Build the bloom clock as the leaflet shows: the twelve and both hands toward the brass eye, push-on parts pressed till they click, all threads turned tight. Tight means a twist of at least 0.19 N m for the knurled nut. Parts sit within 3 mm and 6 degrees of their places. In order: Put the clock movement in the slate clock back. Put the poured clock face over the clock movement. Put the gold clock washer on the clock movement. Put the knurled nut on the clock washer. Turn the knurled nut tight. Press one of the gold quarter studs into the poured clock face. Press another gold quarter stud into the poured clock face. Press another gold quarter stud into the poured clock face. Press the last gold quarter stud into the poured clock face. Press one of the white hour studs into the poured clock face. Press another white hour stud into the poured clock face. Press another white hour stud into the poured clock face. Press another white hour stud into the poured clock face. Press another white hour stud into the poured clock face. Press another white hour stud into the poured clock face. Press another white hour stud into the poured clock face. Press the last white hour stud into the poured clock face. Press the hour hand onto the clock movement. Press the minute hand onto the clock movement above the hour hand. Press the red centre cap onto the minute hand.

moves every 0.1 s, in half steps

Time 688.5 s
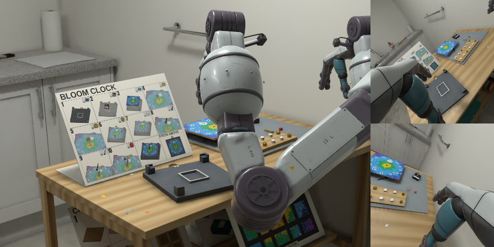C517 R625625766500600500467500594119t521486652i530630654m506630655e659664685 L518607654501600500533499406119t521514652i530370654m506370654e535631549

hold
R500494500 L500494500
R500480500e498482500 L500482500e498490506
R500462500502500500500e500464498 L500466500502500500500e501478508
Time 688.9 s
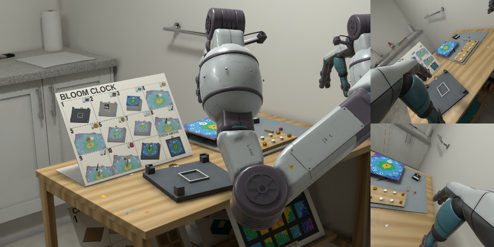C517 R625622766500600500467500594119t521486652i530630654m506630655e658663685 L518604654501600500533500406119t521514652i530370654m506370654e535630550

R498446500e500448496 L500450500e499466510
R500438500e498442500 L502442498e495456510
R500438500500500502500e498440500 L502440498500500502500e495452508
R500446500e502446494 L500448500e498456504
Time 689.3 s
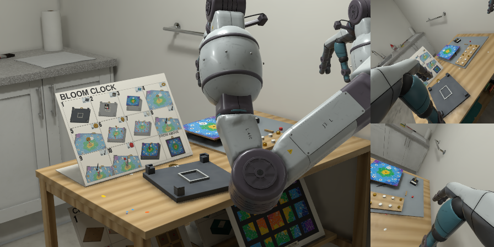C517 R625610766499600501467498594119t521486652i530630654m506630655e658651685 L518593653500600501533501405119t521514652i530370654m506370654e534622552

R502454500e505450490 L500454500e502458502
R500450500502500500500e505446490 L500452498502500500500e502456502
R500452500e507446487 L500452498e502458500
R500454498e507446485 L500454498e502458500
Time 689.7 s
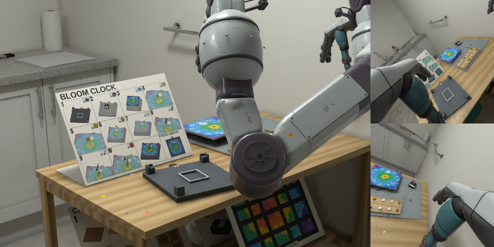C517 R625600766499600502467498594119t521486652i530630654m506630655e659640683 L518583653500600502533502405119t521514652i530370654m506370654e534613552

R502458498e509448483 L500458500e502458500
R500460500e511448483 L500460500e502458500
R500470500e513450481 L500466502498500500500e504460498
R500484500498500500500e516456473 L500476502e508464495
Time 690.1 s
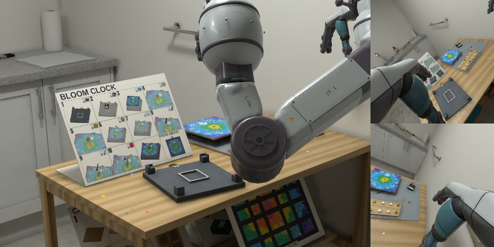C517 R625593766500600502467498594119t521486652i530630654m506630655e661630680 L518576653500600501533501405119t521514652i530370654m506370654e534604552

R500504500496500498500e514476477 L498494502496500500500e508480495
R500512500 L498504500
hold
hold
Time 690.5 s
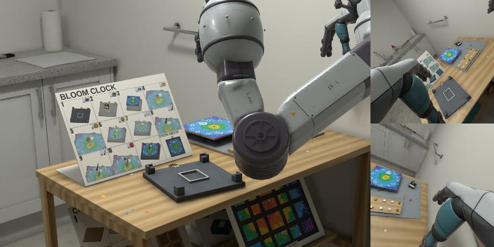C517 R625595766500600500467500595119t521486652i530630654m506630655e663627676 L518576654501600499532499405119t521514652i530370654m506370654e535602552

L500494500502500500500
hold
L502498500
B501503504
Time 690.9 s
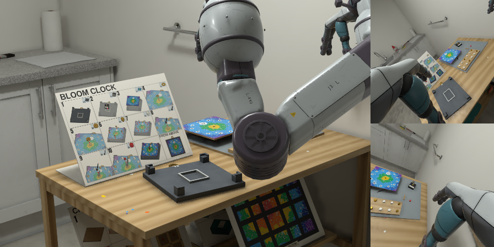C517 R625594766500600500467500594119t521486652i530630654m506630655e663627677 L518576654501600500533499405119t521514652i530370654m506370654e535602552

B503508510
B506513516
B508518522
B510523528
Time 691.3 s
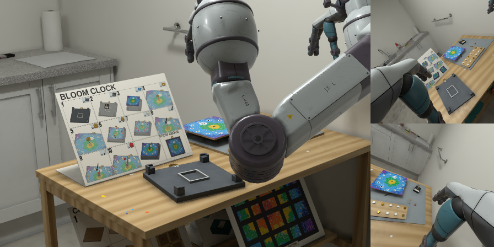C517 R611594764500600500463500593119t521486652i530630654m506630655e655627676 L510575646501600500537500407119t521514652i530370654m506370654e532602546

B511528533
B513531538
B514534542
B515537545
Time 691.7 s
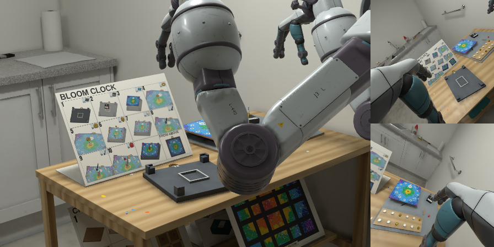C517 R581594755500600500453500588119t521486652i530630654m506630655e635627674 L493575628501600500547500412119t521514652i530370654m506370654e526602532

B516539547
B516541549
B516541551
B516541550
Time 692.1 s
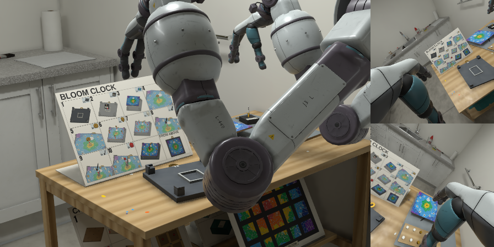C517 R543594740500600500441500581119t521486652i530630654m506630655e608627667 L473576601501600500559500419119t521514652i530370654m506370654e520602512

B516540549
B516539548
B515537546
B514535542
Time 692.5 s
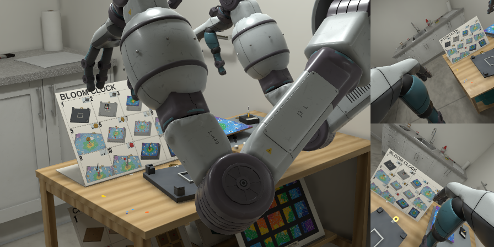C517 R509594721500600501431500572119t521486652i530630654m506630655e583627657 L458576574501600500569500427119t521514652i530370654m506370654e517602491

B513532538
B511528533
B509523528
B508518523
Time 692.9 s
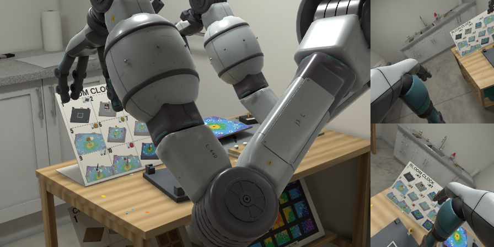C517 R488594705500600501425500566119t521486652i530630654m506630655e566627647 L450576554501600501575500434119t521514652i530370654m506370654e516602476

B506513517
B504508511
hold
hold
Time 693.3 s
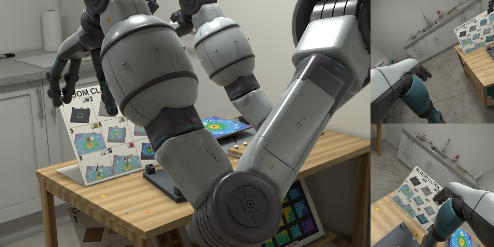C517 R482594700500600501423500564119t521486652i530630654m506630655e561627644 L449576548501600500577500436119t521514652i530370654m506370654e516602470

hold
hold
hold
hold
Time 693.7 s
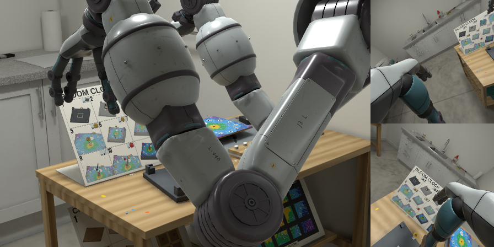C517 R483594701500600501423500564119t521486652i530630654m506630655e561627644 L449576549501600500577500436119t521514652i530370654m506370654e516602471

R509508519500502500500t500502501i500498501m500498500e517512539
R525514544500504500500t500505501i500495501m500494500e538524581
R542524573500508500500t500508501i500492501m500491500e561532618
R549528587498510500500t500510501i500490500m500490500e574528631
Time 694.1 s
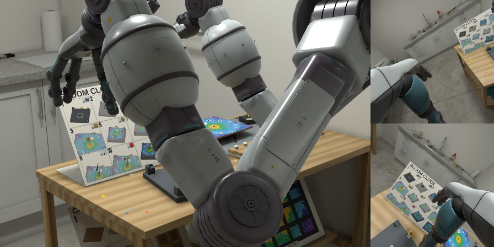C517 R488597710500600501425499567110t522493653i530622655m506623654e567631657 L449576549501600500577500436119t521514652i530370654m506370654e516602471

R553534594498510500500t500511500i500490500m500489500e588524638
R555534596498510500500i500494500m500496500e596518637
R555532596498510502500t500510501i500495501m500497500e604508633
R555532596498510502500t500501500i500499500m500499500e608500628
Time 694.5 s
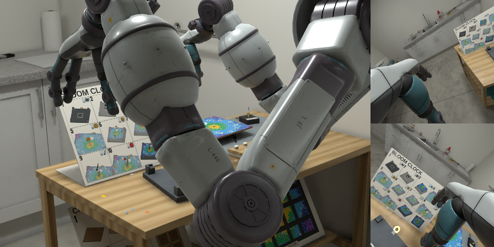C517 R498604728500600501430500572090t522505654i530614655m506616654e586634684 L449576549501600500577500436119t521514652i530370654m506370654e516602471

R555532598498510502500t500502500i500497500m500495500e613490622
R557536598498512500500t500511500i500494500m500496500e604488599
R557532598498512500500t500499500i500501500m500499500e583494562
R555532594498510502500t500499500i500501500m500499500
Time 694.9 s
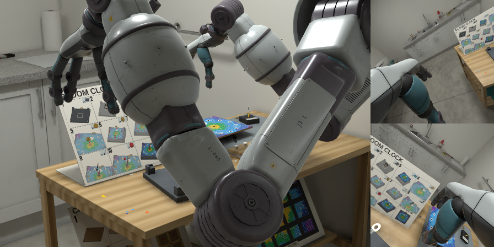C517 R509610748501600500436500577083t522509654i530611655m506613654e605632704 L449575549501600500577500436119t521514652i530370654m506370654e516602471

R553534592500510502500t500494499i500501499m500499500
R553534594500510500500
R553532596500510500500t500499500
R555534596502510500500
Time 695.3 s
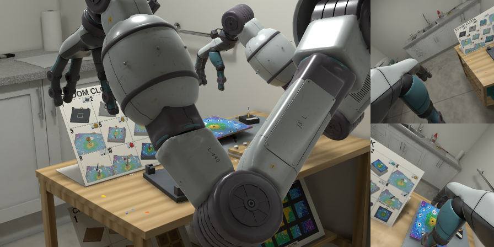C517 R520617767500600499441501581087t522504653i530611654m506612654e615633708 L449576549501600500577500436119t521514652i530370654m506370654e516602471

R555532594502510500500
R555532594502508500500
R553532594500508500500
R553534594502508500500
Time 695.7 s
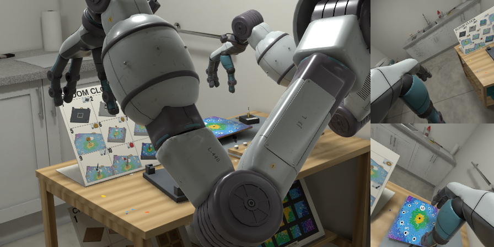C517 R529623784501600500445501584086t522505653i530611654m506612654e624632712 L449575549501600500577500436119t521514652i530370654m506370654e516602471

R553532594502508502500
R555532594502508502500
R555532594500508500500
R555532594502508500500
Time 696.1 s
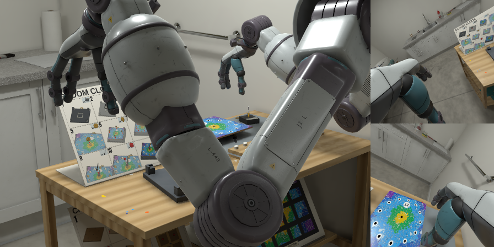C517 R542630805500600499450501587086t522505653i530611654m506612654e630630716 L449575549501600500577500436119t521514652i530370654m506370654e516602471

R553532592502508500500
R553534592502508500500
R551538592502510500500
R551542588502510502500
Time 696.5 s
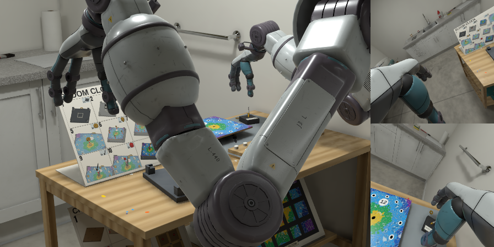C517 R552637824501600499456501590086t522505653i530611654m506612654e633626721 L449575549501600500577500436119t521514652i530370654m506370654e516602471

R544548577502508502500
R535552562
R523552540502504500500
R514544523
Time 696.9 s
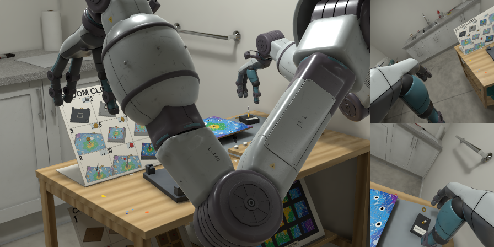C517 R559647835500600499459501591086t522505653i530611654m506612654e635623723 L449575549501600500577500436119t521514652i530370654m506370654e516602471

R503526508
R500510502
hold
hold
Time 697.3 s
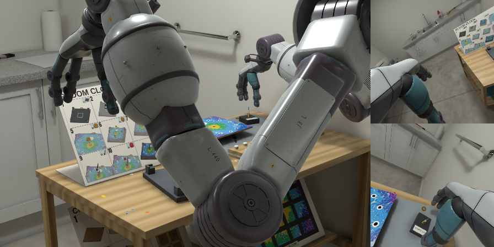C517 R559650836500600500459500591086t522505653i530611654m506612654e635624723 L449575549501600500577500436119t521514652i530370654m506370654e516602471

hold
R498520498t500502500i500496500m500497500
R498542498t500504500m500496500
R498562498
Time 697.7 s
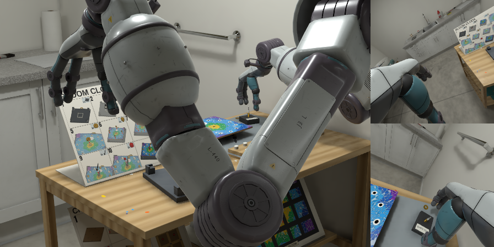C517 R559655836500600500459500591081t522507653i530607654m506609654e635625722 L449576549501600500577500436119t521514652i530370654m506370654e516602471

R500562500t500507500i500495501m500498500
R500554498t499500500i500500501
R500542498t499500500i500501500
R498520500t500498500
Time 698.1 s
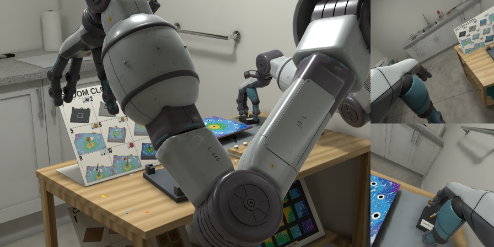C517 R558665836500600500459500591078t521509654i530607655m506608655e635627720 L449575549501600500577500436119t521514652i530370654m506370654e516602471

hold
R500500500
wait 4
R502500500
hold
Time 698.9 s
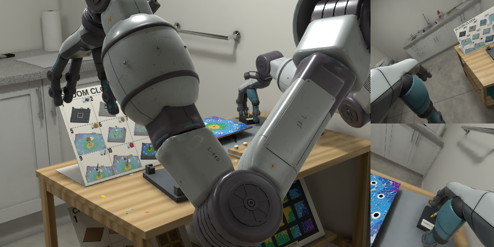C517 R559665836500600500459500591079t521509654i530607654m506608655e635627719 L449576549501600500577500436119t521514652i530370654m506370654e516602471

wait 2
Rt500501500i500498500m500498500
Rt500504500i500494500m500495500
Rm500495500
Rt500504500i500495500m500495500
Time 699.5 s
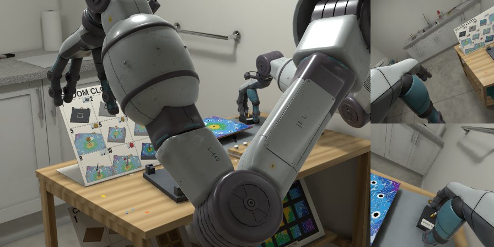C517 R559665836500600500459500591071t522512654i530602654m506603655e635627719 L449576549501600500577500436119t521514652i530370654m506370654e516602471

Rt500503500i500495500m500495500
Rt500504500i500495500m500495500
Ri500495500m500495500
Rt500504500i500495500m500495500
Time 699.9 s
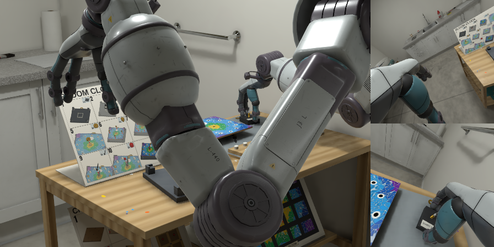C517 R559665836500600500459500591063t522514654i530598654m506598655e635627719 L449576549501600500577500436119t521514652i530370654m506370654e516602471

Rt500499500i500501500m500499500
Rt500505500i500498500m500499500
Rt500511499i500495499m500498499
Rt501515498i500491499m500496499
R500496500
R498480496t500509499i500493499m500495499
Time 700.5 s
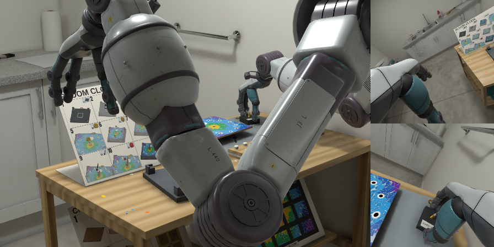C517 R559665836500600500459500591058t522518653i530596654m506597654e635627719 L449576549501600500577500436119t521514652i530370654m506370654e516602471

R495464488500498500500t500503500i500495500m500496500
R486446469t500502500i500497500m500496500
R478436445t500503500i500497500m500496500
R468450420t500499500i500501500m500499500
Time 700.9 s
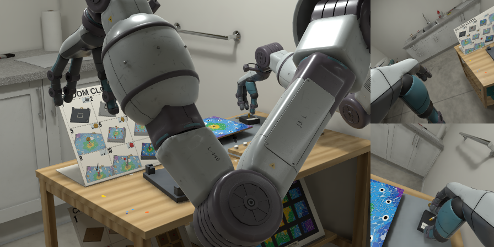C517 R556655830500600500458500591044t522525652i530589654m506591654e636628718 L449575549501600500577500436119t521514652i530370654m506370654e516602471

R477476438t499501501i500499501m500498501
Rt499503501i500497501m500496501
Ri500496500
Rt500505500i500495500m500494500
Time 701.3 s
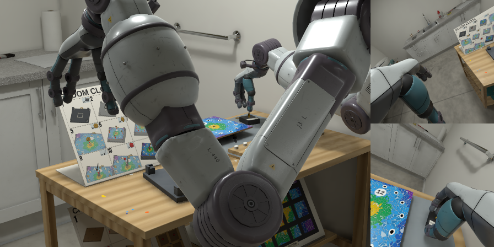C517 R553652822500600500458500591039t521528653i530586655m506587655e636631715 L449576549501600500577500436119t521514652i530370654m506370654e516602471

Rt500505500i500495500m500494500
Rt500505500m500494500
Rt500505500i500495500m500494500
Rt500505500i500494500m500494500
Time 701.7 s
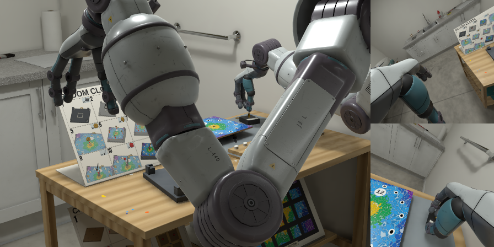C517 R553652822500600500458500591027t521533653i530581655m506580655e636631716 L449576549501600500577500436119t521514652i530370654m506370654e516602471

Rt500505500m500494500
Rt500505500i500494500m500494500
Rt500505500i500494500m500494500
Rt500505500i500494500m500494500
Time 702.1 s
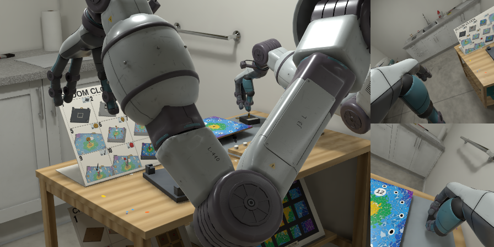C517 R553652822500600500458500591014t522539653i530574655m506573655e636631716 L449575549501600500577500436119t521514652i530370654m506370654e516602471

Rt500505500i500494500m500494500
Rt500505500i500494500m500494500
Rt500505500i500494500
R502496504t500500499i500504499m500505499
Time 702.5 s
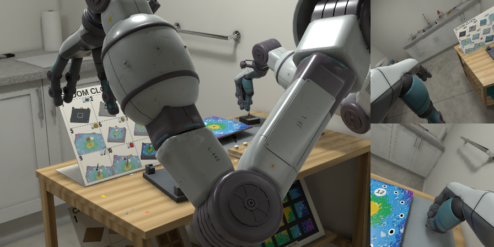C517 R553652822500600500458500591001t522545654i530567655m506566655e636631716 L449576549501600500577500436119t521514652i530370654m506370654e516602471

R507482516t500495499i500509499m500510499
R514470531500498500500t500491500i500514500m500513500
R522472549500496500500t500489500i500513500m500512500
R526488558t500489500i500512500m500512500
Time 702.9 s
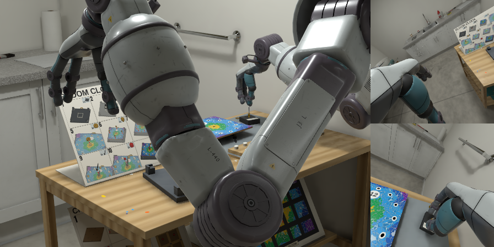C517 R556648827500600500457500590021t522538653i530579655m506578655e636627719 L449575549501600500577500436119t521514652i530370654m506370654e516602471

R524512550500498500500t500489500i500511500m500512500
R517522535t500488500i500511500m500512500
R507520516t500488500i500511500m500511500
Rt500488500i500511500m500511500
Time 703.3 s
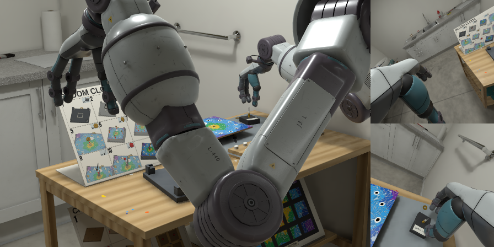C517 R559651835500600499456501590049t522524653i530593654m506593654e636624723 L449576549501600500577500436119t521514652i530370654m506370654e516602471

Rt500488500i500511500m500511500
Rt500488500i500511500m500511500
Rt500488500i500511500m500511500
Ri500508500m500508500
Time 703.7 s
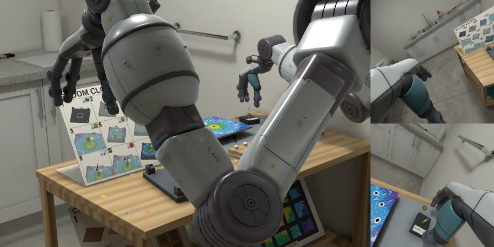C517 R559650835500600500456500590077t521510653i530607654m506607655e636624722 L449576549501600500577500436119t521514652i530370654m506370654e516602471

hold
hold
hold
R498504498t500503500i500499500
R498522498i500496500m500496500
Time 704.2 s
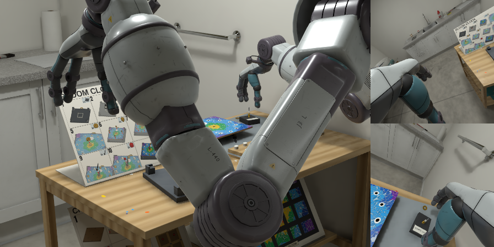C517 R559651835500600500456500590085t521506653i530611654m506611654e636624722 L449575549501600500577500436119t521514652i530370654m506370654e516602471

R498544498500498500500t500506500i500497500m500499500
R498560498t500502500i500499500m500499500
R500564498t500502500i500499500m500499500
R500556498t500499500m500498500
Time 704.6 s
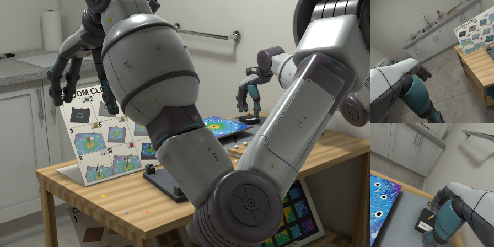C517 R559663835500600500455501590078t522510653i530608654m506609654e636627720 L449576549501600500577500436119t521514652i530370654m506370654e516602471

R500540500
R498520500
hold
hold
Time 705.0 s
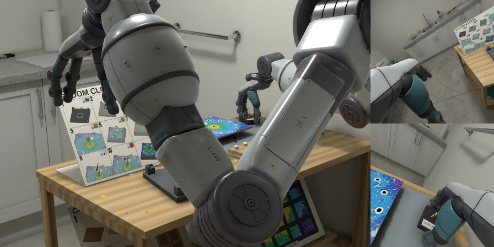C517 R559666835500600500455500590078t521509653i530607654m506607654e636628719 L449575549501600500577500436119t521514652i530370654m506370654e516602471

hold
Rt500502500i500498500m500498500
Rt500506500i500495500m500495500
Ri500495500
Rt500505500i500495500m500495500
Rt500504500i500495500m500495500
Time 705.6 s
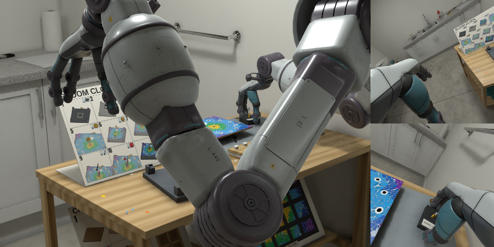C517 R559666835500600500455500590068t522514653i530602654m506602655e636628719 L449576549501600500577500436119t521514652i530370654m506370654e516602471

Rt500504500i500495500m500495500
Rt500504500i500495500m500495500
Rt500502500i500499500m500499500
Rt500508500i500496500m500499500
Rt500514499i500493499m500497499
R500498500t501515499i500492499m500496499
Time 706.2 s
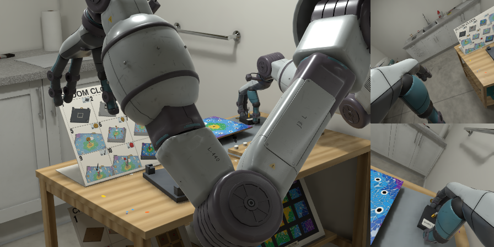C517 R559666835500600500455500590062t521517653i530599655m506599655e636628719 L449576549501600500577500436119t521514652i530370654m506370654e516602471

R500482496t501515498i500490499m500494499
R497460488
R488440469
R478436443
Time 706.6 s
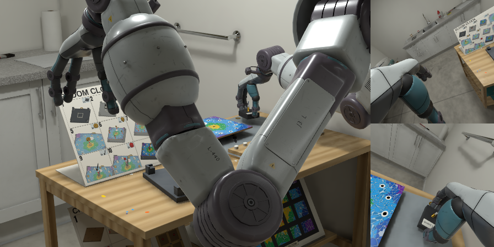C517 R557658831500600500456500590061t521517653i530598654m506599655e637628719 L449575549501600500577500436119t521514652i530370654m506370654e516602471

R468452418
R461470401500498500500
R458488393
R456496391
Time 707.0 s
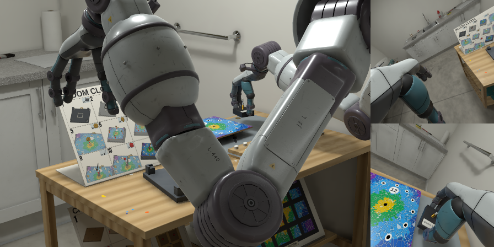C517 R550652811499600501455499589061t522517653i530598654m506599655e638635711 L449576549501600500577499436119t521514652i530370654m506370654e516602471

R456502391
R456502391
R456500391498498498500
R456500389
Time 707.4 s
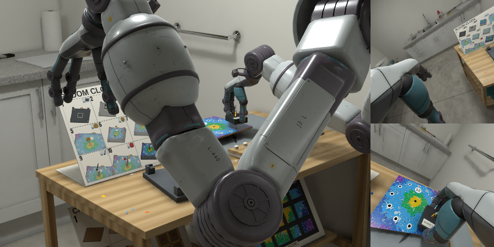C517 R541652789500600501454499589061t522517653i530598654m506599655e637642701 L449576549501600500577499436119t521514652i530370654m506370654e516602471

R458500391
R458502389
R456500391
R456502391
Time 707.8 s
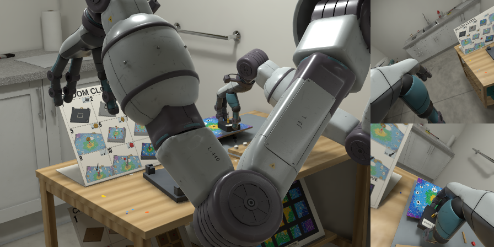C517 R533653768500600501454499589061t522517653i530598654m506599655e634648691 L449575549501600500577499436119t521514652i530370654m506370654e516602471

R456500391498498500500
R458500393
R458500393e481514461
R456500391e495504488
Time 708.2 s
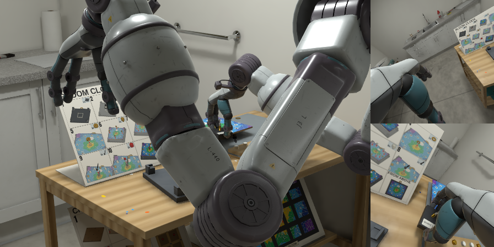C517 R524652746499600501454499589061t522517653i530598654m506599655e630652681 L449576549501600500577499436119t521514652i530370654m506370654e516602471

R458500391e493504490
R458500393e492500497
R458500391498498498500e486500495
R458498393e479498493
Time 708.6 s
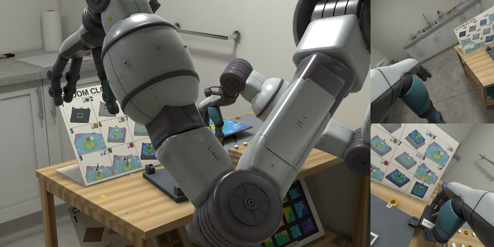C517 R516652724500600501453499588061t522517653i530598654m506599655e629652680 L449575549501600500577500436119t521514652i530370654m506370654e516602471

R458502391e478498500
R456500393e472496500
R458500395e471490510
R458506395498498500500e467496492
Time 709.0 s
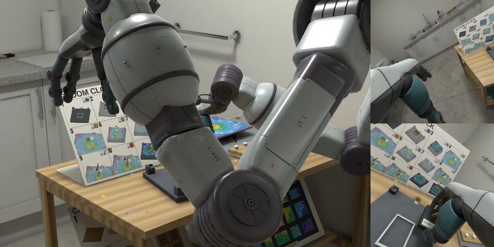C517 R507653702500600501453499588061t522517653i530598654m506599655e624651680 L449575549501600500577500436119t521514652i530370654m506370654e516602471

R465516406e470504476
R468528418e477510460
R478534443e490510467
R485534465
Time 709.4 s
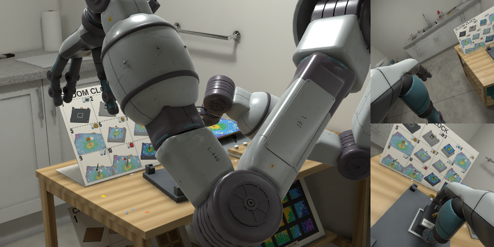C517 R502658688500600500453500588061t522517653i530598654m506599655e619652674 L449575549501600500577500436119t521514652i530370654m506370654e516602471

R495526484
hold
hold
R502500500
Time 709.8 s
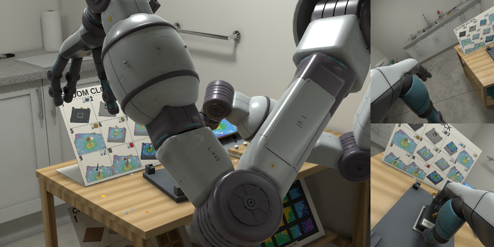C517 R501661686500600500453500588061t522517653i530598654m506599655e619653672 L449575549501600500577500436119t521514652i530370654m506370654e516602471

hold
hold
R500498500510504503500t501518498i500488499m500493499
R502498500519508507500t502530495i500481497m500489498
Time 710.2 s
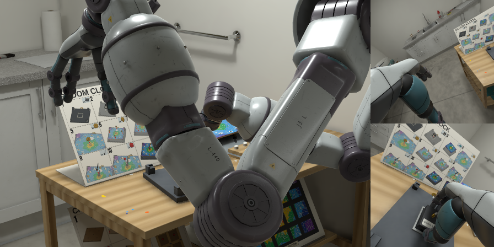C517 R501660687499600504454496589061t522517653i530598655m506599655e620653672 L449575549501600500577500436119t521514652i530370654m506370654e516602471

R502500498515506507500t503536493i499477496m500487497
R502504500506502504500t503537492i499476496m500486497
R500508500
R502512500
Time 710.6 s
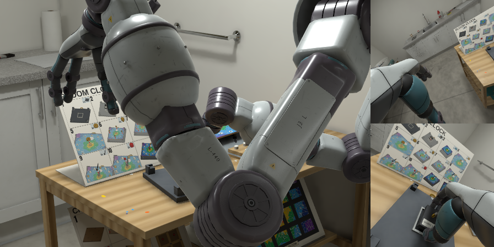C517 R502661687497600509456491589060t522518653i529598655m506598655e622654672 L449575549501600500577500436119t521514652i530370654m506370654e516602471

R508508497
R512504495500500498500
R508504497499500492500
R500508500497500486500
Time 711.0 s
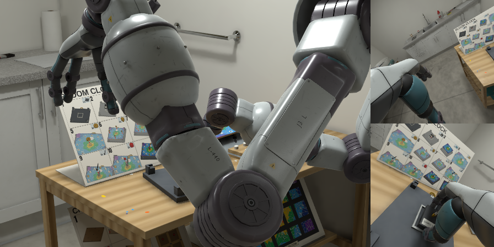C517 R503662686500600509456492589060t522519653i529598655m506598655e622654672 L449575549501600500577500436119t521514652i530370654m506370654e516602471

R494512500495500482500
R490514501497500480500
R492514501
R494508500500500494500i500474495
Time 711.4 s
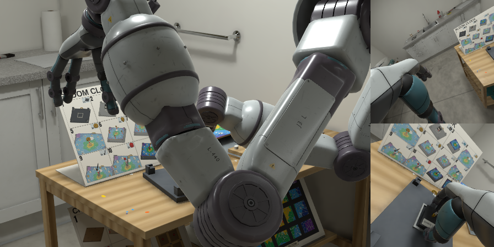C517 R502664687510599506455499589060t521518653i529598655m506598655e615652672 L449576549501600500577499436119t521514652i530370654m506370654e516602471

hold
hold
hold
hold
R498496500
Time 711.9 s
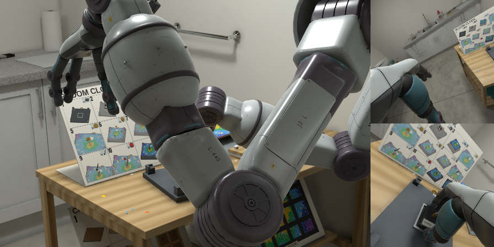C517 R502664687510599506455499589060t521518653i529598655m506598655e615652672 L449576549501600500577500436119t521514652i530370654m506370654e516602471

R500484500498500502500
R500476502493500513500e512502505
R504476504488500521500
R506486504489500517500
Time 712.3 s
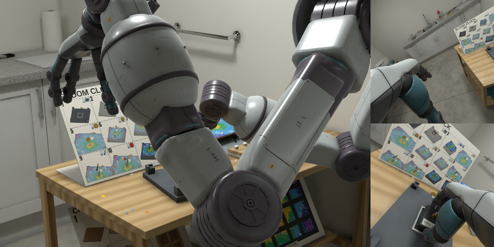C517 R502660687501600501455500589060t522518653i529598655m506598655e617653672 L449576549501600500577500436119t521514652i530370654m506370654e516602471

hold
R498498500
hold
hold
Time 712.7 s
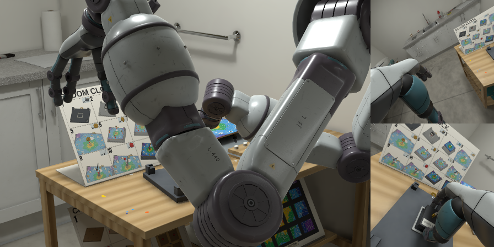C517 R502659687500600500455500589060t522518653i529598655m506598655e619653671 L449576549501600500577500436119t521514652i530370654m506370654e516602471

hold
R500504498514498495500
R498508496525494492500
R498510494521494492500
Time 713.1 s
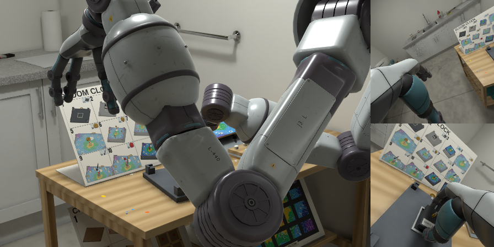C517 R501660687503599511453492588060t522518653i529598655m506598655e618653673 L449575549501600500577500436119t521514652i530370654m506370654e516602471

R498510498
R500510500
R500510498
R499506492
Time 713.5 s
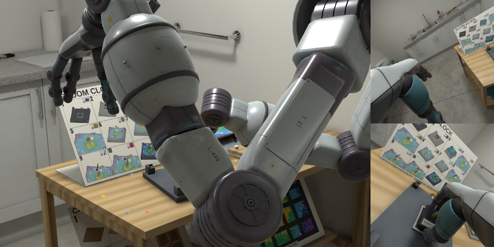C517 R501662686504599512452491588060t522518653i529598655m506598655e618653673 L449575549501600500577500436119t521514652i530370654m506370654e516602471

R497504486t501536492i500475495
R497504490494500502500
R500506500486500505500
R504510506480500507500
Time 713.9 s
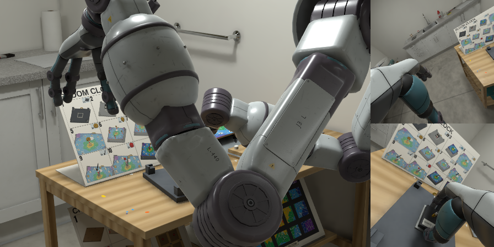C517 R501663686502600506453495588060t521519653i529598655m506599655e619653672 L449576549501600500577500436119t521514652i530370654m506370654e516602471

R504510506482500507500
R504508506488500505500
R502506504
hold
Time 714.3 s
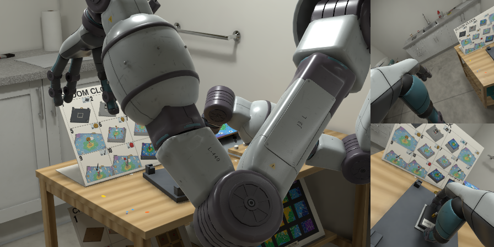C517 R501664686499600500453500588060t521518653i529598655m506598655e621654671 L449575549501600500577500436119t521514652i530370654m506370654e516602471

R502504502
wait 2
R502506502
R502508502e504498506
R502514502e506500506
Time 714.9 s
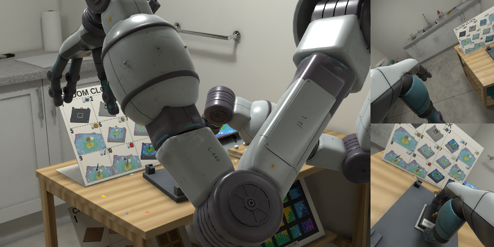C517 R501664686499600500453499588060t521518653i530598655m506598655e622654671 L449576549501600500577500436119t521514652i530370654m506370654e516602471

R502520502
R502524500
R502528500t504537491
hold
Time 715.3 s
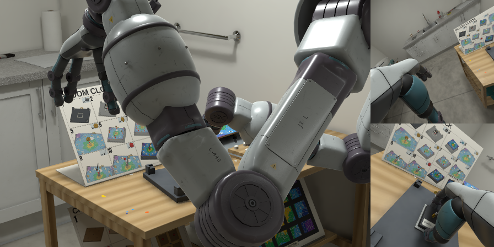C517 R501665686498600501453498588060t521518653i530597654m506598654e622654671 L449576548501600500577500436119t521514652i530370654m506370654e516602471

R502528502
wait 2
R502530500
R502534500
hold
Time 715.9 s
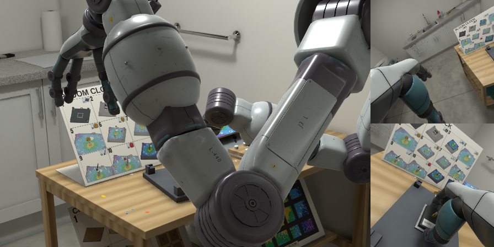C517 R501665686498600501453498588060t521518653i530597654m506598653e622654671 L449576548501600500577500436119t521514652i530370654m506370654e516602471

hold
R502520500t502528495i500482497m500490499
R502508500t501510499i500494499m500496500
R502500500t500499500i500499500m500499500
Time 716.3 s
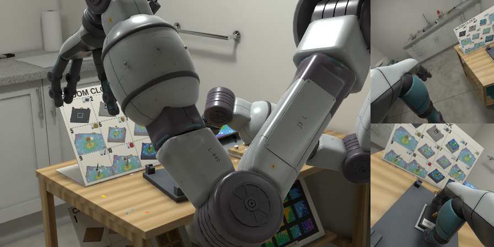C517 R501665686499600501453499588061t521517653i530598654m506598653e622654671 L449576549501600500577499436119t521514652i530370654m506370654e516602471

R502496500i499500500m500501500
R502494500t500499500i499500500
R502490500i500501500m500501500
R502476500t500498500i500502500m500502500
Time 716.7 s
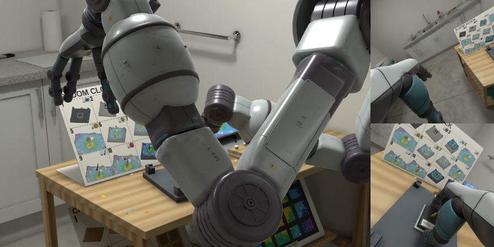C517 R501663686499600500453500588064t521516653i529600655m506600653e621654671 L449575549501600500577500436119t521514652i530370654m506370654e516602471

R502462500t500493500i501506500m500506500
R500444500t500491500i500509500m500510501e477490514
R500436500t500490500i500511500m500512501e469486516
R498436500t501490501i500511500m500512501e469486514
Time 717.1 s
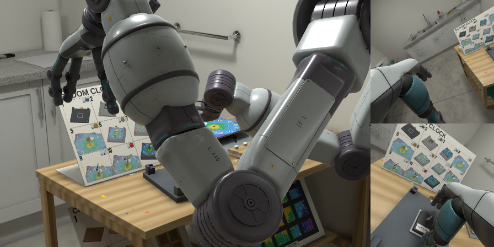C517 R501651686498600500453499588085t521506653i529611655m506612654e617652673 L449575549501600500577500436119t521514652i530370654m506370654e516602471

R500450500t501490500i500511500m500511500
R500470500t500489500i500511500m500511500
Rt500490500i500507501m500511500
Rt500489499i500506500m500510500
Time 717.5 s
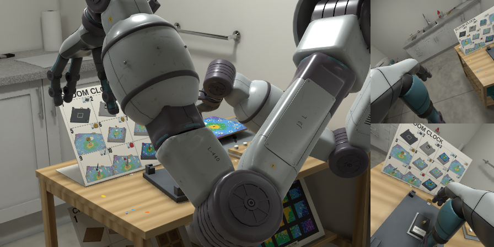C517 R502646686499600500453500588113t521492653i530624655m506626655e613651674 L449575549501600500577500436119t521514652i530370654m506370654e516602471

Rt500492499i500507499
hold
hold
hold
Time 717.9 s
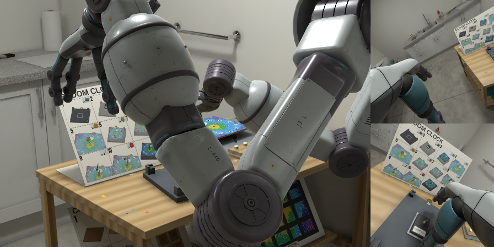C517 R501646686499600500453500588119t521486652i530628654m506630655e613651674 L449575549501600500577500436119t521514652i530370654m506370654e516602471

Li498500500m500515500
Li495500500m500548488
Li493500499m502569459
Li494500499m503557442
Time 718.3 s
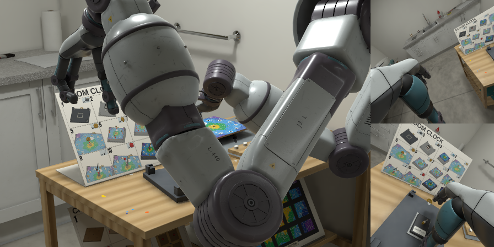C517 R501646686499600500453500588119t521486652i530628654m506630655e613651674 L449575549501600500577500436093t521514652i524371653m506430630e516602471

Lm503528452
hold
Lm500501493
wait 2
Rm500496500
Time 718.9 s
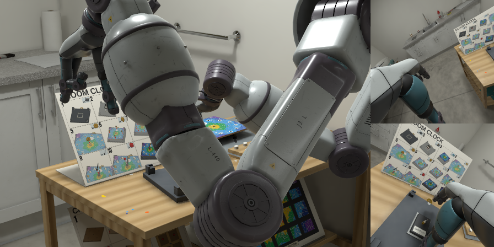C517 R501646686499600500453500588119t521486652i530628654m506630655e613651674 L449575549501600500577500436086t521514652i522371653m508445593e516602471

Ri497501499m500471496
Ri494501499m501438474
Ri493502499m502434453
Rm502458448
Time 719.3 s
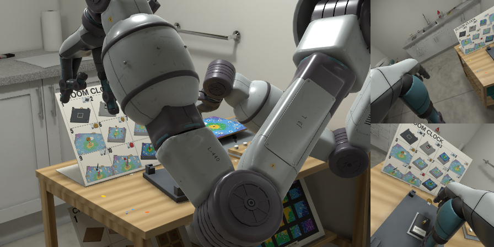C517 R502646686499600500453500588093t521486652i524627654m507571631e613651674 L449575549501600500577500436086t521514652i522371653m508445593e516602471

Ri497503499m502483467
hold
Rm501498492
hold
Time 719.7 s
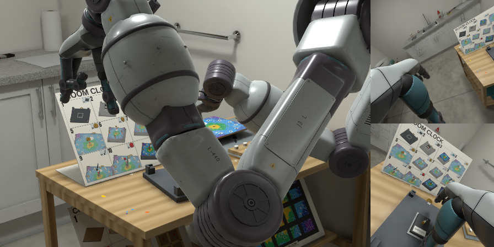C517 R502646686499600500453500588085t521486652i522628653m509554597e613651674 L449575549501600500577500436086t521514652i522371653m508445593e516602471

Rm500500496
R501500508500498500500t500509502i500497501 L505504514t500497501i499510502e503490490
R504500526500494500500t500512502i500494501 L513514539500496500500t500494501i499514502e506470475
R507500546500490502500t500515501i500491501 L523524568500494500500t500491501i500515501e498466478
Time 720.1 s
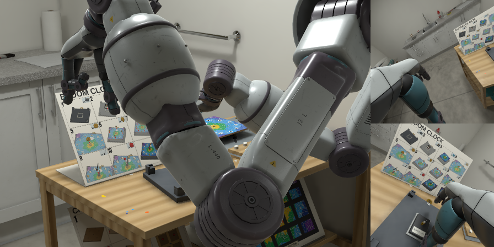C517 R502646688499600500451500587076t521493653i522624654m509554593e614650676 L450577552501600500577499437079t522511653i521379654m508445593e517599468

R510500557500486502500t500513500i500490500e532490550 L533530592500492502500t500489500i500512500e485470489
R511502563500486500500t500510500i500490500e537484563 L536532604502490502500t500489500i500511500
R511500569502484500500t500510500i500490500e537480561 L536534608502490502500t500489500i500511496e463472511
R511500571500484502500t501509497i500489499e538482553 L536534608502490502500t500489500i501511490e451464518
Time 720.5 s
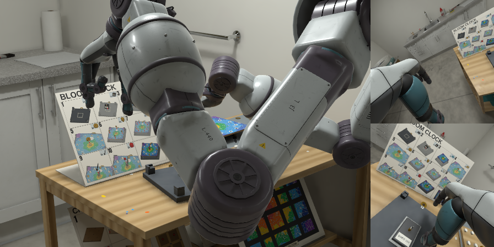C517 R504646701499600501443499582055t521507653i522611655m509554593e620647687 L457583571500600500581500442058t522498653i521395654m508445593e512592468

R511504571500482502500t501510491i500489493 L536536608502490502500t500490500i501506492e443444516
R511498565500484502500t501510487i501489488 L533530596502490502500t500490494i501504492
R508498552500488502500t500502495i501495492 L526522574t502489487i501502495
R507502536500492502500t500500498i501497493 L518518553504496500500t502489495i501506498m500500499
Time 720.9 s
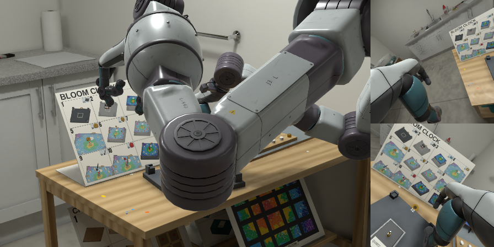C517 R506646713499600501434498575036t523519643i523597644m509554593e627644695 L463589590499600499585500447039t523484648i523404643m508445593e500578470

R504500530500492502500t501501497i500501500 L513516545504496500500t499504504i500500499
R506498530500492502500t501505492i501497493 L513514543504494500500t499501499i500500499
R504500532500494500500t500502496i500499498 L513514543502494502500t499496495i500502499e464480529
R506502532500494500500 L513514543t500483494i501511498m500501497e469542546
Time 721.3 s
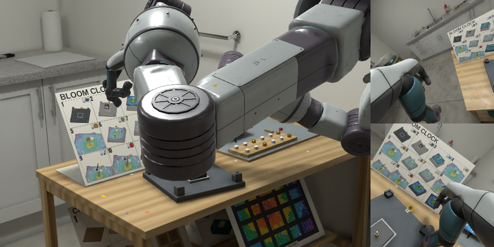C517 R506646719498600501431498572033t523522638i524595639m509554593e630643698 L466592599499600501587501451036t523481645i523405641m508445592e493568473

R504502530500492500500 L515516543502496500500t500501497i500499499m500500501e473576562
R504496530500492502500 L513514543t500502498i500498500m500500501e475576566
R504496530500494502500 L515514543500496500500t500499499i500501499m500500499e473564568
R507502542500492502500 L521522561500494500500t500503497i499497500m500500501e467574593
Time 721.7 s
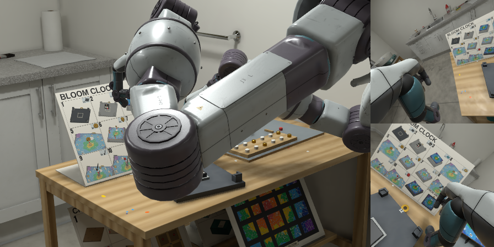C517 R507646725498600501427498568034t523520639i523596641m509554593e632641702 L469595607499600501588502453031t522477642i524407641m508445592e488583486

R508502558500486502500 L528530584500490502500t501502497e463588625
R511500573500482502500 L534534606500490502500e461582645
R514500579500482502500 L536534612498490502500t500502499i500498500e456542638
R514504575500482500500 L538536609498490500500e455516628
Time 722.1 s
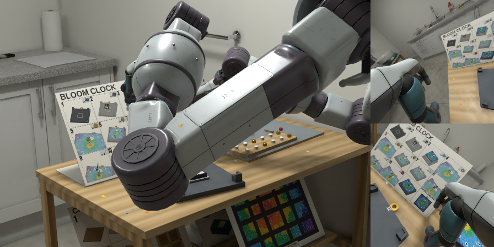C517 R509646738497600501420497560034t523520639i523596641m509554593e637637709 L475601626498600501591502459034t523479639i523404641m508446593e480597512

R513500573500484502500 L538534605500490502500e461504621
R513500571500484502500 L536536604502490502500e465500619
R511500573500484502500 L536534606502490502500e471496618
R512500575500484502500 L536536606502490500500e477492618
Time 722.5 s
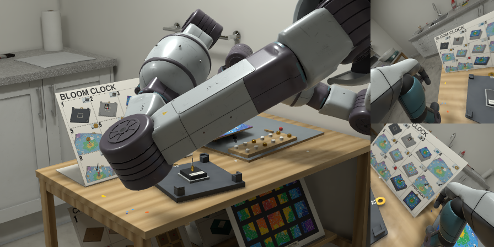C517 R512646753497600502414497550034t523520639i523596641m509554593e641631716 L482608647497600501594503466035t523480639i523404641m508446593e473597536

R512498575500484502500 L536534608502492500500e493506621
R513500573500486502500 L536536606500492500500e505516620
R513500573500488502500 L538536605500492500500e509510618
R511498573500488502500 L536534606502492502500e504492614
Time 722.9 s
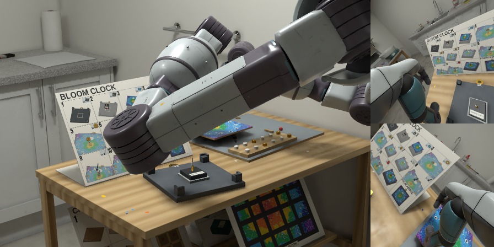C517 R514646768496600501409496541034t523520639i523596641m509554593e643625722 L489615669497600501596503472035t523480639i523404641m508446593e472598561

R511500573500486502500 L536536606502492502500e508488610
R511504573500486502500 L536536606502492502500e516494609
R512498575500488504500 L534532608502492500500e526500606
R511500573500488502500 L536534608502494500500e536508604
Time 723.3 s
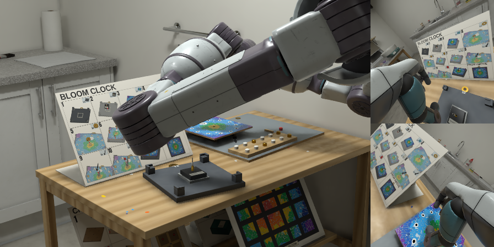C517 R516646783495600501405495532034t523520639i523596641m509554593e642620727 L496622691496600501597504477035t523480639i523404641m508446593e475597583

R513500571502488502500 L536538606502494500500e544514601
R511498573502488502500 L536536606502492502500e550512601
R511500573500488502500 L536534606502492502500e547498599
R511500573500486502500 L538534605502492502500e535466600
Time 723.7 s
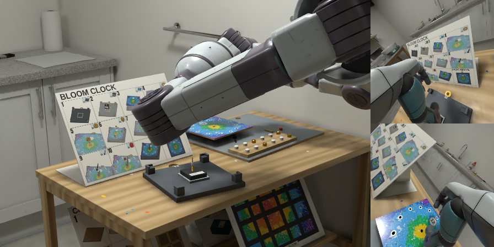C517 R518646797494600501403494524034t523520639i523596641m509554593e639614731 L504629712495600500598505483035t523480639i523404641m508446593e484598604

R513500573502486500500 L536534606502492502500e531448600
R511504573502486500500 L534534606502492502500e543462597
R511508571500486502500 L534534606502494500500e563486592
R511514567500486502500 L536536606502494500500e575498589
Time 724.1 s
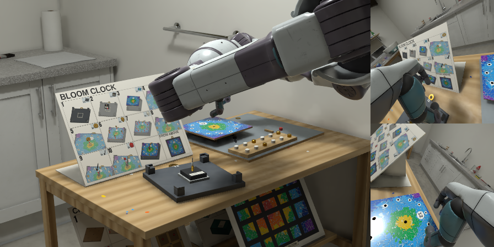C517 R521647812494600500401494514034t523520639i523596641m509554593e631607735 L511636733494600500599506488035t523480639i523404641m508446593e494591625

R509514566502486502500 L536536606502492500500e573476591
R508524558502488500500 L536544602502492502500e571452593
R508534548502492500500 L531554596502492502500e579458586
R505538536 L526562580504494502500e583488568
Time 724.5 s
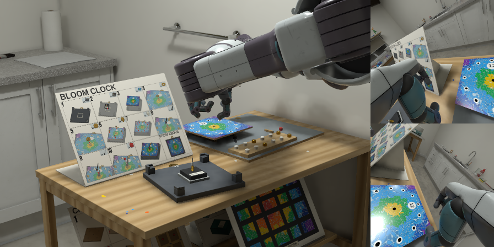C517 R522651824493600500400493505034t523520639i523596641m509554593e621599738 L518645754493600499600507494035t523480639i523404641m508446593e510584644

R506538526502498500500 L523572561504496500500e580514548
R503532518502498500500 L513568537504498500500e560522530
R501526510 L507558520502498500500e543520517
R500522504500498498500 L503540508
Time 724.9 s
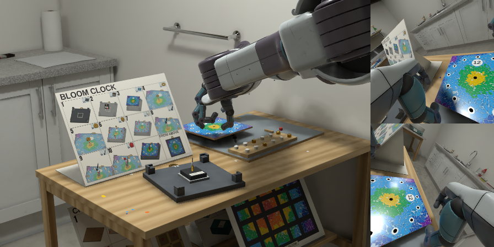C517 R523659828492600500400492503034t523520639i523596641m509554593e615596739 L521658763493600499600507497035t523480639i523404641m508446593e524586652

R500510504
hold
L500502498
hold
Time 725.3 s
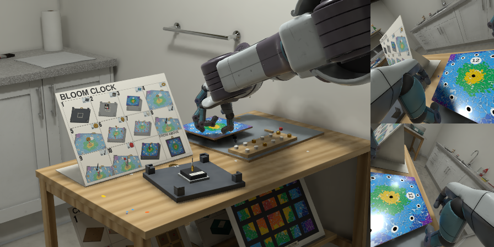C517 R523660828493600500400493503034t523520639i523596641m509554593e613594739 L521660764493600500600507497035t523480639i523404641m508446593e525587652

hold
hold
hold
Re491514491
Re483518485
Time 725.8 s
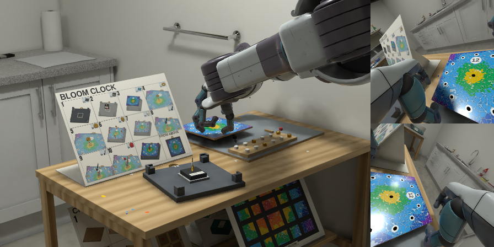C517 R523660829493600500400493503034t523520639i523596641m509554593e612595738 L521660764493600500600507497035t523480639i523404641m508446593e524588652

Re479516484
Re481510485
Re479508486
R500502498e479508486
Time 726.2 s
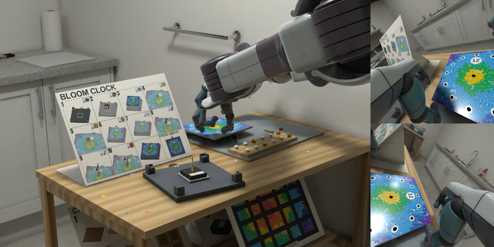C517 R523660828493600500400493503034t523520639i523596641m509554593e608598736 L521660764493600500600507497035t523480639i523404641m508446593e524588652

Re477506486
hold
hold
hold
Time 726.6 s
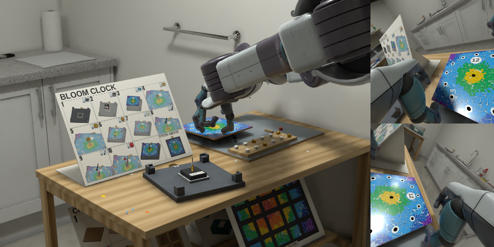C517 R523660828493600500400493503034t523520639i523596641m509554593e605599734 L521660764493600500600507497035t523480639i523404641m508446593e524588652

hold
hold
hold
R500504498502502500500 L504506498
R502510496 L506514498500502502500
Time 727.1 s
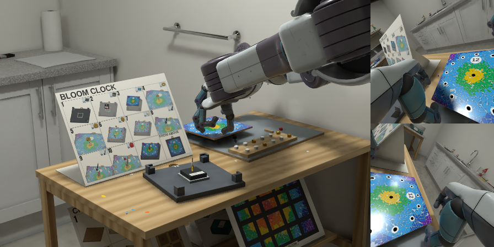C517 R523660828493600501400493504034t523520639i523596641m509554593e606599734 L521661763493600500600507497035t523480639i523404641m508446593e524588652

R502526494 L506528498
R502536496 L502536502
R500540498 L500540504
R500538498 L500536504
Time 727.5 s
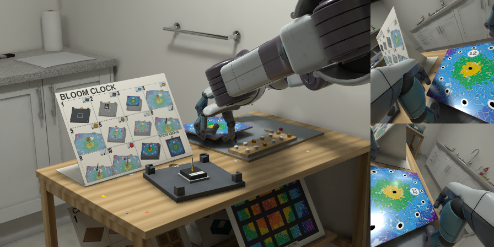C517 R523667827493600501400493504034t523520639i523596641m509554593e606601733 L522668764493600500600507496035t523480639i523404641m508446593e527591652

R500524494 L500524506
R499514488 L501512508
R499506484 L501502514
R499502486 L501500514
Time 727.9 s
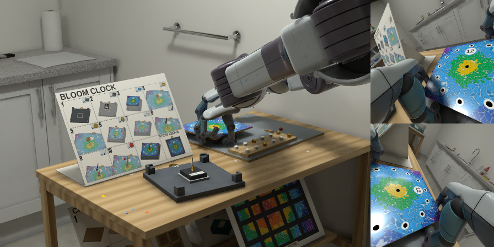C517 R523670825493600501400493504034t523520639i523596641m509554593e606603731 L522670766493600500600507496035t523480639i523404641m508446593e531592653

R499500490 L501500510
hold
L500500502
hold
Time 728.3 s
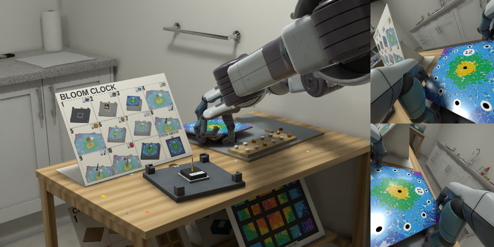C517 R523670824493600501400493504034t523520639i523596641m509554593e607606730 L522670767493600500600507496035t523480639i523404641m508446593e533591654

hold
Rt501503494i501497494 Lt501496494i501503495
Rt501507494i501493494 Lt501493494i501507495
Rt501509495i502491496 Lt501490495i502510496
Rt501511498i502489499 Lt500490498i501511498
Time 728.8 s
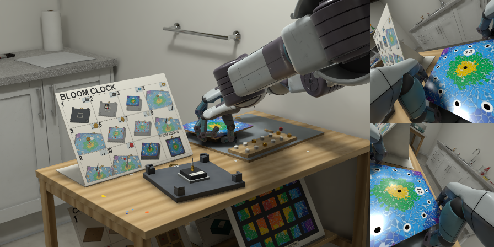C517 R523670824493600501400493504027t524525634i524591636m509554592e607606730 L522670767493600500600507496027t524474634i524409637m508446592e533591654

hold
Li501507499
Rt500502500
Lt501499500
Lt501499499
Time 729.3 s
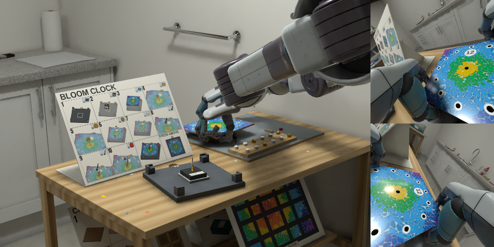C517 R523670824493600501400493504018t524532634i525585637m509554591e607606730 L522670767492600500600508496018t524468634i525415637m508446591e533591654

Ri500498498 Lt501498499
Rt501506497i501490496m500501500 Li501506497m500500501
Rt502513494i503484492m500500497 Lt501489496i502514494m500500498
Rt502517493i504480491m500500496 L502498500t502483493i504520491m500500496
R500494498498500502500t502513495i503486493m500500496 L502494502502502502500t502486495i503515493m500500496
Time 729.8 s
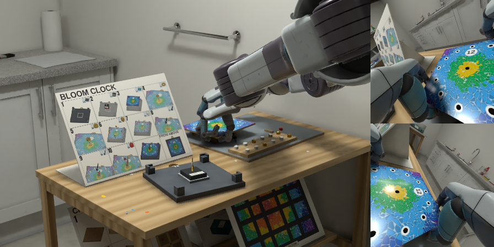C517 R523670824493600501400493504010t524536632i526578634m509554587e607606730 L522670767492600500600508496012t524465632i526421635m509446588e533591654

R500488498498500504500t502509498i501492497m500500497 L500488502502500504500t502491497i502509496m500500497
R500482496500502506500t502504499i500499500m500500497 L500480504500500504500t502496500i500502500m500500497
R500484496500502504500t501500500i499502501m500500497 L500480504500500504500t501499500i499499501m500500497
Rt501498501i499504502m500500497 Lt501501501i499498501m500500497
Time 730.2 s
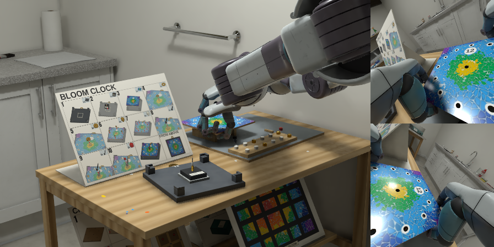C517 R523667825490599501401490504004t523540631i527572632m509556581e608607730 L522667767490599501599510495005t523461632i527428633m509445582e531591654

Rt501498501i499504502 Lt502502501i500497501m500500497
Rt501497501i499504501 Li500497501m500500499
Rm500499502 Lt501502501m500500502
R500494498t501502501i500498501m500499504 L502496500t501498500i500502500m500501504
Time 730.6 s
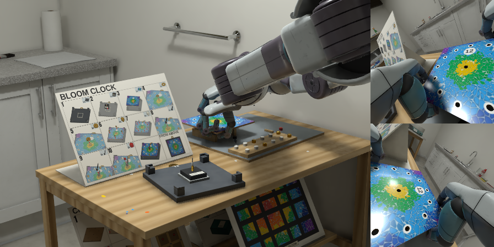C517 R523667824490599501401490504009t523537632i526577634m509555580e608607730 L522667767489599501599511495009t524463633i527424635m509445580e532590654

R504478494t501502501m500499506e503512490 L504478496t500498500m500501505
R509458487500502500500m500500506 L505458490500502500500i500502500m500501505e467482492
R522438472500504500500i500498499m500500505 L512438473500504500500t500499500m500500505e444478480
R537434453500506500500m500500505 L525432454500506498500m500500505e432484471
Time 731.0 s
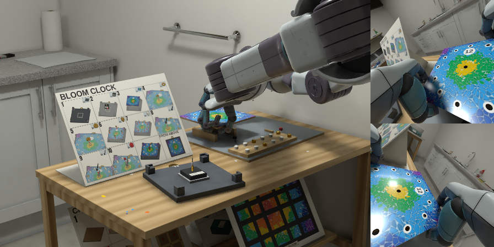C517 R525660822490599501401490505008t523537634i526576636m509554585e611612727 L523660765489599501599511494007t524462633i526424636m509446585e526588652

R551448432498506500500 L539446435500506498500m500500505e431498461
R562470419498506500500m500500505 L550468422498506498500e439512458
R568492411498506500500 L558490413498506498500m500499505e451522458
R567500409 L556496414e457524457
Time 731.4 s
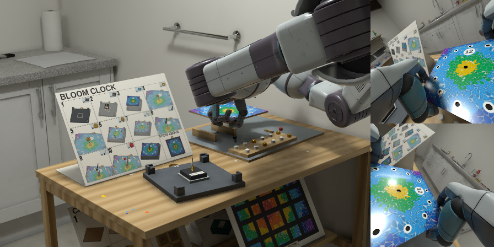C517 R537652807490599503401490510008t523537634i526577636m509553586e626629716 L532653750489599502599511490007t524462633i526423636m509447586e513590643

R559498407496504500500t501501499 L549496410498504500500e461522457
R553502400496504498500 L543502405498506498500e460524453
R536502395496506498500 L527502398498506498500e454522445
R518498392496506498500m500501505 L508498395498506498500e447516438
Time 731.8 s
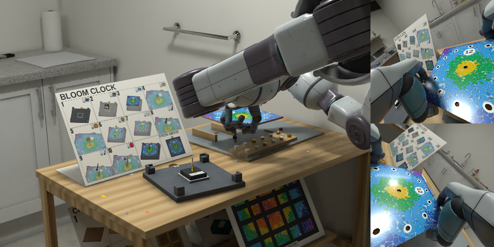C517 R547652788490599504402489514008t524537633i526577636m509553586e639642702 L541652731489599502598511486007t524462633i526423637m509446586e504594634

R498502390496506498500 L488500395498506498500e441514428
R482502393496506498500 L470502396498506498500e434508421
R466502396496506500500 L455500401498508500500e430500415
R455502401498506500500 L445500406498508500500e431494411
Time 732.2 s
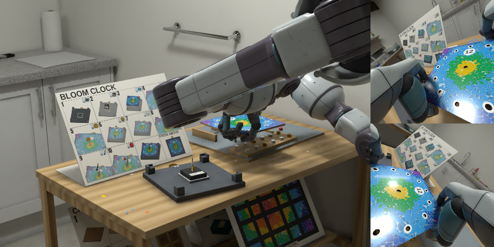C517 R545652767490599503402490519008t523537633i526577637m509553587e642650688 L536652710489599502598511482007t524462633i526423637m509446586e492596618

R447502406498504500500 L435500411500506500500e431488405
R441498410498504498500 L429498413500506498500e434482401
R435500413498506498500e480512467 L426500415500506498500e436478398
R430500415498506500500e491506483 L424500417498506498500e442474396
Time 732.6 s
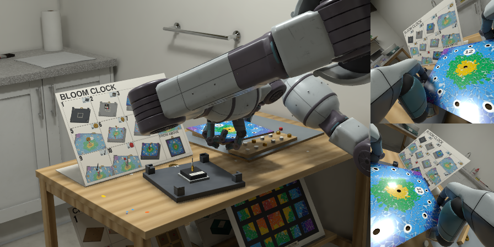C517 R534652749491599504403490523008t524537633i526577637m509553587e638654678 L522652693490599503597510478007t524462633i526423637m509446586e478593599

R430502417498504500500e500500498 L422500420500506500500t501503499i500496498e446472392
R432500417498504500500e496498500 L422498422500506500500e452470389
R432500417498504500500e483502491 L422498422500506500500e457468385
R432500417498506500500e484500499 L422498422500506500500e463466384
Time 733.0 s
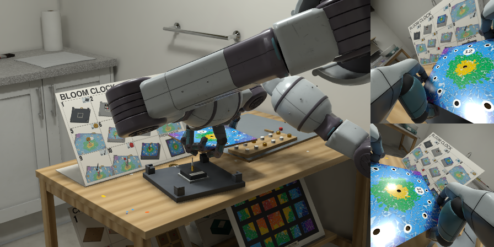C517 R520652733491600504404490526008t524537633i526577637m509553587e637654677 L507653677490599502596510474013t524465633i526418636m509446587e469587577

R434502421498506500500e480500495 L424502425502506500500e470466388
R441508428498504500500e484498499 L433508433502506500500e478470395
R454516443e492498507 L448516448e488482419
R467520462e498498506 L465520464500502500500
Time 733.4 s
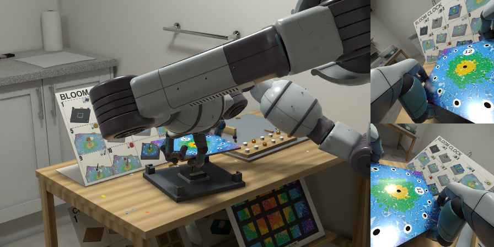C517 R508654719491600504405490529008t524537633i526577637m509553587e634654677 L493654663490599503595510471014t524465633i526417636m509446587e464581557

R485518481e500502500 L485516483
R494506494e500500496 L494504496
hold
hold
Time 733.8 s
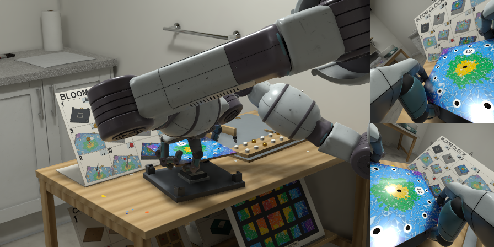C517 R506656716491600504405490529008t524537633i526577637m509553587e634654677 L491656661490599503595510471014t524465633i526417636m509446587e464581554

L502502500
R502506496 L502506498
R506514494 L506514496
R508526493498502502500 L508526495
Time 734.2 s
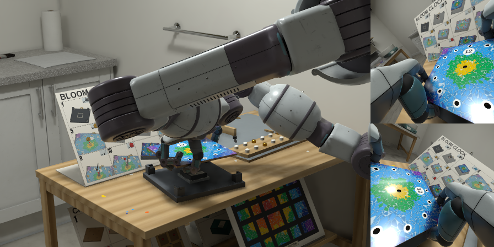C517 R507657716491600504405490529008t524537633i526577637m509553587e635654676 L491657661490600502595510471014t524465633i526417636m509446587e464581554

R506532496 L506532498
R502534498 L502534500
R500532498 L500530500
R500522500 L500522500
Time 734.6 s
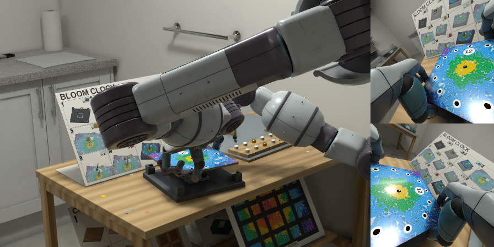C517 R507664715490599504405490530008t524537633i526577637m509553587e638655674 L492664660490599502595510471014t524465633i526417636m509446587e466585553

R500512498 L502512500
hold
hold
hold
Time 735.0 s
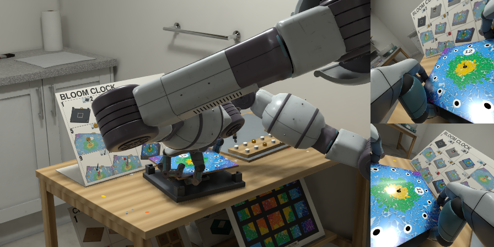C517 R507665715490599504405489530008t524537633i526577637m509553587e638655673 L492666660490599503595510471014t524465633i526417636m509446587e466586553

hold
R500504500 L500504502
R500508500 L500508502
R502512500 L500512502e498500502
R502512498 L500510500
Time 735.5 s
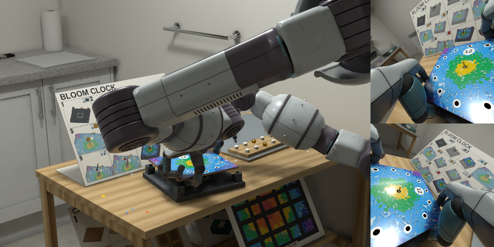C517 R507667715490599504405490530008t524537633i526577637m509553587e639656673 L492667660490600503595510471014t524465633i526417636m509446587e466586554

R500512498 L500510500500502500500
R500512498 L500510500
R500512500 L498512500
R500512500 L500512502
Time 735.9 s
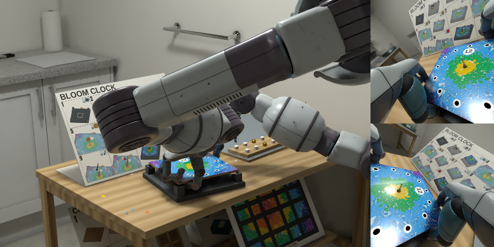C517 R508669715490599503405490530008t524537633i526577637m509553587e639656672 L492669660490600502595510470014t524465633i526417636m509446587e467587554

R500512500 L500512502
R500512498 L500512500
R500512498 L500512500
R500508498
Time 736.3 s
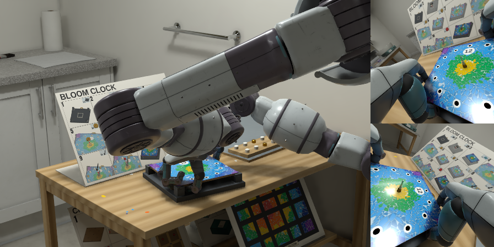C517 R508671715490599504405490530008t524538633i526577637m509553587e640656672 L492672660490600502595510470014t524465633i526417636m509446588e467588554

L500506500
R498502500500500500500 L498502500500500500500
hold
hold
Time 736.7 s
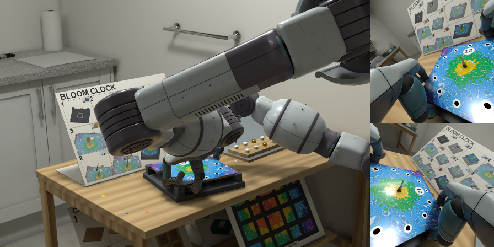C517 R508671715490599504405490530007t524538633i526577637m509553587e640656672 L492672660490600502595510470013t524465632i526417636m509446587e467588554

R500502500498500500500
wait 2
Rm499501503 L500502500t500500501
Rt500498501i500500499 L500502500502502500500t500501501i500500499
Rt500492503i499507499 Lt499506502i499495499
Rt500488501i498514499m500501506 L500502500t500510502i499491500
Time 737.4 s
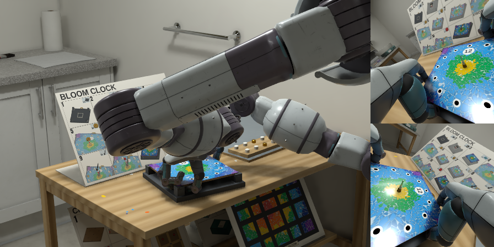C517 R508671715490599504405490530009t524537633i526580637m508554587e640656672 L492672660490600502595510470015t525465633i525416636m509446588e467588554

Rt501487502i499514499m500500506 Lt500511502i499491499
Rt501487502i499510498 Lt500512502i499493499m500500504
Rt501489501i500506499m500501504 Lt500510501m500499504
Rt501490501m500501504 Lt500509501m500499505
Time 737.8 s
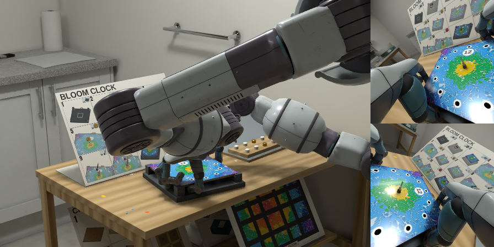C517 R508671715490599503405490530030t524524634i524596636m509554592e639656672 L492671661491600503595510469031t524476633i524405636m509446591e467588554

Rt501492501i500501500m500501504
R502506504 L500506494m499500504
R503506510i499499500 L497506490i500501500
R505506518i500498500 L495506482i500502500
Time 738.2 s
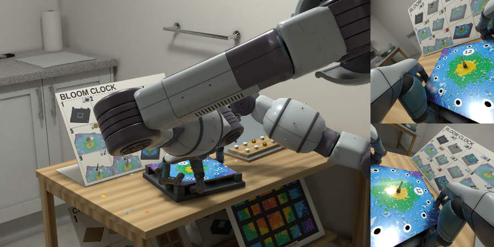C517 R508670716490599503405490530035t525520634i524596636m509554593e640656672 L492671660491600503595510469035t525480634i524405636m508446593e467588553

R508506525t499498500i500497500 L492506475t499501501
R508502527t498500500 L490502475t499499501
R508496523t499501500 L492496479i500501500
R505484516t499503500 L493484484t499498500
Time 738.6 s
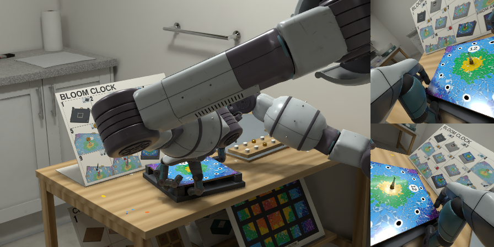C517 R509670720490599503405490530034t524520634i524593636m509555595e640655675 L490670655491600503595510469034t524480635i524407636m508446595e467587549

R503468510t500503500 L495468492t500498499e493480490
R500452504t500503500m500500498 L498452498t500497499m501500498e492474497
R500444502 L502444500e492472499
R500456500 L502456498500498500500e494480496
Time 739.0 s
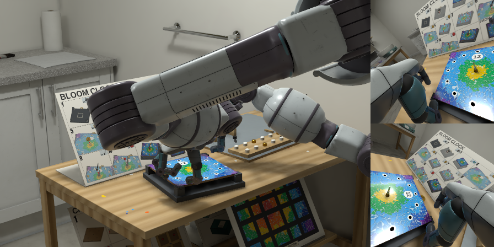C517 R509660721490599504405489530031t524523634i524593636m509555593e639654678 L490660655490599503595510469030t524477634i524407636m509446594e465583547

R500478500 Lm500500499
L500500500
hold
hold
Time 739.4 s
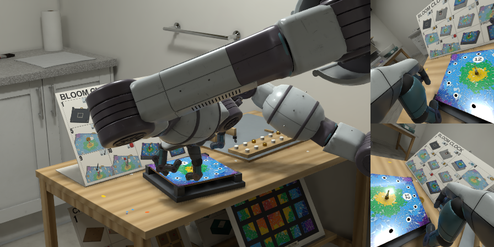C517 R509659721490599503405490530031t524523634i524593636m509555593e638654679 L490659655490599503595510470030t524476634i524407636m509446593e465582547

R505480512500502500500t500502499i500497499 L500472500
R510462527498506498500t500505499i501495499 L496446498500502500500
R518452559498512498500 L472438500500508500500e488456475
R526466584498516498500i501495500 L448458500498516496500e489448457
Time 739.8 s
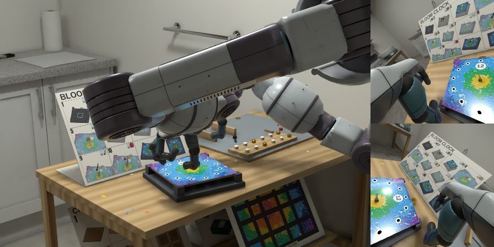C517 R512652729491600503407491536024t524527633i525589635m509555593e636652682 L487650655490599503594510467030t524476634i524407636m509446593e464577545

R534482604500516498500t500504500i500495500 L420460498498522494500e491440434
R534490610500516498500 L405452491498524494500e496436420
R536500612500516498500t500503500 L400446479500526494500e501432410
R536500612500516498500t500500499i500498500m500500499 L403444469500526494500e507436405
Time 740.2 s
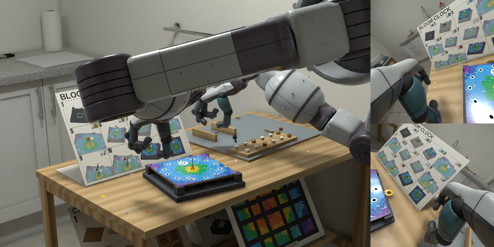C517 R519650751492600503412492546018t524531633i525584635m509555593e637648690 L469641653495600502587506451030t524476634i524407636m509446593e462565531

R536500612500514498500t501504498i501494498m500500496 L411442458500526494500e515440403
R534500612500514498500t500500501i500501500m500499500 L416440452500526494500
R534500612500516500500t500500501i500502501m500500501 L426444447500522494500
R536504612500516498500m500500502 L438452448500520496500
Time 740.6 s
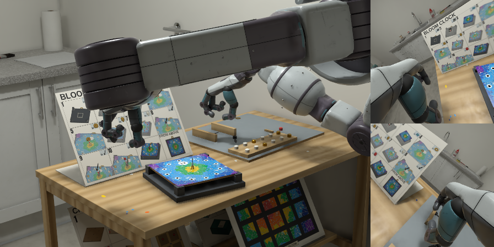C517 R526650773494600502417493555017t524532633i526584635m509554593e637643699 L453630643499600502578502437030t524476634i524407636m509446593e466554513

R536502612502516498500 L455462457500516496500
R536498614502514498500 L466470468500512498500
R536502612500514500500 L483486481500506498500
R536502612500514500500 L491494493
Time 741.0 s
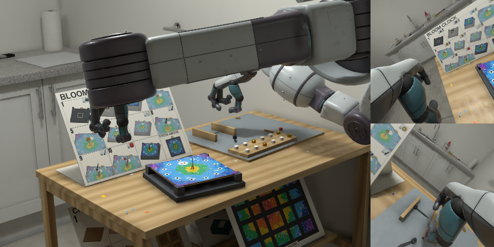C517 R533650796495600502422494563018t524531633i526585635m509554593e637637708 L448624637500600502573501432030t524476634i524407636m509446593e469550503

R534502612500514500500e485468539
R534500612502514498500
R534500612502514498500
R536500612502514498500
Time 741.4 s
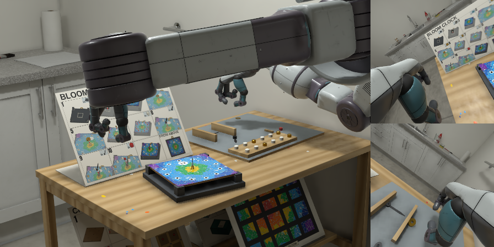C517 R539650816496600502428496569018t524531633i526585635m509554593e634630717 L447624637500600502573501432030t524476634i524407636m509446593e469550503

R536500612500512500500
R536502612502512500500
R534512610502514500500
R532530602502516498500
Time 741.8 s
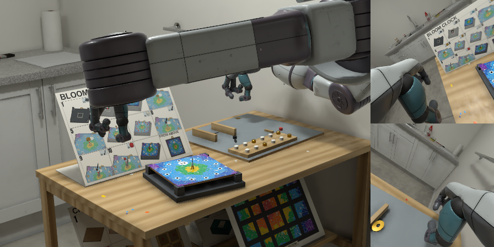C517 R547652841497600501435497576018t524531633i526585635m509554593e629618727 L448624637500600502573501432030t524476634i524407636m509446593e469550503

R526550582502512498500
R521562561502508500500
R513562537
R507552520
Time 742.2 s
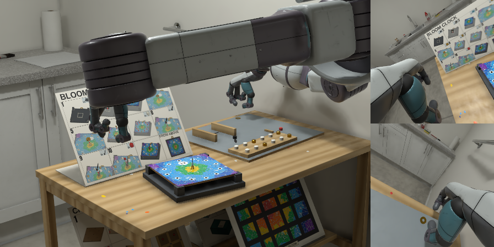C517 R551663852497600501439497579018t524531633i526585635m509554593e624610732 L447624638500600501573501432030t524476634i524407636m509446593e469550503

R500530506
R500514500
hold
hold
hold
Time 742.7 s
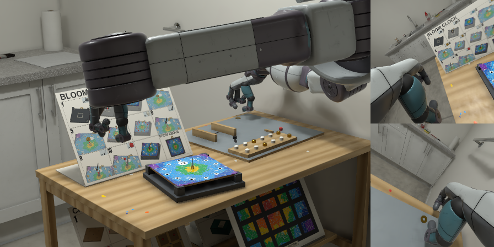C517 R551665853497600502439497579018t524531633i526585635m509554593e623610732 L447624637500600502573501432030t524476634i524407636m509446593e469550503

hold
R491518493
R485536487
R485548487
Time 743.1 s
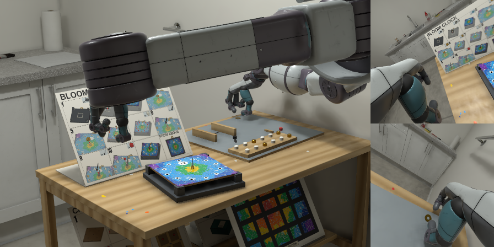C517 R550670851497600502439497579018t524531633i526585635m509554593e622611731 L448624637500600502573501432030t524476634i524407636m509446593e469550503

R494538494
R498522498
R500510500
hold
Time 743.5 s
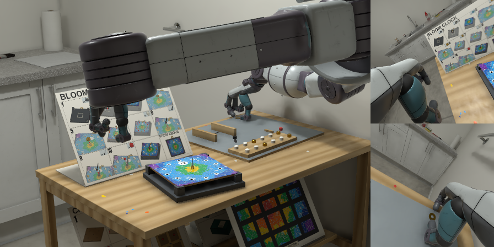C517 R549673851497600502439496579018t524532633i526585635m509554593e621611730 L448624637500600502573501432030t524476634i524407636m509446593e469550503

hold
hold
Rt500503500
R502504500t500505500
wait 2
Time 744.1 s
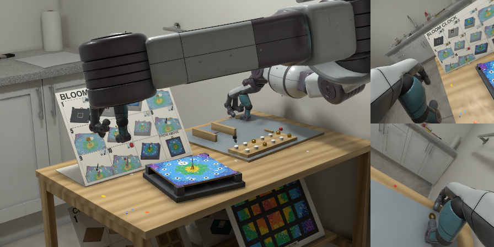C517 R549673851497600502439496579014t524535633i526585635m509554593e621611730 L448624637500600502573501432030t524476634i524407636m509446593e469550503

R500502500
hold
Rt500498500i500498499
Rt500499500i500496499m500500496
hold
Rt500501499m500500496
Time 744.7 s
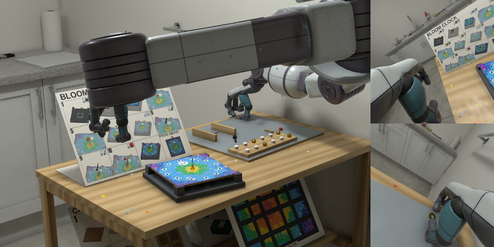C517 R549674851497600502439497579012t524536632i526581634m509555589e621611730 L447624637500600502573501432030t524476634i524407636m509446593e469550503

Rt500502500i500498500m500500496
Ri500498500m500500496
Rm500500496
R500500500t500502500i500498500m500500496
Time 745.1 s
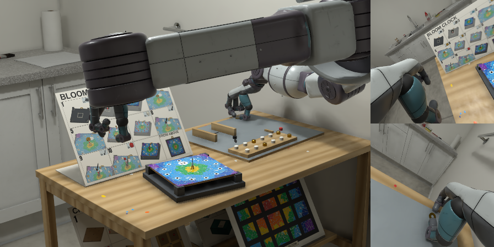C517 R549674851497600502439497579009t524538632i526579634m509555585e621611730 L447624637500600502573501432030t524476634i524407636m509446593e469550503

R500494500m500500496
R500486500i500498500
R500470500500498500500t500502500i500498500m500501498
R500474498t500498501i500501501m500500503
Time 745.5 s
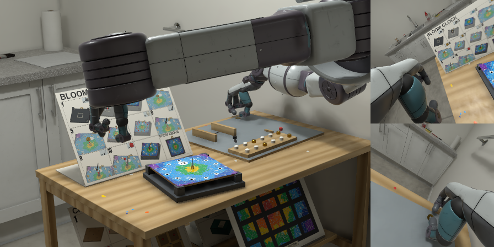C517 R549670851497600502438496579007t524539632i526577634m509555581e622612730 L447624637500600502573501432030t524476634i524407636m509446593e469550503

Rt500501501i500498501m500500512
Rt500503501i501496501
Rt500505500m500500508
Ri501495500
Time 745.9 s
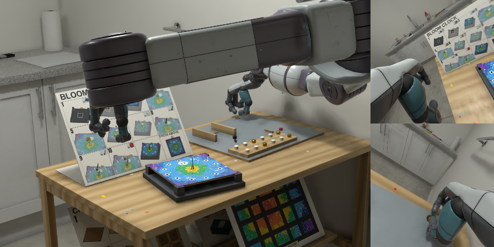C517 R549669850497600502438497578002t524542633i527574636m509554593e622612730 L447624637500600502573501432030t524476634i524407636m509446593e469550503

Rt500504500i500495500
Ri500495500
Rt500503500i500495500
Rt500504500i501495500
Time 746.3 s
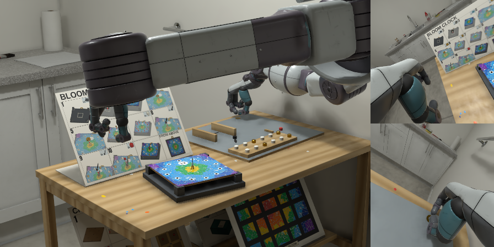C517 R549669850497600502438497578000t524546633i527568636m509554593e622612730 L447624637500600502573501432030t524476634i524407636m509446593e469550503

Rt500497500i499506500
Rt500492500i499511500
Rt500488500i498515499
Rt500488500i499512499
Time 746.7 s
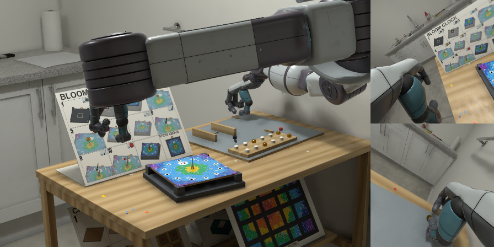C517 R549669850497600502438497578009t524538633i526579635m509554593e622612730 L447624637500600502573501432030t524476634i524407636m509446593e469550503

hold
Rt500496500i499504500
hold
hold
R500494500
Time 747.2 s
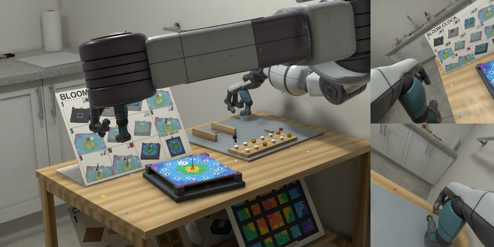C517 R549669850497600502438497578017t524532633i525585635m509554593e622612730 L447624637500600502573501432030t524476634i524407636m509446593e469550503

R500480500
R506474506
R515482515502502498500
R517494517502504498500
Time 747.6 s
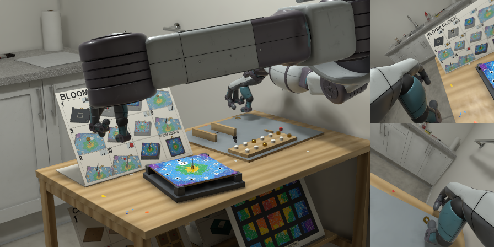C517 R550666851497600502438496579018t524532633i525585635m509554593e623611731 L447624637500600502573501432030t524476634i524407636m509446593e469550503

hold
hold
R500500500
hold
hold
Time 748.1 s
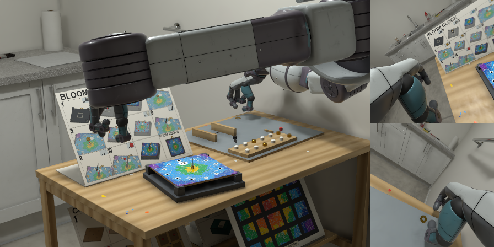C517 R551665853498600503439496579018t524532633i525585635m509554593e623610732 L447624637500600502573501432030t524476634i524407636m509446593e469550503

R494510494
R487520489
R487532487
R491534491
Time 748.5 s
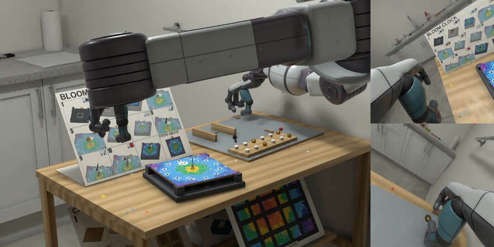C517 R550670851498600503439497580018t524532633i525585635m509554593e622611731 L447624637500600502573501432030t524476634i524407636m509446593e469550503

R496532496 L500500500
R498526498
R500512500
hold
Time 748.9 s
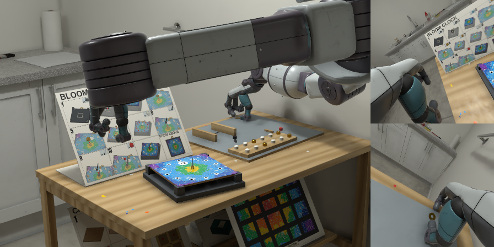C517 R549673851498600503439496580017t524532633i525585635m509554593e621612730 L448624637500600502573501432030t524476634i524407636m509446593e469550503

R500504500
hold
hold
Rt500503500i500497500
Rt500505500i501496500
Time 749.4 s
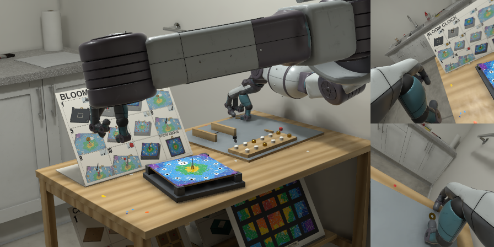C517 R549673851498600503439497580016t524533633i526584635m509554593e621612730 L448624637500600502573501432030t524476634i524407636m509446593e469550503

R500502500i501496500
Ri500496500
Ri500496501
Ri500496501
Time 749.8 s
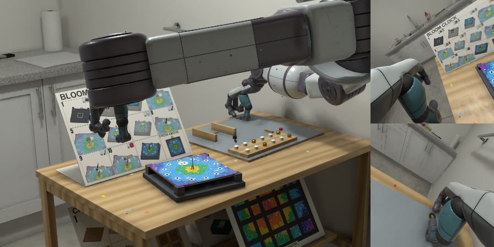C517 R549673851498600503439496580009t524537633i526579635m509554593e621612730 L448624637500600502573501432030t524476634i524407636m509446593e469550503

Rt500501500i501496500
Rt500502500i501495500
Rt500503500i501495500
Rt500503500i500496500
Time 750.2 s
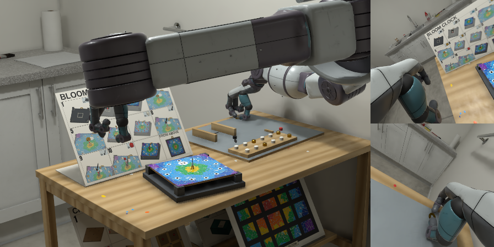C517 R549673851498600503439496580005t524539633i527574635m509554593e621612730 L448624637500600502573501432030t524476634i524407636m509446593e469550503

Rt500499500i499500500
Rt500501499i500498499m500500499
Rt501503499i501497499m500499496
hold
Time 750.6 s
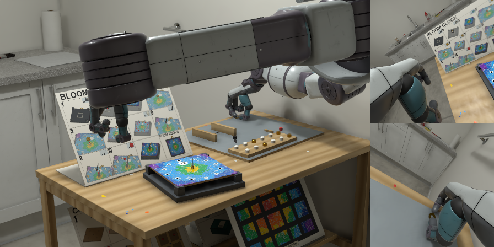C517 R549673851498600503439496580005t524539633i527573635m509554591e621612730 L448624637500600502573501432030t524476634i524407636m509446593e469550503

Rt500504499i500496499m500500496
Rm500500496
Rm500500496
R500504500m500500496
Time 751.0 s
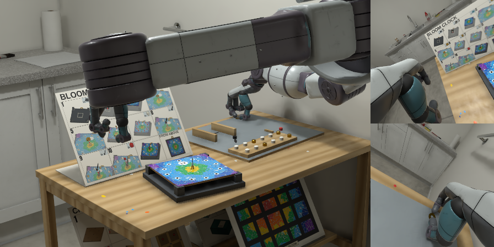C517 R549673851498600503439496580005t524539633i527573635m509554586e621612730 L448624637500600502573501432030t524476634i524407636m509446593e469550503

hold
R500502500m500500496
R500496500
R500488500
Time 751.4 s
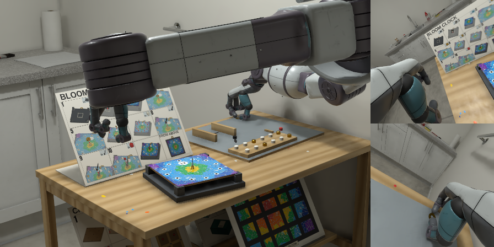C517 R549673850498600503439496580005t524539633i527573636m509554582e621612730 L448625637500600502573501432030t524476634i524407636m509446593e469550503

R500470500500496500500i501496498m500501499
R498452496500492500500t501503499i501497499m500501500
R495428486500486500500m500501502
R492414475500482500500m500500503
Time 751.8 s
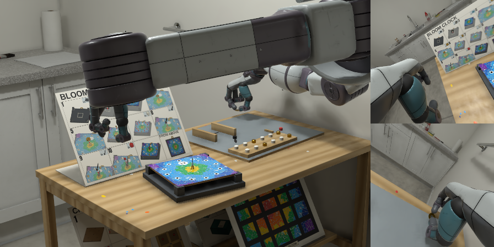C517 R548662849498600503434496575005t524539633i527573636m509555582e623612730 L447624637500600502573501432030t524476634i524407636m509446593e469550503

R484412451498478500500t500503499
R478428425498474500500m500500502
R469456404498474500500i500497498
R466480394498476500500m500500499
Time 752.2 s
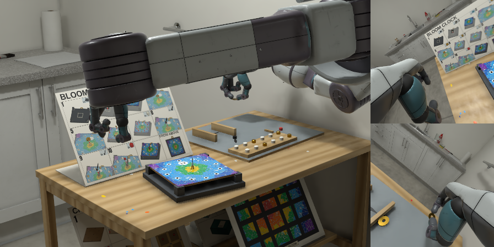C517 R545650836497600504424496565005t524539633i527573636m509555585e630617727 L448624637500600502573501432030t524476634i524407636m509446593e469550503

R464494388496478500500t500505499i500496498
R466500386496478500500m500500497
R466500386496478500500
R464502386498478500500t501505498
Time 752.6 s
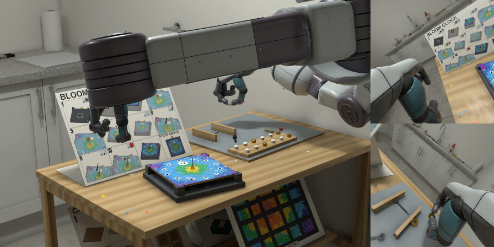C517 R537649811497600503414496551005t524539634i527573636m509555582e634627719 L447624637500600502573501432030t524476634i524407636m509446593e469550503

R464500386498480500500
R464502386496480500500
R464502386496478500500e501532464
R464502386498478500500
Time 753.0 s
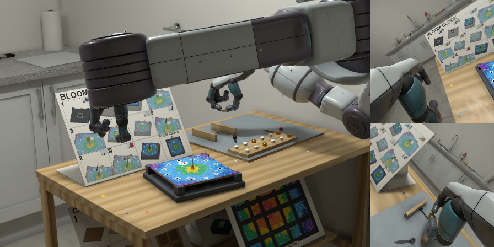C517 R530649788497600502408496538005t524539634i527573636m509555582e637634712 L448624637500600502573501432030t524476634i524407636m509446593e469550503

R464502386498478500500
R464498388498480500500
R464500386496480498500
R464502386498478498500
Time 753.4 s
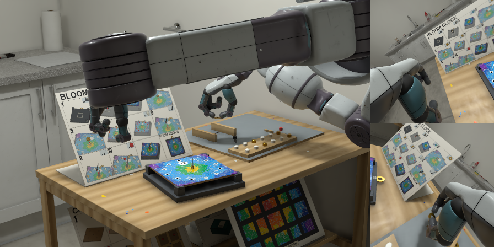C517 R523648768497600502404496527005t524539634i527573636m509555582e637639706 L448624637500600502573501432030t524476634i524407636m509446593e469550503

R464500388498478500500
R464500386498480500500e487522465
R464500386498480500500e481520465
R464500386498480500500t500504498e482518467
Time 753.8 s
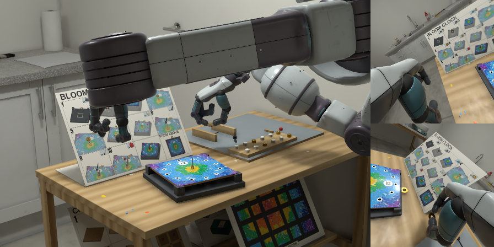C517 R515648743497600501401497511005t524539634i527573636m509555582e635643699 L448624637500600502573501432030t524476634i524407636m509446593e469550503

R464500386498478500500e482516471
R466500388498480500500e480514471
R466500388498480500500e476514472
R464498388498480500500e474512470
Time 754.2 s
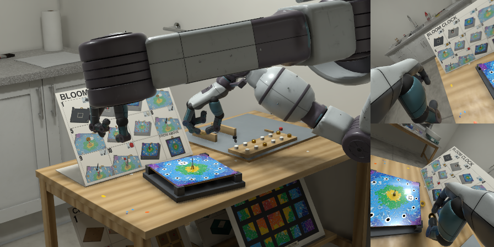C517 R508648720497600501400497497005t524539634i527573636m509555582e632646693 L447624637500600502573501432030t524476634i524407636m509446593e469550503

R464500388498478500500e472512470
R464500390498478500500i500497499m500500501
R469508400498480500500m500500502
R471512412498482500500
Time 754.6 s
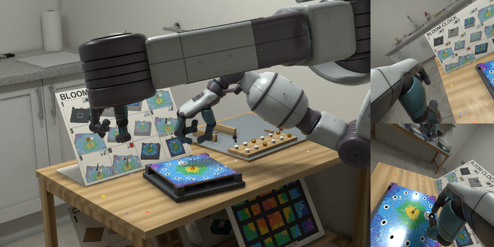C517 R502649699497600500402497483005t524539634i527573636m509555583e626648687 L447625637500600502573501432030t524476634i524407636m509446593e469550503

R479518433500486500500t500503498m500500502
R486522453500490500500
R494518476
R497506492498498500500
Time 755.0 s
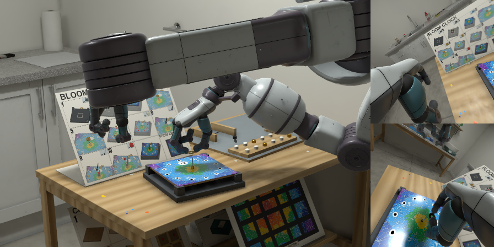C517 R499653691497600500403497477005t524539633i527574636m509555584e624650684 L447624637500600502573501432030t524476634i524407636m509446593e469550503

hold
hold
hold
R503508492
R505516484
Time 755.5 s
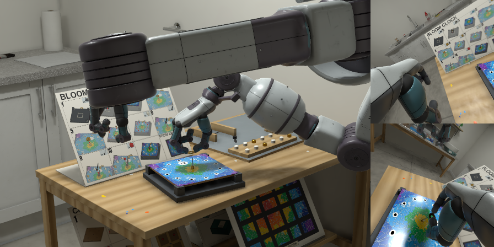C517 R499653691497600499403497477005t524539633i527574636m509555584e625650684 L447624637500600502573501432030t524476634i524407636m509446593e469550503

R505518484
R501512492
R500512500
R500518502
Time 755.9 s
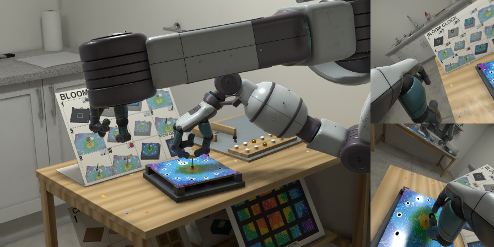C517 R500656688497600499403497477005t524539633i527574636m509555584e626651682 L448624637500600502573501432030t524476634i524407636m509446593e469550503

R500518500
R500514500
hold
hold
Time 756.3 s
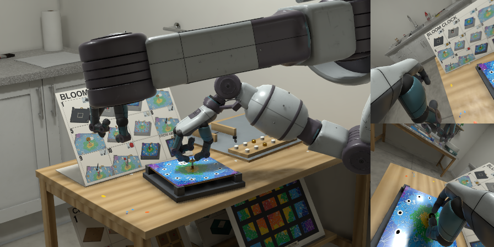C517 R500659688497600499403497477005t524539633i527574636m509555584e627651682 L447624637500600502573501432030t524476634i524407636m509446593e469550503

hold
hold
R500506500
R500510500e501504490
R500514498
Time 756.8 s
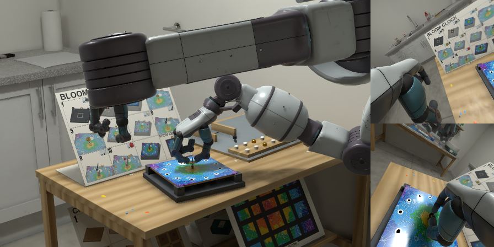C517 R500660688497600499403497477005t524539633i527574636m509555584e627651681 L448624637500600502573501432030t524476634i524407636m509446593e469550503

R500512498
R500512500
R500512500
R500512500
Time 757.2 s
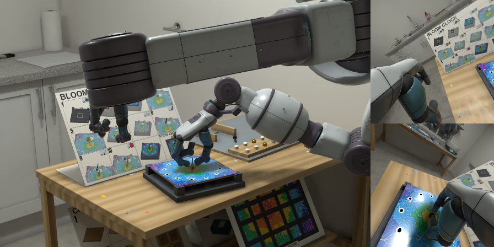C517 R500663688497600499403497477005t524539633i527574636m509555584e628652680 L448624637500600502573501432030t524476634i524407636m509446593e469550503

R500512500
R500512500
R500510500
hold
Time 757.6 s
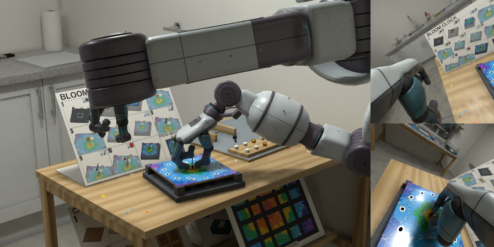C517 R500665688497600499403497477005t524539633i527573636m509555584e629652679 L448624637500600502573501432030t524476634i524407636m509446593e469550503

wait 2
Rt500501500i500498499
Rt500499500i500499500
Ri500501500
Rt500499500
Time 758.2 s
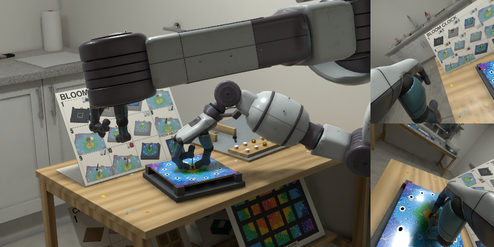C517 R500665688497600499403497477005t524538633i527573636m509555584e629652679 L447624637500600502573501432030t524476634i524407636m509446593e469550503

Rt500499500i500502500
Rt500498500i500502500
Rt500495500i499506500
Rt501492501i499510499m500500504
Rt500490501i498512499m500500506
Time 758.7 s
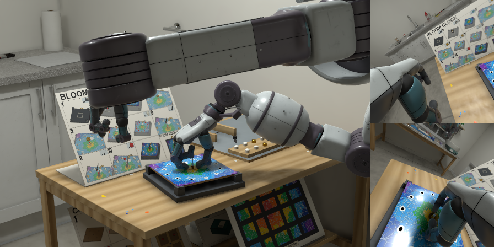C517 R500665688497600499403497477013t524534633i526580636m509555585e629652679 L448624637500600502573501432030t524476634i524407636m509446593e469550503

Rt500494500m500500507
hold
R500500500i500501500
R500496500t500501500m500500501
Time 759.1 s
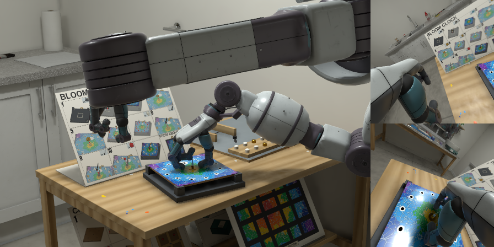C517 R500665688497600499403497477023t524528634i525588635m509555592e629652679 L448624637500600502573501432030t524476634i524407636m509446593e469550503

R500492500m500500501
R500480500
R500468500
R500454500
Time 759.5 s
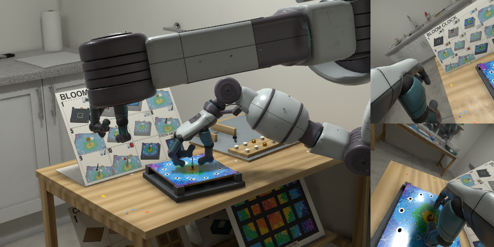C517 R500662688497600499403497477023t524528634i525588635m509555593e628652680 L448624637500600502573501432030t524476634i524407636m509446593e469550503

R500450500
R503454512500502500500
R508462531498506500500
R517474561496514500500
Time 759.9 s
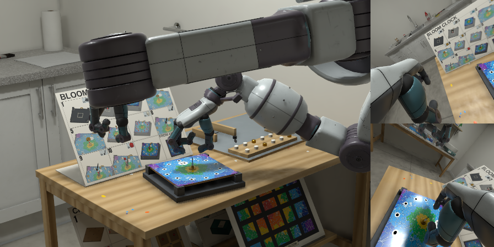C517 R500652691496600499402496478023t524528634i525588635m509555593e626650684 L447624637500600502573501432030t524476634i524407636m509446593e469550503

R527486588494524498500e515496515
R532494606492530499500e521498512
R534500612492530501500
R534500614494530500500
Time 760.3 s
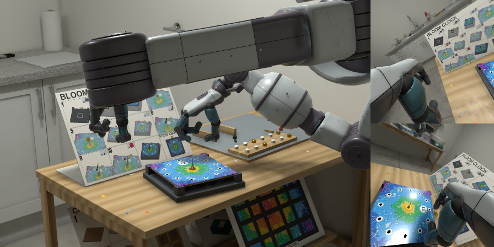C517 R506650710496600494400496497023t524528634i525588635m509555593e629649687 L448624637500600502573501432030t524476634i524407636m509446593e469550503

R535500616494528500500
R533500616494528500500
R535500616494528500500e512490521
R534502614494528500500
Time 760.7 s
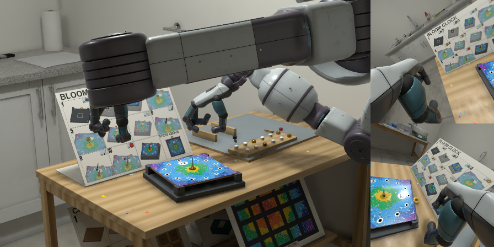C517 R513650733494599490401496516023t524528634i525588635m509555593e633647692 L448624637500600502573501432030t524476634i524407636m509446593e470550503

R534500612494528500500
R534500614496528500500
R535500616496526500500
R534502614496524502500
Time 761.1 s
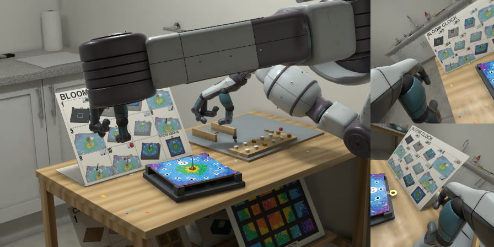C517 R520650756492599487406497535023t524528634i525588635m509555593e634644698 L448624637500600502573501432030t524476634i524407636m509446593e469550503

R534502612496522502500e500484526
R536500614498524502500
R534498614498524502500
R534500614498524502500
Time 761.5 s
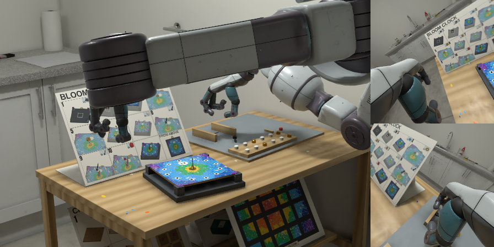C517 R527650779488598485413497550023t524528634i525588635m509555593e634639704 L447624637500600502573501432030t524476634i524407636m509446593e469550503

R534502612498522502500
R536512612498524502500
R534526608496526502500
R529546592496522502500
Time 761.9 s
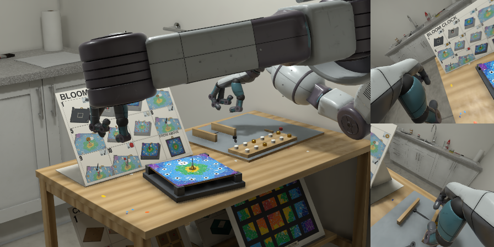C517 R534652801483597484422497563023t524528634i525588635m509555593e633634712 L448624637500600502573501432030t524476634i524407636m509446593e469550503

R521562571500514502500
R513570545502508502500
R508562523
R501540510502504500500
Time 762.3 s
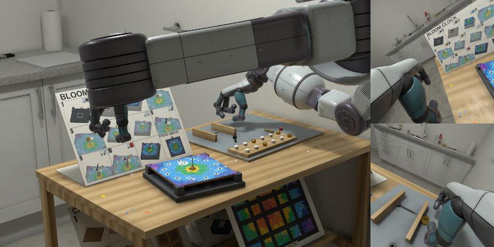C517 R537664812481597484427497568023t524528634i525588635m509555593e632632713 L448625638500600502573501432030t524476634i524407636m509446593e469550503

R500520502
hold
R500502498
hold
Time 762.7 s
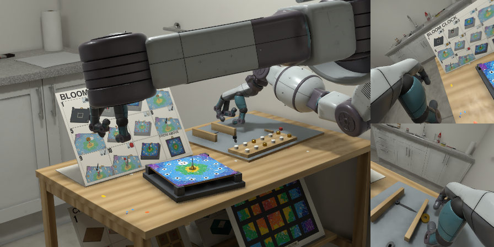C517 R537667812481597484428497569023t524528634i525588635m509555593e631633713 L447624637500600502573501432030t524476634i524407636m509446593e469550503

hold
hold
R489510491
R481522481
R483534481e487514481
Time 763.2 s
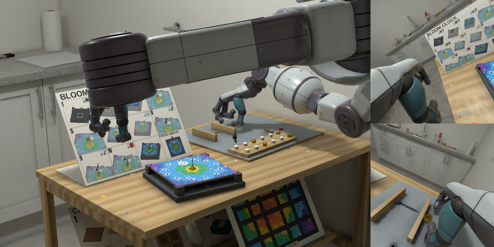C517 R535669810481597484428497569023t524528634i525588635m509555593e631634711 L448624637500600502573501432030t524476634i524407636m509446593e469550503

R491532491
R498522496
hold
hold
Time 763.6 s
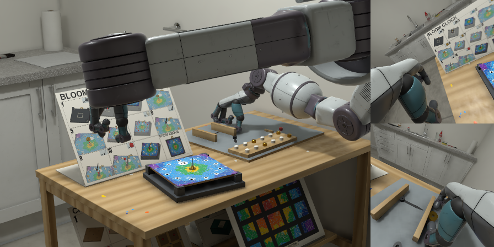C517 R534673809481597484428497569022t524529634i525588635m509555593e629635710 L447624637500600502573501432030t524476634i524407636m509446593e469550503

hold
Rt500501500i500498500
Rt500504500i500495500
hold
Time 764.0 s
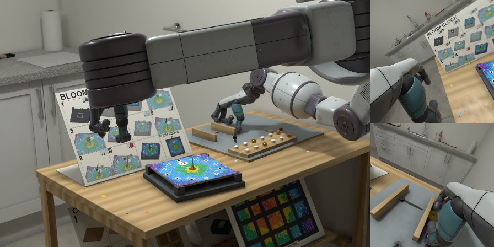C517 R534673809481597484428497569019t524531633i525585635m509555593e629635710 L447624637500600502573501432030t524476634i524407636m509446593e469550503

Rt500504500i500495500
Ri500495500
Rt500502500i501495500
Rt500502500i501495500
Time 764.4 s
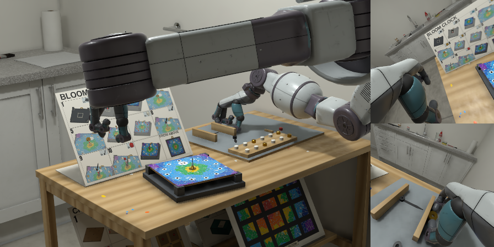C517 R534673809481597485428497569013t524534633i526579635m509555593e629635710 L448624637500600502573501432030t524476634i524407636m509446593e469550503

Rt500503500i501495500
Rt500503500i500495500
Rt500499500i500499500
Rt500501499i500498499m500500498
Rm500499496
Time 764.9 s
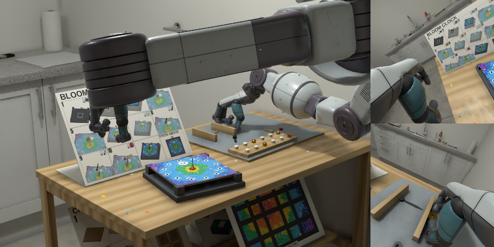C517 R534673809481597485428497569011t524535633i526576636m509555592e629635710 L448624637500600502573501432030t524476634i524407636m509446593e469550503

R500500502t500504499i500497499
R504500506m500500496
R509498511m500500496
R511500513m500500496
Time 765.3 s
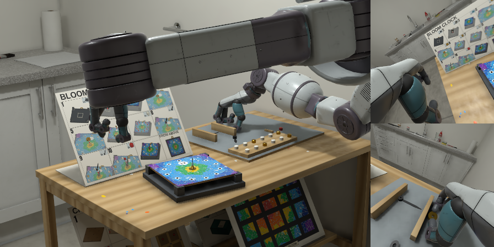C517 R535673811481597485428497569009t524536633i526576636m509554587e630635710 L447624637500600502573501432030t524476634i524407636m509446593e469550503

R511502513
R507502508m500501497
hold
hold
hold
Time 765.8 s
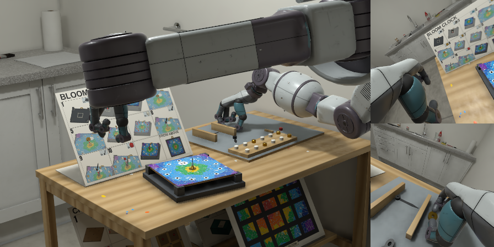C517 R536673812481597485428497569010t524536633i526576636m509555583e630634711 L448624637500600502573501432030t524476634i524407636m509446593e469550503

hold
R500500500t500501499i500498499
R500498500t501500500i500499500
R500494500t500499500i500501500
R500486500
R500470502506496496500t500498500i500501500
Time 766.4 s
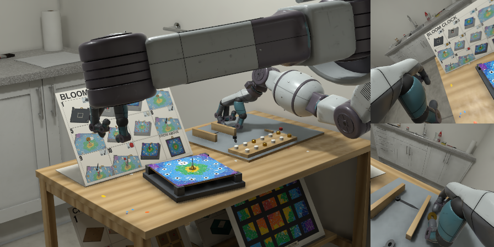C517 R536672812481597485428497569011t524535633i526577636m509555583e630634711 L447624637500600502573501432030t524476634i524407636m509446593e469550503

R500454502511492491500t500497500i500504500m500500502
R500442506513490489500t500495500i499508500m500499506
R505442510515488487500t500493500i499509499m500500507
R507466514517486485500t500496500m500500507
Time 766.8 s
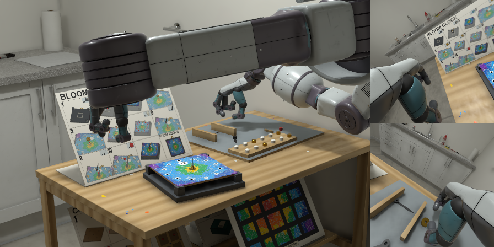C517 R537661814490599494423496563021t524528633i525585635m509554589e632631715 L447624637500600502573501432030t524476634i524407636m509446593e469550503

R505496510519486485500t500499500
R507526508513490487500
R505532508508496493500m500500501
R502524506
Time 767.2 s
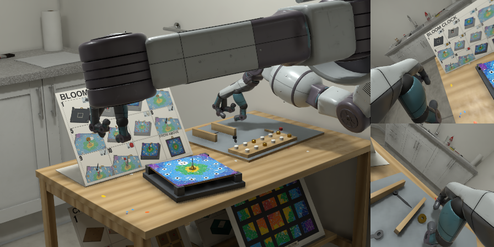C517 R538665816498600502419497558022t524529633i525587635m509555592e633630716 L447624637500600502573501432030t524476634i524407636m509446593e469550503

hold
R500500500
hold
hold
hold
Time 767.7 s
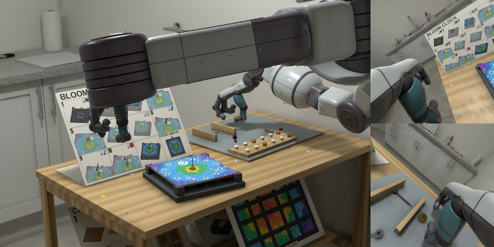C517 R538665816498600502419497559022t524529633i525587635m509555592e633630716 L448624637500600502573501432030t524476634i524407636m509446593e469550503

R495508488
R488518479
R488530477
R491534487
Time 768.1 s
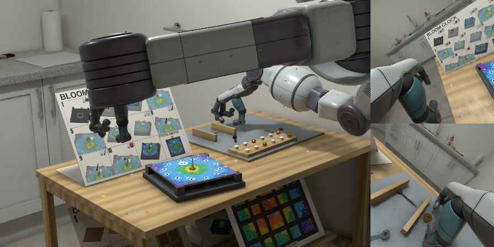C517 R537669813498600502419497559022t524529633i525587635m509555592e633632714 L448625637500600502573501432030t524476634i524407636m509446593e469550503

R496534494
R498530498
hold
R502506498
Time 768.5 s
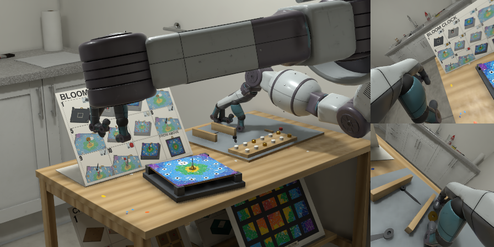C517 R536673812498600502419497559022t524529633i525587635m509555592e633633712 L448624637500600502573501432030t524476634i524407636m509446593e469550503

hold
hold
hold
Rt500503501i500497501
R500504500t500504500i500496500
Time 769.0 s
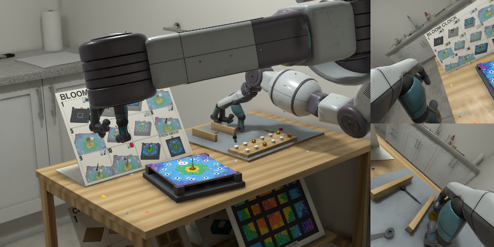C517 R536673812498600502419497559020t524530633i525586635m509555592e633633712 L448624637500600502573501432030t524476634i524407636m509446593e469550503

Ri500495500
R500504500t500503500i501495500
Rt500502500i500496500
R500502500i500496501
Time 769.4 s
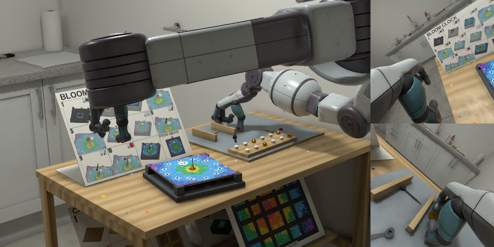C517 R536674812498600502419497559014t524534633i526581635m509555592e633633712 L448624637500600502573501432030t524476634i524407636m509446593e469550503

Rt500502500i500496500
Rt500503500i500496500
Rt500504500i501495500
Rt500500499i500499500
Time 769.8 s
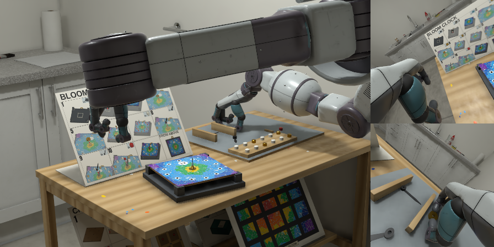C517 R536673812497600502419497559010t524536633i526577635m509555592e633633712 L448624637500600502573501432030t524476634i524407636m509446593e469550503

Rt500502499i500498499m500500497
Rm500499496
Rt501503499i501497499
Rm500500496
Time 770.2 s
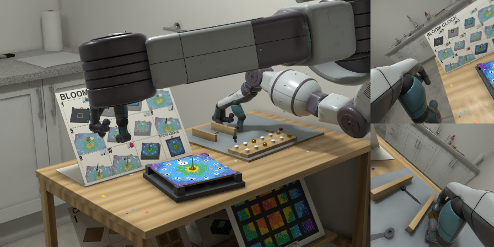C517 R536674812497600502419497559009t524536633i526577635m509554589e633633712 L448624637500600502573501432030t524476634i524407636m509446593e469550503

Rt500503499m500500496
Rm500500496
Rm500500496
Ri500496499m500500496
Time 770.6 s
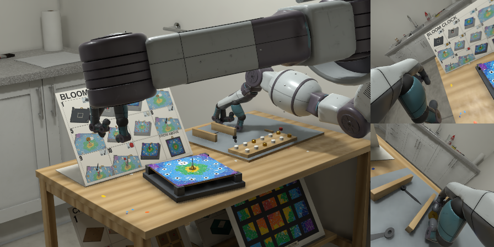C517 R536674812497600502419497559009t524536633i527577635m509554583e633633712 L448624637500600502573501432030t524476634i524407636m509446593e469550503

Rt501504499i501495499
Rm500501497
R500496500t501505498i501494498
R500488500m500501498
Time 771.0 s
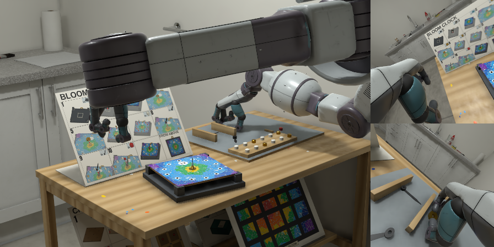C517 R536673812498600502419497559009t524536633i527577635m509555580e633633712 L448624637500600502573501432030t524476634i524407636m509446593e469550503

R500470498500496500500
R498452496500492500500m500501499
R495430490500488500500
R492416479500484500500
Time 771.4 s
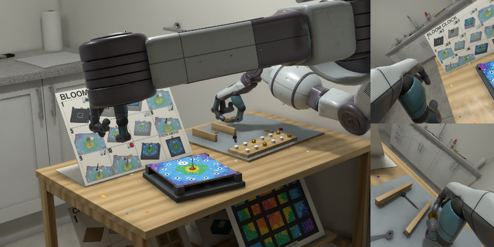C517 R536663810497600502416497554010t524536633i527577635m509556579e634632714 L447624637500600502573501432030t524476634i524407636m509446593e469550503

R487412457500480500500
R479424433498476500500
R471450410498476500500
R468474398498478500500
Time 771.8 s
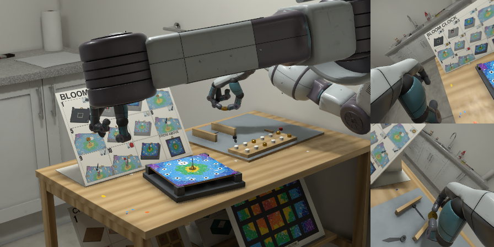C517 R531649796497600502408496540010t524536633i527577635m509556579e636631715 L448624637500600502573501432030t524476634i524407636m509446593e469550503

R466492390498480500500
R466498390498482500500
R466500388498482500500e495528464
R466500390498480500500e493526464
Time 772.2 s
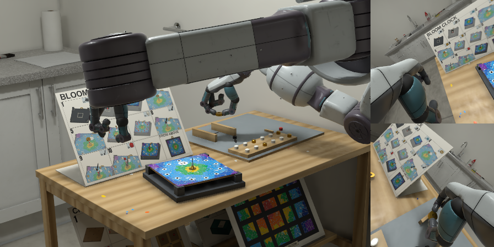C517 R525649774497600502404496528010t524536633i527577635m509556579e637637709 L448624637500600502573501432030t524476634i524407636m509446593e469550503

R464500388498480500500
R464500390498480500500
R466502390498482500500
R466502390498482500500
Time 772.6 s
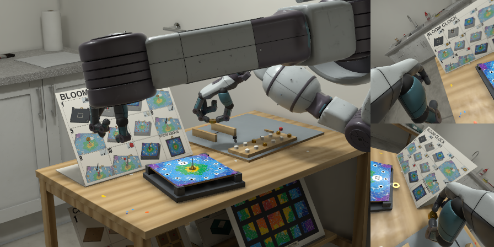C517 R519649755496600502402496517010t524536633i527577635m509556579e636641702 L447624637500600502573501432030t524476634i524407636m509446593e469550503

R466502388498480500500
R466500390498480500500e482516469
R466500390498480500500e478518468
R466500390498480500500e476516468
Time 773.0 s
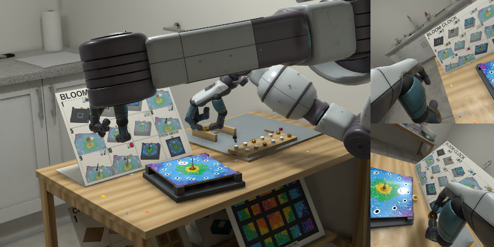C517 R511649730496600501400496502010t524536633i527577635m509556579e633645696 L447624637500600502573501432030t524476634i524407636m509446593e469550503

R466500392498480500500
R466498392498480500500
R466502392498480500500
R468504392498480500500
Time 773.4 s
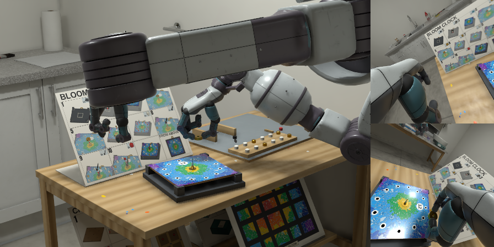C517 R504649708496600500401496488010t524536633i527577635m509556579e629647690 L448624637500600502573501432030t524476634i524407636m509446593e469550503

R471508402498480500500
R474512416500482500500e476510472
R479518437500488500500
R487522455498492500500
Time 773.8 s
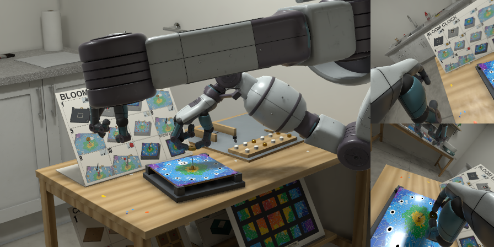C517 R500651694496600500402497478010t524536633i527577635m509556579e625649685 L447625637500600502573501432030t524476634i524407636m509446593e469550503

R494516478
hold
hold
hold
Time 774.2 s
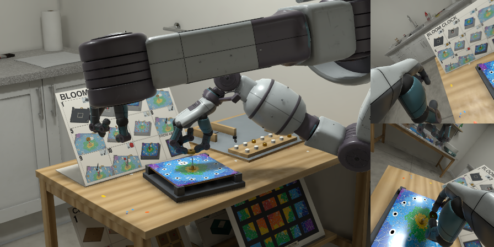C517 R499653691496600499403496477010t524536633i527577635m509556579e625650684 L448624637500600502573501432030t524476634i524407636m509446593e469550503

R500502500
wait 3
R500500500
hold
hold
R500500496
R501500492
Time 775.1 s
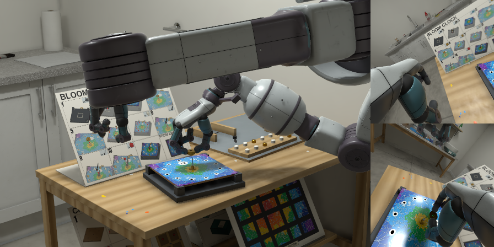C517 R499654691496600499403496477010t524536633i527577635m509556579e625650683 L447624637500600502573501432030t524476634i524407636m509446593e469550503

R503502490
R505502488
R503502490
R502506494t502505499
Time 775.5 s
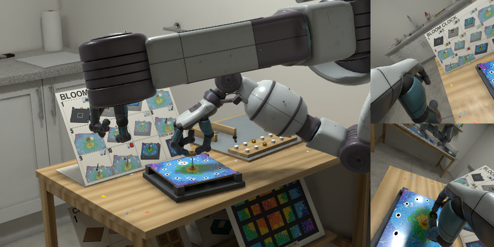C517 R500654688496600499403496477010t524536633i527577635m509556579e626651682 L448624637500600502573501432030t524476634i524407636m509446593e469550503

R500510498
R500512500
R500512500
R500512500
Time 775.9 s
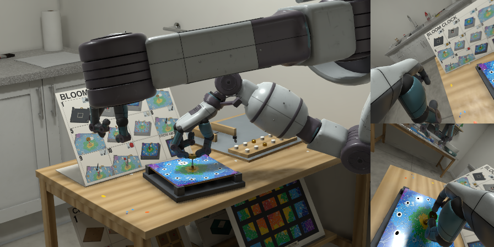C517 R500656688496600499403496477010t525536633i527576635m509556579e626651682 L447624637500600502573501432030t524476634i524407636m509446593e469550503

R500512500
R500512500
R500512500
R500514500
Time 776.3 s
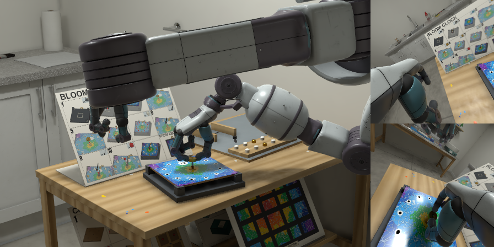C517 R500659688496600499403496477010t525536633i527576635m509556579e627651681 L448624637500600502573501432030t524476634i524407636m509446593e469550503

R500512500
R502514500
R500512500
R500514500
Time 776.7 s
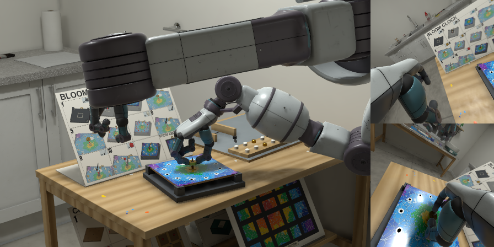C517 R500661688496600499403496477010t525536633i527576635m509556579e628652681 L448624637500600502573501432030t524476634i524407636m509446593e469550503

R500512500
R500510500
hold
hold
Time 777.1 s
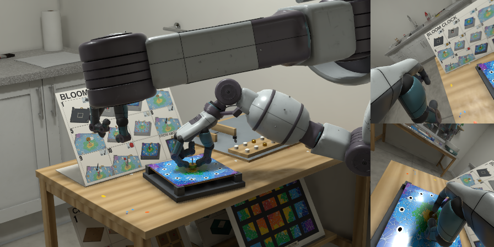C517 R500663688496600499403496477010t525536633i527576635m509556579e629652680 L448624637500600502573501432030t524476634i524407636m509446593e469550503

R500500500502516496500
R500500500501534492500e499504488
R500500498502560494500e504510474
R500502500502580498500
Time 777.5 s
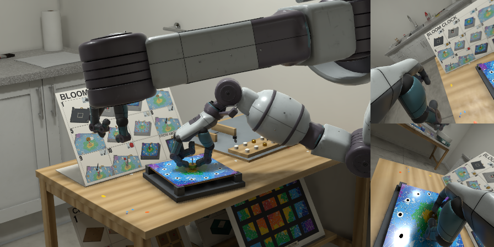C517 R500663689500600500400500498010t525536634i527576635m509556579e629653678 L447624637500600502573501432030t524476634i524407636m509446593e470550503

R502502498502594500500
R502500498502600500500
R500502498502602498500
R500502496502602498500e447506414
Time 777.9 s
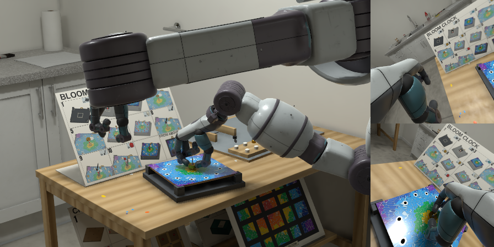C517 R501663689499600499415500553010t525536633i527576635m509556579e624658656 L448624637500600502573501432030t524476634i524407636m509446593e469550503

R500502496504604498500e446492472
R500502498504604498500e440484508
R500502496504604496500e429474537
R500502498502600496500e418472526
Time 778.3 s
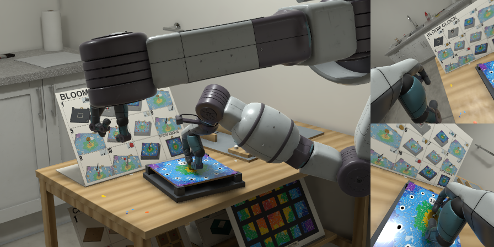C517 R501663688498600499480501598010t525536633i527576635m509556579e613656654 L448624637500600502573501432030t524476634i524407636m509446593e469550503

R498502498504570496500
R498502498502534496500
hold
hold
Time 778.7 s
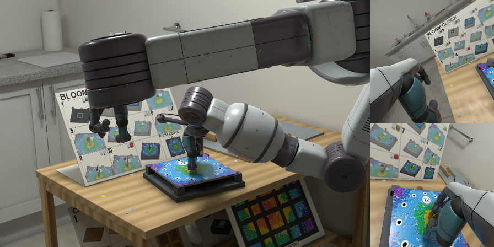C517 R502663688499600500512500599010t524536633i527576635m509556579e605653654 L448624637500600502573501432030t524476634i524407636m509446593e469550503

hold
R496502500500496500500t500504499i500497499e503498514
R496504500500492500500t500501500i500499500e510498527
R498504502500488500500t500499500i500501500e513498537
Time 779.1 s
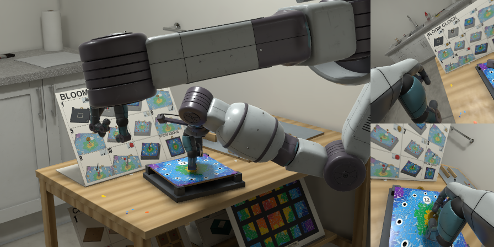C517 R501663688499600500509500600010t524536633i526577635m509556579e606653656 L448624637500600502573501432030t524476634i524407636m509446593e469550503

R498504502500480498500e519498541
R498504502500446498500t501498500i500501500
R498502504498412500500i500501500e579500586
R500502504498392500500t500495501i499504500
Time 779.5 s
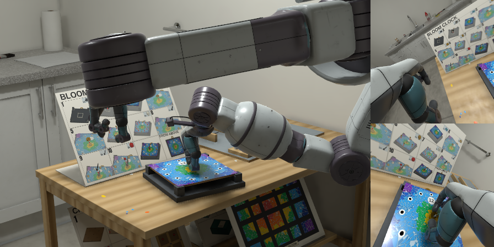C517 R501664688501600501475499597013t525534633i526578635m509556579e614653668 L447625637500600502573501432030t524476634i524407636m509446593e469550503

R500498504498388502500t499494501i499506500m500499506e595480615
R498498504496388502500t499495500m500500507
R498500502494388502500t500499499m500500507
R498500500494388502500t500503499m500500507
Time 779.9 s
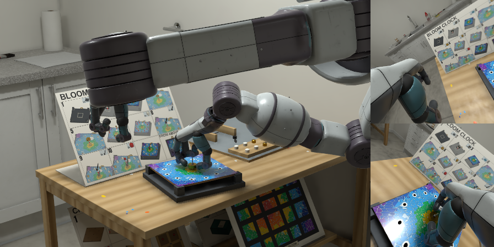C517 R500664688502600502415500552021t524528634i525584635m509556585e630647690 L448624637500600502573501432030t524476634i524407636m509446593e470550503

R498498502494388502500m500499506
R498498502494390502500m500499505
R498498502494392502500m500499503
R498498500494394502500
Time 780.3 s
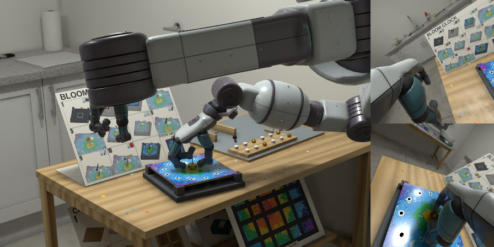C517 R500664688501600502402501479017t524532633i525584635m509554592e634634712 L448624637500600502573501432030t524476634i524407636m509446593e469550503

R498498500494394500500
R498498498494394500500
R498498500494392498500
R498498498496392498500
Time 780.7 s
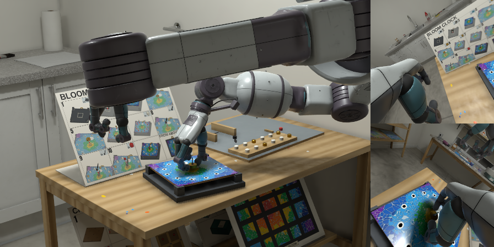C517 R500664688500600501442501419017t524532633i525584635m509554593e622622722 L448624637500600501573501432030t524476634i524407636m509446593e469550503

R498498498496390498500
R500498496498388498500
R500498496498386498500
R500498496500388498500
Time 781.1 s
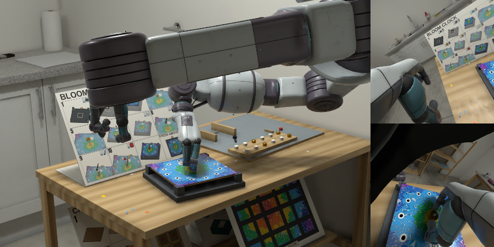C517 R500664687499600500515500401017t524532633i525584635m509554593e602614721 L447624637500600501573501432030t524476634i524407636m509446593e469550503

R500498498502390498500
R500498498502418498500
R500496500502460496500
hold
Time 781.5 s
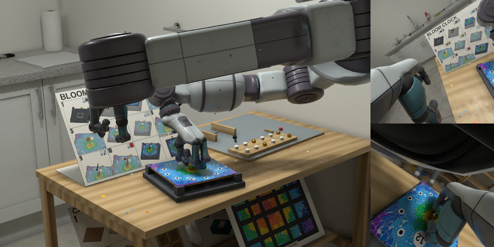C517 R500664687499600500564500423017t524532633i525584635m509554593e588607718 L447625637500600502573501432030t524476634i524407636m509446593e469550503

hold
R500500500500500500500
Rt500502500i500497500
R500502498500502500500t500505500i501495500e500494506
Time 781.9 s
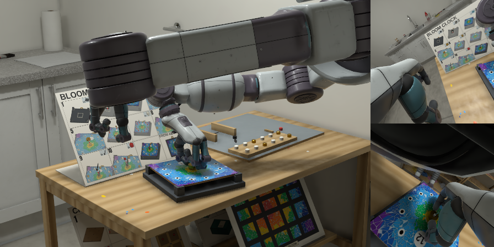C517 R500664687500600500564500424017t524532633i525584635m509554593e587607718 L448624637500600502573501432030t524476634i524407636m509446593e470550503

R500502498500504500500i501495500e501490510
R500502500500504500500i501495500
R502500500500504500500t500498500i500495500
R502500500500506500500i500499500
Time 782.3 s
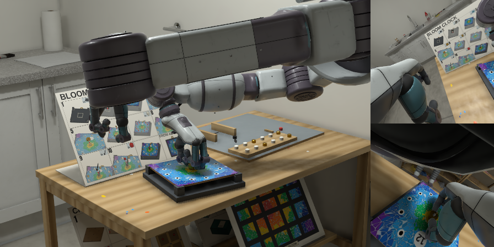C517 R500664687500600500563500422010t524535633i526578636m509554593e588606719 L448624637500600502573501432030t524476634i524407636m509446593e469550503

R500500500500508500500t500500499i500498498m500500499
R500502502500510500500t501504498i501497497m500500496
R498500502500524500500i501496498
R498500502500558500500t501505499i501495499m500500496
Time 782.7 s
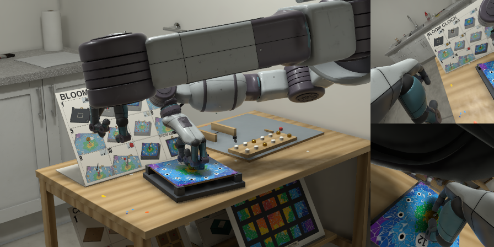C517 R500664687500600500555500417010t524536632i527577634m509554589e590607720 L447624637500600502573501432030t524476634i524407636m509446593e469550503

R498500502500590500500m500500496
R500500504498608500500t500504499i501494498m500500496
R500500504498612502500m500500496e612542520
R500500504498612502500m500500496
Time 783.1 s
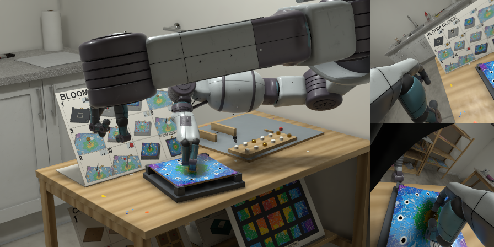C517 R500664687501600501490501400009t524536633i527577635m509554585e607615723 L448624637500600502573501432030t524476634i524407636m509446593e470550503

R500500504500610502500t501504499m500500496
R500502504500608504500
R500500504500604504500m500501497
R502500502500600504500
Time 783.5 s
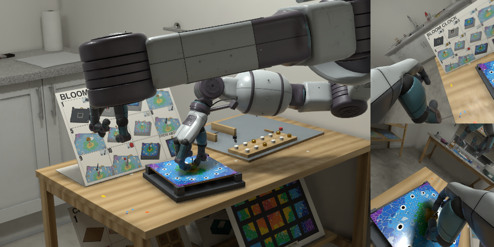C517 R500664688502600501425502433009t524536633i527577635m509554581e626622723 L448624637500600502573501432030t524476634i524407636m509446593e469550503

R502502502500598504500
R502502500500598504500e546560444
R502502500502602502500
R502502500502606502500
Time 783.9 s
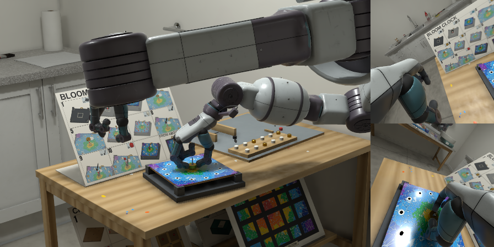C517 R500664688501600499400501496009t524536633i527577635m509555579e635632714 L448624637500600502573501432030t524476634i524407636m509446593e469550503

R502500500504610500500
R502500498504612500500
R500500498504612500500
R500500498504612500500e423548383
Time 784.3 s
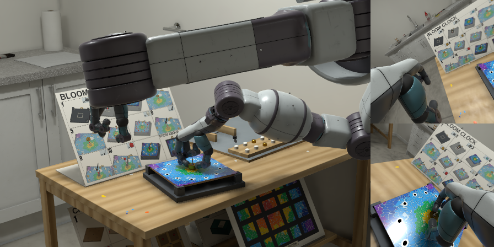C517 R501664688499600498425501566010t524536633i527576635m509555579e629646692 L448624637500600502573501432030t524476634i524407636m509446593e469550503

R500500498506612498500
R500500496506596496500
R500500496504572496500e431508431
R498500498504554496500
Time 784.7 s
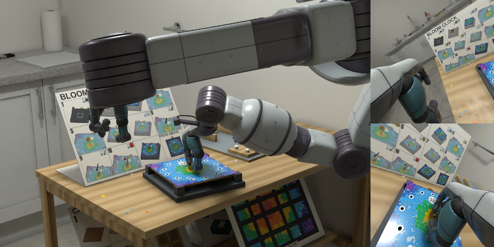C517 R501664688499600499480501598010t524536633i527576635m509555579e615651673 L447624637500600502573501432030t524476634i524407636m509446593e469550503

R498500498504546498500e449504436
R498500498504544498500e448512392
R498500498502534498500e460510399
hold
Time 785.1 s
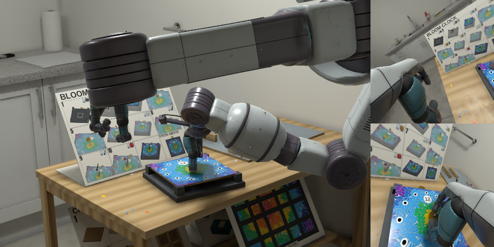C517 R502664688499600499509501600010t524536633i527576635m509555579e606653656 L448624637500600502573501432030t524476634i524407636m509446593e469550503

hold
hold
hold
R498500500500496498500t501503499i500497499
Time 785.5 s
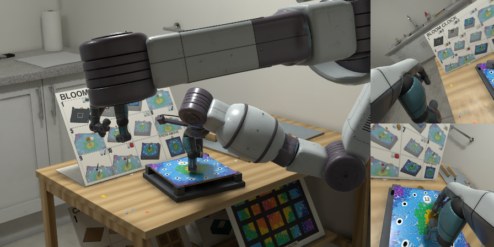C517 R501664688499600500511500599009t523536633i527576635m509555579e605653655 L448624638500600502573501432030t524476634i524407636m509446593e469550503

R498500500500492498500t500501500i500499500e506498524
R500500500500488500500t500499500i500501500e513498535
R500500502500480500500e521498545
R498500502500448500500t500499500i500501500
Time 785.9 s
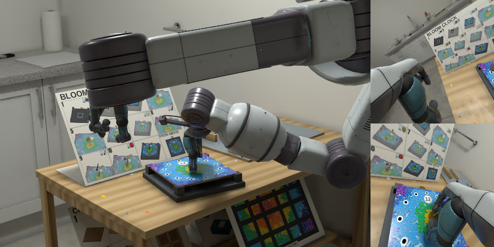C517 R501664688500600500503500600011t523535633i527578636m509555579e608653661 L447624637500600502573501432030t524476634i524407636m509446593e469550503

R496500502500414500500t500498500e577498587
R500500502498392500500t500495500i500504499
R500498504498388502500t500494501i499507499m500499505e595480615
R500500502496388502500t500495500i499506500m500500507
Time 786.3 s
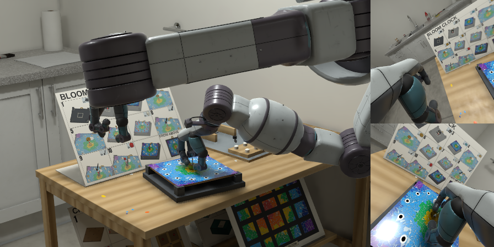C517 R501664688501600502441499581018t524531633i526582635m509555580e623651680 L448624637500600502573501432030t524476634i524407636m509446593e470550503

R498500500496388502500t501500500i499503500m500500507
R496498500494388502500t501503499m500500508
R496498500494388502500m500500507
R498498500494390502500t500502500
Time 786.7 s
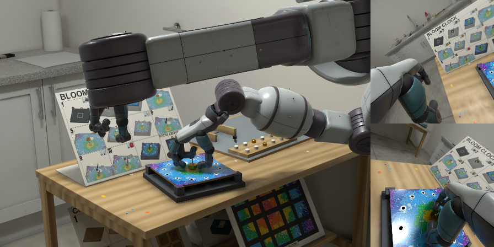C517 R500664688501600502401501516018t524531633i525585635m509554590e634641702 L447624637500600502573501432030t524476634i524407636m509446593e469550503

R498498500494392502500
R498498502494394500500
R498498500494396500500
R496496500494398500500
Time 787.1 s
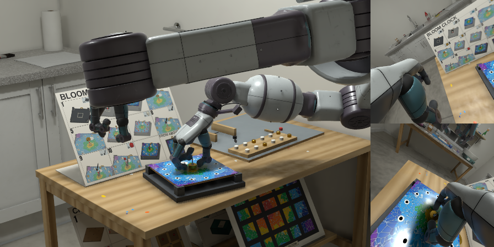C517 R500664688500600502411501454018t524532633i525585635m509555592e630627719 L448624637500600501573501432030t524476634i524407636m509446593e469550503

R498498498494396500500
R498498496496392498500
R498500496498390498500
R498498494498388498500
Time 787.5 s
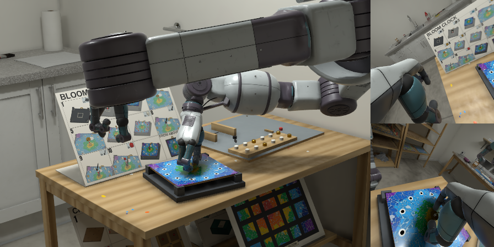C517 R500664687499600501474501404018t524532633i525585635m509555592e613618723 L448624637500600501573501432030t524476634i524407636m509446593e469550503

R500498496498388498500
R500496496500386498500
R500498498502388498500
R500498496502414496500
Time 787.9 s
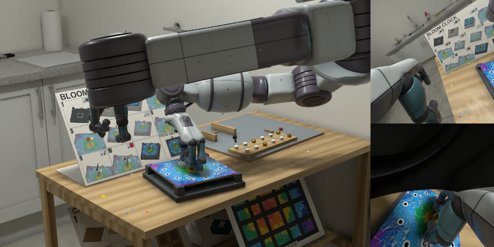C517 R500664687498600499549500413018t524532633i525585635m509555592e593609720 L447624637500600501573501432030t524476634i524407636m509446593e469550503

R500498498502456496500
hold
hold
hold
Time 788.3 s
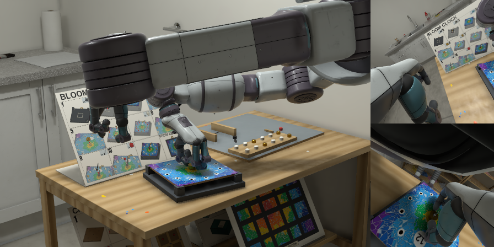C517 R500664687500600500565500424018t524532633i525585635m509555592e588607718 L448624637500600502573501432030t524476634i524407636m509446593e469550503

hold
hold
R500500498
R500498498
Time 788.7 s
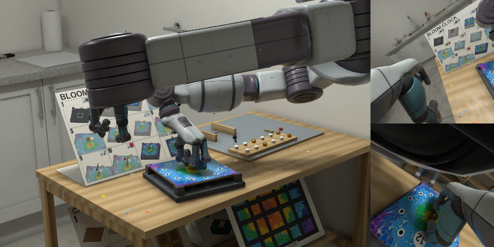C517 R500664687500600500565500424018t524532633i525585635m509555592e587607718 L447624637500600502573501432030t524476634i524407636m509446593e469550503

hold
hold
hold
R500502500t500501500i500498500e500494504
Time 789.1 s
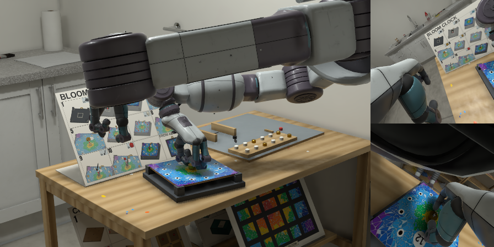C517 R500664686500600500565500424018t524532633i525585635m509555592e587607718 L448624637500600502573501432030t524476634i524407636m509446593e469550503

R500504500500504500500t500504500i501495500e501490508
Re503490508
R502502500500506500500t500504500i501496501
R500500500500506500500i500496501
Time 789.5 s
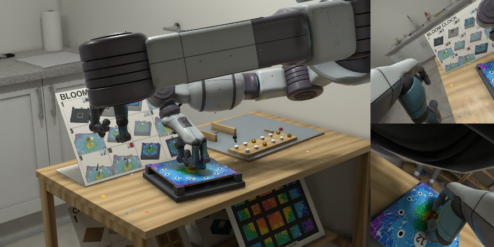C517 R500664687500600500562500422012t524535634i526579635m509555592e588605719 L447624637500600502573501432030t524476634i524407636m509446593e469550503

R500500500500508500500t500497500i500495500
R500500500500510500500i500498500
R500500500500518500500t500501499i500498499
R498500502500550500500t501504499i501497498m500499497
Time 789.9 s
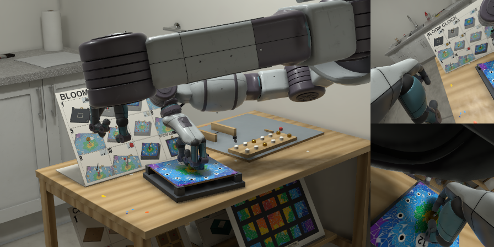C517 R500664686500600501553500416012t524534633i526577636m509555592e589606720 L448624637500600502573501432030t524476634i524407636m509446593e470550503

R498502502500584500500t501506498i501495497m500499496
R498502504498606500500i501496498
R500500504498612502500m500500496e610542522
R500500504500612502500t500504499m500500496
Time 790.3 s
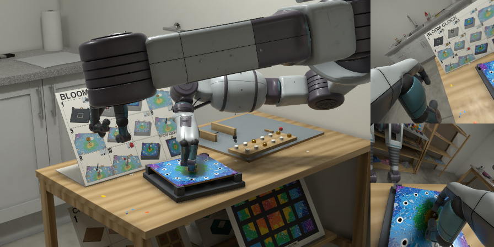C517 R500664687501600501484501401010t525536633i527577635m509554587e606614723 L448624638500600502573501432030t524476634i524407636m509446593e469550503

R500500504500610502500i500496498m500500496
R500500502498608504500m500500496
R502500502498604504500
R502500502500600504500m500500496
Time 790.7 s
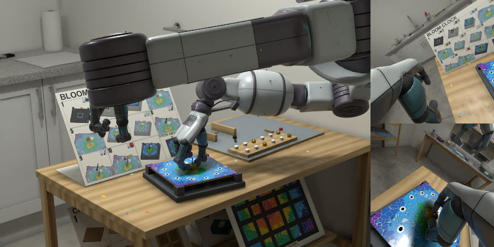C517 R500664688501600500422501437010t524536633i526577635m509554583e626621724 L448624637500600502573501432030t524476634i524407636m509446593e469550503

R502500500500598502500
R502500500502598502500e548558450
R502500498502602502500m500501498
R502502498504606502500
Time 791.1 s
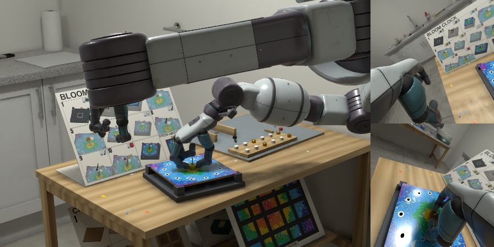C517 R500664688501600499400501492010t524536633i526577635m509554580e635631715 L448624637500600502573501432030t524476634i524407636m509446593e469550503

R502500498504608502500
R502500498504610500500
R502500498504612500500
R500500496506612498500
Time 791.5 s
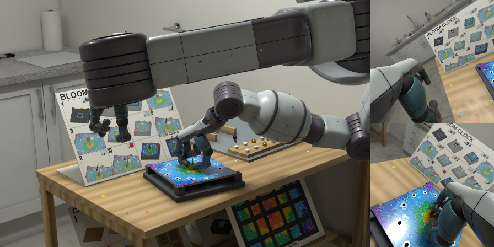C517 R501664688499600498429501570010t524536633i526577635m509555579e630645695 L448624637500600502573501432030t524476634i524407636m509446593e469550503

R500500496506612498500e411538384
R500500496506602496500
R500500496506578496500
R498500496504556496500
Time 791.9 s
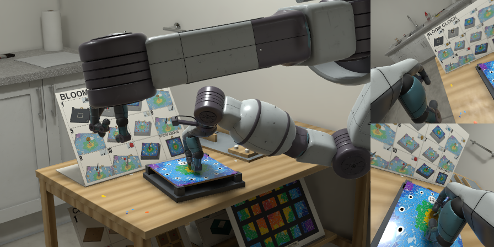C517 R501664688499600499479501598010t523536633i526577635m509555579e615651674 L447624637500600502573501432030t524476634i524407636m509446593e469550503

R498500498504548498500e450504442
R498498498504546498500e448512394
R498500498502536498500e458512391
hold
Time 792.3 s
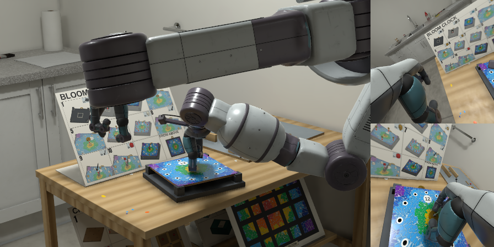C517 R501664688499600499511501599010t523536633i526577635m509555579e606653657 L448624637500600502573501432030t524476634i524407636m509446593e469550503

Rt502505498i501494499m500501500
R500500500
hold
R500500500500500500500
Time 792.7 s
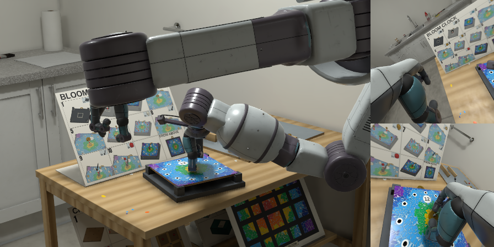C517 R502664688499600500511500599010t524536633i526577636m509556579e606653655 L448624638500600502573501432030t524476634i524407636m509446593e469550503

hold
hold
hold
hold
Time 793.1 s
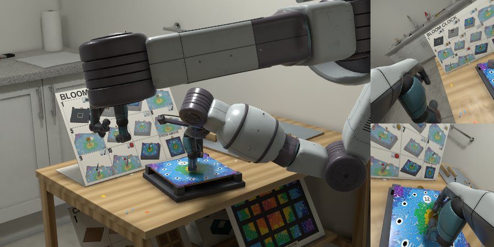C517 R502664688499600500511500599010t524536633i526577636m509556579e606653655 L448624637500600502573501432030t524476634i524407636m509446593e469550503

hold
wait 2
R500500500500496500500e503498512
R498500498500492498500t500502499i500498499e506498524
R498500500502490498500t500499500i500499500e508496531
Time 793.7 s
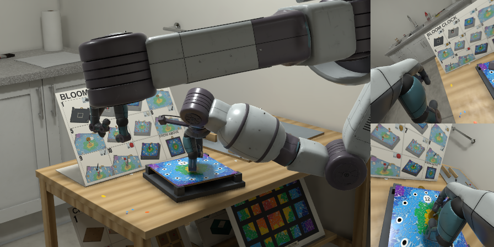C517 R502664688500600500507500600011t524536633i526577636m509556579e606653657 L448624637500600502573501432030t524476634i524407636m509446593e469550503

R498500500500482498500i500501500e517498537
R498500502500448500500
R498500502498412500500t500499500i500501500e581500586
R500500502498392500500t500497500i500502500
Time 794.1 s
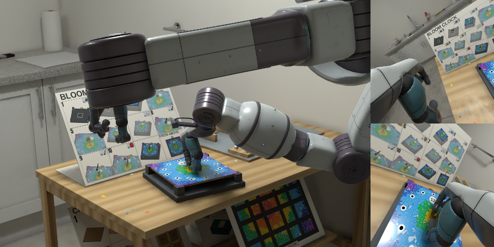C517 R501664688501600501466499594013t524534633i526579636m509556579e615653669 L447625637500600502573501432030t524476634i524407636m509446593e469550503

R500498502496388502500t500495500i499506499m500499502e595480615
R500500502496388502500t500495500i499507499m500499507
R498500502496388502500t500498500i499504499m500498509
R496498502494388504500t500501500i500501500m500499509
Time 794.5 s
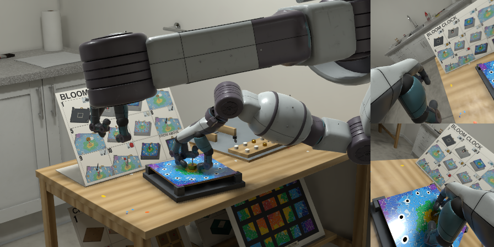C517 R501664688502600502410501543020t524530633i525585635m509554587e630647691 L448624637500600502573501432030t524476634i524407636m509446593e469550503

R496498502494390502500t500503500m500500507
R498498502494392502500t500502500
R498496500494392502500m500500503
R498498502494396502500
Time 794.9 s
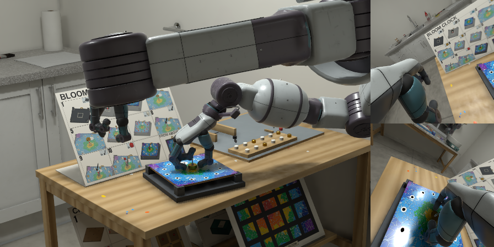C517 R500664688500600502405501470017t524532633i525585635m509554592e634633712 L448624637500600502573501432030t524476634i524407636m509446593e469550503

R496498502494398500500
R496498500494398500500
R496498498494396498500
R498498496496392498500
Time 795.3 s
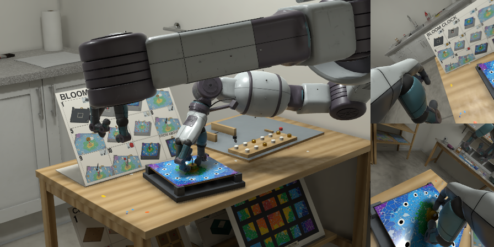C517 R500664687500600501448501415017t524532633i525585635m509554593e623622722 L448624637500600501573501432030t524476634i524407636m509446593e469550503

R498498496498390498500
R498498496498388498500
R498498496498388498500
R500498496500388498500
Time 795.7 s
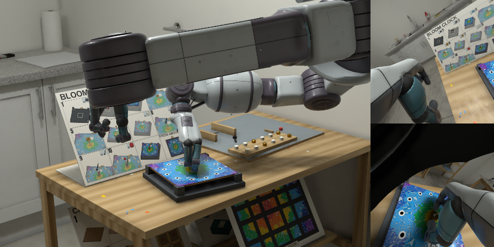C517 R500664687498600499522500402017t524532633i525585635m509554593e602614722 L447624637500600501573501432030t524476634i524407636m509446593e469550503

R500498498502388498500
R500498498502414496500
R500498498502456496500
hold
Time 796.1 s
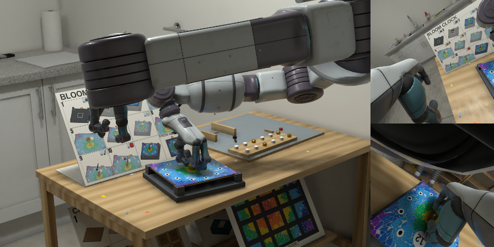C517 R500664686500600499564500423017t524532633i525585635m509554593e588607718 L447625637500600502573501432030t524476634i524407636m509446593e469550503

hold
R498498502
Rt500501500i500498500
R498500500500502500500t500504500i501495500e500492506
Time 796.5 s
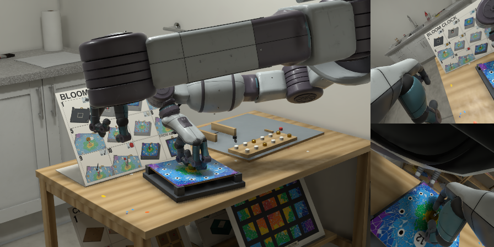C517 R500664687500600500565500424016t524532633i525584635m509554593e587607718 L448624637500600502573501432030t524476634i524407636m509446593e469550503

R500500500500504500500e501488510
R500500502500504500500t500504500i501495500
R502502502500504500500i500495500
R502502500500506500500t500497500i500495500
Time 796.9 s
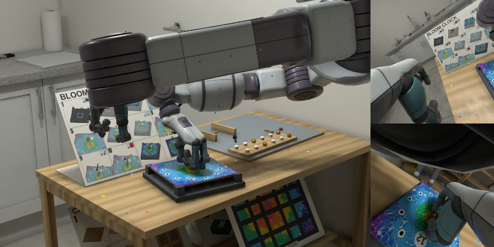C517 R500664687500600500562500422010t524536633i526578636m509554593e588605719 L448624637500600502573501432030t524476634i524407636m509446593e469550503

R500500500500508500500t500499499i500499499
R500502500500510500500t501502499i501498498m500500497
R498500502500520500500t501505498i501497497m500499496
R498500502500554500500t501503499
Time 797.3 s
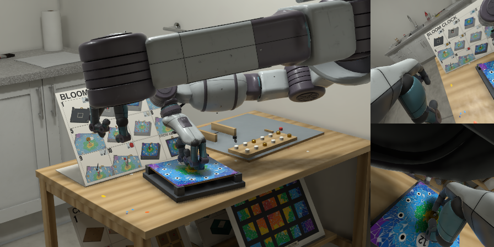C517 R500664687500600500553500415010t524536632i527578635m509553590e589607720 L447624637500600502573501432030t524476634i524407636m509446593e469550503

R498500502500588500500i500496499m500500496
R500500504500608500500t500503500i500495499m500500496e602540523
R500500504498612502500m500500496
R500500504498612502500t500504499i501494498m500500496
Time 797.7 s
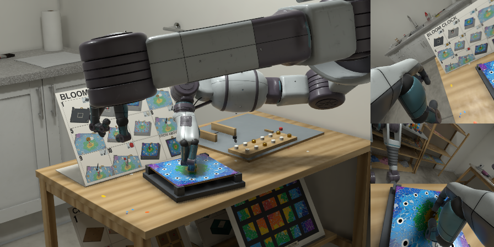C517 R500664687501600501483501402009t524536633i526578635m509553585e606614723 L448624637500600502573501432030t524476634i524407636m509446593e470550503

R500502504498610502500m500500496
R500502504500606502500m500500496
R502500504500604504500i501495498m500501497
R502500502500600504500m500501498
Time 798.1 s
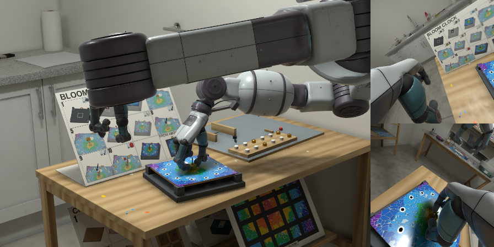C517 R500664688502600500421501439009t524536633i526577635m509554581e626621724 L448624637500600502573501432030t524476634i524407636m509446593e470550503

R502502502500598504500
R502502502502598502500m500502498
R502502500502600502500
R502502500502602502500e510576415
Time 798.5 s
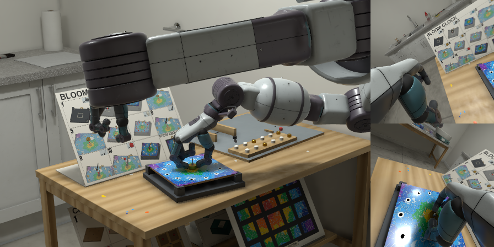C517 R500664688501600499400501502010t524536633i527577635m509556579e635630716 L448624637500600502573501432030t524476634i524407636m509446593e470550503

R502502500502606502500
R502502498504610500500
R502500498506612498500
R502500498506612498500e425550385
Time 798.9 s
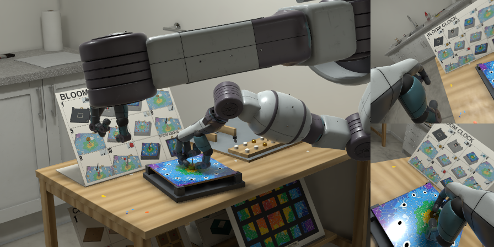C517 R501664688500600498429501570010t524536633i527577635m509556578e630645695 L448624637500600502573501432030t524476634i524407636m509446593e469550503

R502500498504612498500
R500500498504600498500
R500500496504576498500e428512427
R500500498506556496500
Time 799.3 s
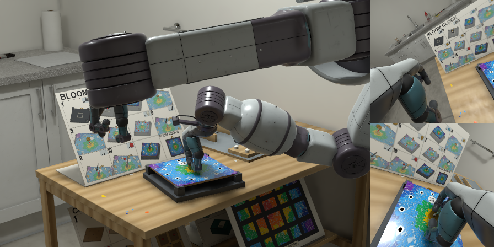C517 R501664688498600498478501598010t524536633i527577635m509556578e615651675 L447624637500600502573501432030t524476634i524407636m509446593e469550503

R498500498504546496500e450502448
R498498498502544498500e450512395
R500500498502538498500e457514383
hold
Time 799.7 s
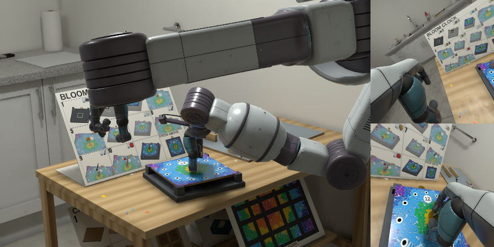C517 R502664688499600499510501599010t524536633i526577635m509556578e607653658 L448624637500600502573501432030t524476634i524407636m509446593e469550503

Rt501506498i501494497
hold
hold
R500498500502498500500t501504499i501495498
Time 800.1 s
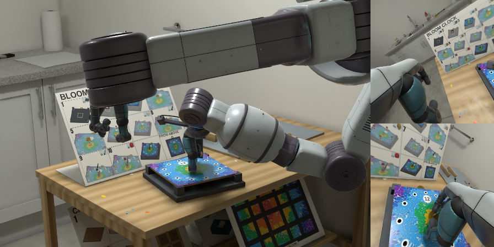C517 R502664688500600500511500599010t524536633i526577635m509556578e606653655 L448624638500600502573501432030t524476634i524407636m509446593e469550503

R498498500500494500500t500502500i500498500e505498520
R498498500500488500500t500499500i500501500e510498533
R500500502500480500500e519498543
R500502502500448500500t500499499i500501499
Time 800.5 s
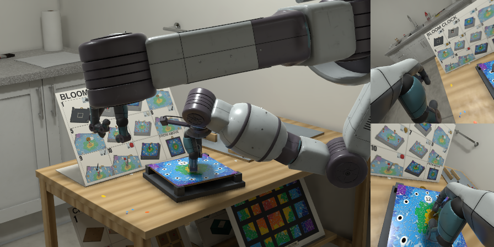C517 R501664688500600500500500600012t524535633i526578636m509556578e608653661 L448625637500600502573501432030t524476634i524407636m509446593e469550503

R498500502500414500500t500499500e579498586
R500500502498392500500t500497500i500503500
R500498504498388500500t500494501i500505500
R498500502496388502500e587468616
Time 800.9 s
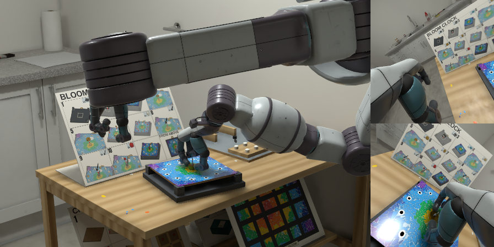C517 R501664688502600502434500575018t524531633i526582635m509556578e623651679 L448624637500600502573501432030t524476634i524407636m509446593e470550503

R496500502496388502500t500498500i499504500m500499504
R496498502494388502500t500502500i499501500m500499507
R498498500494388502500m500500507
R498498500494390502500m500500508
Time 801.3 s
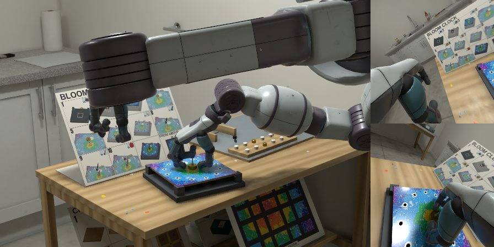C517 R500664688501600503400501507018t523531633i525584635m509555585e634640703 L447624637500600502573501432030t524476634i524407636m509446593e469550503

R498498500494392502500t501501500m500500507
R496498502492394501500m500499506
R496498500494396500500
R496498500494398500500e437452537
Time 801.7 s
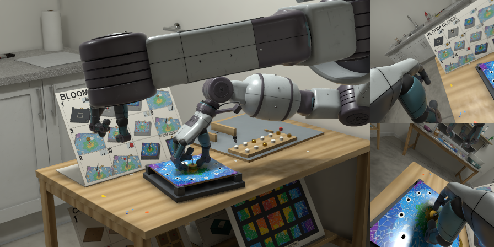C517 R500664688500600502421501439017t524532633i525584635m509554592e630626719 L448624637500600501573501432030t524476634i524407636m509446593e469550503

R498498496494396500500
R498498496496392498500
R498496496498390498500m500500501
R498498496498388498500
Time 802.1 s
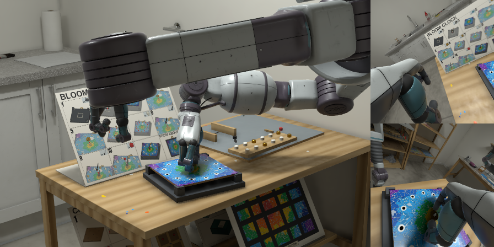C517 R500664687499600501483500401017t524532633i525584635m509554593e613618722 L448624637500600501573501432030t524476634i524407636m509446593e469550503

R500498496498388498500
R500498496500388498500
R500496496502388498500
R500498496502414496500
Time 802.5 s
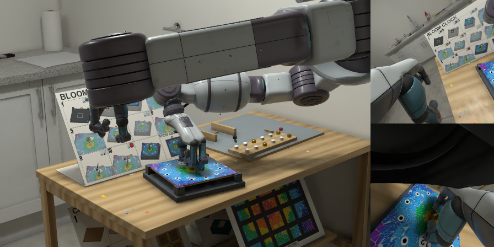C517 R500664687498600499556501417017t524532633i525584635m509554593e593610720 L447624637500600501573501432030t524476634i524407636m509446593e469550503

R500498498502456496500
hold
hold
hold
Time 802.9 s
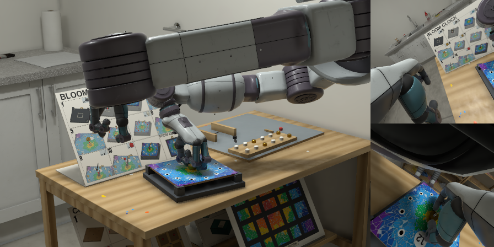C517 R500664687500600500564500424017t524532633i525584635m509554593e588607718 L448624638500600502573501432030t524476634i524407636m509446593e469550503

hold
hold
Rt500504500i501496500e498492506
R500502500500502500500t500505500i501495500e499486510
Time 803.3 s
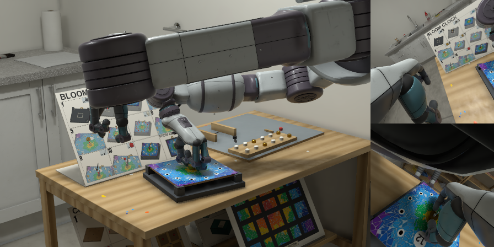C517 R500664687500600500564500424014t524534633i526582635m509554593e587607718 L447625637500600502573501432030t524476634i524407636m509446593e469550503

R500500500500506500500i501495500
R500502500498506500500t500501500i501495500
R500502500498506500500t500497500i500495500
R500500500500508500500t500499499i500499499
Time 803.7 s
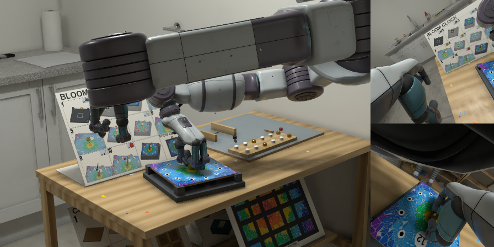C517 R500664687500600500561500421012t524534633i526578636m509554593e588606719 L448624637500600502573501432030t524476634i524407636m509446593e469550503

R500500500500510500500t500502499i500498499m500500497
R498502502500518500500t501505498i501497498m500499496
R498502502500550500500t500503499i500498499
R498500502500584500500t501500500i500499499m500500496
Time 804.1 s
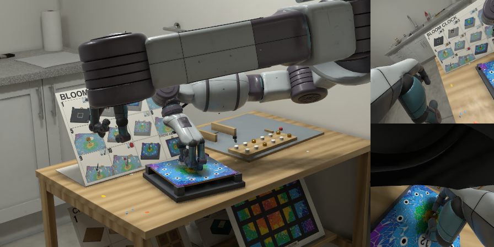C517 R500665687501600500540500409010t524536632i526578635m509554589e591608720 L447625637500600502573501432030t524476634i524407636m509446593e470550503

R500500502500606500500m500500496e600540523
R500500504500612502500t500501500i500498499m500500496
R500500504500612502500t500502499i500497499m500500496
R500500502498610502500t500503499m500500496
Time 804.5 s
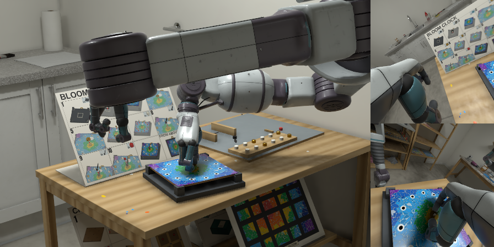C517 R500664687502600501466502406010t524536633i526578635m509554584e611616724 L448624637500600502573501432030t524476634i524407636m509446593e470550503

R500500502498608504500i501496499m500500496
R500500502500604504500m500500496
R502500502500600504500t500505499i501494499m500501497
R502500502500598504500
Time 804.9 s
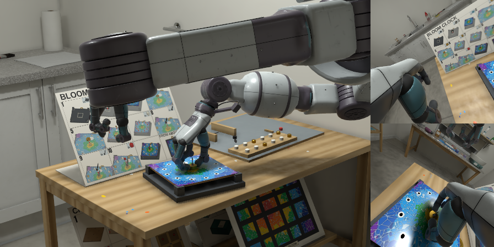C517 R500664688501600500413501451010t524536633i527577635m509555580e629622723 L448624637500600502573501432030t524476634i524407636m509446593e470550503

R502502500500598504500m500502499
R502502500502598502500i501495498
R502502500502602502500e510574417
R502502500504606500500
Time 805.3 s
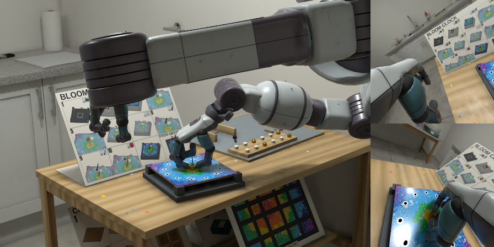C517 R500664688500600498402500518010t524536633i527577635m509556579e635634712 L448624637500600502573501432030t524476634i524407636m509446593e470550503

R502502498504610500500
R502500498504612500500
R502502498504612500500
R502502498506612498500e413540386
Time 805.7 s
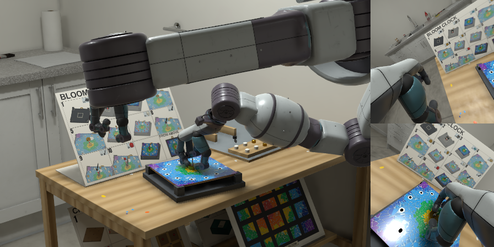C517 R501664688498600498442501581010t524536633i527577635m509556579e627648689 L448624637500600502573501432030t524476634i524407636m509446593e469550503

R502500496506602496500
R500500496506578496500
R500500498504556496500
R500500498504546496500
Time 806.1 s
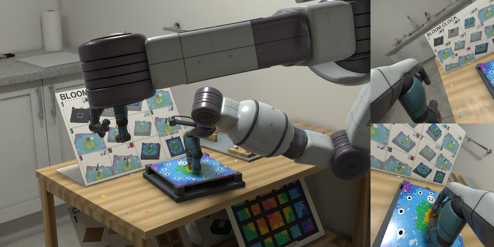C517 R501664688499600499489501599010t523536633i527577635m509556579e613652672 L447624637500600502573501432030t524476634i524407636m509446593e469550503

R498500498502544498500e451510409
R500500498502540498500e456512387
R500502496502524498500
Rt502505498
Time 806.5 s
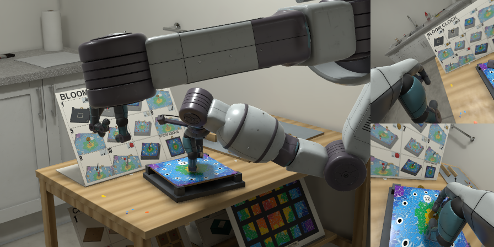C517 R501664688499600499511501599010t523536633i527577636m509556579e606653656 L447624637500600502573501432030t524476634i524407636m509446593e469550503

R500502500
hold
Rt502504499i500495498
R498500500500498500500t500502499i500498499
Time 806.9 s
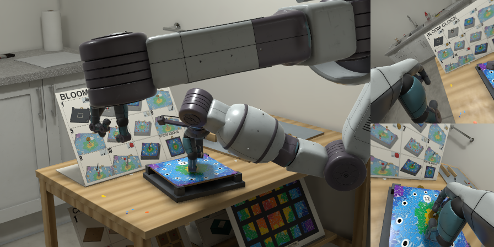C517 R502665688500600500511500599010t524536633i526577635m509556579e606653656 L448624637500600502573501432030t524476634i524407636m509446593e470550503

R498500500500494500500t499500500i501500500e505500514
R498498500500490500500t499499500i500501500e508498527
R500500502500486500500e513496537
R498500502500458500500t500498500i500501500
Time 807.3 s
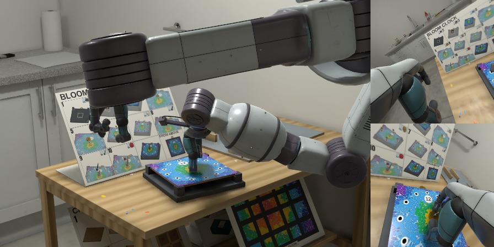C517 R501664688500600500502500600012t523535633i526579636m509556579e607653660 L447624637500600502573501432030t524476634i524407636m509446593e469550503

R498500502500422500500t500497500i500502500e570500579
R500500502498396500500t501495500i500505500m500499502
R502500504498390500500i499505499m500499507
R500500502496388502500t501499500e589480596
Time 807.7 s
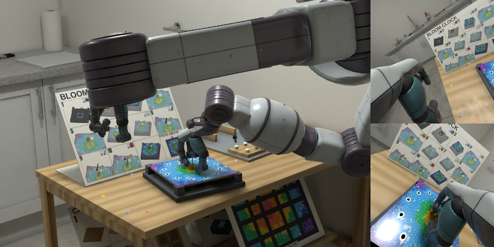C517 R501665688502600502438500578019t524530633i526584635m509555583e622652678 L448624637500600502573501432030t524476634i524407636m509446593e469550503

R498500502496388502500m500500507
R496498502494388502500t500502500m500500507
R496498502494388502500m500499506
R498498502494390502500m500499504
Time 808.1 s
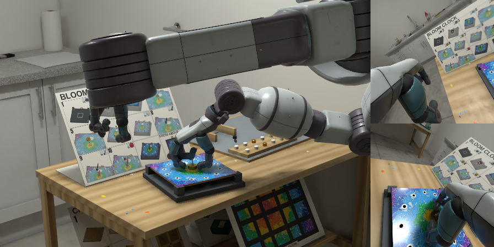C517 R500665688502600502401501512017t524532633i526585635m509554591e633643699 L447624637500600502573501432030t524476634i524407636m509446593e469550503

R498498502494392502500
R498498500494394502500m500500501
R496498500494394502500
R498498498494392500500
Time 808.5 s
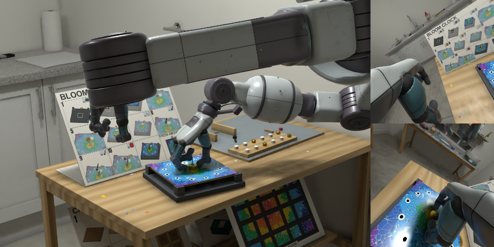C517 R500665688500600502418501442017t524532633i526585635m509554592e631629717 L448624637500600501573501432030t524476634i524407636m509446593e469550503

R498498498494390498500
R498498498496388498500
R496498496496388498500
R498498496496390498500
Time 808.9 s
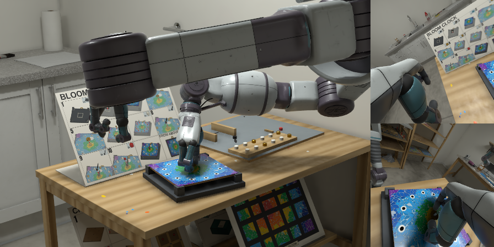C517 R500665687499600501481500402017t524532633i526585635m509554593e614619722 L448624638500600501573501432030t524476634i524407636m509446593e469550503

R498498496498394498500e389450494
R500498496500394498500
R500496496502392498500
R502498496500406496500
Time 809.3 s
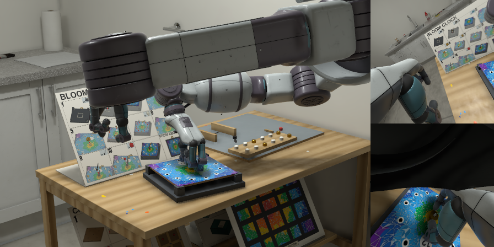C517 R500665687499600500552500415017t524532633i526585635m509554593e594610720 L447624637500600501573501432030t524476634i524407636m509446593e469550503

R500498498500444496500
hold
hold
R500498500502500500500
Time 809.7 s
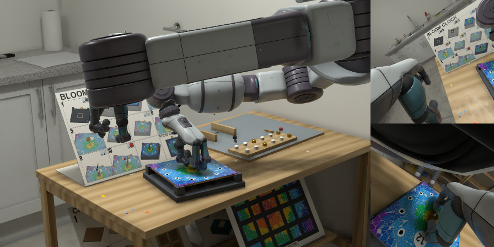C517 R500664687500600499564499424017t524532633i526585635m509554593e587607718 L448624637500600502573501432030t524476634i524407636m509446593e469550503

hold
Rt500501500i500499500
R500502500t500504500i500496500e501490508
R500502500500502500500e501484512
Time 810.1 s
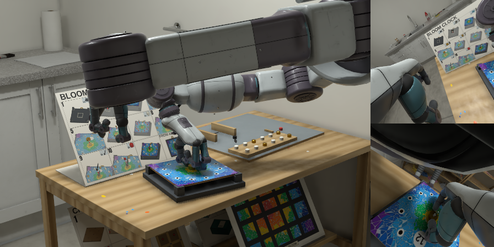C517 R500664686500600500565500424014t524534633i526582635m509554593e587607718 L447625637500600502573501432030t524476634i524407636m509446593e469550503

R500500502500506500500t500504500i500496500e503488510
R502500502500506500500t500500501i501496500
R502502500500506500500t500497500i500496500
R500502498500506500500i500496500
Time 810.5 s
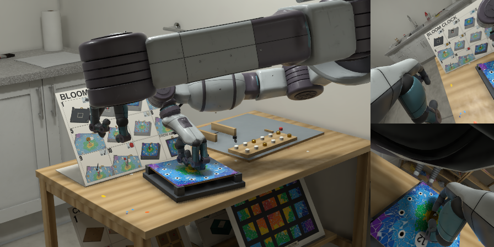C517 R500665687500600500561500421012t524534633i526578635m509554593e588605720 L448624637500600502573501432030t524476634i524407636m509446593e469550503

R500500500500508500500t501501499i500500499
R498500502498514500500t500504499i500498499m500500497
R498500502500544500500t500505499m500499496
R498502500500580500500t500505499i501496499
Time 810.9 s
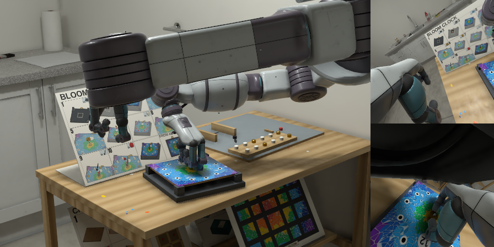C517 R500665687500600500550500413010t524535633i526578635m509554590e591607720 L447624637500600502573501432030t524476634i524407636m509446593e470550503

R498500502500604500500i501495499m500500496
R500500504498610502500t501505499m500500496e608540522
R500500504500612502500m500500496
R500502504500612502500m500500496
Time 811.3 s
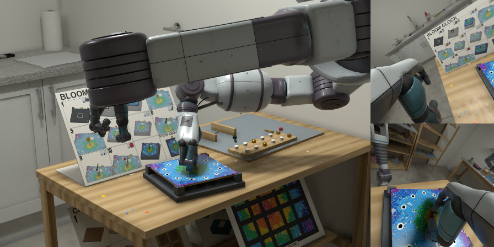C517 R500664687501600501469501405009t524536633i527577635m509554585e610614724 L448624637500600502573501432030t524476634i524407636m509446593e470550503

R500502502498608502500i501495498m500500496
R502502502498604504500
R502502502500600504500m500501497
R502502502500598504500
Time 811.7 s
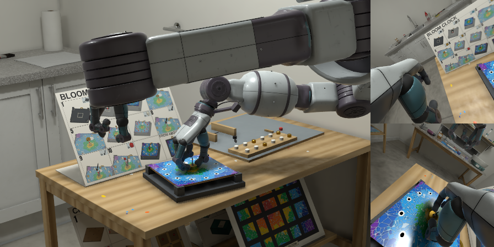C517 R500664688501600500419501441009t524536633i527577635m509554581e628621724 L448624637500600502573501432030t524476634i524407636m509446593e470550503

R502502500502598502500
R502502500502598502500m500501498e534566439
R502502500502600502500
R502502498502606502500
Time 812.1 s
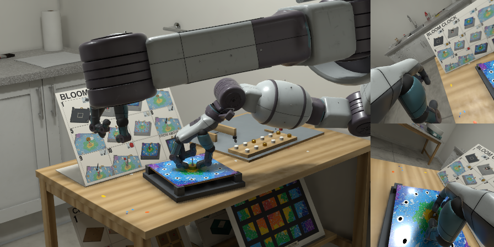C517 R500664688500600498401500514010t524536633i527577635m509555579e636633713 L448625637500600502573501432030t524476634i524407636m509446593e469550503

R502502498504610500500
R502502498504612498500
R502502498506612498500e429556387
R502502496506612498500
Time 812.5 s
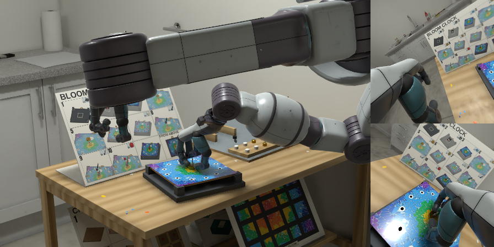C517 R501664688499600498439501579010t524536633i527577635m509556578e628646692 L448624637500600502573501432030t524476634i524407636m509446593e469550503

R502502496506606498500
R500502496504582496500e424514419
R500502496504558496500
R500502498504544496500
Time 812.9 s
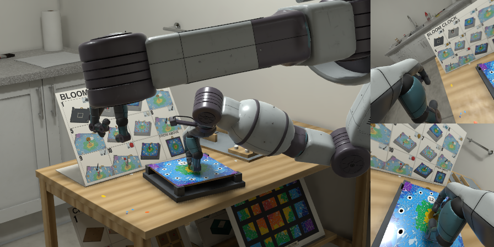C517 R501664688499600499487501599010t524536633i527577635m509556578e614651675 L447624637500600502573501432030t524476634i524407636m509446593e469550503

R498500498502542498500e454510423
R498500498502540498500e453518381
R500502496502530498500e464514392
hold
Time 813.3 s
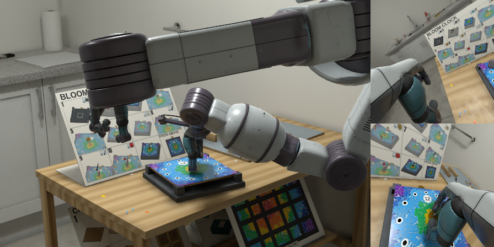C517 R502664688499600499511501599010t524536633i527578635m509556578e606653657 L447624637500600502573501432030t524476634i524407636m509446593e469550503

hold
hold
hold
R498500500500496498500t501503499i500497499
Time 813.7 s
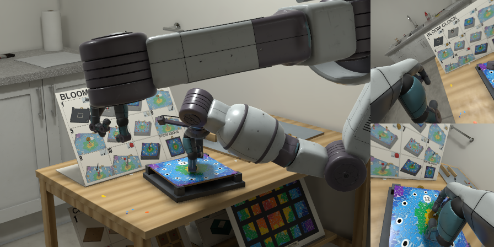C517 R502664688500600500511500599010t524536633i527577635m509556578e606653655 L448624637500600502573501432030t524476634i524407636m509446593e469550503

R498500500500492498500t500501500i500499500e506498524
R498500500500488500500t500499500i500501500e513498535
R500500500500480500500e521498543
R500500502500448500500t500499500i500501500
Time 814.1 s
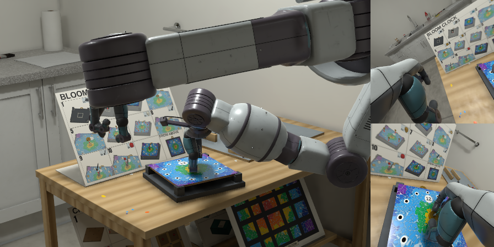C517 R501664688500600500499500600012t524535633i527579635m509556578e608653661 L447624637500600502573501432030t524476634i524407636m509446593e469550503

R498500504500414500500t500498500i500501500e579498586
R500502504498394500500t500496500i500504500
R500500504496388502500t500495501i500505500e593486597
R498500502496388502500t500496500i500503500
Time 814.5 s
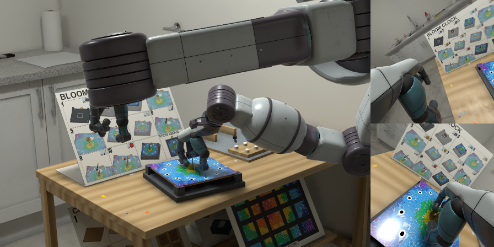C517 R501665688502600501441500580017t524532633i527582635m509556578e623651679 L448624637500600502573501432030t524476634i524407636m509446593e470550503

R496500500496388502500t500499500i499502500m500499503
R496498500496388502500t500501500
R498498502494388502500t500502500m500499505
R498500502492390503500i500501500
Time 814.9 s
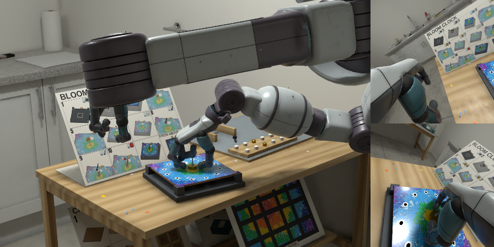C517 R500665688501600503400501506018t524531634i526584635m509554583e634642701 L447624637500600502573501432030t524476634i524407636m509446593e469550503

R498500500492392503500
R498498500494394502500
R496498500494394500500
R496498500494394500500m500500501e431448539
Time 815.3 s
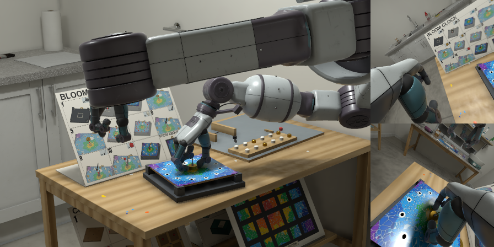C517 R500665688500600502417501445018t524532633i526584635m509554584e630628718 L448624637500600501573501432030t524476634i524407636m509446593e469550503

R496498498496390498500m500500504
R498500496496388498500m500500506
R498498496498388498500m500500506
R498498496498392498500m500500504
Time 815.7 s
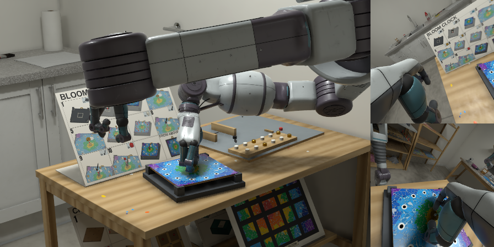C517 R500665687499600501487500401017t524532633i526584635m509554590e612619721 L448624637500600501573501432030t524476634i524407636m509446593e469550503

R500498496500394498500i499500500m500500503e392444498
R500498498500394498500
R500498500500392498500
R500498496500416496500
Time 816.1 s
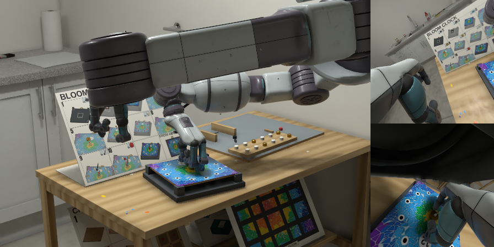C517 R500665687498600499556500417017t524532633i525584635m509554592e593609720 L448624637500600501573501432030t524476634i524407636m509446593e469550503

R500498498502456496500
hold
hold
hold
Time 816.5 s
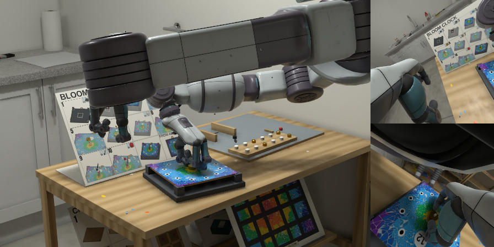C517 R500664687500600500565500424017t524532633i525584635m509554592e588607718 L448624637500600502573501432030t524476634i524407636m509446593e469550503

hold
R498500498
R498500498500502500500t500504500i500496500e498492506
R498502498500504500500t500505500i501495500e499486510
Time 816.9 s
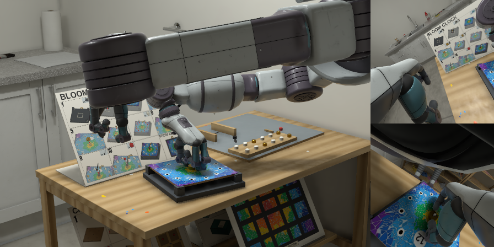C517 R500664686500600500564500423015t524533634i526583635m509554592e587606719 L447625637500600502573501432030t524476634i524407636m509446593e469550503

R500502500500504500500
R502502500500506500500i501495500
R500500500500506500500t500497500i500495500
R500500500500508500500i499500500
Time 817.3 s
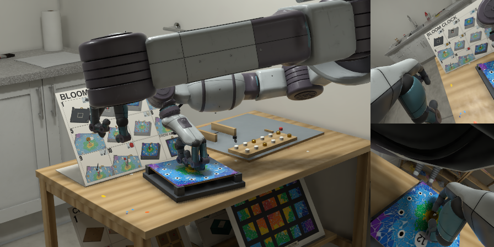C517 R500665686500600500561500421011t524534634i526578636m509554592e588605720 L448624637500600502573501432030t524476634i524407636m509446593e469550503

R500500500500510500500t501500499i500499499
R500500502500518500500t501503498i501497498m500500497
R498502500500550500500m500499496
R498502502500584500500t500502499i500497499
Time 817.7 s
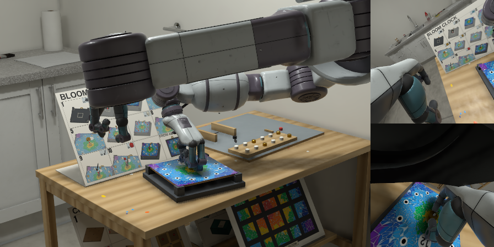C517 R500665687501600501540500408010t525535632i527578635m509554589e591607721 L447624637500600502573501432030t524476634i524407636m509446593e470550503

R500500504500606500500t500501500m500500496e600540525
R500500504498612502500t499502500i500497499m500500496
R500500502498612502500m500500496
R500502502498610502500t500503499i501496498m500500496
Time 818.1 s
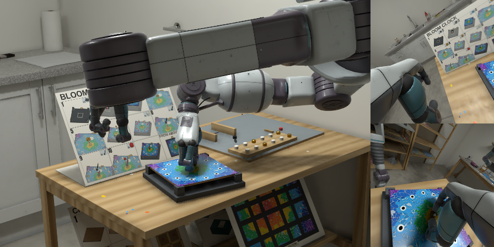C517 R500665687502600500466501406010t524536633i526578635m509553585e611615724 L448624638500600502573501432030t524476634i524407636m509446593e469550503

R500502502500606504500i501495498m500500496
R500502502500604504500t501504498
R502500502500600504500t501504499m500501497
R502502500500598502500
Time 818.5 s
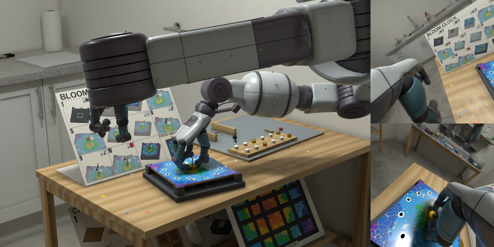C517 R500665688501600500413501451010t524536633i526577635m509554581e629622724 L448624637500600502573501432030t524476634i524407636m509446593e469550503

R502502500502598502500
R502502498502600502500m500501498
R502502498502602502500
R502502498504606502500
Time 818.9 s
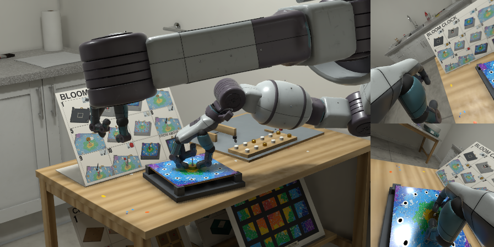C517 R500665688501600498402501518010t524536633i526577635m509555578e635633713 L448624637500600502573501432030t524476634i524407636m509446593e469550503

R502502498504610500500
R502502496504612500500
R502502496506612498500
R500502496506612498500
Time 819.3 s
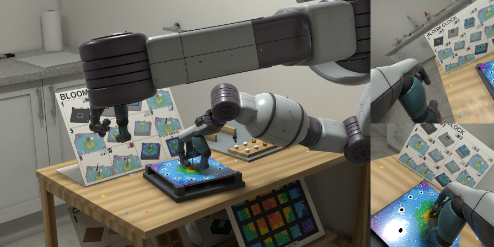C517 R501665688499600498442501581010t524536633i526577635m509555578e627647691 L448624637500600502573501432030t524476634i524407636m509446593e469550503

R500502496506602496500
R500500496506576496500e428512425
R500502496504554496500
R498502498504544498500
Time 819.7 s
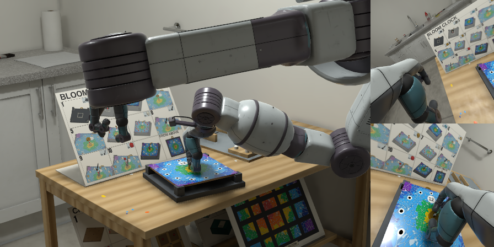C517 R501665688499600499489501599010t524536633i526577635m509555578e614651674 L447624637500600502573501432030t524476634i524407636m509446593e469550503

R498500498502542498500e454512417
R498500498502540498500e453518381
R498502496502526496500e467512402
hold
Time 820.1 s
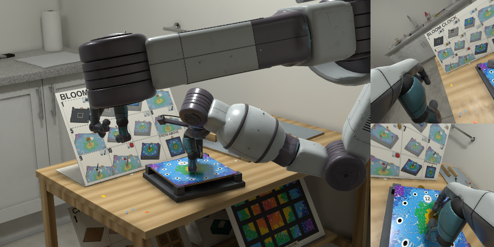C517 R501665688500600499511501599010t524536633i526578635m509555578e606653656 L447624637500600502573501432030t524476634i524407636m509446593e469550503

R500502498502502498500
hold
hold
R498502498502496500500t500502499i500497499e503500512
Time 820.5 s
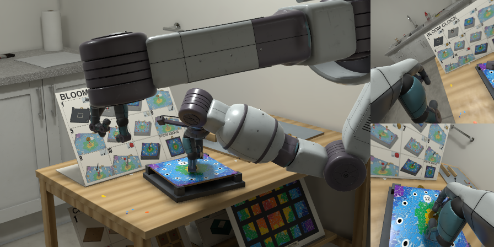C517 R502665688500600500511500599010t524536633i526578635m509555578e606653655 L448624638500600502573501432030t524476634i524407636m509446593e469550503

R498500500502492500500t500501500i500499500e508498525
R498500500500488500500t500499500i500501500e510498533
R498500500498480500500e519498541
R500502502498448500500t500498500i500501500
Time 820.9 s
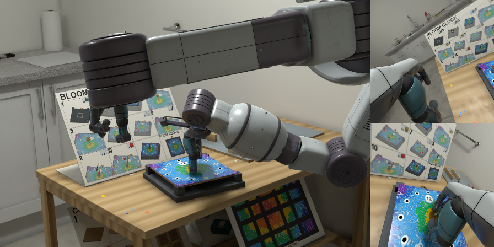C517 R501665688500600500499500600012t524535633i526579635m509555578e608653661 L448625637500600502573501432030t524476634i524407636m509446593e469550503

R498500502500414500500t500498500i500501500e579498586
R500500504500394500500t500496500i500504500
R500500504498388502500t500497500e593486595
R500500502496388502500i499504500m500499503
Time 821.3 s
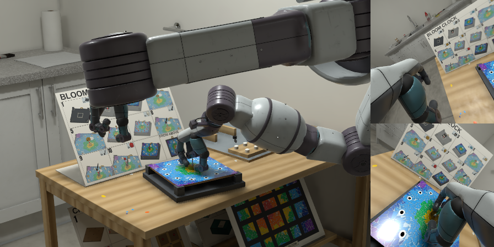C517 R501665688501600502441500581017t524532633i526582635m509555578e623651679 L448624637500600502573501432030t524476634i524407636m509446593e470550503

R498500500496388502500m500499506
R496500500496388502500m500499506
R496500502494388502500t500501500m500500505
R498500502494390502500
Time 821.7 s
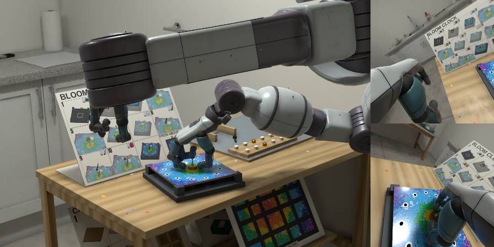C517 R500665688501600502400501507017t524532633i525584635m509554585e634642701 L448624637500600502573501432030t524476634i524407636m509446593e469550503

R498500502494392500500
R498500500494394500500
R496500500494394500500
R498500498494394500500e435450539
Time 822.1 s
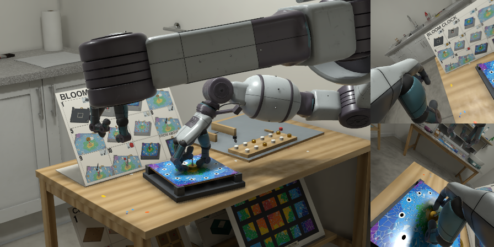C517 R500665687500600502422501438017t524532633i525584635m509554586e630628718 L448624637500600501573501432030t524476634i524407636m509446593e469550503

R498498500496394498500
R498500496496392498500
R498498496498390498500
R498498496498390498500m500500502
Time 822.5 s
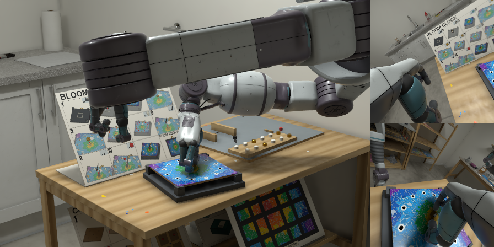C517 R500665687499600500485500401017t524532633i525584635m509554586e613619722 L448624637500600501573501432030t524476634i524407636m509446593e469550503

R498498498500394498500e390444498
R500498498500394498500m500500503
R502498498502392498500
R502500496500412496500m500500503
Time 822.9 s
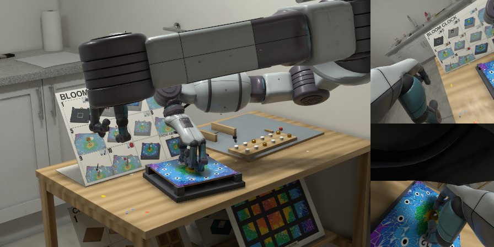C517 R500665686498600499555500416017t524532633i525584635m509554589e593609720 L447624637500600501573501432030t524476634i524407636m509446593e469550503

R498498498502452496500
Rm500500503
hold
hold
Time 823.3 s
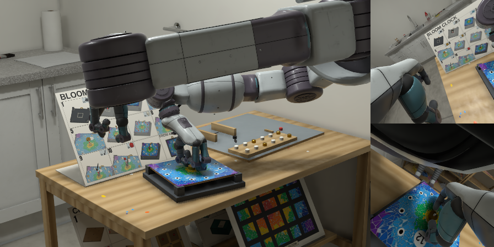C517 R500665687500600500565500424017t524532633i525584635m509554592e587607718 L448624637500600502573501432030t524476634i524407636m509446593e469550503

hold
hold
R500502500500502500500t500503500i500497500m500500501e501490508
R502502500500504500500t500505500i500495500e503486512
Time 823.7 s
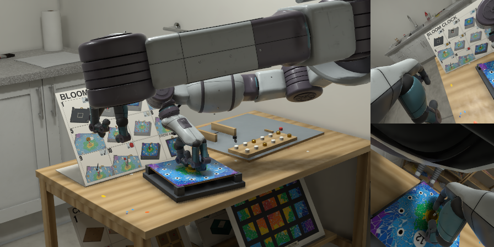C517 R500665686500600500564500423015t524533633i526583635m509554593e587606719 L447624637500600502573501432030t524476634i524407636m509446593e469550503

R502502502500504500500e503490510
R500502500500504500500i500495500
R500502500500506500500t501497500i501495500
R500500500500508500500
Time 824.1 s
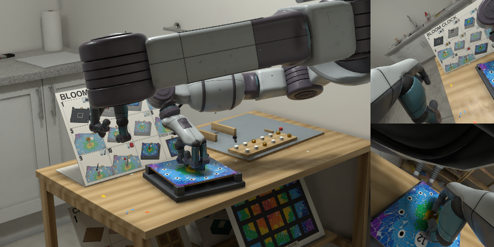C517 R500665687500600500561500421012t524534633i526578635m509554593e588605720 L448624637500600502573501432030t524476634i524407636m509446593e469550503

R500500500500510500500t501500499i500499499m500500499
R500500500500518500500t500503499i500498498m500500497
R498502502500552500500t500506499i500496498m500499496
R498502502498588500500t500502500i500498499m500499496
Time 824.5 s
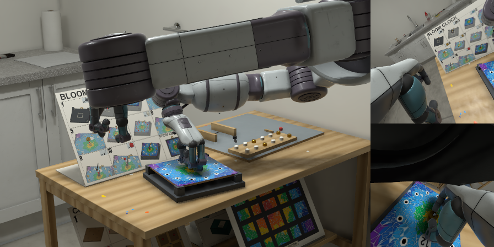C517 R500665687501600501540500408010t524535633i526578635m509554590e591607721 L447624637500600502573501432030t524476634i524407636m509446593e469550503

R500500504498608502500m500500496
R500500504500614502500m500500496e614540522
R500502504500616502500t501502499i500497499m500500496
R500500502498614502500t501502499m500500496
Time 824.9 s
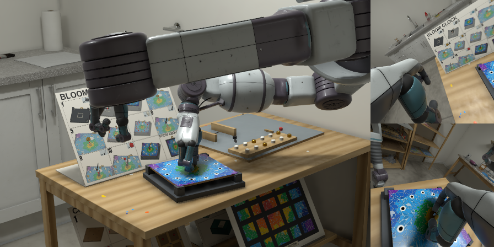C517 R500665687502600501463501407010t524536633i526578635m509554585e612615725 L448624637500600502573501432030t524476634i524407636m509446593e470550503

R502502502498608504500t501503499i501496499m500500496
R502500502500602504500m500500496
R502500502500600504500t502505499i501494499
R502500500500598502500m500501498
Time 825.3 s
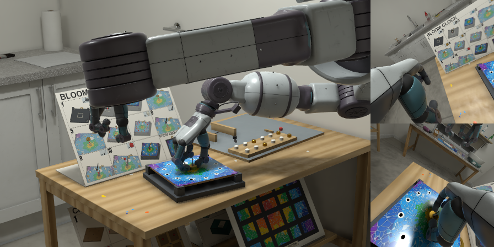C517 R500665688501600500412501453010t522536633i527578635m509554581e629621724 L448624637500600502573501432030t524476634i524407636m509446593e470550503

R502502500500596502500i500495498m500501498
R504502498502598502500e529568434
R504502500504604502500
R504502498504610502500
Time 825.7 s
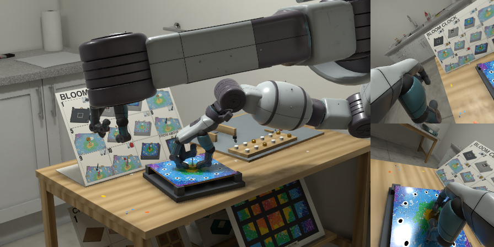C517 R501665688501600498402501521010t523536633i526577635m509555579e635634712 L448624637500600502573501432030t524476634i524407636m509446593e469550503

R502502498504604500500
R502500496504566500500
R500500498506528500500
Rt501505498i501494498m500501500
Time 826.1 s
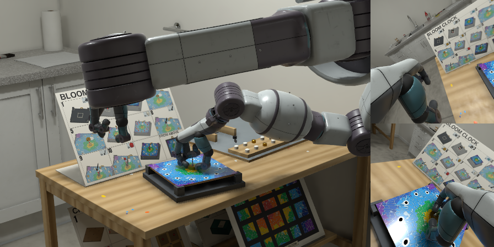C517 R501665688499600499418500557009t524536633i526577635m509555579e632643698 L447624637500600502573501432030t524476634i524407636m509446593e469550503

hold
hold
hold
R500502500500502500500t502507498i501493498
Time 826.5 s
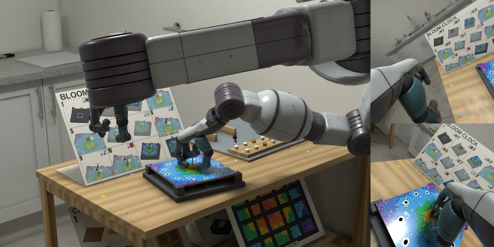C517 R501665688500600500418500557010t524536633i526577635m509556579e631643698 L447624637500600502573501432030t524476634i524407636m509446593e469550503

R500502500500504500500t502512495i502488495m500500501
R500502500500506500500t502509496i502491496
R500502500500510498500t502510496i502490495m499500500
R502502500500514498500t502512495i502488494m500500499
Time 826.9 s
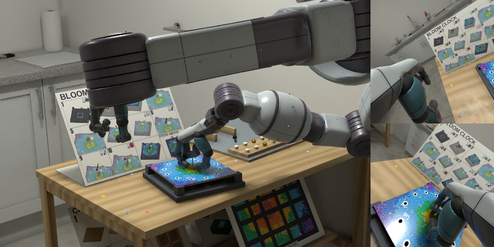C517 R501665688500600500421500561009t524537633i527577635m509556579e630644697 L448624637500600502573501432030t524476634i524407636m509446593e469550503

R502502498500522500500t503514495i502487494
R502502500500540500500t503515494i502485493
R502502500500556500500t504516493i503484492e460522447
R502502498502568498500
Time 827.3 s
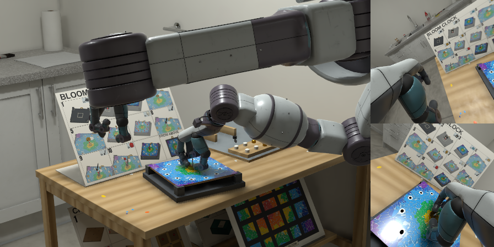C517 R501665688499600499441500581009t523537633i527577635m509556579e626647690 L448624637500600502573501432030t524476634i524407636m509446593e469550503

R502502498502568498500
R502502498502554498500
R502502498502536498500
R502502500500526498500
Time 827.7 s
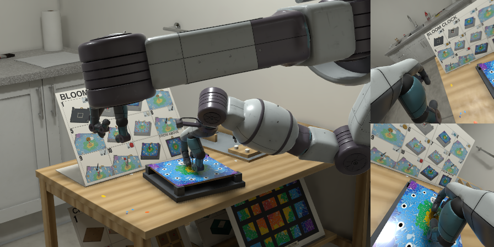C517 R501665688499600500471500596009t521537632i528577636m509556579e617650679 L447625637500600502573501432030t524476634i524407636m509446593e469550503

R502500500500494500500
hold
hold
R500500500
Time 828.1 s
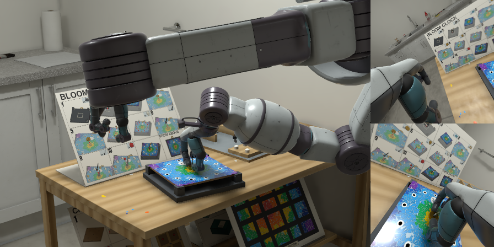C517 R501665688499600500466499594009t522537633i528577636m509556579e618650679 L448624638500600502573501432030t524476634i524407636m509446593e469550503

hold
Rt504511496i501489495
Rt501502499i500497499
Rt500499500i500501500
hold
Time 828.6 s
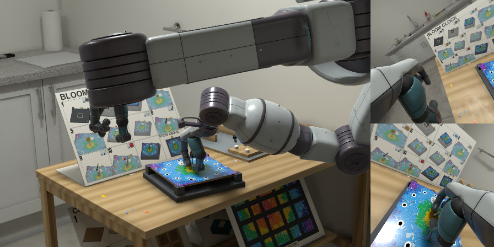C517 R501665688499600500466499594010t522536633i528578636m509556579e618650679 L448624637500600502573501432030t524476634i524407636m509446593e469550503

Rt500499500i500501500
Rt500498500i500501500
Rt501495500i500504499
Rt501495500i500505499
Rt501497500m500499502
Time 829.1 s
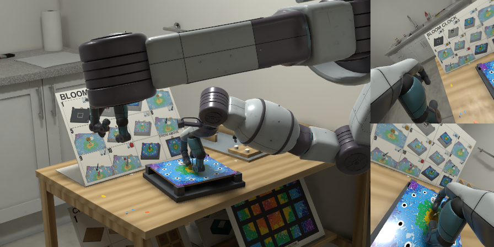C517 R501665688499600500466500594018t522531633i528582635m509556579e618650679 L447624637500600502573501432030t524476634i524407636m509446593e469550503

Rt501501500i498502500m500499507
Rm500498509
Rm500499509
Rt501501500i499500500m500500507
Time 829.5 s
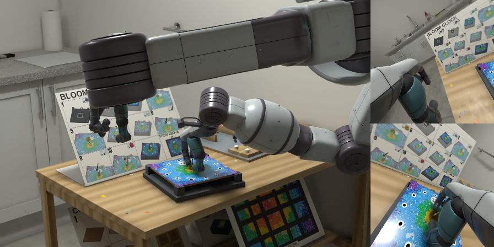C517 R501665688499600500466499594015t523533633i526583635m509554589e618650679 L448624637500600502573501432030t524476634i524407636m509446593e469550503

Rm500501505
hold
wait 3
R502500502
hold
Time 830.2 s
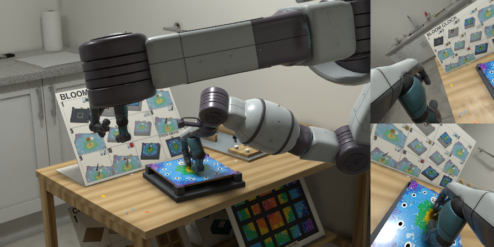C517 R501665688499600500466499594016t524533633i526583635m509555592e618650679 L447624637500600502573501432030t524476634i524407636m509446593e469550503

hold
hold
R500492500t500502500i500498500
R500484500t500501500i500499500
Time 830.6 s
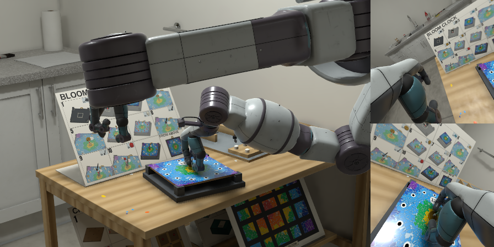C517 R501664688499600500466499594014t524534633i526582635m509555592e618650679 L448624637500600502573501432030t524476634i524407636m509446593e469550503

R498470500t501506498i501494498m500500498
R500462500t500502500i500498500m500500501
R498452500t500503499i500497499m499500500e481490513
R502452502t500507498i501493498m500500497e481488515
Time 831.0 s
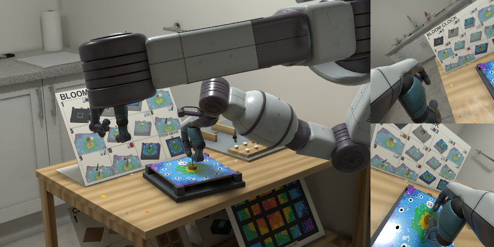C517 R501656688499600500466499594009t524537632i526579634m508554592e616649680 L448624637500600502573501432030t524476634i524407636m509446593e469550503

R513460517t500500501i500501501m500500501e495490518
R530470532500502500500t500501500i500498500m500499500e518496521
R552482556500504500500t500496502i499504502m500500502e542498531
R567488571500506500500m500500501e561498536
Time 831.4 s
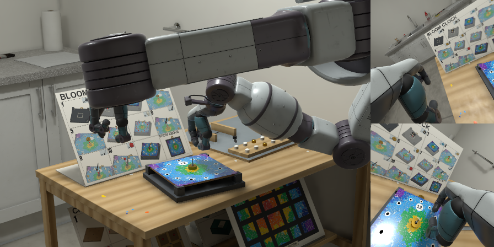C517 R509650696499600501468499595007t524538632i526578635m509554592e618648685 L447625637500600502573501432030t524476634i524407636m509446593e469550503

R578496582500508498500e573496539
R580498584500508498500e579494536
R580500584500506500500i500501500e583492536
R578500584500506500500e583490534
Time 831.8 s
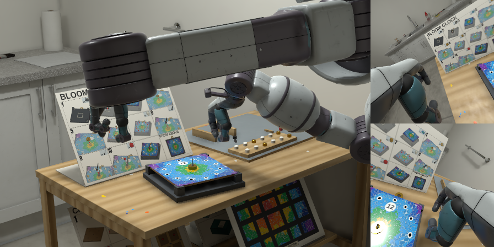C517 R524650713499600500472499596010t524537633i526579635m509554593e634647692 L447624637500600502573501432030t524476634i524407636m509446593e470550503

R580502584500506500500e583488532
R580500584502506498500e582484530
R580500584502504498500e582480528
R578500584500504500500e582478526
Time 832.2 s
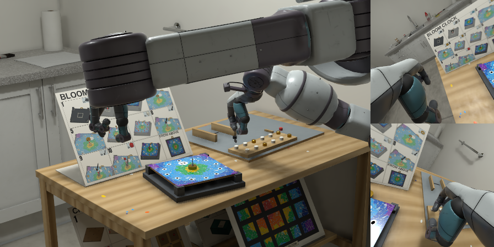C517 R540650730499600501475499597010t524537633i526580635m509554593e651644699 L447624637500600502573501432030t524476634i524407636m509446593e470550503

R580502584500506500500e584478522
R580504584500506500500e582476520
R576514583502506500500e581474512
R572534577502506500500e579478504
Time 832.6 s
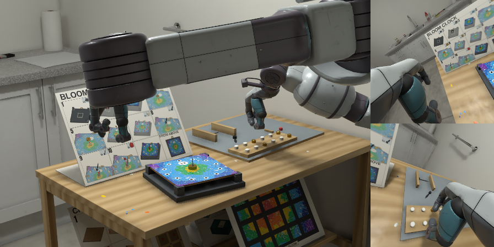C517 R556652747499600501479499598010t524537633i526580635m509554593e667639703 L448624637500600502573501432030t524476634i524407636m509446593e469550503

R559554560
R543566543
R524562524
R513550513
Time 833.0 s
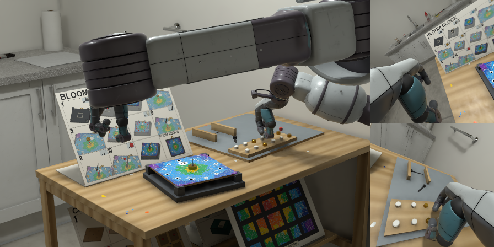C517 R564664755499600501480499598010t524537633i526580635m509554593e678637701 L448624637500600502573501432030t524476634i524407636m509446593e469550503

R504530504
R502512500
hold
hold
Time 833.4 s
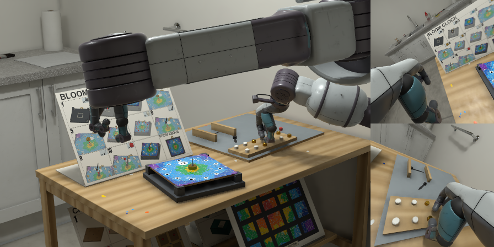C517 R564666755499600501480498598010t524537633i526580635m509554593e680638699 L448624637500600502573501432030t524476634i524407636m509446593e469550503

hold
R500506498
R498512498
R500516498
R500516500
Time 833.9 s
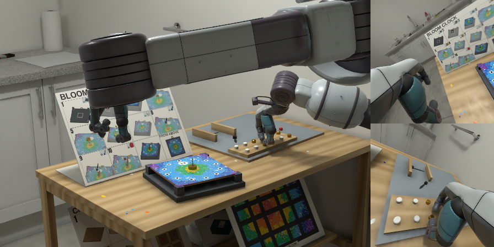C517 R564668755499600501480498598010t524537633i526580635m509554593e680638698 L448624637500600502573501432030t524476634i524407636m509446593e469550503

R500514500
R500510500
R500506500
hold
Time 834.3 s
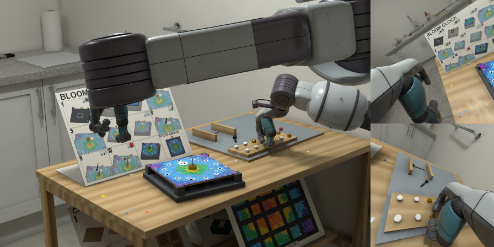C517 R564670755499600501480498598010t524537633i526580635m509554593e680639697 L448624637500600502573501432030t524476634i524407636m509446593e469550503

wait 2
R500498500t500504500i500497500
Rt500505500i501495500
R500498500
Rt500503500i501495500
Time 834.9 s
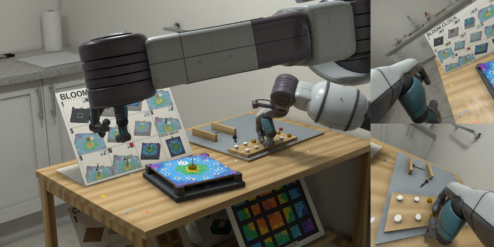C517 R564670755499600501480498598004t524541633i527576635m509554593e680639697 L448624637500600502573501432030t524476634i524407636m509446593e469550503

Ri500495500
Rt500497500i500495500
Rt500499499i500499499
Rt500503498i500498498m500500498
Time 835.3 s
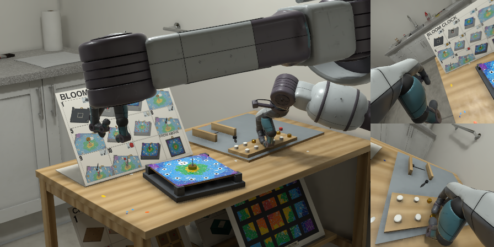C517 R564670755499600502480498598003t524539633i527572635m509554593e680639698 L447624637500600502573501432030t524476634i524407636m509446593e469550503

Rt501508497i501496497m500499496
Rt501508497i501494497
Rt501508497i501493497m500500496
Rt500506498i501494498m500500496
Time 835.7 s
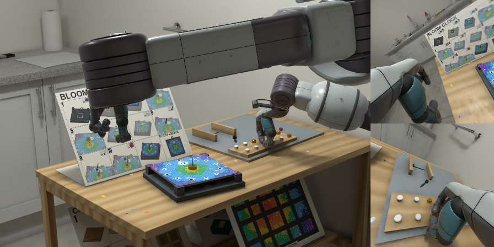C517 R564670754499600501480498598000t525542632i527572635m509553589e680639697 L448624637500600502573501432030t524476634i524407636m509446593e469550503

Rt500503499i501497499m500500496
Rm500500496
Rm500500496
Ri500497499m500500496
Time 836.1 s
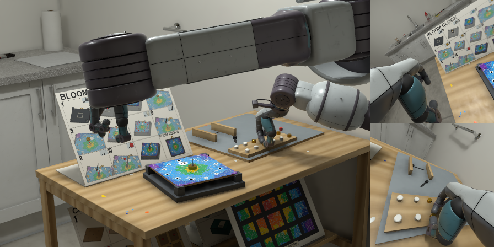C517 R564670754499600501480498598000t524542632i528572635m509554583e680639698 L448624637500600502573501432030t524476634i524407636m509446593e469550503

Rm500501497
hold
R500490498500498500500
R498470498500492500500e505486520
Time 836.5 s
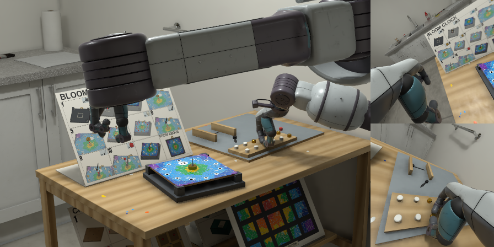C517 R564670754499600501480499598001t524542632i527572635m509555581e680638698 L447625637500600502573501432030t524476634i524407636m509446593e469550503

R490444495500482500500e506476532
R479424490500472500500t501504499i501496498m500501499e503468542
R464420479500466500500
R447430468498462500500i501495498
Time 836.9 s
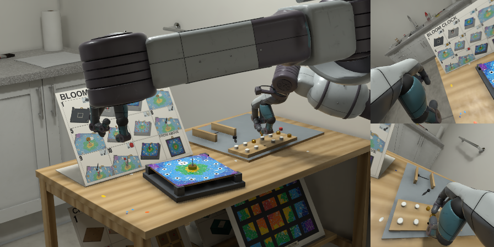C517 R561658753499600502467498594001t524542633i527572635m509555580e680633705 L448624637500600502573501432030t524476634i524407636m509446593e469550503

R428452453498460500500t500503499i500496498m500500499
R414472444498460500500t500504499i501495498
R403488439498462500500t500503499i501496498
R401496437498464502500t500504499i501495498
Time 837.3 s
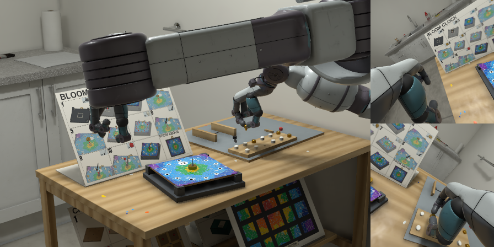C517 R544650742500600501440499580001t524542633i527571636m509556579e670633710 L448624637500600501573501432030t524476634i524407636m509446593e469550503

R401500437498464502500t501505498i501495497e428508509
R401500437500462502500t501506498i501494497e428504509
R401500439500462502500t501507497i501493496e425504510
R401500437498462502500t500508497e424504506
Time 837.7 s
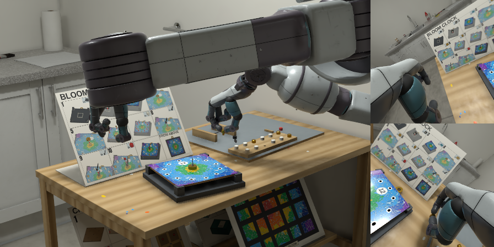C517 R527649731499600501424499565001t525542633i527571636m509556579e654634712 L448624637500600502573501432030t524476634i524407636m509446593e469550503

R403502437498460502500i501492495
R403498437498460502500i502492496
R409506441498460502500t501508496
R416512446498460502500
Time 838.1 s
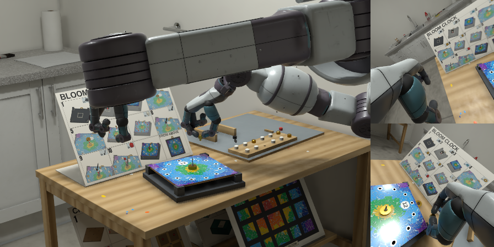C517 R506650717499600501408499539001t524542633i528571636m509556579e639634713 L447624637500600501573501432030t524476634i524407636m509446593e469550503

R426522453500464502500
R435536461500474502500
R452548469498484502500
R468548478498492502500
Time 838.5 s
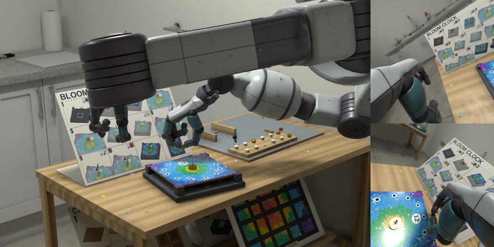C517 R492656708499600500402499520001t524543633i528572636m509556579e628634711 L447625637500600501573501432030t524476634i524407636m509446593e469550503

R485538489498496502500
R494520494
R498506500500500500500t500505498i500494497
R500500500t501503499i500496498
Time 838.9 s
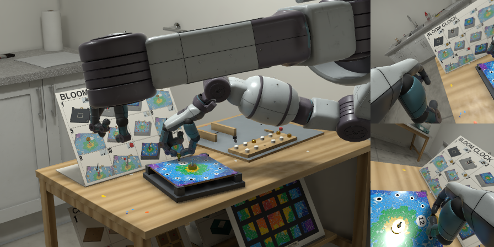C517 R490661707499600500402499518001t524543633i528572636m509556579e627635709 L448624637500600502573501432030t524476634i524407636m509446593e469550503

hold
hold
Rm500500501
R500502498
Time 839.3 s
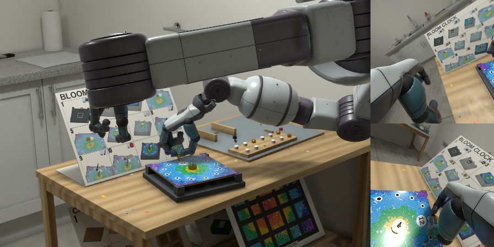C517 R490661707499600500402499518001t525542633i527571636m509556579e627635709 L447624637500600502573501432030t524476634i524407636m509446593e469550503

R500506498
R500508498
R500508500
R500510500
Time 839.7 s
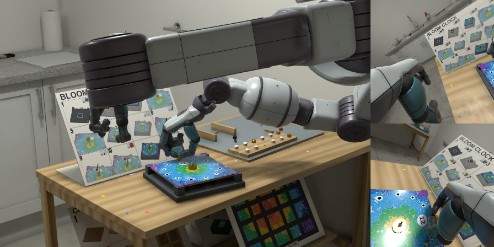C517 R490662707499600500402499518001t525542633i527571636m509556580e627635709 L448624637500600502573501432030t524476634i524407636m509446593e469550503

R500514500t500504498i501496497
R500500500t500505498i501495497m500500499
hold
hold
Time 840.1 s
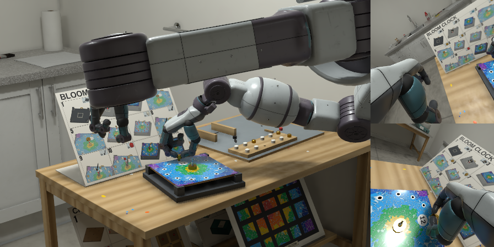C517 R490662707499600500402499518001t524542633i527572635m509556579e627635709 L448625637500600501573501432030t524476634i524407636m509446593e469550503

hold
hold
hold
Rt500503499i500496498
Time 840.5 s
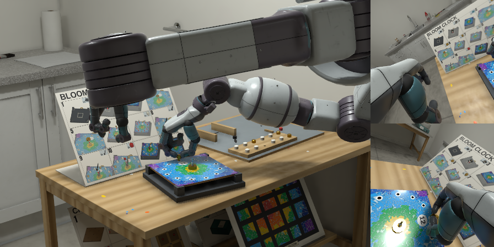C517 R490662707499600500402499518001t524542633i527572635m509555579e627635709 L448624637500600502573501432030t524476634i524407636m509446593e469550503

R500506500500498502500
R502510500i501496498
R500500500500500500500
Rt501505499i501495498
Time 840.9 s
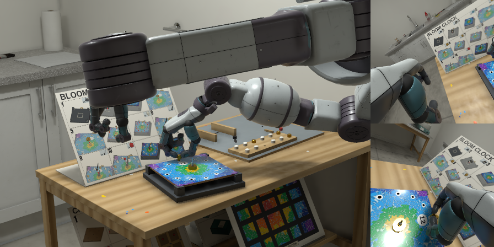C517 R490662707498600500402498517001t524542633i527572635m509555579e628635709 L448624637500600502573501432030t524476634i524407636m509446593e469550503

hold
R500500500
hold
hold
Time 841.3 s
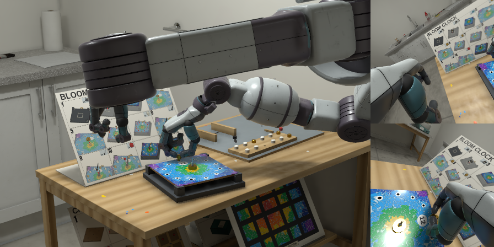C517 R490662707498600500402498518001t525542633i527572635m509555579e628635709 L448624637500600502573501432030t524476634i524407636m509446593e469550503

hold
R500504502t500503499
hold
R500504502t500504499
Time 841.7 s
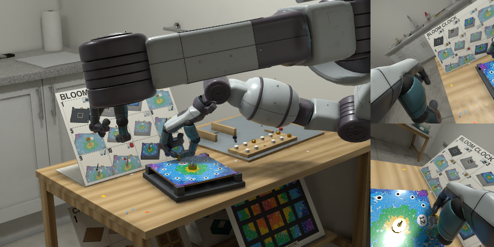C517 R490662707498600500402498518001t524542633i527571635m509555579e628635709 L448624637500600502573501432030t524476634i524407636m509446593e469550503

R498504500t501505498
R498504498t501506498i501494497
R500504498i501493496
R502504498t501507497i501492496
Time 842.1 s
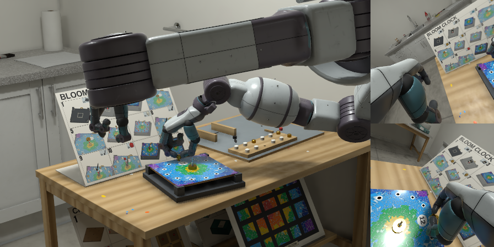C517 R490662707498600500402498518001t524542633i527571635m509555579e628635709 L448624637500600502573501432030t524476634i524407636m509446593e469550503

Rt501508497
R502504500
hold
R502504502
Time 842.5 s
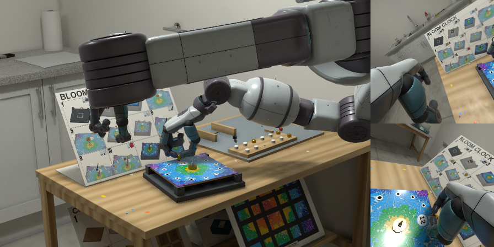C517 R490662707498600500402498518001t524542633i527572635m509555579e628635709 L448624637500600502573501432030t524476634i524407636m509446593e469550503

R500504502500498498500
hold
hold
R500504500
hold
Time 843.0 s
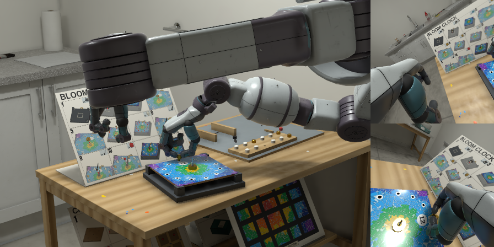C517 R490662707499600500401499517001t524542633i527571635m509555579e628635709 L448624637500600502573501432030t524476634i524407636m509446593e469550503

R500504498
hold
hold
hold
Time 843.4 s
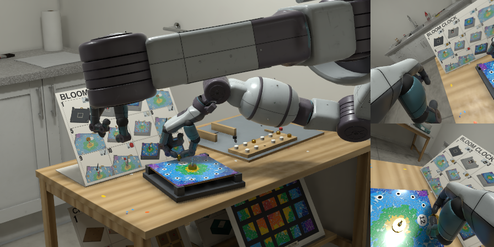C517 R490662707499600500401499517001t524542633i527571635m509556579e628635709 L448624637500600502573501432030t524476634i524407636m509446593e469550503

R500506500
R500512500
R500514500
R500500500
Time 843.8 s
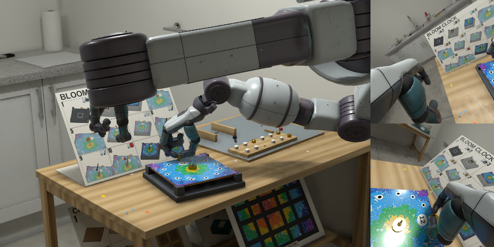C517 R490662707498600500401498517001t524542633i527571635m509555579e628635709 L448624637500600502573501432030t524476634i524407636m509446593e469550503

hold
hold
hold
hold
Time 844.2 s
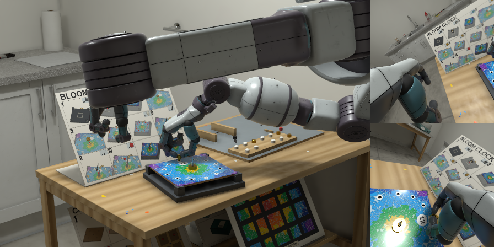C517 R490662707499600500401499517001t524542633i527571636m509555579e627635709 L448624637500600502573501432030t524476634i524407636m509446593e469550503

hold
R500502500t500506497i501493496m500501499
R500506498500500502500t500503499i501496498
R500512498m500500501
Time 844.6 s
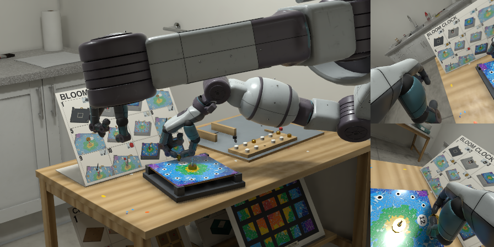C517 R490662707498600500401498517002t524542633i527571635m509556578e628635709 L447624637500600502573501432030t524476634i524407636m509446593e469550503

R500500500500500500500t501504499m500499501 L500500500
Rt501505498i501495497
hold
Ri501494497m500500499
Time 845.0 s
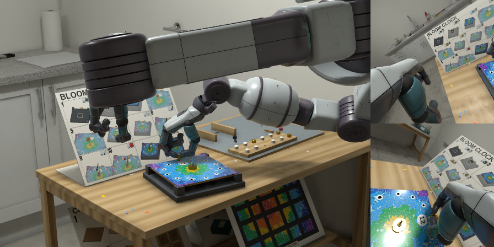C517 R490662707498600500401498517001t524542633i527571635m509555579e628635709 L447624637500600502573501432030t524476634i524407636m509446593e469550503

hold
hold
Rt501505499
R500502502t501504499i501495498
R500504502m500500501
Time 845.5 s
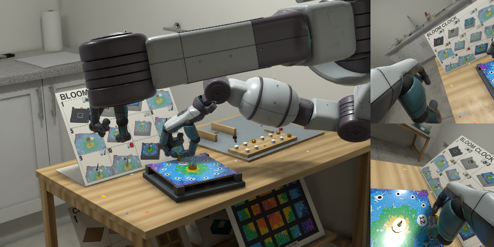C517 R490662707498600500401498517001t524542633i527571636m509555578e628635709 L447624637500600502573501432030t524476634i524407636m509446593e469550503

R498504502t500504499
R498504498
R498504496t501505498i501495497
R500504494t501506498i501494497
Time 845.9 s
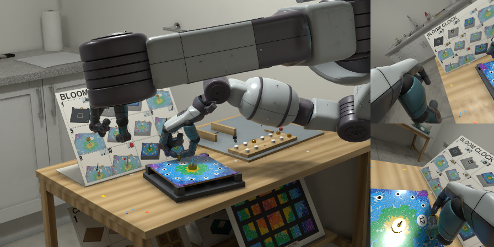C517 R490662707498600500401498517001t524542633i527571636m509555579e627635709 L448624637500600502573501432030t524476634i524407636m509446593e469550503

R502504494t501507497i501493496
R504504496t501508497i501492496m500500499
R506506500t501509497i501491495
R506504502
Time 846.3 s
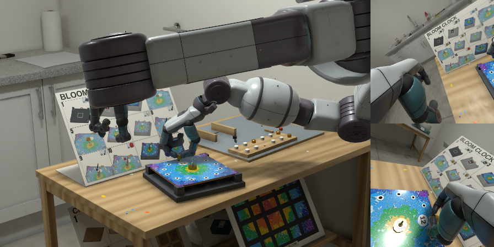C517 R490662706498600500401498517001t524542633i527571636m509555579e628635709 L447624637500600502573501432030t524476634i524407636m509446593e469550503

R504504504
R500504504i502491495
R496504504
Rt500506497i501493496
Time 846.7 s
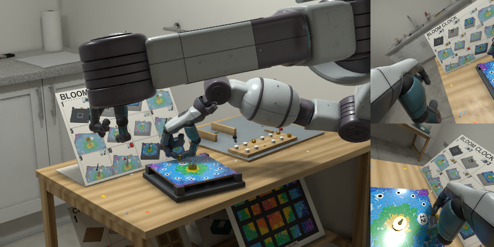C517 R491663707498600500401499517001t524542634i527571636m509555578e628635709 L447624637500600502573501432030t524476634i524407636m509446593e469550503

R498500498t501503498i501496497
Ri501495497
R500500498i501496498
R500500498t500504499m500500501
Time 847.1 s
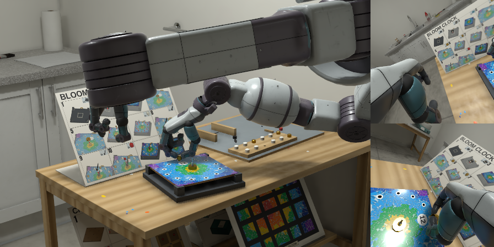C517 R490663707498600500401498517001t525542633i527571635m509555578e628635709 L447624637500600502573501432030t524476634i524407636m509446593e469550503

hold
hold
R500502500
R500508500
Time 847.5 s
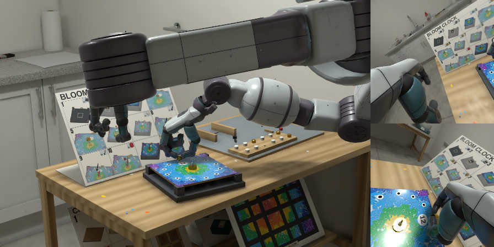C517 R490662707498600500401498517001t524542634i527571635m509555579e628635709 L448624637500600502573501432030t524476634i524407636m509446593e469550503

R500510500
hold
R500500500t501505498i501495497
hold
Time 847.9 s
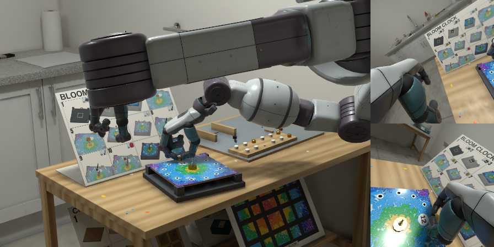C517 R490663707499600500401499517001t524542634i527571636m509555579e628636708 L448624637500600502573501432030t524476634i524407636m509446593e469550503

hold
Rm500500499
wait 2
R500506500502502500500t500504499i500496498
R500512500t501506498i501494497
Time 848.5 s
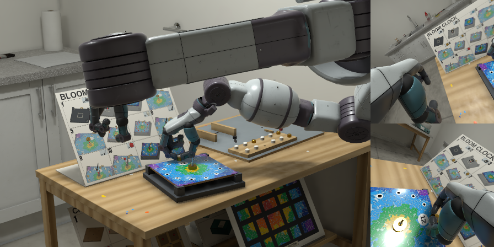C517 R490663707498600501402498518001t525542634i527571635m509555578e628636708 L448624637500600502573501432030t524476634i524407636m509446593e469550503

R500516500t500507497i501493496
R500522500t501509496i502491495
R500526500t501510496i502490495
R502528500t501511496i502489495
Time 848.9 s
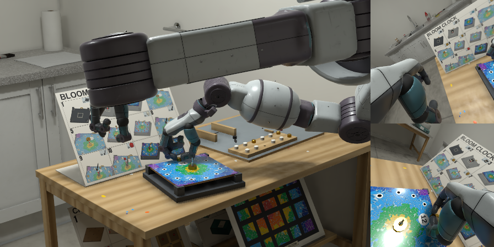C517 R490664707498600501402498518001t525542632i527571635m509555578e628636708 L448624637500600502573501432030t524476634i524407636m509446593e469550503

R502528500t501513495i502488494
Rt501514494i502487493
hold
Ri503486494
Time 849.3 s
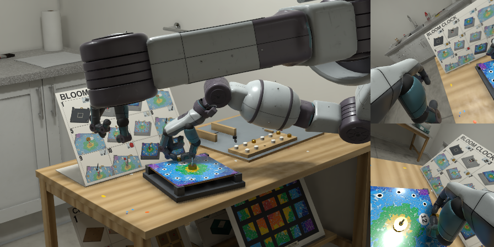C517 R490664707498600501402497518001t524542632i527572634m509555578e628636708 L448625637500600502573501432030t524476634i524407636m509446593e469550503

hold
R500522502t501507498i501493497
R500514500t499500500i499500499
R500508500t500499500
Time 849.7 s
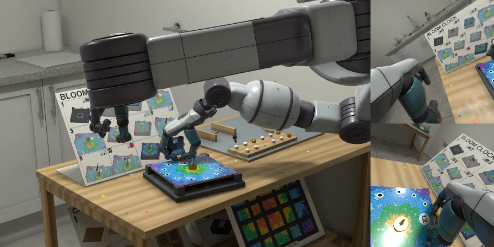C517 R490665707498600501402498518002t524542631i527572634m509555578e628636708 L448625637500600502573501432030t524476634i524407636m509446593e469550503

R500504502i499501500
R500496502t501498501
R500492502t500498501i499502501
R502482502500504500500t500495501i500504500
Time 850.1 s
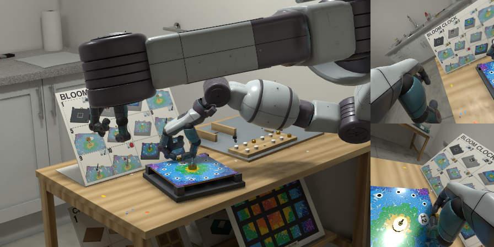C517 R490664707498600501402498518005t524540632i527574635m509555578e628636708 L447624637500600502573501432030t524476634i524407636m509446593e469550503

R506464506500510500500t500497500m500500502
R519444517500520500500t500498500i499505500m500499507
R539436535500530500500t500500501
R560446552500536500500i499502501m500500507
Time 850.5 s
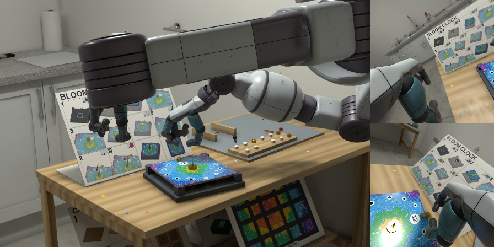C517 R495653712498600501406498533009t524537632i526579635m509554585e629636709 L447624637500600502573501432030t524476634i524407636m509446593e469550503

R577466564500536498500m500500507
R588486574500536498500m500500507
R590496578500534498500
R590502578500534498500
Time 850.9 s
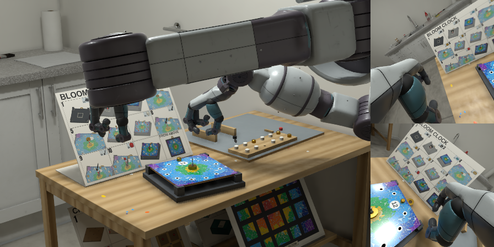C517 R512649726498600501416498555010t524537633i526579635m509554592e642635711 L448624637500600502573501432030t524476634i524407636m509446593e469550503

R588502578500534498500e573490511
R588502578502534498500e571490509
R590502580502532498500m500500501
R590504576500534498500
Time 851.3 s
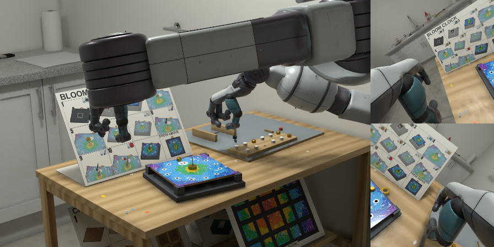C517 R530649742499600501431498573010t524537633i526579635m509554593e656634712 L447624637500600502573501432030t524476634i524407636m509446593e469550503

R590502578500534498500
R586508576500536498500
R584520574502538498500
R575540565502532498500
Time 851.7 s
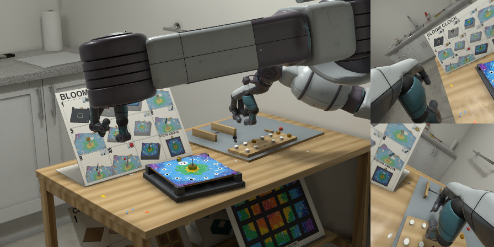C517 R547651757499600501452498588010t524537633i526579635m509554593e668633711 L448624637500600502573501432030t524476634i524407636m509446593e469550503

R562560552502522498500e547498484
R543568537500512498500
R526566522500506500500
R513556509
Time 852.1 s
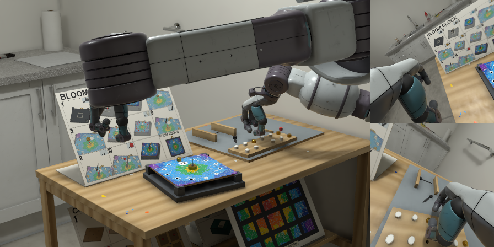C517 R555663764499600501459499591009t524537633i526579635m509554593e675633708 L448624637500600502573501432030t524476634i524407636m509446593e470550503

R504538502502502500500
R500522500
R500518500
R500516500
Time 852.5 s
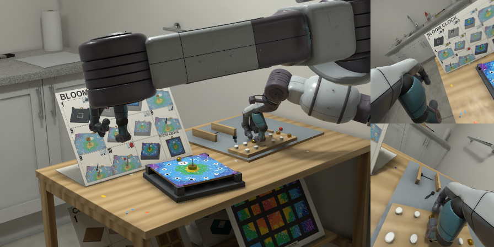C517 R556669764500600502460498591010t524537633i526579635m509554593e676634705 L447624637500600502573501432030t524476634i524407636m509446593e469550503

R500512500
hold
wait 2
R500500498t500501500i500498500
Rt500504500i501495500
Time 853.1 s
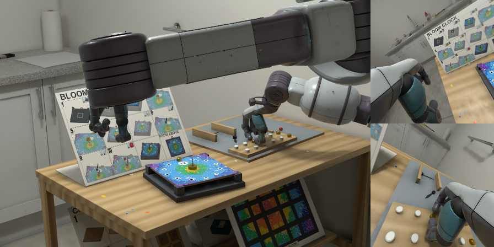C517 R556670764500600502460498591009t524537633i526579635m509554593e676635705 L447624637500600502573501432030t524476634i524407636m509446593e469550503

R500502498i501495500
Rt500504500i501495500
Ri501495500
Rt500498500i500495500
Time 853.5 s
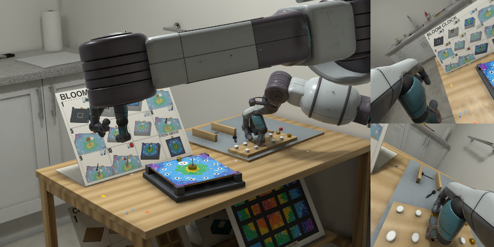C517 R556670764500600502460498591002t524541633i527573636m509554593e676635705 L447624637500600502573501432030t524476634i524407636m509446593e469550503

Rt500499500i500499499
Rt500503498i500497497m500500497
Rt501508497i501495497m500499496
R500496500t501508497i501494497
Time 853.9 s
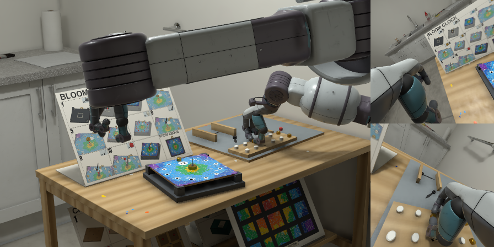C517 R556670764500600502460498591002t524541632i527571635m509554591e676635705 L447624637500600502573501432030t524476634i524407636m509446593e469550503

R500482498500498500500t501508497i501493497m500500496
R498462496500494500500m500500496
R493438486500488500500m500500496
R486422475500484500500i502492496m500500496e498476532
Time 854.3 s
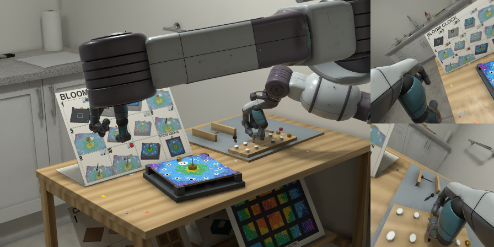C517 R555663763499600502456498590000t524542632i527572635m509554586e677633707 L447624637500600502573501432030t524476634i524407636m509446593e469550503

R473422454500482500500m500500496
R463434435498480500500
R452458417498480500500m500500496
R449478410500482498500
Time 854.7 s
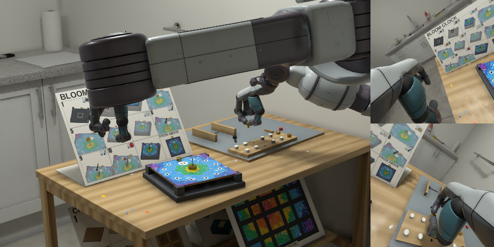C517 R548650751499600502444498583000t524542632i528571635m509554582e673631711 L447624637500600502573501432030t524476634i524407636m509446593e469550503

R445494404500482498500
R445498404498482500500m500502498
R445500406498482500500e455520487
R447500404498482500500e455518487
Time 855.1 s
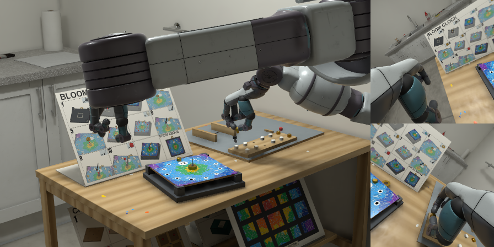C517 R539649734499600502436498577001t524542632i528571635m509555579e664636708 L447624637500600502573501432030t524476634i524407636m509446593e469550503

R447500404500480500500
R447502406498480500500
R447508406498478500500
R449516410498478500500
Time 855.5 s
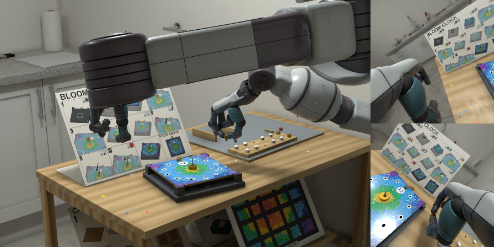C517 R527650712499600502425499566001t524542632i528571635m509556578e654640704 L447624637500600501573501432030t524476634i524407636m509446593e469550503

R456532423500482500500
R466544440500490502500
R479548461498494502500
R490542479
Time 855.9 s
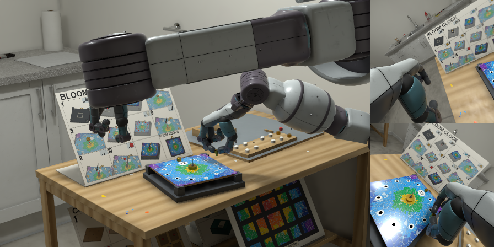C517 R520658699499600502419498559001t524542632i528571635m509556578e649644699 L447624637500600501573501432030t524476634i524407636m509446593e469550503

R497524492e506502498
R500512498500500500500e504498502
R500502500
hold
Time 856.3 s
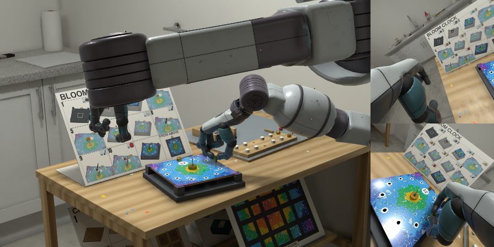C517 R519661699499600501419498558001t524542632i528571635m509556578e650644698 L447624638500600502573501432030t524476634i524407636m509446593e469550503

hold
hold
R500500500
R500502500
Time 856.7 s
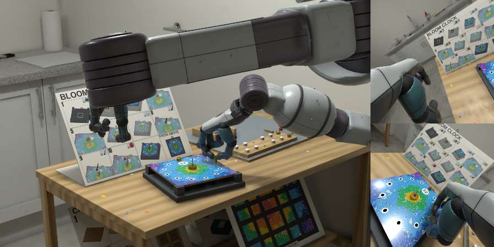C517 R519661698499600501419498558001t524542632i528571635m509556578e650644698 L447624637500600502573501432030t524476634i524407636m509446593e469550503

R500504500
R500506500
R500508500
R500510500
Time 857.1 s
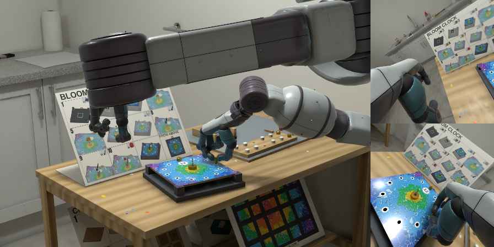C517 R519662698499600501419499558001t524542632i528571635m509556578e650644698 L447624637500600502573501432030t524476634i524407636m509446593e469550503

R500510500
hold
Rt502507497
R500500500
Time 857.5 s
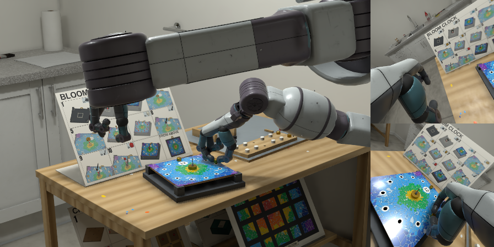C517 R519664698499600501419499558001t524542632i528571635m509556578e650645697 L447624637500600502573501432030t524476634i524407636m509446593e469550503

hold
Rt502508497
R500502500t502512496i502488494m500500501
R500506500t502513495i502487493
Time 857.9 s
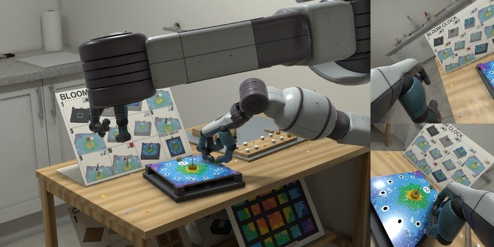C517 R519664698499600501419498558001t525543633i528572636m509556579e650645697 L447624637500600502573501432030t524476634i524407636m509446593e469550503

R500510500
R500514500t502513494i501486492
R500518500m500500499
R500522500
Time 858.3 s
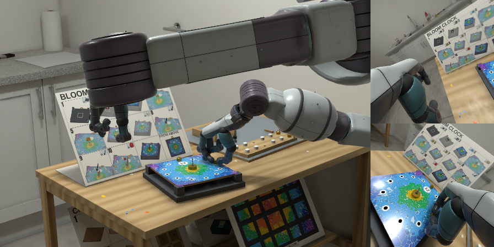C517 R519665698498600502419498558001t525542632i527571635m509556579e651645697 L448624637500600502573501432030t524476634i524407636m509446593e470550503

hold
R500520500
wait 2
R500512500t501513495i502488494
R500506500t500506498i501494498
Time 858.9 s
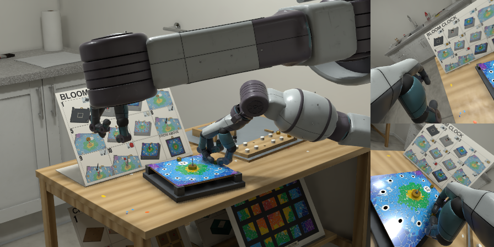C517 R519665698498600501419498558002t525542632i527571635m509556578e651645697 L448625637500600502573501432030t524476634i524407636m509446593e469550503

R500500500t500499500i500499500
R500496500i500501500
R500494500t500499500
R502490500t500499500i500501500
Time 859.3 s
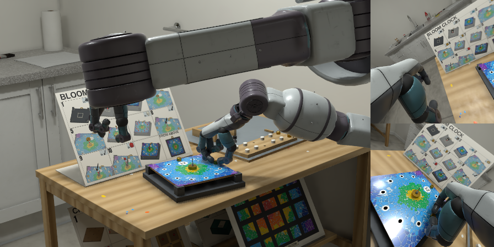C517 R519664698499600501419499558004t525540632i527572635m509556578e650645697 L447624637500600502573501432030t524476634i524407636m509446593e469550503

R504474504500506500500t500498500i500502500
R509454511500514500500t500496500i499505500m500500502
R522440528500524500500i499506500m500499507
R539440545500532500500t499498501i499505500m500498509e499494510
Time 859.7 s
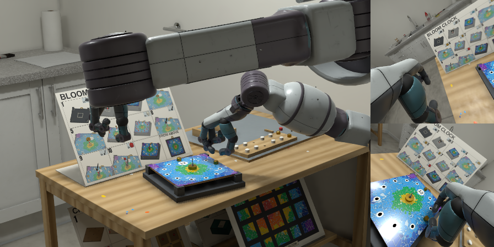C517 R521656701499600501424498565009t525537632i526577635m509556581e649645697 L447624637500600502573501432030t524476634i524407636m509446593e470550503

R557454562500536498500m500498509e517492515
R568472575500536498500m500500507
R574490583500534498500m500500505
R576498585502534498500
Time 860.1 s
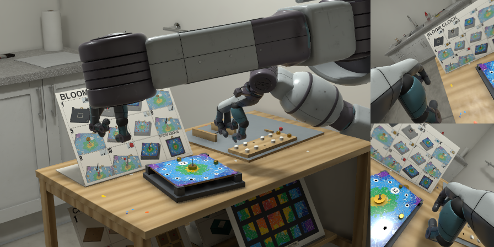C517 R534649715499600501442498582010t524536633i526579635m509554591e655643699 L447624637500600502573501432030t524476634i524407636m509446593e469550503

R576502585502532498500m500500502
R576502585502532498500e555484510
R577502587500532498500e553482512
R577500587502532498500
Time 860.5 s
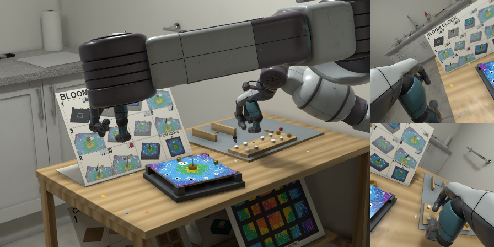C517 R549649732499600501462498592010t524536633i526579635m509554593e666641701 L447624637500600502573501432030t524476634i524407636m509446593e470550503

R576502585502532498500
R574500585502532498500
R574502585500532498500e538486505
R574502585500530498500e537484507
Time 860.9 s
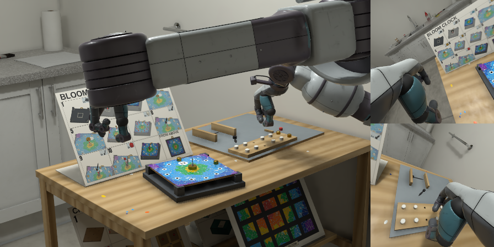C517 R564649749500600501483499599010t524536633i526579635m509554593e674638701 L447624637500600502573501432030t524476634i524407636m509446593e469550503

R576502585502530500500e534486505
R574502585502532500500e528488504
R572514583502534498500
R568526577502534498500
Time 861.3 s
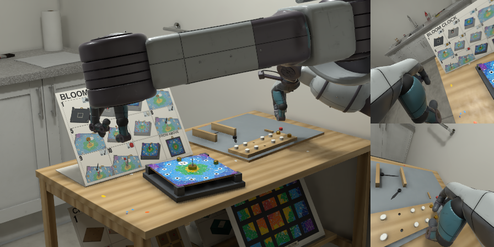C517 R579650766500600501505499600010t524536633i526579635m509554593e680636702 L448624637500600502573501432030t524476634i524407636m509446593e469550503

R559550562502526498500
R544562547502516498500
R526566530502508498500
R515558517502504500500e511504485
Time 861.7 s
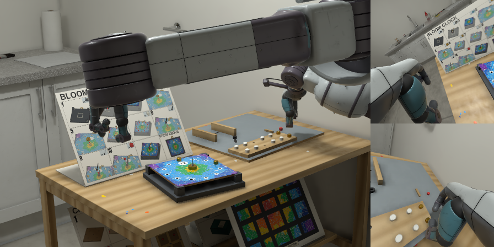C517 R588661777501600501518499598010t524537633i526579635m509554593e683637699 L448624637500600502573501432030t524476634i524407636m509446593e469550503

R506544506e509504487
R502530500e505502492
R498520498
R498516500
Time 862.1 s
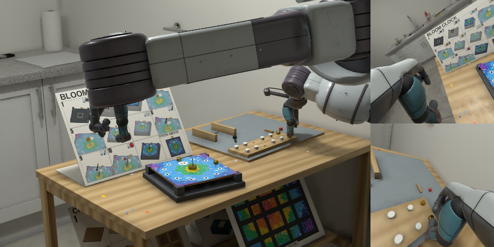C517 R589668777501600502519498598010t524537633i526579635m509554593e684637697 L447624637500600502573501432030t524476634i524407636m509446593e469550503

R500512500
R500510498
hold
R500502500
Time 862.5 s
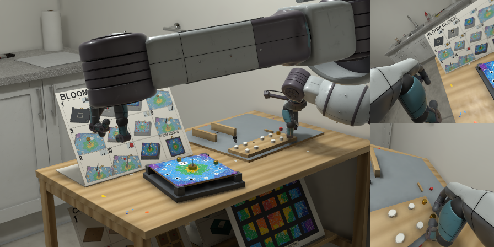C517 R589670777501600502519498598010t524537633i526579635m509554593e684638696 L447624637500600502573501432030t524476634i524407636m509446593e469550503

hold
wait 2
R500502498t500503500i500497500
Rt500505500i500495500
hold
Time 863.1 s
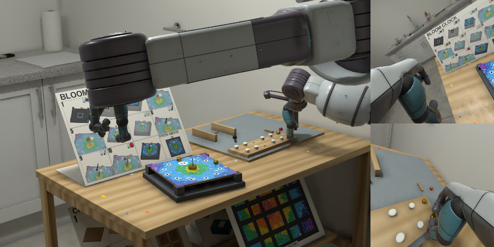C517 R589670777501600502519498598007t524539633i526577635m509554593e684638696 L447624637500600502573501432030t524476634i524407636m509446593e469550503

Rt500503500i500495500
Rt500502500i500495500
Rt500499500
Rt500500499i500499499
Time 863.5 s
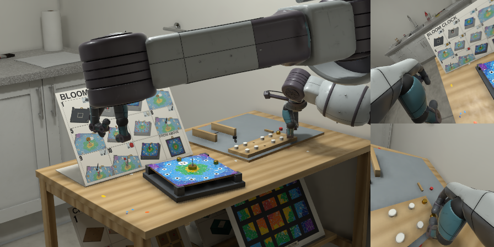C517 R589670777501600502519498598002t524540634i527572636m509554593e684638696 L447624637500600502573501432030t524476634i524407636m509446593e469550503

Rt501503498i501497498m500500497
Rt501507496i501495496m500499496
R500496500t501507497i501494497
R500480498500498500500t501508497i501493497m500500496
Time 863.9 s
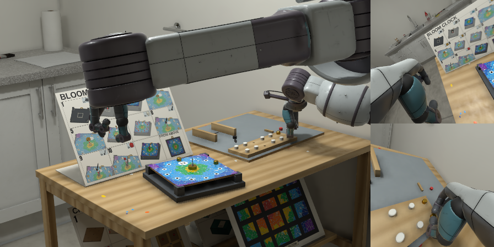C517 R589670777501600502519498598000t524542632i527572634m509553589e684638696 L447624637500600502573501432030t524476634i524407636m509446593e469550503

R496458494500496500500m500500496
R487430483500490500500m500500496
R476416470500486500500t501506498m500500496e496484528
R460420447500484500500t501507498m500500496e488488525
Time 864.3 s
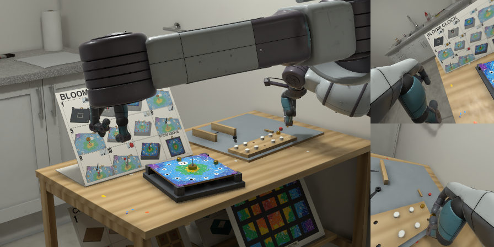C517 R586656773500600503512497599000t524542633i527572635m509554584e684636699 L448624637500600502573501432030t524476634i524407636m509446593e469550503

R446442426498482500500t501508497m500500496e475500516
R435466411498484500500m500500497e464512501
R431486407498484498500i502492496m500501498e455520493
R427496405498486500500m500501498e451524490
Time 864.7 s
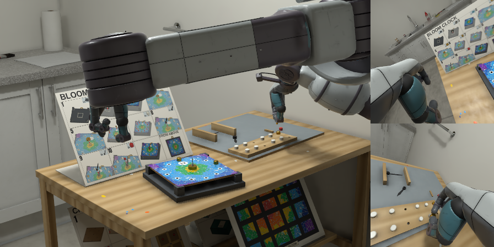C517 R573650755501600502500498600000t524542633i527572635m509554580e679637700 L447624637500600502573501432030t524476634i524407636m509446593e469550503

R429502403498486500500
R429502403498486500500
R429498405500486500500
R429500403500486500500e441520484
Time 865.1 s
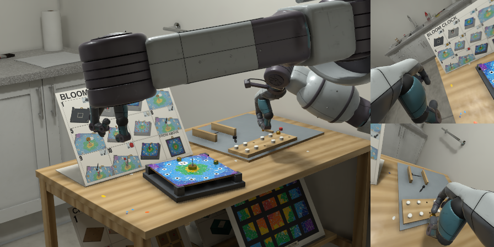C517 R559650736500600502491498600000t524542633i528572635m509555579e668643697 L447624637500600502573501432030t524476634i524407636m509446593e469550503

R429502403498484500500e441520484
R429500405498484500500e437520483
R429500405498486500500e432522477
R429500403498486500500e430520475
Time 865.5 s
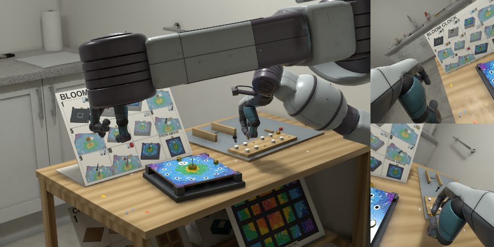C517 R545650716500600502481498598000t524542633i528572635m509555579e655647693 L447624637500600501573501432030t524476634i524407636m509446593e469550503

R429498405498486500500e430518473
R431502403498484500500e430516471
R431498405500486500500e430514469
R431500405500486500500e429512467
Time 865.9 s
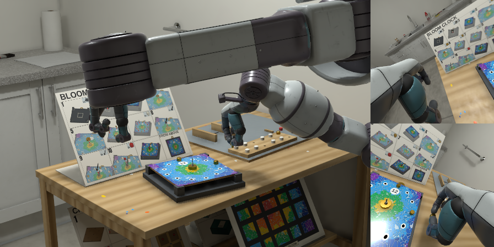C517 R533650699500600502472498596000t524542633i528572635m509555579e641650687 L447624637500600501573501432030t524476634i524407636m509446593e469550503

R429500405500486500500e427510465
R431506403498484500500e433510463
R433512407498484500500e439508462
R440528418498486502500e457508463
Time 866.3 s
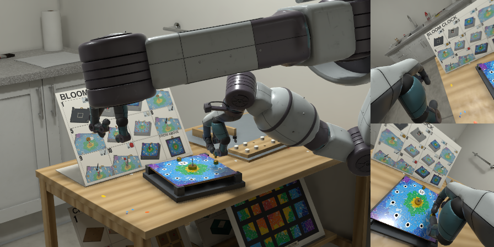C517 R519651680501600502462498593000t524542633i528572635m509555579e627652680 L447624637500600501573501432030t524476634i524407636m509446593e469550503

R451542433498490502500e473508466
R469548456498494502500
R484544475500496500500
R493528490
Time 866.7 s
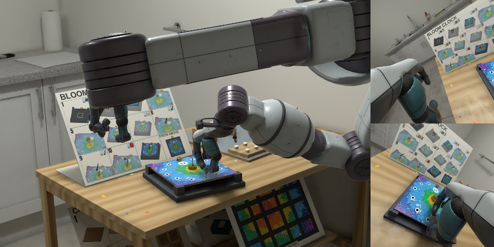C517 R511660670501600502457498591000t524542633i528572635m509555579e623653675 L447624637500600502573501432030t524476634i524407636m509446593e469550503

hold
R500502500498500502500
hold
hold
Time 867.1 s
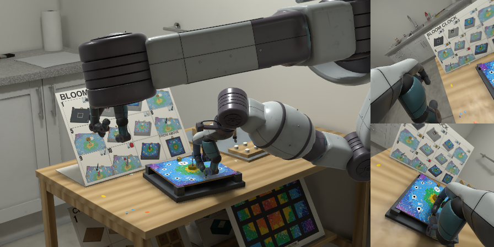C517 R511661670500600502457499590000t524542633i528572635m509555579e624653674 L447624637500600502573501432030t524476634i524407636m509446593e469550503

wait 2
R500502500
R500506500
R500510500
R500510500
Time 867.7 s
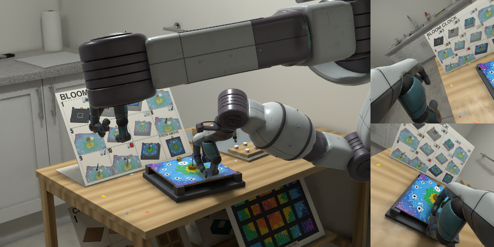C517 R511662670500600501457499590000t524542633i528572635m509555579e624654674 L447624637500600502573501432030t524476634i524407636m509446593e469550503

R500510500
R500510500
hold
R500502500
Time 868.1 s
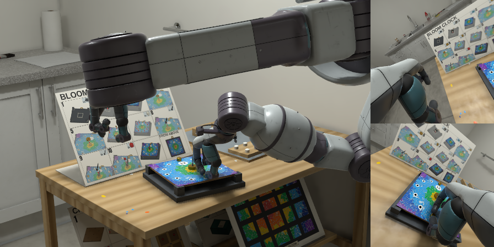C517 R511664670500600501457499591000t524542633i528572635m509555579e625654674 L447624637500600502573501432030t524476634i524407636m509446593e469550503

hold
hold
R500504500t502509496i501490495m500501500
R500506500t503513495i502487493
R500512500
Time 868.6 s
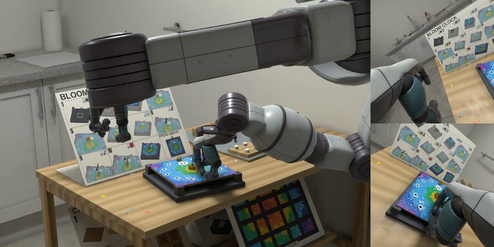C517 R511664670500600502457498590001t525542633i528571635m509556579e625654673 L448624637500600502573501432030t524476634i524407636m509446593e469550503

R500516500
R500520500t502513494
R500524500i501486493
Rt501514494
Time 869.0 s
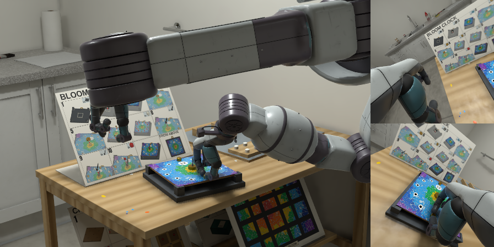C517 R511665670499600502457498590001t524542632i527571634m509556579e626654673 L448624637500600502573501432030t524476634i524407636m509446593e469550503

R500522500
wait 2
R500514500t501511496i502490496
R500508500t500504499i500496499
R500504500t500499500i499500500
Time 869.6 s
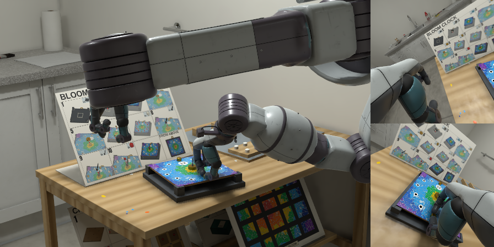C517 R511665670499600501457498590001t524542632i527571634m509556579e626654673 L448625637500600501573501432030t524476634i524407636m509446593e469551503

R500500500i500501500
R502496500t500499500
R502490500t500499500i500501500
R504472506500504500500t500497500i499503500e489494509
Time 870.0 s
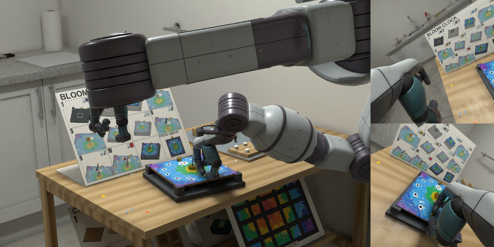C517 R511664670500600502458499591004t524540632i527573635m509556579e626654673 L447624637500600502573501432030t524476634i524407636m509446593e469550503

R507452514500508500500t500496500i499505500e481490513
R521438537500512500500i499506500m500499506
R534438560500516500500t500499501m500500507e498500498
R548454583500520498500m500500507e519508487
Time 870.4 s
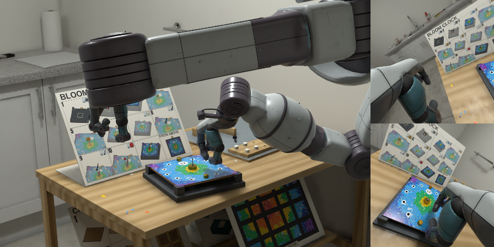C517 R515653676499600502465498593010t524537632i526579635m509555584e624653675 L447624637500600502573501432030t524476634i524407636m509446593e469550503

R557476594500520498500t500500501m500500507e533510490
R562492600502518498500m500499506e547502513
R562502602502518498500m499499505e554498528
R562502604502518500500i500500501e555494534
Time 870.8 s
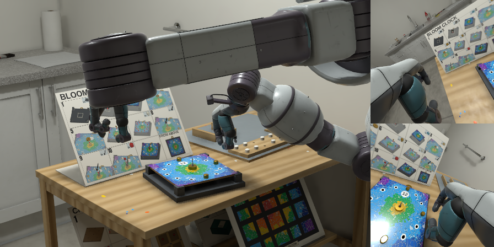C517 R526650696500600501477499597010t524537633i526579635m509554591e632654676 L448624637500600502573501432030t524476634i524407636m509446593e470550503

R560500604502516500500m500500502e553492534
R562504600500516498500e553492532
R562500600500516500500e549490533
R562500600502518500500e548488531
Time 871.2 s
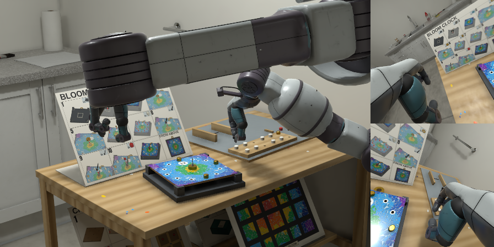C517 R539650716500600501488499599010t524537633i526579636m509554593e642652683 L447624637500600502573501432030t524476634i524407636m509446593e470550503

R562502600502518500500e546488529
R560500602502516500500
R562502602500516498500
R560502600502516498500
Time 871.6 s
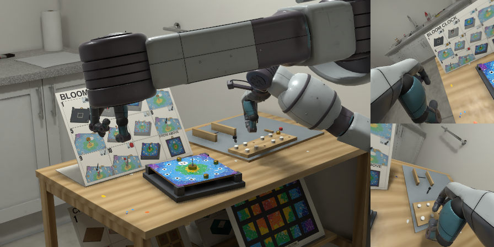C517 R551650736500600501499499600010t524537633i526579636m509554593e651650688 L448624637500600502573501432030t524476634i524407636m509446593e469550503

R560500600502516500500e538482527
R562500600502514500500e538480529
R562500602502516500500e534480530
R562502600500516500500
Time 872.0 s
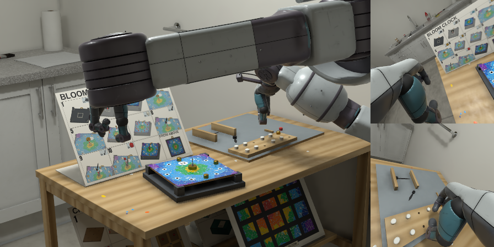C517 R563650757501600501510499599010t524537633i526579636m509554593e658646694 L447624637500600502573501432030t524476634i524407636m509446593e469550503

R560502600502516500500
R559510598502516500500
R557524594502516500500e523486518
R550546581502514500500e525490508
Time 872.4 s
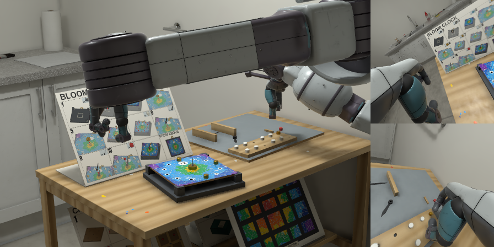C517 R575652777501600501521499598010t524537633i526579636m509554593e662643698 L447624637500600502573501432030t524476634i524407636m509446593e469550503

R539562563502510500500
R525568538502506500500
R513562519
R502546506
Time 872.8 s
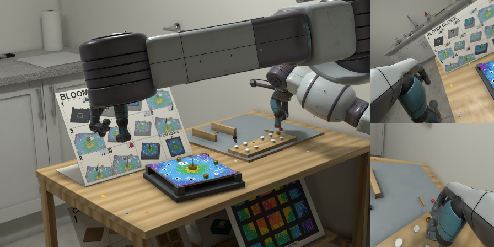C517 R581664786501600501526499596010t524537633i526579636m509554593e665643697 L448624637500600502573501432030t524476634i524407636m509446593e469550503

R500530500
R500520498
R500516498
R500512500
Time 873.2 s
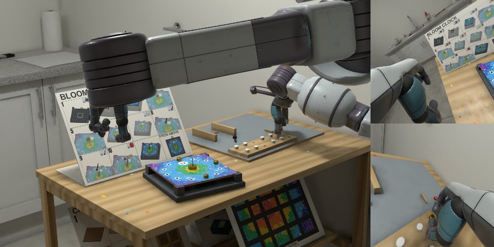C517 R581669786501600501526498596010t524537633i526579636m509554593e666644695 L447624637500600502573501432030t524476634i524407636m509446593e469550503

R498508500
R500506500
hold
hold
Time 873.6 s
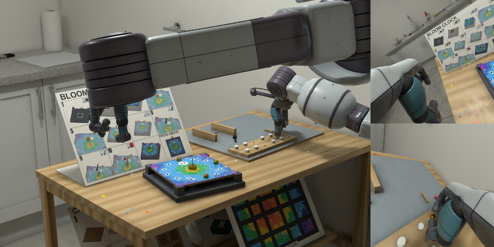C517 R581670786501600502526498596010t524537633i526579636m509554593e666644695 L447624637500600502573501432030t524476634i524407636m509446593e469550503

hold
Rt500503500i500496500
R500498498t500505500i501495500
Ri501494500
Rt500503500i501494500
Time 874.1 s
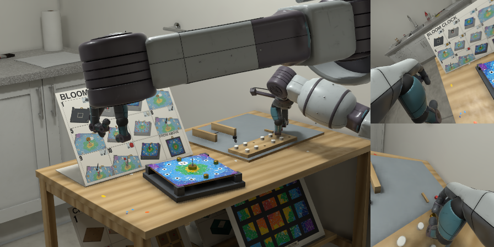C517 R581670786501600502526498596003t524541633i527574636m509554593e666644695 L447624637500600502573501432030t524476634i524407636m509446593e469550503

Rt500502500i500495500
Rt500498499i500499499
Rt500501498i500497498m500500499
Rt501505497i501495496m500499496
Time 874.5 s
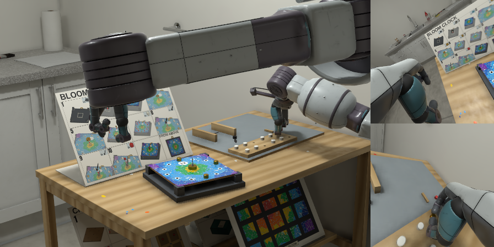C517 R581670786501600502526498596002t524540633i527571635m509554592e666644695 L447624637500600502573501432030t524476634i524407636m509446593e469550503

Rt501508497i501493497
R500498500i501494497m500500496
R498482498500492500500t501508498i502493497m500500496
R496460496500484500500i502492496m500500496
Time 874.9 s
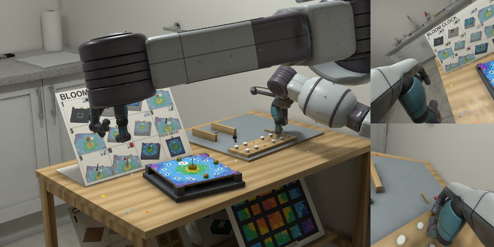C517 R580668786501600502523498597000t524542633i528571635m509554587e666644695 L447624637500600502573501432030t524476634i524407636m509446593e469550503

R489438491500474500500t500506498i501493497m500500496e528478526
R483428481500466500500t500503499i500495498m500500496
R474432472500460500500m500500496
R465444462498460500500t501504498m500500496
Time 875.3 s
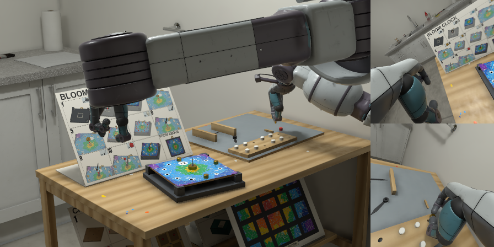C517 R577655782501600503499497600000t524542633i527571636m509554582e671640700 L448624637500600502573501432030t524476634i524407636m509446593e469550503

R456460451498460500500t501505498i501494497m500501497
R446472442498460502500t501506497i501493496
R439486434498460502500t501507497m500502498
R435494429498460502500t501508497i502492496e498498504
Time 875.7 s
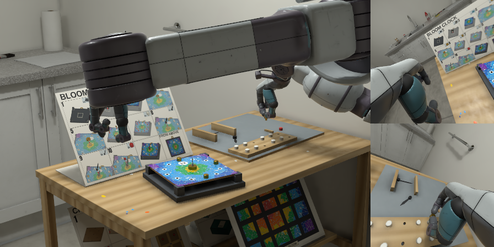C517 R566650770501600502472498596001t524542633i527571636m509555579e673638702 L447624637500600502573501432030t524476634i524407636m509446593e469550503

R430500425498460502500
R430500427498460502500i502491496
R430500427498460502500t501508496
R430500425498458500500
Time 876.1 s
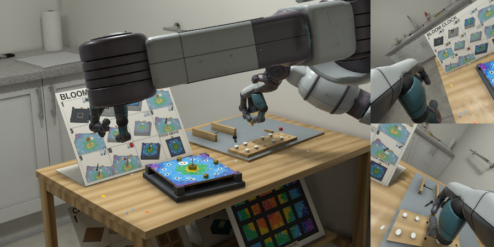C517 R552650755500600502447498585001t524542633i528571636m509556578e670638703 L447624637500600502573501432030t524476634i524407636m509446593e469550503

R430502423498458500500
R430500425498460502500
R430500425498460502500
R428500425498460502500
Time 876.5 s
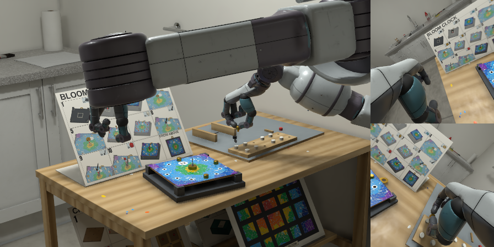C517 R538650740500600502425499566001t524542633i528571636m509556578e664639704 L448624637500600501573501432030t524476634i524407636m509446593e469550503

R428500425498460502500
R428502423498460502500
R430500423498460502500
R428498423498460502500
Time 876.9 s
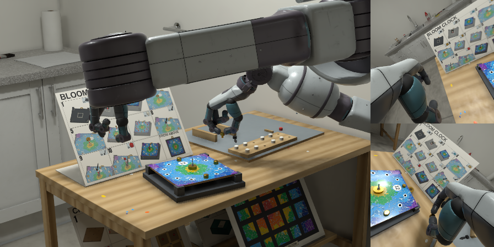C517 R524650725499600502410498544001t524542633i528571636m509556578e655639705 L447624637500600501573501432030t524476634i524407636m509446593e469550503

R428500425498460502500
R428500425498460502500
R428500423498460500500
R428500423498460500500
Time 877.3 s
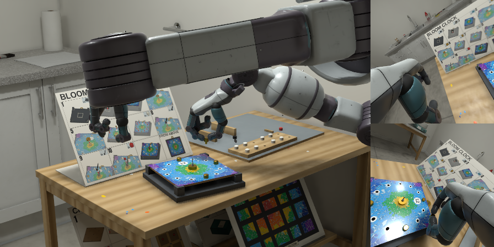C517 R510650709499600501401499517001t524542633i528571636m509556578e644639706 L448624637500600501573501432030t524476634i524407636m509446593e469550503

R428500423498458502500
R428500423498460502500
R428500423498460502500
R430502425498460500500
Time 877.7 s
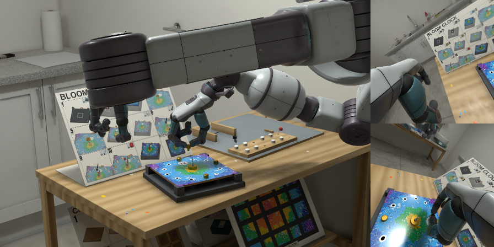C517 R496650694499600501401499489001t524542633i528571636m509556578e629637706 L448624637500600501573501432030t524476634i524407636m509446593e469550503

R437508432498460500500
R441514438498460502500
R450528448498468502500
R456540453498476500500
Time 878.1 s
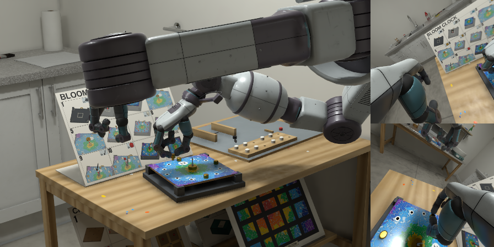C517 R486653683498600500406499467001t524542633i528571636m509556578e616635705 L447624637500600501573501432030t524476634i524407636m509446593e469550503

R469548466498484500500
R480542479500490502500
R493528492
R498510498500498502500t501506498i501493496
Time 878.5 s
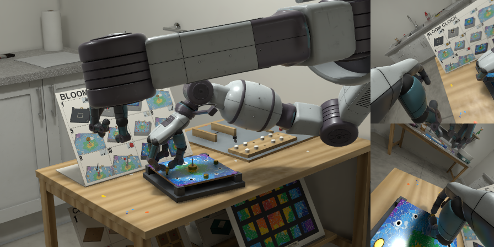C517 R481661678498600500409499459001t524542633i528571636m509556578e613636702 L447624637500600502573501432030t524476634i524407636m509446593e469550503

Rt500503499i500495497
hold
Rt501503499m500500501
hold
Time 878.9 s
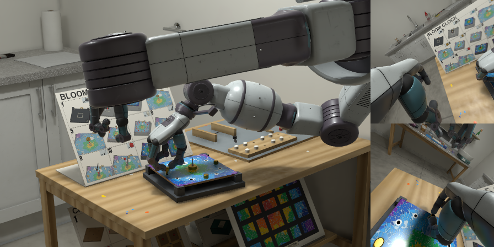C517 R481661678498600500409498458001t524542634i527571636m509556579e613636702 L447624637500600502573501432030t524476634i524407636m509446593e469550503

R502500498
R502502498
R502504498
R500508500
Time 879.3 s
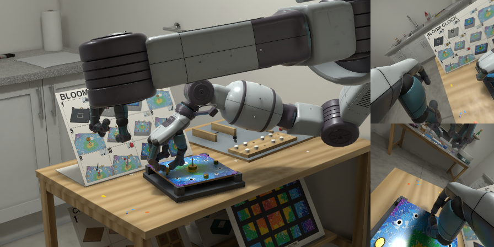C517 R481662678498600500409498459002t525542634i527571636m509556579e613636702 L448624637500600502573501432030t524476634i524407636m509446593e469550503

R500510500
R500512500
R500510500
hold
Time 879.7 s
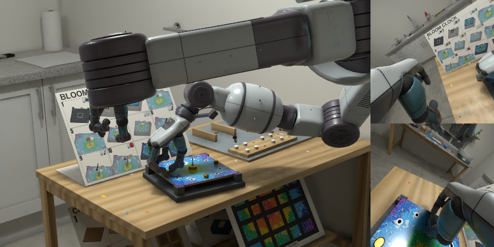C517 R481663678498600500409498459001t525542633i527570636m509556579e613637702 L447624637500600502573501432030t524476634i524407636m509446593e469550503

R500500500t500505498i501495497
Ri501494497
hold
Rm500500499
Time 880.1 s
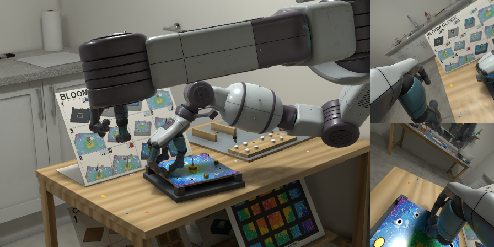C517 R481663678498600500409498459001t525542633i527570636m509556579e613637702 L447624637500600502573501432030t524476634i524407636m509446593e469550503

hold
hold
R500502502t500504499i501496498
R500504502498500498500m500500501
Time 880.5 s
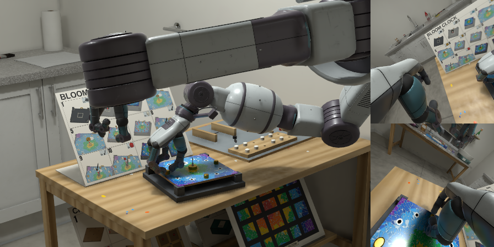C517 R481663678498600500409498458001t525542634i527571636m509556578e613637702 L447624637500600502573501432030t524476634i524407636m509446593e469550503

hold
R498504500t500505498i501494497
hold
R500504498t501506497i501493496m500500499
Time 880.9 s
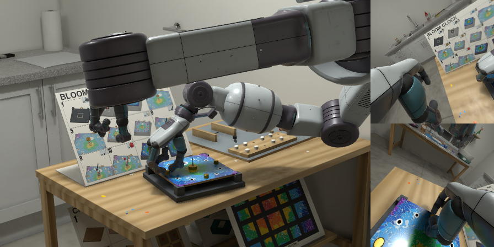C517 R481663678499600499409498459001t524542633i527571636m509556579e613637702 L448624637500600502573501432030t524476634i524407636m509446593e469550503

R502504498t501507497i501492496
Rt501508497
R502502500i502491495
R504502502
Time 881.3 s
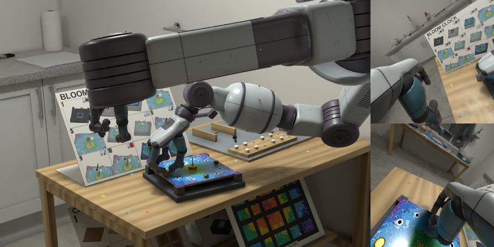C517 R481663678499600499409499459001t524542633i527571636m509556578e613637702 L447624637500600502573501432030t524476634i524407636m509446593e469550503

hold
R502504502
R500504502
hold
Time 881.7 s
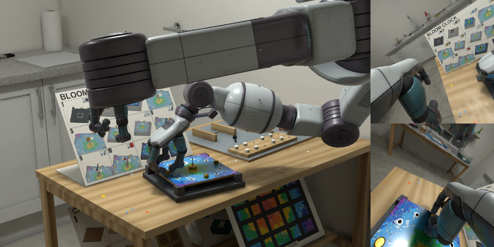C517 R481663678499600499409498459001t524542633i527571636m509556578e613637702 L448624637500600502573501432030t524476634i524407636m509446593e469550503

hold
R500504500
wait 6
R500508500t502512495i502487493
R500512500t502513494i502486492
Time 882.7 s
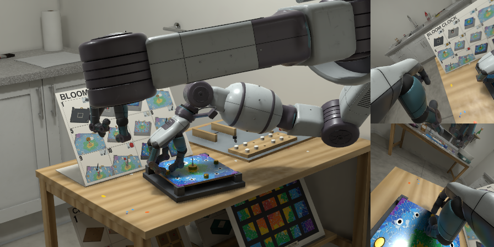C517 R481664678499600499409498459001t524542633i527571636m509556578e613637702 L448624637500600502573501432030t524476634i524407636m509446593e469550503

R500516500t502514494
R500522500i503486492
R500528500
R502530500t502514494
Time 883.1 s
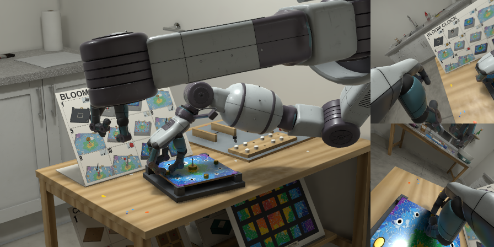C517 R481664678498600499409498459001t524542632i528571635m509556578e613637702 L448624637500600502573501432030t524476634i524407636m509446593e469550503

hold
hold
R502528500
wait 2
R502522500t501507498i501493497
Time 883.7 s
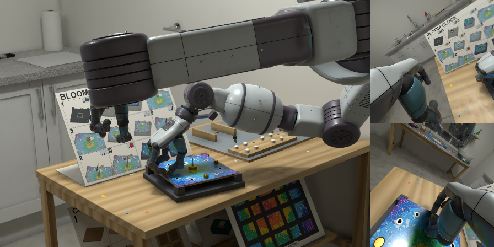C517 R481664678498600499409498459002t524542632i528571635m509556578e613637702 L448624637500600502573501432030t524476634i524407636m509446593e469550503

R502514500t500499500i500499500
R502510500i500501500
R502506500
R502500500t500498501i500501500
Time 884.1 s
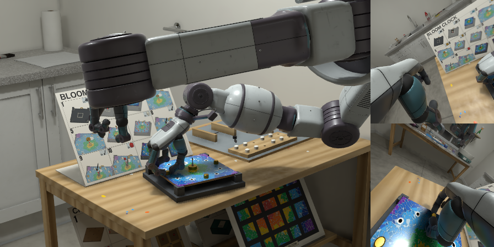C517 R481665678499600499409499458003t524541632i528573635m509556578e613637702 L447624637500600502573501432030t524476634i524407636m509446593e469550503

R502490502i500501500
R504472506500506500500t500495500i499504500
R511452511500512500500t500496500i499505500
R530438530500520500500t500498500i499505500m500499503
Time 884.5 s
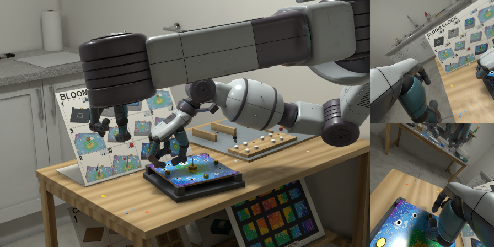C517 R483658680499600499407498463010t524537632i527577635m509556578e614636703 L447624637500600502573501432030t524476634i524407636m509446593e469550503

R554438548500528500500t500500501i499504500m500498508
R573456567500530500500m500498509
R584478576500530500500m500499509
R586494582500528498500m500500507
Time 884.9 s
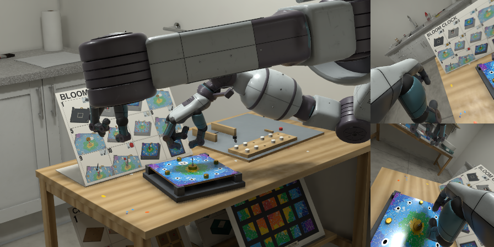C517 R497650693498600500401498484010t524537633i526580635m509554589e627636708 L448624637500600502573501432030t524476634i524407636m509446593e470550503

R588502582500528498500
R586502580500526498500
R588504580500526498500
R586502582500526498500m500501501e591492507
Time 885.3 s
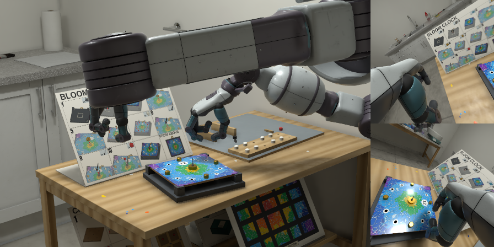C517 R513649707498600500400498500010t524537633i526580635m509554592e646635711 L447624637500600502573501432030t524476634i524407636m509446593e470550503

R588502582500526498500
R586502580500526498500
R586504580502528498500
R584514580502530500500
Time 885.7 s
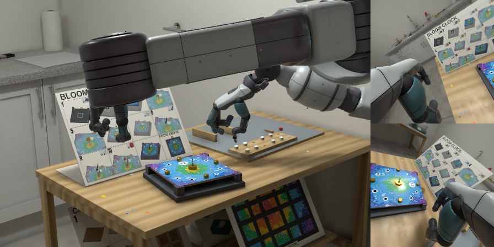C517 R532650726498600500402498521010t524537633i526580635m509555593e664632712 L447624637500600502573501432030t524476634i524407636m509446593e470550503

R582526578500530500500
R571548565500522498500
R556564550502514498500
R534572532502508498500
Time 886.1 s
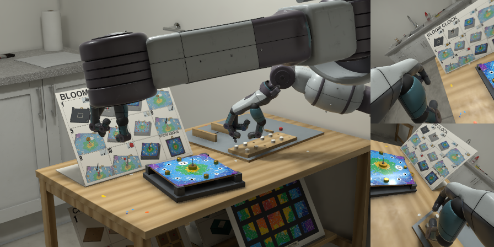C517 R545658737498600500406499534010t524537633i526580635m509555593e680630710 L448624637500600502573501432030t524476634i524407636m509446593e470550503

R519562519
R506544506500502500500
R502530500
R500520500
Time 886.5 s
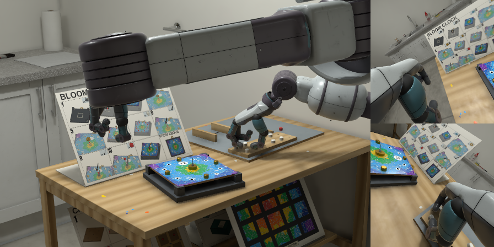C517 R547668740499600500407499536010t524537633i526580635m509555593e683631707 L447624637500600502573501432030t524476634i524407636m509446593e469550503

R500518500
R500514500
R500510500
hold
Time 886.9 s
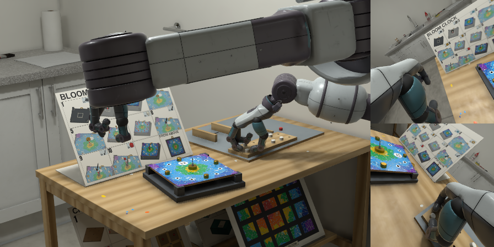C517 R547670740499600500407499536010t524537633i526580635m509555593e683632706 L447624637500600502573501432030t524476634i524407636m509446593e469550503

hold
R500500498
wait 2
Rt500503500i500497500
Rt500504500i500495500
R500500498
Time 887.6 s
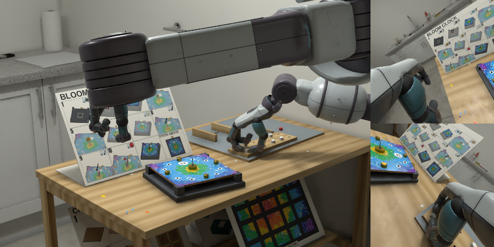C517 R547670740499600500407499536007t524539633i526578635m509555593e683632706 L447624637500600502573501432030t524476634i524407636m509446593e469550503

Rt500503500i500495500
Ri500495500
hold
Rt500499500i500499500
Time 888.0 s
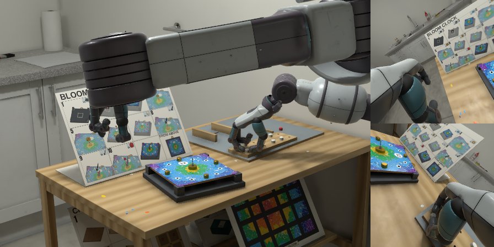C517 R547670739499600500407499536002t524541633i527573636m509555593e683632706 L447624637500600502573501432030t524476634i524407636m509446593e469550503

Rt501502499i501497498m500500498
Rt501506497i501495496m500499496
Rt501507497i501494497
Rt501508497i501493497m500500496
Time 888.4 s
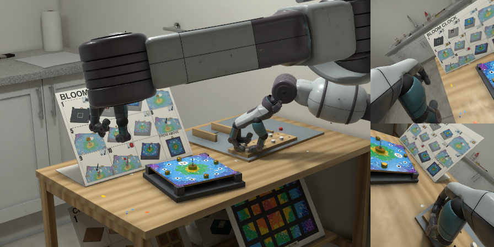C517 R547670739499600500407499536001t524542632i527572634m509554590e683632706 L447624637500600502573501432030t524476634i524407636m509446593e469550503

Rm500500496
Rm500500496
Ri502492497m500500496
Rm500500496
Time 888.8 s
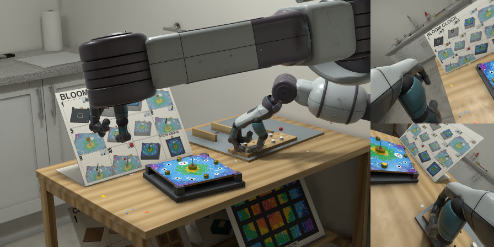C517 R547670739499600500407499536000t524542632i527572635m509554585e683632706 L447624637500600502573501432030t524476634i524407636m509446593e469550503

hold
Rt501508497i501492496m500500496
hold
R500490500
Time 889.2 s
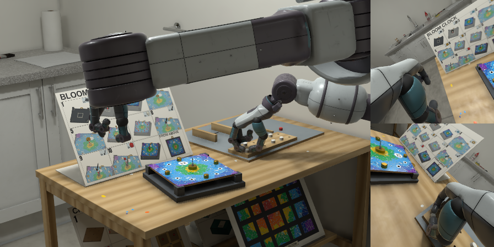C517 R547670739499600500407499536000t524542633i528571635m509554580e683632706 L447624637500600502573501432030t524476634i524407636m509446593e469550503

R498472498m500501498
R492444495
R483422489e475496518
R464414481
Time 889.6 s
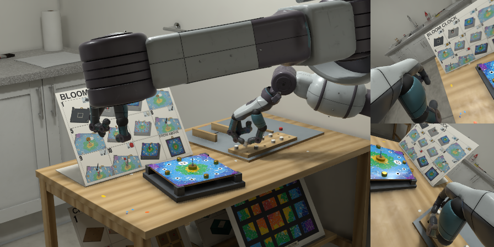C517 R546663739498600500407499536001t524542633i527571635m509555579e681631708 L448624637500600502573501432030t524476634i524407636m509446593e469550503

R443426464
R422448452
R410476443
R403492439
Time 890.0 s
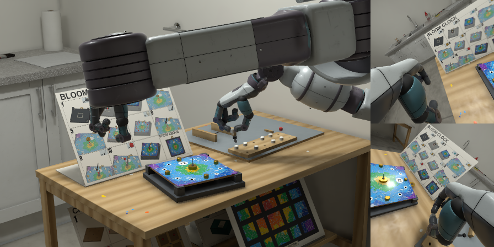C517 R532650730499600500407499536001t524542633i527571635m509555578e664634710 L447624637500600501573501432030t524476634i524407636m509446593e469550503

R403498437
R405502437
R405508437
R416522444
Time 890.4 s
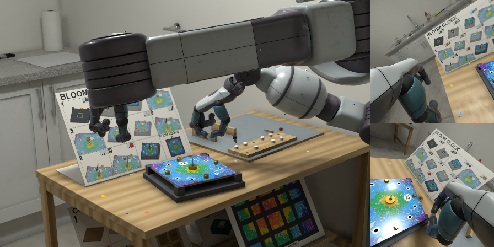C517 R515650719499600500407499536001t524542633i527571636m509555578e644639706 L447624637500600501573501432030t524476634i524407636m509446593e469550503

R430538453
R451550467
R472550480
R489538493
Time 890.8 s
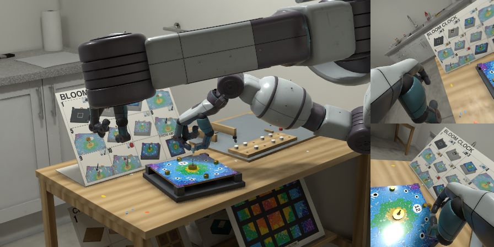C517 R502657710499600500407499536001t524542633i527571636m509555578e634642700 L447624637500600501573501432030t524476634i524407636m509446593e469550503

R498520496
hold
hold
hold
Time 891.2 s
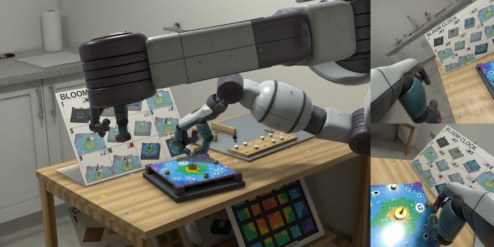C517 R501661709499600500407499536001t524542633i527571636m509555578e635643699 L447624637500600502573501432030t524476634i524407636m509446593e469550503

hold
R500502502
R500504504
R500506502
R500506500
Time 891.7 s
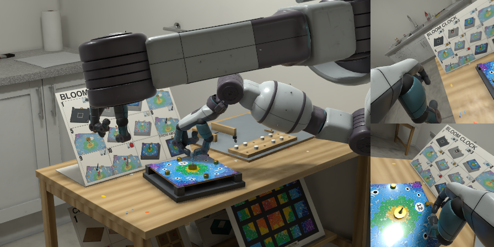C517 R501662710499600500407499536001t524542633i527571636m509555578e635643699 L447624637500600502573501432030t524476634i524407636m509446593e469550503

R500508500
R500512500
R500500500
hold
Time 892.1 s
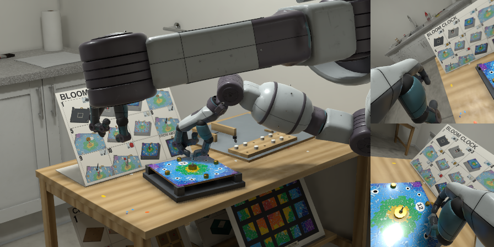C517 R501662710498600500407499536001t524542633i527571635m509555578e635643699 L448624637500600502573501432030t524476634i524407636m509446593e469550503

hold
hold
hold
hold
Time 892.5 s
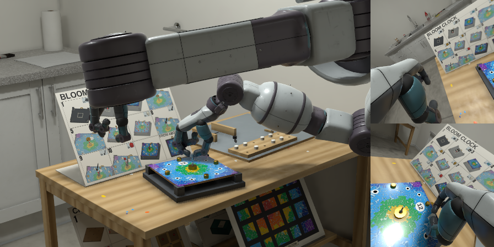C517 R501662710499600500407499536001t524542633i527571635m509555578e635643699 L447624637500600502573501432030t524476634i524407636m509446593e469550503

hold
R500504500
R500508500502500500500
R502510500
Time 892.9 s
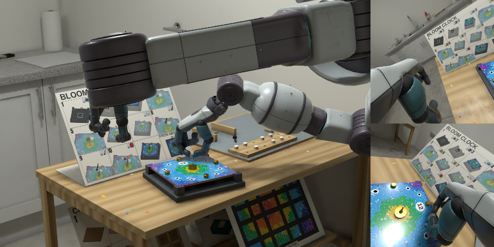C517 R501663710499600500407499536001t524542633i527571635m509555578e636643699 L447624637500600502573501432030t524476634i524407636m509446593e469550503

R500508500
R500504500
hold
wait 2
R500504500t502511496i502489494
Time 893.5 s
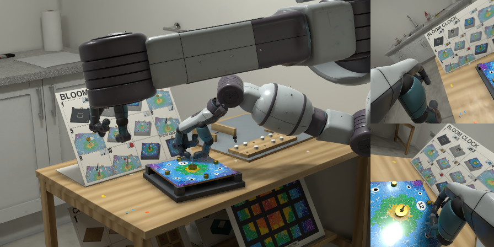C517 R501664710499600501407498536001t524542633i527571635m509555578e636644698 L447624637500600502573501432030t524476634i524407636m509446593e469550503

R500506500t502513495i502488493
R500512500t502514494i502486492
R500516500
R500522500
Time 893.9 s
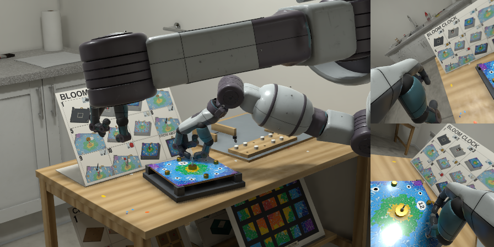C517 R501664710498600501407498536001t524542633i527571635m509555578e636644698 L448624637500600502573501432030t524476634i524407636m509446593e469550503

R500524500
R500524500
hold
hold
R500514500t501511496i502490496
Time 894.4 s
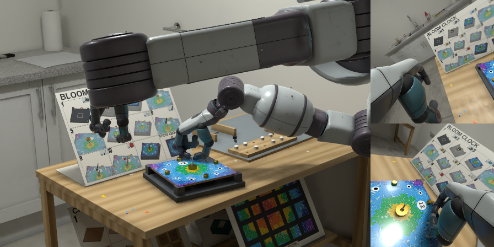C517 R501665710498600501407498536001t524542632i527571634m509555578e636644698 L448624637500600502573501432030t524476634i524407636m509446593e469550503

R500508500t501504499i501496499
R500504500t500499500i500499500
R500500500i500501500
R500496500t500499500
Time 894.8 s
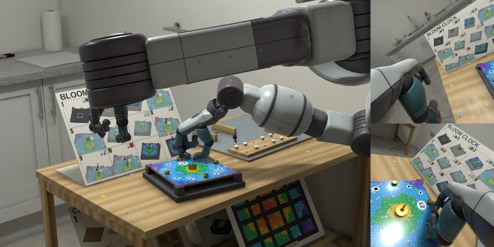C517 R501665710499600501407498536003t524541632i527572635m509555578e636644698 L447624637500600502573501432030t524476634i524407636m509446593e469550503

R500492502t500499500i500502500
R502476504t500497500i499503500
R509456509500502500500t500495500i499507500m500499504
R522438520t500496501m500498508
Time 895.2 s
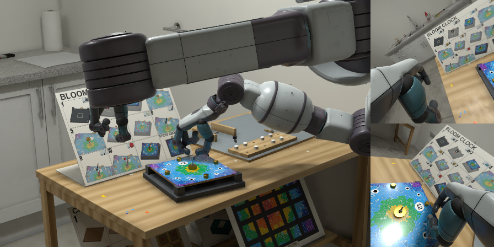C517 R502660710498600501407498536007t524538632i527575635m509555579e636643700 L447624637500600502573501432030t524476634i524407636m509446593e469550503

R535434538500502500500t500499501m500499511
R552448556500502500500
R565472569m500501506
R574492575498502498500
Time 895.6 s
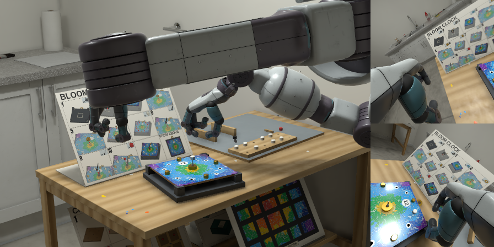C517 R511650720498600501407498538010t524537633i526579635m509554590e643639706 L447624637500600502573501432030t524476634i524407636m509446593e469550503

R574498577498504500500m500500503
R574502577
R574504577500502500500
R572516575500502498500
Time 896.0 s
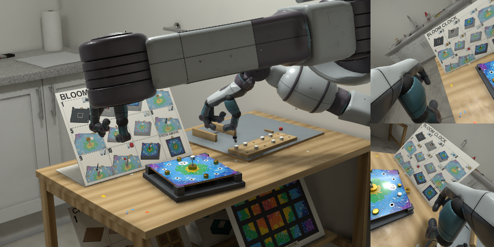C517 R526649736498600501408498539010t524537633i526579635m509554593e658634711 L447624637500600502573501432030t524476634i524407636m509446593e470550503

R565532569500504500500
R552554554
R537564537
R522566522
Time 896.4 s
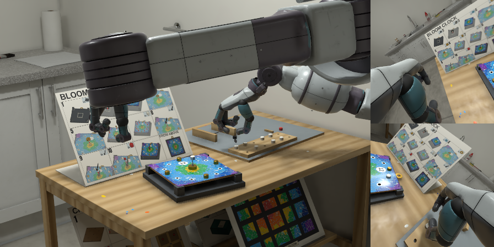C517 R537658747498600501409498541010t524537633i526579635m509554593e670632711 L448624637500600502573501432030t524476634i524407636m509446593e469550503

R513556511
R504542504
R502530500
R500520500
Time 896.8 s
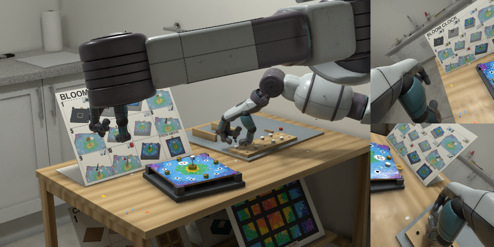C517 R538667749498600501409498541010t524537633i526579635m509554593e672633708 L447624637500600502573501432030t524476634i524407636m509446593e469550503

R500516500
R500512500
R500508500
hold
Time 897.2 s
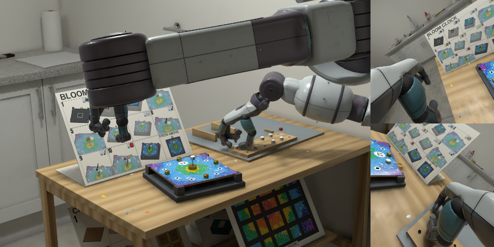C517 R538670749498600501409498541010t524537633i526579635m509554593e672634708 L447624637500600502573501432030t524476634i524407636m509446593e469550503

R500502500
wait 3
R502500500t500503500i500497500
Rt500505500i500495500
hold
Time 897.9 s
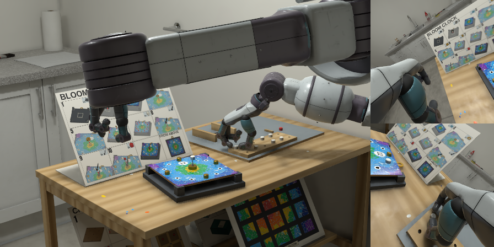C517 R538670749498600501409498541006t524539633i526577635m509554593e672634708 L447624637500600502573501432030t524476634i524407636m509446593e469550503

Rt500503500i501495500
Rt500502500i501495500
Rt500497500
Rt500500499i500499499
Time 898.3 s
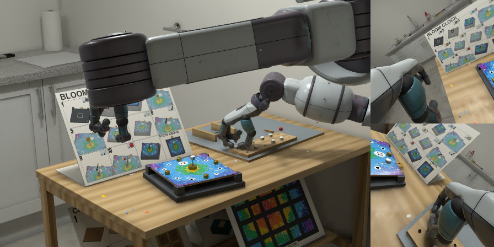C517 R538670749498600501409498541002t524541634i527572636m509554593e672634708 L447624637500600502573501432030t524476634i524407636m509446593e469550503

Rt500504498i500497498m500500497
Rt501508497i501495497m500499496
R500498500t501508497
R500482498500496500500t501508497i501493497m500500496
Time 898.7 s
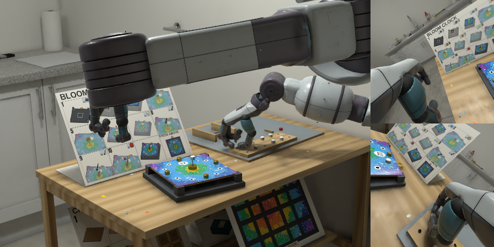C517 R538670749498600501409498541000t524542633i527572635m509553590e672634708 L447624637500600502573501432030t524476634i524407636m509446593e469550503

R498462496500492500500m500500496
R493434490500484500500i501492497m500500496
R486420479500478500500t501508497m500500496
R473418462500472500500m500500496
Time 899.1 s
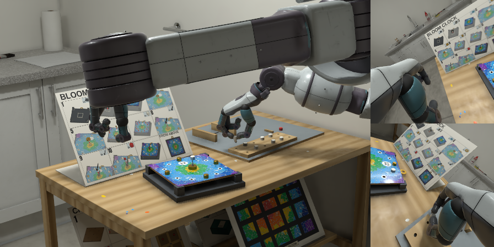C517 R537659747498600501405497532000t524542633i527572635m509553585e672630713 L448624637500600502573501432030t524476634i524407636m509446593e469550503

R460432441498470498500
R448458424498472498500m500500497
R441482412498474500500
R439498406498472500500m500501498
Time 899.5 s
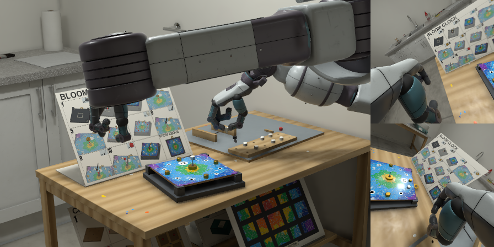C517 R528650733498600501401498513000t524542633i527572636m509554581e663629717 L447624637500600501573501432030t524476634i524407636m509446593e469550503

R439500408500468500500
R441506412500466500500
R446514416498466500500t502508497m500502498
R455530429498472500500
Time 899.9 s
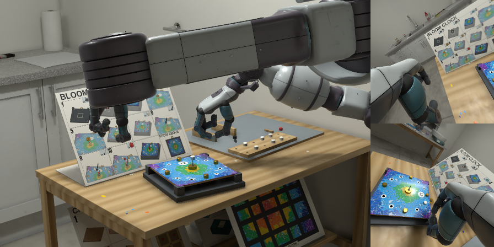C517 R516651715499600501401499490000t524543633i527572636m509555579e650631716 L447624637500600501573501432030t524476634i524407636m509446593e469550503

R466546446498482502500
R479552465498490502500
R489544483
R495524492
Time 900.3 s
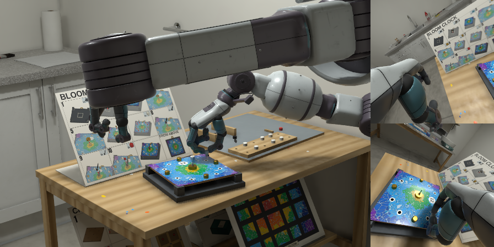C517 R511660707498600500402498481001t524543633i527572636m509556578e646634712 L447624637500600502573501432030t524476634i524407636m509446593e469550503

hold
R500502500
hold
hold
hold
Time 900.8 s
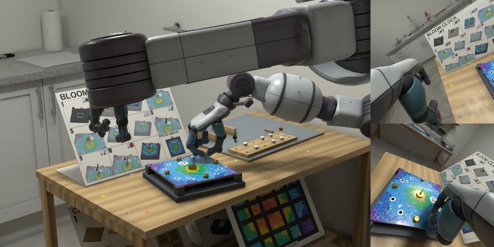C517 R511661706498600500402498481001t524543633i527572636m509556578e647635712 L447624637500600502573501432030t524476634i524407636m509446593e469550503

R500502500
hold
R500506498
R498508500
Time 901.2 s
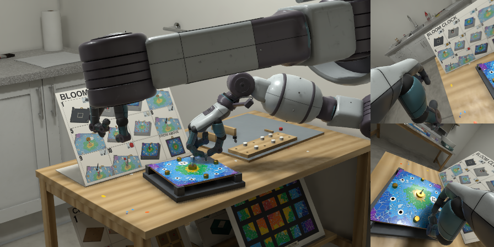C517 R511662706498600500402498481001t524543633i527572636m509556578e647635712 L447624637500600502573501432030t524476634i524407636m509446593e469550503

R500512500
R500510500
R502510500
R500506500
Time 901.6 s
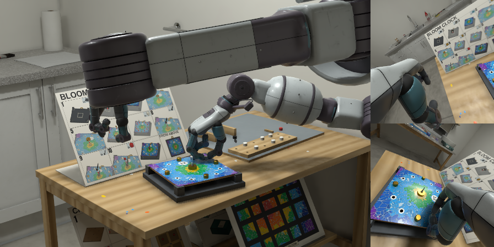C517 R511664706498600500402498481001t524543633i527571636m509556578e647635711 L447624637500600502573501432030t524476634i524407636m509446593e469550503

hold
hold
R500504500
R500508500t501511495i502488493m500500501
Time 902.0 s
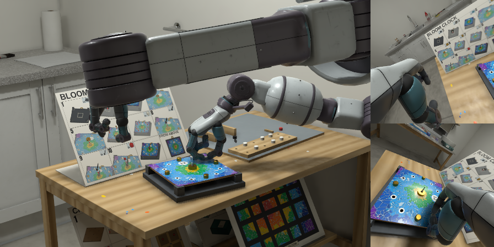C517 R511664706498600500402498481001t524542633i527571636m509556578e647635711 L448624637500600502573501432030t524476634i524407636m509446593e469550503

R500514500t502513494i503487492
R500518500t502514494i503486492
R500522500
R500526500
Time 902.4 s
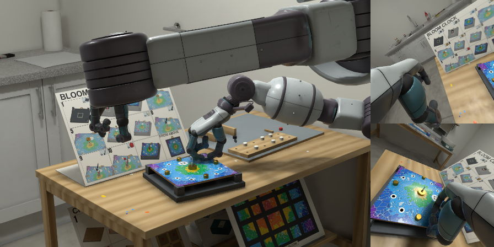C517 R511665706497600500402497481001t524542633i528571635m509556579e647635711 L448624637500600502573501432030t524476634i524407636m509446593e469550503

Ri502486494
hold
hold
hold
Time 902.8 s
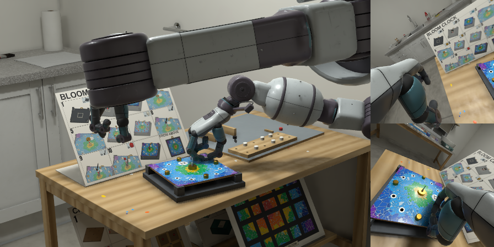C517 R511665706497600500402497481001t524542632i528571635m509556579e647635711 L448625637500600502573501432030t524476634i524407636m509446593e469550503

hold
R500516500t501507497i501493497
R500508500t501500500i500499500
R500504500t500499500i500501500
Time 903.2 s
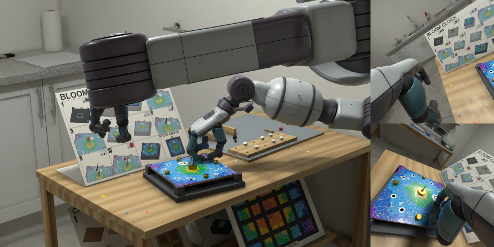C517 R511665706498600500402498481002t524541632i529571635m509556579e647636711 L448625637500600502573501432030t524476634i524407636m509446593e469550503

R500500500
R500496500t500499500i500501500
R500490500500502500500t500499500i500501500
R502474504500514500500t500494501i499505500m500500501e499504492
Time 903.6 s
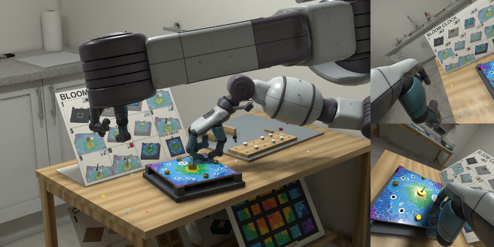C517 R511664706498600500402498482004t524540632i528573635m509556579e647635711 L447624637500600502573501432030t524476634i524407636m509446593e469550503

R507458508500526500500t500495501i498507500m500499506e501508488
R513452509500534500500t500497500m500500507
R519454515502538498500t500501500m500500507
R524460520502540498500t500501500m500500507
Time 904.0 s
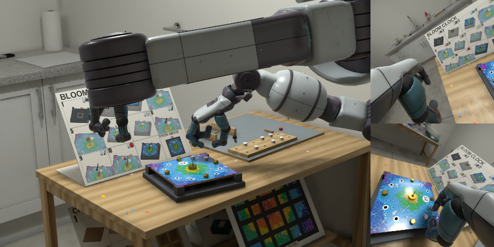C517 R514654709498600500400498506011t524537633i526580635m509556587e648637709 L447624637500600502573501432030t524476634i524407636m509446593e469550503

R528468526500540500500m499499506
R534478532500540500500m499499505
R541486535500540498500
R545494539502540498500
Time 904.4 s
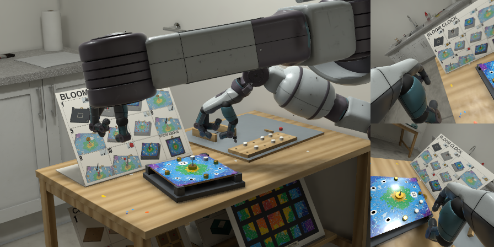C517 R521649715498600500406498534010t524537633i526580635m508555592e652639706 L447624637500600502573501432030t524476634i524407636m509446593e469550503

R547498543502540498500
R549502544502540498500
R550502546502540498500
R549502544502540498500
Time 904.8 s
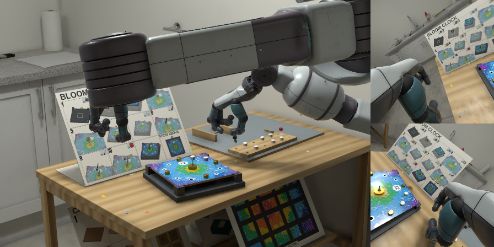C517 R529649723498600501417498556010t524537633i526580635m508555593e658641702 L447624637500600502573501432030t524476634i524407636m509446593e469550503

R547502543502540498500
R545502541502538498500
R543502539500538498500
R543502539500540498500
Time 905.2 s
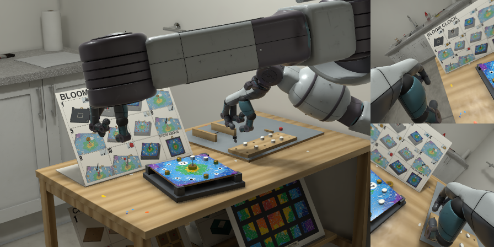C517 R540649733498600501438498578010t524537633i526580635m508555593e661643699 L447624637500600502573501432030t524476634i524407636m509446593e469550503

R543504537502540498500
R541506535502540498500
R539510533502540498500
R534516532502540498500
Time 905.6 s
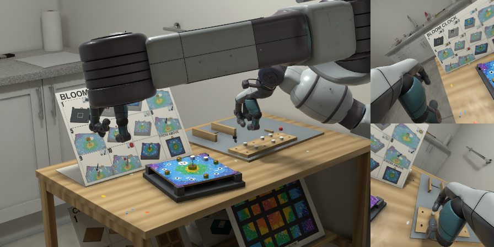C517 R548650740499600502462498593010t524537633i526580635m508555593e662645695 L447624637500600502573501432030t524476634i524407636m509446593e469550503

R532526530502538498500
R532544530500530498500
R532562530500520498500e525506480
R526568522502512498500
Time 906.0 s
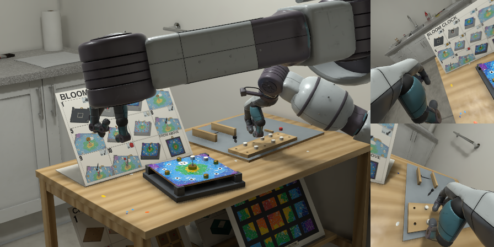C517 R554660746500600501480499598010t524537633i526580635m508555593e663647690 L447624637500600502573501432030t524476634i524407636m509446593e469550503

R517560515502506498500
R506544506
R502530500
R500522498
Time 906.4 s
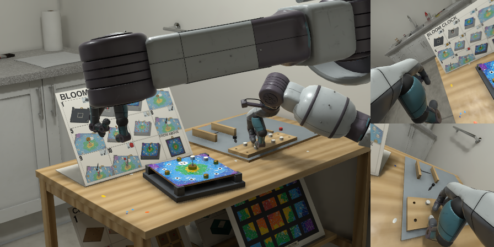C517 R556668747500600502482498598010t524537633i526580635m508555593e666648687 L447624637500600502573501432030t524476634i524407636m509446593e470550503

R500518500
R500512500
R500508500
hold
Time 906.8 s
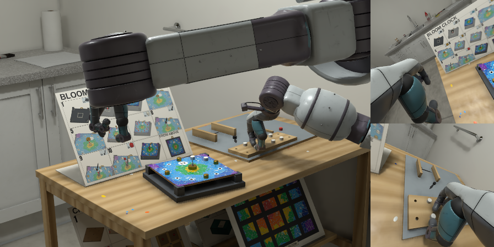C517 R556670747500600502482498598010t524537633i526580635m508555593e667648686 L448624637500600502573501432030t524476634i524407636m509446593e469550503

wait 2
Rt500503500i500497500
Rt500504500i500496500
R500502500t500504500i500496500
Rt500503500i500495500
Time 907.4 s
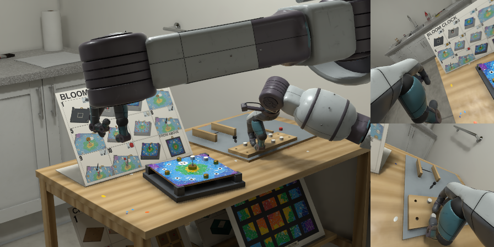C517 R556670747500600502482498598005t524540633i526576635m508555593e667648686 L447624637500600502573501432030t524476634i524407636m509446593e469550503

Ri500495500
Rt500497500
R500500500i500495500
Rt500502499i500498499
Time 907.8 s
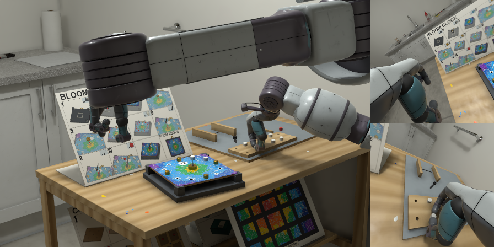C517 R556670747500600502482498598004t524539633i527572635m508555593e667649686 L447624637500600502573501432030t524476634i524407636m509446593e469550503

Rt501507498i501496497m501500496
Rt501510497i501494496
Rt501507497
Rt501508498i502492497m500500496
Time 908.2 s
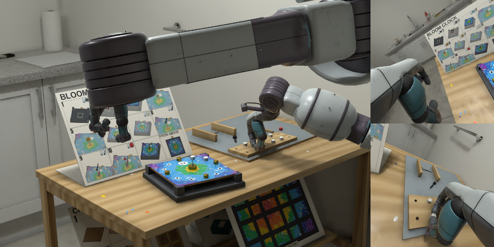C517 R556670747500600502482498598001t524542632i527571635m509555589e667649686 L447624637500600502573501432030t524476634i524407636m509446593e469550503

Rm500500496
Rm500500496
Ri501492496m500500496
hold
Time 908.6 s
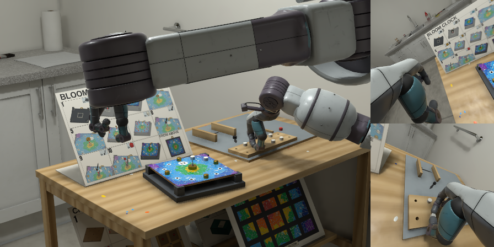C517 R556670747500600502482498598000t525542633i528571636m509555584e667649686 L447624637500600502573501432030t524476634i524407636m509446593e469550503

Rt500507497m500500496
hold
R500490500500496500500m500501497
R498472498500488500500
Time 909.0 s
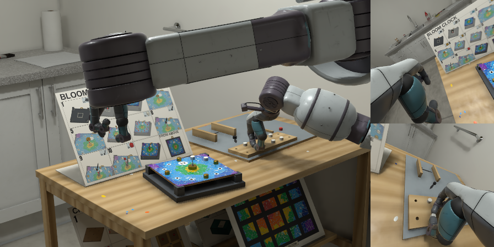C517 R556670747500600502481498598001t524542633i528571636m509555580e667648686 L447624637500600502573501432030t524476634i524407636m509446593e469550503

R496448494500478502500e516480533
R493434486500468502500
R488430479500462500500
R482438469498460500500
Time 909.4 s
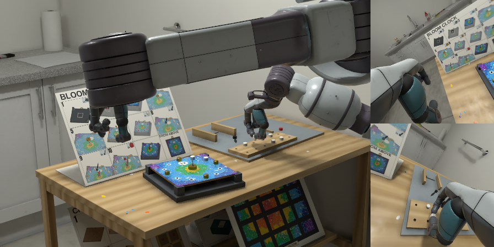C517 R554658744500600503462497593001t524542633i528571636m509556579e671644693 L448624637500600502573501432030t524476634i524407636m509446593e469550503

R475450458498460500500
R468464446498458500500
R461476435498458500500
R456488427498460500500
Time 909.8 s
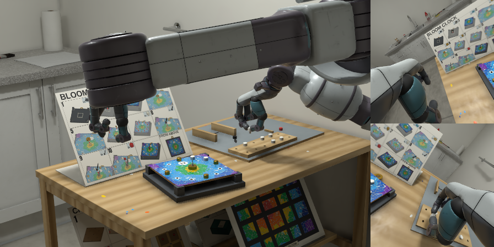C517 R548650734499600502438498578001t524542633i528571636m509556579e671641698 L447624637500600502573501432030t524476634i524407636m509446593e469550503

R454496421498460500500
R452498419498460502500
R452500421498460502500
R456502427498460500500e483494515
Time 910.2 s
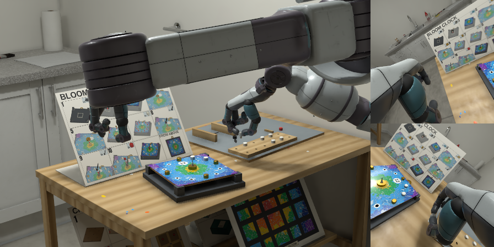C517 R539650718499600502419498558001t524542633i528571636m509556579e667641700 L447624637500600502573501432030t524476634i524407636m509446593e469550503

R461500433498458500500
R463500437498458500500
R463502437496460502500
R461504439496460502500
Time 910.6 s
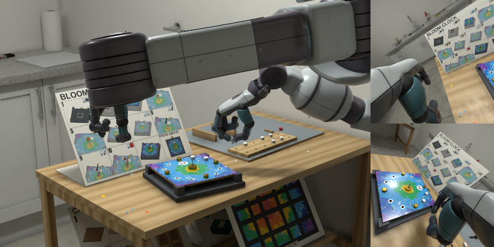C517 R531650705499600502406498533001t524542633i528571636m509556579e662639703 L448624637500600501573501432030t524476634i524407636m509446593e469550503

R466508442498460500500
R468512446498460500500
R470522450498464500500
R470534452498472502500
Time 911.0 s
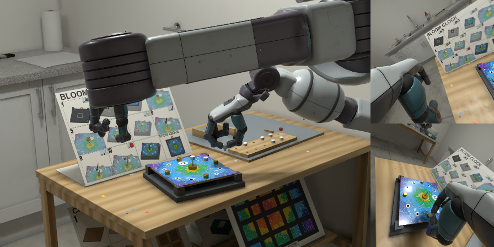C517 R525652694499600501400499507001t524542633i528571636m509556579e657638706 L447624637500600502573501432030t524476634i524407636m509446593e469550503

R477546458498482502500
R484548469498490502500
R491538485498494500500
hold
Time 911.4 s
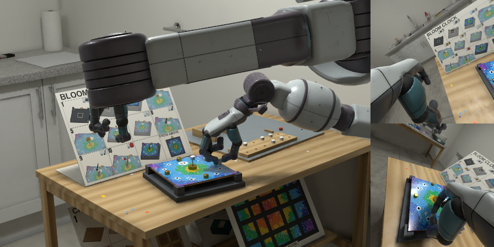C517 R521661688498600500400498498001t524542633i528571636m509556579e656641703 L447624637500600502573501432030t524476634i524407636m509446593e469550503

R500504500
hold
hold
hold
R500502498
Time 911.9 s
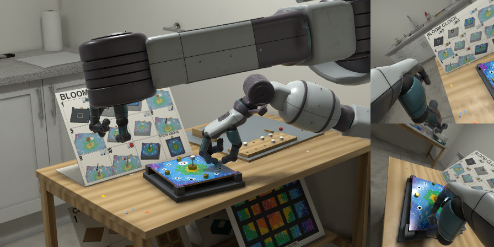C517 R521661688498600500400498497001t524542633i528571636m509556579e656641703 L447624637500600502573501432030t524476634i524407636m509446593e469550503

hold
R500504498
R500504500
R500508500
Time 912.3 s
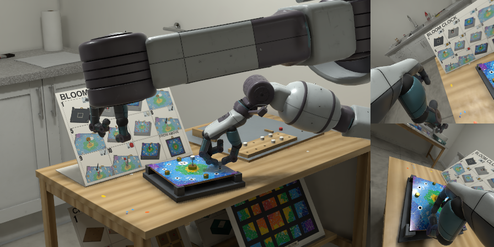C517 R521662687498600500400498497001t524542633i528571636m509556579e656641702 L447624637500600502573501432030t524476634i524407636m509446593e469550503

R500510500
R500512500
R500508500
R500504500
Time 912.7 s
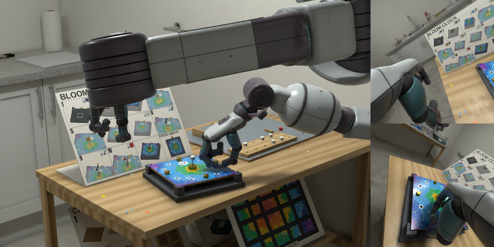C517 R521664687498600500400498497001t524542633i528571636m509556579e656641702 L447624637500600502573501432030t524476634i524407636m509446593e469550503

hold
hold
R500504500
R500506500t502511495i502488494
R500512500t502513494i502487493
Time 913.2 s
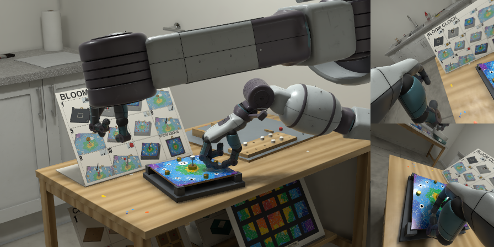C517 R521664687498600500400498497001t524542633i528571636m509556579e657641702 L447624637500600502573501432030t524476634i524407636m509446593e469550503

R500516500t502514494i502486493
R500520500
R500524500
hold
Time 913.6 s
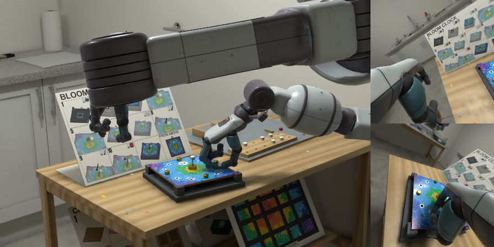C517 R521665687497600500400497497001t524542633i527571635m509556579e657641701 L448624637500600502573501432030t524476634i524407636m509446593e470550503

hold
R500514500t501511496i502490495
R500506500t501504499i501496499
R500502500t500499500i500500501
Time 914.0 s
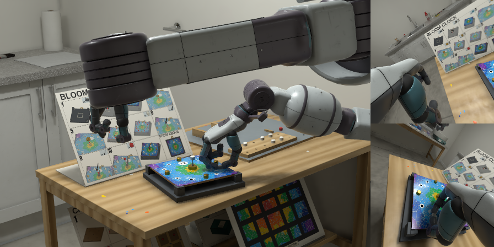C517 R521665687498600500400498497002t524542633i527571635m509556579e657641701 L448625637500600501573501432030t524476634i524407636m509446593e469550503

R500498500i500501500
R500496500t500499500
R500492502t500499500i500501500
R502472506500506500500t500497500i499503500
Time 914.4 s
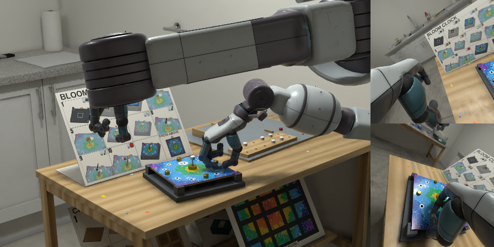C517 R521664687498600500400498497004t524540633i527573636m509556579e657641702 L447624637500600502573501432030t524476634i524407636m509446593e469550503

R505452516500512500500t500495500i499508499m500499504
R513438537500518500500t500496500i499507499m500500507
R523438561500524500500t500499501m500500507
R532452586500526500500m500500508
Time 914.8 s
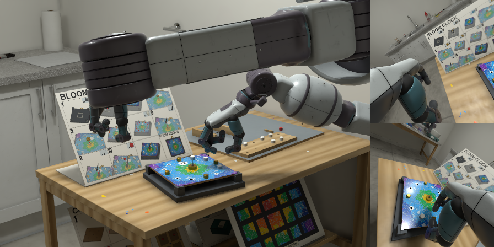C517 R523653694498600500400498509011t524536633i526580635m509555585e657639705 L447624637500600502573501432030t524476634i524407636m509446593e470550503

R539474599500526498500m500499506
R542492607500526498500i500500501m500499505
R540498607502526500500
R540502607502524500500m500500502
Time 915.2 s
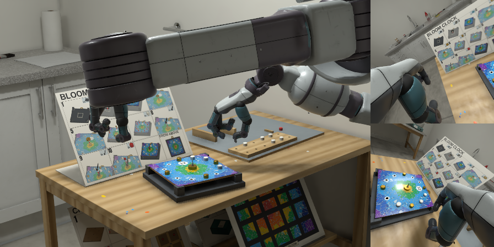C517 R531650715498600500404498527010t524537634i526580635m509554592e665635709 L448624637500600502573501432030t524476634i524407636m509446593e470550503

R540502607502524500500
R540502607500524500500
R540504607500526500500e529488506
R540512605502528500500
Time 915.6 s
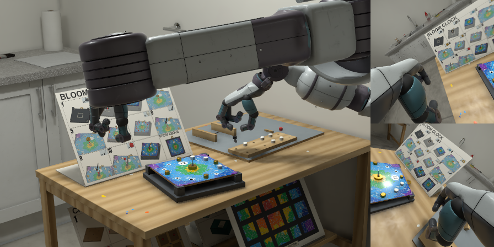C517 R539650737498600500410498543010t524537634i526580636m509554593e672631711 L447624637500600502573501432030t524476634i524407636m509446593e470550503

R539528599502528498500
R532548584502522498500
R525564562502512500500
R515570537502506500500
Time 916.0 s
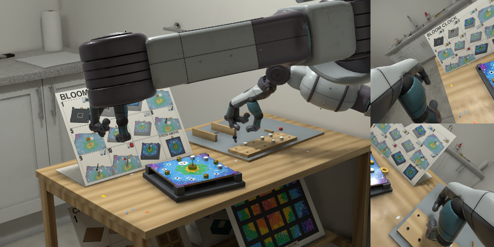C517 R546658754499600500417499556010t524537634i526580636m509554593e676631710 L447624637500600502573501432030t524476634i524407636m509446593e469550503

R509562519
R502544506
R500530502
R498520500
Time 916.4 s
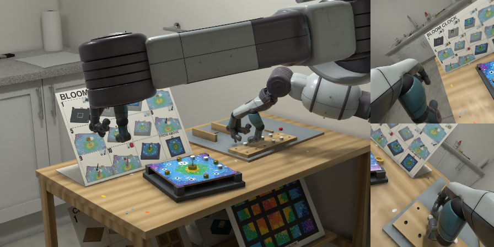C517 R547667757499600501418498557010t524537634i526580636m509554593e677632708 L447624637500600502573501432030t524476634i524407636m509446593e469550503

R500518500
R500512498
R500508500
hold
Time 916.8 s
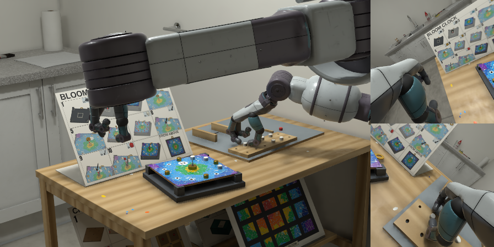C517 R547670757499600501418498557010t524537634i526580636m509554593e677633707 L447624637500600502573501432030t524476634i524407636m509446593e469550503

hold
hold
R500500498t500503500i500496500
R500498496t500505500i500495500
Ri501495500
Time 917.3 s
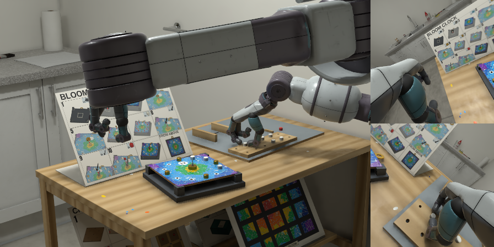C517 R547670757499600501418498557008t524538634i526578636m509554593e677633707 L447624637500600502573501432030t524476634i524407636m509446593e469550503

Ri501494500
Rt500502500i501495500
Rt500498500i500498500
Rt500501498i500498498m500500499
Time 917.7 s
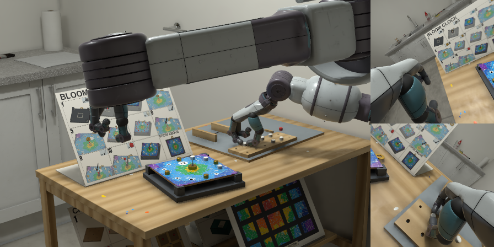C517 R547670756499600501418498557002t524541634i527572636m509554593e677633707 L447624637500600502573501432030t524476634i524407636m509446593e469550503

Rt501505497i501496497m500500496
Rt501508496i501493496
R500498500i501494497m500500496
R500480498t501508497i501493497m500500496
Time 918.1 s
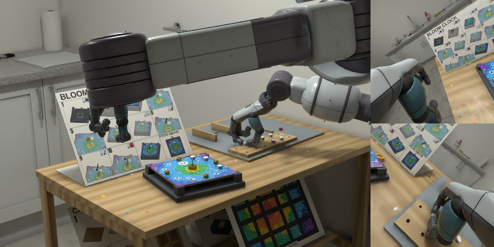C517 R547670756499600501418498557001t524542632i527571635m509554589e677633707 L447624637500600502573501432030t524476634i524407636m509446593e469550503

R498456494m500500496
R493428482m500500496
R487416465i501492497m500500496
R477422438500498500500
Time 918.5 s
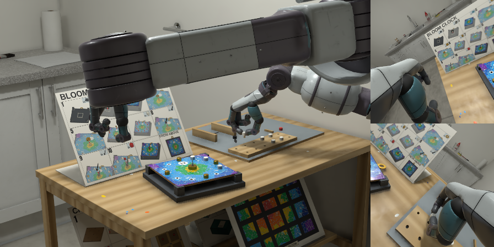C517 R546660754498600502418498557001t524542633i527572635m509555584e676631709 L447624637500600502573501432030t524476634i524407636m509446593e469550503

R470440414m500500496
R462466397
R460484391498498498500
R458496389m500501498
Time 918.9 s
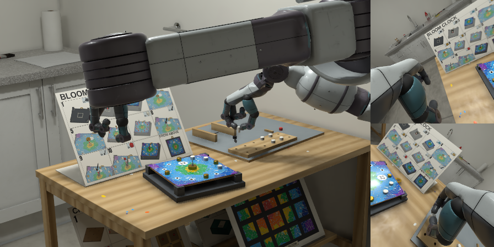C517 R539649734498600502417498556000t524542633i527571635m509555580e669635707 L447624637500600501573501432030t524476634i524407636m509446593e469550503

R458498389
R458502387500498500500
R460502387
R460500387
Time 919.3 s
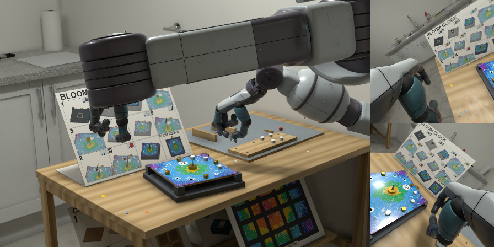C517 R531650711498600502417498555001t524542633i527571635m509556579e659643699 L447624637500600501573501432030t524476634i524407636m509446593e469550503

R460500387
R458506389500498498500
R460514393
R465530406498498500500
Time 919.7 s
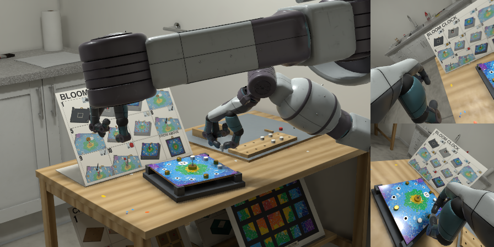C517 R522651689499600502416498555001t524542633i527571635m509556579e647649689 L447624637500600501573501432030t524476634i524407636m509446593e469550503

R474546424498498500500e485520457
R484552451e502514470
R490546473e509508481
R497530488
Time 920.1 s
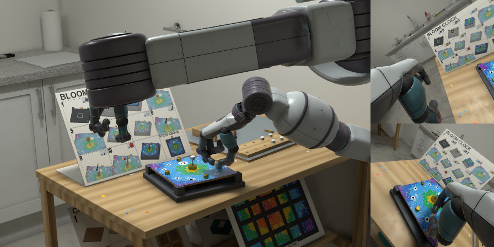C517 R519659678499600501416498554001t524542633i527571635m509556579e645652682 L447624637500600502573501432030t524476634i524407636m509446593e469550503

hold
R500502500
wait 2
R500500502
hold
R498502502
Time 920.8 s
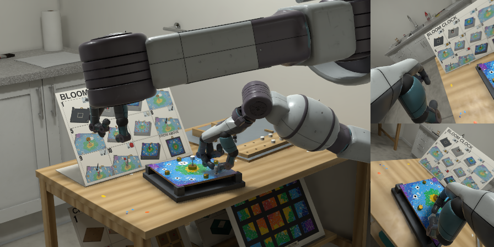C517 R518661677499600501416498554001t524542633i527571635m509556579e646652682 L447624637500600502573501432030t524476634i524407636m509446593e469550503

R498504502
R500508502
R500510500
R500512500
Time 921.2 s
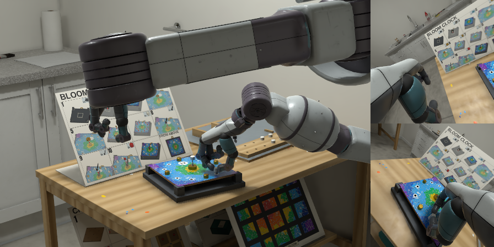C517 R518663678499600501416499554001t524542633i527571635m509556579e646653682 L447624637500600502573501432030t524476634i524407636m509446593e469550503

R500510500
hold
R500502500
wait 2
R500504500t502509496i502491495
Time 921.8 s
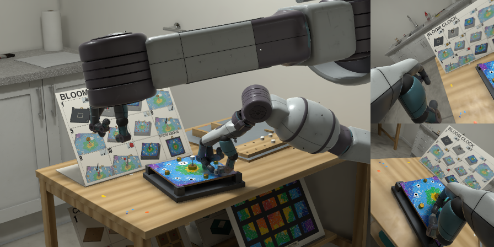C517 R518664678499600501416498554001t524542633i527571635m509556579e647653681 L447624637500600502573501432030t524476634i524407636m509446593e469550503

R500508500t502513494i502488493
R500512500
R500518500t502514494i503487493
R500522500
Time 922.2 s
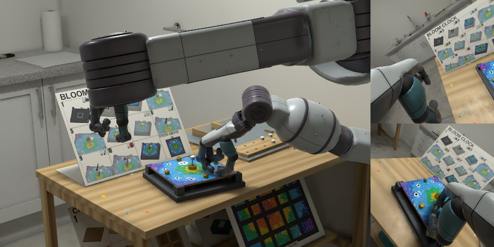C517 R518665678498600501416498554001t524542633i527571635m509556579e647653681 L448624637500600502573501432030t524476634i524407636m509446593e469550503

R500524500
R500522500
hold
hold
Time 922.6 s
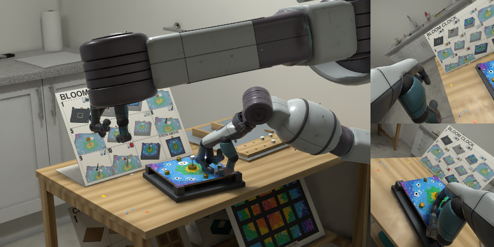C517 R518665678498600501416498554001t524542632i529571634m509556579e648653681 L448624637500600502573501432030t524476634i524407636m509446593e469550503

R500514500t501507497i500493497
R500508500t501500500i500499500
R498502500t500499500i500501500
R500498500
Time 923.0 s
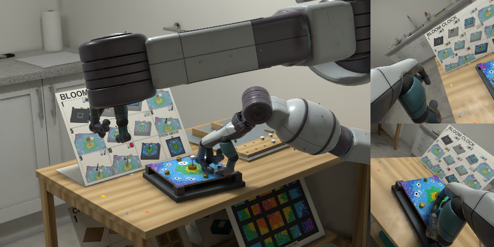C517 R518665678499600501416498554003t524540632i529572635m509556579e648653681 L447625637500600502573501432030t524476634i524407636m509446593e469550503

R500496500t500499500i500502500
R500490500t500499500
R502472504500506500500t500495501i500505500
R507450514500512500500t500496500m500500501
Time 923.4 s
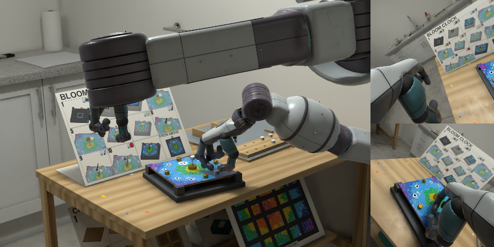C517 R519661678498600501417498556008t524537633i529575635m509556579e647653681 L447624637500600502573501432030t524476634i524407636m509446593e469550503

R521436535500518500500i498505500m500499507
R536434557502524500500t500501500i498503500e496490522
R552452580500526500500t500501501i498502501m500500507
R559472594500526498500m499500507
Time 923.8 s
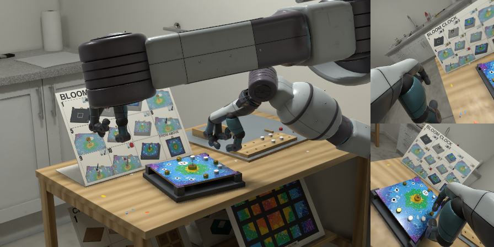C517 R526650690498600501427498568010t524537633i527579635m509555586e646652684 L447624637500600502573501432030t524476634i524407636m509446593e470550503

R566492599500526498500i499501500m499500507
R564496600502526498500
R564502600502524498500i499500500e558484524
R564502600502524498500e556480526
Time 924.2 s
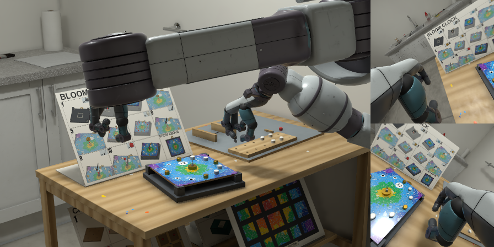C517 R539649710499600501440498580010t524537633i526580635m508555592e657649688 L447624637500600502573501432030t524476634i524407636m509446593e470550503

R564502602502524500500
R566502601500524500500
R564500600500522500500
R563500598502522498500
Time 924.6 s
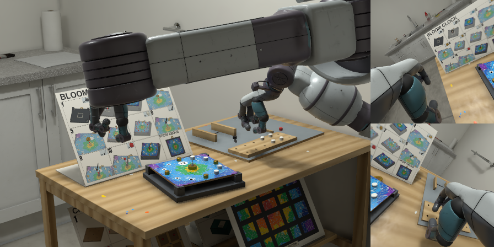C517 R552649731499600501453498588010t524537633i526580636m508554592e667646691 L448624637500600502573501432030t524476634i524407636m509446593e470550503

R564500600502524498500e540482519
R564504600502524498500e537482517
R564512600502526500500e535486509
R559524594502526500500e530490502
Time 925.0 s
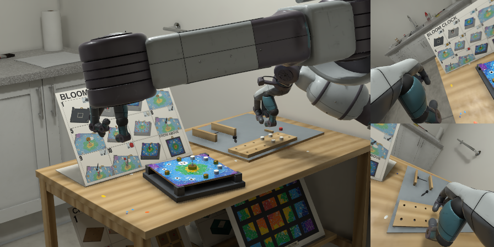C517 R565651751499600501469498595010t524537633i526580636m508555592e675642694 L447624637500600502573501432030t524476634i524407636m509446593e469550503

R552548578500520500500
R540566559502512498500
R525570536502508500500
R513562519
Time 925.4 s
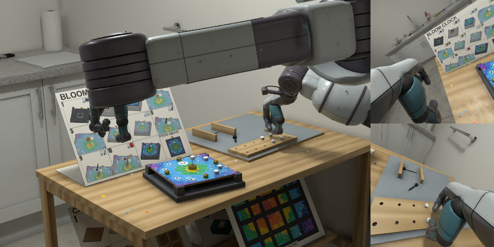C517 R572663762500600501478499597010t524537633i526580636m508555592e680642692 L448624637500600502573501432030t524476634i524407636m509446593e469550503

R505544508502502500500
R502530502
R500520498
R500518498
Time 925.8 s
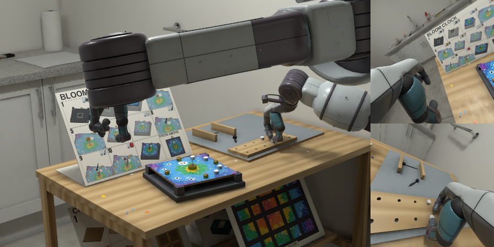C517 R572669762500600502478498598010t524537633i526580636m508555592e681643689 L447624637500600502573501432030t524476634i524407636m509446593e469550503

R500514498
R498508500
hold
hold
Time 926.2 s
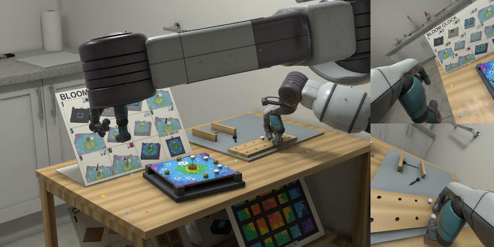C517 R572670762500600502478498598010t524537633i526580636m508555592e681643689 L447624637500600502573501432030t524476634i524407636m509446593e469550503

hold
R502502498t500502500i500498500
Rt500505500i501495500
Ri501495500
Ri501495500
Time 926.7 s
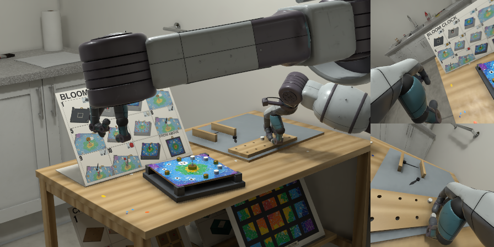C517 R572670762500600502478498598004t524541633i527575636m508555592e681643688 L448624637500600502573501432030t524476634i524407636m509446593e469550503

Rt500502500i500495500
Rt500497500i500495500
Rt500499499i500499499
Rt501503498i501497498m500500498
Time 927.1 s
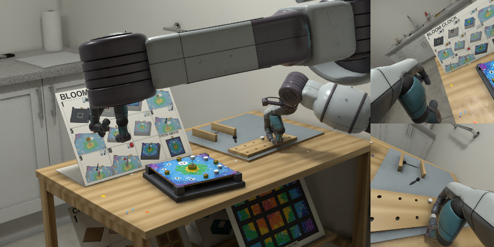C517 R572670762500600502478498598004t524539633i527572636m508555592e681643688 L447624637500600502573501432030t524476634i524407636m509446593e469550503

Rt501508496i501495496m501500496
R500498498t501508497i501494497
R498480498t501508497i501493497m500500496
R496458494m500500496e497492518
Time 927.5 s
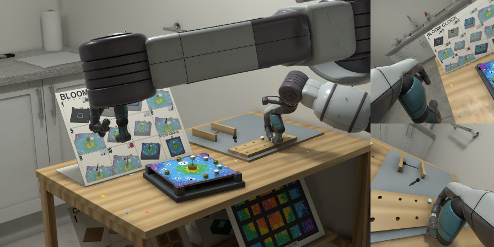C517 R572668762500600502478498598001t524542632i527572635m509555588e681643689 L448624637500600502573501432030t524476634i524407636m509446593e469550503

R487430485500498500500m500500496
R478418472t501508497m500500496
R460422449500496500500m500500496
R445440430
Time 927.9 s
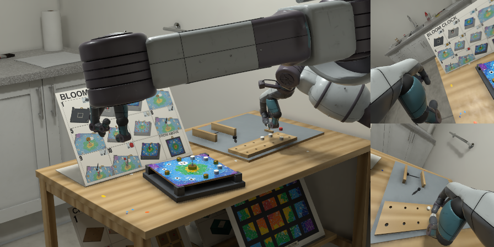C517 R567653754499600502476497597001t524542633i527572635m509555582e677642693 L448624637500600502573501432030t524476634i524407636m509446593e469550503

R434466415498496498500i502492496m500500496e436518499
R429484409e431520491
R427496405e431524483
R427500405500498500500
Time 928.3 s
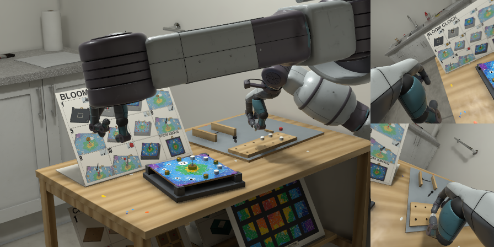C517 R553650736500600502475498597001t524542633i528572635m509555579e663646691 L447624637500600501573501432030t524476634i524407636m509446593e469550503

R427500405500496500500
R427498405
R429500405e426518471
R429502405498498500500
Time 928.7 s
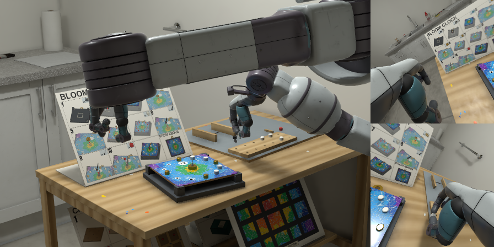C517 R538650717499600502474498596001t524542633i528572635m509555579e649651685 L447624637500600501573501432030t524476634i524407636m509446593e469550503

R429500407498496500500
R427500407
R429500407500496498500e423508464
R429500405e423504464
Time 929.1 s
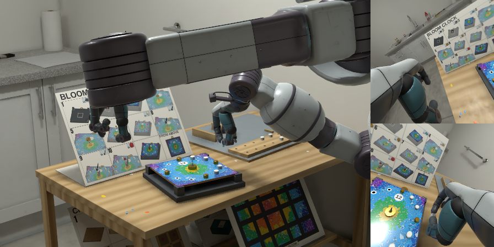C517 R524650698500600502471498596001t524542633i528572635m509555579e633654677 L447624637500600501573501432030t524476634i524407636m509446593e469550503

R429500405e425502459
R427500405498498502500e426502453
R429506407498496500500e430500451
R431514411e438500450
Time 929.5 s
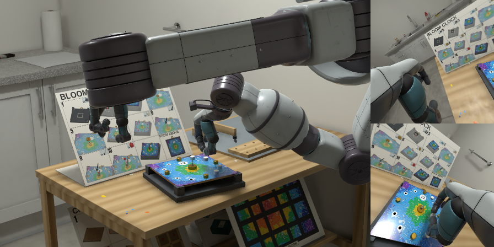C517 R510651679500600502470498595001t524542633i528572635m509555579e618654669 L447624637500600501573501432030t524476634i524407636m509446593e469550503

R440530420500496500500e454502453
R451542435e475504460
R471550458e496506470
R484542477e507506481
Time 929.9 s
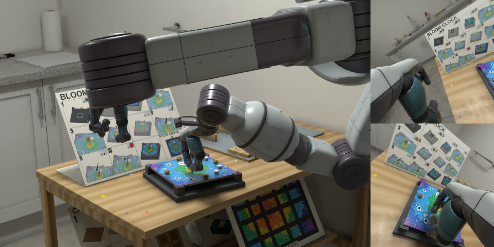C517 R501659668500600502469498595001t524542633i528572635m509555579e611654661 L447624637500600502573501432030t524476634i524407636m509446593e469550503

R495530490
hold
hold
hold
hold
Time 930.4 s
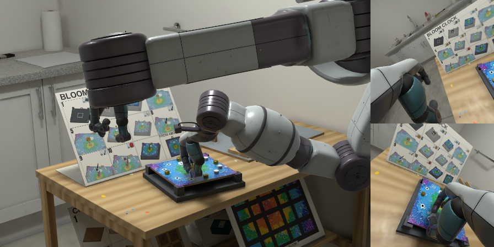C517 R500661667500600502468498595001t524542633i528572635m509555579e613655659 L447624637500600502573501432030t524476634i524407636m509446593e469550503

R498500500
R498502502
R498504502
R500506500
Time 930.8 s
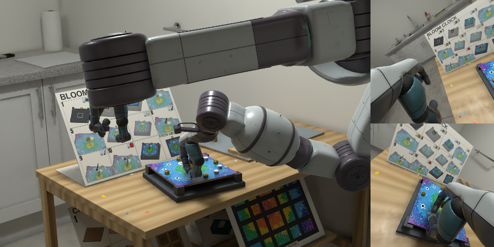C517 R500662668500600502468498595001t524542633i528572635m509555579e613655659 L447624637500600502573501432030t524476634i524407636m509446593e469550503

R500506500
R500510500
R500512500
R500512500
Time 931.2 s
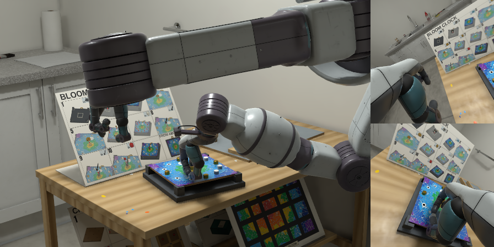C517 R500664667500600502468498595001t524542633i528571635m509555579e613655659 L448624637500600502573501432030t524476634i524407636m509446593e469550503

R500494500
R500490500
hold
hold
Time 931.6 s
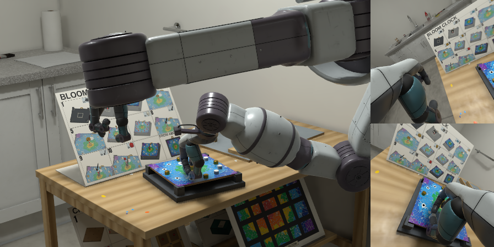C517 R500663667500600502468498595001t524542633i528571635m509555579e613655659 L447624637500600502573501432030t524476634i524407636m509446593e469550503

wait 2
R500502500
R500508500500500502500
R500510500
hold
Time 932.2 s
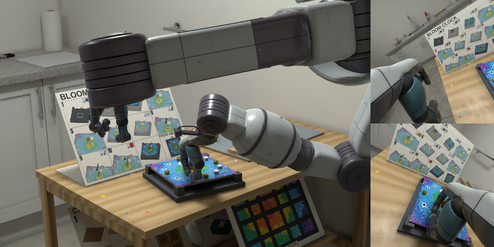C517 R500664667499600502468498595001t524542633i528571635m509555579e614655659 L447624637500600502573501432030t524476634i524407636m509446593e469550503

hold
hold
R500504500
R500506500t502511495i501489494m500501500
R500512500t502513494i501488493
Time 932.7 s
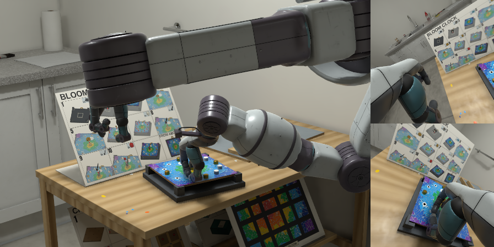C517 R500665667499600502468498595001t524542633i528571635m509555579e614655659 L447624637500600502573501432030t524476634i524407636m509446593e469550503

R500516502t502514494i502487493
R500520502
R500524500
R500522502
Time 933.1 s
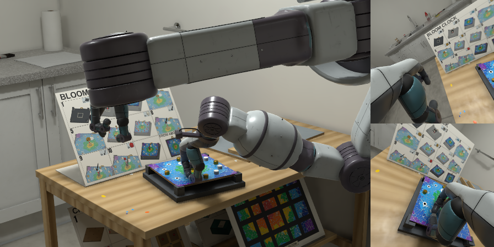C517 R500665667498600502468497595001t524542632i527572635m509556579e615656658 L448624637500600502573501432030t524476634i524407636m509446593e469550503

hold
hold
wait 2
R500512502t500507497i501493497
R500506502t499500500i500499500
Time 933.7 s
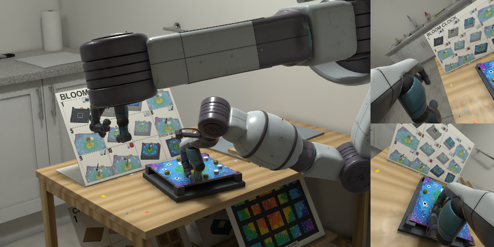C517 R500665667498600502468498595001t525542632i527572634m509556579e615656658 L448624637500600502573501432030t524476634i524407636m509446593e469550503

R500502502t500499500i500501500
R500498500t500499500
R500494500t500499500i500502500
R502490502t500499500
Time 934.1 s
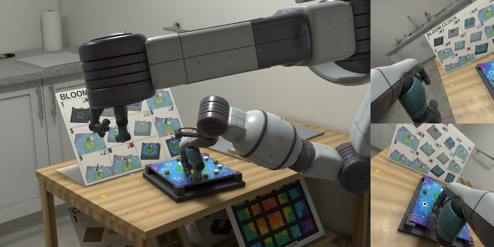C517 R500665667499600502468498595004t524540632i527573635m509556579e614656658 L447624637500600502573501432030t524476634i524407636m509446593e469550503

R504472506t500496501i499504500
R507452514500498500500t500496500i499505500m500499502e490492521
R519436535500496500500t500498501i499505501m500499507e495490538
R534436560500494498500m500500507e510490551
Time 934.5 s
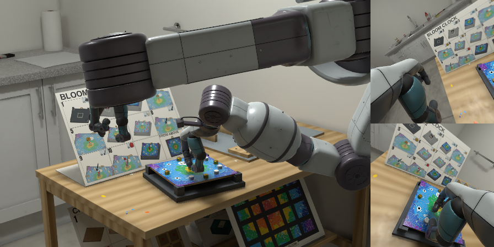C517 R502656670498600502467497594009t524537632i526578635m509555581e613654662 L447624637500600502573501432030t524476634i524407636m509446593e469550503

R550456581498492498500m500500508e534494558
R557474592498492500500i500501500m500500507e555496560
R561492598500494500500m500499506e569496559
R562498600500494500500e572494555
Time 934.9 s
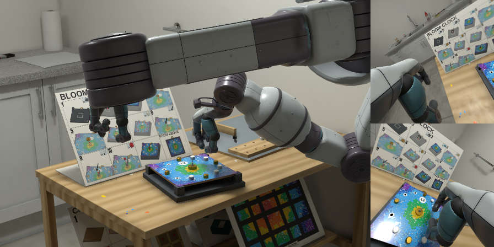C517 R513650688499600502462498593010t524537633i526579635m509554591e623653674 L448624637500600502573501432030t524476634i524407636m509446593e469550503

R560502600500494500500e574492553
R562502600500494500500e574490551
R562500600e574486551
R562500600500496500500
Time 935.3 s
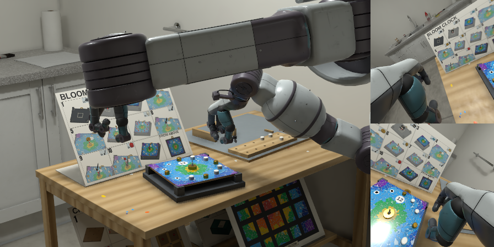C517 R525650708499600501458498591010t524537633i526580635m509554592e638651684 L447624637500600502573501432030t524476634i524407636m509446593e469550503

R562502600500494500500
R562502600500494500500
R562500600500494500500e575474543
R560500600500494500500e573470543
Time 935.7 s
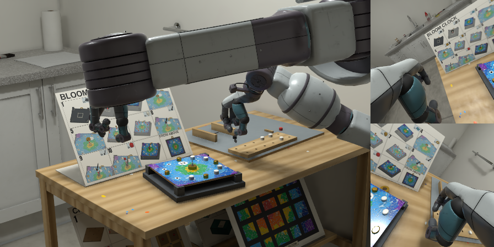C517 R537650728499600501455499589010t524537633i526580635m509554592e652647693 L448624637500600502573501432030t524476634i524407636m509446593e469550503

R562500600e573468539
R561502598500496500500
R561500598502494502500
R561504598502494500500
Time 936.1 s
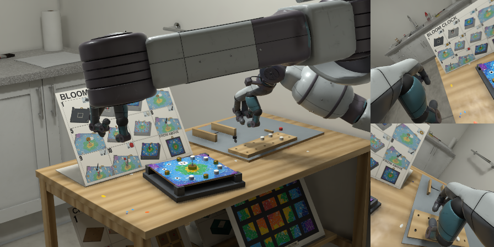C517 R549650748499600501451498587010t524537633i526580635m509554592e666641700 L447624637500600502573501432030t524476634i524407636m509446593e470550503

R559512598500494500500
R557524594500494500500
R550548579
R538564559502498502500
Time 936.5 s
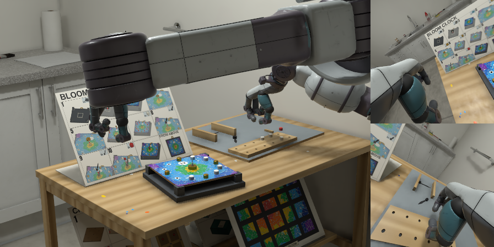C517 R560654766499600501448499585010t524537633i526580635m509554592e677635704 L448624637500600502573501432030t524476634i524407636m509446593e469550503

R523568536
R513560519
R504544506
R500532502500500500500
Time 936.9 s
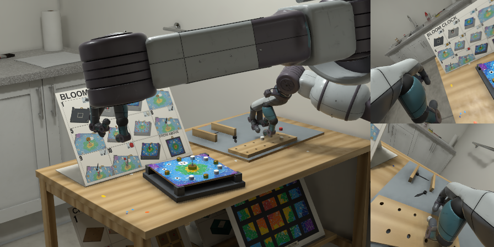C517 R564666772499600501447498585010t524537633i526580635m509554592e681636701 L447624637500600502573501432030t524476634i524407636m509446593e469550503

R498520500
R500516498
R502512498
R500508500
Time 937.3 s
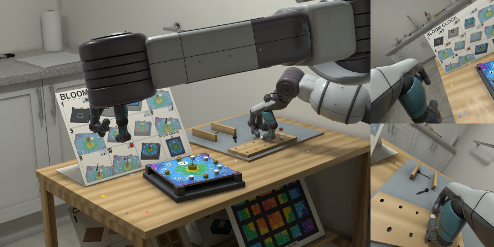C517 R564670772499600501447498585010t524537633i526580635m509554592e681637700 L447624637500600502573501432030t524476634i524407636m509446593e469550503

R500504500
hold
hold
Rt500503500i500497500
R502502498t500505500i501495500
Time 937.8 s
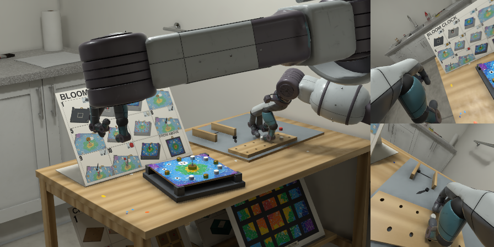C517 R564670772499600501447498585008t524538633i526578635m509554592e681637699 L447624637500600502573501432030t524476634i524407636m509446593e469550503

hold
Rt500503500i501495500
Rt500502500i500495500
Rt500497500i500495500
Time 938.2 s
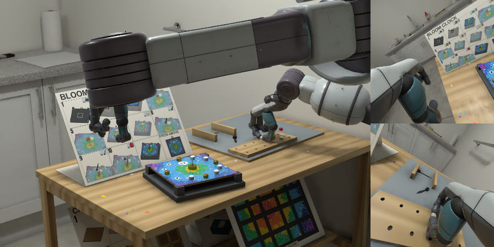C517 R564670771499600501447498585002t524542633i527573636m509554592e681637699 L447624637500600502573501432030t524476634i524407636m509446593e469550503

Rt500500499i500498499
Rt501504497i501496497m500500497
R500500500t501509496i501495496m500499496
R500496500500498500500
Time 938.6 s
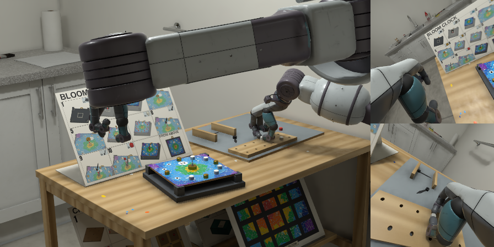C517 R564670771499600501447498585001t524541632i527571635m509554590e681637699 L447624637500600502573501432030t524476634i524407636m509446593e469550503

R498478500500494500500t501509497i501493497m500500496
R498456498500488500500t501508498m500500496e512476527
R491426491500478500500m500500496
R487408481500470500500m500500496
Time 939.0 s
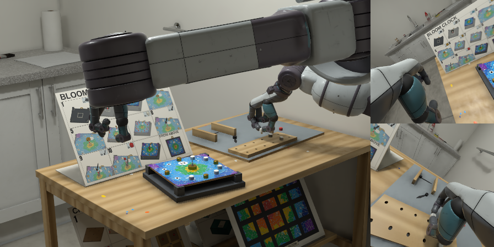C517 R563660770499600502438498579000t524543633i527572635m509553585e683633704 L447624637500600502573501432030t524476634i524407636m509446593e469550503

R471408462500464500500
R456422443498460500500m500500496
R440452422498460500500
R431474411498462502500
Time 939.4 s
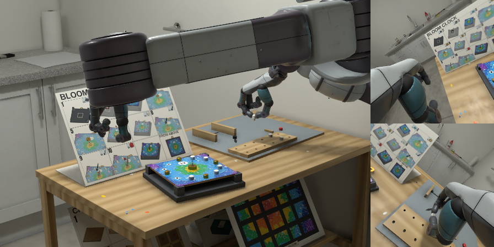C517 R554647758499600502420498560000t524543633i527572635m509553581e682627712 L448624637500600502573501432030t524476634i524407636m509446593e469550503

R427492403498464502500m500502498
R427496403498466500500
R427498403498466500500
R427500403498466500500
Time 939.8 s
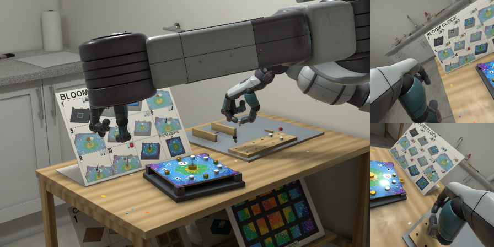C517 R541646741499600501409498542001t524543633i527572635m509555579e672629713 L448624637500600501573501432030t524476634i524407636m509446593e469550503

R427500403498466502500
R429500403498466502500
R429500403498466500500
R427500403498466500500
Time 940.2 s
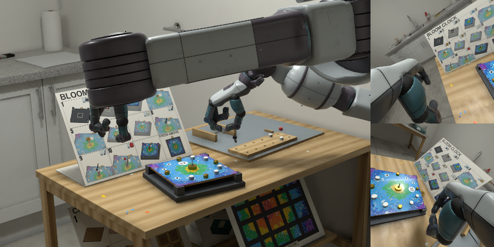C517 R525646719499600501401499516001t524543633i527572635m509555579e660632713 L448624637500600501573501432030t524476634i524407636m509446593e469550503

R427498403498466500500
R427500403498464502500
R429500405498464502500
R429500405498464500500
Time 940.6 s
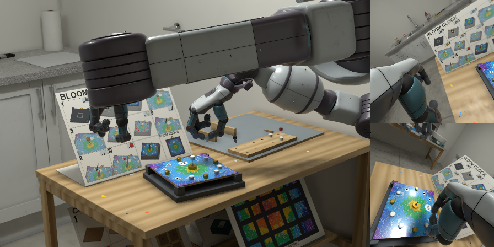C517 R510646700498600500400498492001t524543633i527572635m509555579e644634712 L447624637500600501573501432030t524476634i524407636m509446593e469550503

R429498403498464500500
R427502405498464500500e410508479
R431514409498462502500
R438526414498462502500
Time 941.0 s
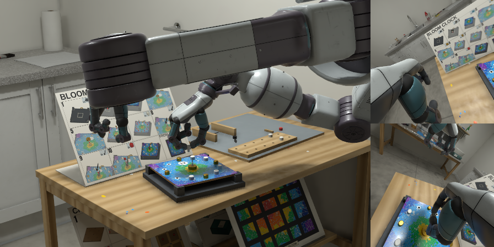C517 R498647683499600499405499469001t524543633i527572635m509555579e626635708 L447625637500600501573501432030t524476634i524407636m509446593e469550503

R449544432500472502500
R462560447500484500500
R478564468500492500500
R489552483498496502500
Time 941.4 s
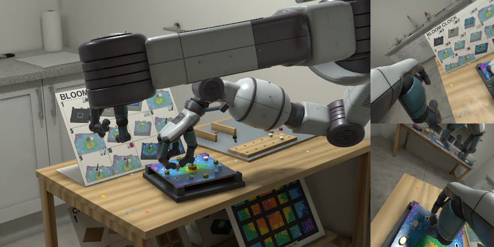C517 R489659671499600499410499455001t524543633i527572635m509555579e618637703 L447624637500600502573501432030t524476634i524407636m509446593e469550503

R496530494498498502500
hold
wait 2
R500502500
hold
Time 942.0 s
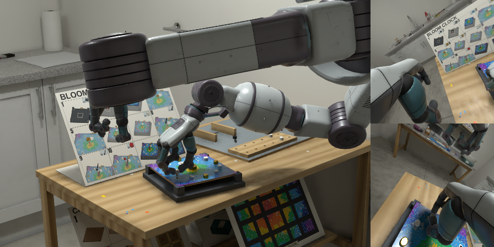C517 R489661671499600499411498455001t524543633i527572635m509555579e618638702 L447624637500600502573501432030t524476634i524407636m509446593e469550503

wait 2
R498502498
R498504498
hold
R500506500
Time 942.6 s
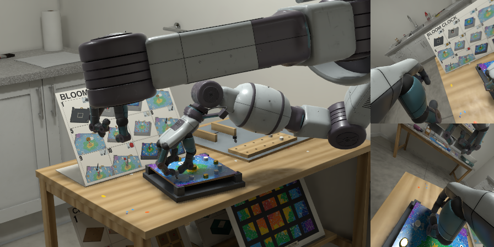C517 R488662670499600499411498455001t524543633i527572635m509555579e618638702 L447624637500600502573501432030t524476634i524407636m509446593e469550503

R500510500
R502514500
R500500500
hold
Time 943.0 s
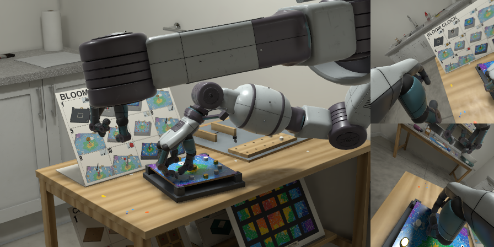C517 R488663670498600499411498455001t524543633i527572635m509555579e618638701 L448624637500600502573501432030t524476634i524407636m509446593e469550503

hold
hold
hold
hold
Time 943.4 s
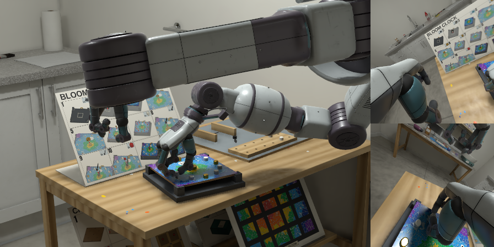C517 R488663670499600499411498455001t524543633i527572635m509555579e618638702 L448624637500600502573501432030t524476634i524407636m509446593e469550503

R500500500
R502504500
R502508500502498500500
R502510500
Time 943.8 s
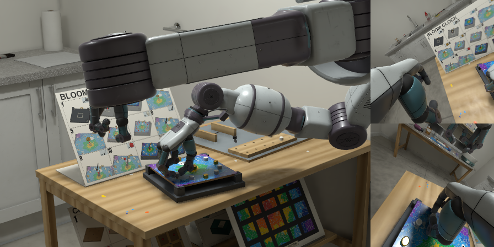C517 R489664670499600499411499454001t524543633i527572635m509555579e619639702 L447624637500600502573501432030t524476634i524407636m509446593e469550503

hold
hold
hold
R500504500t500508497i502490495
R500506500t501511495i503487493
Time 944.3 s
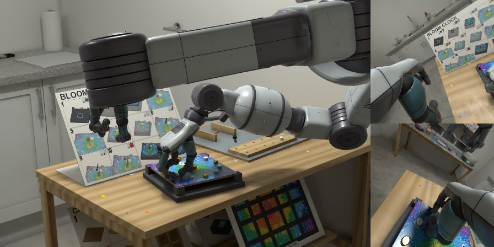C517 R489664670499600499411499454001t524543633i527572635m509555579e619639702 L447624637500600502573501432030t524476634i524407636m509446593e469550503

R500512500t501512495
R500516500t501513494i502486492
R500520500
R500522500500500500500t502513495i502486493
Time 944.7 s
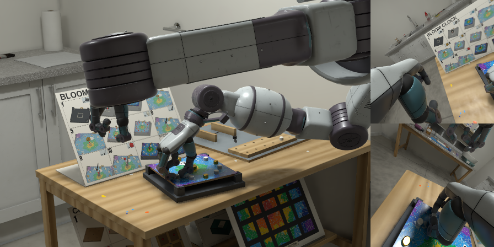C517 R488665670498600499411498454001t523542632i527572635m509555579e619639701 L448624637500600502573501432030t524476634i524407636m509446593e469550503

R500522502
hold
hold
R500512500t502511496i502490495
R500506500t501504499i501496499
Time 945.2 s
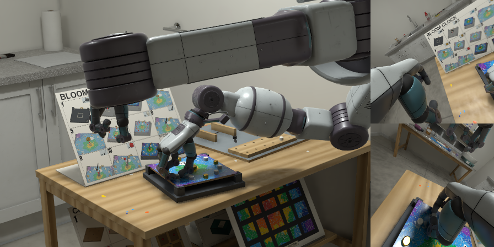C517 R488665670498600499411498454001t523542632i527571635m509555579e619639701 L448625637500600501573501432030t524476634i524407636m509446593e469550503

R500502500t500499500i499500500
R500498500i500501500
R500496502t500499500
R500490502500502500500t500499500i500501500
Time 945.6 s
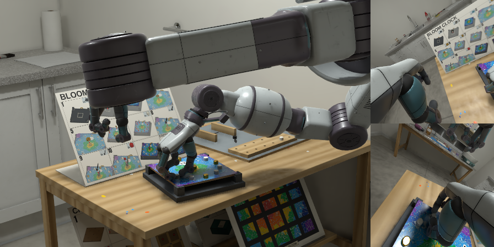C517 R489665670498600499411498454003t523541632i527573635m509555579e619639701 L447624637500600502573501432030t524476634i524407636m509446593e469550503

R504472506500510500500t500497500i499503500
R511452511500520500500t500496500i499505499
R524440524500530500500i499506500m500499505
R535442536500536500500t501499501m500498509
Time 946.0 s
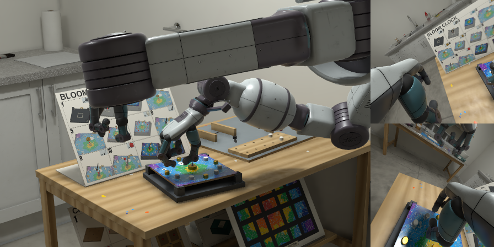C517 R492655674498600499405498469009t523537632i526578635m509555581e621639702 L447624637500600502573501432030t524476634i524407636m509446593e469550503

R548454551500538500500m500498509
R555472560502540498500t501500501m500500508
R565488569502540498500m500501505
R570496577500540498500m500501504
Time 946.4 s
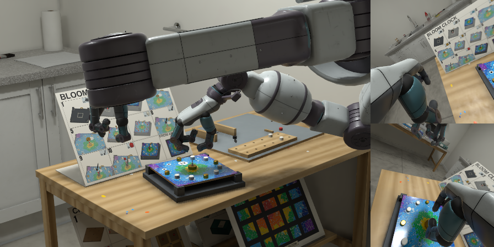C517 R503649686498600500400498496010t524537633i526579635m509554591e632640704 L447624637500600502573501432030t524476634i524407636m509446593e470550503

R574500581500540500500
R576502581502540500500
R576502581502540498500
R576502581502540498500
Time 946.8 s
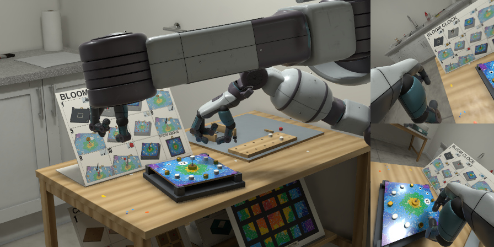C517 R518649702498600500403498524010t524537633i526579635m509554593e648640704 L448624637500600502573501432030t524476634i524407636m509446593e469550503

R574502581502540498500
R574504581502540498500e565500489
R576502583500540498500
R578502582500540498500
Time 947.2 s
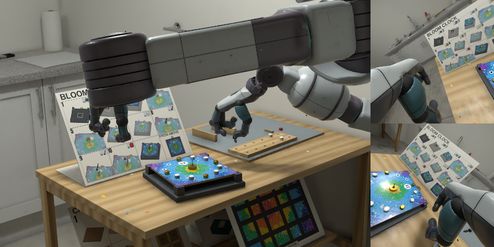C517 R534649719498600500413498550010t524537633i526579635m509554593e662640703 L447624637500600502573501432030t524476634i524407636m509446593e470550503

R578502584502540498500
R579502586502540498500
R579502586502540498500
R581502586502540498500
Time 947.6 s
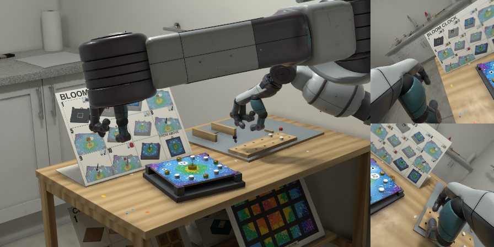C517 R547649734498600501428498569010t524537633i526579635m509554593e674638701 L447624637500600502573501432030t524476634i524407636m509446593e470550503

R578502584502540498500
R581504586502540498500
R579504586502540498500
R579506586502540498500
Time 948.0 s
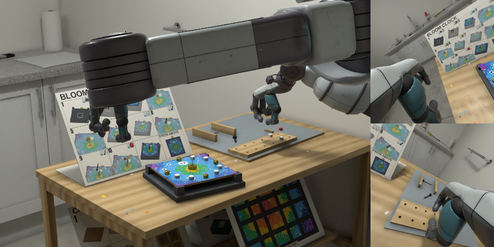C517 R565649753499600501453498588010t524537633i526579635m509554593e682637699 L448624637500600502573501432030t524476634i524407636m509446593e470550503

R572514577500540498500
R563528570500538498500e513502487
R552550556502530498500e515506483
R544564549502522498500e517506481
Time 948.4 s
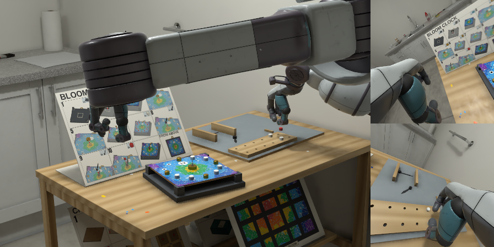C517 R577656766499600501475498597010t524537633i526579635m509554593e685637697 L447624637500600502573501432030t524476634i524407636m509446593e470550503

R530570530502512498500
R517560519502508500500
R506546506
R502532500
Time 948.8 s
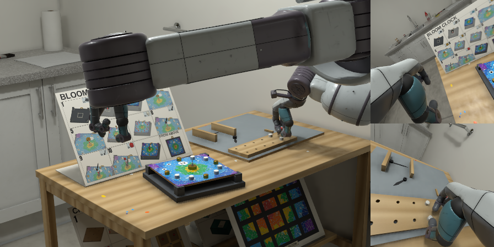C517 R581667770500600502480498598010t524537633i526579635m509554593e688639692 L448624637500600502573501432030t524476634i524407636m509446593e469550503

R498518500
R500516500
R500514500
R500510500
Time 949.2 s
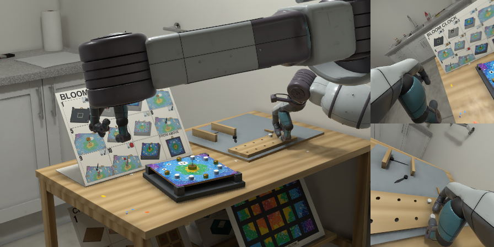C517 R581670770500600502480498598010t524537633i526579635m509554593e688640691 L447624637500600502573501432030t524476634i524407636m509446593e469550503

hold
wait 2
Rt500503500i500497501
R500502498t500505500i501496501
Ri501495500
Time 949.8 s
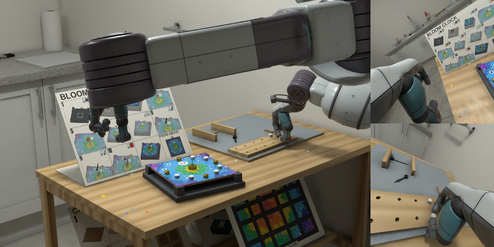C517 R581670770500600502480498598005t524540633i527577636m509554593e688640691 L447624637500600502573501432030t524476634i524407636m509446593e469550503

Rt500503500i501494500
Rt500498500i500495500
Rt500497500i500495500
Rt500501498i500498498
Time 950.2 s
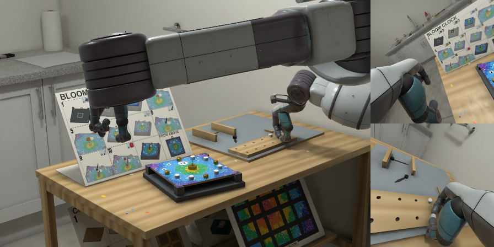C517 R581670770500600502480498598004t524539633i527571636m509554593e688640690 L447624637500600502573501432030t524476634i524407636m509446593e469550503

Rt501506497i501497497m500500496
Rt501510496i501495496
R500496500t501508497
R498480498500496500500t500508498i501493498m500500496
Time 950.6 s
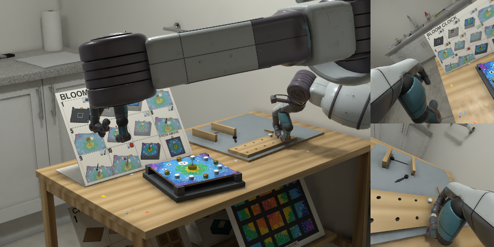C517 R581670770500600502480498598001t525542632i527571634m509554589e688640690 L447624637500600502573501432030t524476634i524407636m509446593e469550503

R494458496500488500500m500500496
R483432489500480500500i501493497m500500496
R470416478500472500500t501508497i501492496m500500496
R451420462500466500500e493472547
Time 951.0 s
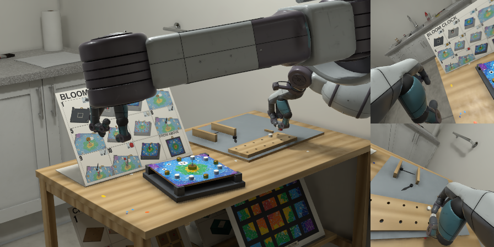C517 R576656767500600503465497594000t524542633i527571636m509554583e689636696 L448624637500600502573501432030t524476634i524407636m509446593e469550503

R432440445498464500500m500500496
R417466436498466500500
R408484429498468500500m500501497
R406496427498468500500
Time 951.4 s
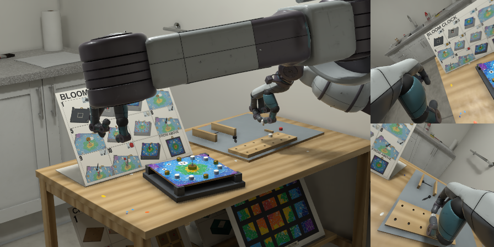C517 R560650753500600502444498583001t524542633i527571636m509555580e682635702 L447624637500600501573501432030t524476634i524407636m509446593e469550503

R406498427498468500500
R408500429498470502500
R408500427498470502500
R408500427498470502500
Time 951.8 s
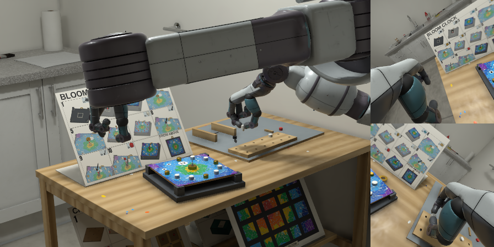C517 R544650741500600502430498571001t524542633i527571636m509555579e669638704 L448624637500600501573501432030t524476634i524407636m509446593e469550503

R406500427500470502500
R408500429500470502500
R408500427498470500500
R408500429498470500500
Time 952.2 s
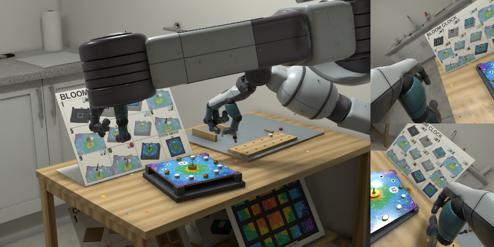C517 R523650724500600501415499553001t524542633i527571636m509555579e654640704 L447624637500600501573501432030t524476634i524407636m509446593e469550503

R408500429498470502500
R408500429500470502500
R408500427498470502500
R408500427498470502500
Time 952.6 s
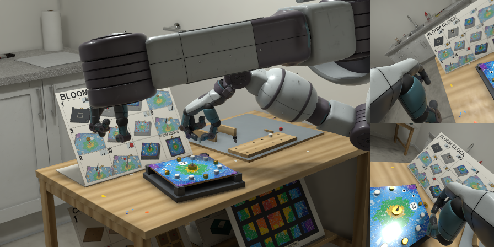C517 R507650711499600501407499536001t524542633i527571636m509555579e637641703 L447624637500600501573501432030t524476634i524407636m509446593e469550503

R408500429498470502500
R410506428500468502500
R413512430500468502500
R423528438498474502500
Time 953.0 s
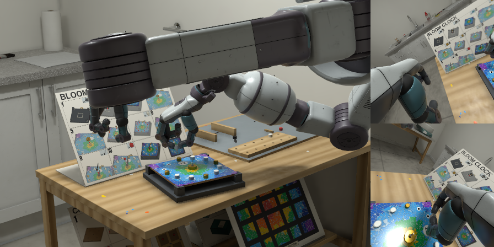C517 R487651695499600501401499512001t524542633i527571636m509555579e621639701 L447624637500600501573501432030t524476634i524407636m509446593e469550503

R438540450498480502500
R460550469498488502500
R479546484500492502500
R494530494
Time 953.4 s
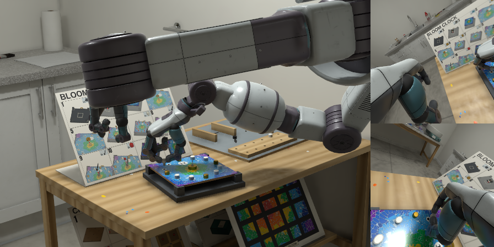C517 R479660689499600501400499504001t524542633i527571636m509555579e614640698 L447624637500600502573501432030t524476634i524407636m509446593e469550503

hold
Rt501505498i501494497m500501499
Rt501503499i501496498
hold
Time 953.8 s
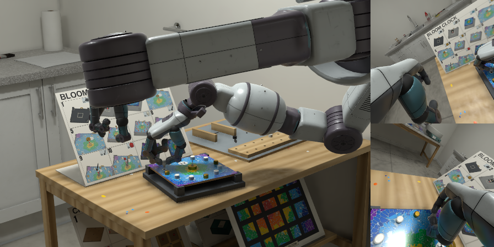C517 R479661689498600501400498504002t524542633i527571636m509556578e615640697 L448624637500600502573501432030t524476634i524407636m509446593e469550503

R498500500m500499501
R498502500
R498504498
R500506498t501504499
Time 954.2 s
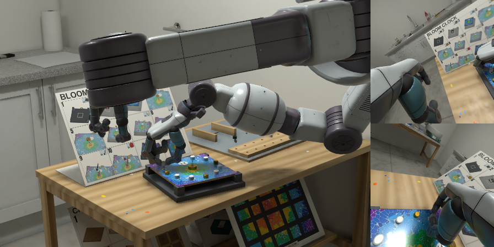C517 R479661689498600501400498504001t524542633i527571636m509555579e615640697 L447624637500600502573501432030t524476634i524407636m509446593e469550503

R500508498m500501499
R500510500i501495497
R500512500
R500510500t501505498
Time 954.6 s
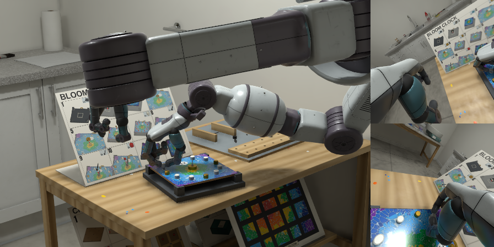C517 R479663689498600501400498504002t525541633i527571635m509556578e615641697 L448624637500600502573501432030t524476634i524407636m509446593e469550503

R500500500t501506497i501494497
R500498500
hold
Rt500506498
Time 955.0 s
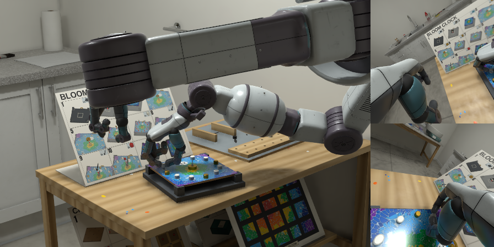C517 R479663689498600501400498504002t525542633i527572635m509556578e615641697 L447624637500600502573501432030t524476634i524407636m509446593e469550503

hold
hold
R502502500
R502506500498500498500
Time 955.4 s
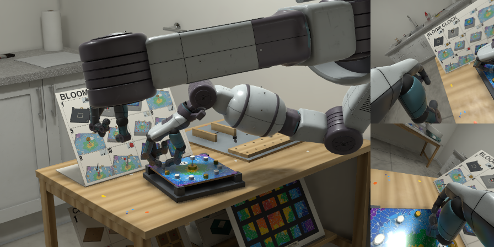C517 R479663689498600501400498504002t524542633i527571635m509556578e615641697 L447624637500600502573501432030t524476634i524407636m509446593e469550503

R504508500
R502506502i501493497
hold
R500500500t501507498
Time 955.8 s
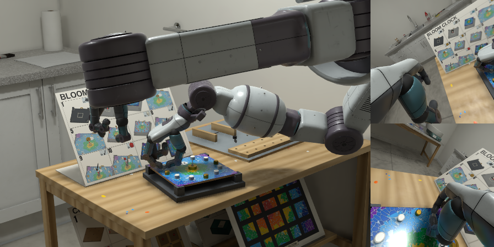C517 R479664689499600500400499504002t524542633i527571635m509556578e615641697 L447624637500600502573501432030t524476634i524407636m509446593e469550503

hold
Rt501508497i501491496
R500504500t501512495i502488493
R500506500t502512494i503487492
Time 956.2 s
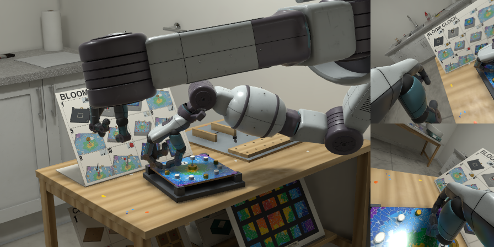C517 R479664689499600500400499504001t525542633i527571636m509556578e615641697 L447624637500600502573501432030t524476634i524407636m509446593e469550503

R500512500t502514494i503486492
R500514500t501512495i502487493
R500518500t501510496i502489495
R500522500t501511496i502488494
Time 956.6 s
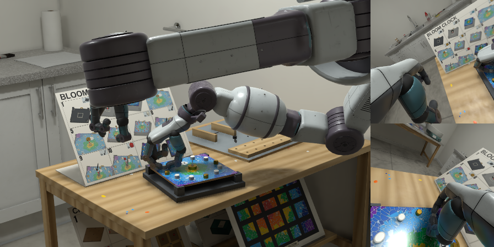C517 R479665689498600500400498504001t525542633i527571635m509556578e615641696 L448624637500600502573501432030t524476634i524407636m509446593e469550503

R502522500t501513495i502487493
Rt501514494i502486492
hold
Ri503486493
hold
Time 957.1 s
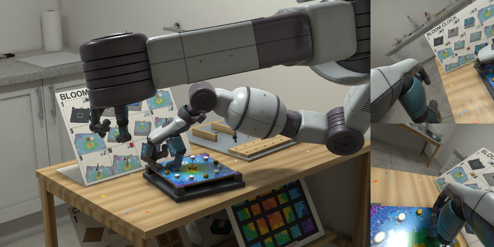C517 R479665689498600500400498504001t524542632i527572635m509556578e616641696 L448624637500600502573501432030t524476634i524407636m509446593e469550503

R500516500t501508497i502492497
R500510500t500501500i500499500
R500504500t500499500i499500500
R500498500i499501500
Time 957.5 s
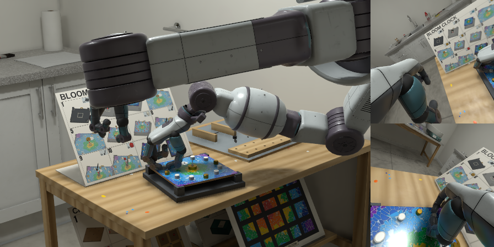C517 R479665689499600500400499504002t524542632i528572635m509556578e615641696 L448625637500600502573501432030t524476634i524407636m509446593e469550503

R500494500t500499500i499501500
R500494500t500498500i499502500
R502484502500504500500t500495501i499505500
R506466506500508500500i499507500m500499506
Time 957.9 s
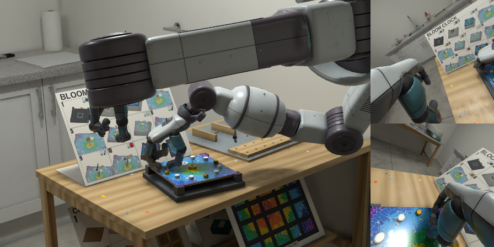C517 R479664689499600500400499505006t524539633i527575635m509556578e615641696 L447624637500600502573501432030t524476634i524407636m509446593e469550503

R517446517500516500500i499505500m500498509
R535436536500524500500t500499500m500499510
R554444552500530500500t500501500m500499508
R569464567500530500500t500501500m500500506
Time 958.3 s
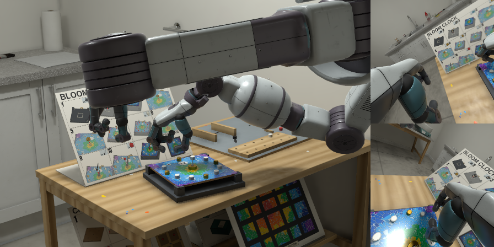C517 R485652695498600500402498520011t524536633i526580635m509554589e618640698 L447624637500600502573501432030t524476634i524407636m509446593e469550503

R580484576500530498500
R582496580500528498500
R582500578500528498500
R582502578502528498500
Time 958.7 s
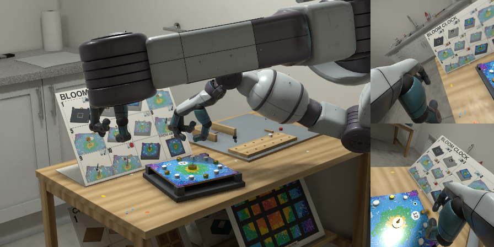C517 R501649711498600500408498539010t524537633i526580635m509554593e632641701 L448624637500600502573501432030t524476634i524407636m509446593e469550503

R582502578502526498500
R582502580500526498500
R582502580500526498500
R582502578500526498500
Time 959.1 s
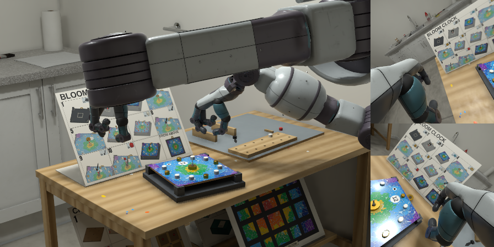C517 R518649727498600500417498555010t524537633i526580635m509554593e646641703 L447624637500600502573501432030t524476634i524407636m509446593e469550503

R580502578502526498500
R580502578502526500500
R580502578502526500500
R582500578500526498500e561484510
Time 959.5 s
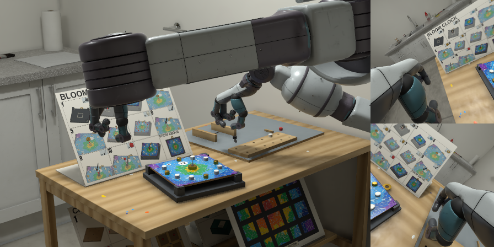C517 R534650742498600501428498569010t524537633i526580635m509554593e659639704 L447624637500600502573501432030t524476634i524407636m509446593e469550503

R582500580500526498500
R582502578500524498500
R580502576500524498500
R580500578502526498500
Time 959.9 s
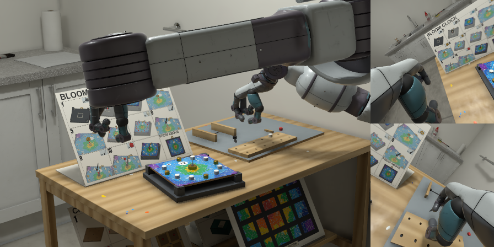C517 R551650758499600500441499581010t524537633i526580635m509554593e670636705 L448624637500600502573501432030t524476634i524407636m509446593e469550503

R580506578502528500500
R580520576502528500500
R571538569500526498500
R558556556500518498500
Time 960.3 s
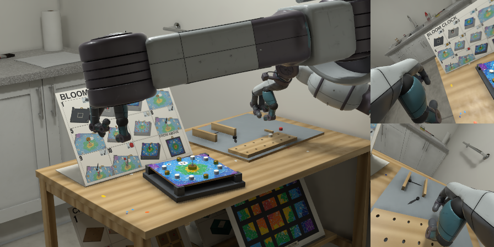C517 R566653773499600501457499590010t524537633i526580635m509554593e678635704 L448624637500600502573501432030t524476634i524407636m509446593e469550503

R539566539502510498500
R524564522502506500500
R511552509502504500500
R504538502
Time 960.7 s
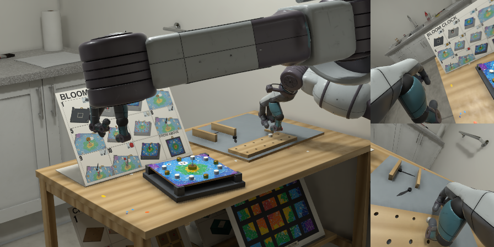C517 R572665779499600501463499593010t524537633i526580635m509554593e682636700 L447624637500600502573501432030t524476634i524407636m509446593e469550503

R500526500
R500518500e504500498
R500514500
R500510500
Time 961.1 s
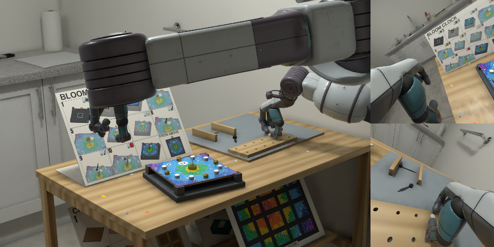C517 R572669779499600501463499593010t524537633i526580635m509554593e682637699 L447624637500600502573501432030t524476634i524407636m509446593e469550503

hold
R500502500
hold
hold
R500502498t500502500i500497500
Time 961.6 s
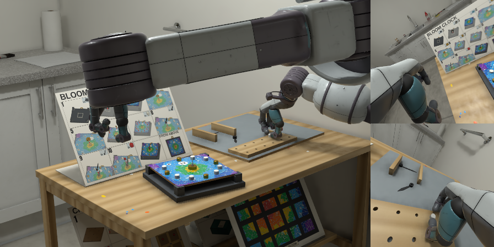C517 R572670779499600501463499593010t524537633i526580635m509554593e682637699 L447624637500600502573501432030t524476634i524407636m509446593e469550503

Rt500504500i501495500
Rt500504500
Rt500503500i501495500
Rt500503500i500495500
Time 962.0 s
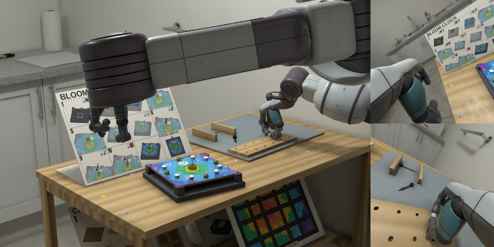C517 R572670779499600501463499593004t524541634i527575635m509554593e682637698 L447624637500600502573501432030t524476634i524407636m509446593e469550503

Rt500498500i500495500
Rt500500499i500499499
Rt501503498i501497498m500500498
Rt501508496i501495497m500499496
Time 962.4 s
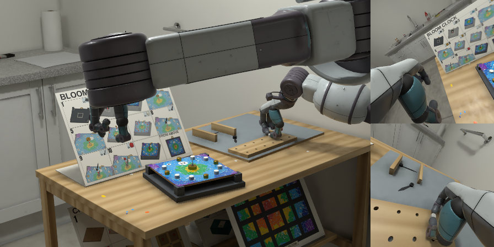C517 R572670779499600501463499593002t524541633i527572635m509554592e682637698 L447624637500600502573501432030t524476634i524407636m509446593e469550503

R500496498t501508496i501494497
R498480498500496500500t501509497i501493497m500500496
R496458496500492500500m500500496
R485430487500486500500m500500496
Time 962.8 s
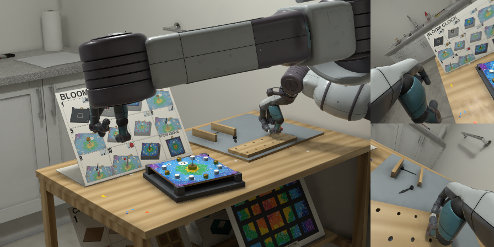C517 R572665778499600501459498591000t524543633i527572635m509554586e683636700 L447624637500600502573501432030t524476634i524407636m509446593e469550503

R472416474500480500500i502492496m500500496
R449420458500476500500m500500496
R431440441498474500500
R416468428498476500500t501507497i501492496m500500496
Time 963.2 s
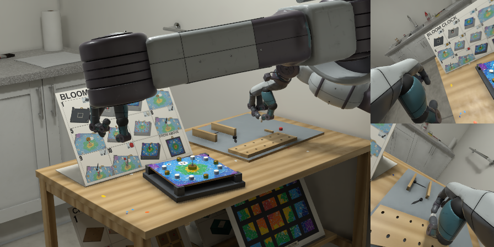C517 R561651769499600501445498583000t524543633i528572635m509554582e679633706 L448624637500600502573501432030t524476634i524407636m509446593e469550503

R412486424498478500500
R410498420498478500500
R412498422500478500500m500502499
R412500422500478500500
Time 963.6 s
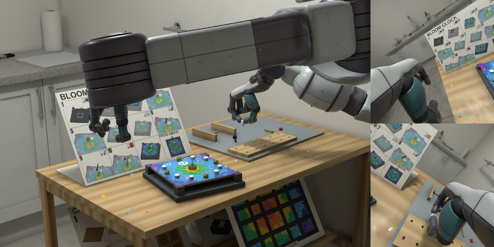C517 R543650753499600501433499574000t524543633i527572635m509555579e667636707 L447624637500600501573501432030t524476634i524407636m509446593e469550503

R412500422500480502500
R410500422498480502500e434512499
R412500420498478500500
R412498422500478500500
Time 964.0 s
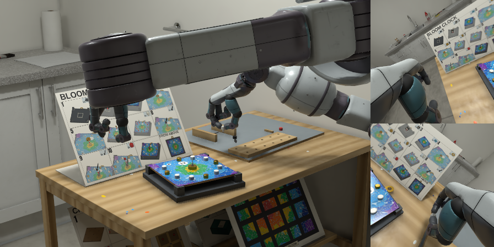C517 R527650740499600501424499565001t524543633i527572635m509556579e654639706 L447624637500600501573501432030t524476634i524407636m509446593e469550503

R412500420500478502500
R410500422498478502500
R412500422498478500500
R412498422500478500500
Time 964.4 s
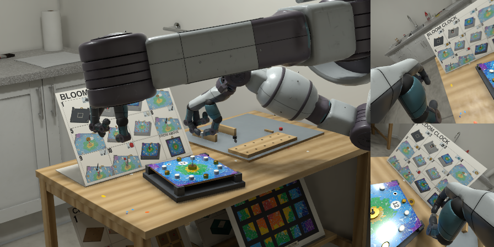C517 R507650722500600501414499551001t524543633i527572635m509556579e638640704 L447624637500600501573501432030t524476634i524407636m509446593e469550503

R412502422500478502500
R412506422500478502500
R414512424498478502500
R425526433498480502500
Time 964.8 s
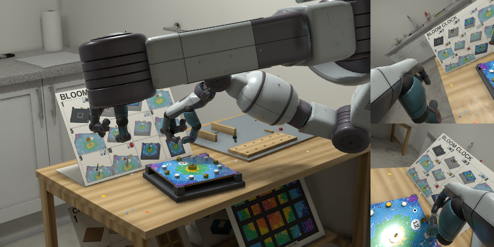C517 R490651706499600500407499537001t524543633i527572635m509556579e623641700 L447624637500600501573501432030t524476634i524407636m509446593e469550503

R440542446498484502500
R461548465500490502500
R478544480
R493528492
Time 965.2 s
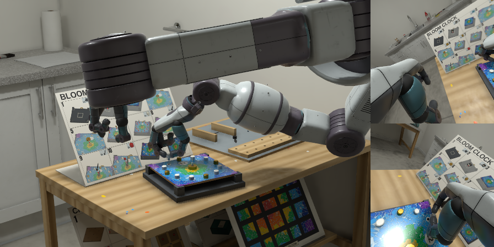C517 R482660700499600500405499532001t524543633i527572635m509556579e617642695 L447624637500600502573501432030t524476634i524407636m509446593e469550503

R500514498
R500502502500500500500
hold
hold
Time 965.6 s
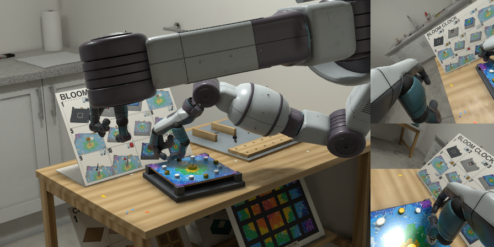C517 R482661700499600500405499532001t524543633i527572635m509556579e617642695 L447624637500600502573501432030t524476634i524407636m509446593e469550503

hold
R500500500
R500502498
R500504498
R500508500
R500510502
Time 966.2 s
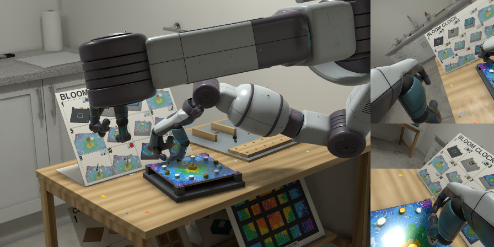C517 R482662699499600500405499532001t524543633i527572635m509556579e617643694 L447624637500600502573501432030t524476634i524407636m509446593e469550503

R500512500
R500510500
hold
R500502500
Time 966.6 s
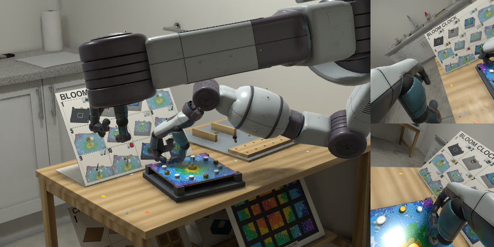C517 R482664699499600500405499532001t524543633i527572635m509556579e618643694 L447624637500600502573501432030t524476634i524407636m509446593e469550503

Rt501506498i501491495
hold
Rt501507498i502491495
R500502500t502511495i503487492
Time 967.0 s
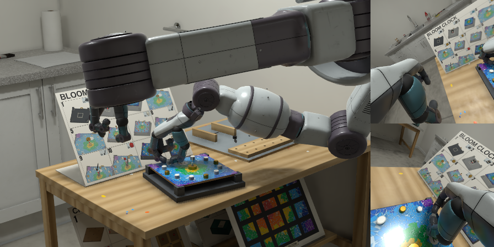C517 R482664699499600500405499532001t524542633i527572635m509556579e618643694 L447624637500600502573501432030t524476634i524407636m509446593e469550503

R500506500t502512495
R500510500t502513495i503486492
R500514500i502486492
R500518500
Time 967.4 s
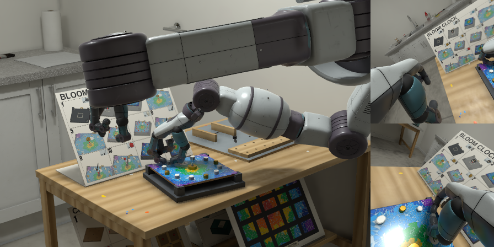C517 R482664700498600500405498532001t524542633i531571635m509556579e618643694 L448624637500600502573501432030t524476634i524407636m509446593e469550503

R500522500
R500524500
hold
Rt503514494i501487494
hold
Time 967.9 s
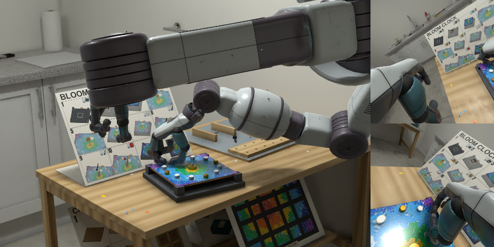C517 R482665700498600500405498532001t523542633i529571634m509556579e618643694 L448624637500600502573501432030t524476634i524407636m509446593e469550503

hold
R500512500t501509497i499491496
R500506500t500502499i499498499
R500502500t500499500i500500499
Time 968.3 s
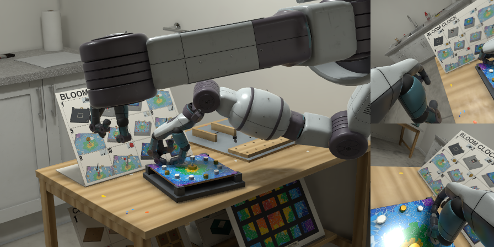C517 R482665699498600500405498532001t523542632i529571635m509556579e618643694 L448625637500600501573501432030t524476634i524407636m509446593e469551503

R500498500t501499500i501501500
R500494500t501499500
R500490502500498500500t500499500i500501500
R504472506500494500500t500496501i500504500
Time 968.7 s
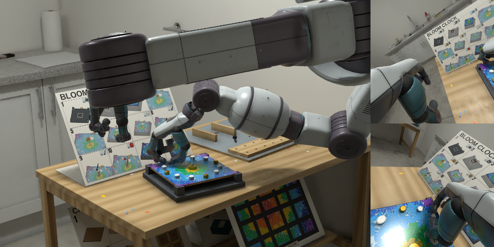C517 R482664699499600500405499531004t523540632i530572635m509556579e618643694 L447624637500600502573501432030t524476634i524407636m509446593e469550503

R509454513500488500500t501494500i499508500m500499505e503478534
R521438535500480500500t501496501i498508501m500500507
R534440558498474500500i497505500m500500507
R548456581498470500500m500500507
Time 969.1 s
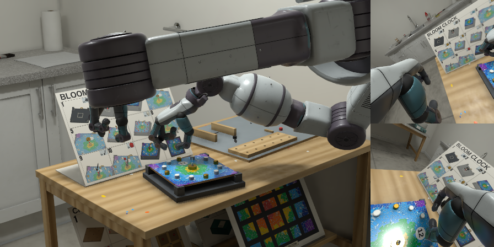C517 R486653705498600501402498519012t524535633i528580635m509555585e620638703 L447624637500600502573501432030t524476634i524407636m509446593e469550503

R555474592498470500500m500499506
R559490598498470500500m500499506
R560498600498472500500
R560500600498474500500
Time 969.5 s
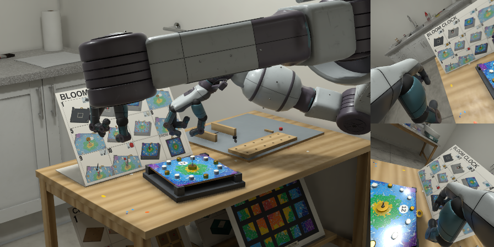C517 R497650724498600500400498499012t524535633i526580635m509554592e631630716 L448624637500600502573501432030t524476634i524407636m509446593e469550503

R560500602498474500500
R562502600498474500500
R562502600498474500500
R559502598500476500500
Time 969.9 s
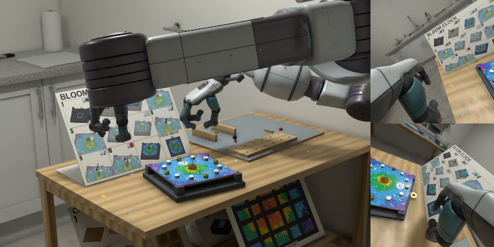C517 R509650744498600499402498480012t524535633i526580635m509554593e641623724 L447624637500600502573501432030t524476634i524407636m509446593e469550503

R558500600500476500500
R557502598500476498500
R559502598500474498500
R559502596500474500500
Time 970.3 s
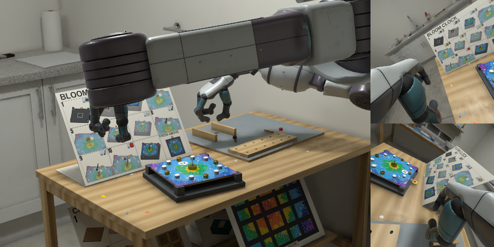C517 R521650763498600499407498463012t524535633i526580635m509554593e644615730 L447624637500600502573501432030t524476634i524407636m509446593e469550503

R559504598500474500500
R557518594500474498500
R553532588500474498500
R543550569500480498500
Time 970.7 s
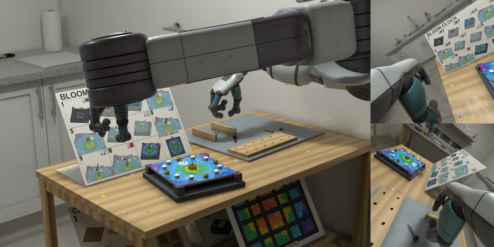C517 R532653782497600498415497447012t524535633i526580635m509554593e642609735 L448624637500600502573501432030t524476634i524407636m509446593e469550503

R530562550500488498500
R518560529
R509550515502498498500
R504530506
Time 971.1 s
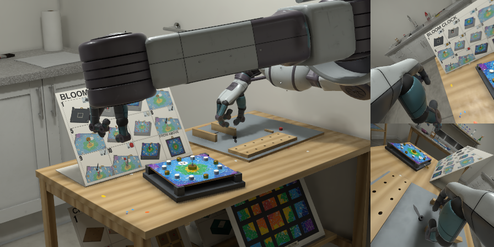C517 R537664790498600498418497442012t524535633i526580635m509554593e638609735 L447624638500600502573501432030t524476634i524407636m509446593e469550503

hold
hold
hold
R501500492500496500500
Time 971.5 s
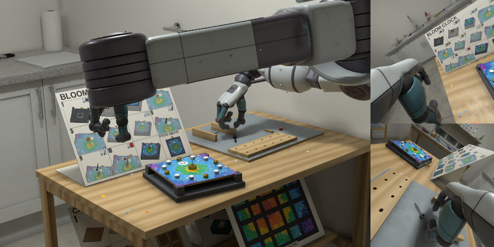C517 R537665790498600498419498442012t524535633i526580635m509554593e638609735 L447624637500600502573501432030t524476634i524407636m509446593e469550503

R501500486500494500500
R501500488
hold
hold
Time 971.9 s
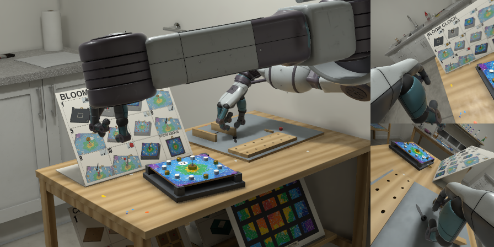C517 R537665788498600498420498440012t524535633i526580635m509554593e639610735 L447624637500600502573501432030t524476634i524407636m509446593e469550503

hold
R507516489
R515532481
R515544483
R506536494
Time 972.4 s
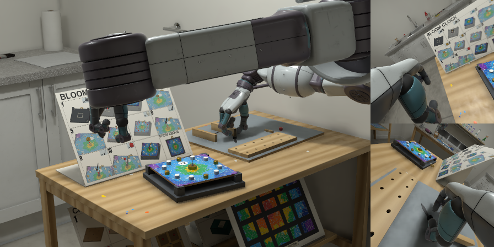C517 R539671786499600498420498440012t524535633i526580635m509554593e641612733 L448624637500600502573501432030t524476634i524407636m509446593e469550503

R500522500
R500510500
hold
hold
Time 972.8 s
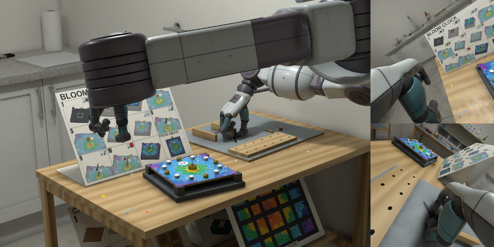C517 R539674786498600498420498440012t524535633i526580635m509554593e641613732 L447624637500600502573501432030t524476634i524407636m509446593e469550503

hold
Rt500504500i500497501
Rt500505500i500496501
Ri500496500
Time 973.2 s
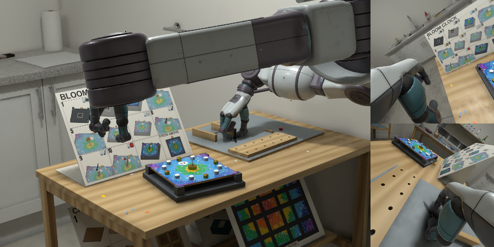C517 R539673786498600498420498440010t524537633i526579635m509554593e641613732 L448624637500600502573501432030t524476634i524407636m509446593e469550503

Ri500495500
Rt500502500i501495500
Rt500502500i501495500
Rt500503500i501495500
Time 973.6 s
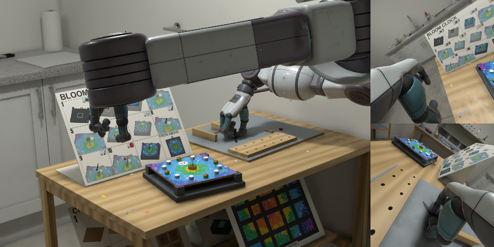C517 R539673786498600498420498440003t524541634i527573636m509554593e641613732 L447624637500600502573501432030t524476634i524407636m509446593e469550503

Rt500500499i500499499
Rt500502498i500498498m500500497
Rt501504497i501497497m500499496
R500496500t501504498
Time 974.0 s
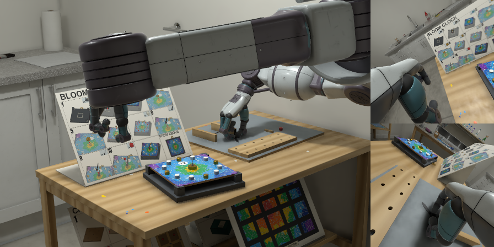C517 R539674786498600498420498440002t524541633i527572635m509554591e641613732 L447624637500600502573501432030t524476634i524407636m509446593e469550503

R500490500t501505499i501496499m500500496
R500476498500504500500i500496499m500500496
R498462496500514500500m500500496
R498446494500526500500i500495498m500500496
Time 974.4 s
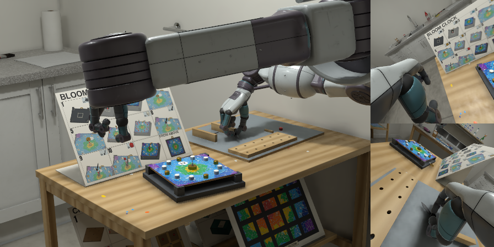C517 R539669785498600499418498443000t524542633i527572635m509554586e643613733 L447624637500600502573501432030t524476634i524407636m509446593e469550503

R497436488500534500500m500500496
R495434482500538500500
R490440475500540500500t501505498m500500496
R486450467500542500500
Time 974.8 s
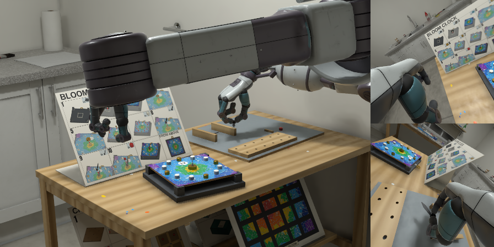C517 R538658783499600499407498462000t524542633i527571635m509554582e653613732 L448624637500600502573501432030t524476634i524407636m509446593e470550503

R483460457500542500500
R480470449500540502500m500502499
R478478441500540502500
R473486434500540500500
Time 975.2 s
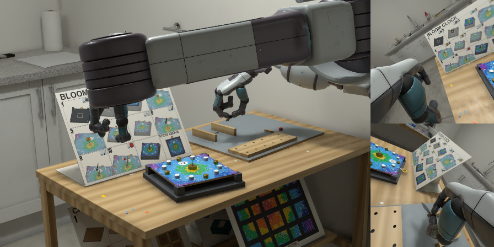C517 R534650772499600500400499494001t524542633i527571635m509555579e660615729 L447624637500600502573501432030t524476634i524407636m509446593e469550503

R470494426498540500500
R468498422500540500500
R470502422500540500500
R468500420500540500500
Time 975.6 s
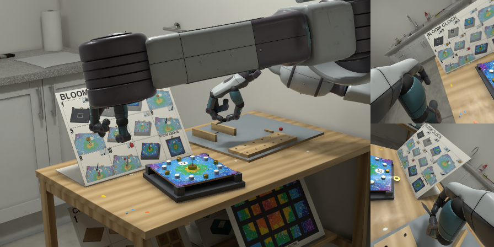C517 R528649757499600500403499522001t524542633i527571635m509556579e661622724 L447624637500600502573501432030t524476634i524407636m509446593e469550503

R470502422500540498500
R468500420500540498500
R468502422502540498500
R468500422502540500500
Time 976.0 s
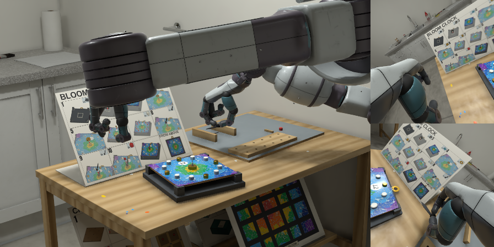C517 R523649744499600499411499546001t524542633i527571635m509556579e654631716 L448624637500600502573501432030t524476634i524407636m509446593e469550503

R470500426502540500500
R471500428500540498500
R473502430500540498500
R471502428500540498500
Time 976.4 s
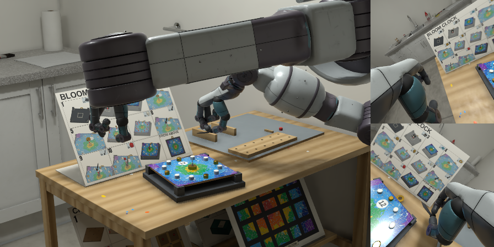C517 R517649727498600500430499571001t524542633i527571635m509556579e643640705 L448624637500600502573501432030t524476634i524407636m509446593e469550503

R471502428500540496500
R471500428500540496500
R471502430502540496500
R473502430502540496500
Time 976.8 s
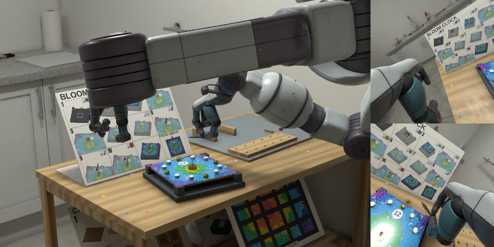C517 R512649715498600499450500586001t524542633i527571635m509556579e628646693 L447624637500600502573501432030t524476634i524407636m509446593e469550503

R473502430500540496500e423514441
R473502434500540498500e428510445
R476504444500538498500e431510441
R478508447500534496500e432522395
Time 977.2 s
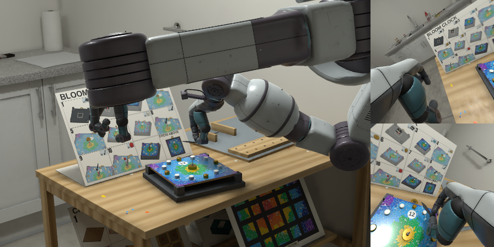C517 R506649701498600500479500598001t524542633i527571635m509556579e615649681 L447624637500600501573501432030t524476634i524407636m509446593e469550503

R478510447500532496500e431528349
R478514445500530496500e438520344
R482522449502524496500e460508389
R485524461502514498500e479502437
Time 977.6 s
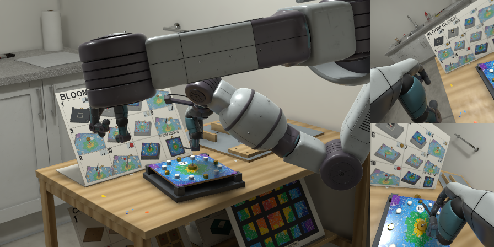C517 R502651690499600499500501600001t524542633i527571635m509556579e603653654 L447624637500600502573501432030t524476634i524407636m509446593e469550503

R493518480502506498500e492502473
Ri501496499
Rt501503498i501498499
Rt501502499i500498500m500499502
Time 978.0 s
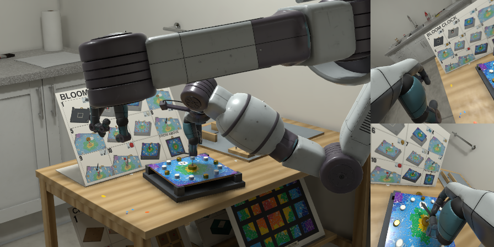C517 R502653688500600500503500600001t524542633i527571636m509556579e602653651 L448624638500600502573501432030t524476634i524407636m509446593e469550503

Rm500499504
Rm500499504
R500502500m500500503
R500502498
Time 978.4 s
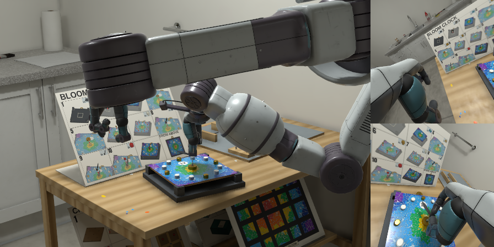C517 R501653688500600500503500600001t525542633i527571636m509555583e602653651 L447624637500600502573501432030t524476634i524407636m509446593e469550503

R500504498
R500506498e504500506
R500510498e507500510
R500512500e507502512
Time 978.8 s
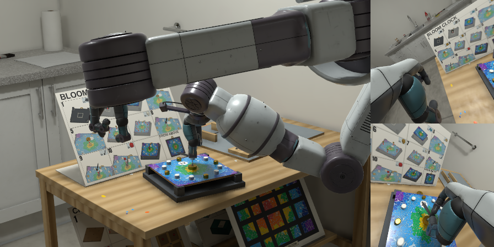C517 R501654688500600500503500600001t525542633i527571636m509555584e603653651 L447624637500600502573501432030t524476634i524407636m509446593e469550503

R500512500e507502510
R502512500e507502510
R500510500e507500508
R500514500e509502507
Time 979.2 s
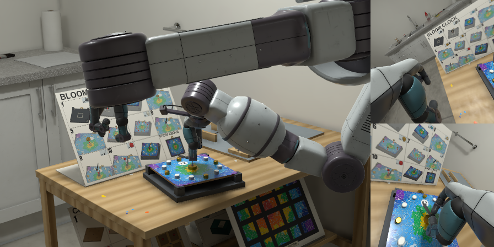C517 R501657687500600500503500600001t525542633i527571636m509555584e604653653 L447624637500600502573501432030t524476634i524407636m509446593e469550503

R500514500e507502508
R500514500e507502508
R500512500e507500508
R500512498e507500508
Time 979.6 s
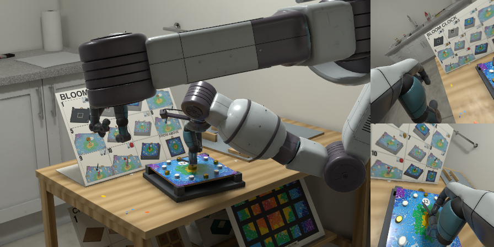C517 R501660688500600500503500600001t525542633i527571636m509555584e605653655 L447624637500600502573501432030t524476634i524407636m509446593e469550503

R500510498e506500506
R500508500i501497498m500500501e504502504
R500494500t500502500i501496498e498500498 L500498500
R500494500m500500499
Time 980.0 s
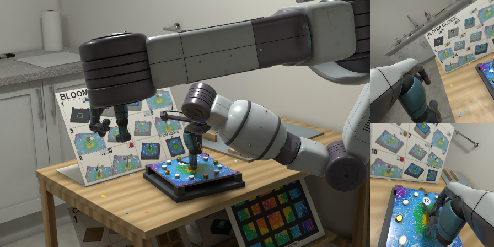C517 R502661688500600500503500600000t525542633i527571636m509555584e606653655 L448624637500600501573501432030t524476634i524407636m509446593e469550503

hold
hold
hold
hold
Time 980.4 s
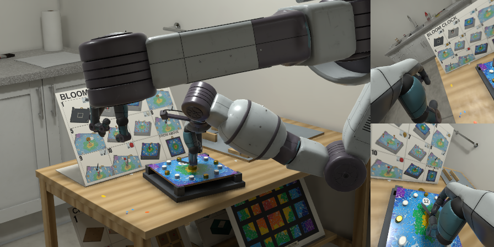C517 R502660688500600500503500600000t525542633i527571636m509555583e606653655 L448624637500600502573501432030t524476634i524407636m509446593e469550503

Rt500501499i500498499
Rt500501500i500500501
Rt500499500i500501500
hold
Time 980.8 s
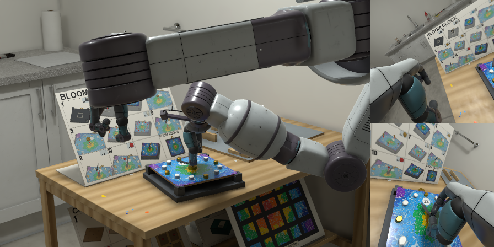C517 R502660688500600500503500600001t525542633i527571636m509555583e606653655 L448624637500600502573501432030t524476634i524407636m509446593e469550503

Rt500498500i500502499
Rt500498500
Rt500495500i499505500m500500501
Rt500494500i499508500m500499505
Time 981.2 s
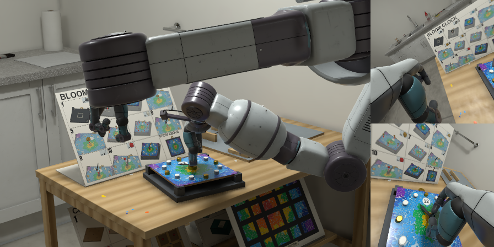C517 R502660688500600500503500600005t524540633i527574635m509555583e606653655 L448624637500600502573501432030t524476634i524407636m509446593e469550503

Rt500496500m500500507
Rt500499500m500500507
Ri500501500m499500505
hold
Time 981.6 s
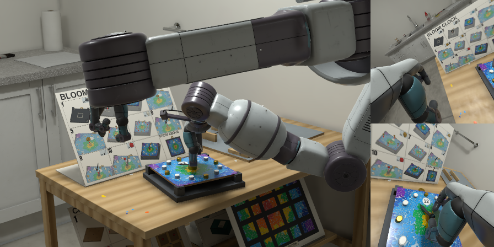C517 R502660688500600500503500600011t524536633i526581635m509554591e606653655 L448624637500600502573501432030t524476634i524407636m509446593e469550503

hold
R500504500m500500501e503498514
R500504500500480500500e523500536
R500504502500442500500
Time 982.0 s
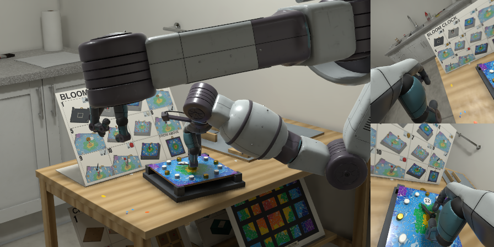C517 R501661687500600500494500600011t524536633i526580635m508554593e607653658 L447624637500600502573501432030t524476634i524407636m509446593e470550503

R500502504500434500500e563502570
R502502502500458502500e542498555
R500500502498486502500
hold
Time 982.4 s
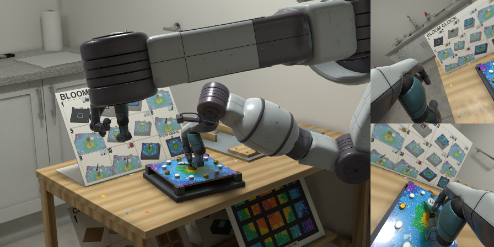C517 R502661688500600501468500595011t524536633i526580635m508554593e616653669 L448624638500600501573501432030t524476634i524407636m509446593e470550503

hold
hold
hold
R502500500
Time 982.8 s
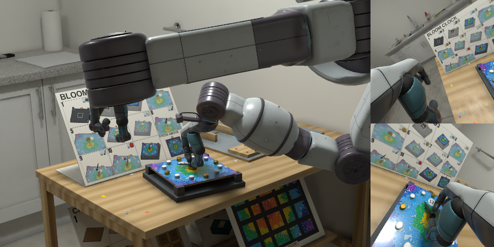C517 R502661688500600500468500595011t524536633i526580635m508554593e616653669 L448624637500600502573501432030t524476634i524407636m509446593e469550503

hold
Rt500503500i500496500
Rt500504500i500495500
Ri501495500
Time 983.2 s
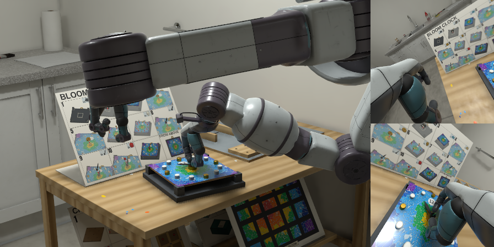C517 R502661688500600500468500595006t524539633i526577636m508554593e616653668 L447624637500600502573501432030t524476634i524407636m509446593e469550503

Rt500503500i501495500
Ri501495500
Rt500502500i500495500
Rt499500500i500499500
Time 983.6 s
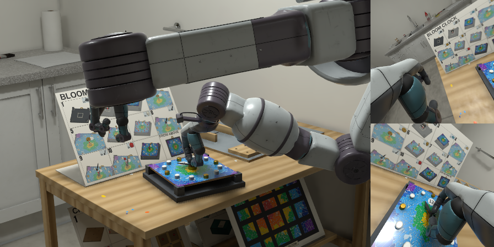C517 R502661688500600500468500595002t524541634i527572636m508554593e616653668 L448624637500600502573501432030t524476634i524407636m509446593e469550503

Rt500502498i500497498m500500499
Rt501506496i501494496m500500496
Rt502509495i502491495
Rt501508497m500500496
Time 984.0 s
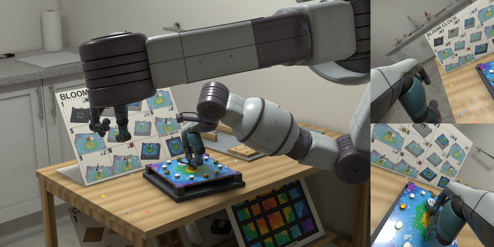C517 R502661688500600500468500595000t525542632i527571635m508554589e616653668 L448624637500600502573501432030t524476634i524407636m509446593e469550503

Rt501508497i502491496m500500496
Rm500500496
Rm500500496
Rt501509497i501491495m500500496
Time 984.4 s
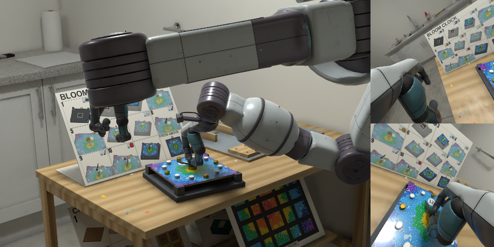C517 R502661688500600500468500595000t524542632i528571635m508554584e616653669 L448624637500600502573501432030t524476634i524407636m509446593e469550503

R498502500500506500500
R500502498500532500500m500500496e470498474
R500502498500562500500 L498500500
R498502496502570500500e433500409
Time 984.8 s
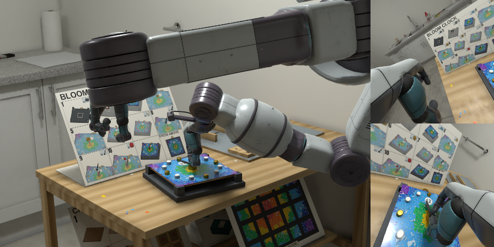C517 R502661688499600499488501599000t524542633i527571635m508554580e611653663 L448624637500600502573501432030t524476634i524407636m509446593e470550503

R498502496502562498500m500501498e432500369
R500502496502554498500e433492353
R502502496502538498500e452488393
hold
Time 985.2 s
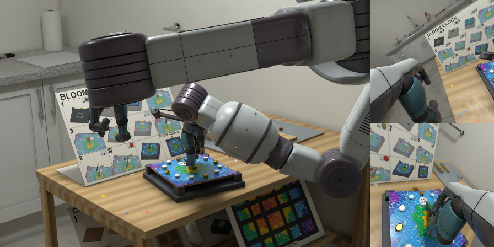C517 R502661687499600499526501596000t524543633i527572636m508555578e599652639 L447624637500600502573501432030t524476634i524407636m509446593e469550503

hold
hold
R500502500
hold
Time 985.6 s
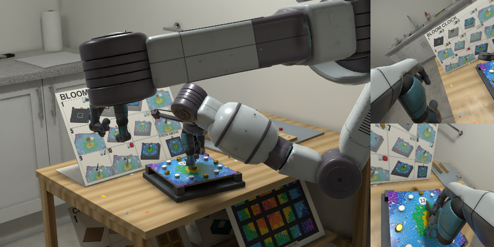C517 R502661687500600500527500596000t524543633i527572636m508555578e598652638 L447624637500600502573501432030t524476634i524407636m509446593e470550503

R500502500500494500500e507504516
R500504500500490500500e512506523
R500506502e510504521
Re505502512
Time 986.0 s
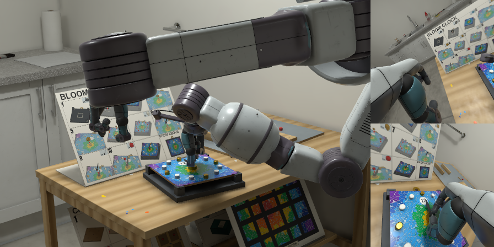C517 R502661687499600500522500597000t524543632i527572636m508555578e600653641 L448624637500600502573501432030t524476634i524407636m509446593e469550503

R500506500
hold
hold
R500506500500498498500
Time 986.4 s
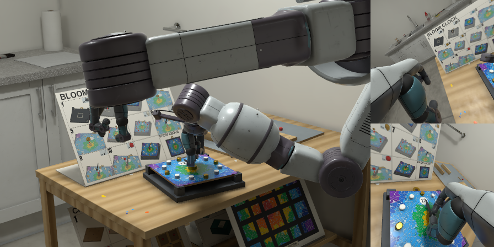C517 R502661687499600500522500597000t524543632i527572636m508555578e600653642 L447624637500600502573501432030t524476634i524407636m509446593e469550503

R500506500500496498500e507502512
R500510500500496500500e509502515
R500514500e511502513
R500518500e509502509
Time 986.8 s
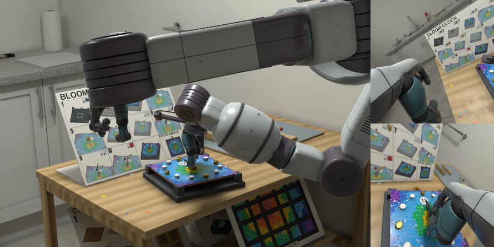C517 R502661687499600500520500598000t524543632i527572635m508555578e601653644 L448624637500600502573501432030t524476634i524407636m509446593e469550503

R500520500e507502510
hold
hold
R498518500
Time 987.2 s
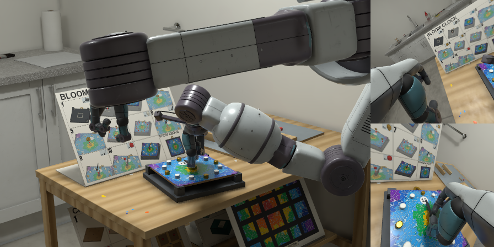C517 R502662687499600500521500598000t524543631i527572635m508555578e602653646 L448624637500600502573501432030t524476634i524407636m509446593e470550503

hold
hold
R498512500t500504499i501494498
R498506500t500500501i500499500e497500486
R498500500t500499500i500501500e495500482
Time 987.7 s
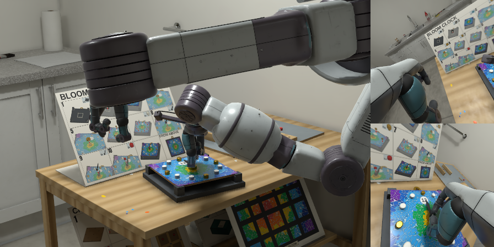C517 R502662687499600500520500598001t524543631i527572635m508555578e601653645 L448624637500600501573501432030t524476634i524407636m509446593e469550503

R498494500t500499500e493498482
R500490500t500498500i500501500e493498484
R500482500t500498500i500501500e491496483
R500468498t500494501i499507500m500499505e482492471
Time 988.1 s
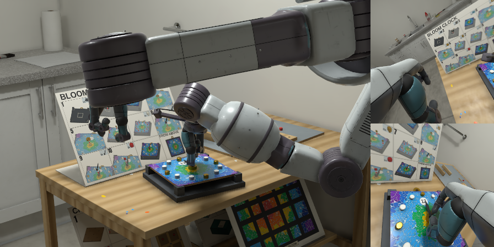C517 R502660687500600500520500598003t524541631i527574635m508555578e600653642 L447624637500600502573501432030t524476634i524407636m509446593e469550503

R500454502m500498508e476490468
R503456518500496500500m500499511
R507470542500490500500t500498501e503500538
R509482568500480504500m500501506e531506596
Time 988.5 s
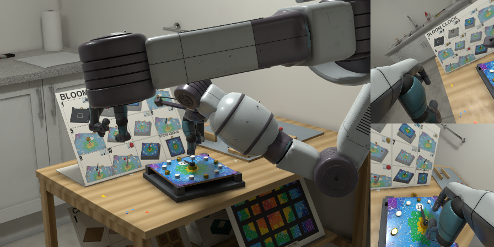C517 R502652691499600500517500599011t524536632i526580635m508554589e597651641 L447624637500600502573501432030t524476634i524407636m509446593e469550503

R513488589501472508500e554504636
R518496603501468508500e566504628
R518498609499468510500m500500501e561500598
R516502609499468510500m500500501
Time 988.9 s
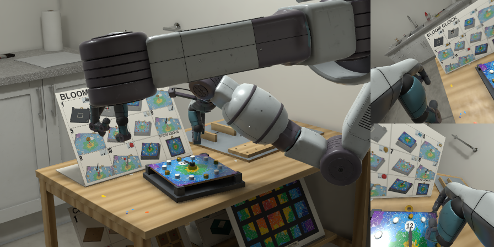C517 R505650710495600500497500600011t524536633i526581635m508554592e608652665 L448624638500600502573501432030t524476634i524407636m509446593e469550503

R516500611499468510500e560496576
R516502611501468510500e572484603
R519502615499468510500e574478605
R519500617499470510500e565476587
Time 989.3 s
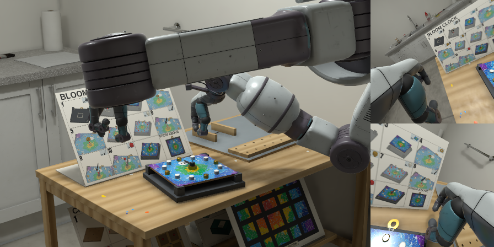C517 R507650732490599498475499597012t524536633i526581635m508554593e620649683 L447624637500600502573501432030t524476634i524407636m509446593e469550503

R518502613497472510500e553478566
R516502611499474510500e547476563
R514500611497474508500
R515500615497474508500
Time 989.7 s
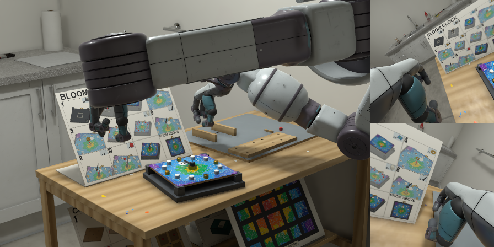C517 R510650754486599494457499590012t524536633i526581635m508554593e629644697 L447624637500600502573501432030t524476634i524407636m509446593e469550503

R517502615497474508500
R519504615497474510500
R516506613497474510500
R516522609497474508500
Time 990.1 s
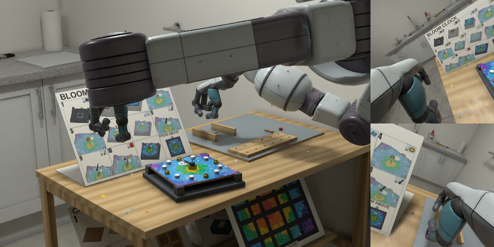C517 R513650777483598489441499581012t524536633i526581635m508554593e633636709 L447624638500600502573501432030t524476634i524407636m509446593e469550503

R514538601497474508500
R510556579498482506500
R508566558500490506500
R504564532500496504500
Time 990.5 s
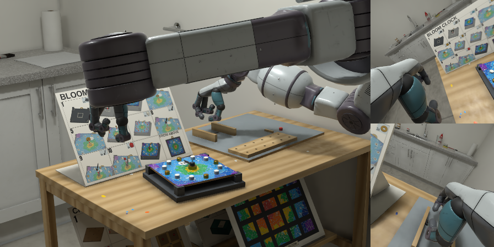C517 R515660793482597485430498572012t524536633i526581635m508554593e633631715 L447624638500600502573501432030t524476634i524407636m509446593e469550503

R503552516
R500528504
R500514500
R500502500
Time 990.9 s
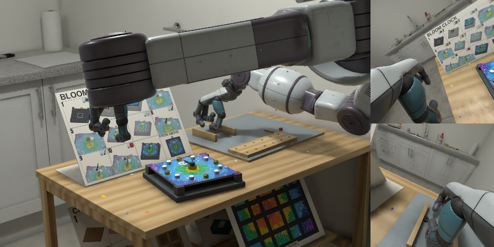C517 R516666795481597485430497571012t524536633i526581635m508554593e633631715 L447624637500600502573501432030t524476634i524407636m509446593e469550503

hold
hold
R493502492
R487504485
R489518485
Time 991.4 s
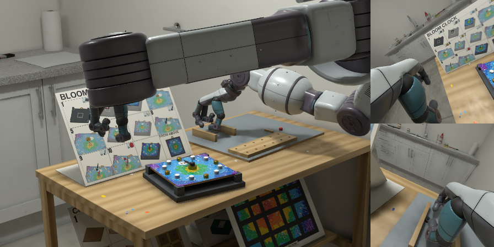C517 R515667794481597485430497571012t524536633i526581635m508554593e632632714 L447624637500600502573501432030t524476634i524407636m509446593e469550503

R496530494
R500536500
R500530502
R500520500
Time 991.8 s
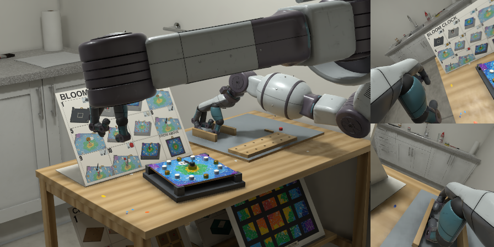C517 R514672793481597485430497571012t524536633i526581635m508554593e632633712 L447624637500600502573501432030t524476634i524407636m509446593e469550503

hold
hold
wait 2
Rt500501500i500499500
Rt500504500i500495500
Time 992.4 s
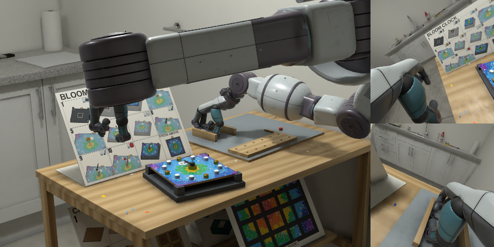C517 R514674793481597485430497571011t524536633i526580635m508554593e632633712 L447624637500600502573501432030t524476634i524407636m509446593e469550503

hold
Ri501495500
Ri501495500
Rt500501500i501495500
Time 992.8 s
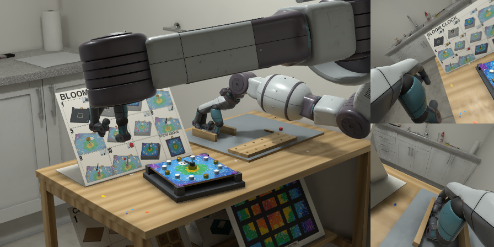C517 R514674793481597485430497571004t524540633i527574635m508554593e632633712 L447624637500600502573501432030t524476634i524407636m509446593e469550503

Rt500502500i500495500
Rt500503500i500495500
Rt500499500i500499499
Rt500502499i500498498m500500497
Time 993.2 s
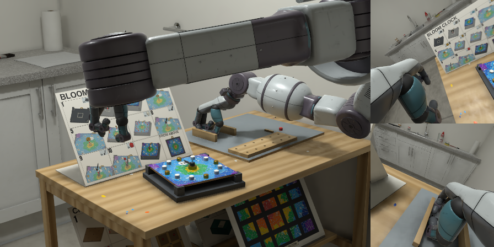C517 R514674793481597485430497571002t524540633i527571635m508554593e632633712 L447624637500600502573501432030t524476634i524407636m509446593e469550503

Rm500499496
R504500500t500503500
R508500499i500498500m500500496
R514500497t500502500
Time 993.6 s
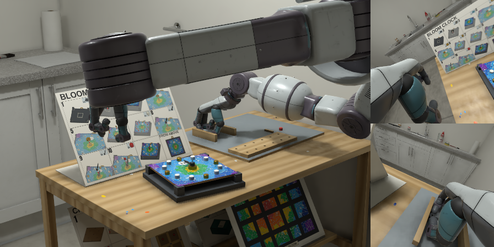C517 R515673793481597485430497571001t524541633i527571635m509554588e632633712 L447624637500600502573501432030t524476634i524407636m509446593e469550503

R518500493m500501497
R521500484
R521500480
R522500476
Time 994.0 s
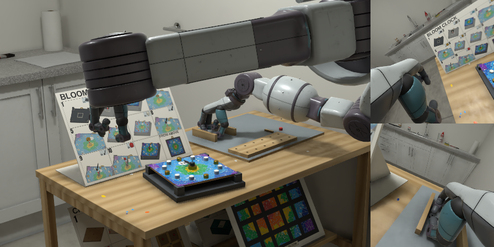C517 R519673790481597485430497572002t524541633i527571636m509555586e637635710 L447624637500600502573501432030t524476634i524407636m509446593e469550503

R524500474
R526502472
R524500472
R522500474
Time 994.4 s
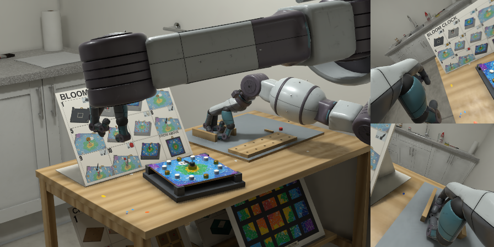C517 R524673784481597485430497572002t524541633i527571635m509555586e643638707 L447624637500600502573501432030t524476634i524407636m509446593e469550503

R518500479
R515502485
R509502489
R506502496
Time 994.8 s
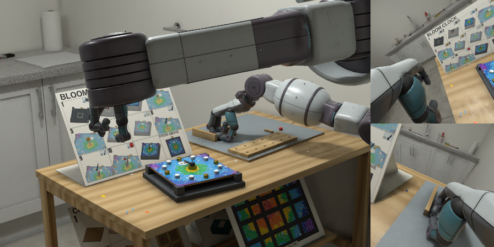C517 R526673782481597485430497572002t524541633i527571635m509555586e647639706 L447624637500600502573501432030t524476634i524407636m509446593e469550503

hold
hold
hold
R500500500t500501500i500499500
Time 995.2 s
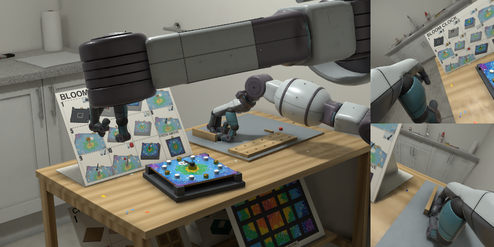C517 R526673781481597485430497571002t524541633i527571635m509555586e648639706 L447624637500600502573501432030t524476634i524407636m509446593e469550503

R500498500t500501500i500499500
R500494500t500499500i500501500
R500486500
R500470500506504496500t500498500i500502500
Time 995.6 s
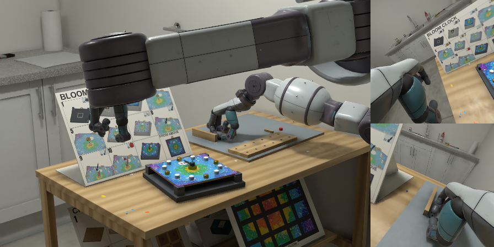C517 R527672781481597485430497572003t524540633i527572636m509555586e648639706 L447624637500600502573501432030t524476634i524407636m509446593e469550503

R500454500509510489500
R502442500511512485500t500495500i499506500m500500501
R504442502513514483500t500495500i499508499m500500504
R504466504515516481500m500500505
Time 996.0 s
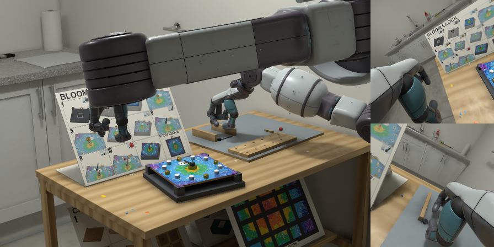C517 R528661782490599495437497577011t524535633i526579635m509554588e646638708 L447624637500600502573501432030t524476634i524407636m509446593e469550503

R504498504516518479500t500499500m500500505
R504524502511512483500t500501500m500500504
R502532502507506491500
R502524502
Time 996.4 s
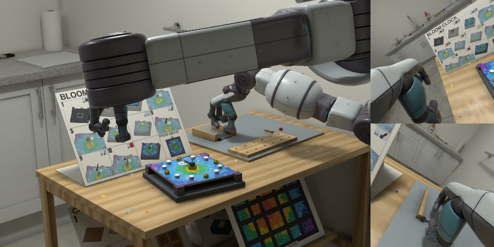C517 R529665783498600502443497582012t524535633i526581635m509554593e644638707 L447624637500600502573501432030t524476634i524407636m509446593e469550503

R502514500
hold
hold
hold
R489516491
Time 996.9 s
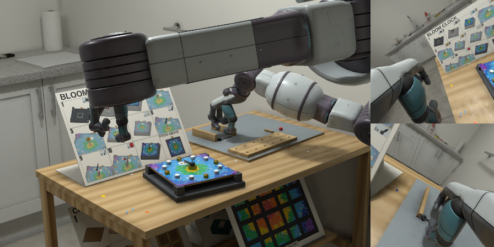C517 R529666783498600503443497582012t524536633i526581635m509554593e644638707 L447624637500600502573501432030t524476634i524407636m509446593e469550503

R483530483
R485540483
R494534494
R498522500
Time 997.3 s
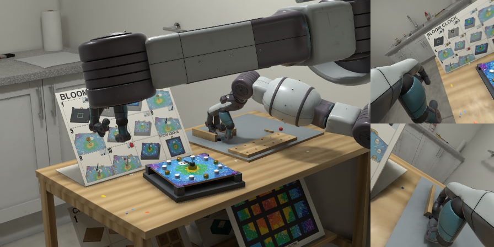C517 R526672781499600502443497582012t524536633i526581635m509554593e642640704 L447624637500600502573501432030t524476634i524407636m509446593e469550503

hold
R500500500
hold
hold
Rt500503500i500497500
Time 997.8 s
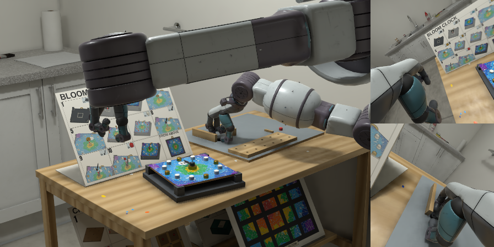C517 R526673781499600502443497582012t524536633i526581635m509554593e642641704 L447624637500600502573501432030t524476634i524407636m509446593e469550503

Rt500505500i500495500
hold
Ri500495500
Rt500502500i500495500
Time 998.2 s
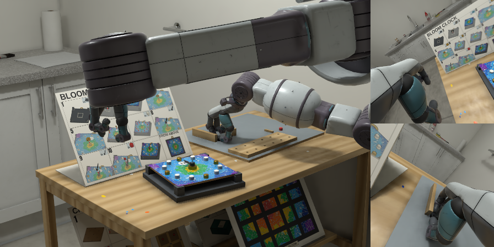C517 R526673781498600502443497582005t524540633i526576635m509554593e642641704 L447624637500600502573501432030t524476634i524407636m509446593e469550503

hold
Rt500503500i500498500
Rt500500499i500499499
Rt501502498i501497498m500500497
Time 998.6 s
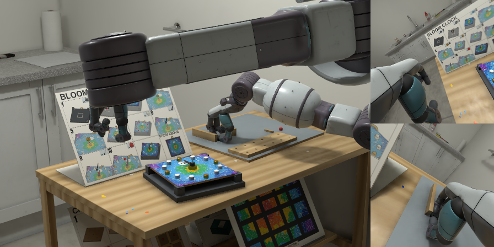C517 R526673781498600503443497582002t524541633i527573636m509554593e642641704 L447624637500600502573501432030t524476634i524407636m509446593e469550503

R500500500t501503498i501496498m500499496
R500496500
R500490500t501504499i501496499m500500496
R500476500500496500500i500496499m500500496
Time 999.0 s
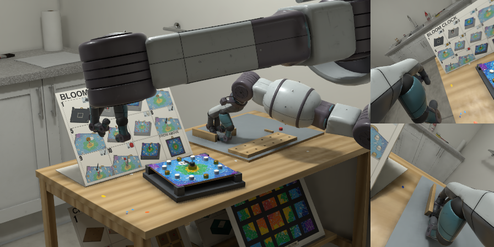C517 R526672781498600503443497582000t524542632i527571634m509554588e642640704 L447624637500600502573501432030t524476634i524407636m509446593e469550503

R500462498498490500500t500504499m500500496
R497440490498482500500t500505499i500496499m500500496
R495418480498474500500t500504499m500500496
R489412463500466500500t501505498m500500496
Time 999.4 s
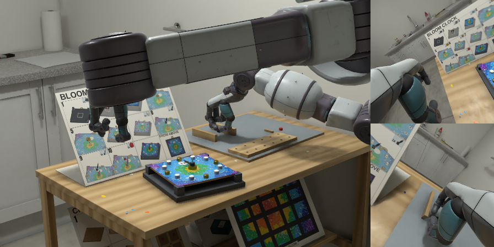C517 R526661779498600502434497575000t524542633i527571635m509554583e644637708 L447624637500600502573501432030t524476634i524407636m509446593e469550503

R482420441500460498500m500500497
R476446416498458498500t501506498i501495498m500501497
R471468400496460498500
R468488388496462500500
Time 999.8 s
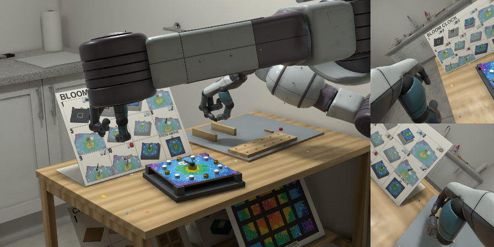C517 R522649764499600502416498554000t524543633i527571636m509555579e645634712 L447624637500600502573501432030t524476634i524407636m509446593e469550503

R465496384498462500500
R465500382498464500500
R465502382498464498500
R465502382496462498500
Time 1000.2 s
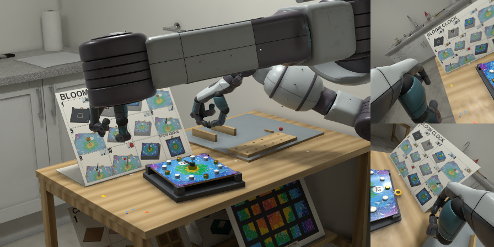C517 R515649741499600502405498532000t524543634i527571636m509555579e644636710 L447624637500600502573501432030t524476634i524407636m509446593e469550503

R465500382496460500500
R465500382496460500500
R465502380498460500500
R467502384498458498500
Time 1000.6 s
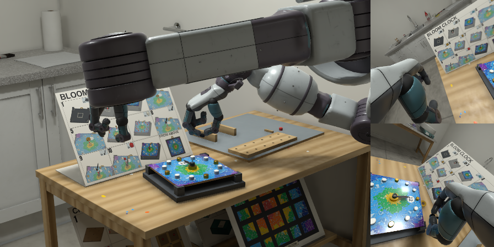C517 R508649717499600501400499505000t524543634i527571636m509555579e639637708 L447624637500600501573501432030t524476634i524407636m509446593e469550503

R467502386498458498500
R468504396498460500500
R473510408498464500500
R478516425498472500500
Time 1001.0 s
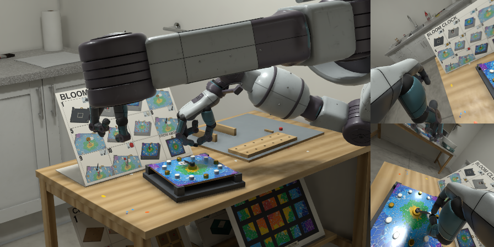C517 R502650697500600501403500477000t524543634i527571636m509555579e632638706 L447624637500600502573501432030t524476634i524407636m509446593e469550503

R484522443498482500500
R489522463t501504498m500501500
Rt500503498i500496498m500501501
Rt500502499i500497499m500500503
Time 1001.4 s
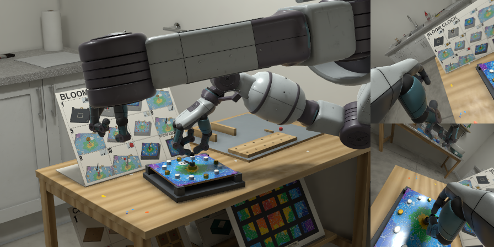C517 R500653688500600500405500470000t524543634i527571636m509556579e629639704 L447624637500600502573501432030t524476634i524407636m509446593e469550503

Rm500499504
Rm500499504
hold
R500502498500498500500
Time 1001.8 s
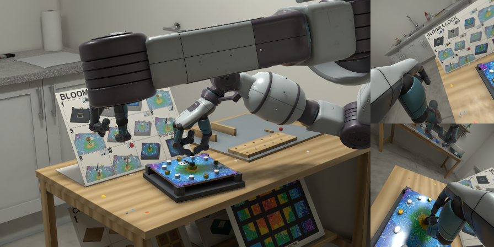C517 R500653688500600500405500470000t524542634i527571636m509555583e629639704 L447624637500600502573501432030t524476634i524407636m509446593e469550503

hold
R500506498
R500508500
R502512500
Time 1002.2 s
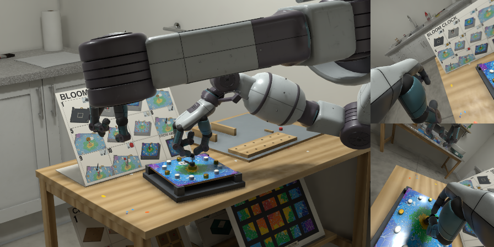C517 R500654688500600500405500469000t524542634i527571636m509555584e629639704 L447624637500600502573501432030t524476634i524407636m509446593e469550503

R500512500
R500500500
hold
hold
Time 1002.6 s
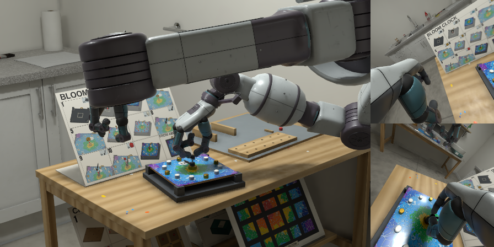C517 R500655688499600500405500469000t524542634i527571636m509555584e630639704 L447624637500600502573501432030t524476634i524407636m509446593e469550503

hold
hold
hold
hold
R500502500
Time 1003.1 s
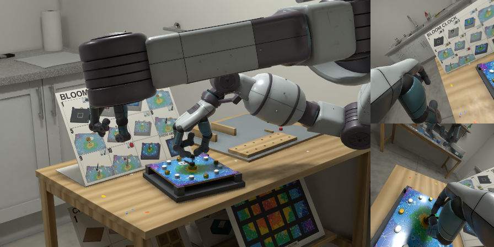C517 R500655688500600500405500469000t524542634i527571636m509555584e630639704 L447624637500600502573501432030t524476634i524407636m509446593e469550503

R500508500500498498500
R500512500
R500512500
R500512500
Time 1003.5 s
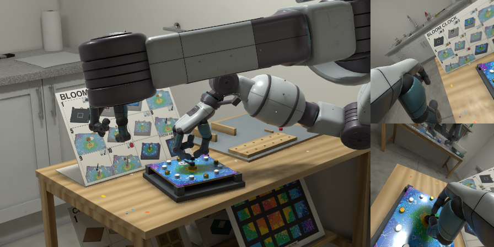C517 R500657688500600500405500468000t524542633i527571636m509555584e630639704 L447624637500600502573501432030t524476634i524407636m509446593e469550503

R500514500t501503499i501497498m500500501
R500498500t501504499i501496498m500500499
Ri501496497m500500498
Rm500501497
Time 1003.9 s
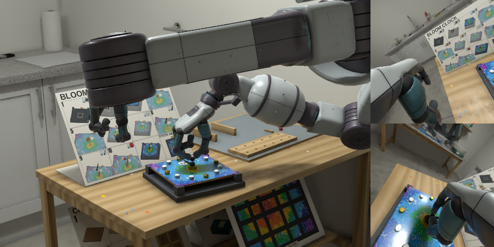C517 R500657688500600500405500468000t524542634i527571636m509555583e630639704 L447624638500600502573501432030t524476634i524407636m509446593e469550503

hold
hold
hold
R500502500t501503498i501496498m500500499
R500502502500500502500t500502499i500497499m500499501
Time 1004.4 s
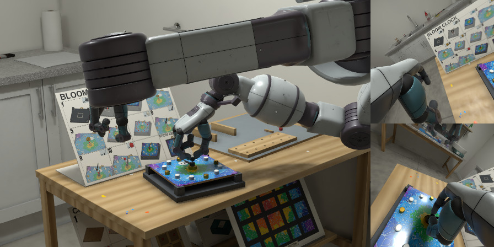C517 R500657688500600500405500468000t524542634i527571635m509556581e630639704 L447624637500600502573501432030t524476634i524407636m509446593e469550503

Rm500499502
R500502500m500499503
Rt500503499
R500502498
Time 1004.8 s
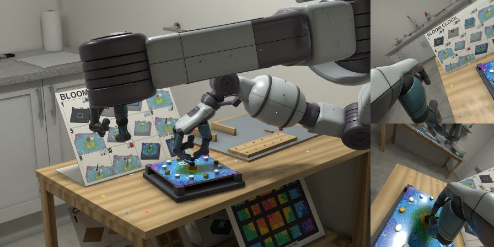C517 R500657688500600500405500468000t524542634i527571636m509554584e630640703 L447624637500600502573501432030t524476634i524407636m509446593e469550503

Rm500500501
R502500498
hold
R502500500
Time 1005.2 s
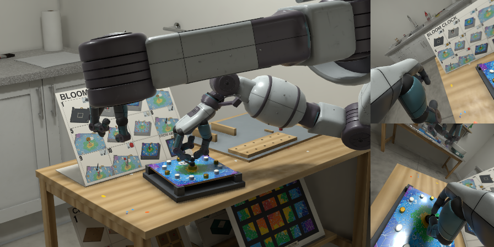C517 R500657688500600500405500468000t524543634i527571636m509554584e630640703 L447624637500600502573501432030t524476634i524407636m509446593e469550503

R502500502
hold
R500500502t501503499i501496498m500500499
R498500502
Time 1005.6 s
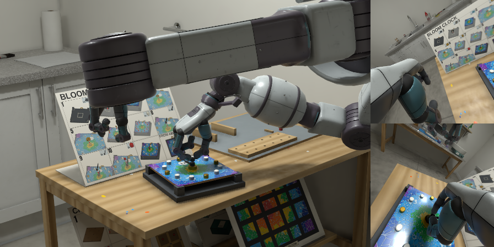C517 R500657688500600500405500468000t524543634i527571636m509554584e630640703 L447624637500600502573501432030t524476634i524407636m509446593e469550503

Rt501504498i501495497m500501497
R500500500t501502499i501497498m500501498
Ri500497498m500501500
Rm500500502
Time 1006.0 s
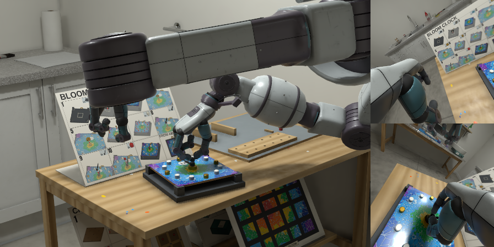C517 R500657688500600500405500468000t525543634i527571636m509555582e630640703 L447624637500600502573501432030t524476634i524407636m509446593e469550503

Rm500499502
Rm500499502
hold
R500502500
R502506500
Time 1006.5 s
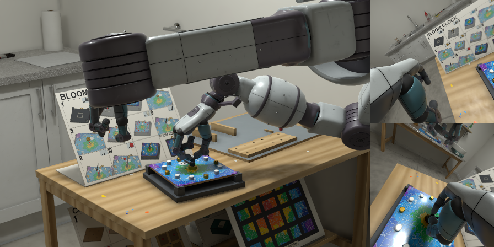C517 R500657688500600500405500468000t525543634i527571635m509554585e630640703 L447624637500600502573501432030t524476634i524407636m509446593e469550503

R502510500
hold
R500496500t500503499
Rm500500499
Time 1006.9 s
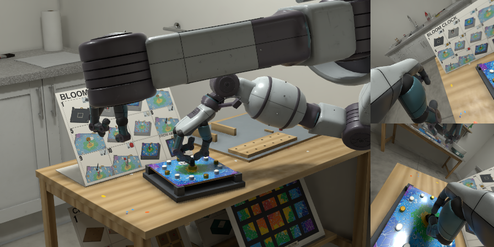C517 R500658688500600500405500468000t525543633i527571635m509554585e631640703 L447624637500600502573501432030t524476634i524407636m509446593e469550503

hold
Rm500501498
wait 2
Rt500502499i500498499
Rt500501500i500499500m500499501
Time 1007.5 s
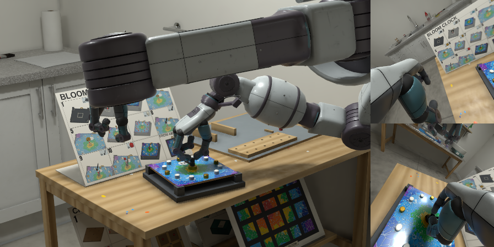C517 R500658688500600500405500468000t524543634i527571635m509555583e630640703 L447624637500600502573501432030t524476634i524407636m509446593e469550503

Rt500499500i500501500
hold
Rt500498500i500502500
Rt500496500i499505500m500500503
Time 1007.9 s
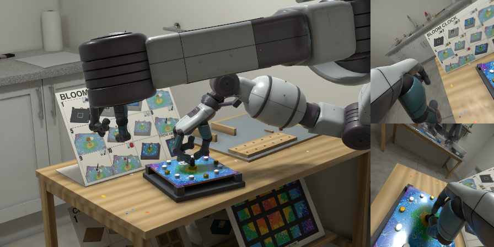C517 R500658688500600500405500468001t524542634i527572635m509554584e630640703 L447624637500600502573501432030t524476634i524407636m509446593e469550503

Rt500493500i499508500m500500506
Rt500495500m500500507
Rm500500506
hold
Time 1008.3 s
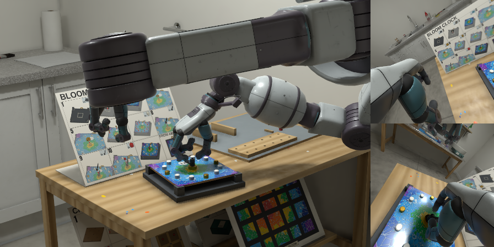C517 R500658688500600500405500468011t524536634i526580635m509554591e631640703 L447624637500600502573501432030t524476634i524407636m509446593e469550503

R500502500
R500504500
R500506500500516500500m500500501
R502504502500550498500
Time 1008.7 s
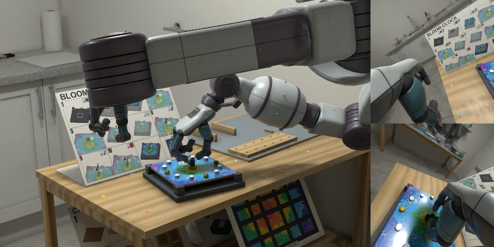C517 R500658688500600500404500471011t524536634i526580636m509554592e631640703 L447624637500600502573501432030t524476634i524407636m509446593e469550503

R504502500500582498500
R504500500502598500500
R504500498502602500500
R504500498504602500500
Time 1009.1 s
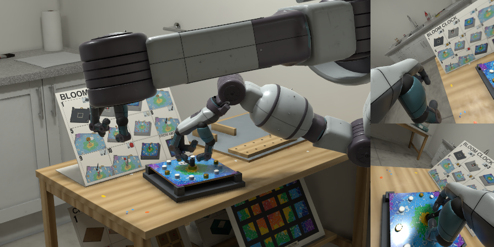C517 R501658689500600498405501532011t524536634i526580636m509554593e631649687 L448624637500600502573501432030t524476634i524407636m509446593e469550503

R504500496504602498500e456518443
R502500496504602498500e446490500
R500498502506602498500e434486501
R502502500504600498500
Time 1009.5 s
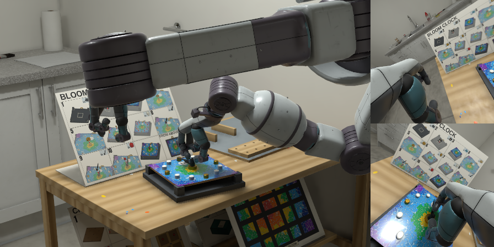C517 R502658689499600499448501586011t524536634i526580636m509554593e621651680 L447624637500600502573501432030t524476634i524407636m509446593e469550503

R502502494502586498500e425506431
R500500494504552498500
R500502498
hold
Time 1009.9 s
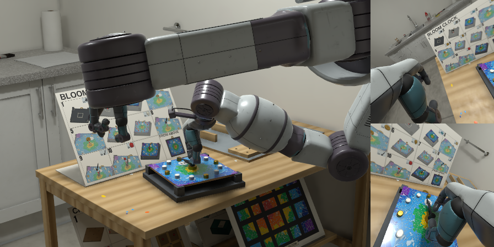C517 R502659688499600500486500599011t524536634i526580636m509554593e611651670 L447624637500600502573501432030t524476634i524407636m509446593e469550503

R502502502500500498500
hold
hold
hold
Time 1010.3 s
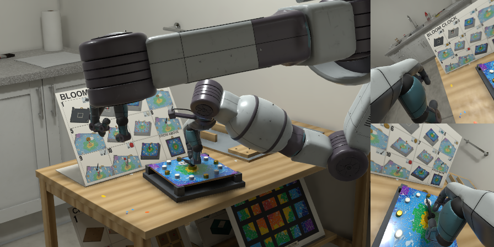C517 R502659688500600500486500599011t524536634i526580636m509554593e611651670 L447624638500600502573501432030t524476634i524407636m509446593e469550503

hold
Rt500503500i500497500
Rt500505500i501495500
Ri501495500
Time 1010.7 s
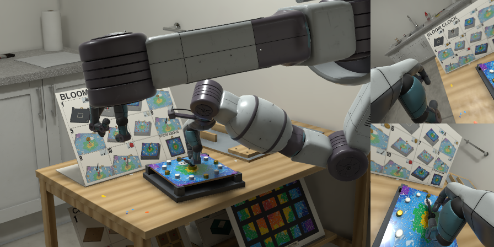C517 R502659688500600500486500599008t524538634i526578636m509554593e611651670 L447624637500600502573501432030t524476634i524407636m509446593e469550503

Ri501495500
Rt500502500i500495500
Rt500503500i500495500
Rt500503500i500498500
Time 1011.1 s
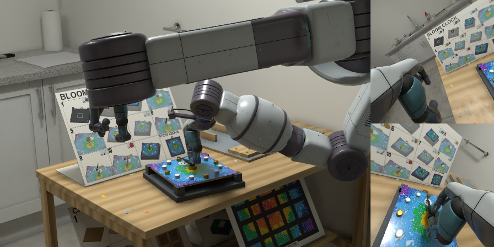C517 R502659688500600500486500599002t524541634i527572636m509554593e611651670 L447624637500600502573501432030t524476634i524407636m509446593e469550503

Rt500500499i500498499
Rt501504497i501495497m500500497
Rt501507495i502492495m500499496
Rt501509495i502491495
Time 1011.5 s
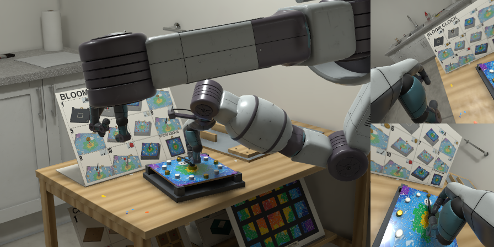C517 R502659688500600500486500599000t524542633i527571635m509554592e611651670 L447624637500600502573501432030t524476634i524407636m509446593e469550503

Rt501509496m500500496
Ri502490496m500500496
Rm500500496
Rm500500496
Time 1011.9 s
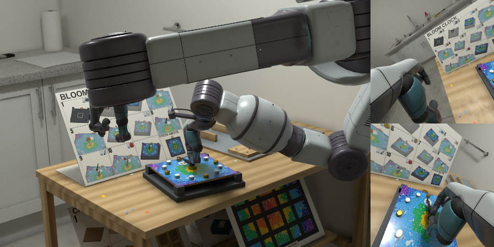C517 R502659688500600500486500599000t525543633i528571636m509554586e611651670 L447624637500600502573501432030t524476634i524407636m509446593e469550503

Rm500500496
R498500498500516500500e486504473
R498500498500534500500i501491495m500500496e465512406
R498500496500542500500e452514365
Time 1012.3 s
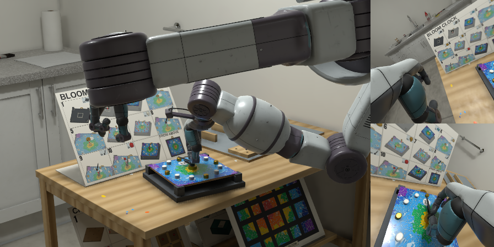C517 R502659688500600500492500600000t525543633i528571636m509554582e608652663 L448624638500600501573501432030t524476634i524407636m509446593e469550503

R500502496502528498500e466508398
R500502498502512498500m500502499
hold
R500502500
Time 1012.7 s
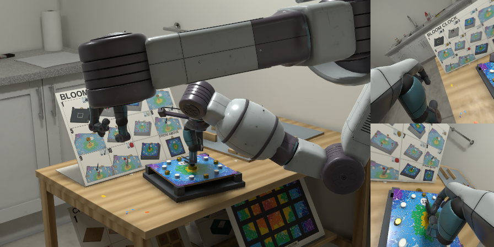C517 R502659688500600499509501600000t524543633i528571636m509555579e603653650 L447624637500600502573501432030t524476634i524407636m509446593e469550503

R500502498502500500500
R500502498502502500500
R500502500500504500500e495500488
R498502500500504500500
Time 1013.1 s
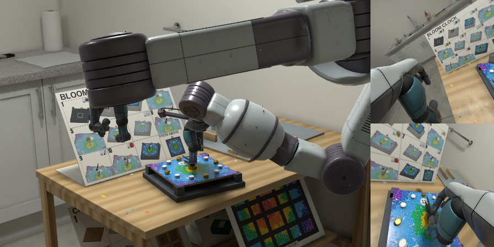C517 R502659688500600500510500599000t525543633i528571636m509556579e603653649 L447624637500600502573501432030t524476634i524407636m509446593e469550503

R498504500
R500506500500502500500
hold
hold
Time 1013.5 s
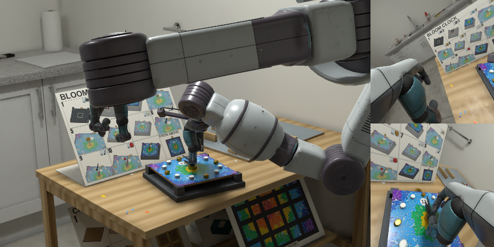C517 R502659688500600500512500599000t525543633i528571636m509556579e603653648 L448624637500600502573501432030t524476634i524407636m509446593e469550503

R498504500500494500500e507500516
R498506500500490500500e512500529
R498508500e512500529
R500510500e507500520
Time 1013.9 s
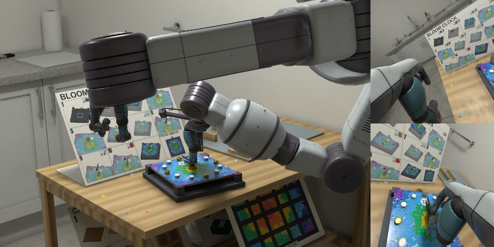C517 R502659688499600500507500600000t525543632i528571636m509556579e604653653 L448624637500600502573501432030t524476634i524407636m509446593e469550503

R500514500t502508497i501490494m500500499e505500514
R500516500e507502510
hold
hold
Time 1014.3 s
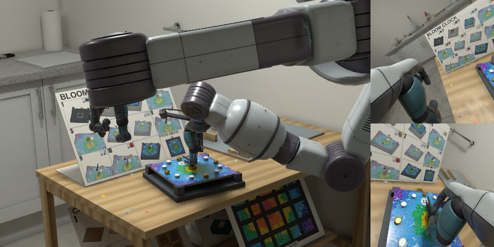C517 R502660688499600500507500600000t525543632i528571635m509556578e605653655 L448624637500600502573501432030t524476634i524407636m509446593e469550503

hold
R498508500t501504499i501495498
R498502500t500501500i500499500e497500488
R498498500t500499500i500501500e495500482
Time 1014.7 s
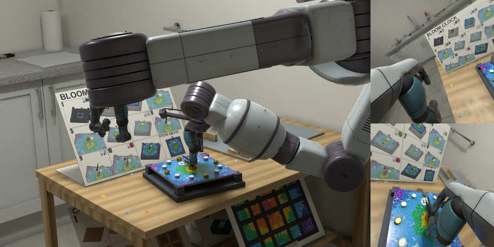C517 R502659688500600500507500600001t525542632i528572635m509556578e605653654 L448624637500600502573501432030t524476634i524407636m509446593e469550503

R500494500t500499500e495500482
R500490500t500498500i500501500e493500484
R500484500i500502500e491498483
R500476500t500495500i499507500m500499504e486498475
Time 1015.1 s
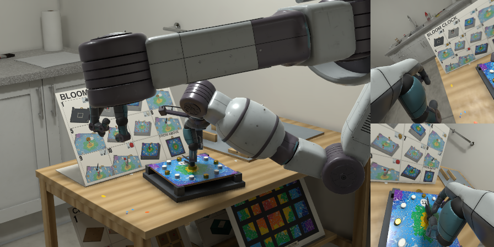C517 R502657688500600500507500600004t524541632i528573635m509556578e603653651 L447624637500600502573501432030t524476634i524407636m509446593e469550503

R502470502t500495500i499507500m500499507e484496471
R511470515500498500500t500496501i499506500m500501509e493498484
R525472536502496500500m500500508
R543480561502490500500m500500507e536506557
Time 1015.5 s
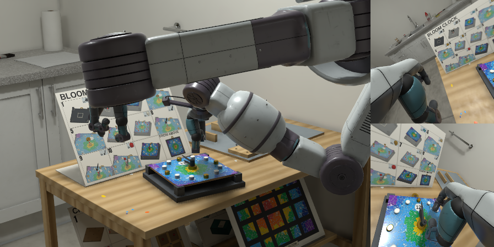C517 R505651692500600500505500600011t524536633i527580635m509555588e602653648 L447624637500600502573501432030t524476634i524407636m509446593e470550503

R556488580500484500500m500499505e558508584
R565494593500484500500i499500500e574506599
R569496595500484500500m500500502e577502587
R569500595500486500500e577502570
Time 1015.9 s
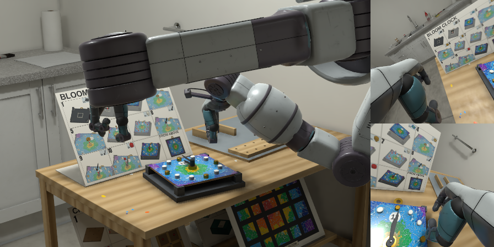C517 R518650710500600501494499600011t524536633i526581635m509554593e616654666 L447624638500600502573501432030t524476634i524407636m509446593e469550503

R567500593500486500500e576500555
R567500593500486500500e576496551
R567500593500484500500e573496543
R567502593500486500500e566498529
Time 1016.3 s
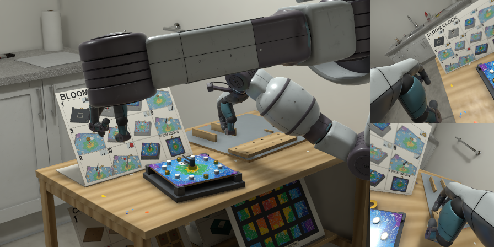C517 R530649727500600501485499599011t524536633i526581635m509554593e630654676 L447624637500600502573501432030t524476634i524407636m509446593e470550503

R567502593502486500500e566498527
R567500593502486502500e571492535
R569502595502486502500e573486541
R569500595500488502500e571482541
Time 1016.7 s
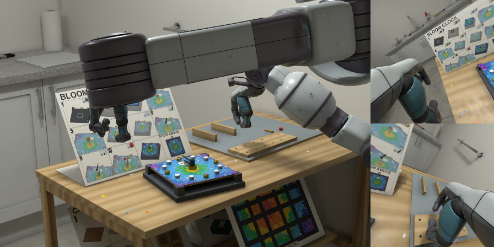C517 R545650748500600501474499596011t524536633i526581635m509554593e644652683 L447624637500600502573501432030t524476634i524407636m509446593e469550503

R569500595500488500500
R567500595502488500500
R567502593502488500500
R567500593500488502500
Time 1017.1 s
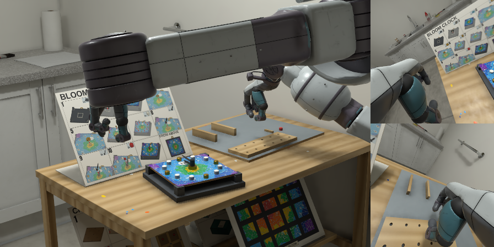C517 R558650767500600501465499594011t524536633i526581635m509554593e657648691 L447624637500600502573501432030t524476634i524407636m509446593e469550503

R569500593500488502500
R569500595502490502500
R569502593502490502500
R567502593500488500500
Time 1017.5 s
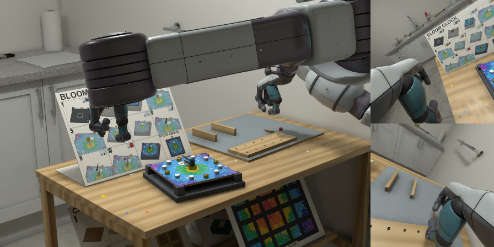C517 R572650786499600502458498591011t524536633i526581635m509554593e667642698 L447624637500600502573501432030t524476634i524407636m509446593e469550503

R567504593500488500500
R565514593502488502500
R562530586502488502500
R551548568502490502500
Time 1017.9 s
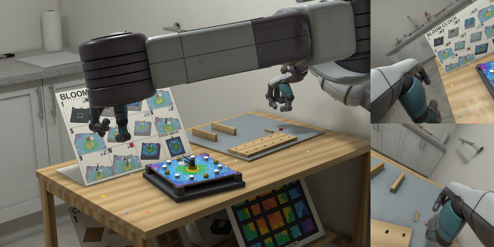C517 R584653804499600502450498587011t524536633i526581635m509554593e675636704 L447624637500600502573501432030t524476634i524407636m509446593e469550503

R538560551
R522562528500498500500
R511550515502498500500
R504530504
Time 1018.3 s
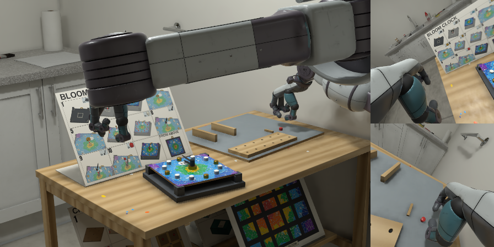C517 R589664810498600502448498585011t524536633i526581635m509554593e677635704 L447624637500600502573501432030t524476634i524407636m509446593e469550503

R502514500
hold
hold
hold
R491510493
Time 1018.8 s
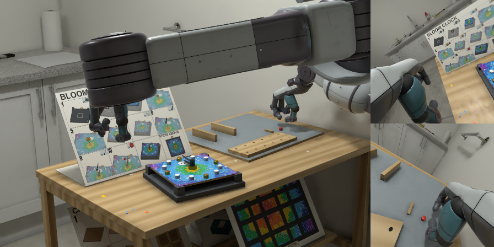C517 R589665810498600502448497585011t524536633i526581635m509554593e678636703 L447624637500600502573501432030t524476634i524407636m509446593e469550503

R483518487
R483532487
R489536493
R496534496
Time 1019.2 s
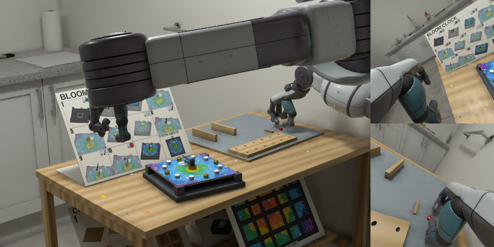C517 R586669808498600502448497585011t524536633i526581635m509554593e676638701 L447624637500600502573501432030t524476634i524407636m509446593e469550503

R498524498
R500514500
hold
hold
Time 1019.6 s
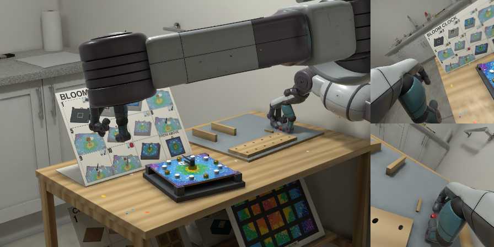C517 R586674808498600502448497585011t524536633i526581635m509554593e676638700 L447624637500600502573501432030t524476634i524407636m509446593e469550503

hold
R500502500
R500504500
R500506500i500500501
R500500500
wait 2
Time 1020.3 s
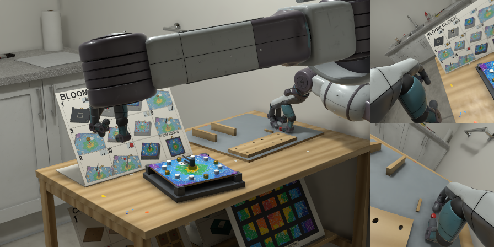C517 R586673808498600503448497585011t524536633i526580635m509554593e676638700 L447624637500600502573501432030t524476634i524407636m509446593e469550503

Ri500501500
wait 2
Rt500503500i500496500
Rt500504500
Rt500504500i501495500
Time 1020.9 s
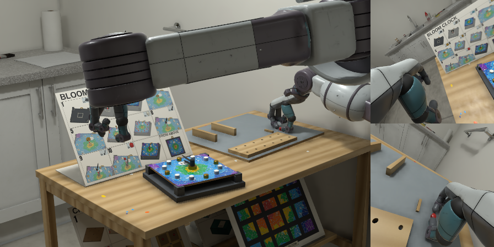C517 R586674808498600502448497585007t524539633i526577635m509554593e676638700 L447624637500600502573501432030t524476634i524407636m509446593e469550503

Ri501495500
R502500500t500502500
Rt500502500i500496500
Rt500503500i500496500
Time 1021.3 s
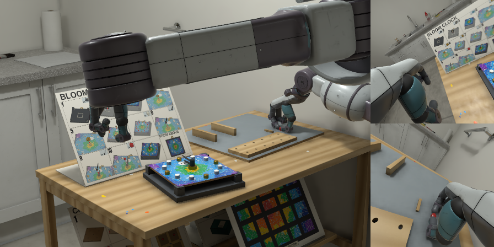C517 R586674808498600502448497585002t524541633i527573635m509554593e676638700 L447624637500600502573501432030t524476634i524407636m509446593e469550503

Rt500499500i499500500
Rt500501499i500499499m500500499
Rt500503498i500497498m500499496
hold
Rt500504499m500500496
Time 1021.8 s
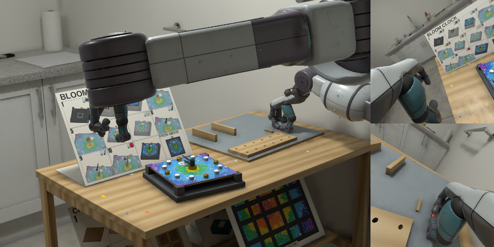C517 R586674808498600502448497585001t524542633i527572635m509554590e676638700 L447624637500600502573501432030t524476634i524407636m509446593e469550503

Ri500497499m500500496
Rm500500496
Ri501496499m500500496
Rt501504499m500500496
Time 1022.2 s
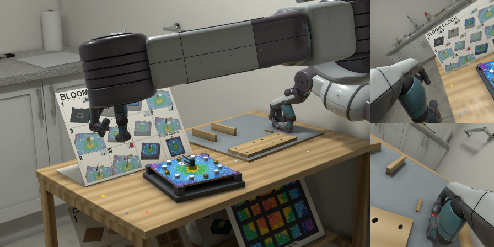C517 R586674808498600502448497585000t524542633i527572635m509554585e676638700 L447624637500600502573501432030t524476634i524407636m509446593e469550503

R500494500
R500486500m500500496
R498468500500496500500
R496452496500492500500
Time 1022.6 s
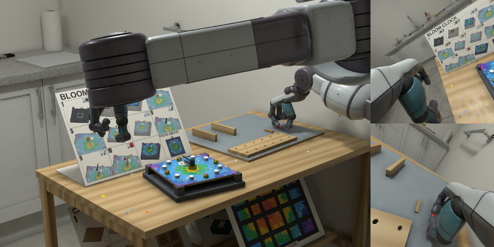C517 R586671808498600502447497585000t524542633i527572635m509554581e676638701 L447624637500600502573501432030t524476634i524407636m509446593e469550503

R491426489500486500500m500501498
R484412477498480500500
R467412456498476500500
R451428433498474500500
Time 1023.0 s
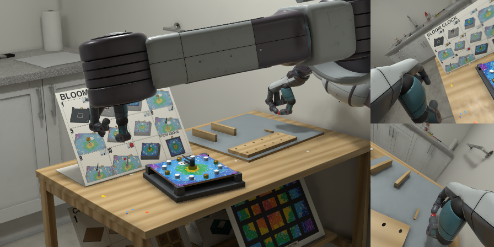C517 R583655803498600503437497578000t524542633i527571635m509555579e679633706 L447624637500600502573501432030t524476634i524407636m509446593e469550503

R438458414498474498500
R433480407498476500500
R431496403498478500500
R430500401498478500500
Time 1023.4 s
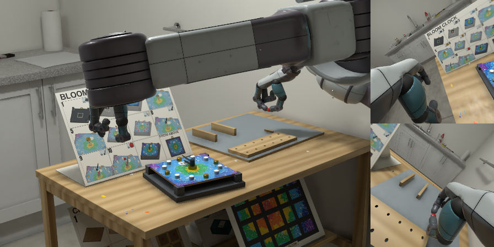C517 R570649785498600502425497566000t524542633i527572635m509555579e678634705 L447624637500600502573501432030t524476634i524407636m509446593e469550503

R429500403498478500500e473520486
R428500401498478500500
R429500403498478500500
R429500403498478500500
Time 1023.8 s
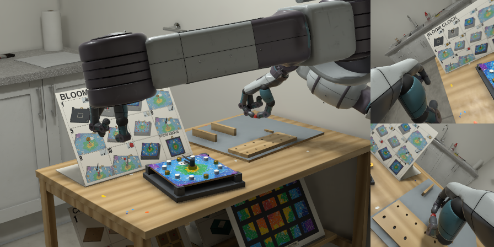C517 R556649765499600502416498554000t524542633i527572635m509555579e673637703 L447624637500600502573501432030t524476634i524407636m509446593e469550503

R431500403498480500500
R431502403498480500500
R429500403498478500500
R429500403498478500500e451518486
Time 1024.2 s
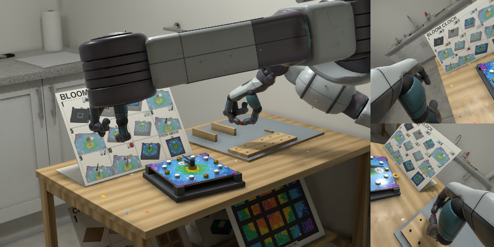C517 R543649748499600501410498544000t524542633i527572635m509555579e665640701 L447624637500600501573501432030t524476634i524407636m509446593e469550503

R431500403498478500500e447518484
R431500403498478502500
R431498403498478502500
R431500403498480500500
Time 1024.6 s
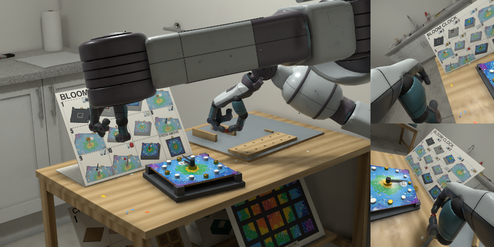C517 R528649726498600501404498527000t524542633i527572635m509555579e654644698 L447624637500600501573501432030t524476634i524407636m509446593e469550503

R431498403500480500500
R431500403500478500500
R431500403500478500500
R431502405498478500500
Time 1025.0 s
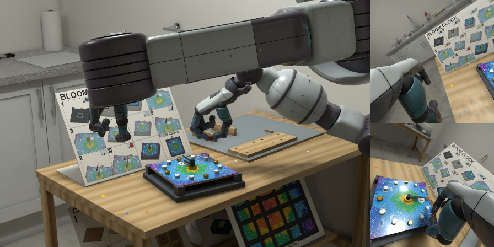C517 R514649707499600501401499513000t524542633i527572635m509555579e641645696 L447624637500600501573501432030t524476634i524407636m509446593e469550503

R437508410498478500500e438510475
R444514424498480502500
R458522441498486502500
R471522460500490502500
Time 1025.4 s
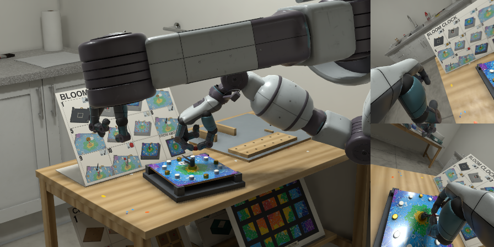C517 R502652691499600500400499500000t524542633i527572635m509555579e631647691 L447624637500600501573501432030t524476634i524407636m509446593e469550503

R487516481
hold
R500500500
hold
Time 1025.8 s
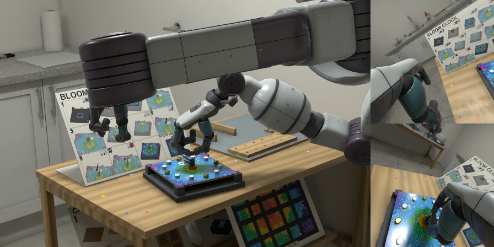C517 R500654688498600500400498498000t524542633i527572635m509555579e630648690 L447624637500600502573501432030t524476634i524407636m509446593e469550503

hold
hold
R502502498
R502504498
R502510498
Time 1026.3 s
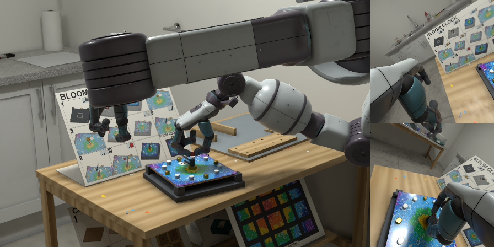C517 R501654688498600500400498498000t524542633i527572635m509555579e630648690 L447624637500600502573501432030t524476634i524407636m509446593e469550503

R500512500
R500514500
R500512500
R500512500
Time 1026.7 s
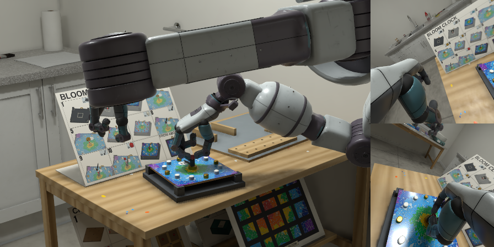C517 R500657688498600500400498498000t524542633i527572635m509555579e631648689 L447624637500600502573501432030t524476634i524407636m509446593e469550503

hold
hold
Rt501503499m500501500
Rt500501499i500498499
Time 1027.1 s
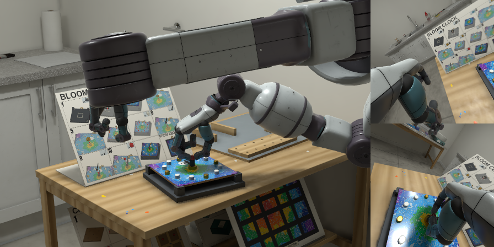C517 R500657688498600500400498498001t525542633i527572635m509556579e631648689 L447624637500600502573501432030t524476634i524407636m509446593e469550503

Rt500499500i500501500m500499500
Rm500499500
Rt500499500i500501500
Rt500499500i500501500
Rt500498500i500502500
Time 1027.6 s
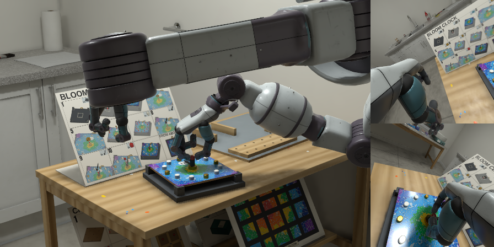C517 R501657688498600500400498498003t524541633i527573635m509555579e631648689 L447624637500600502573501432030t524476634i524407636m509446593e469550503

Rt500495500i499505500
Rt500496500i499504500
Rt500498500i499503500m500499506
Rt500501500m500500507
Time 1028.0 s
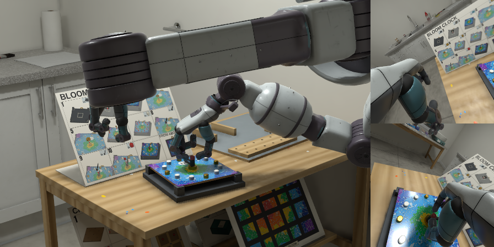C517 R500657688498600500400498498009t524537633i526577635m509554580e631648689 L447624637500600502573501432030t524476634i524407636m509446593e469550503

R500496500m500500507
R500492500m500500508
R500486500500500502500m500500507
R500484502
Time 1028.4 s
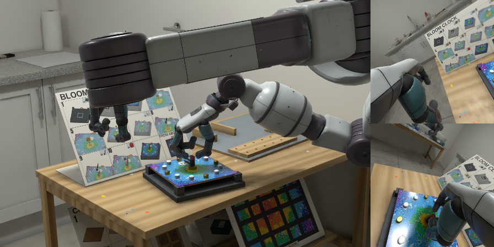C517 R500656688498600500400498498008t524538633i526578635m509554590e631648689 L447624637500600502573501432030t524476634i524407636m509446593e469550503

R502488502
R500494502
hold
Rm500500501
hold
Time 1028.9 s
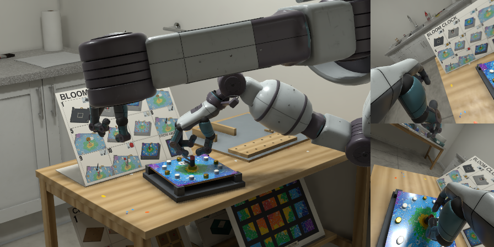C517 R501654688497600500400497498008t524538633i526578635m509554593e631648690 L447624637500600502573501432030t524476634i524407636m509446593e469550503

Rt500502500i500497500
Rt500505500i501495500
hold
Ri501495500
Rt500503500
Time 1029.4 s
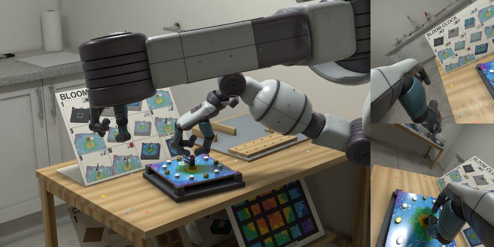C517 R501654688497600500400497498001t524543633i527573635m509554593e631648690 L447624637500600502573501432030t524476634i524407636m509446593e469550503

hold
Rt500503500i500499500
Rt500500499i500498499m500500499
Rt500499500i500499500m499500500
Rt500499500
Rt500503499i500497499m500500499
R500504500t500502500i500501500m501500500
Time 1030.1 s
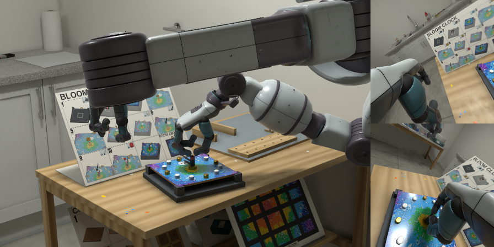C517 R501654688497600500400497498000t524545633i527569635m508554593e631648690 L447624637500600502573501432030t524476634i524407636m509446593e469550503

R500508500
R500512500i500502501m500500501
R502514500t500500501
R502518500i500499500
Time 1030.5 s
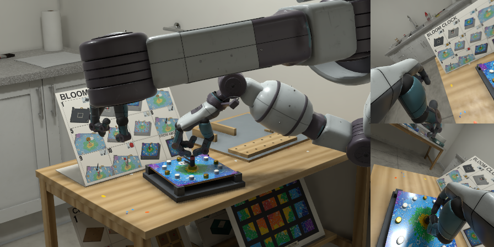C517 R501655688497600500400497498000t524547632i527570635m509554593e631648689 L448624637500600502573501432030t524476634i524407636m509446593e469550503

R500522500498500500500t500502500i500497499m500500498
Rm500500496
hold
Rm500500496
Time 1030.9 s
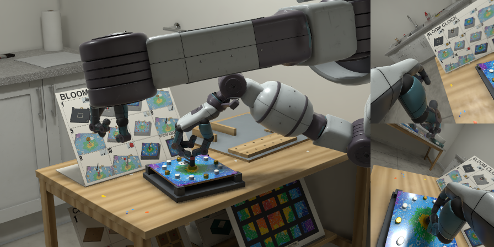C517 R500655688496600499400496498000t524548630i527569634m509554589e632648689 L448624637500600502573501432030t524476634i524407636m509446593e469550503

hold
hold
R502514500t500496504i499502503m500500501
R502506500t497484509i497513507m500500503
R502500500t496475512i496523509m500499504
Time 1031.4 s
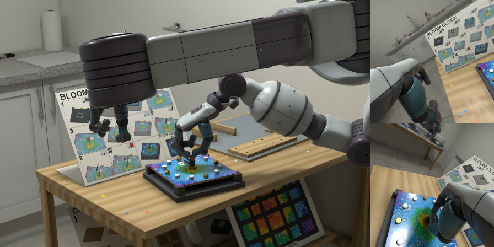C517 R500655688496600499400496498000t523547632i526576638m509554589e631648689 L447624637500600502573501432030t524476634i524407636m509446593e469550503

R502494500t497474510i496524507m500500504
R504482502t497471510i497517505
R502458500t499486503
R506436496t499494502
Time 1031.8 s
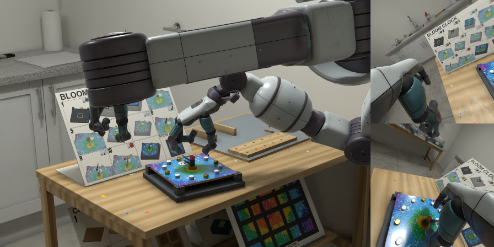C517 R501649688496600500400496498038t520517643i522597645m509554592e630647691 L447624638500600502573501432030t524476634i524407636m509446593e469550503

R515426487i500501500
R528420476t500501500
R540422465t503501500
R545430461e490498501
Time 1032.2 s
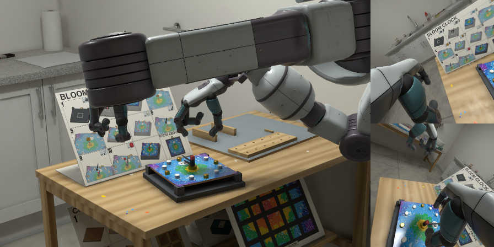C517 R506636684496600500400496498038t520518644i522598645m509554592e627646693 L447624637500600502573501432030t524476634i524407636m509446593e469550503

R542440465e490498499
R534454471500500498500e490498499
R526462478
R517478487
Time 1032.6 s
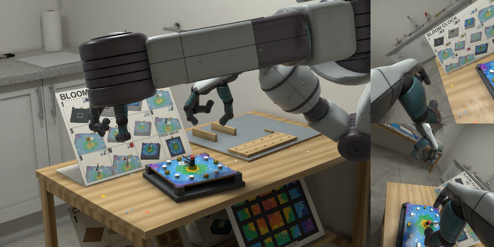C517 R513625678496600500400496498038t522518644i522598645m509554592e626645693 L447624637500600502573501432030t524476634i524407636m509446593e470550503

hold
hold
hold
hold
R500500498
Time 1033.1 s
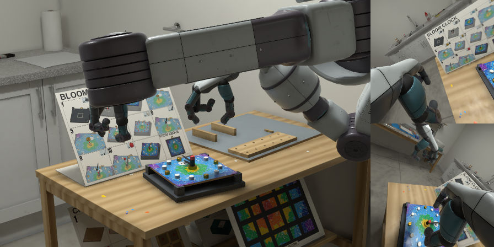C517 R514624677497600500400497498038t522518644i522598645m509554592e625645693 L447624637500600502573501432030t524476634i524407636m509446593e469550503

hold
hold
hold
hold
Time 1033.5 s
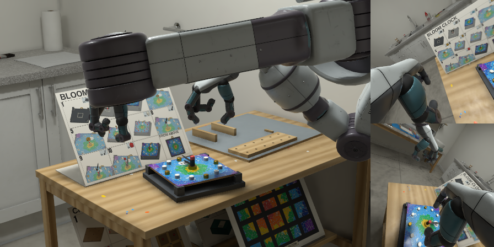C517 R514624677497600500400497498038t522518644i522598645m509554592e625645693 L447624637500600502573501432030t524476634i524407636m509446593e469550503

hold
hold
hold
hold
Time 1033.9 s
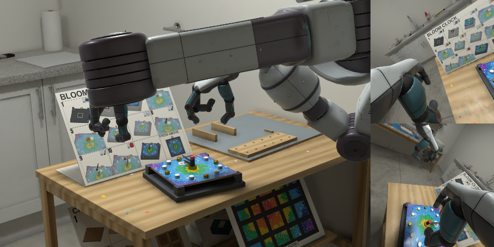C517 R514624677497600500400497498038t522518644i522598645m509554592e625645693 L447624637500600502573501432030t524476634i524407636m509446593e469550503

done
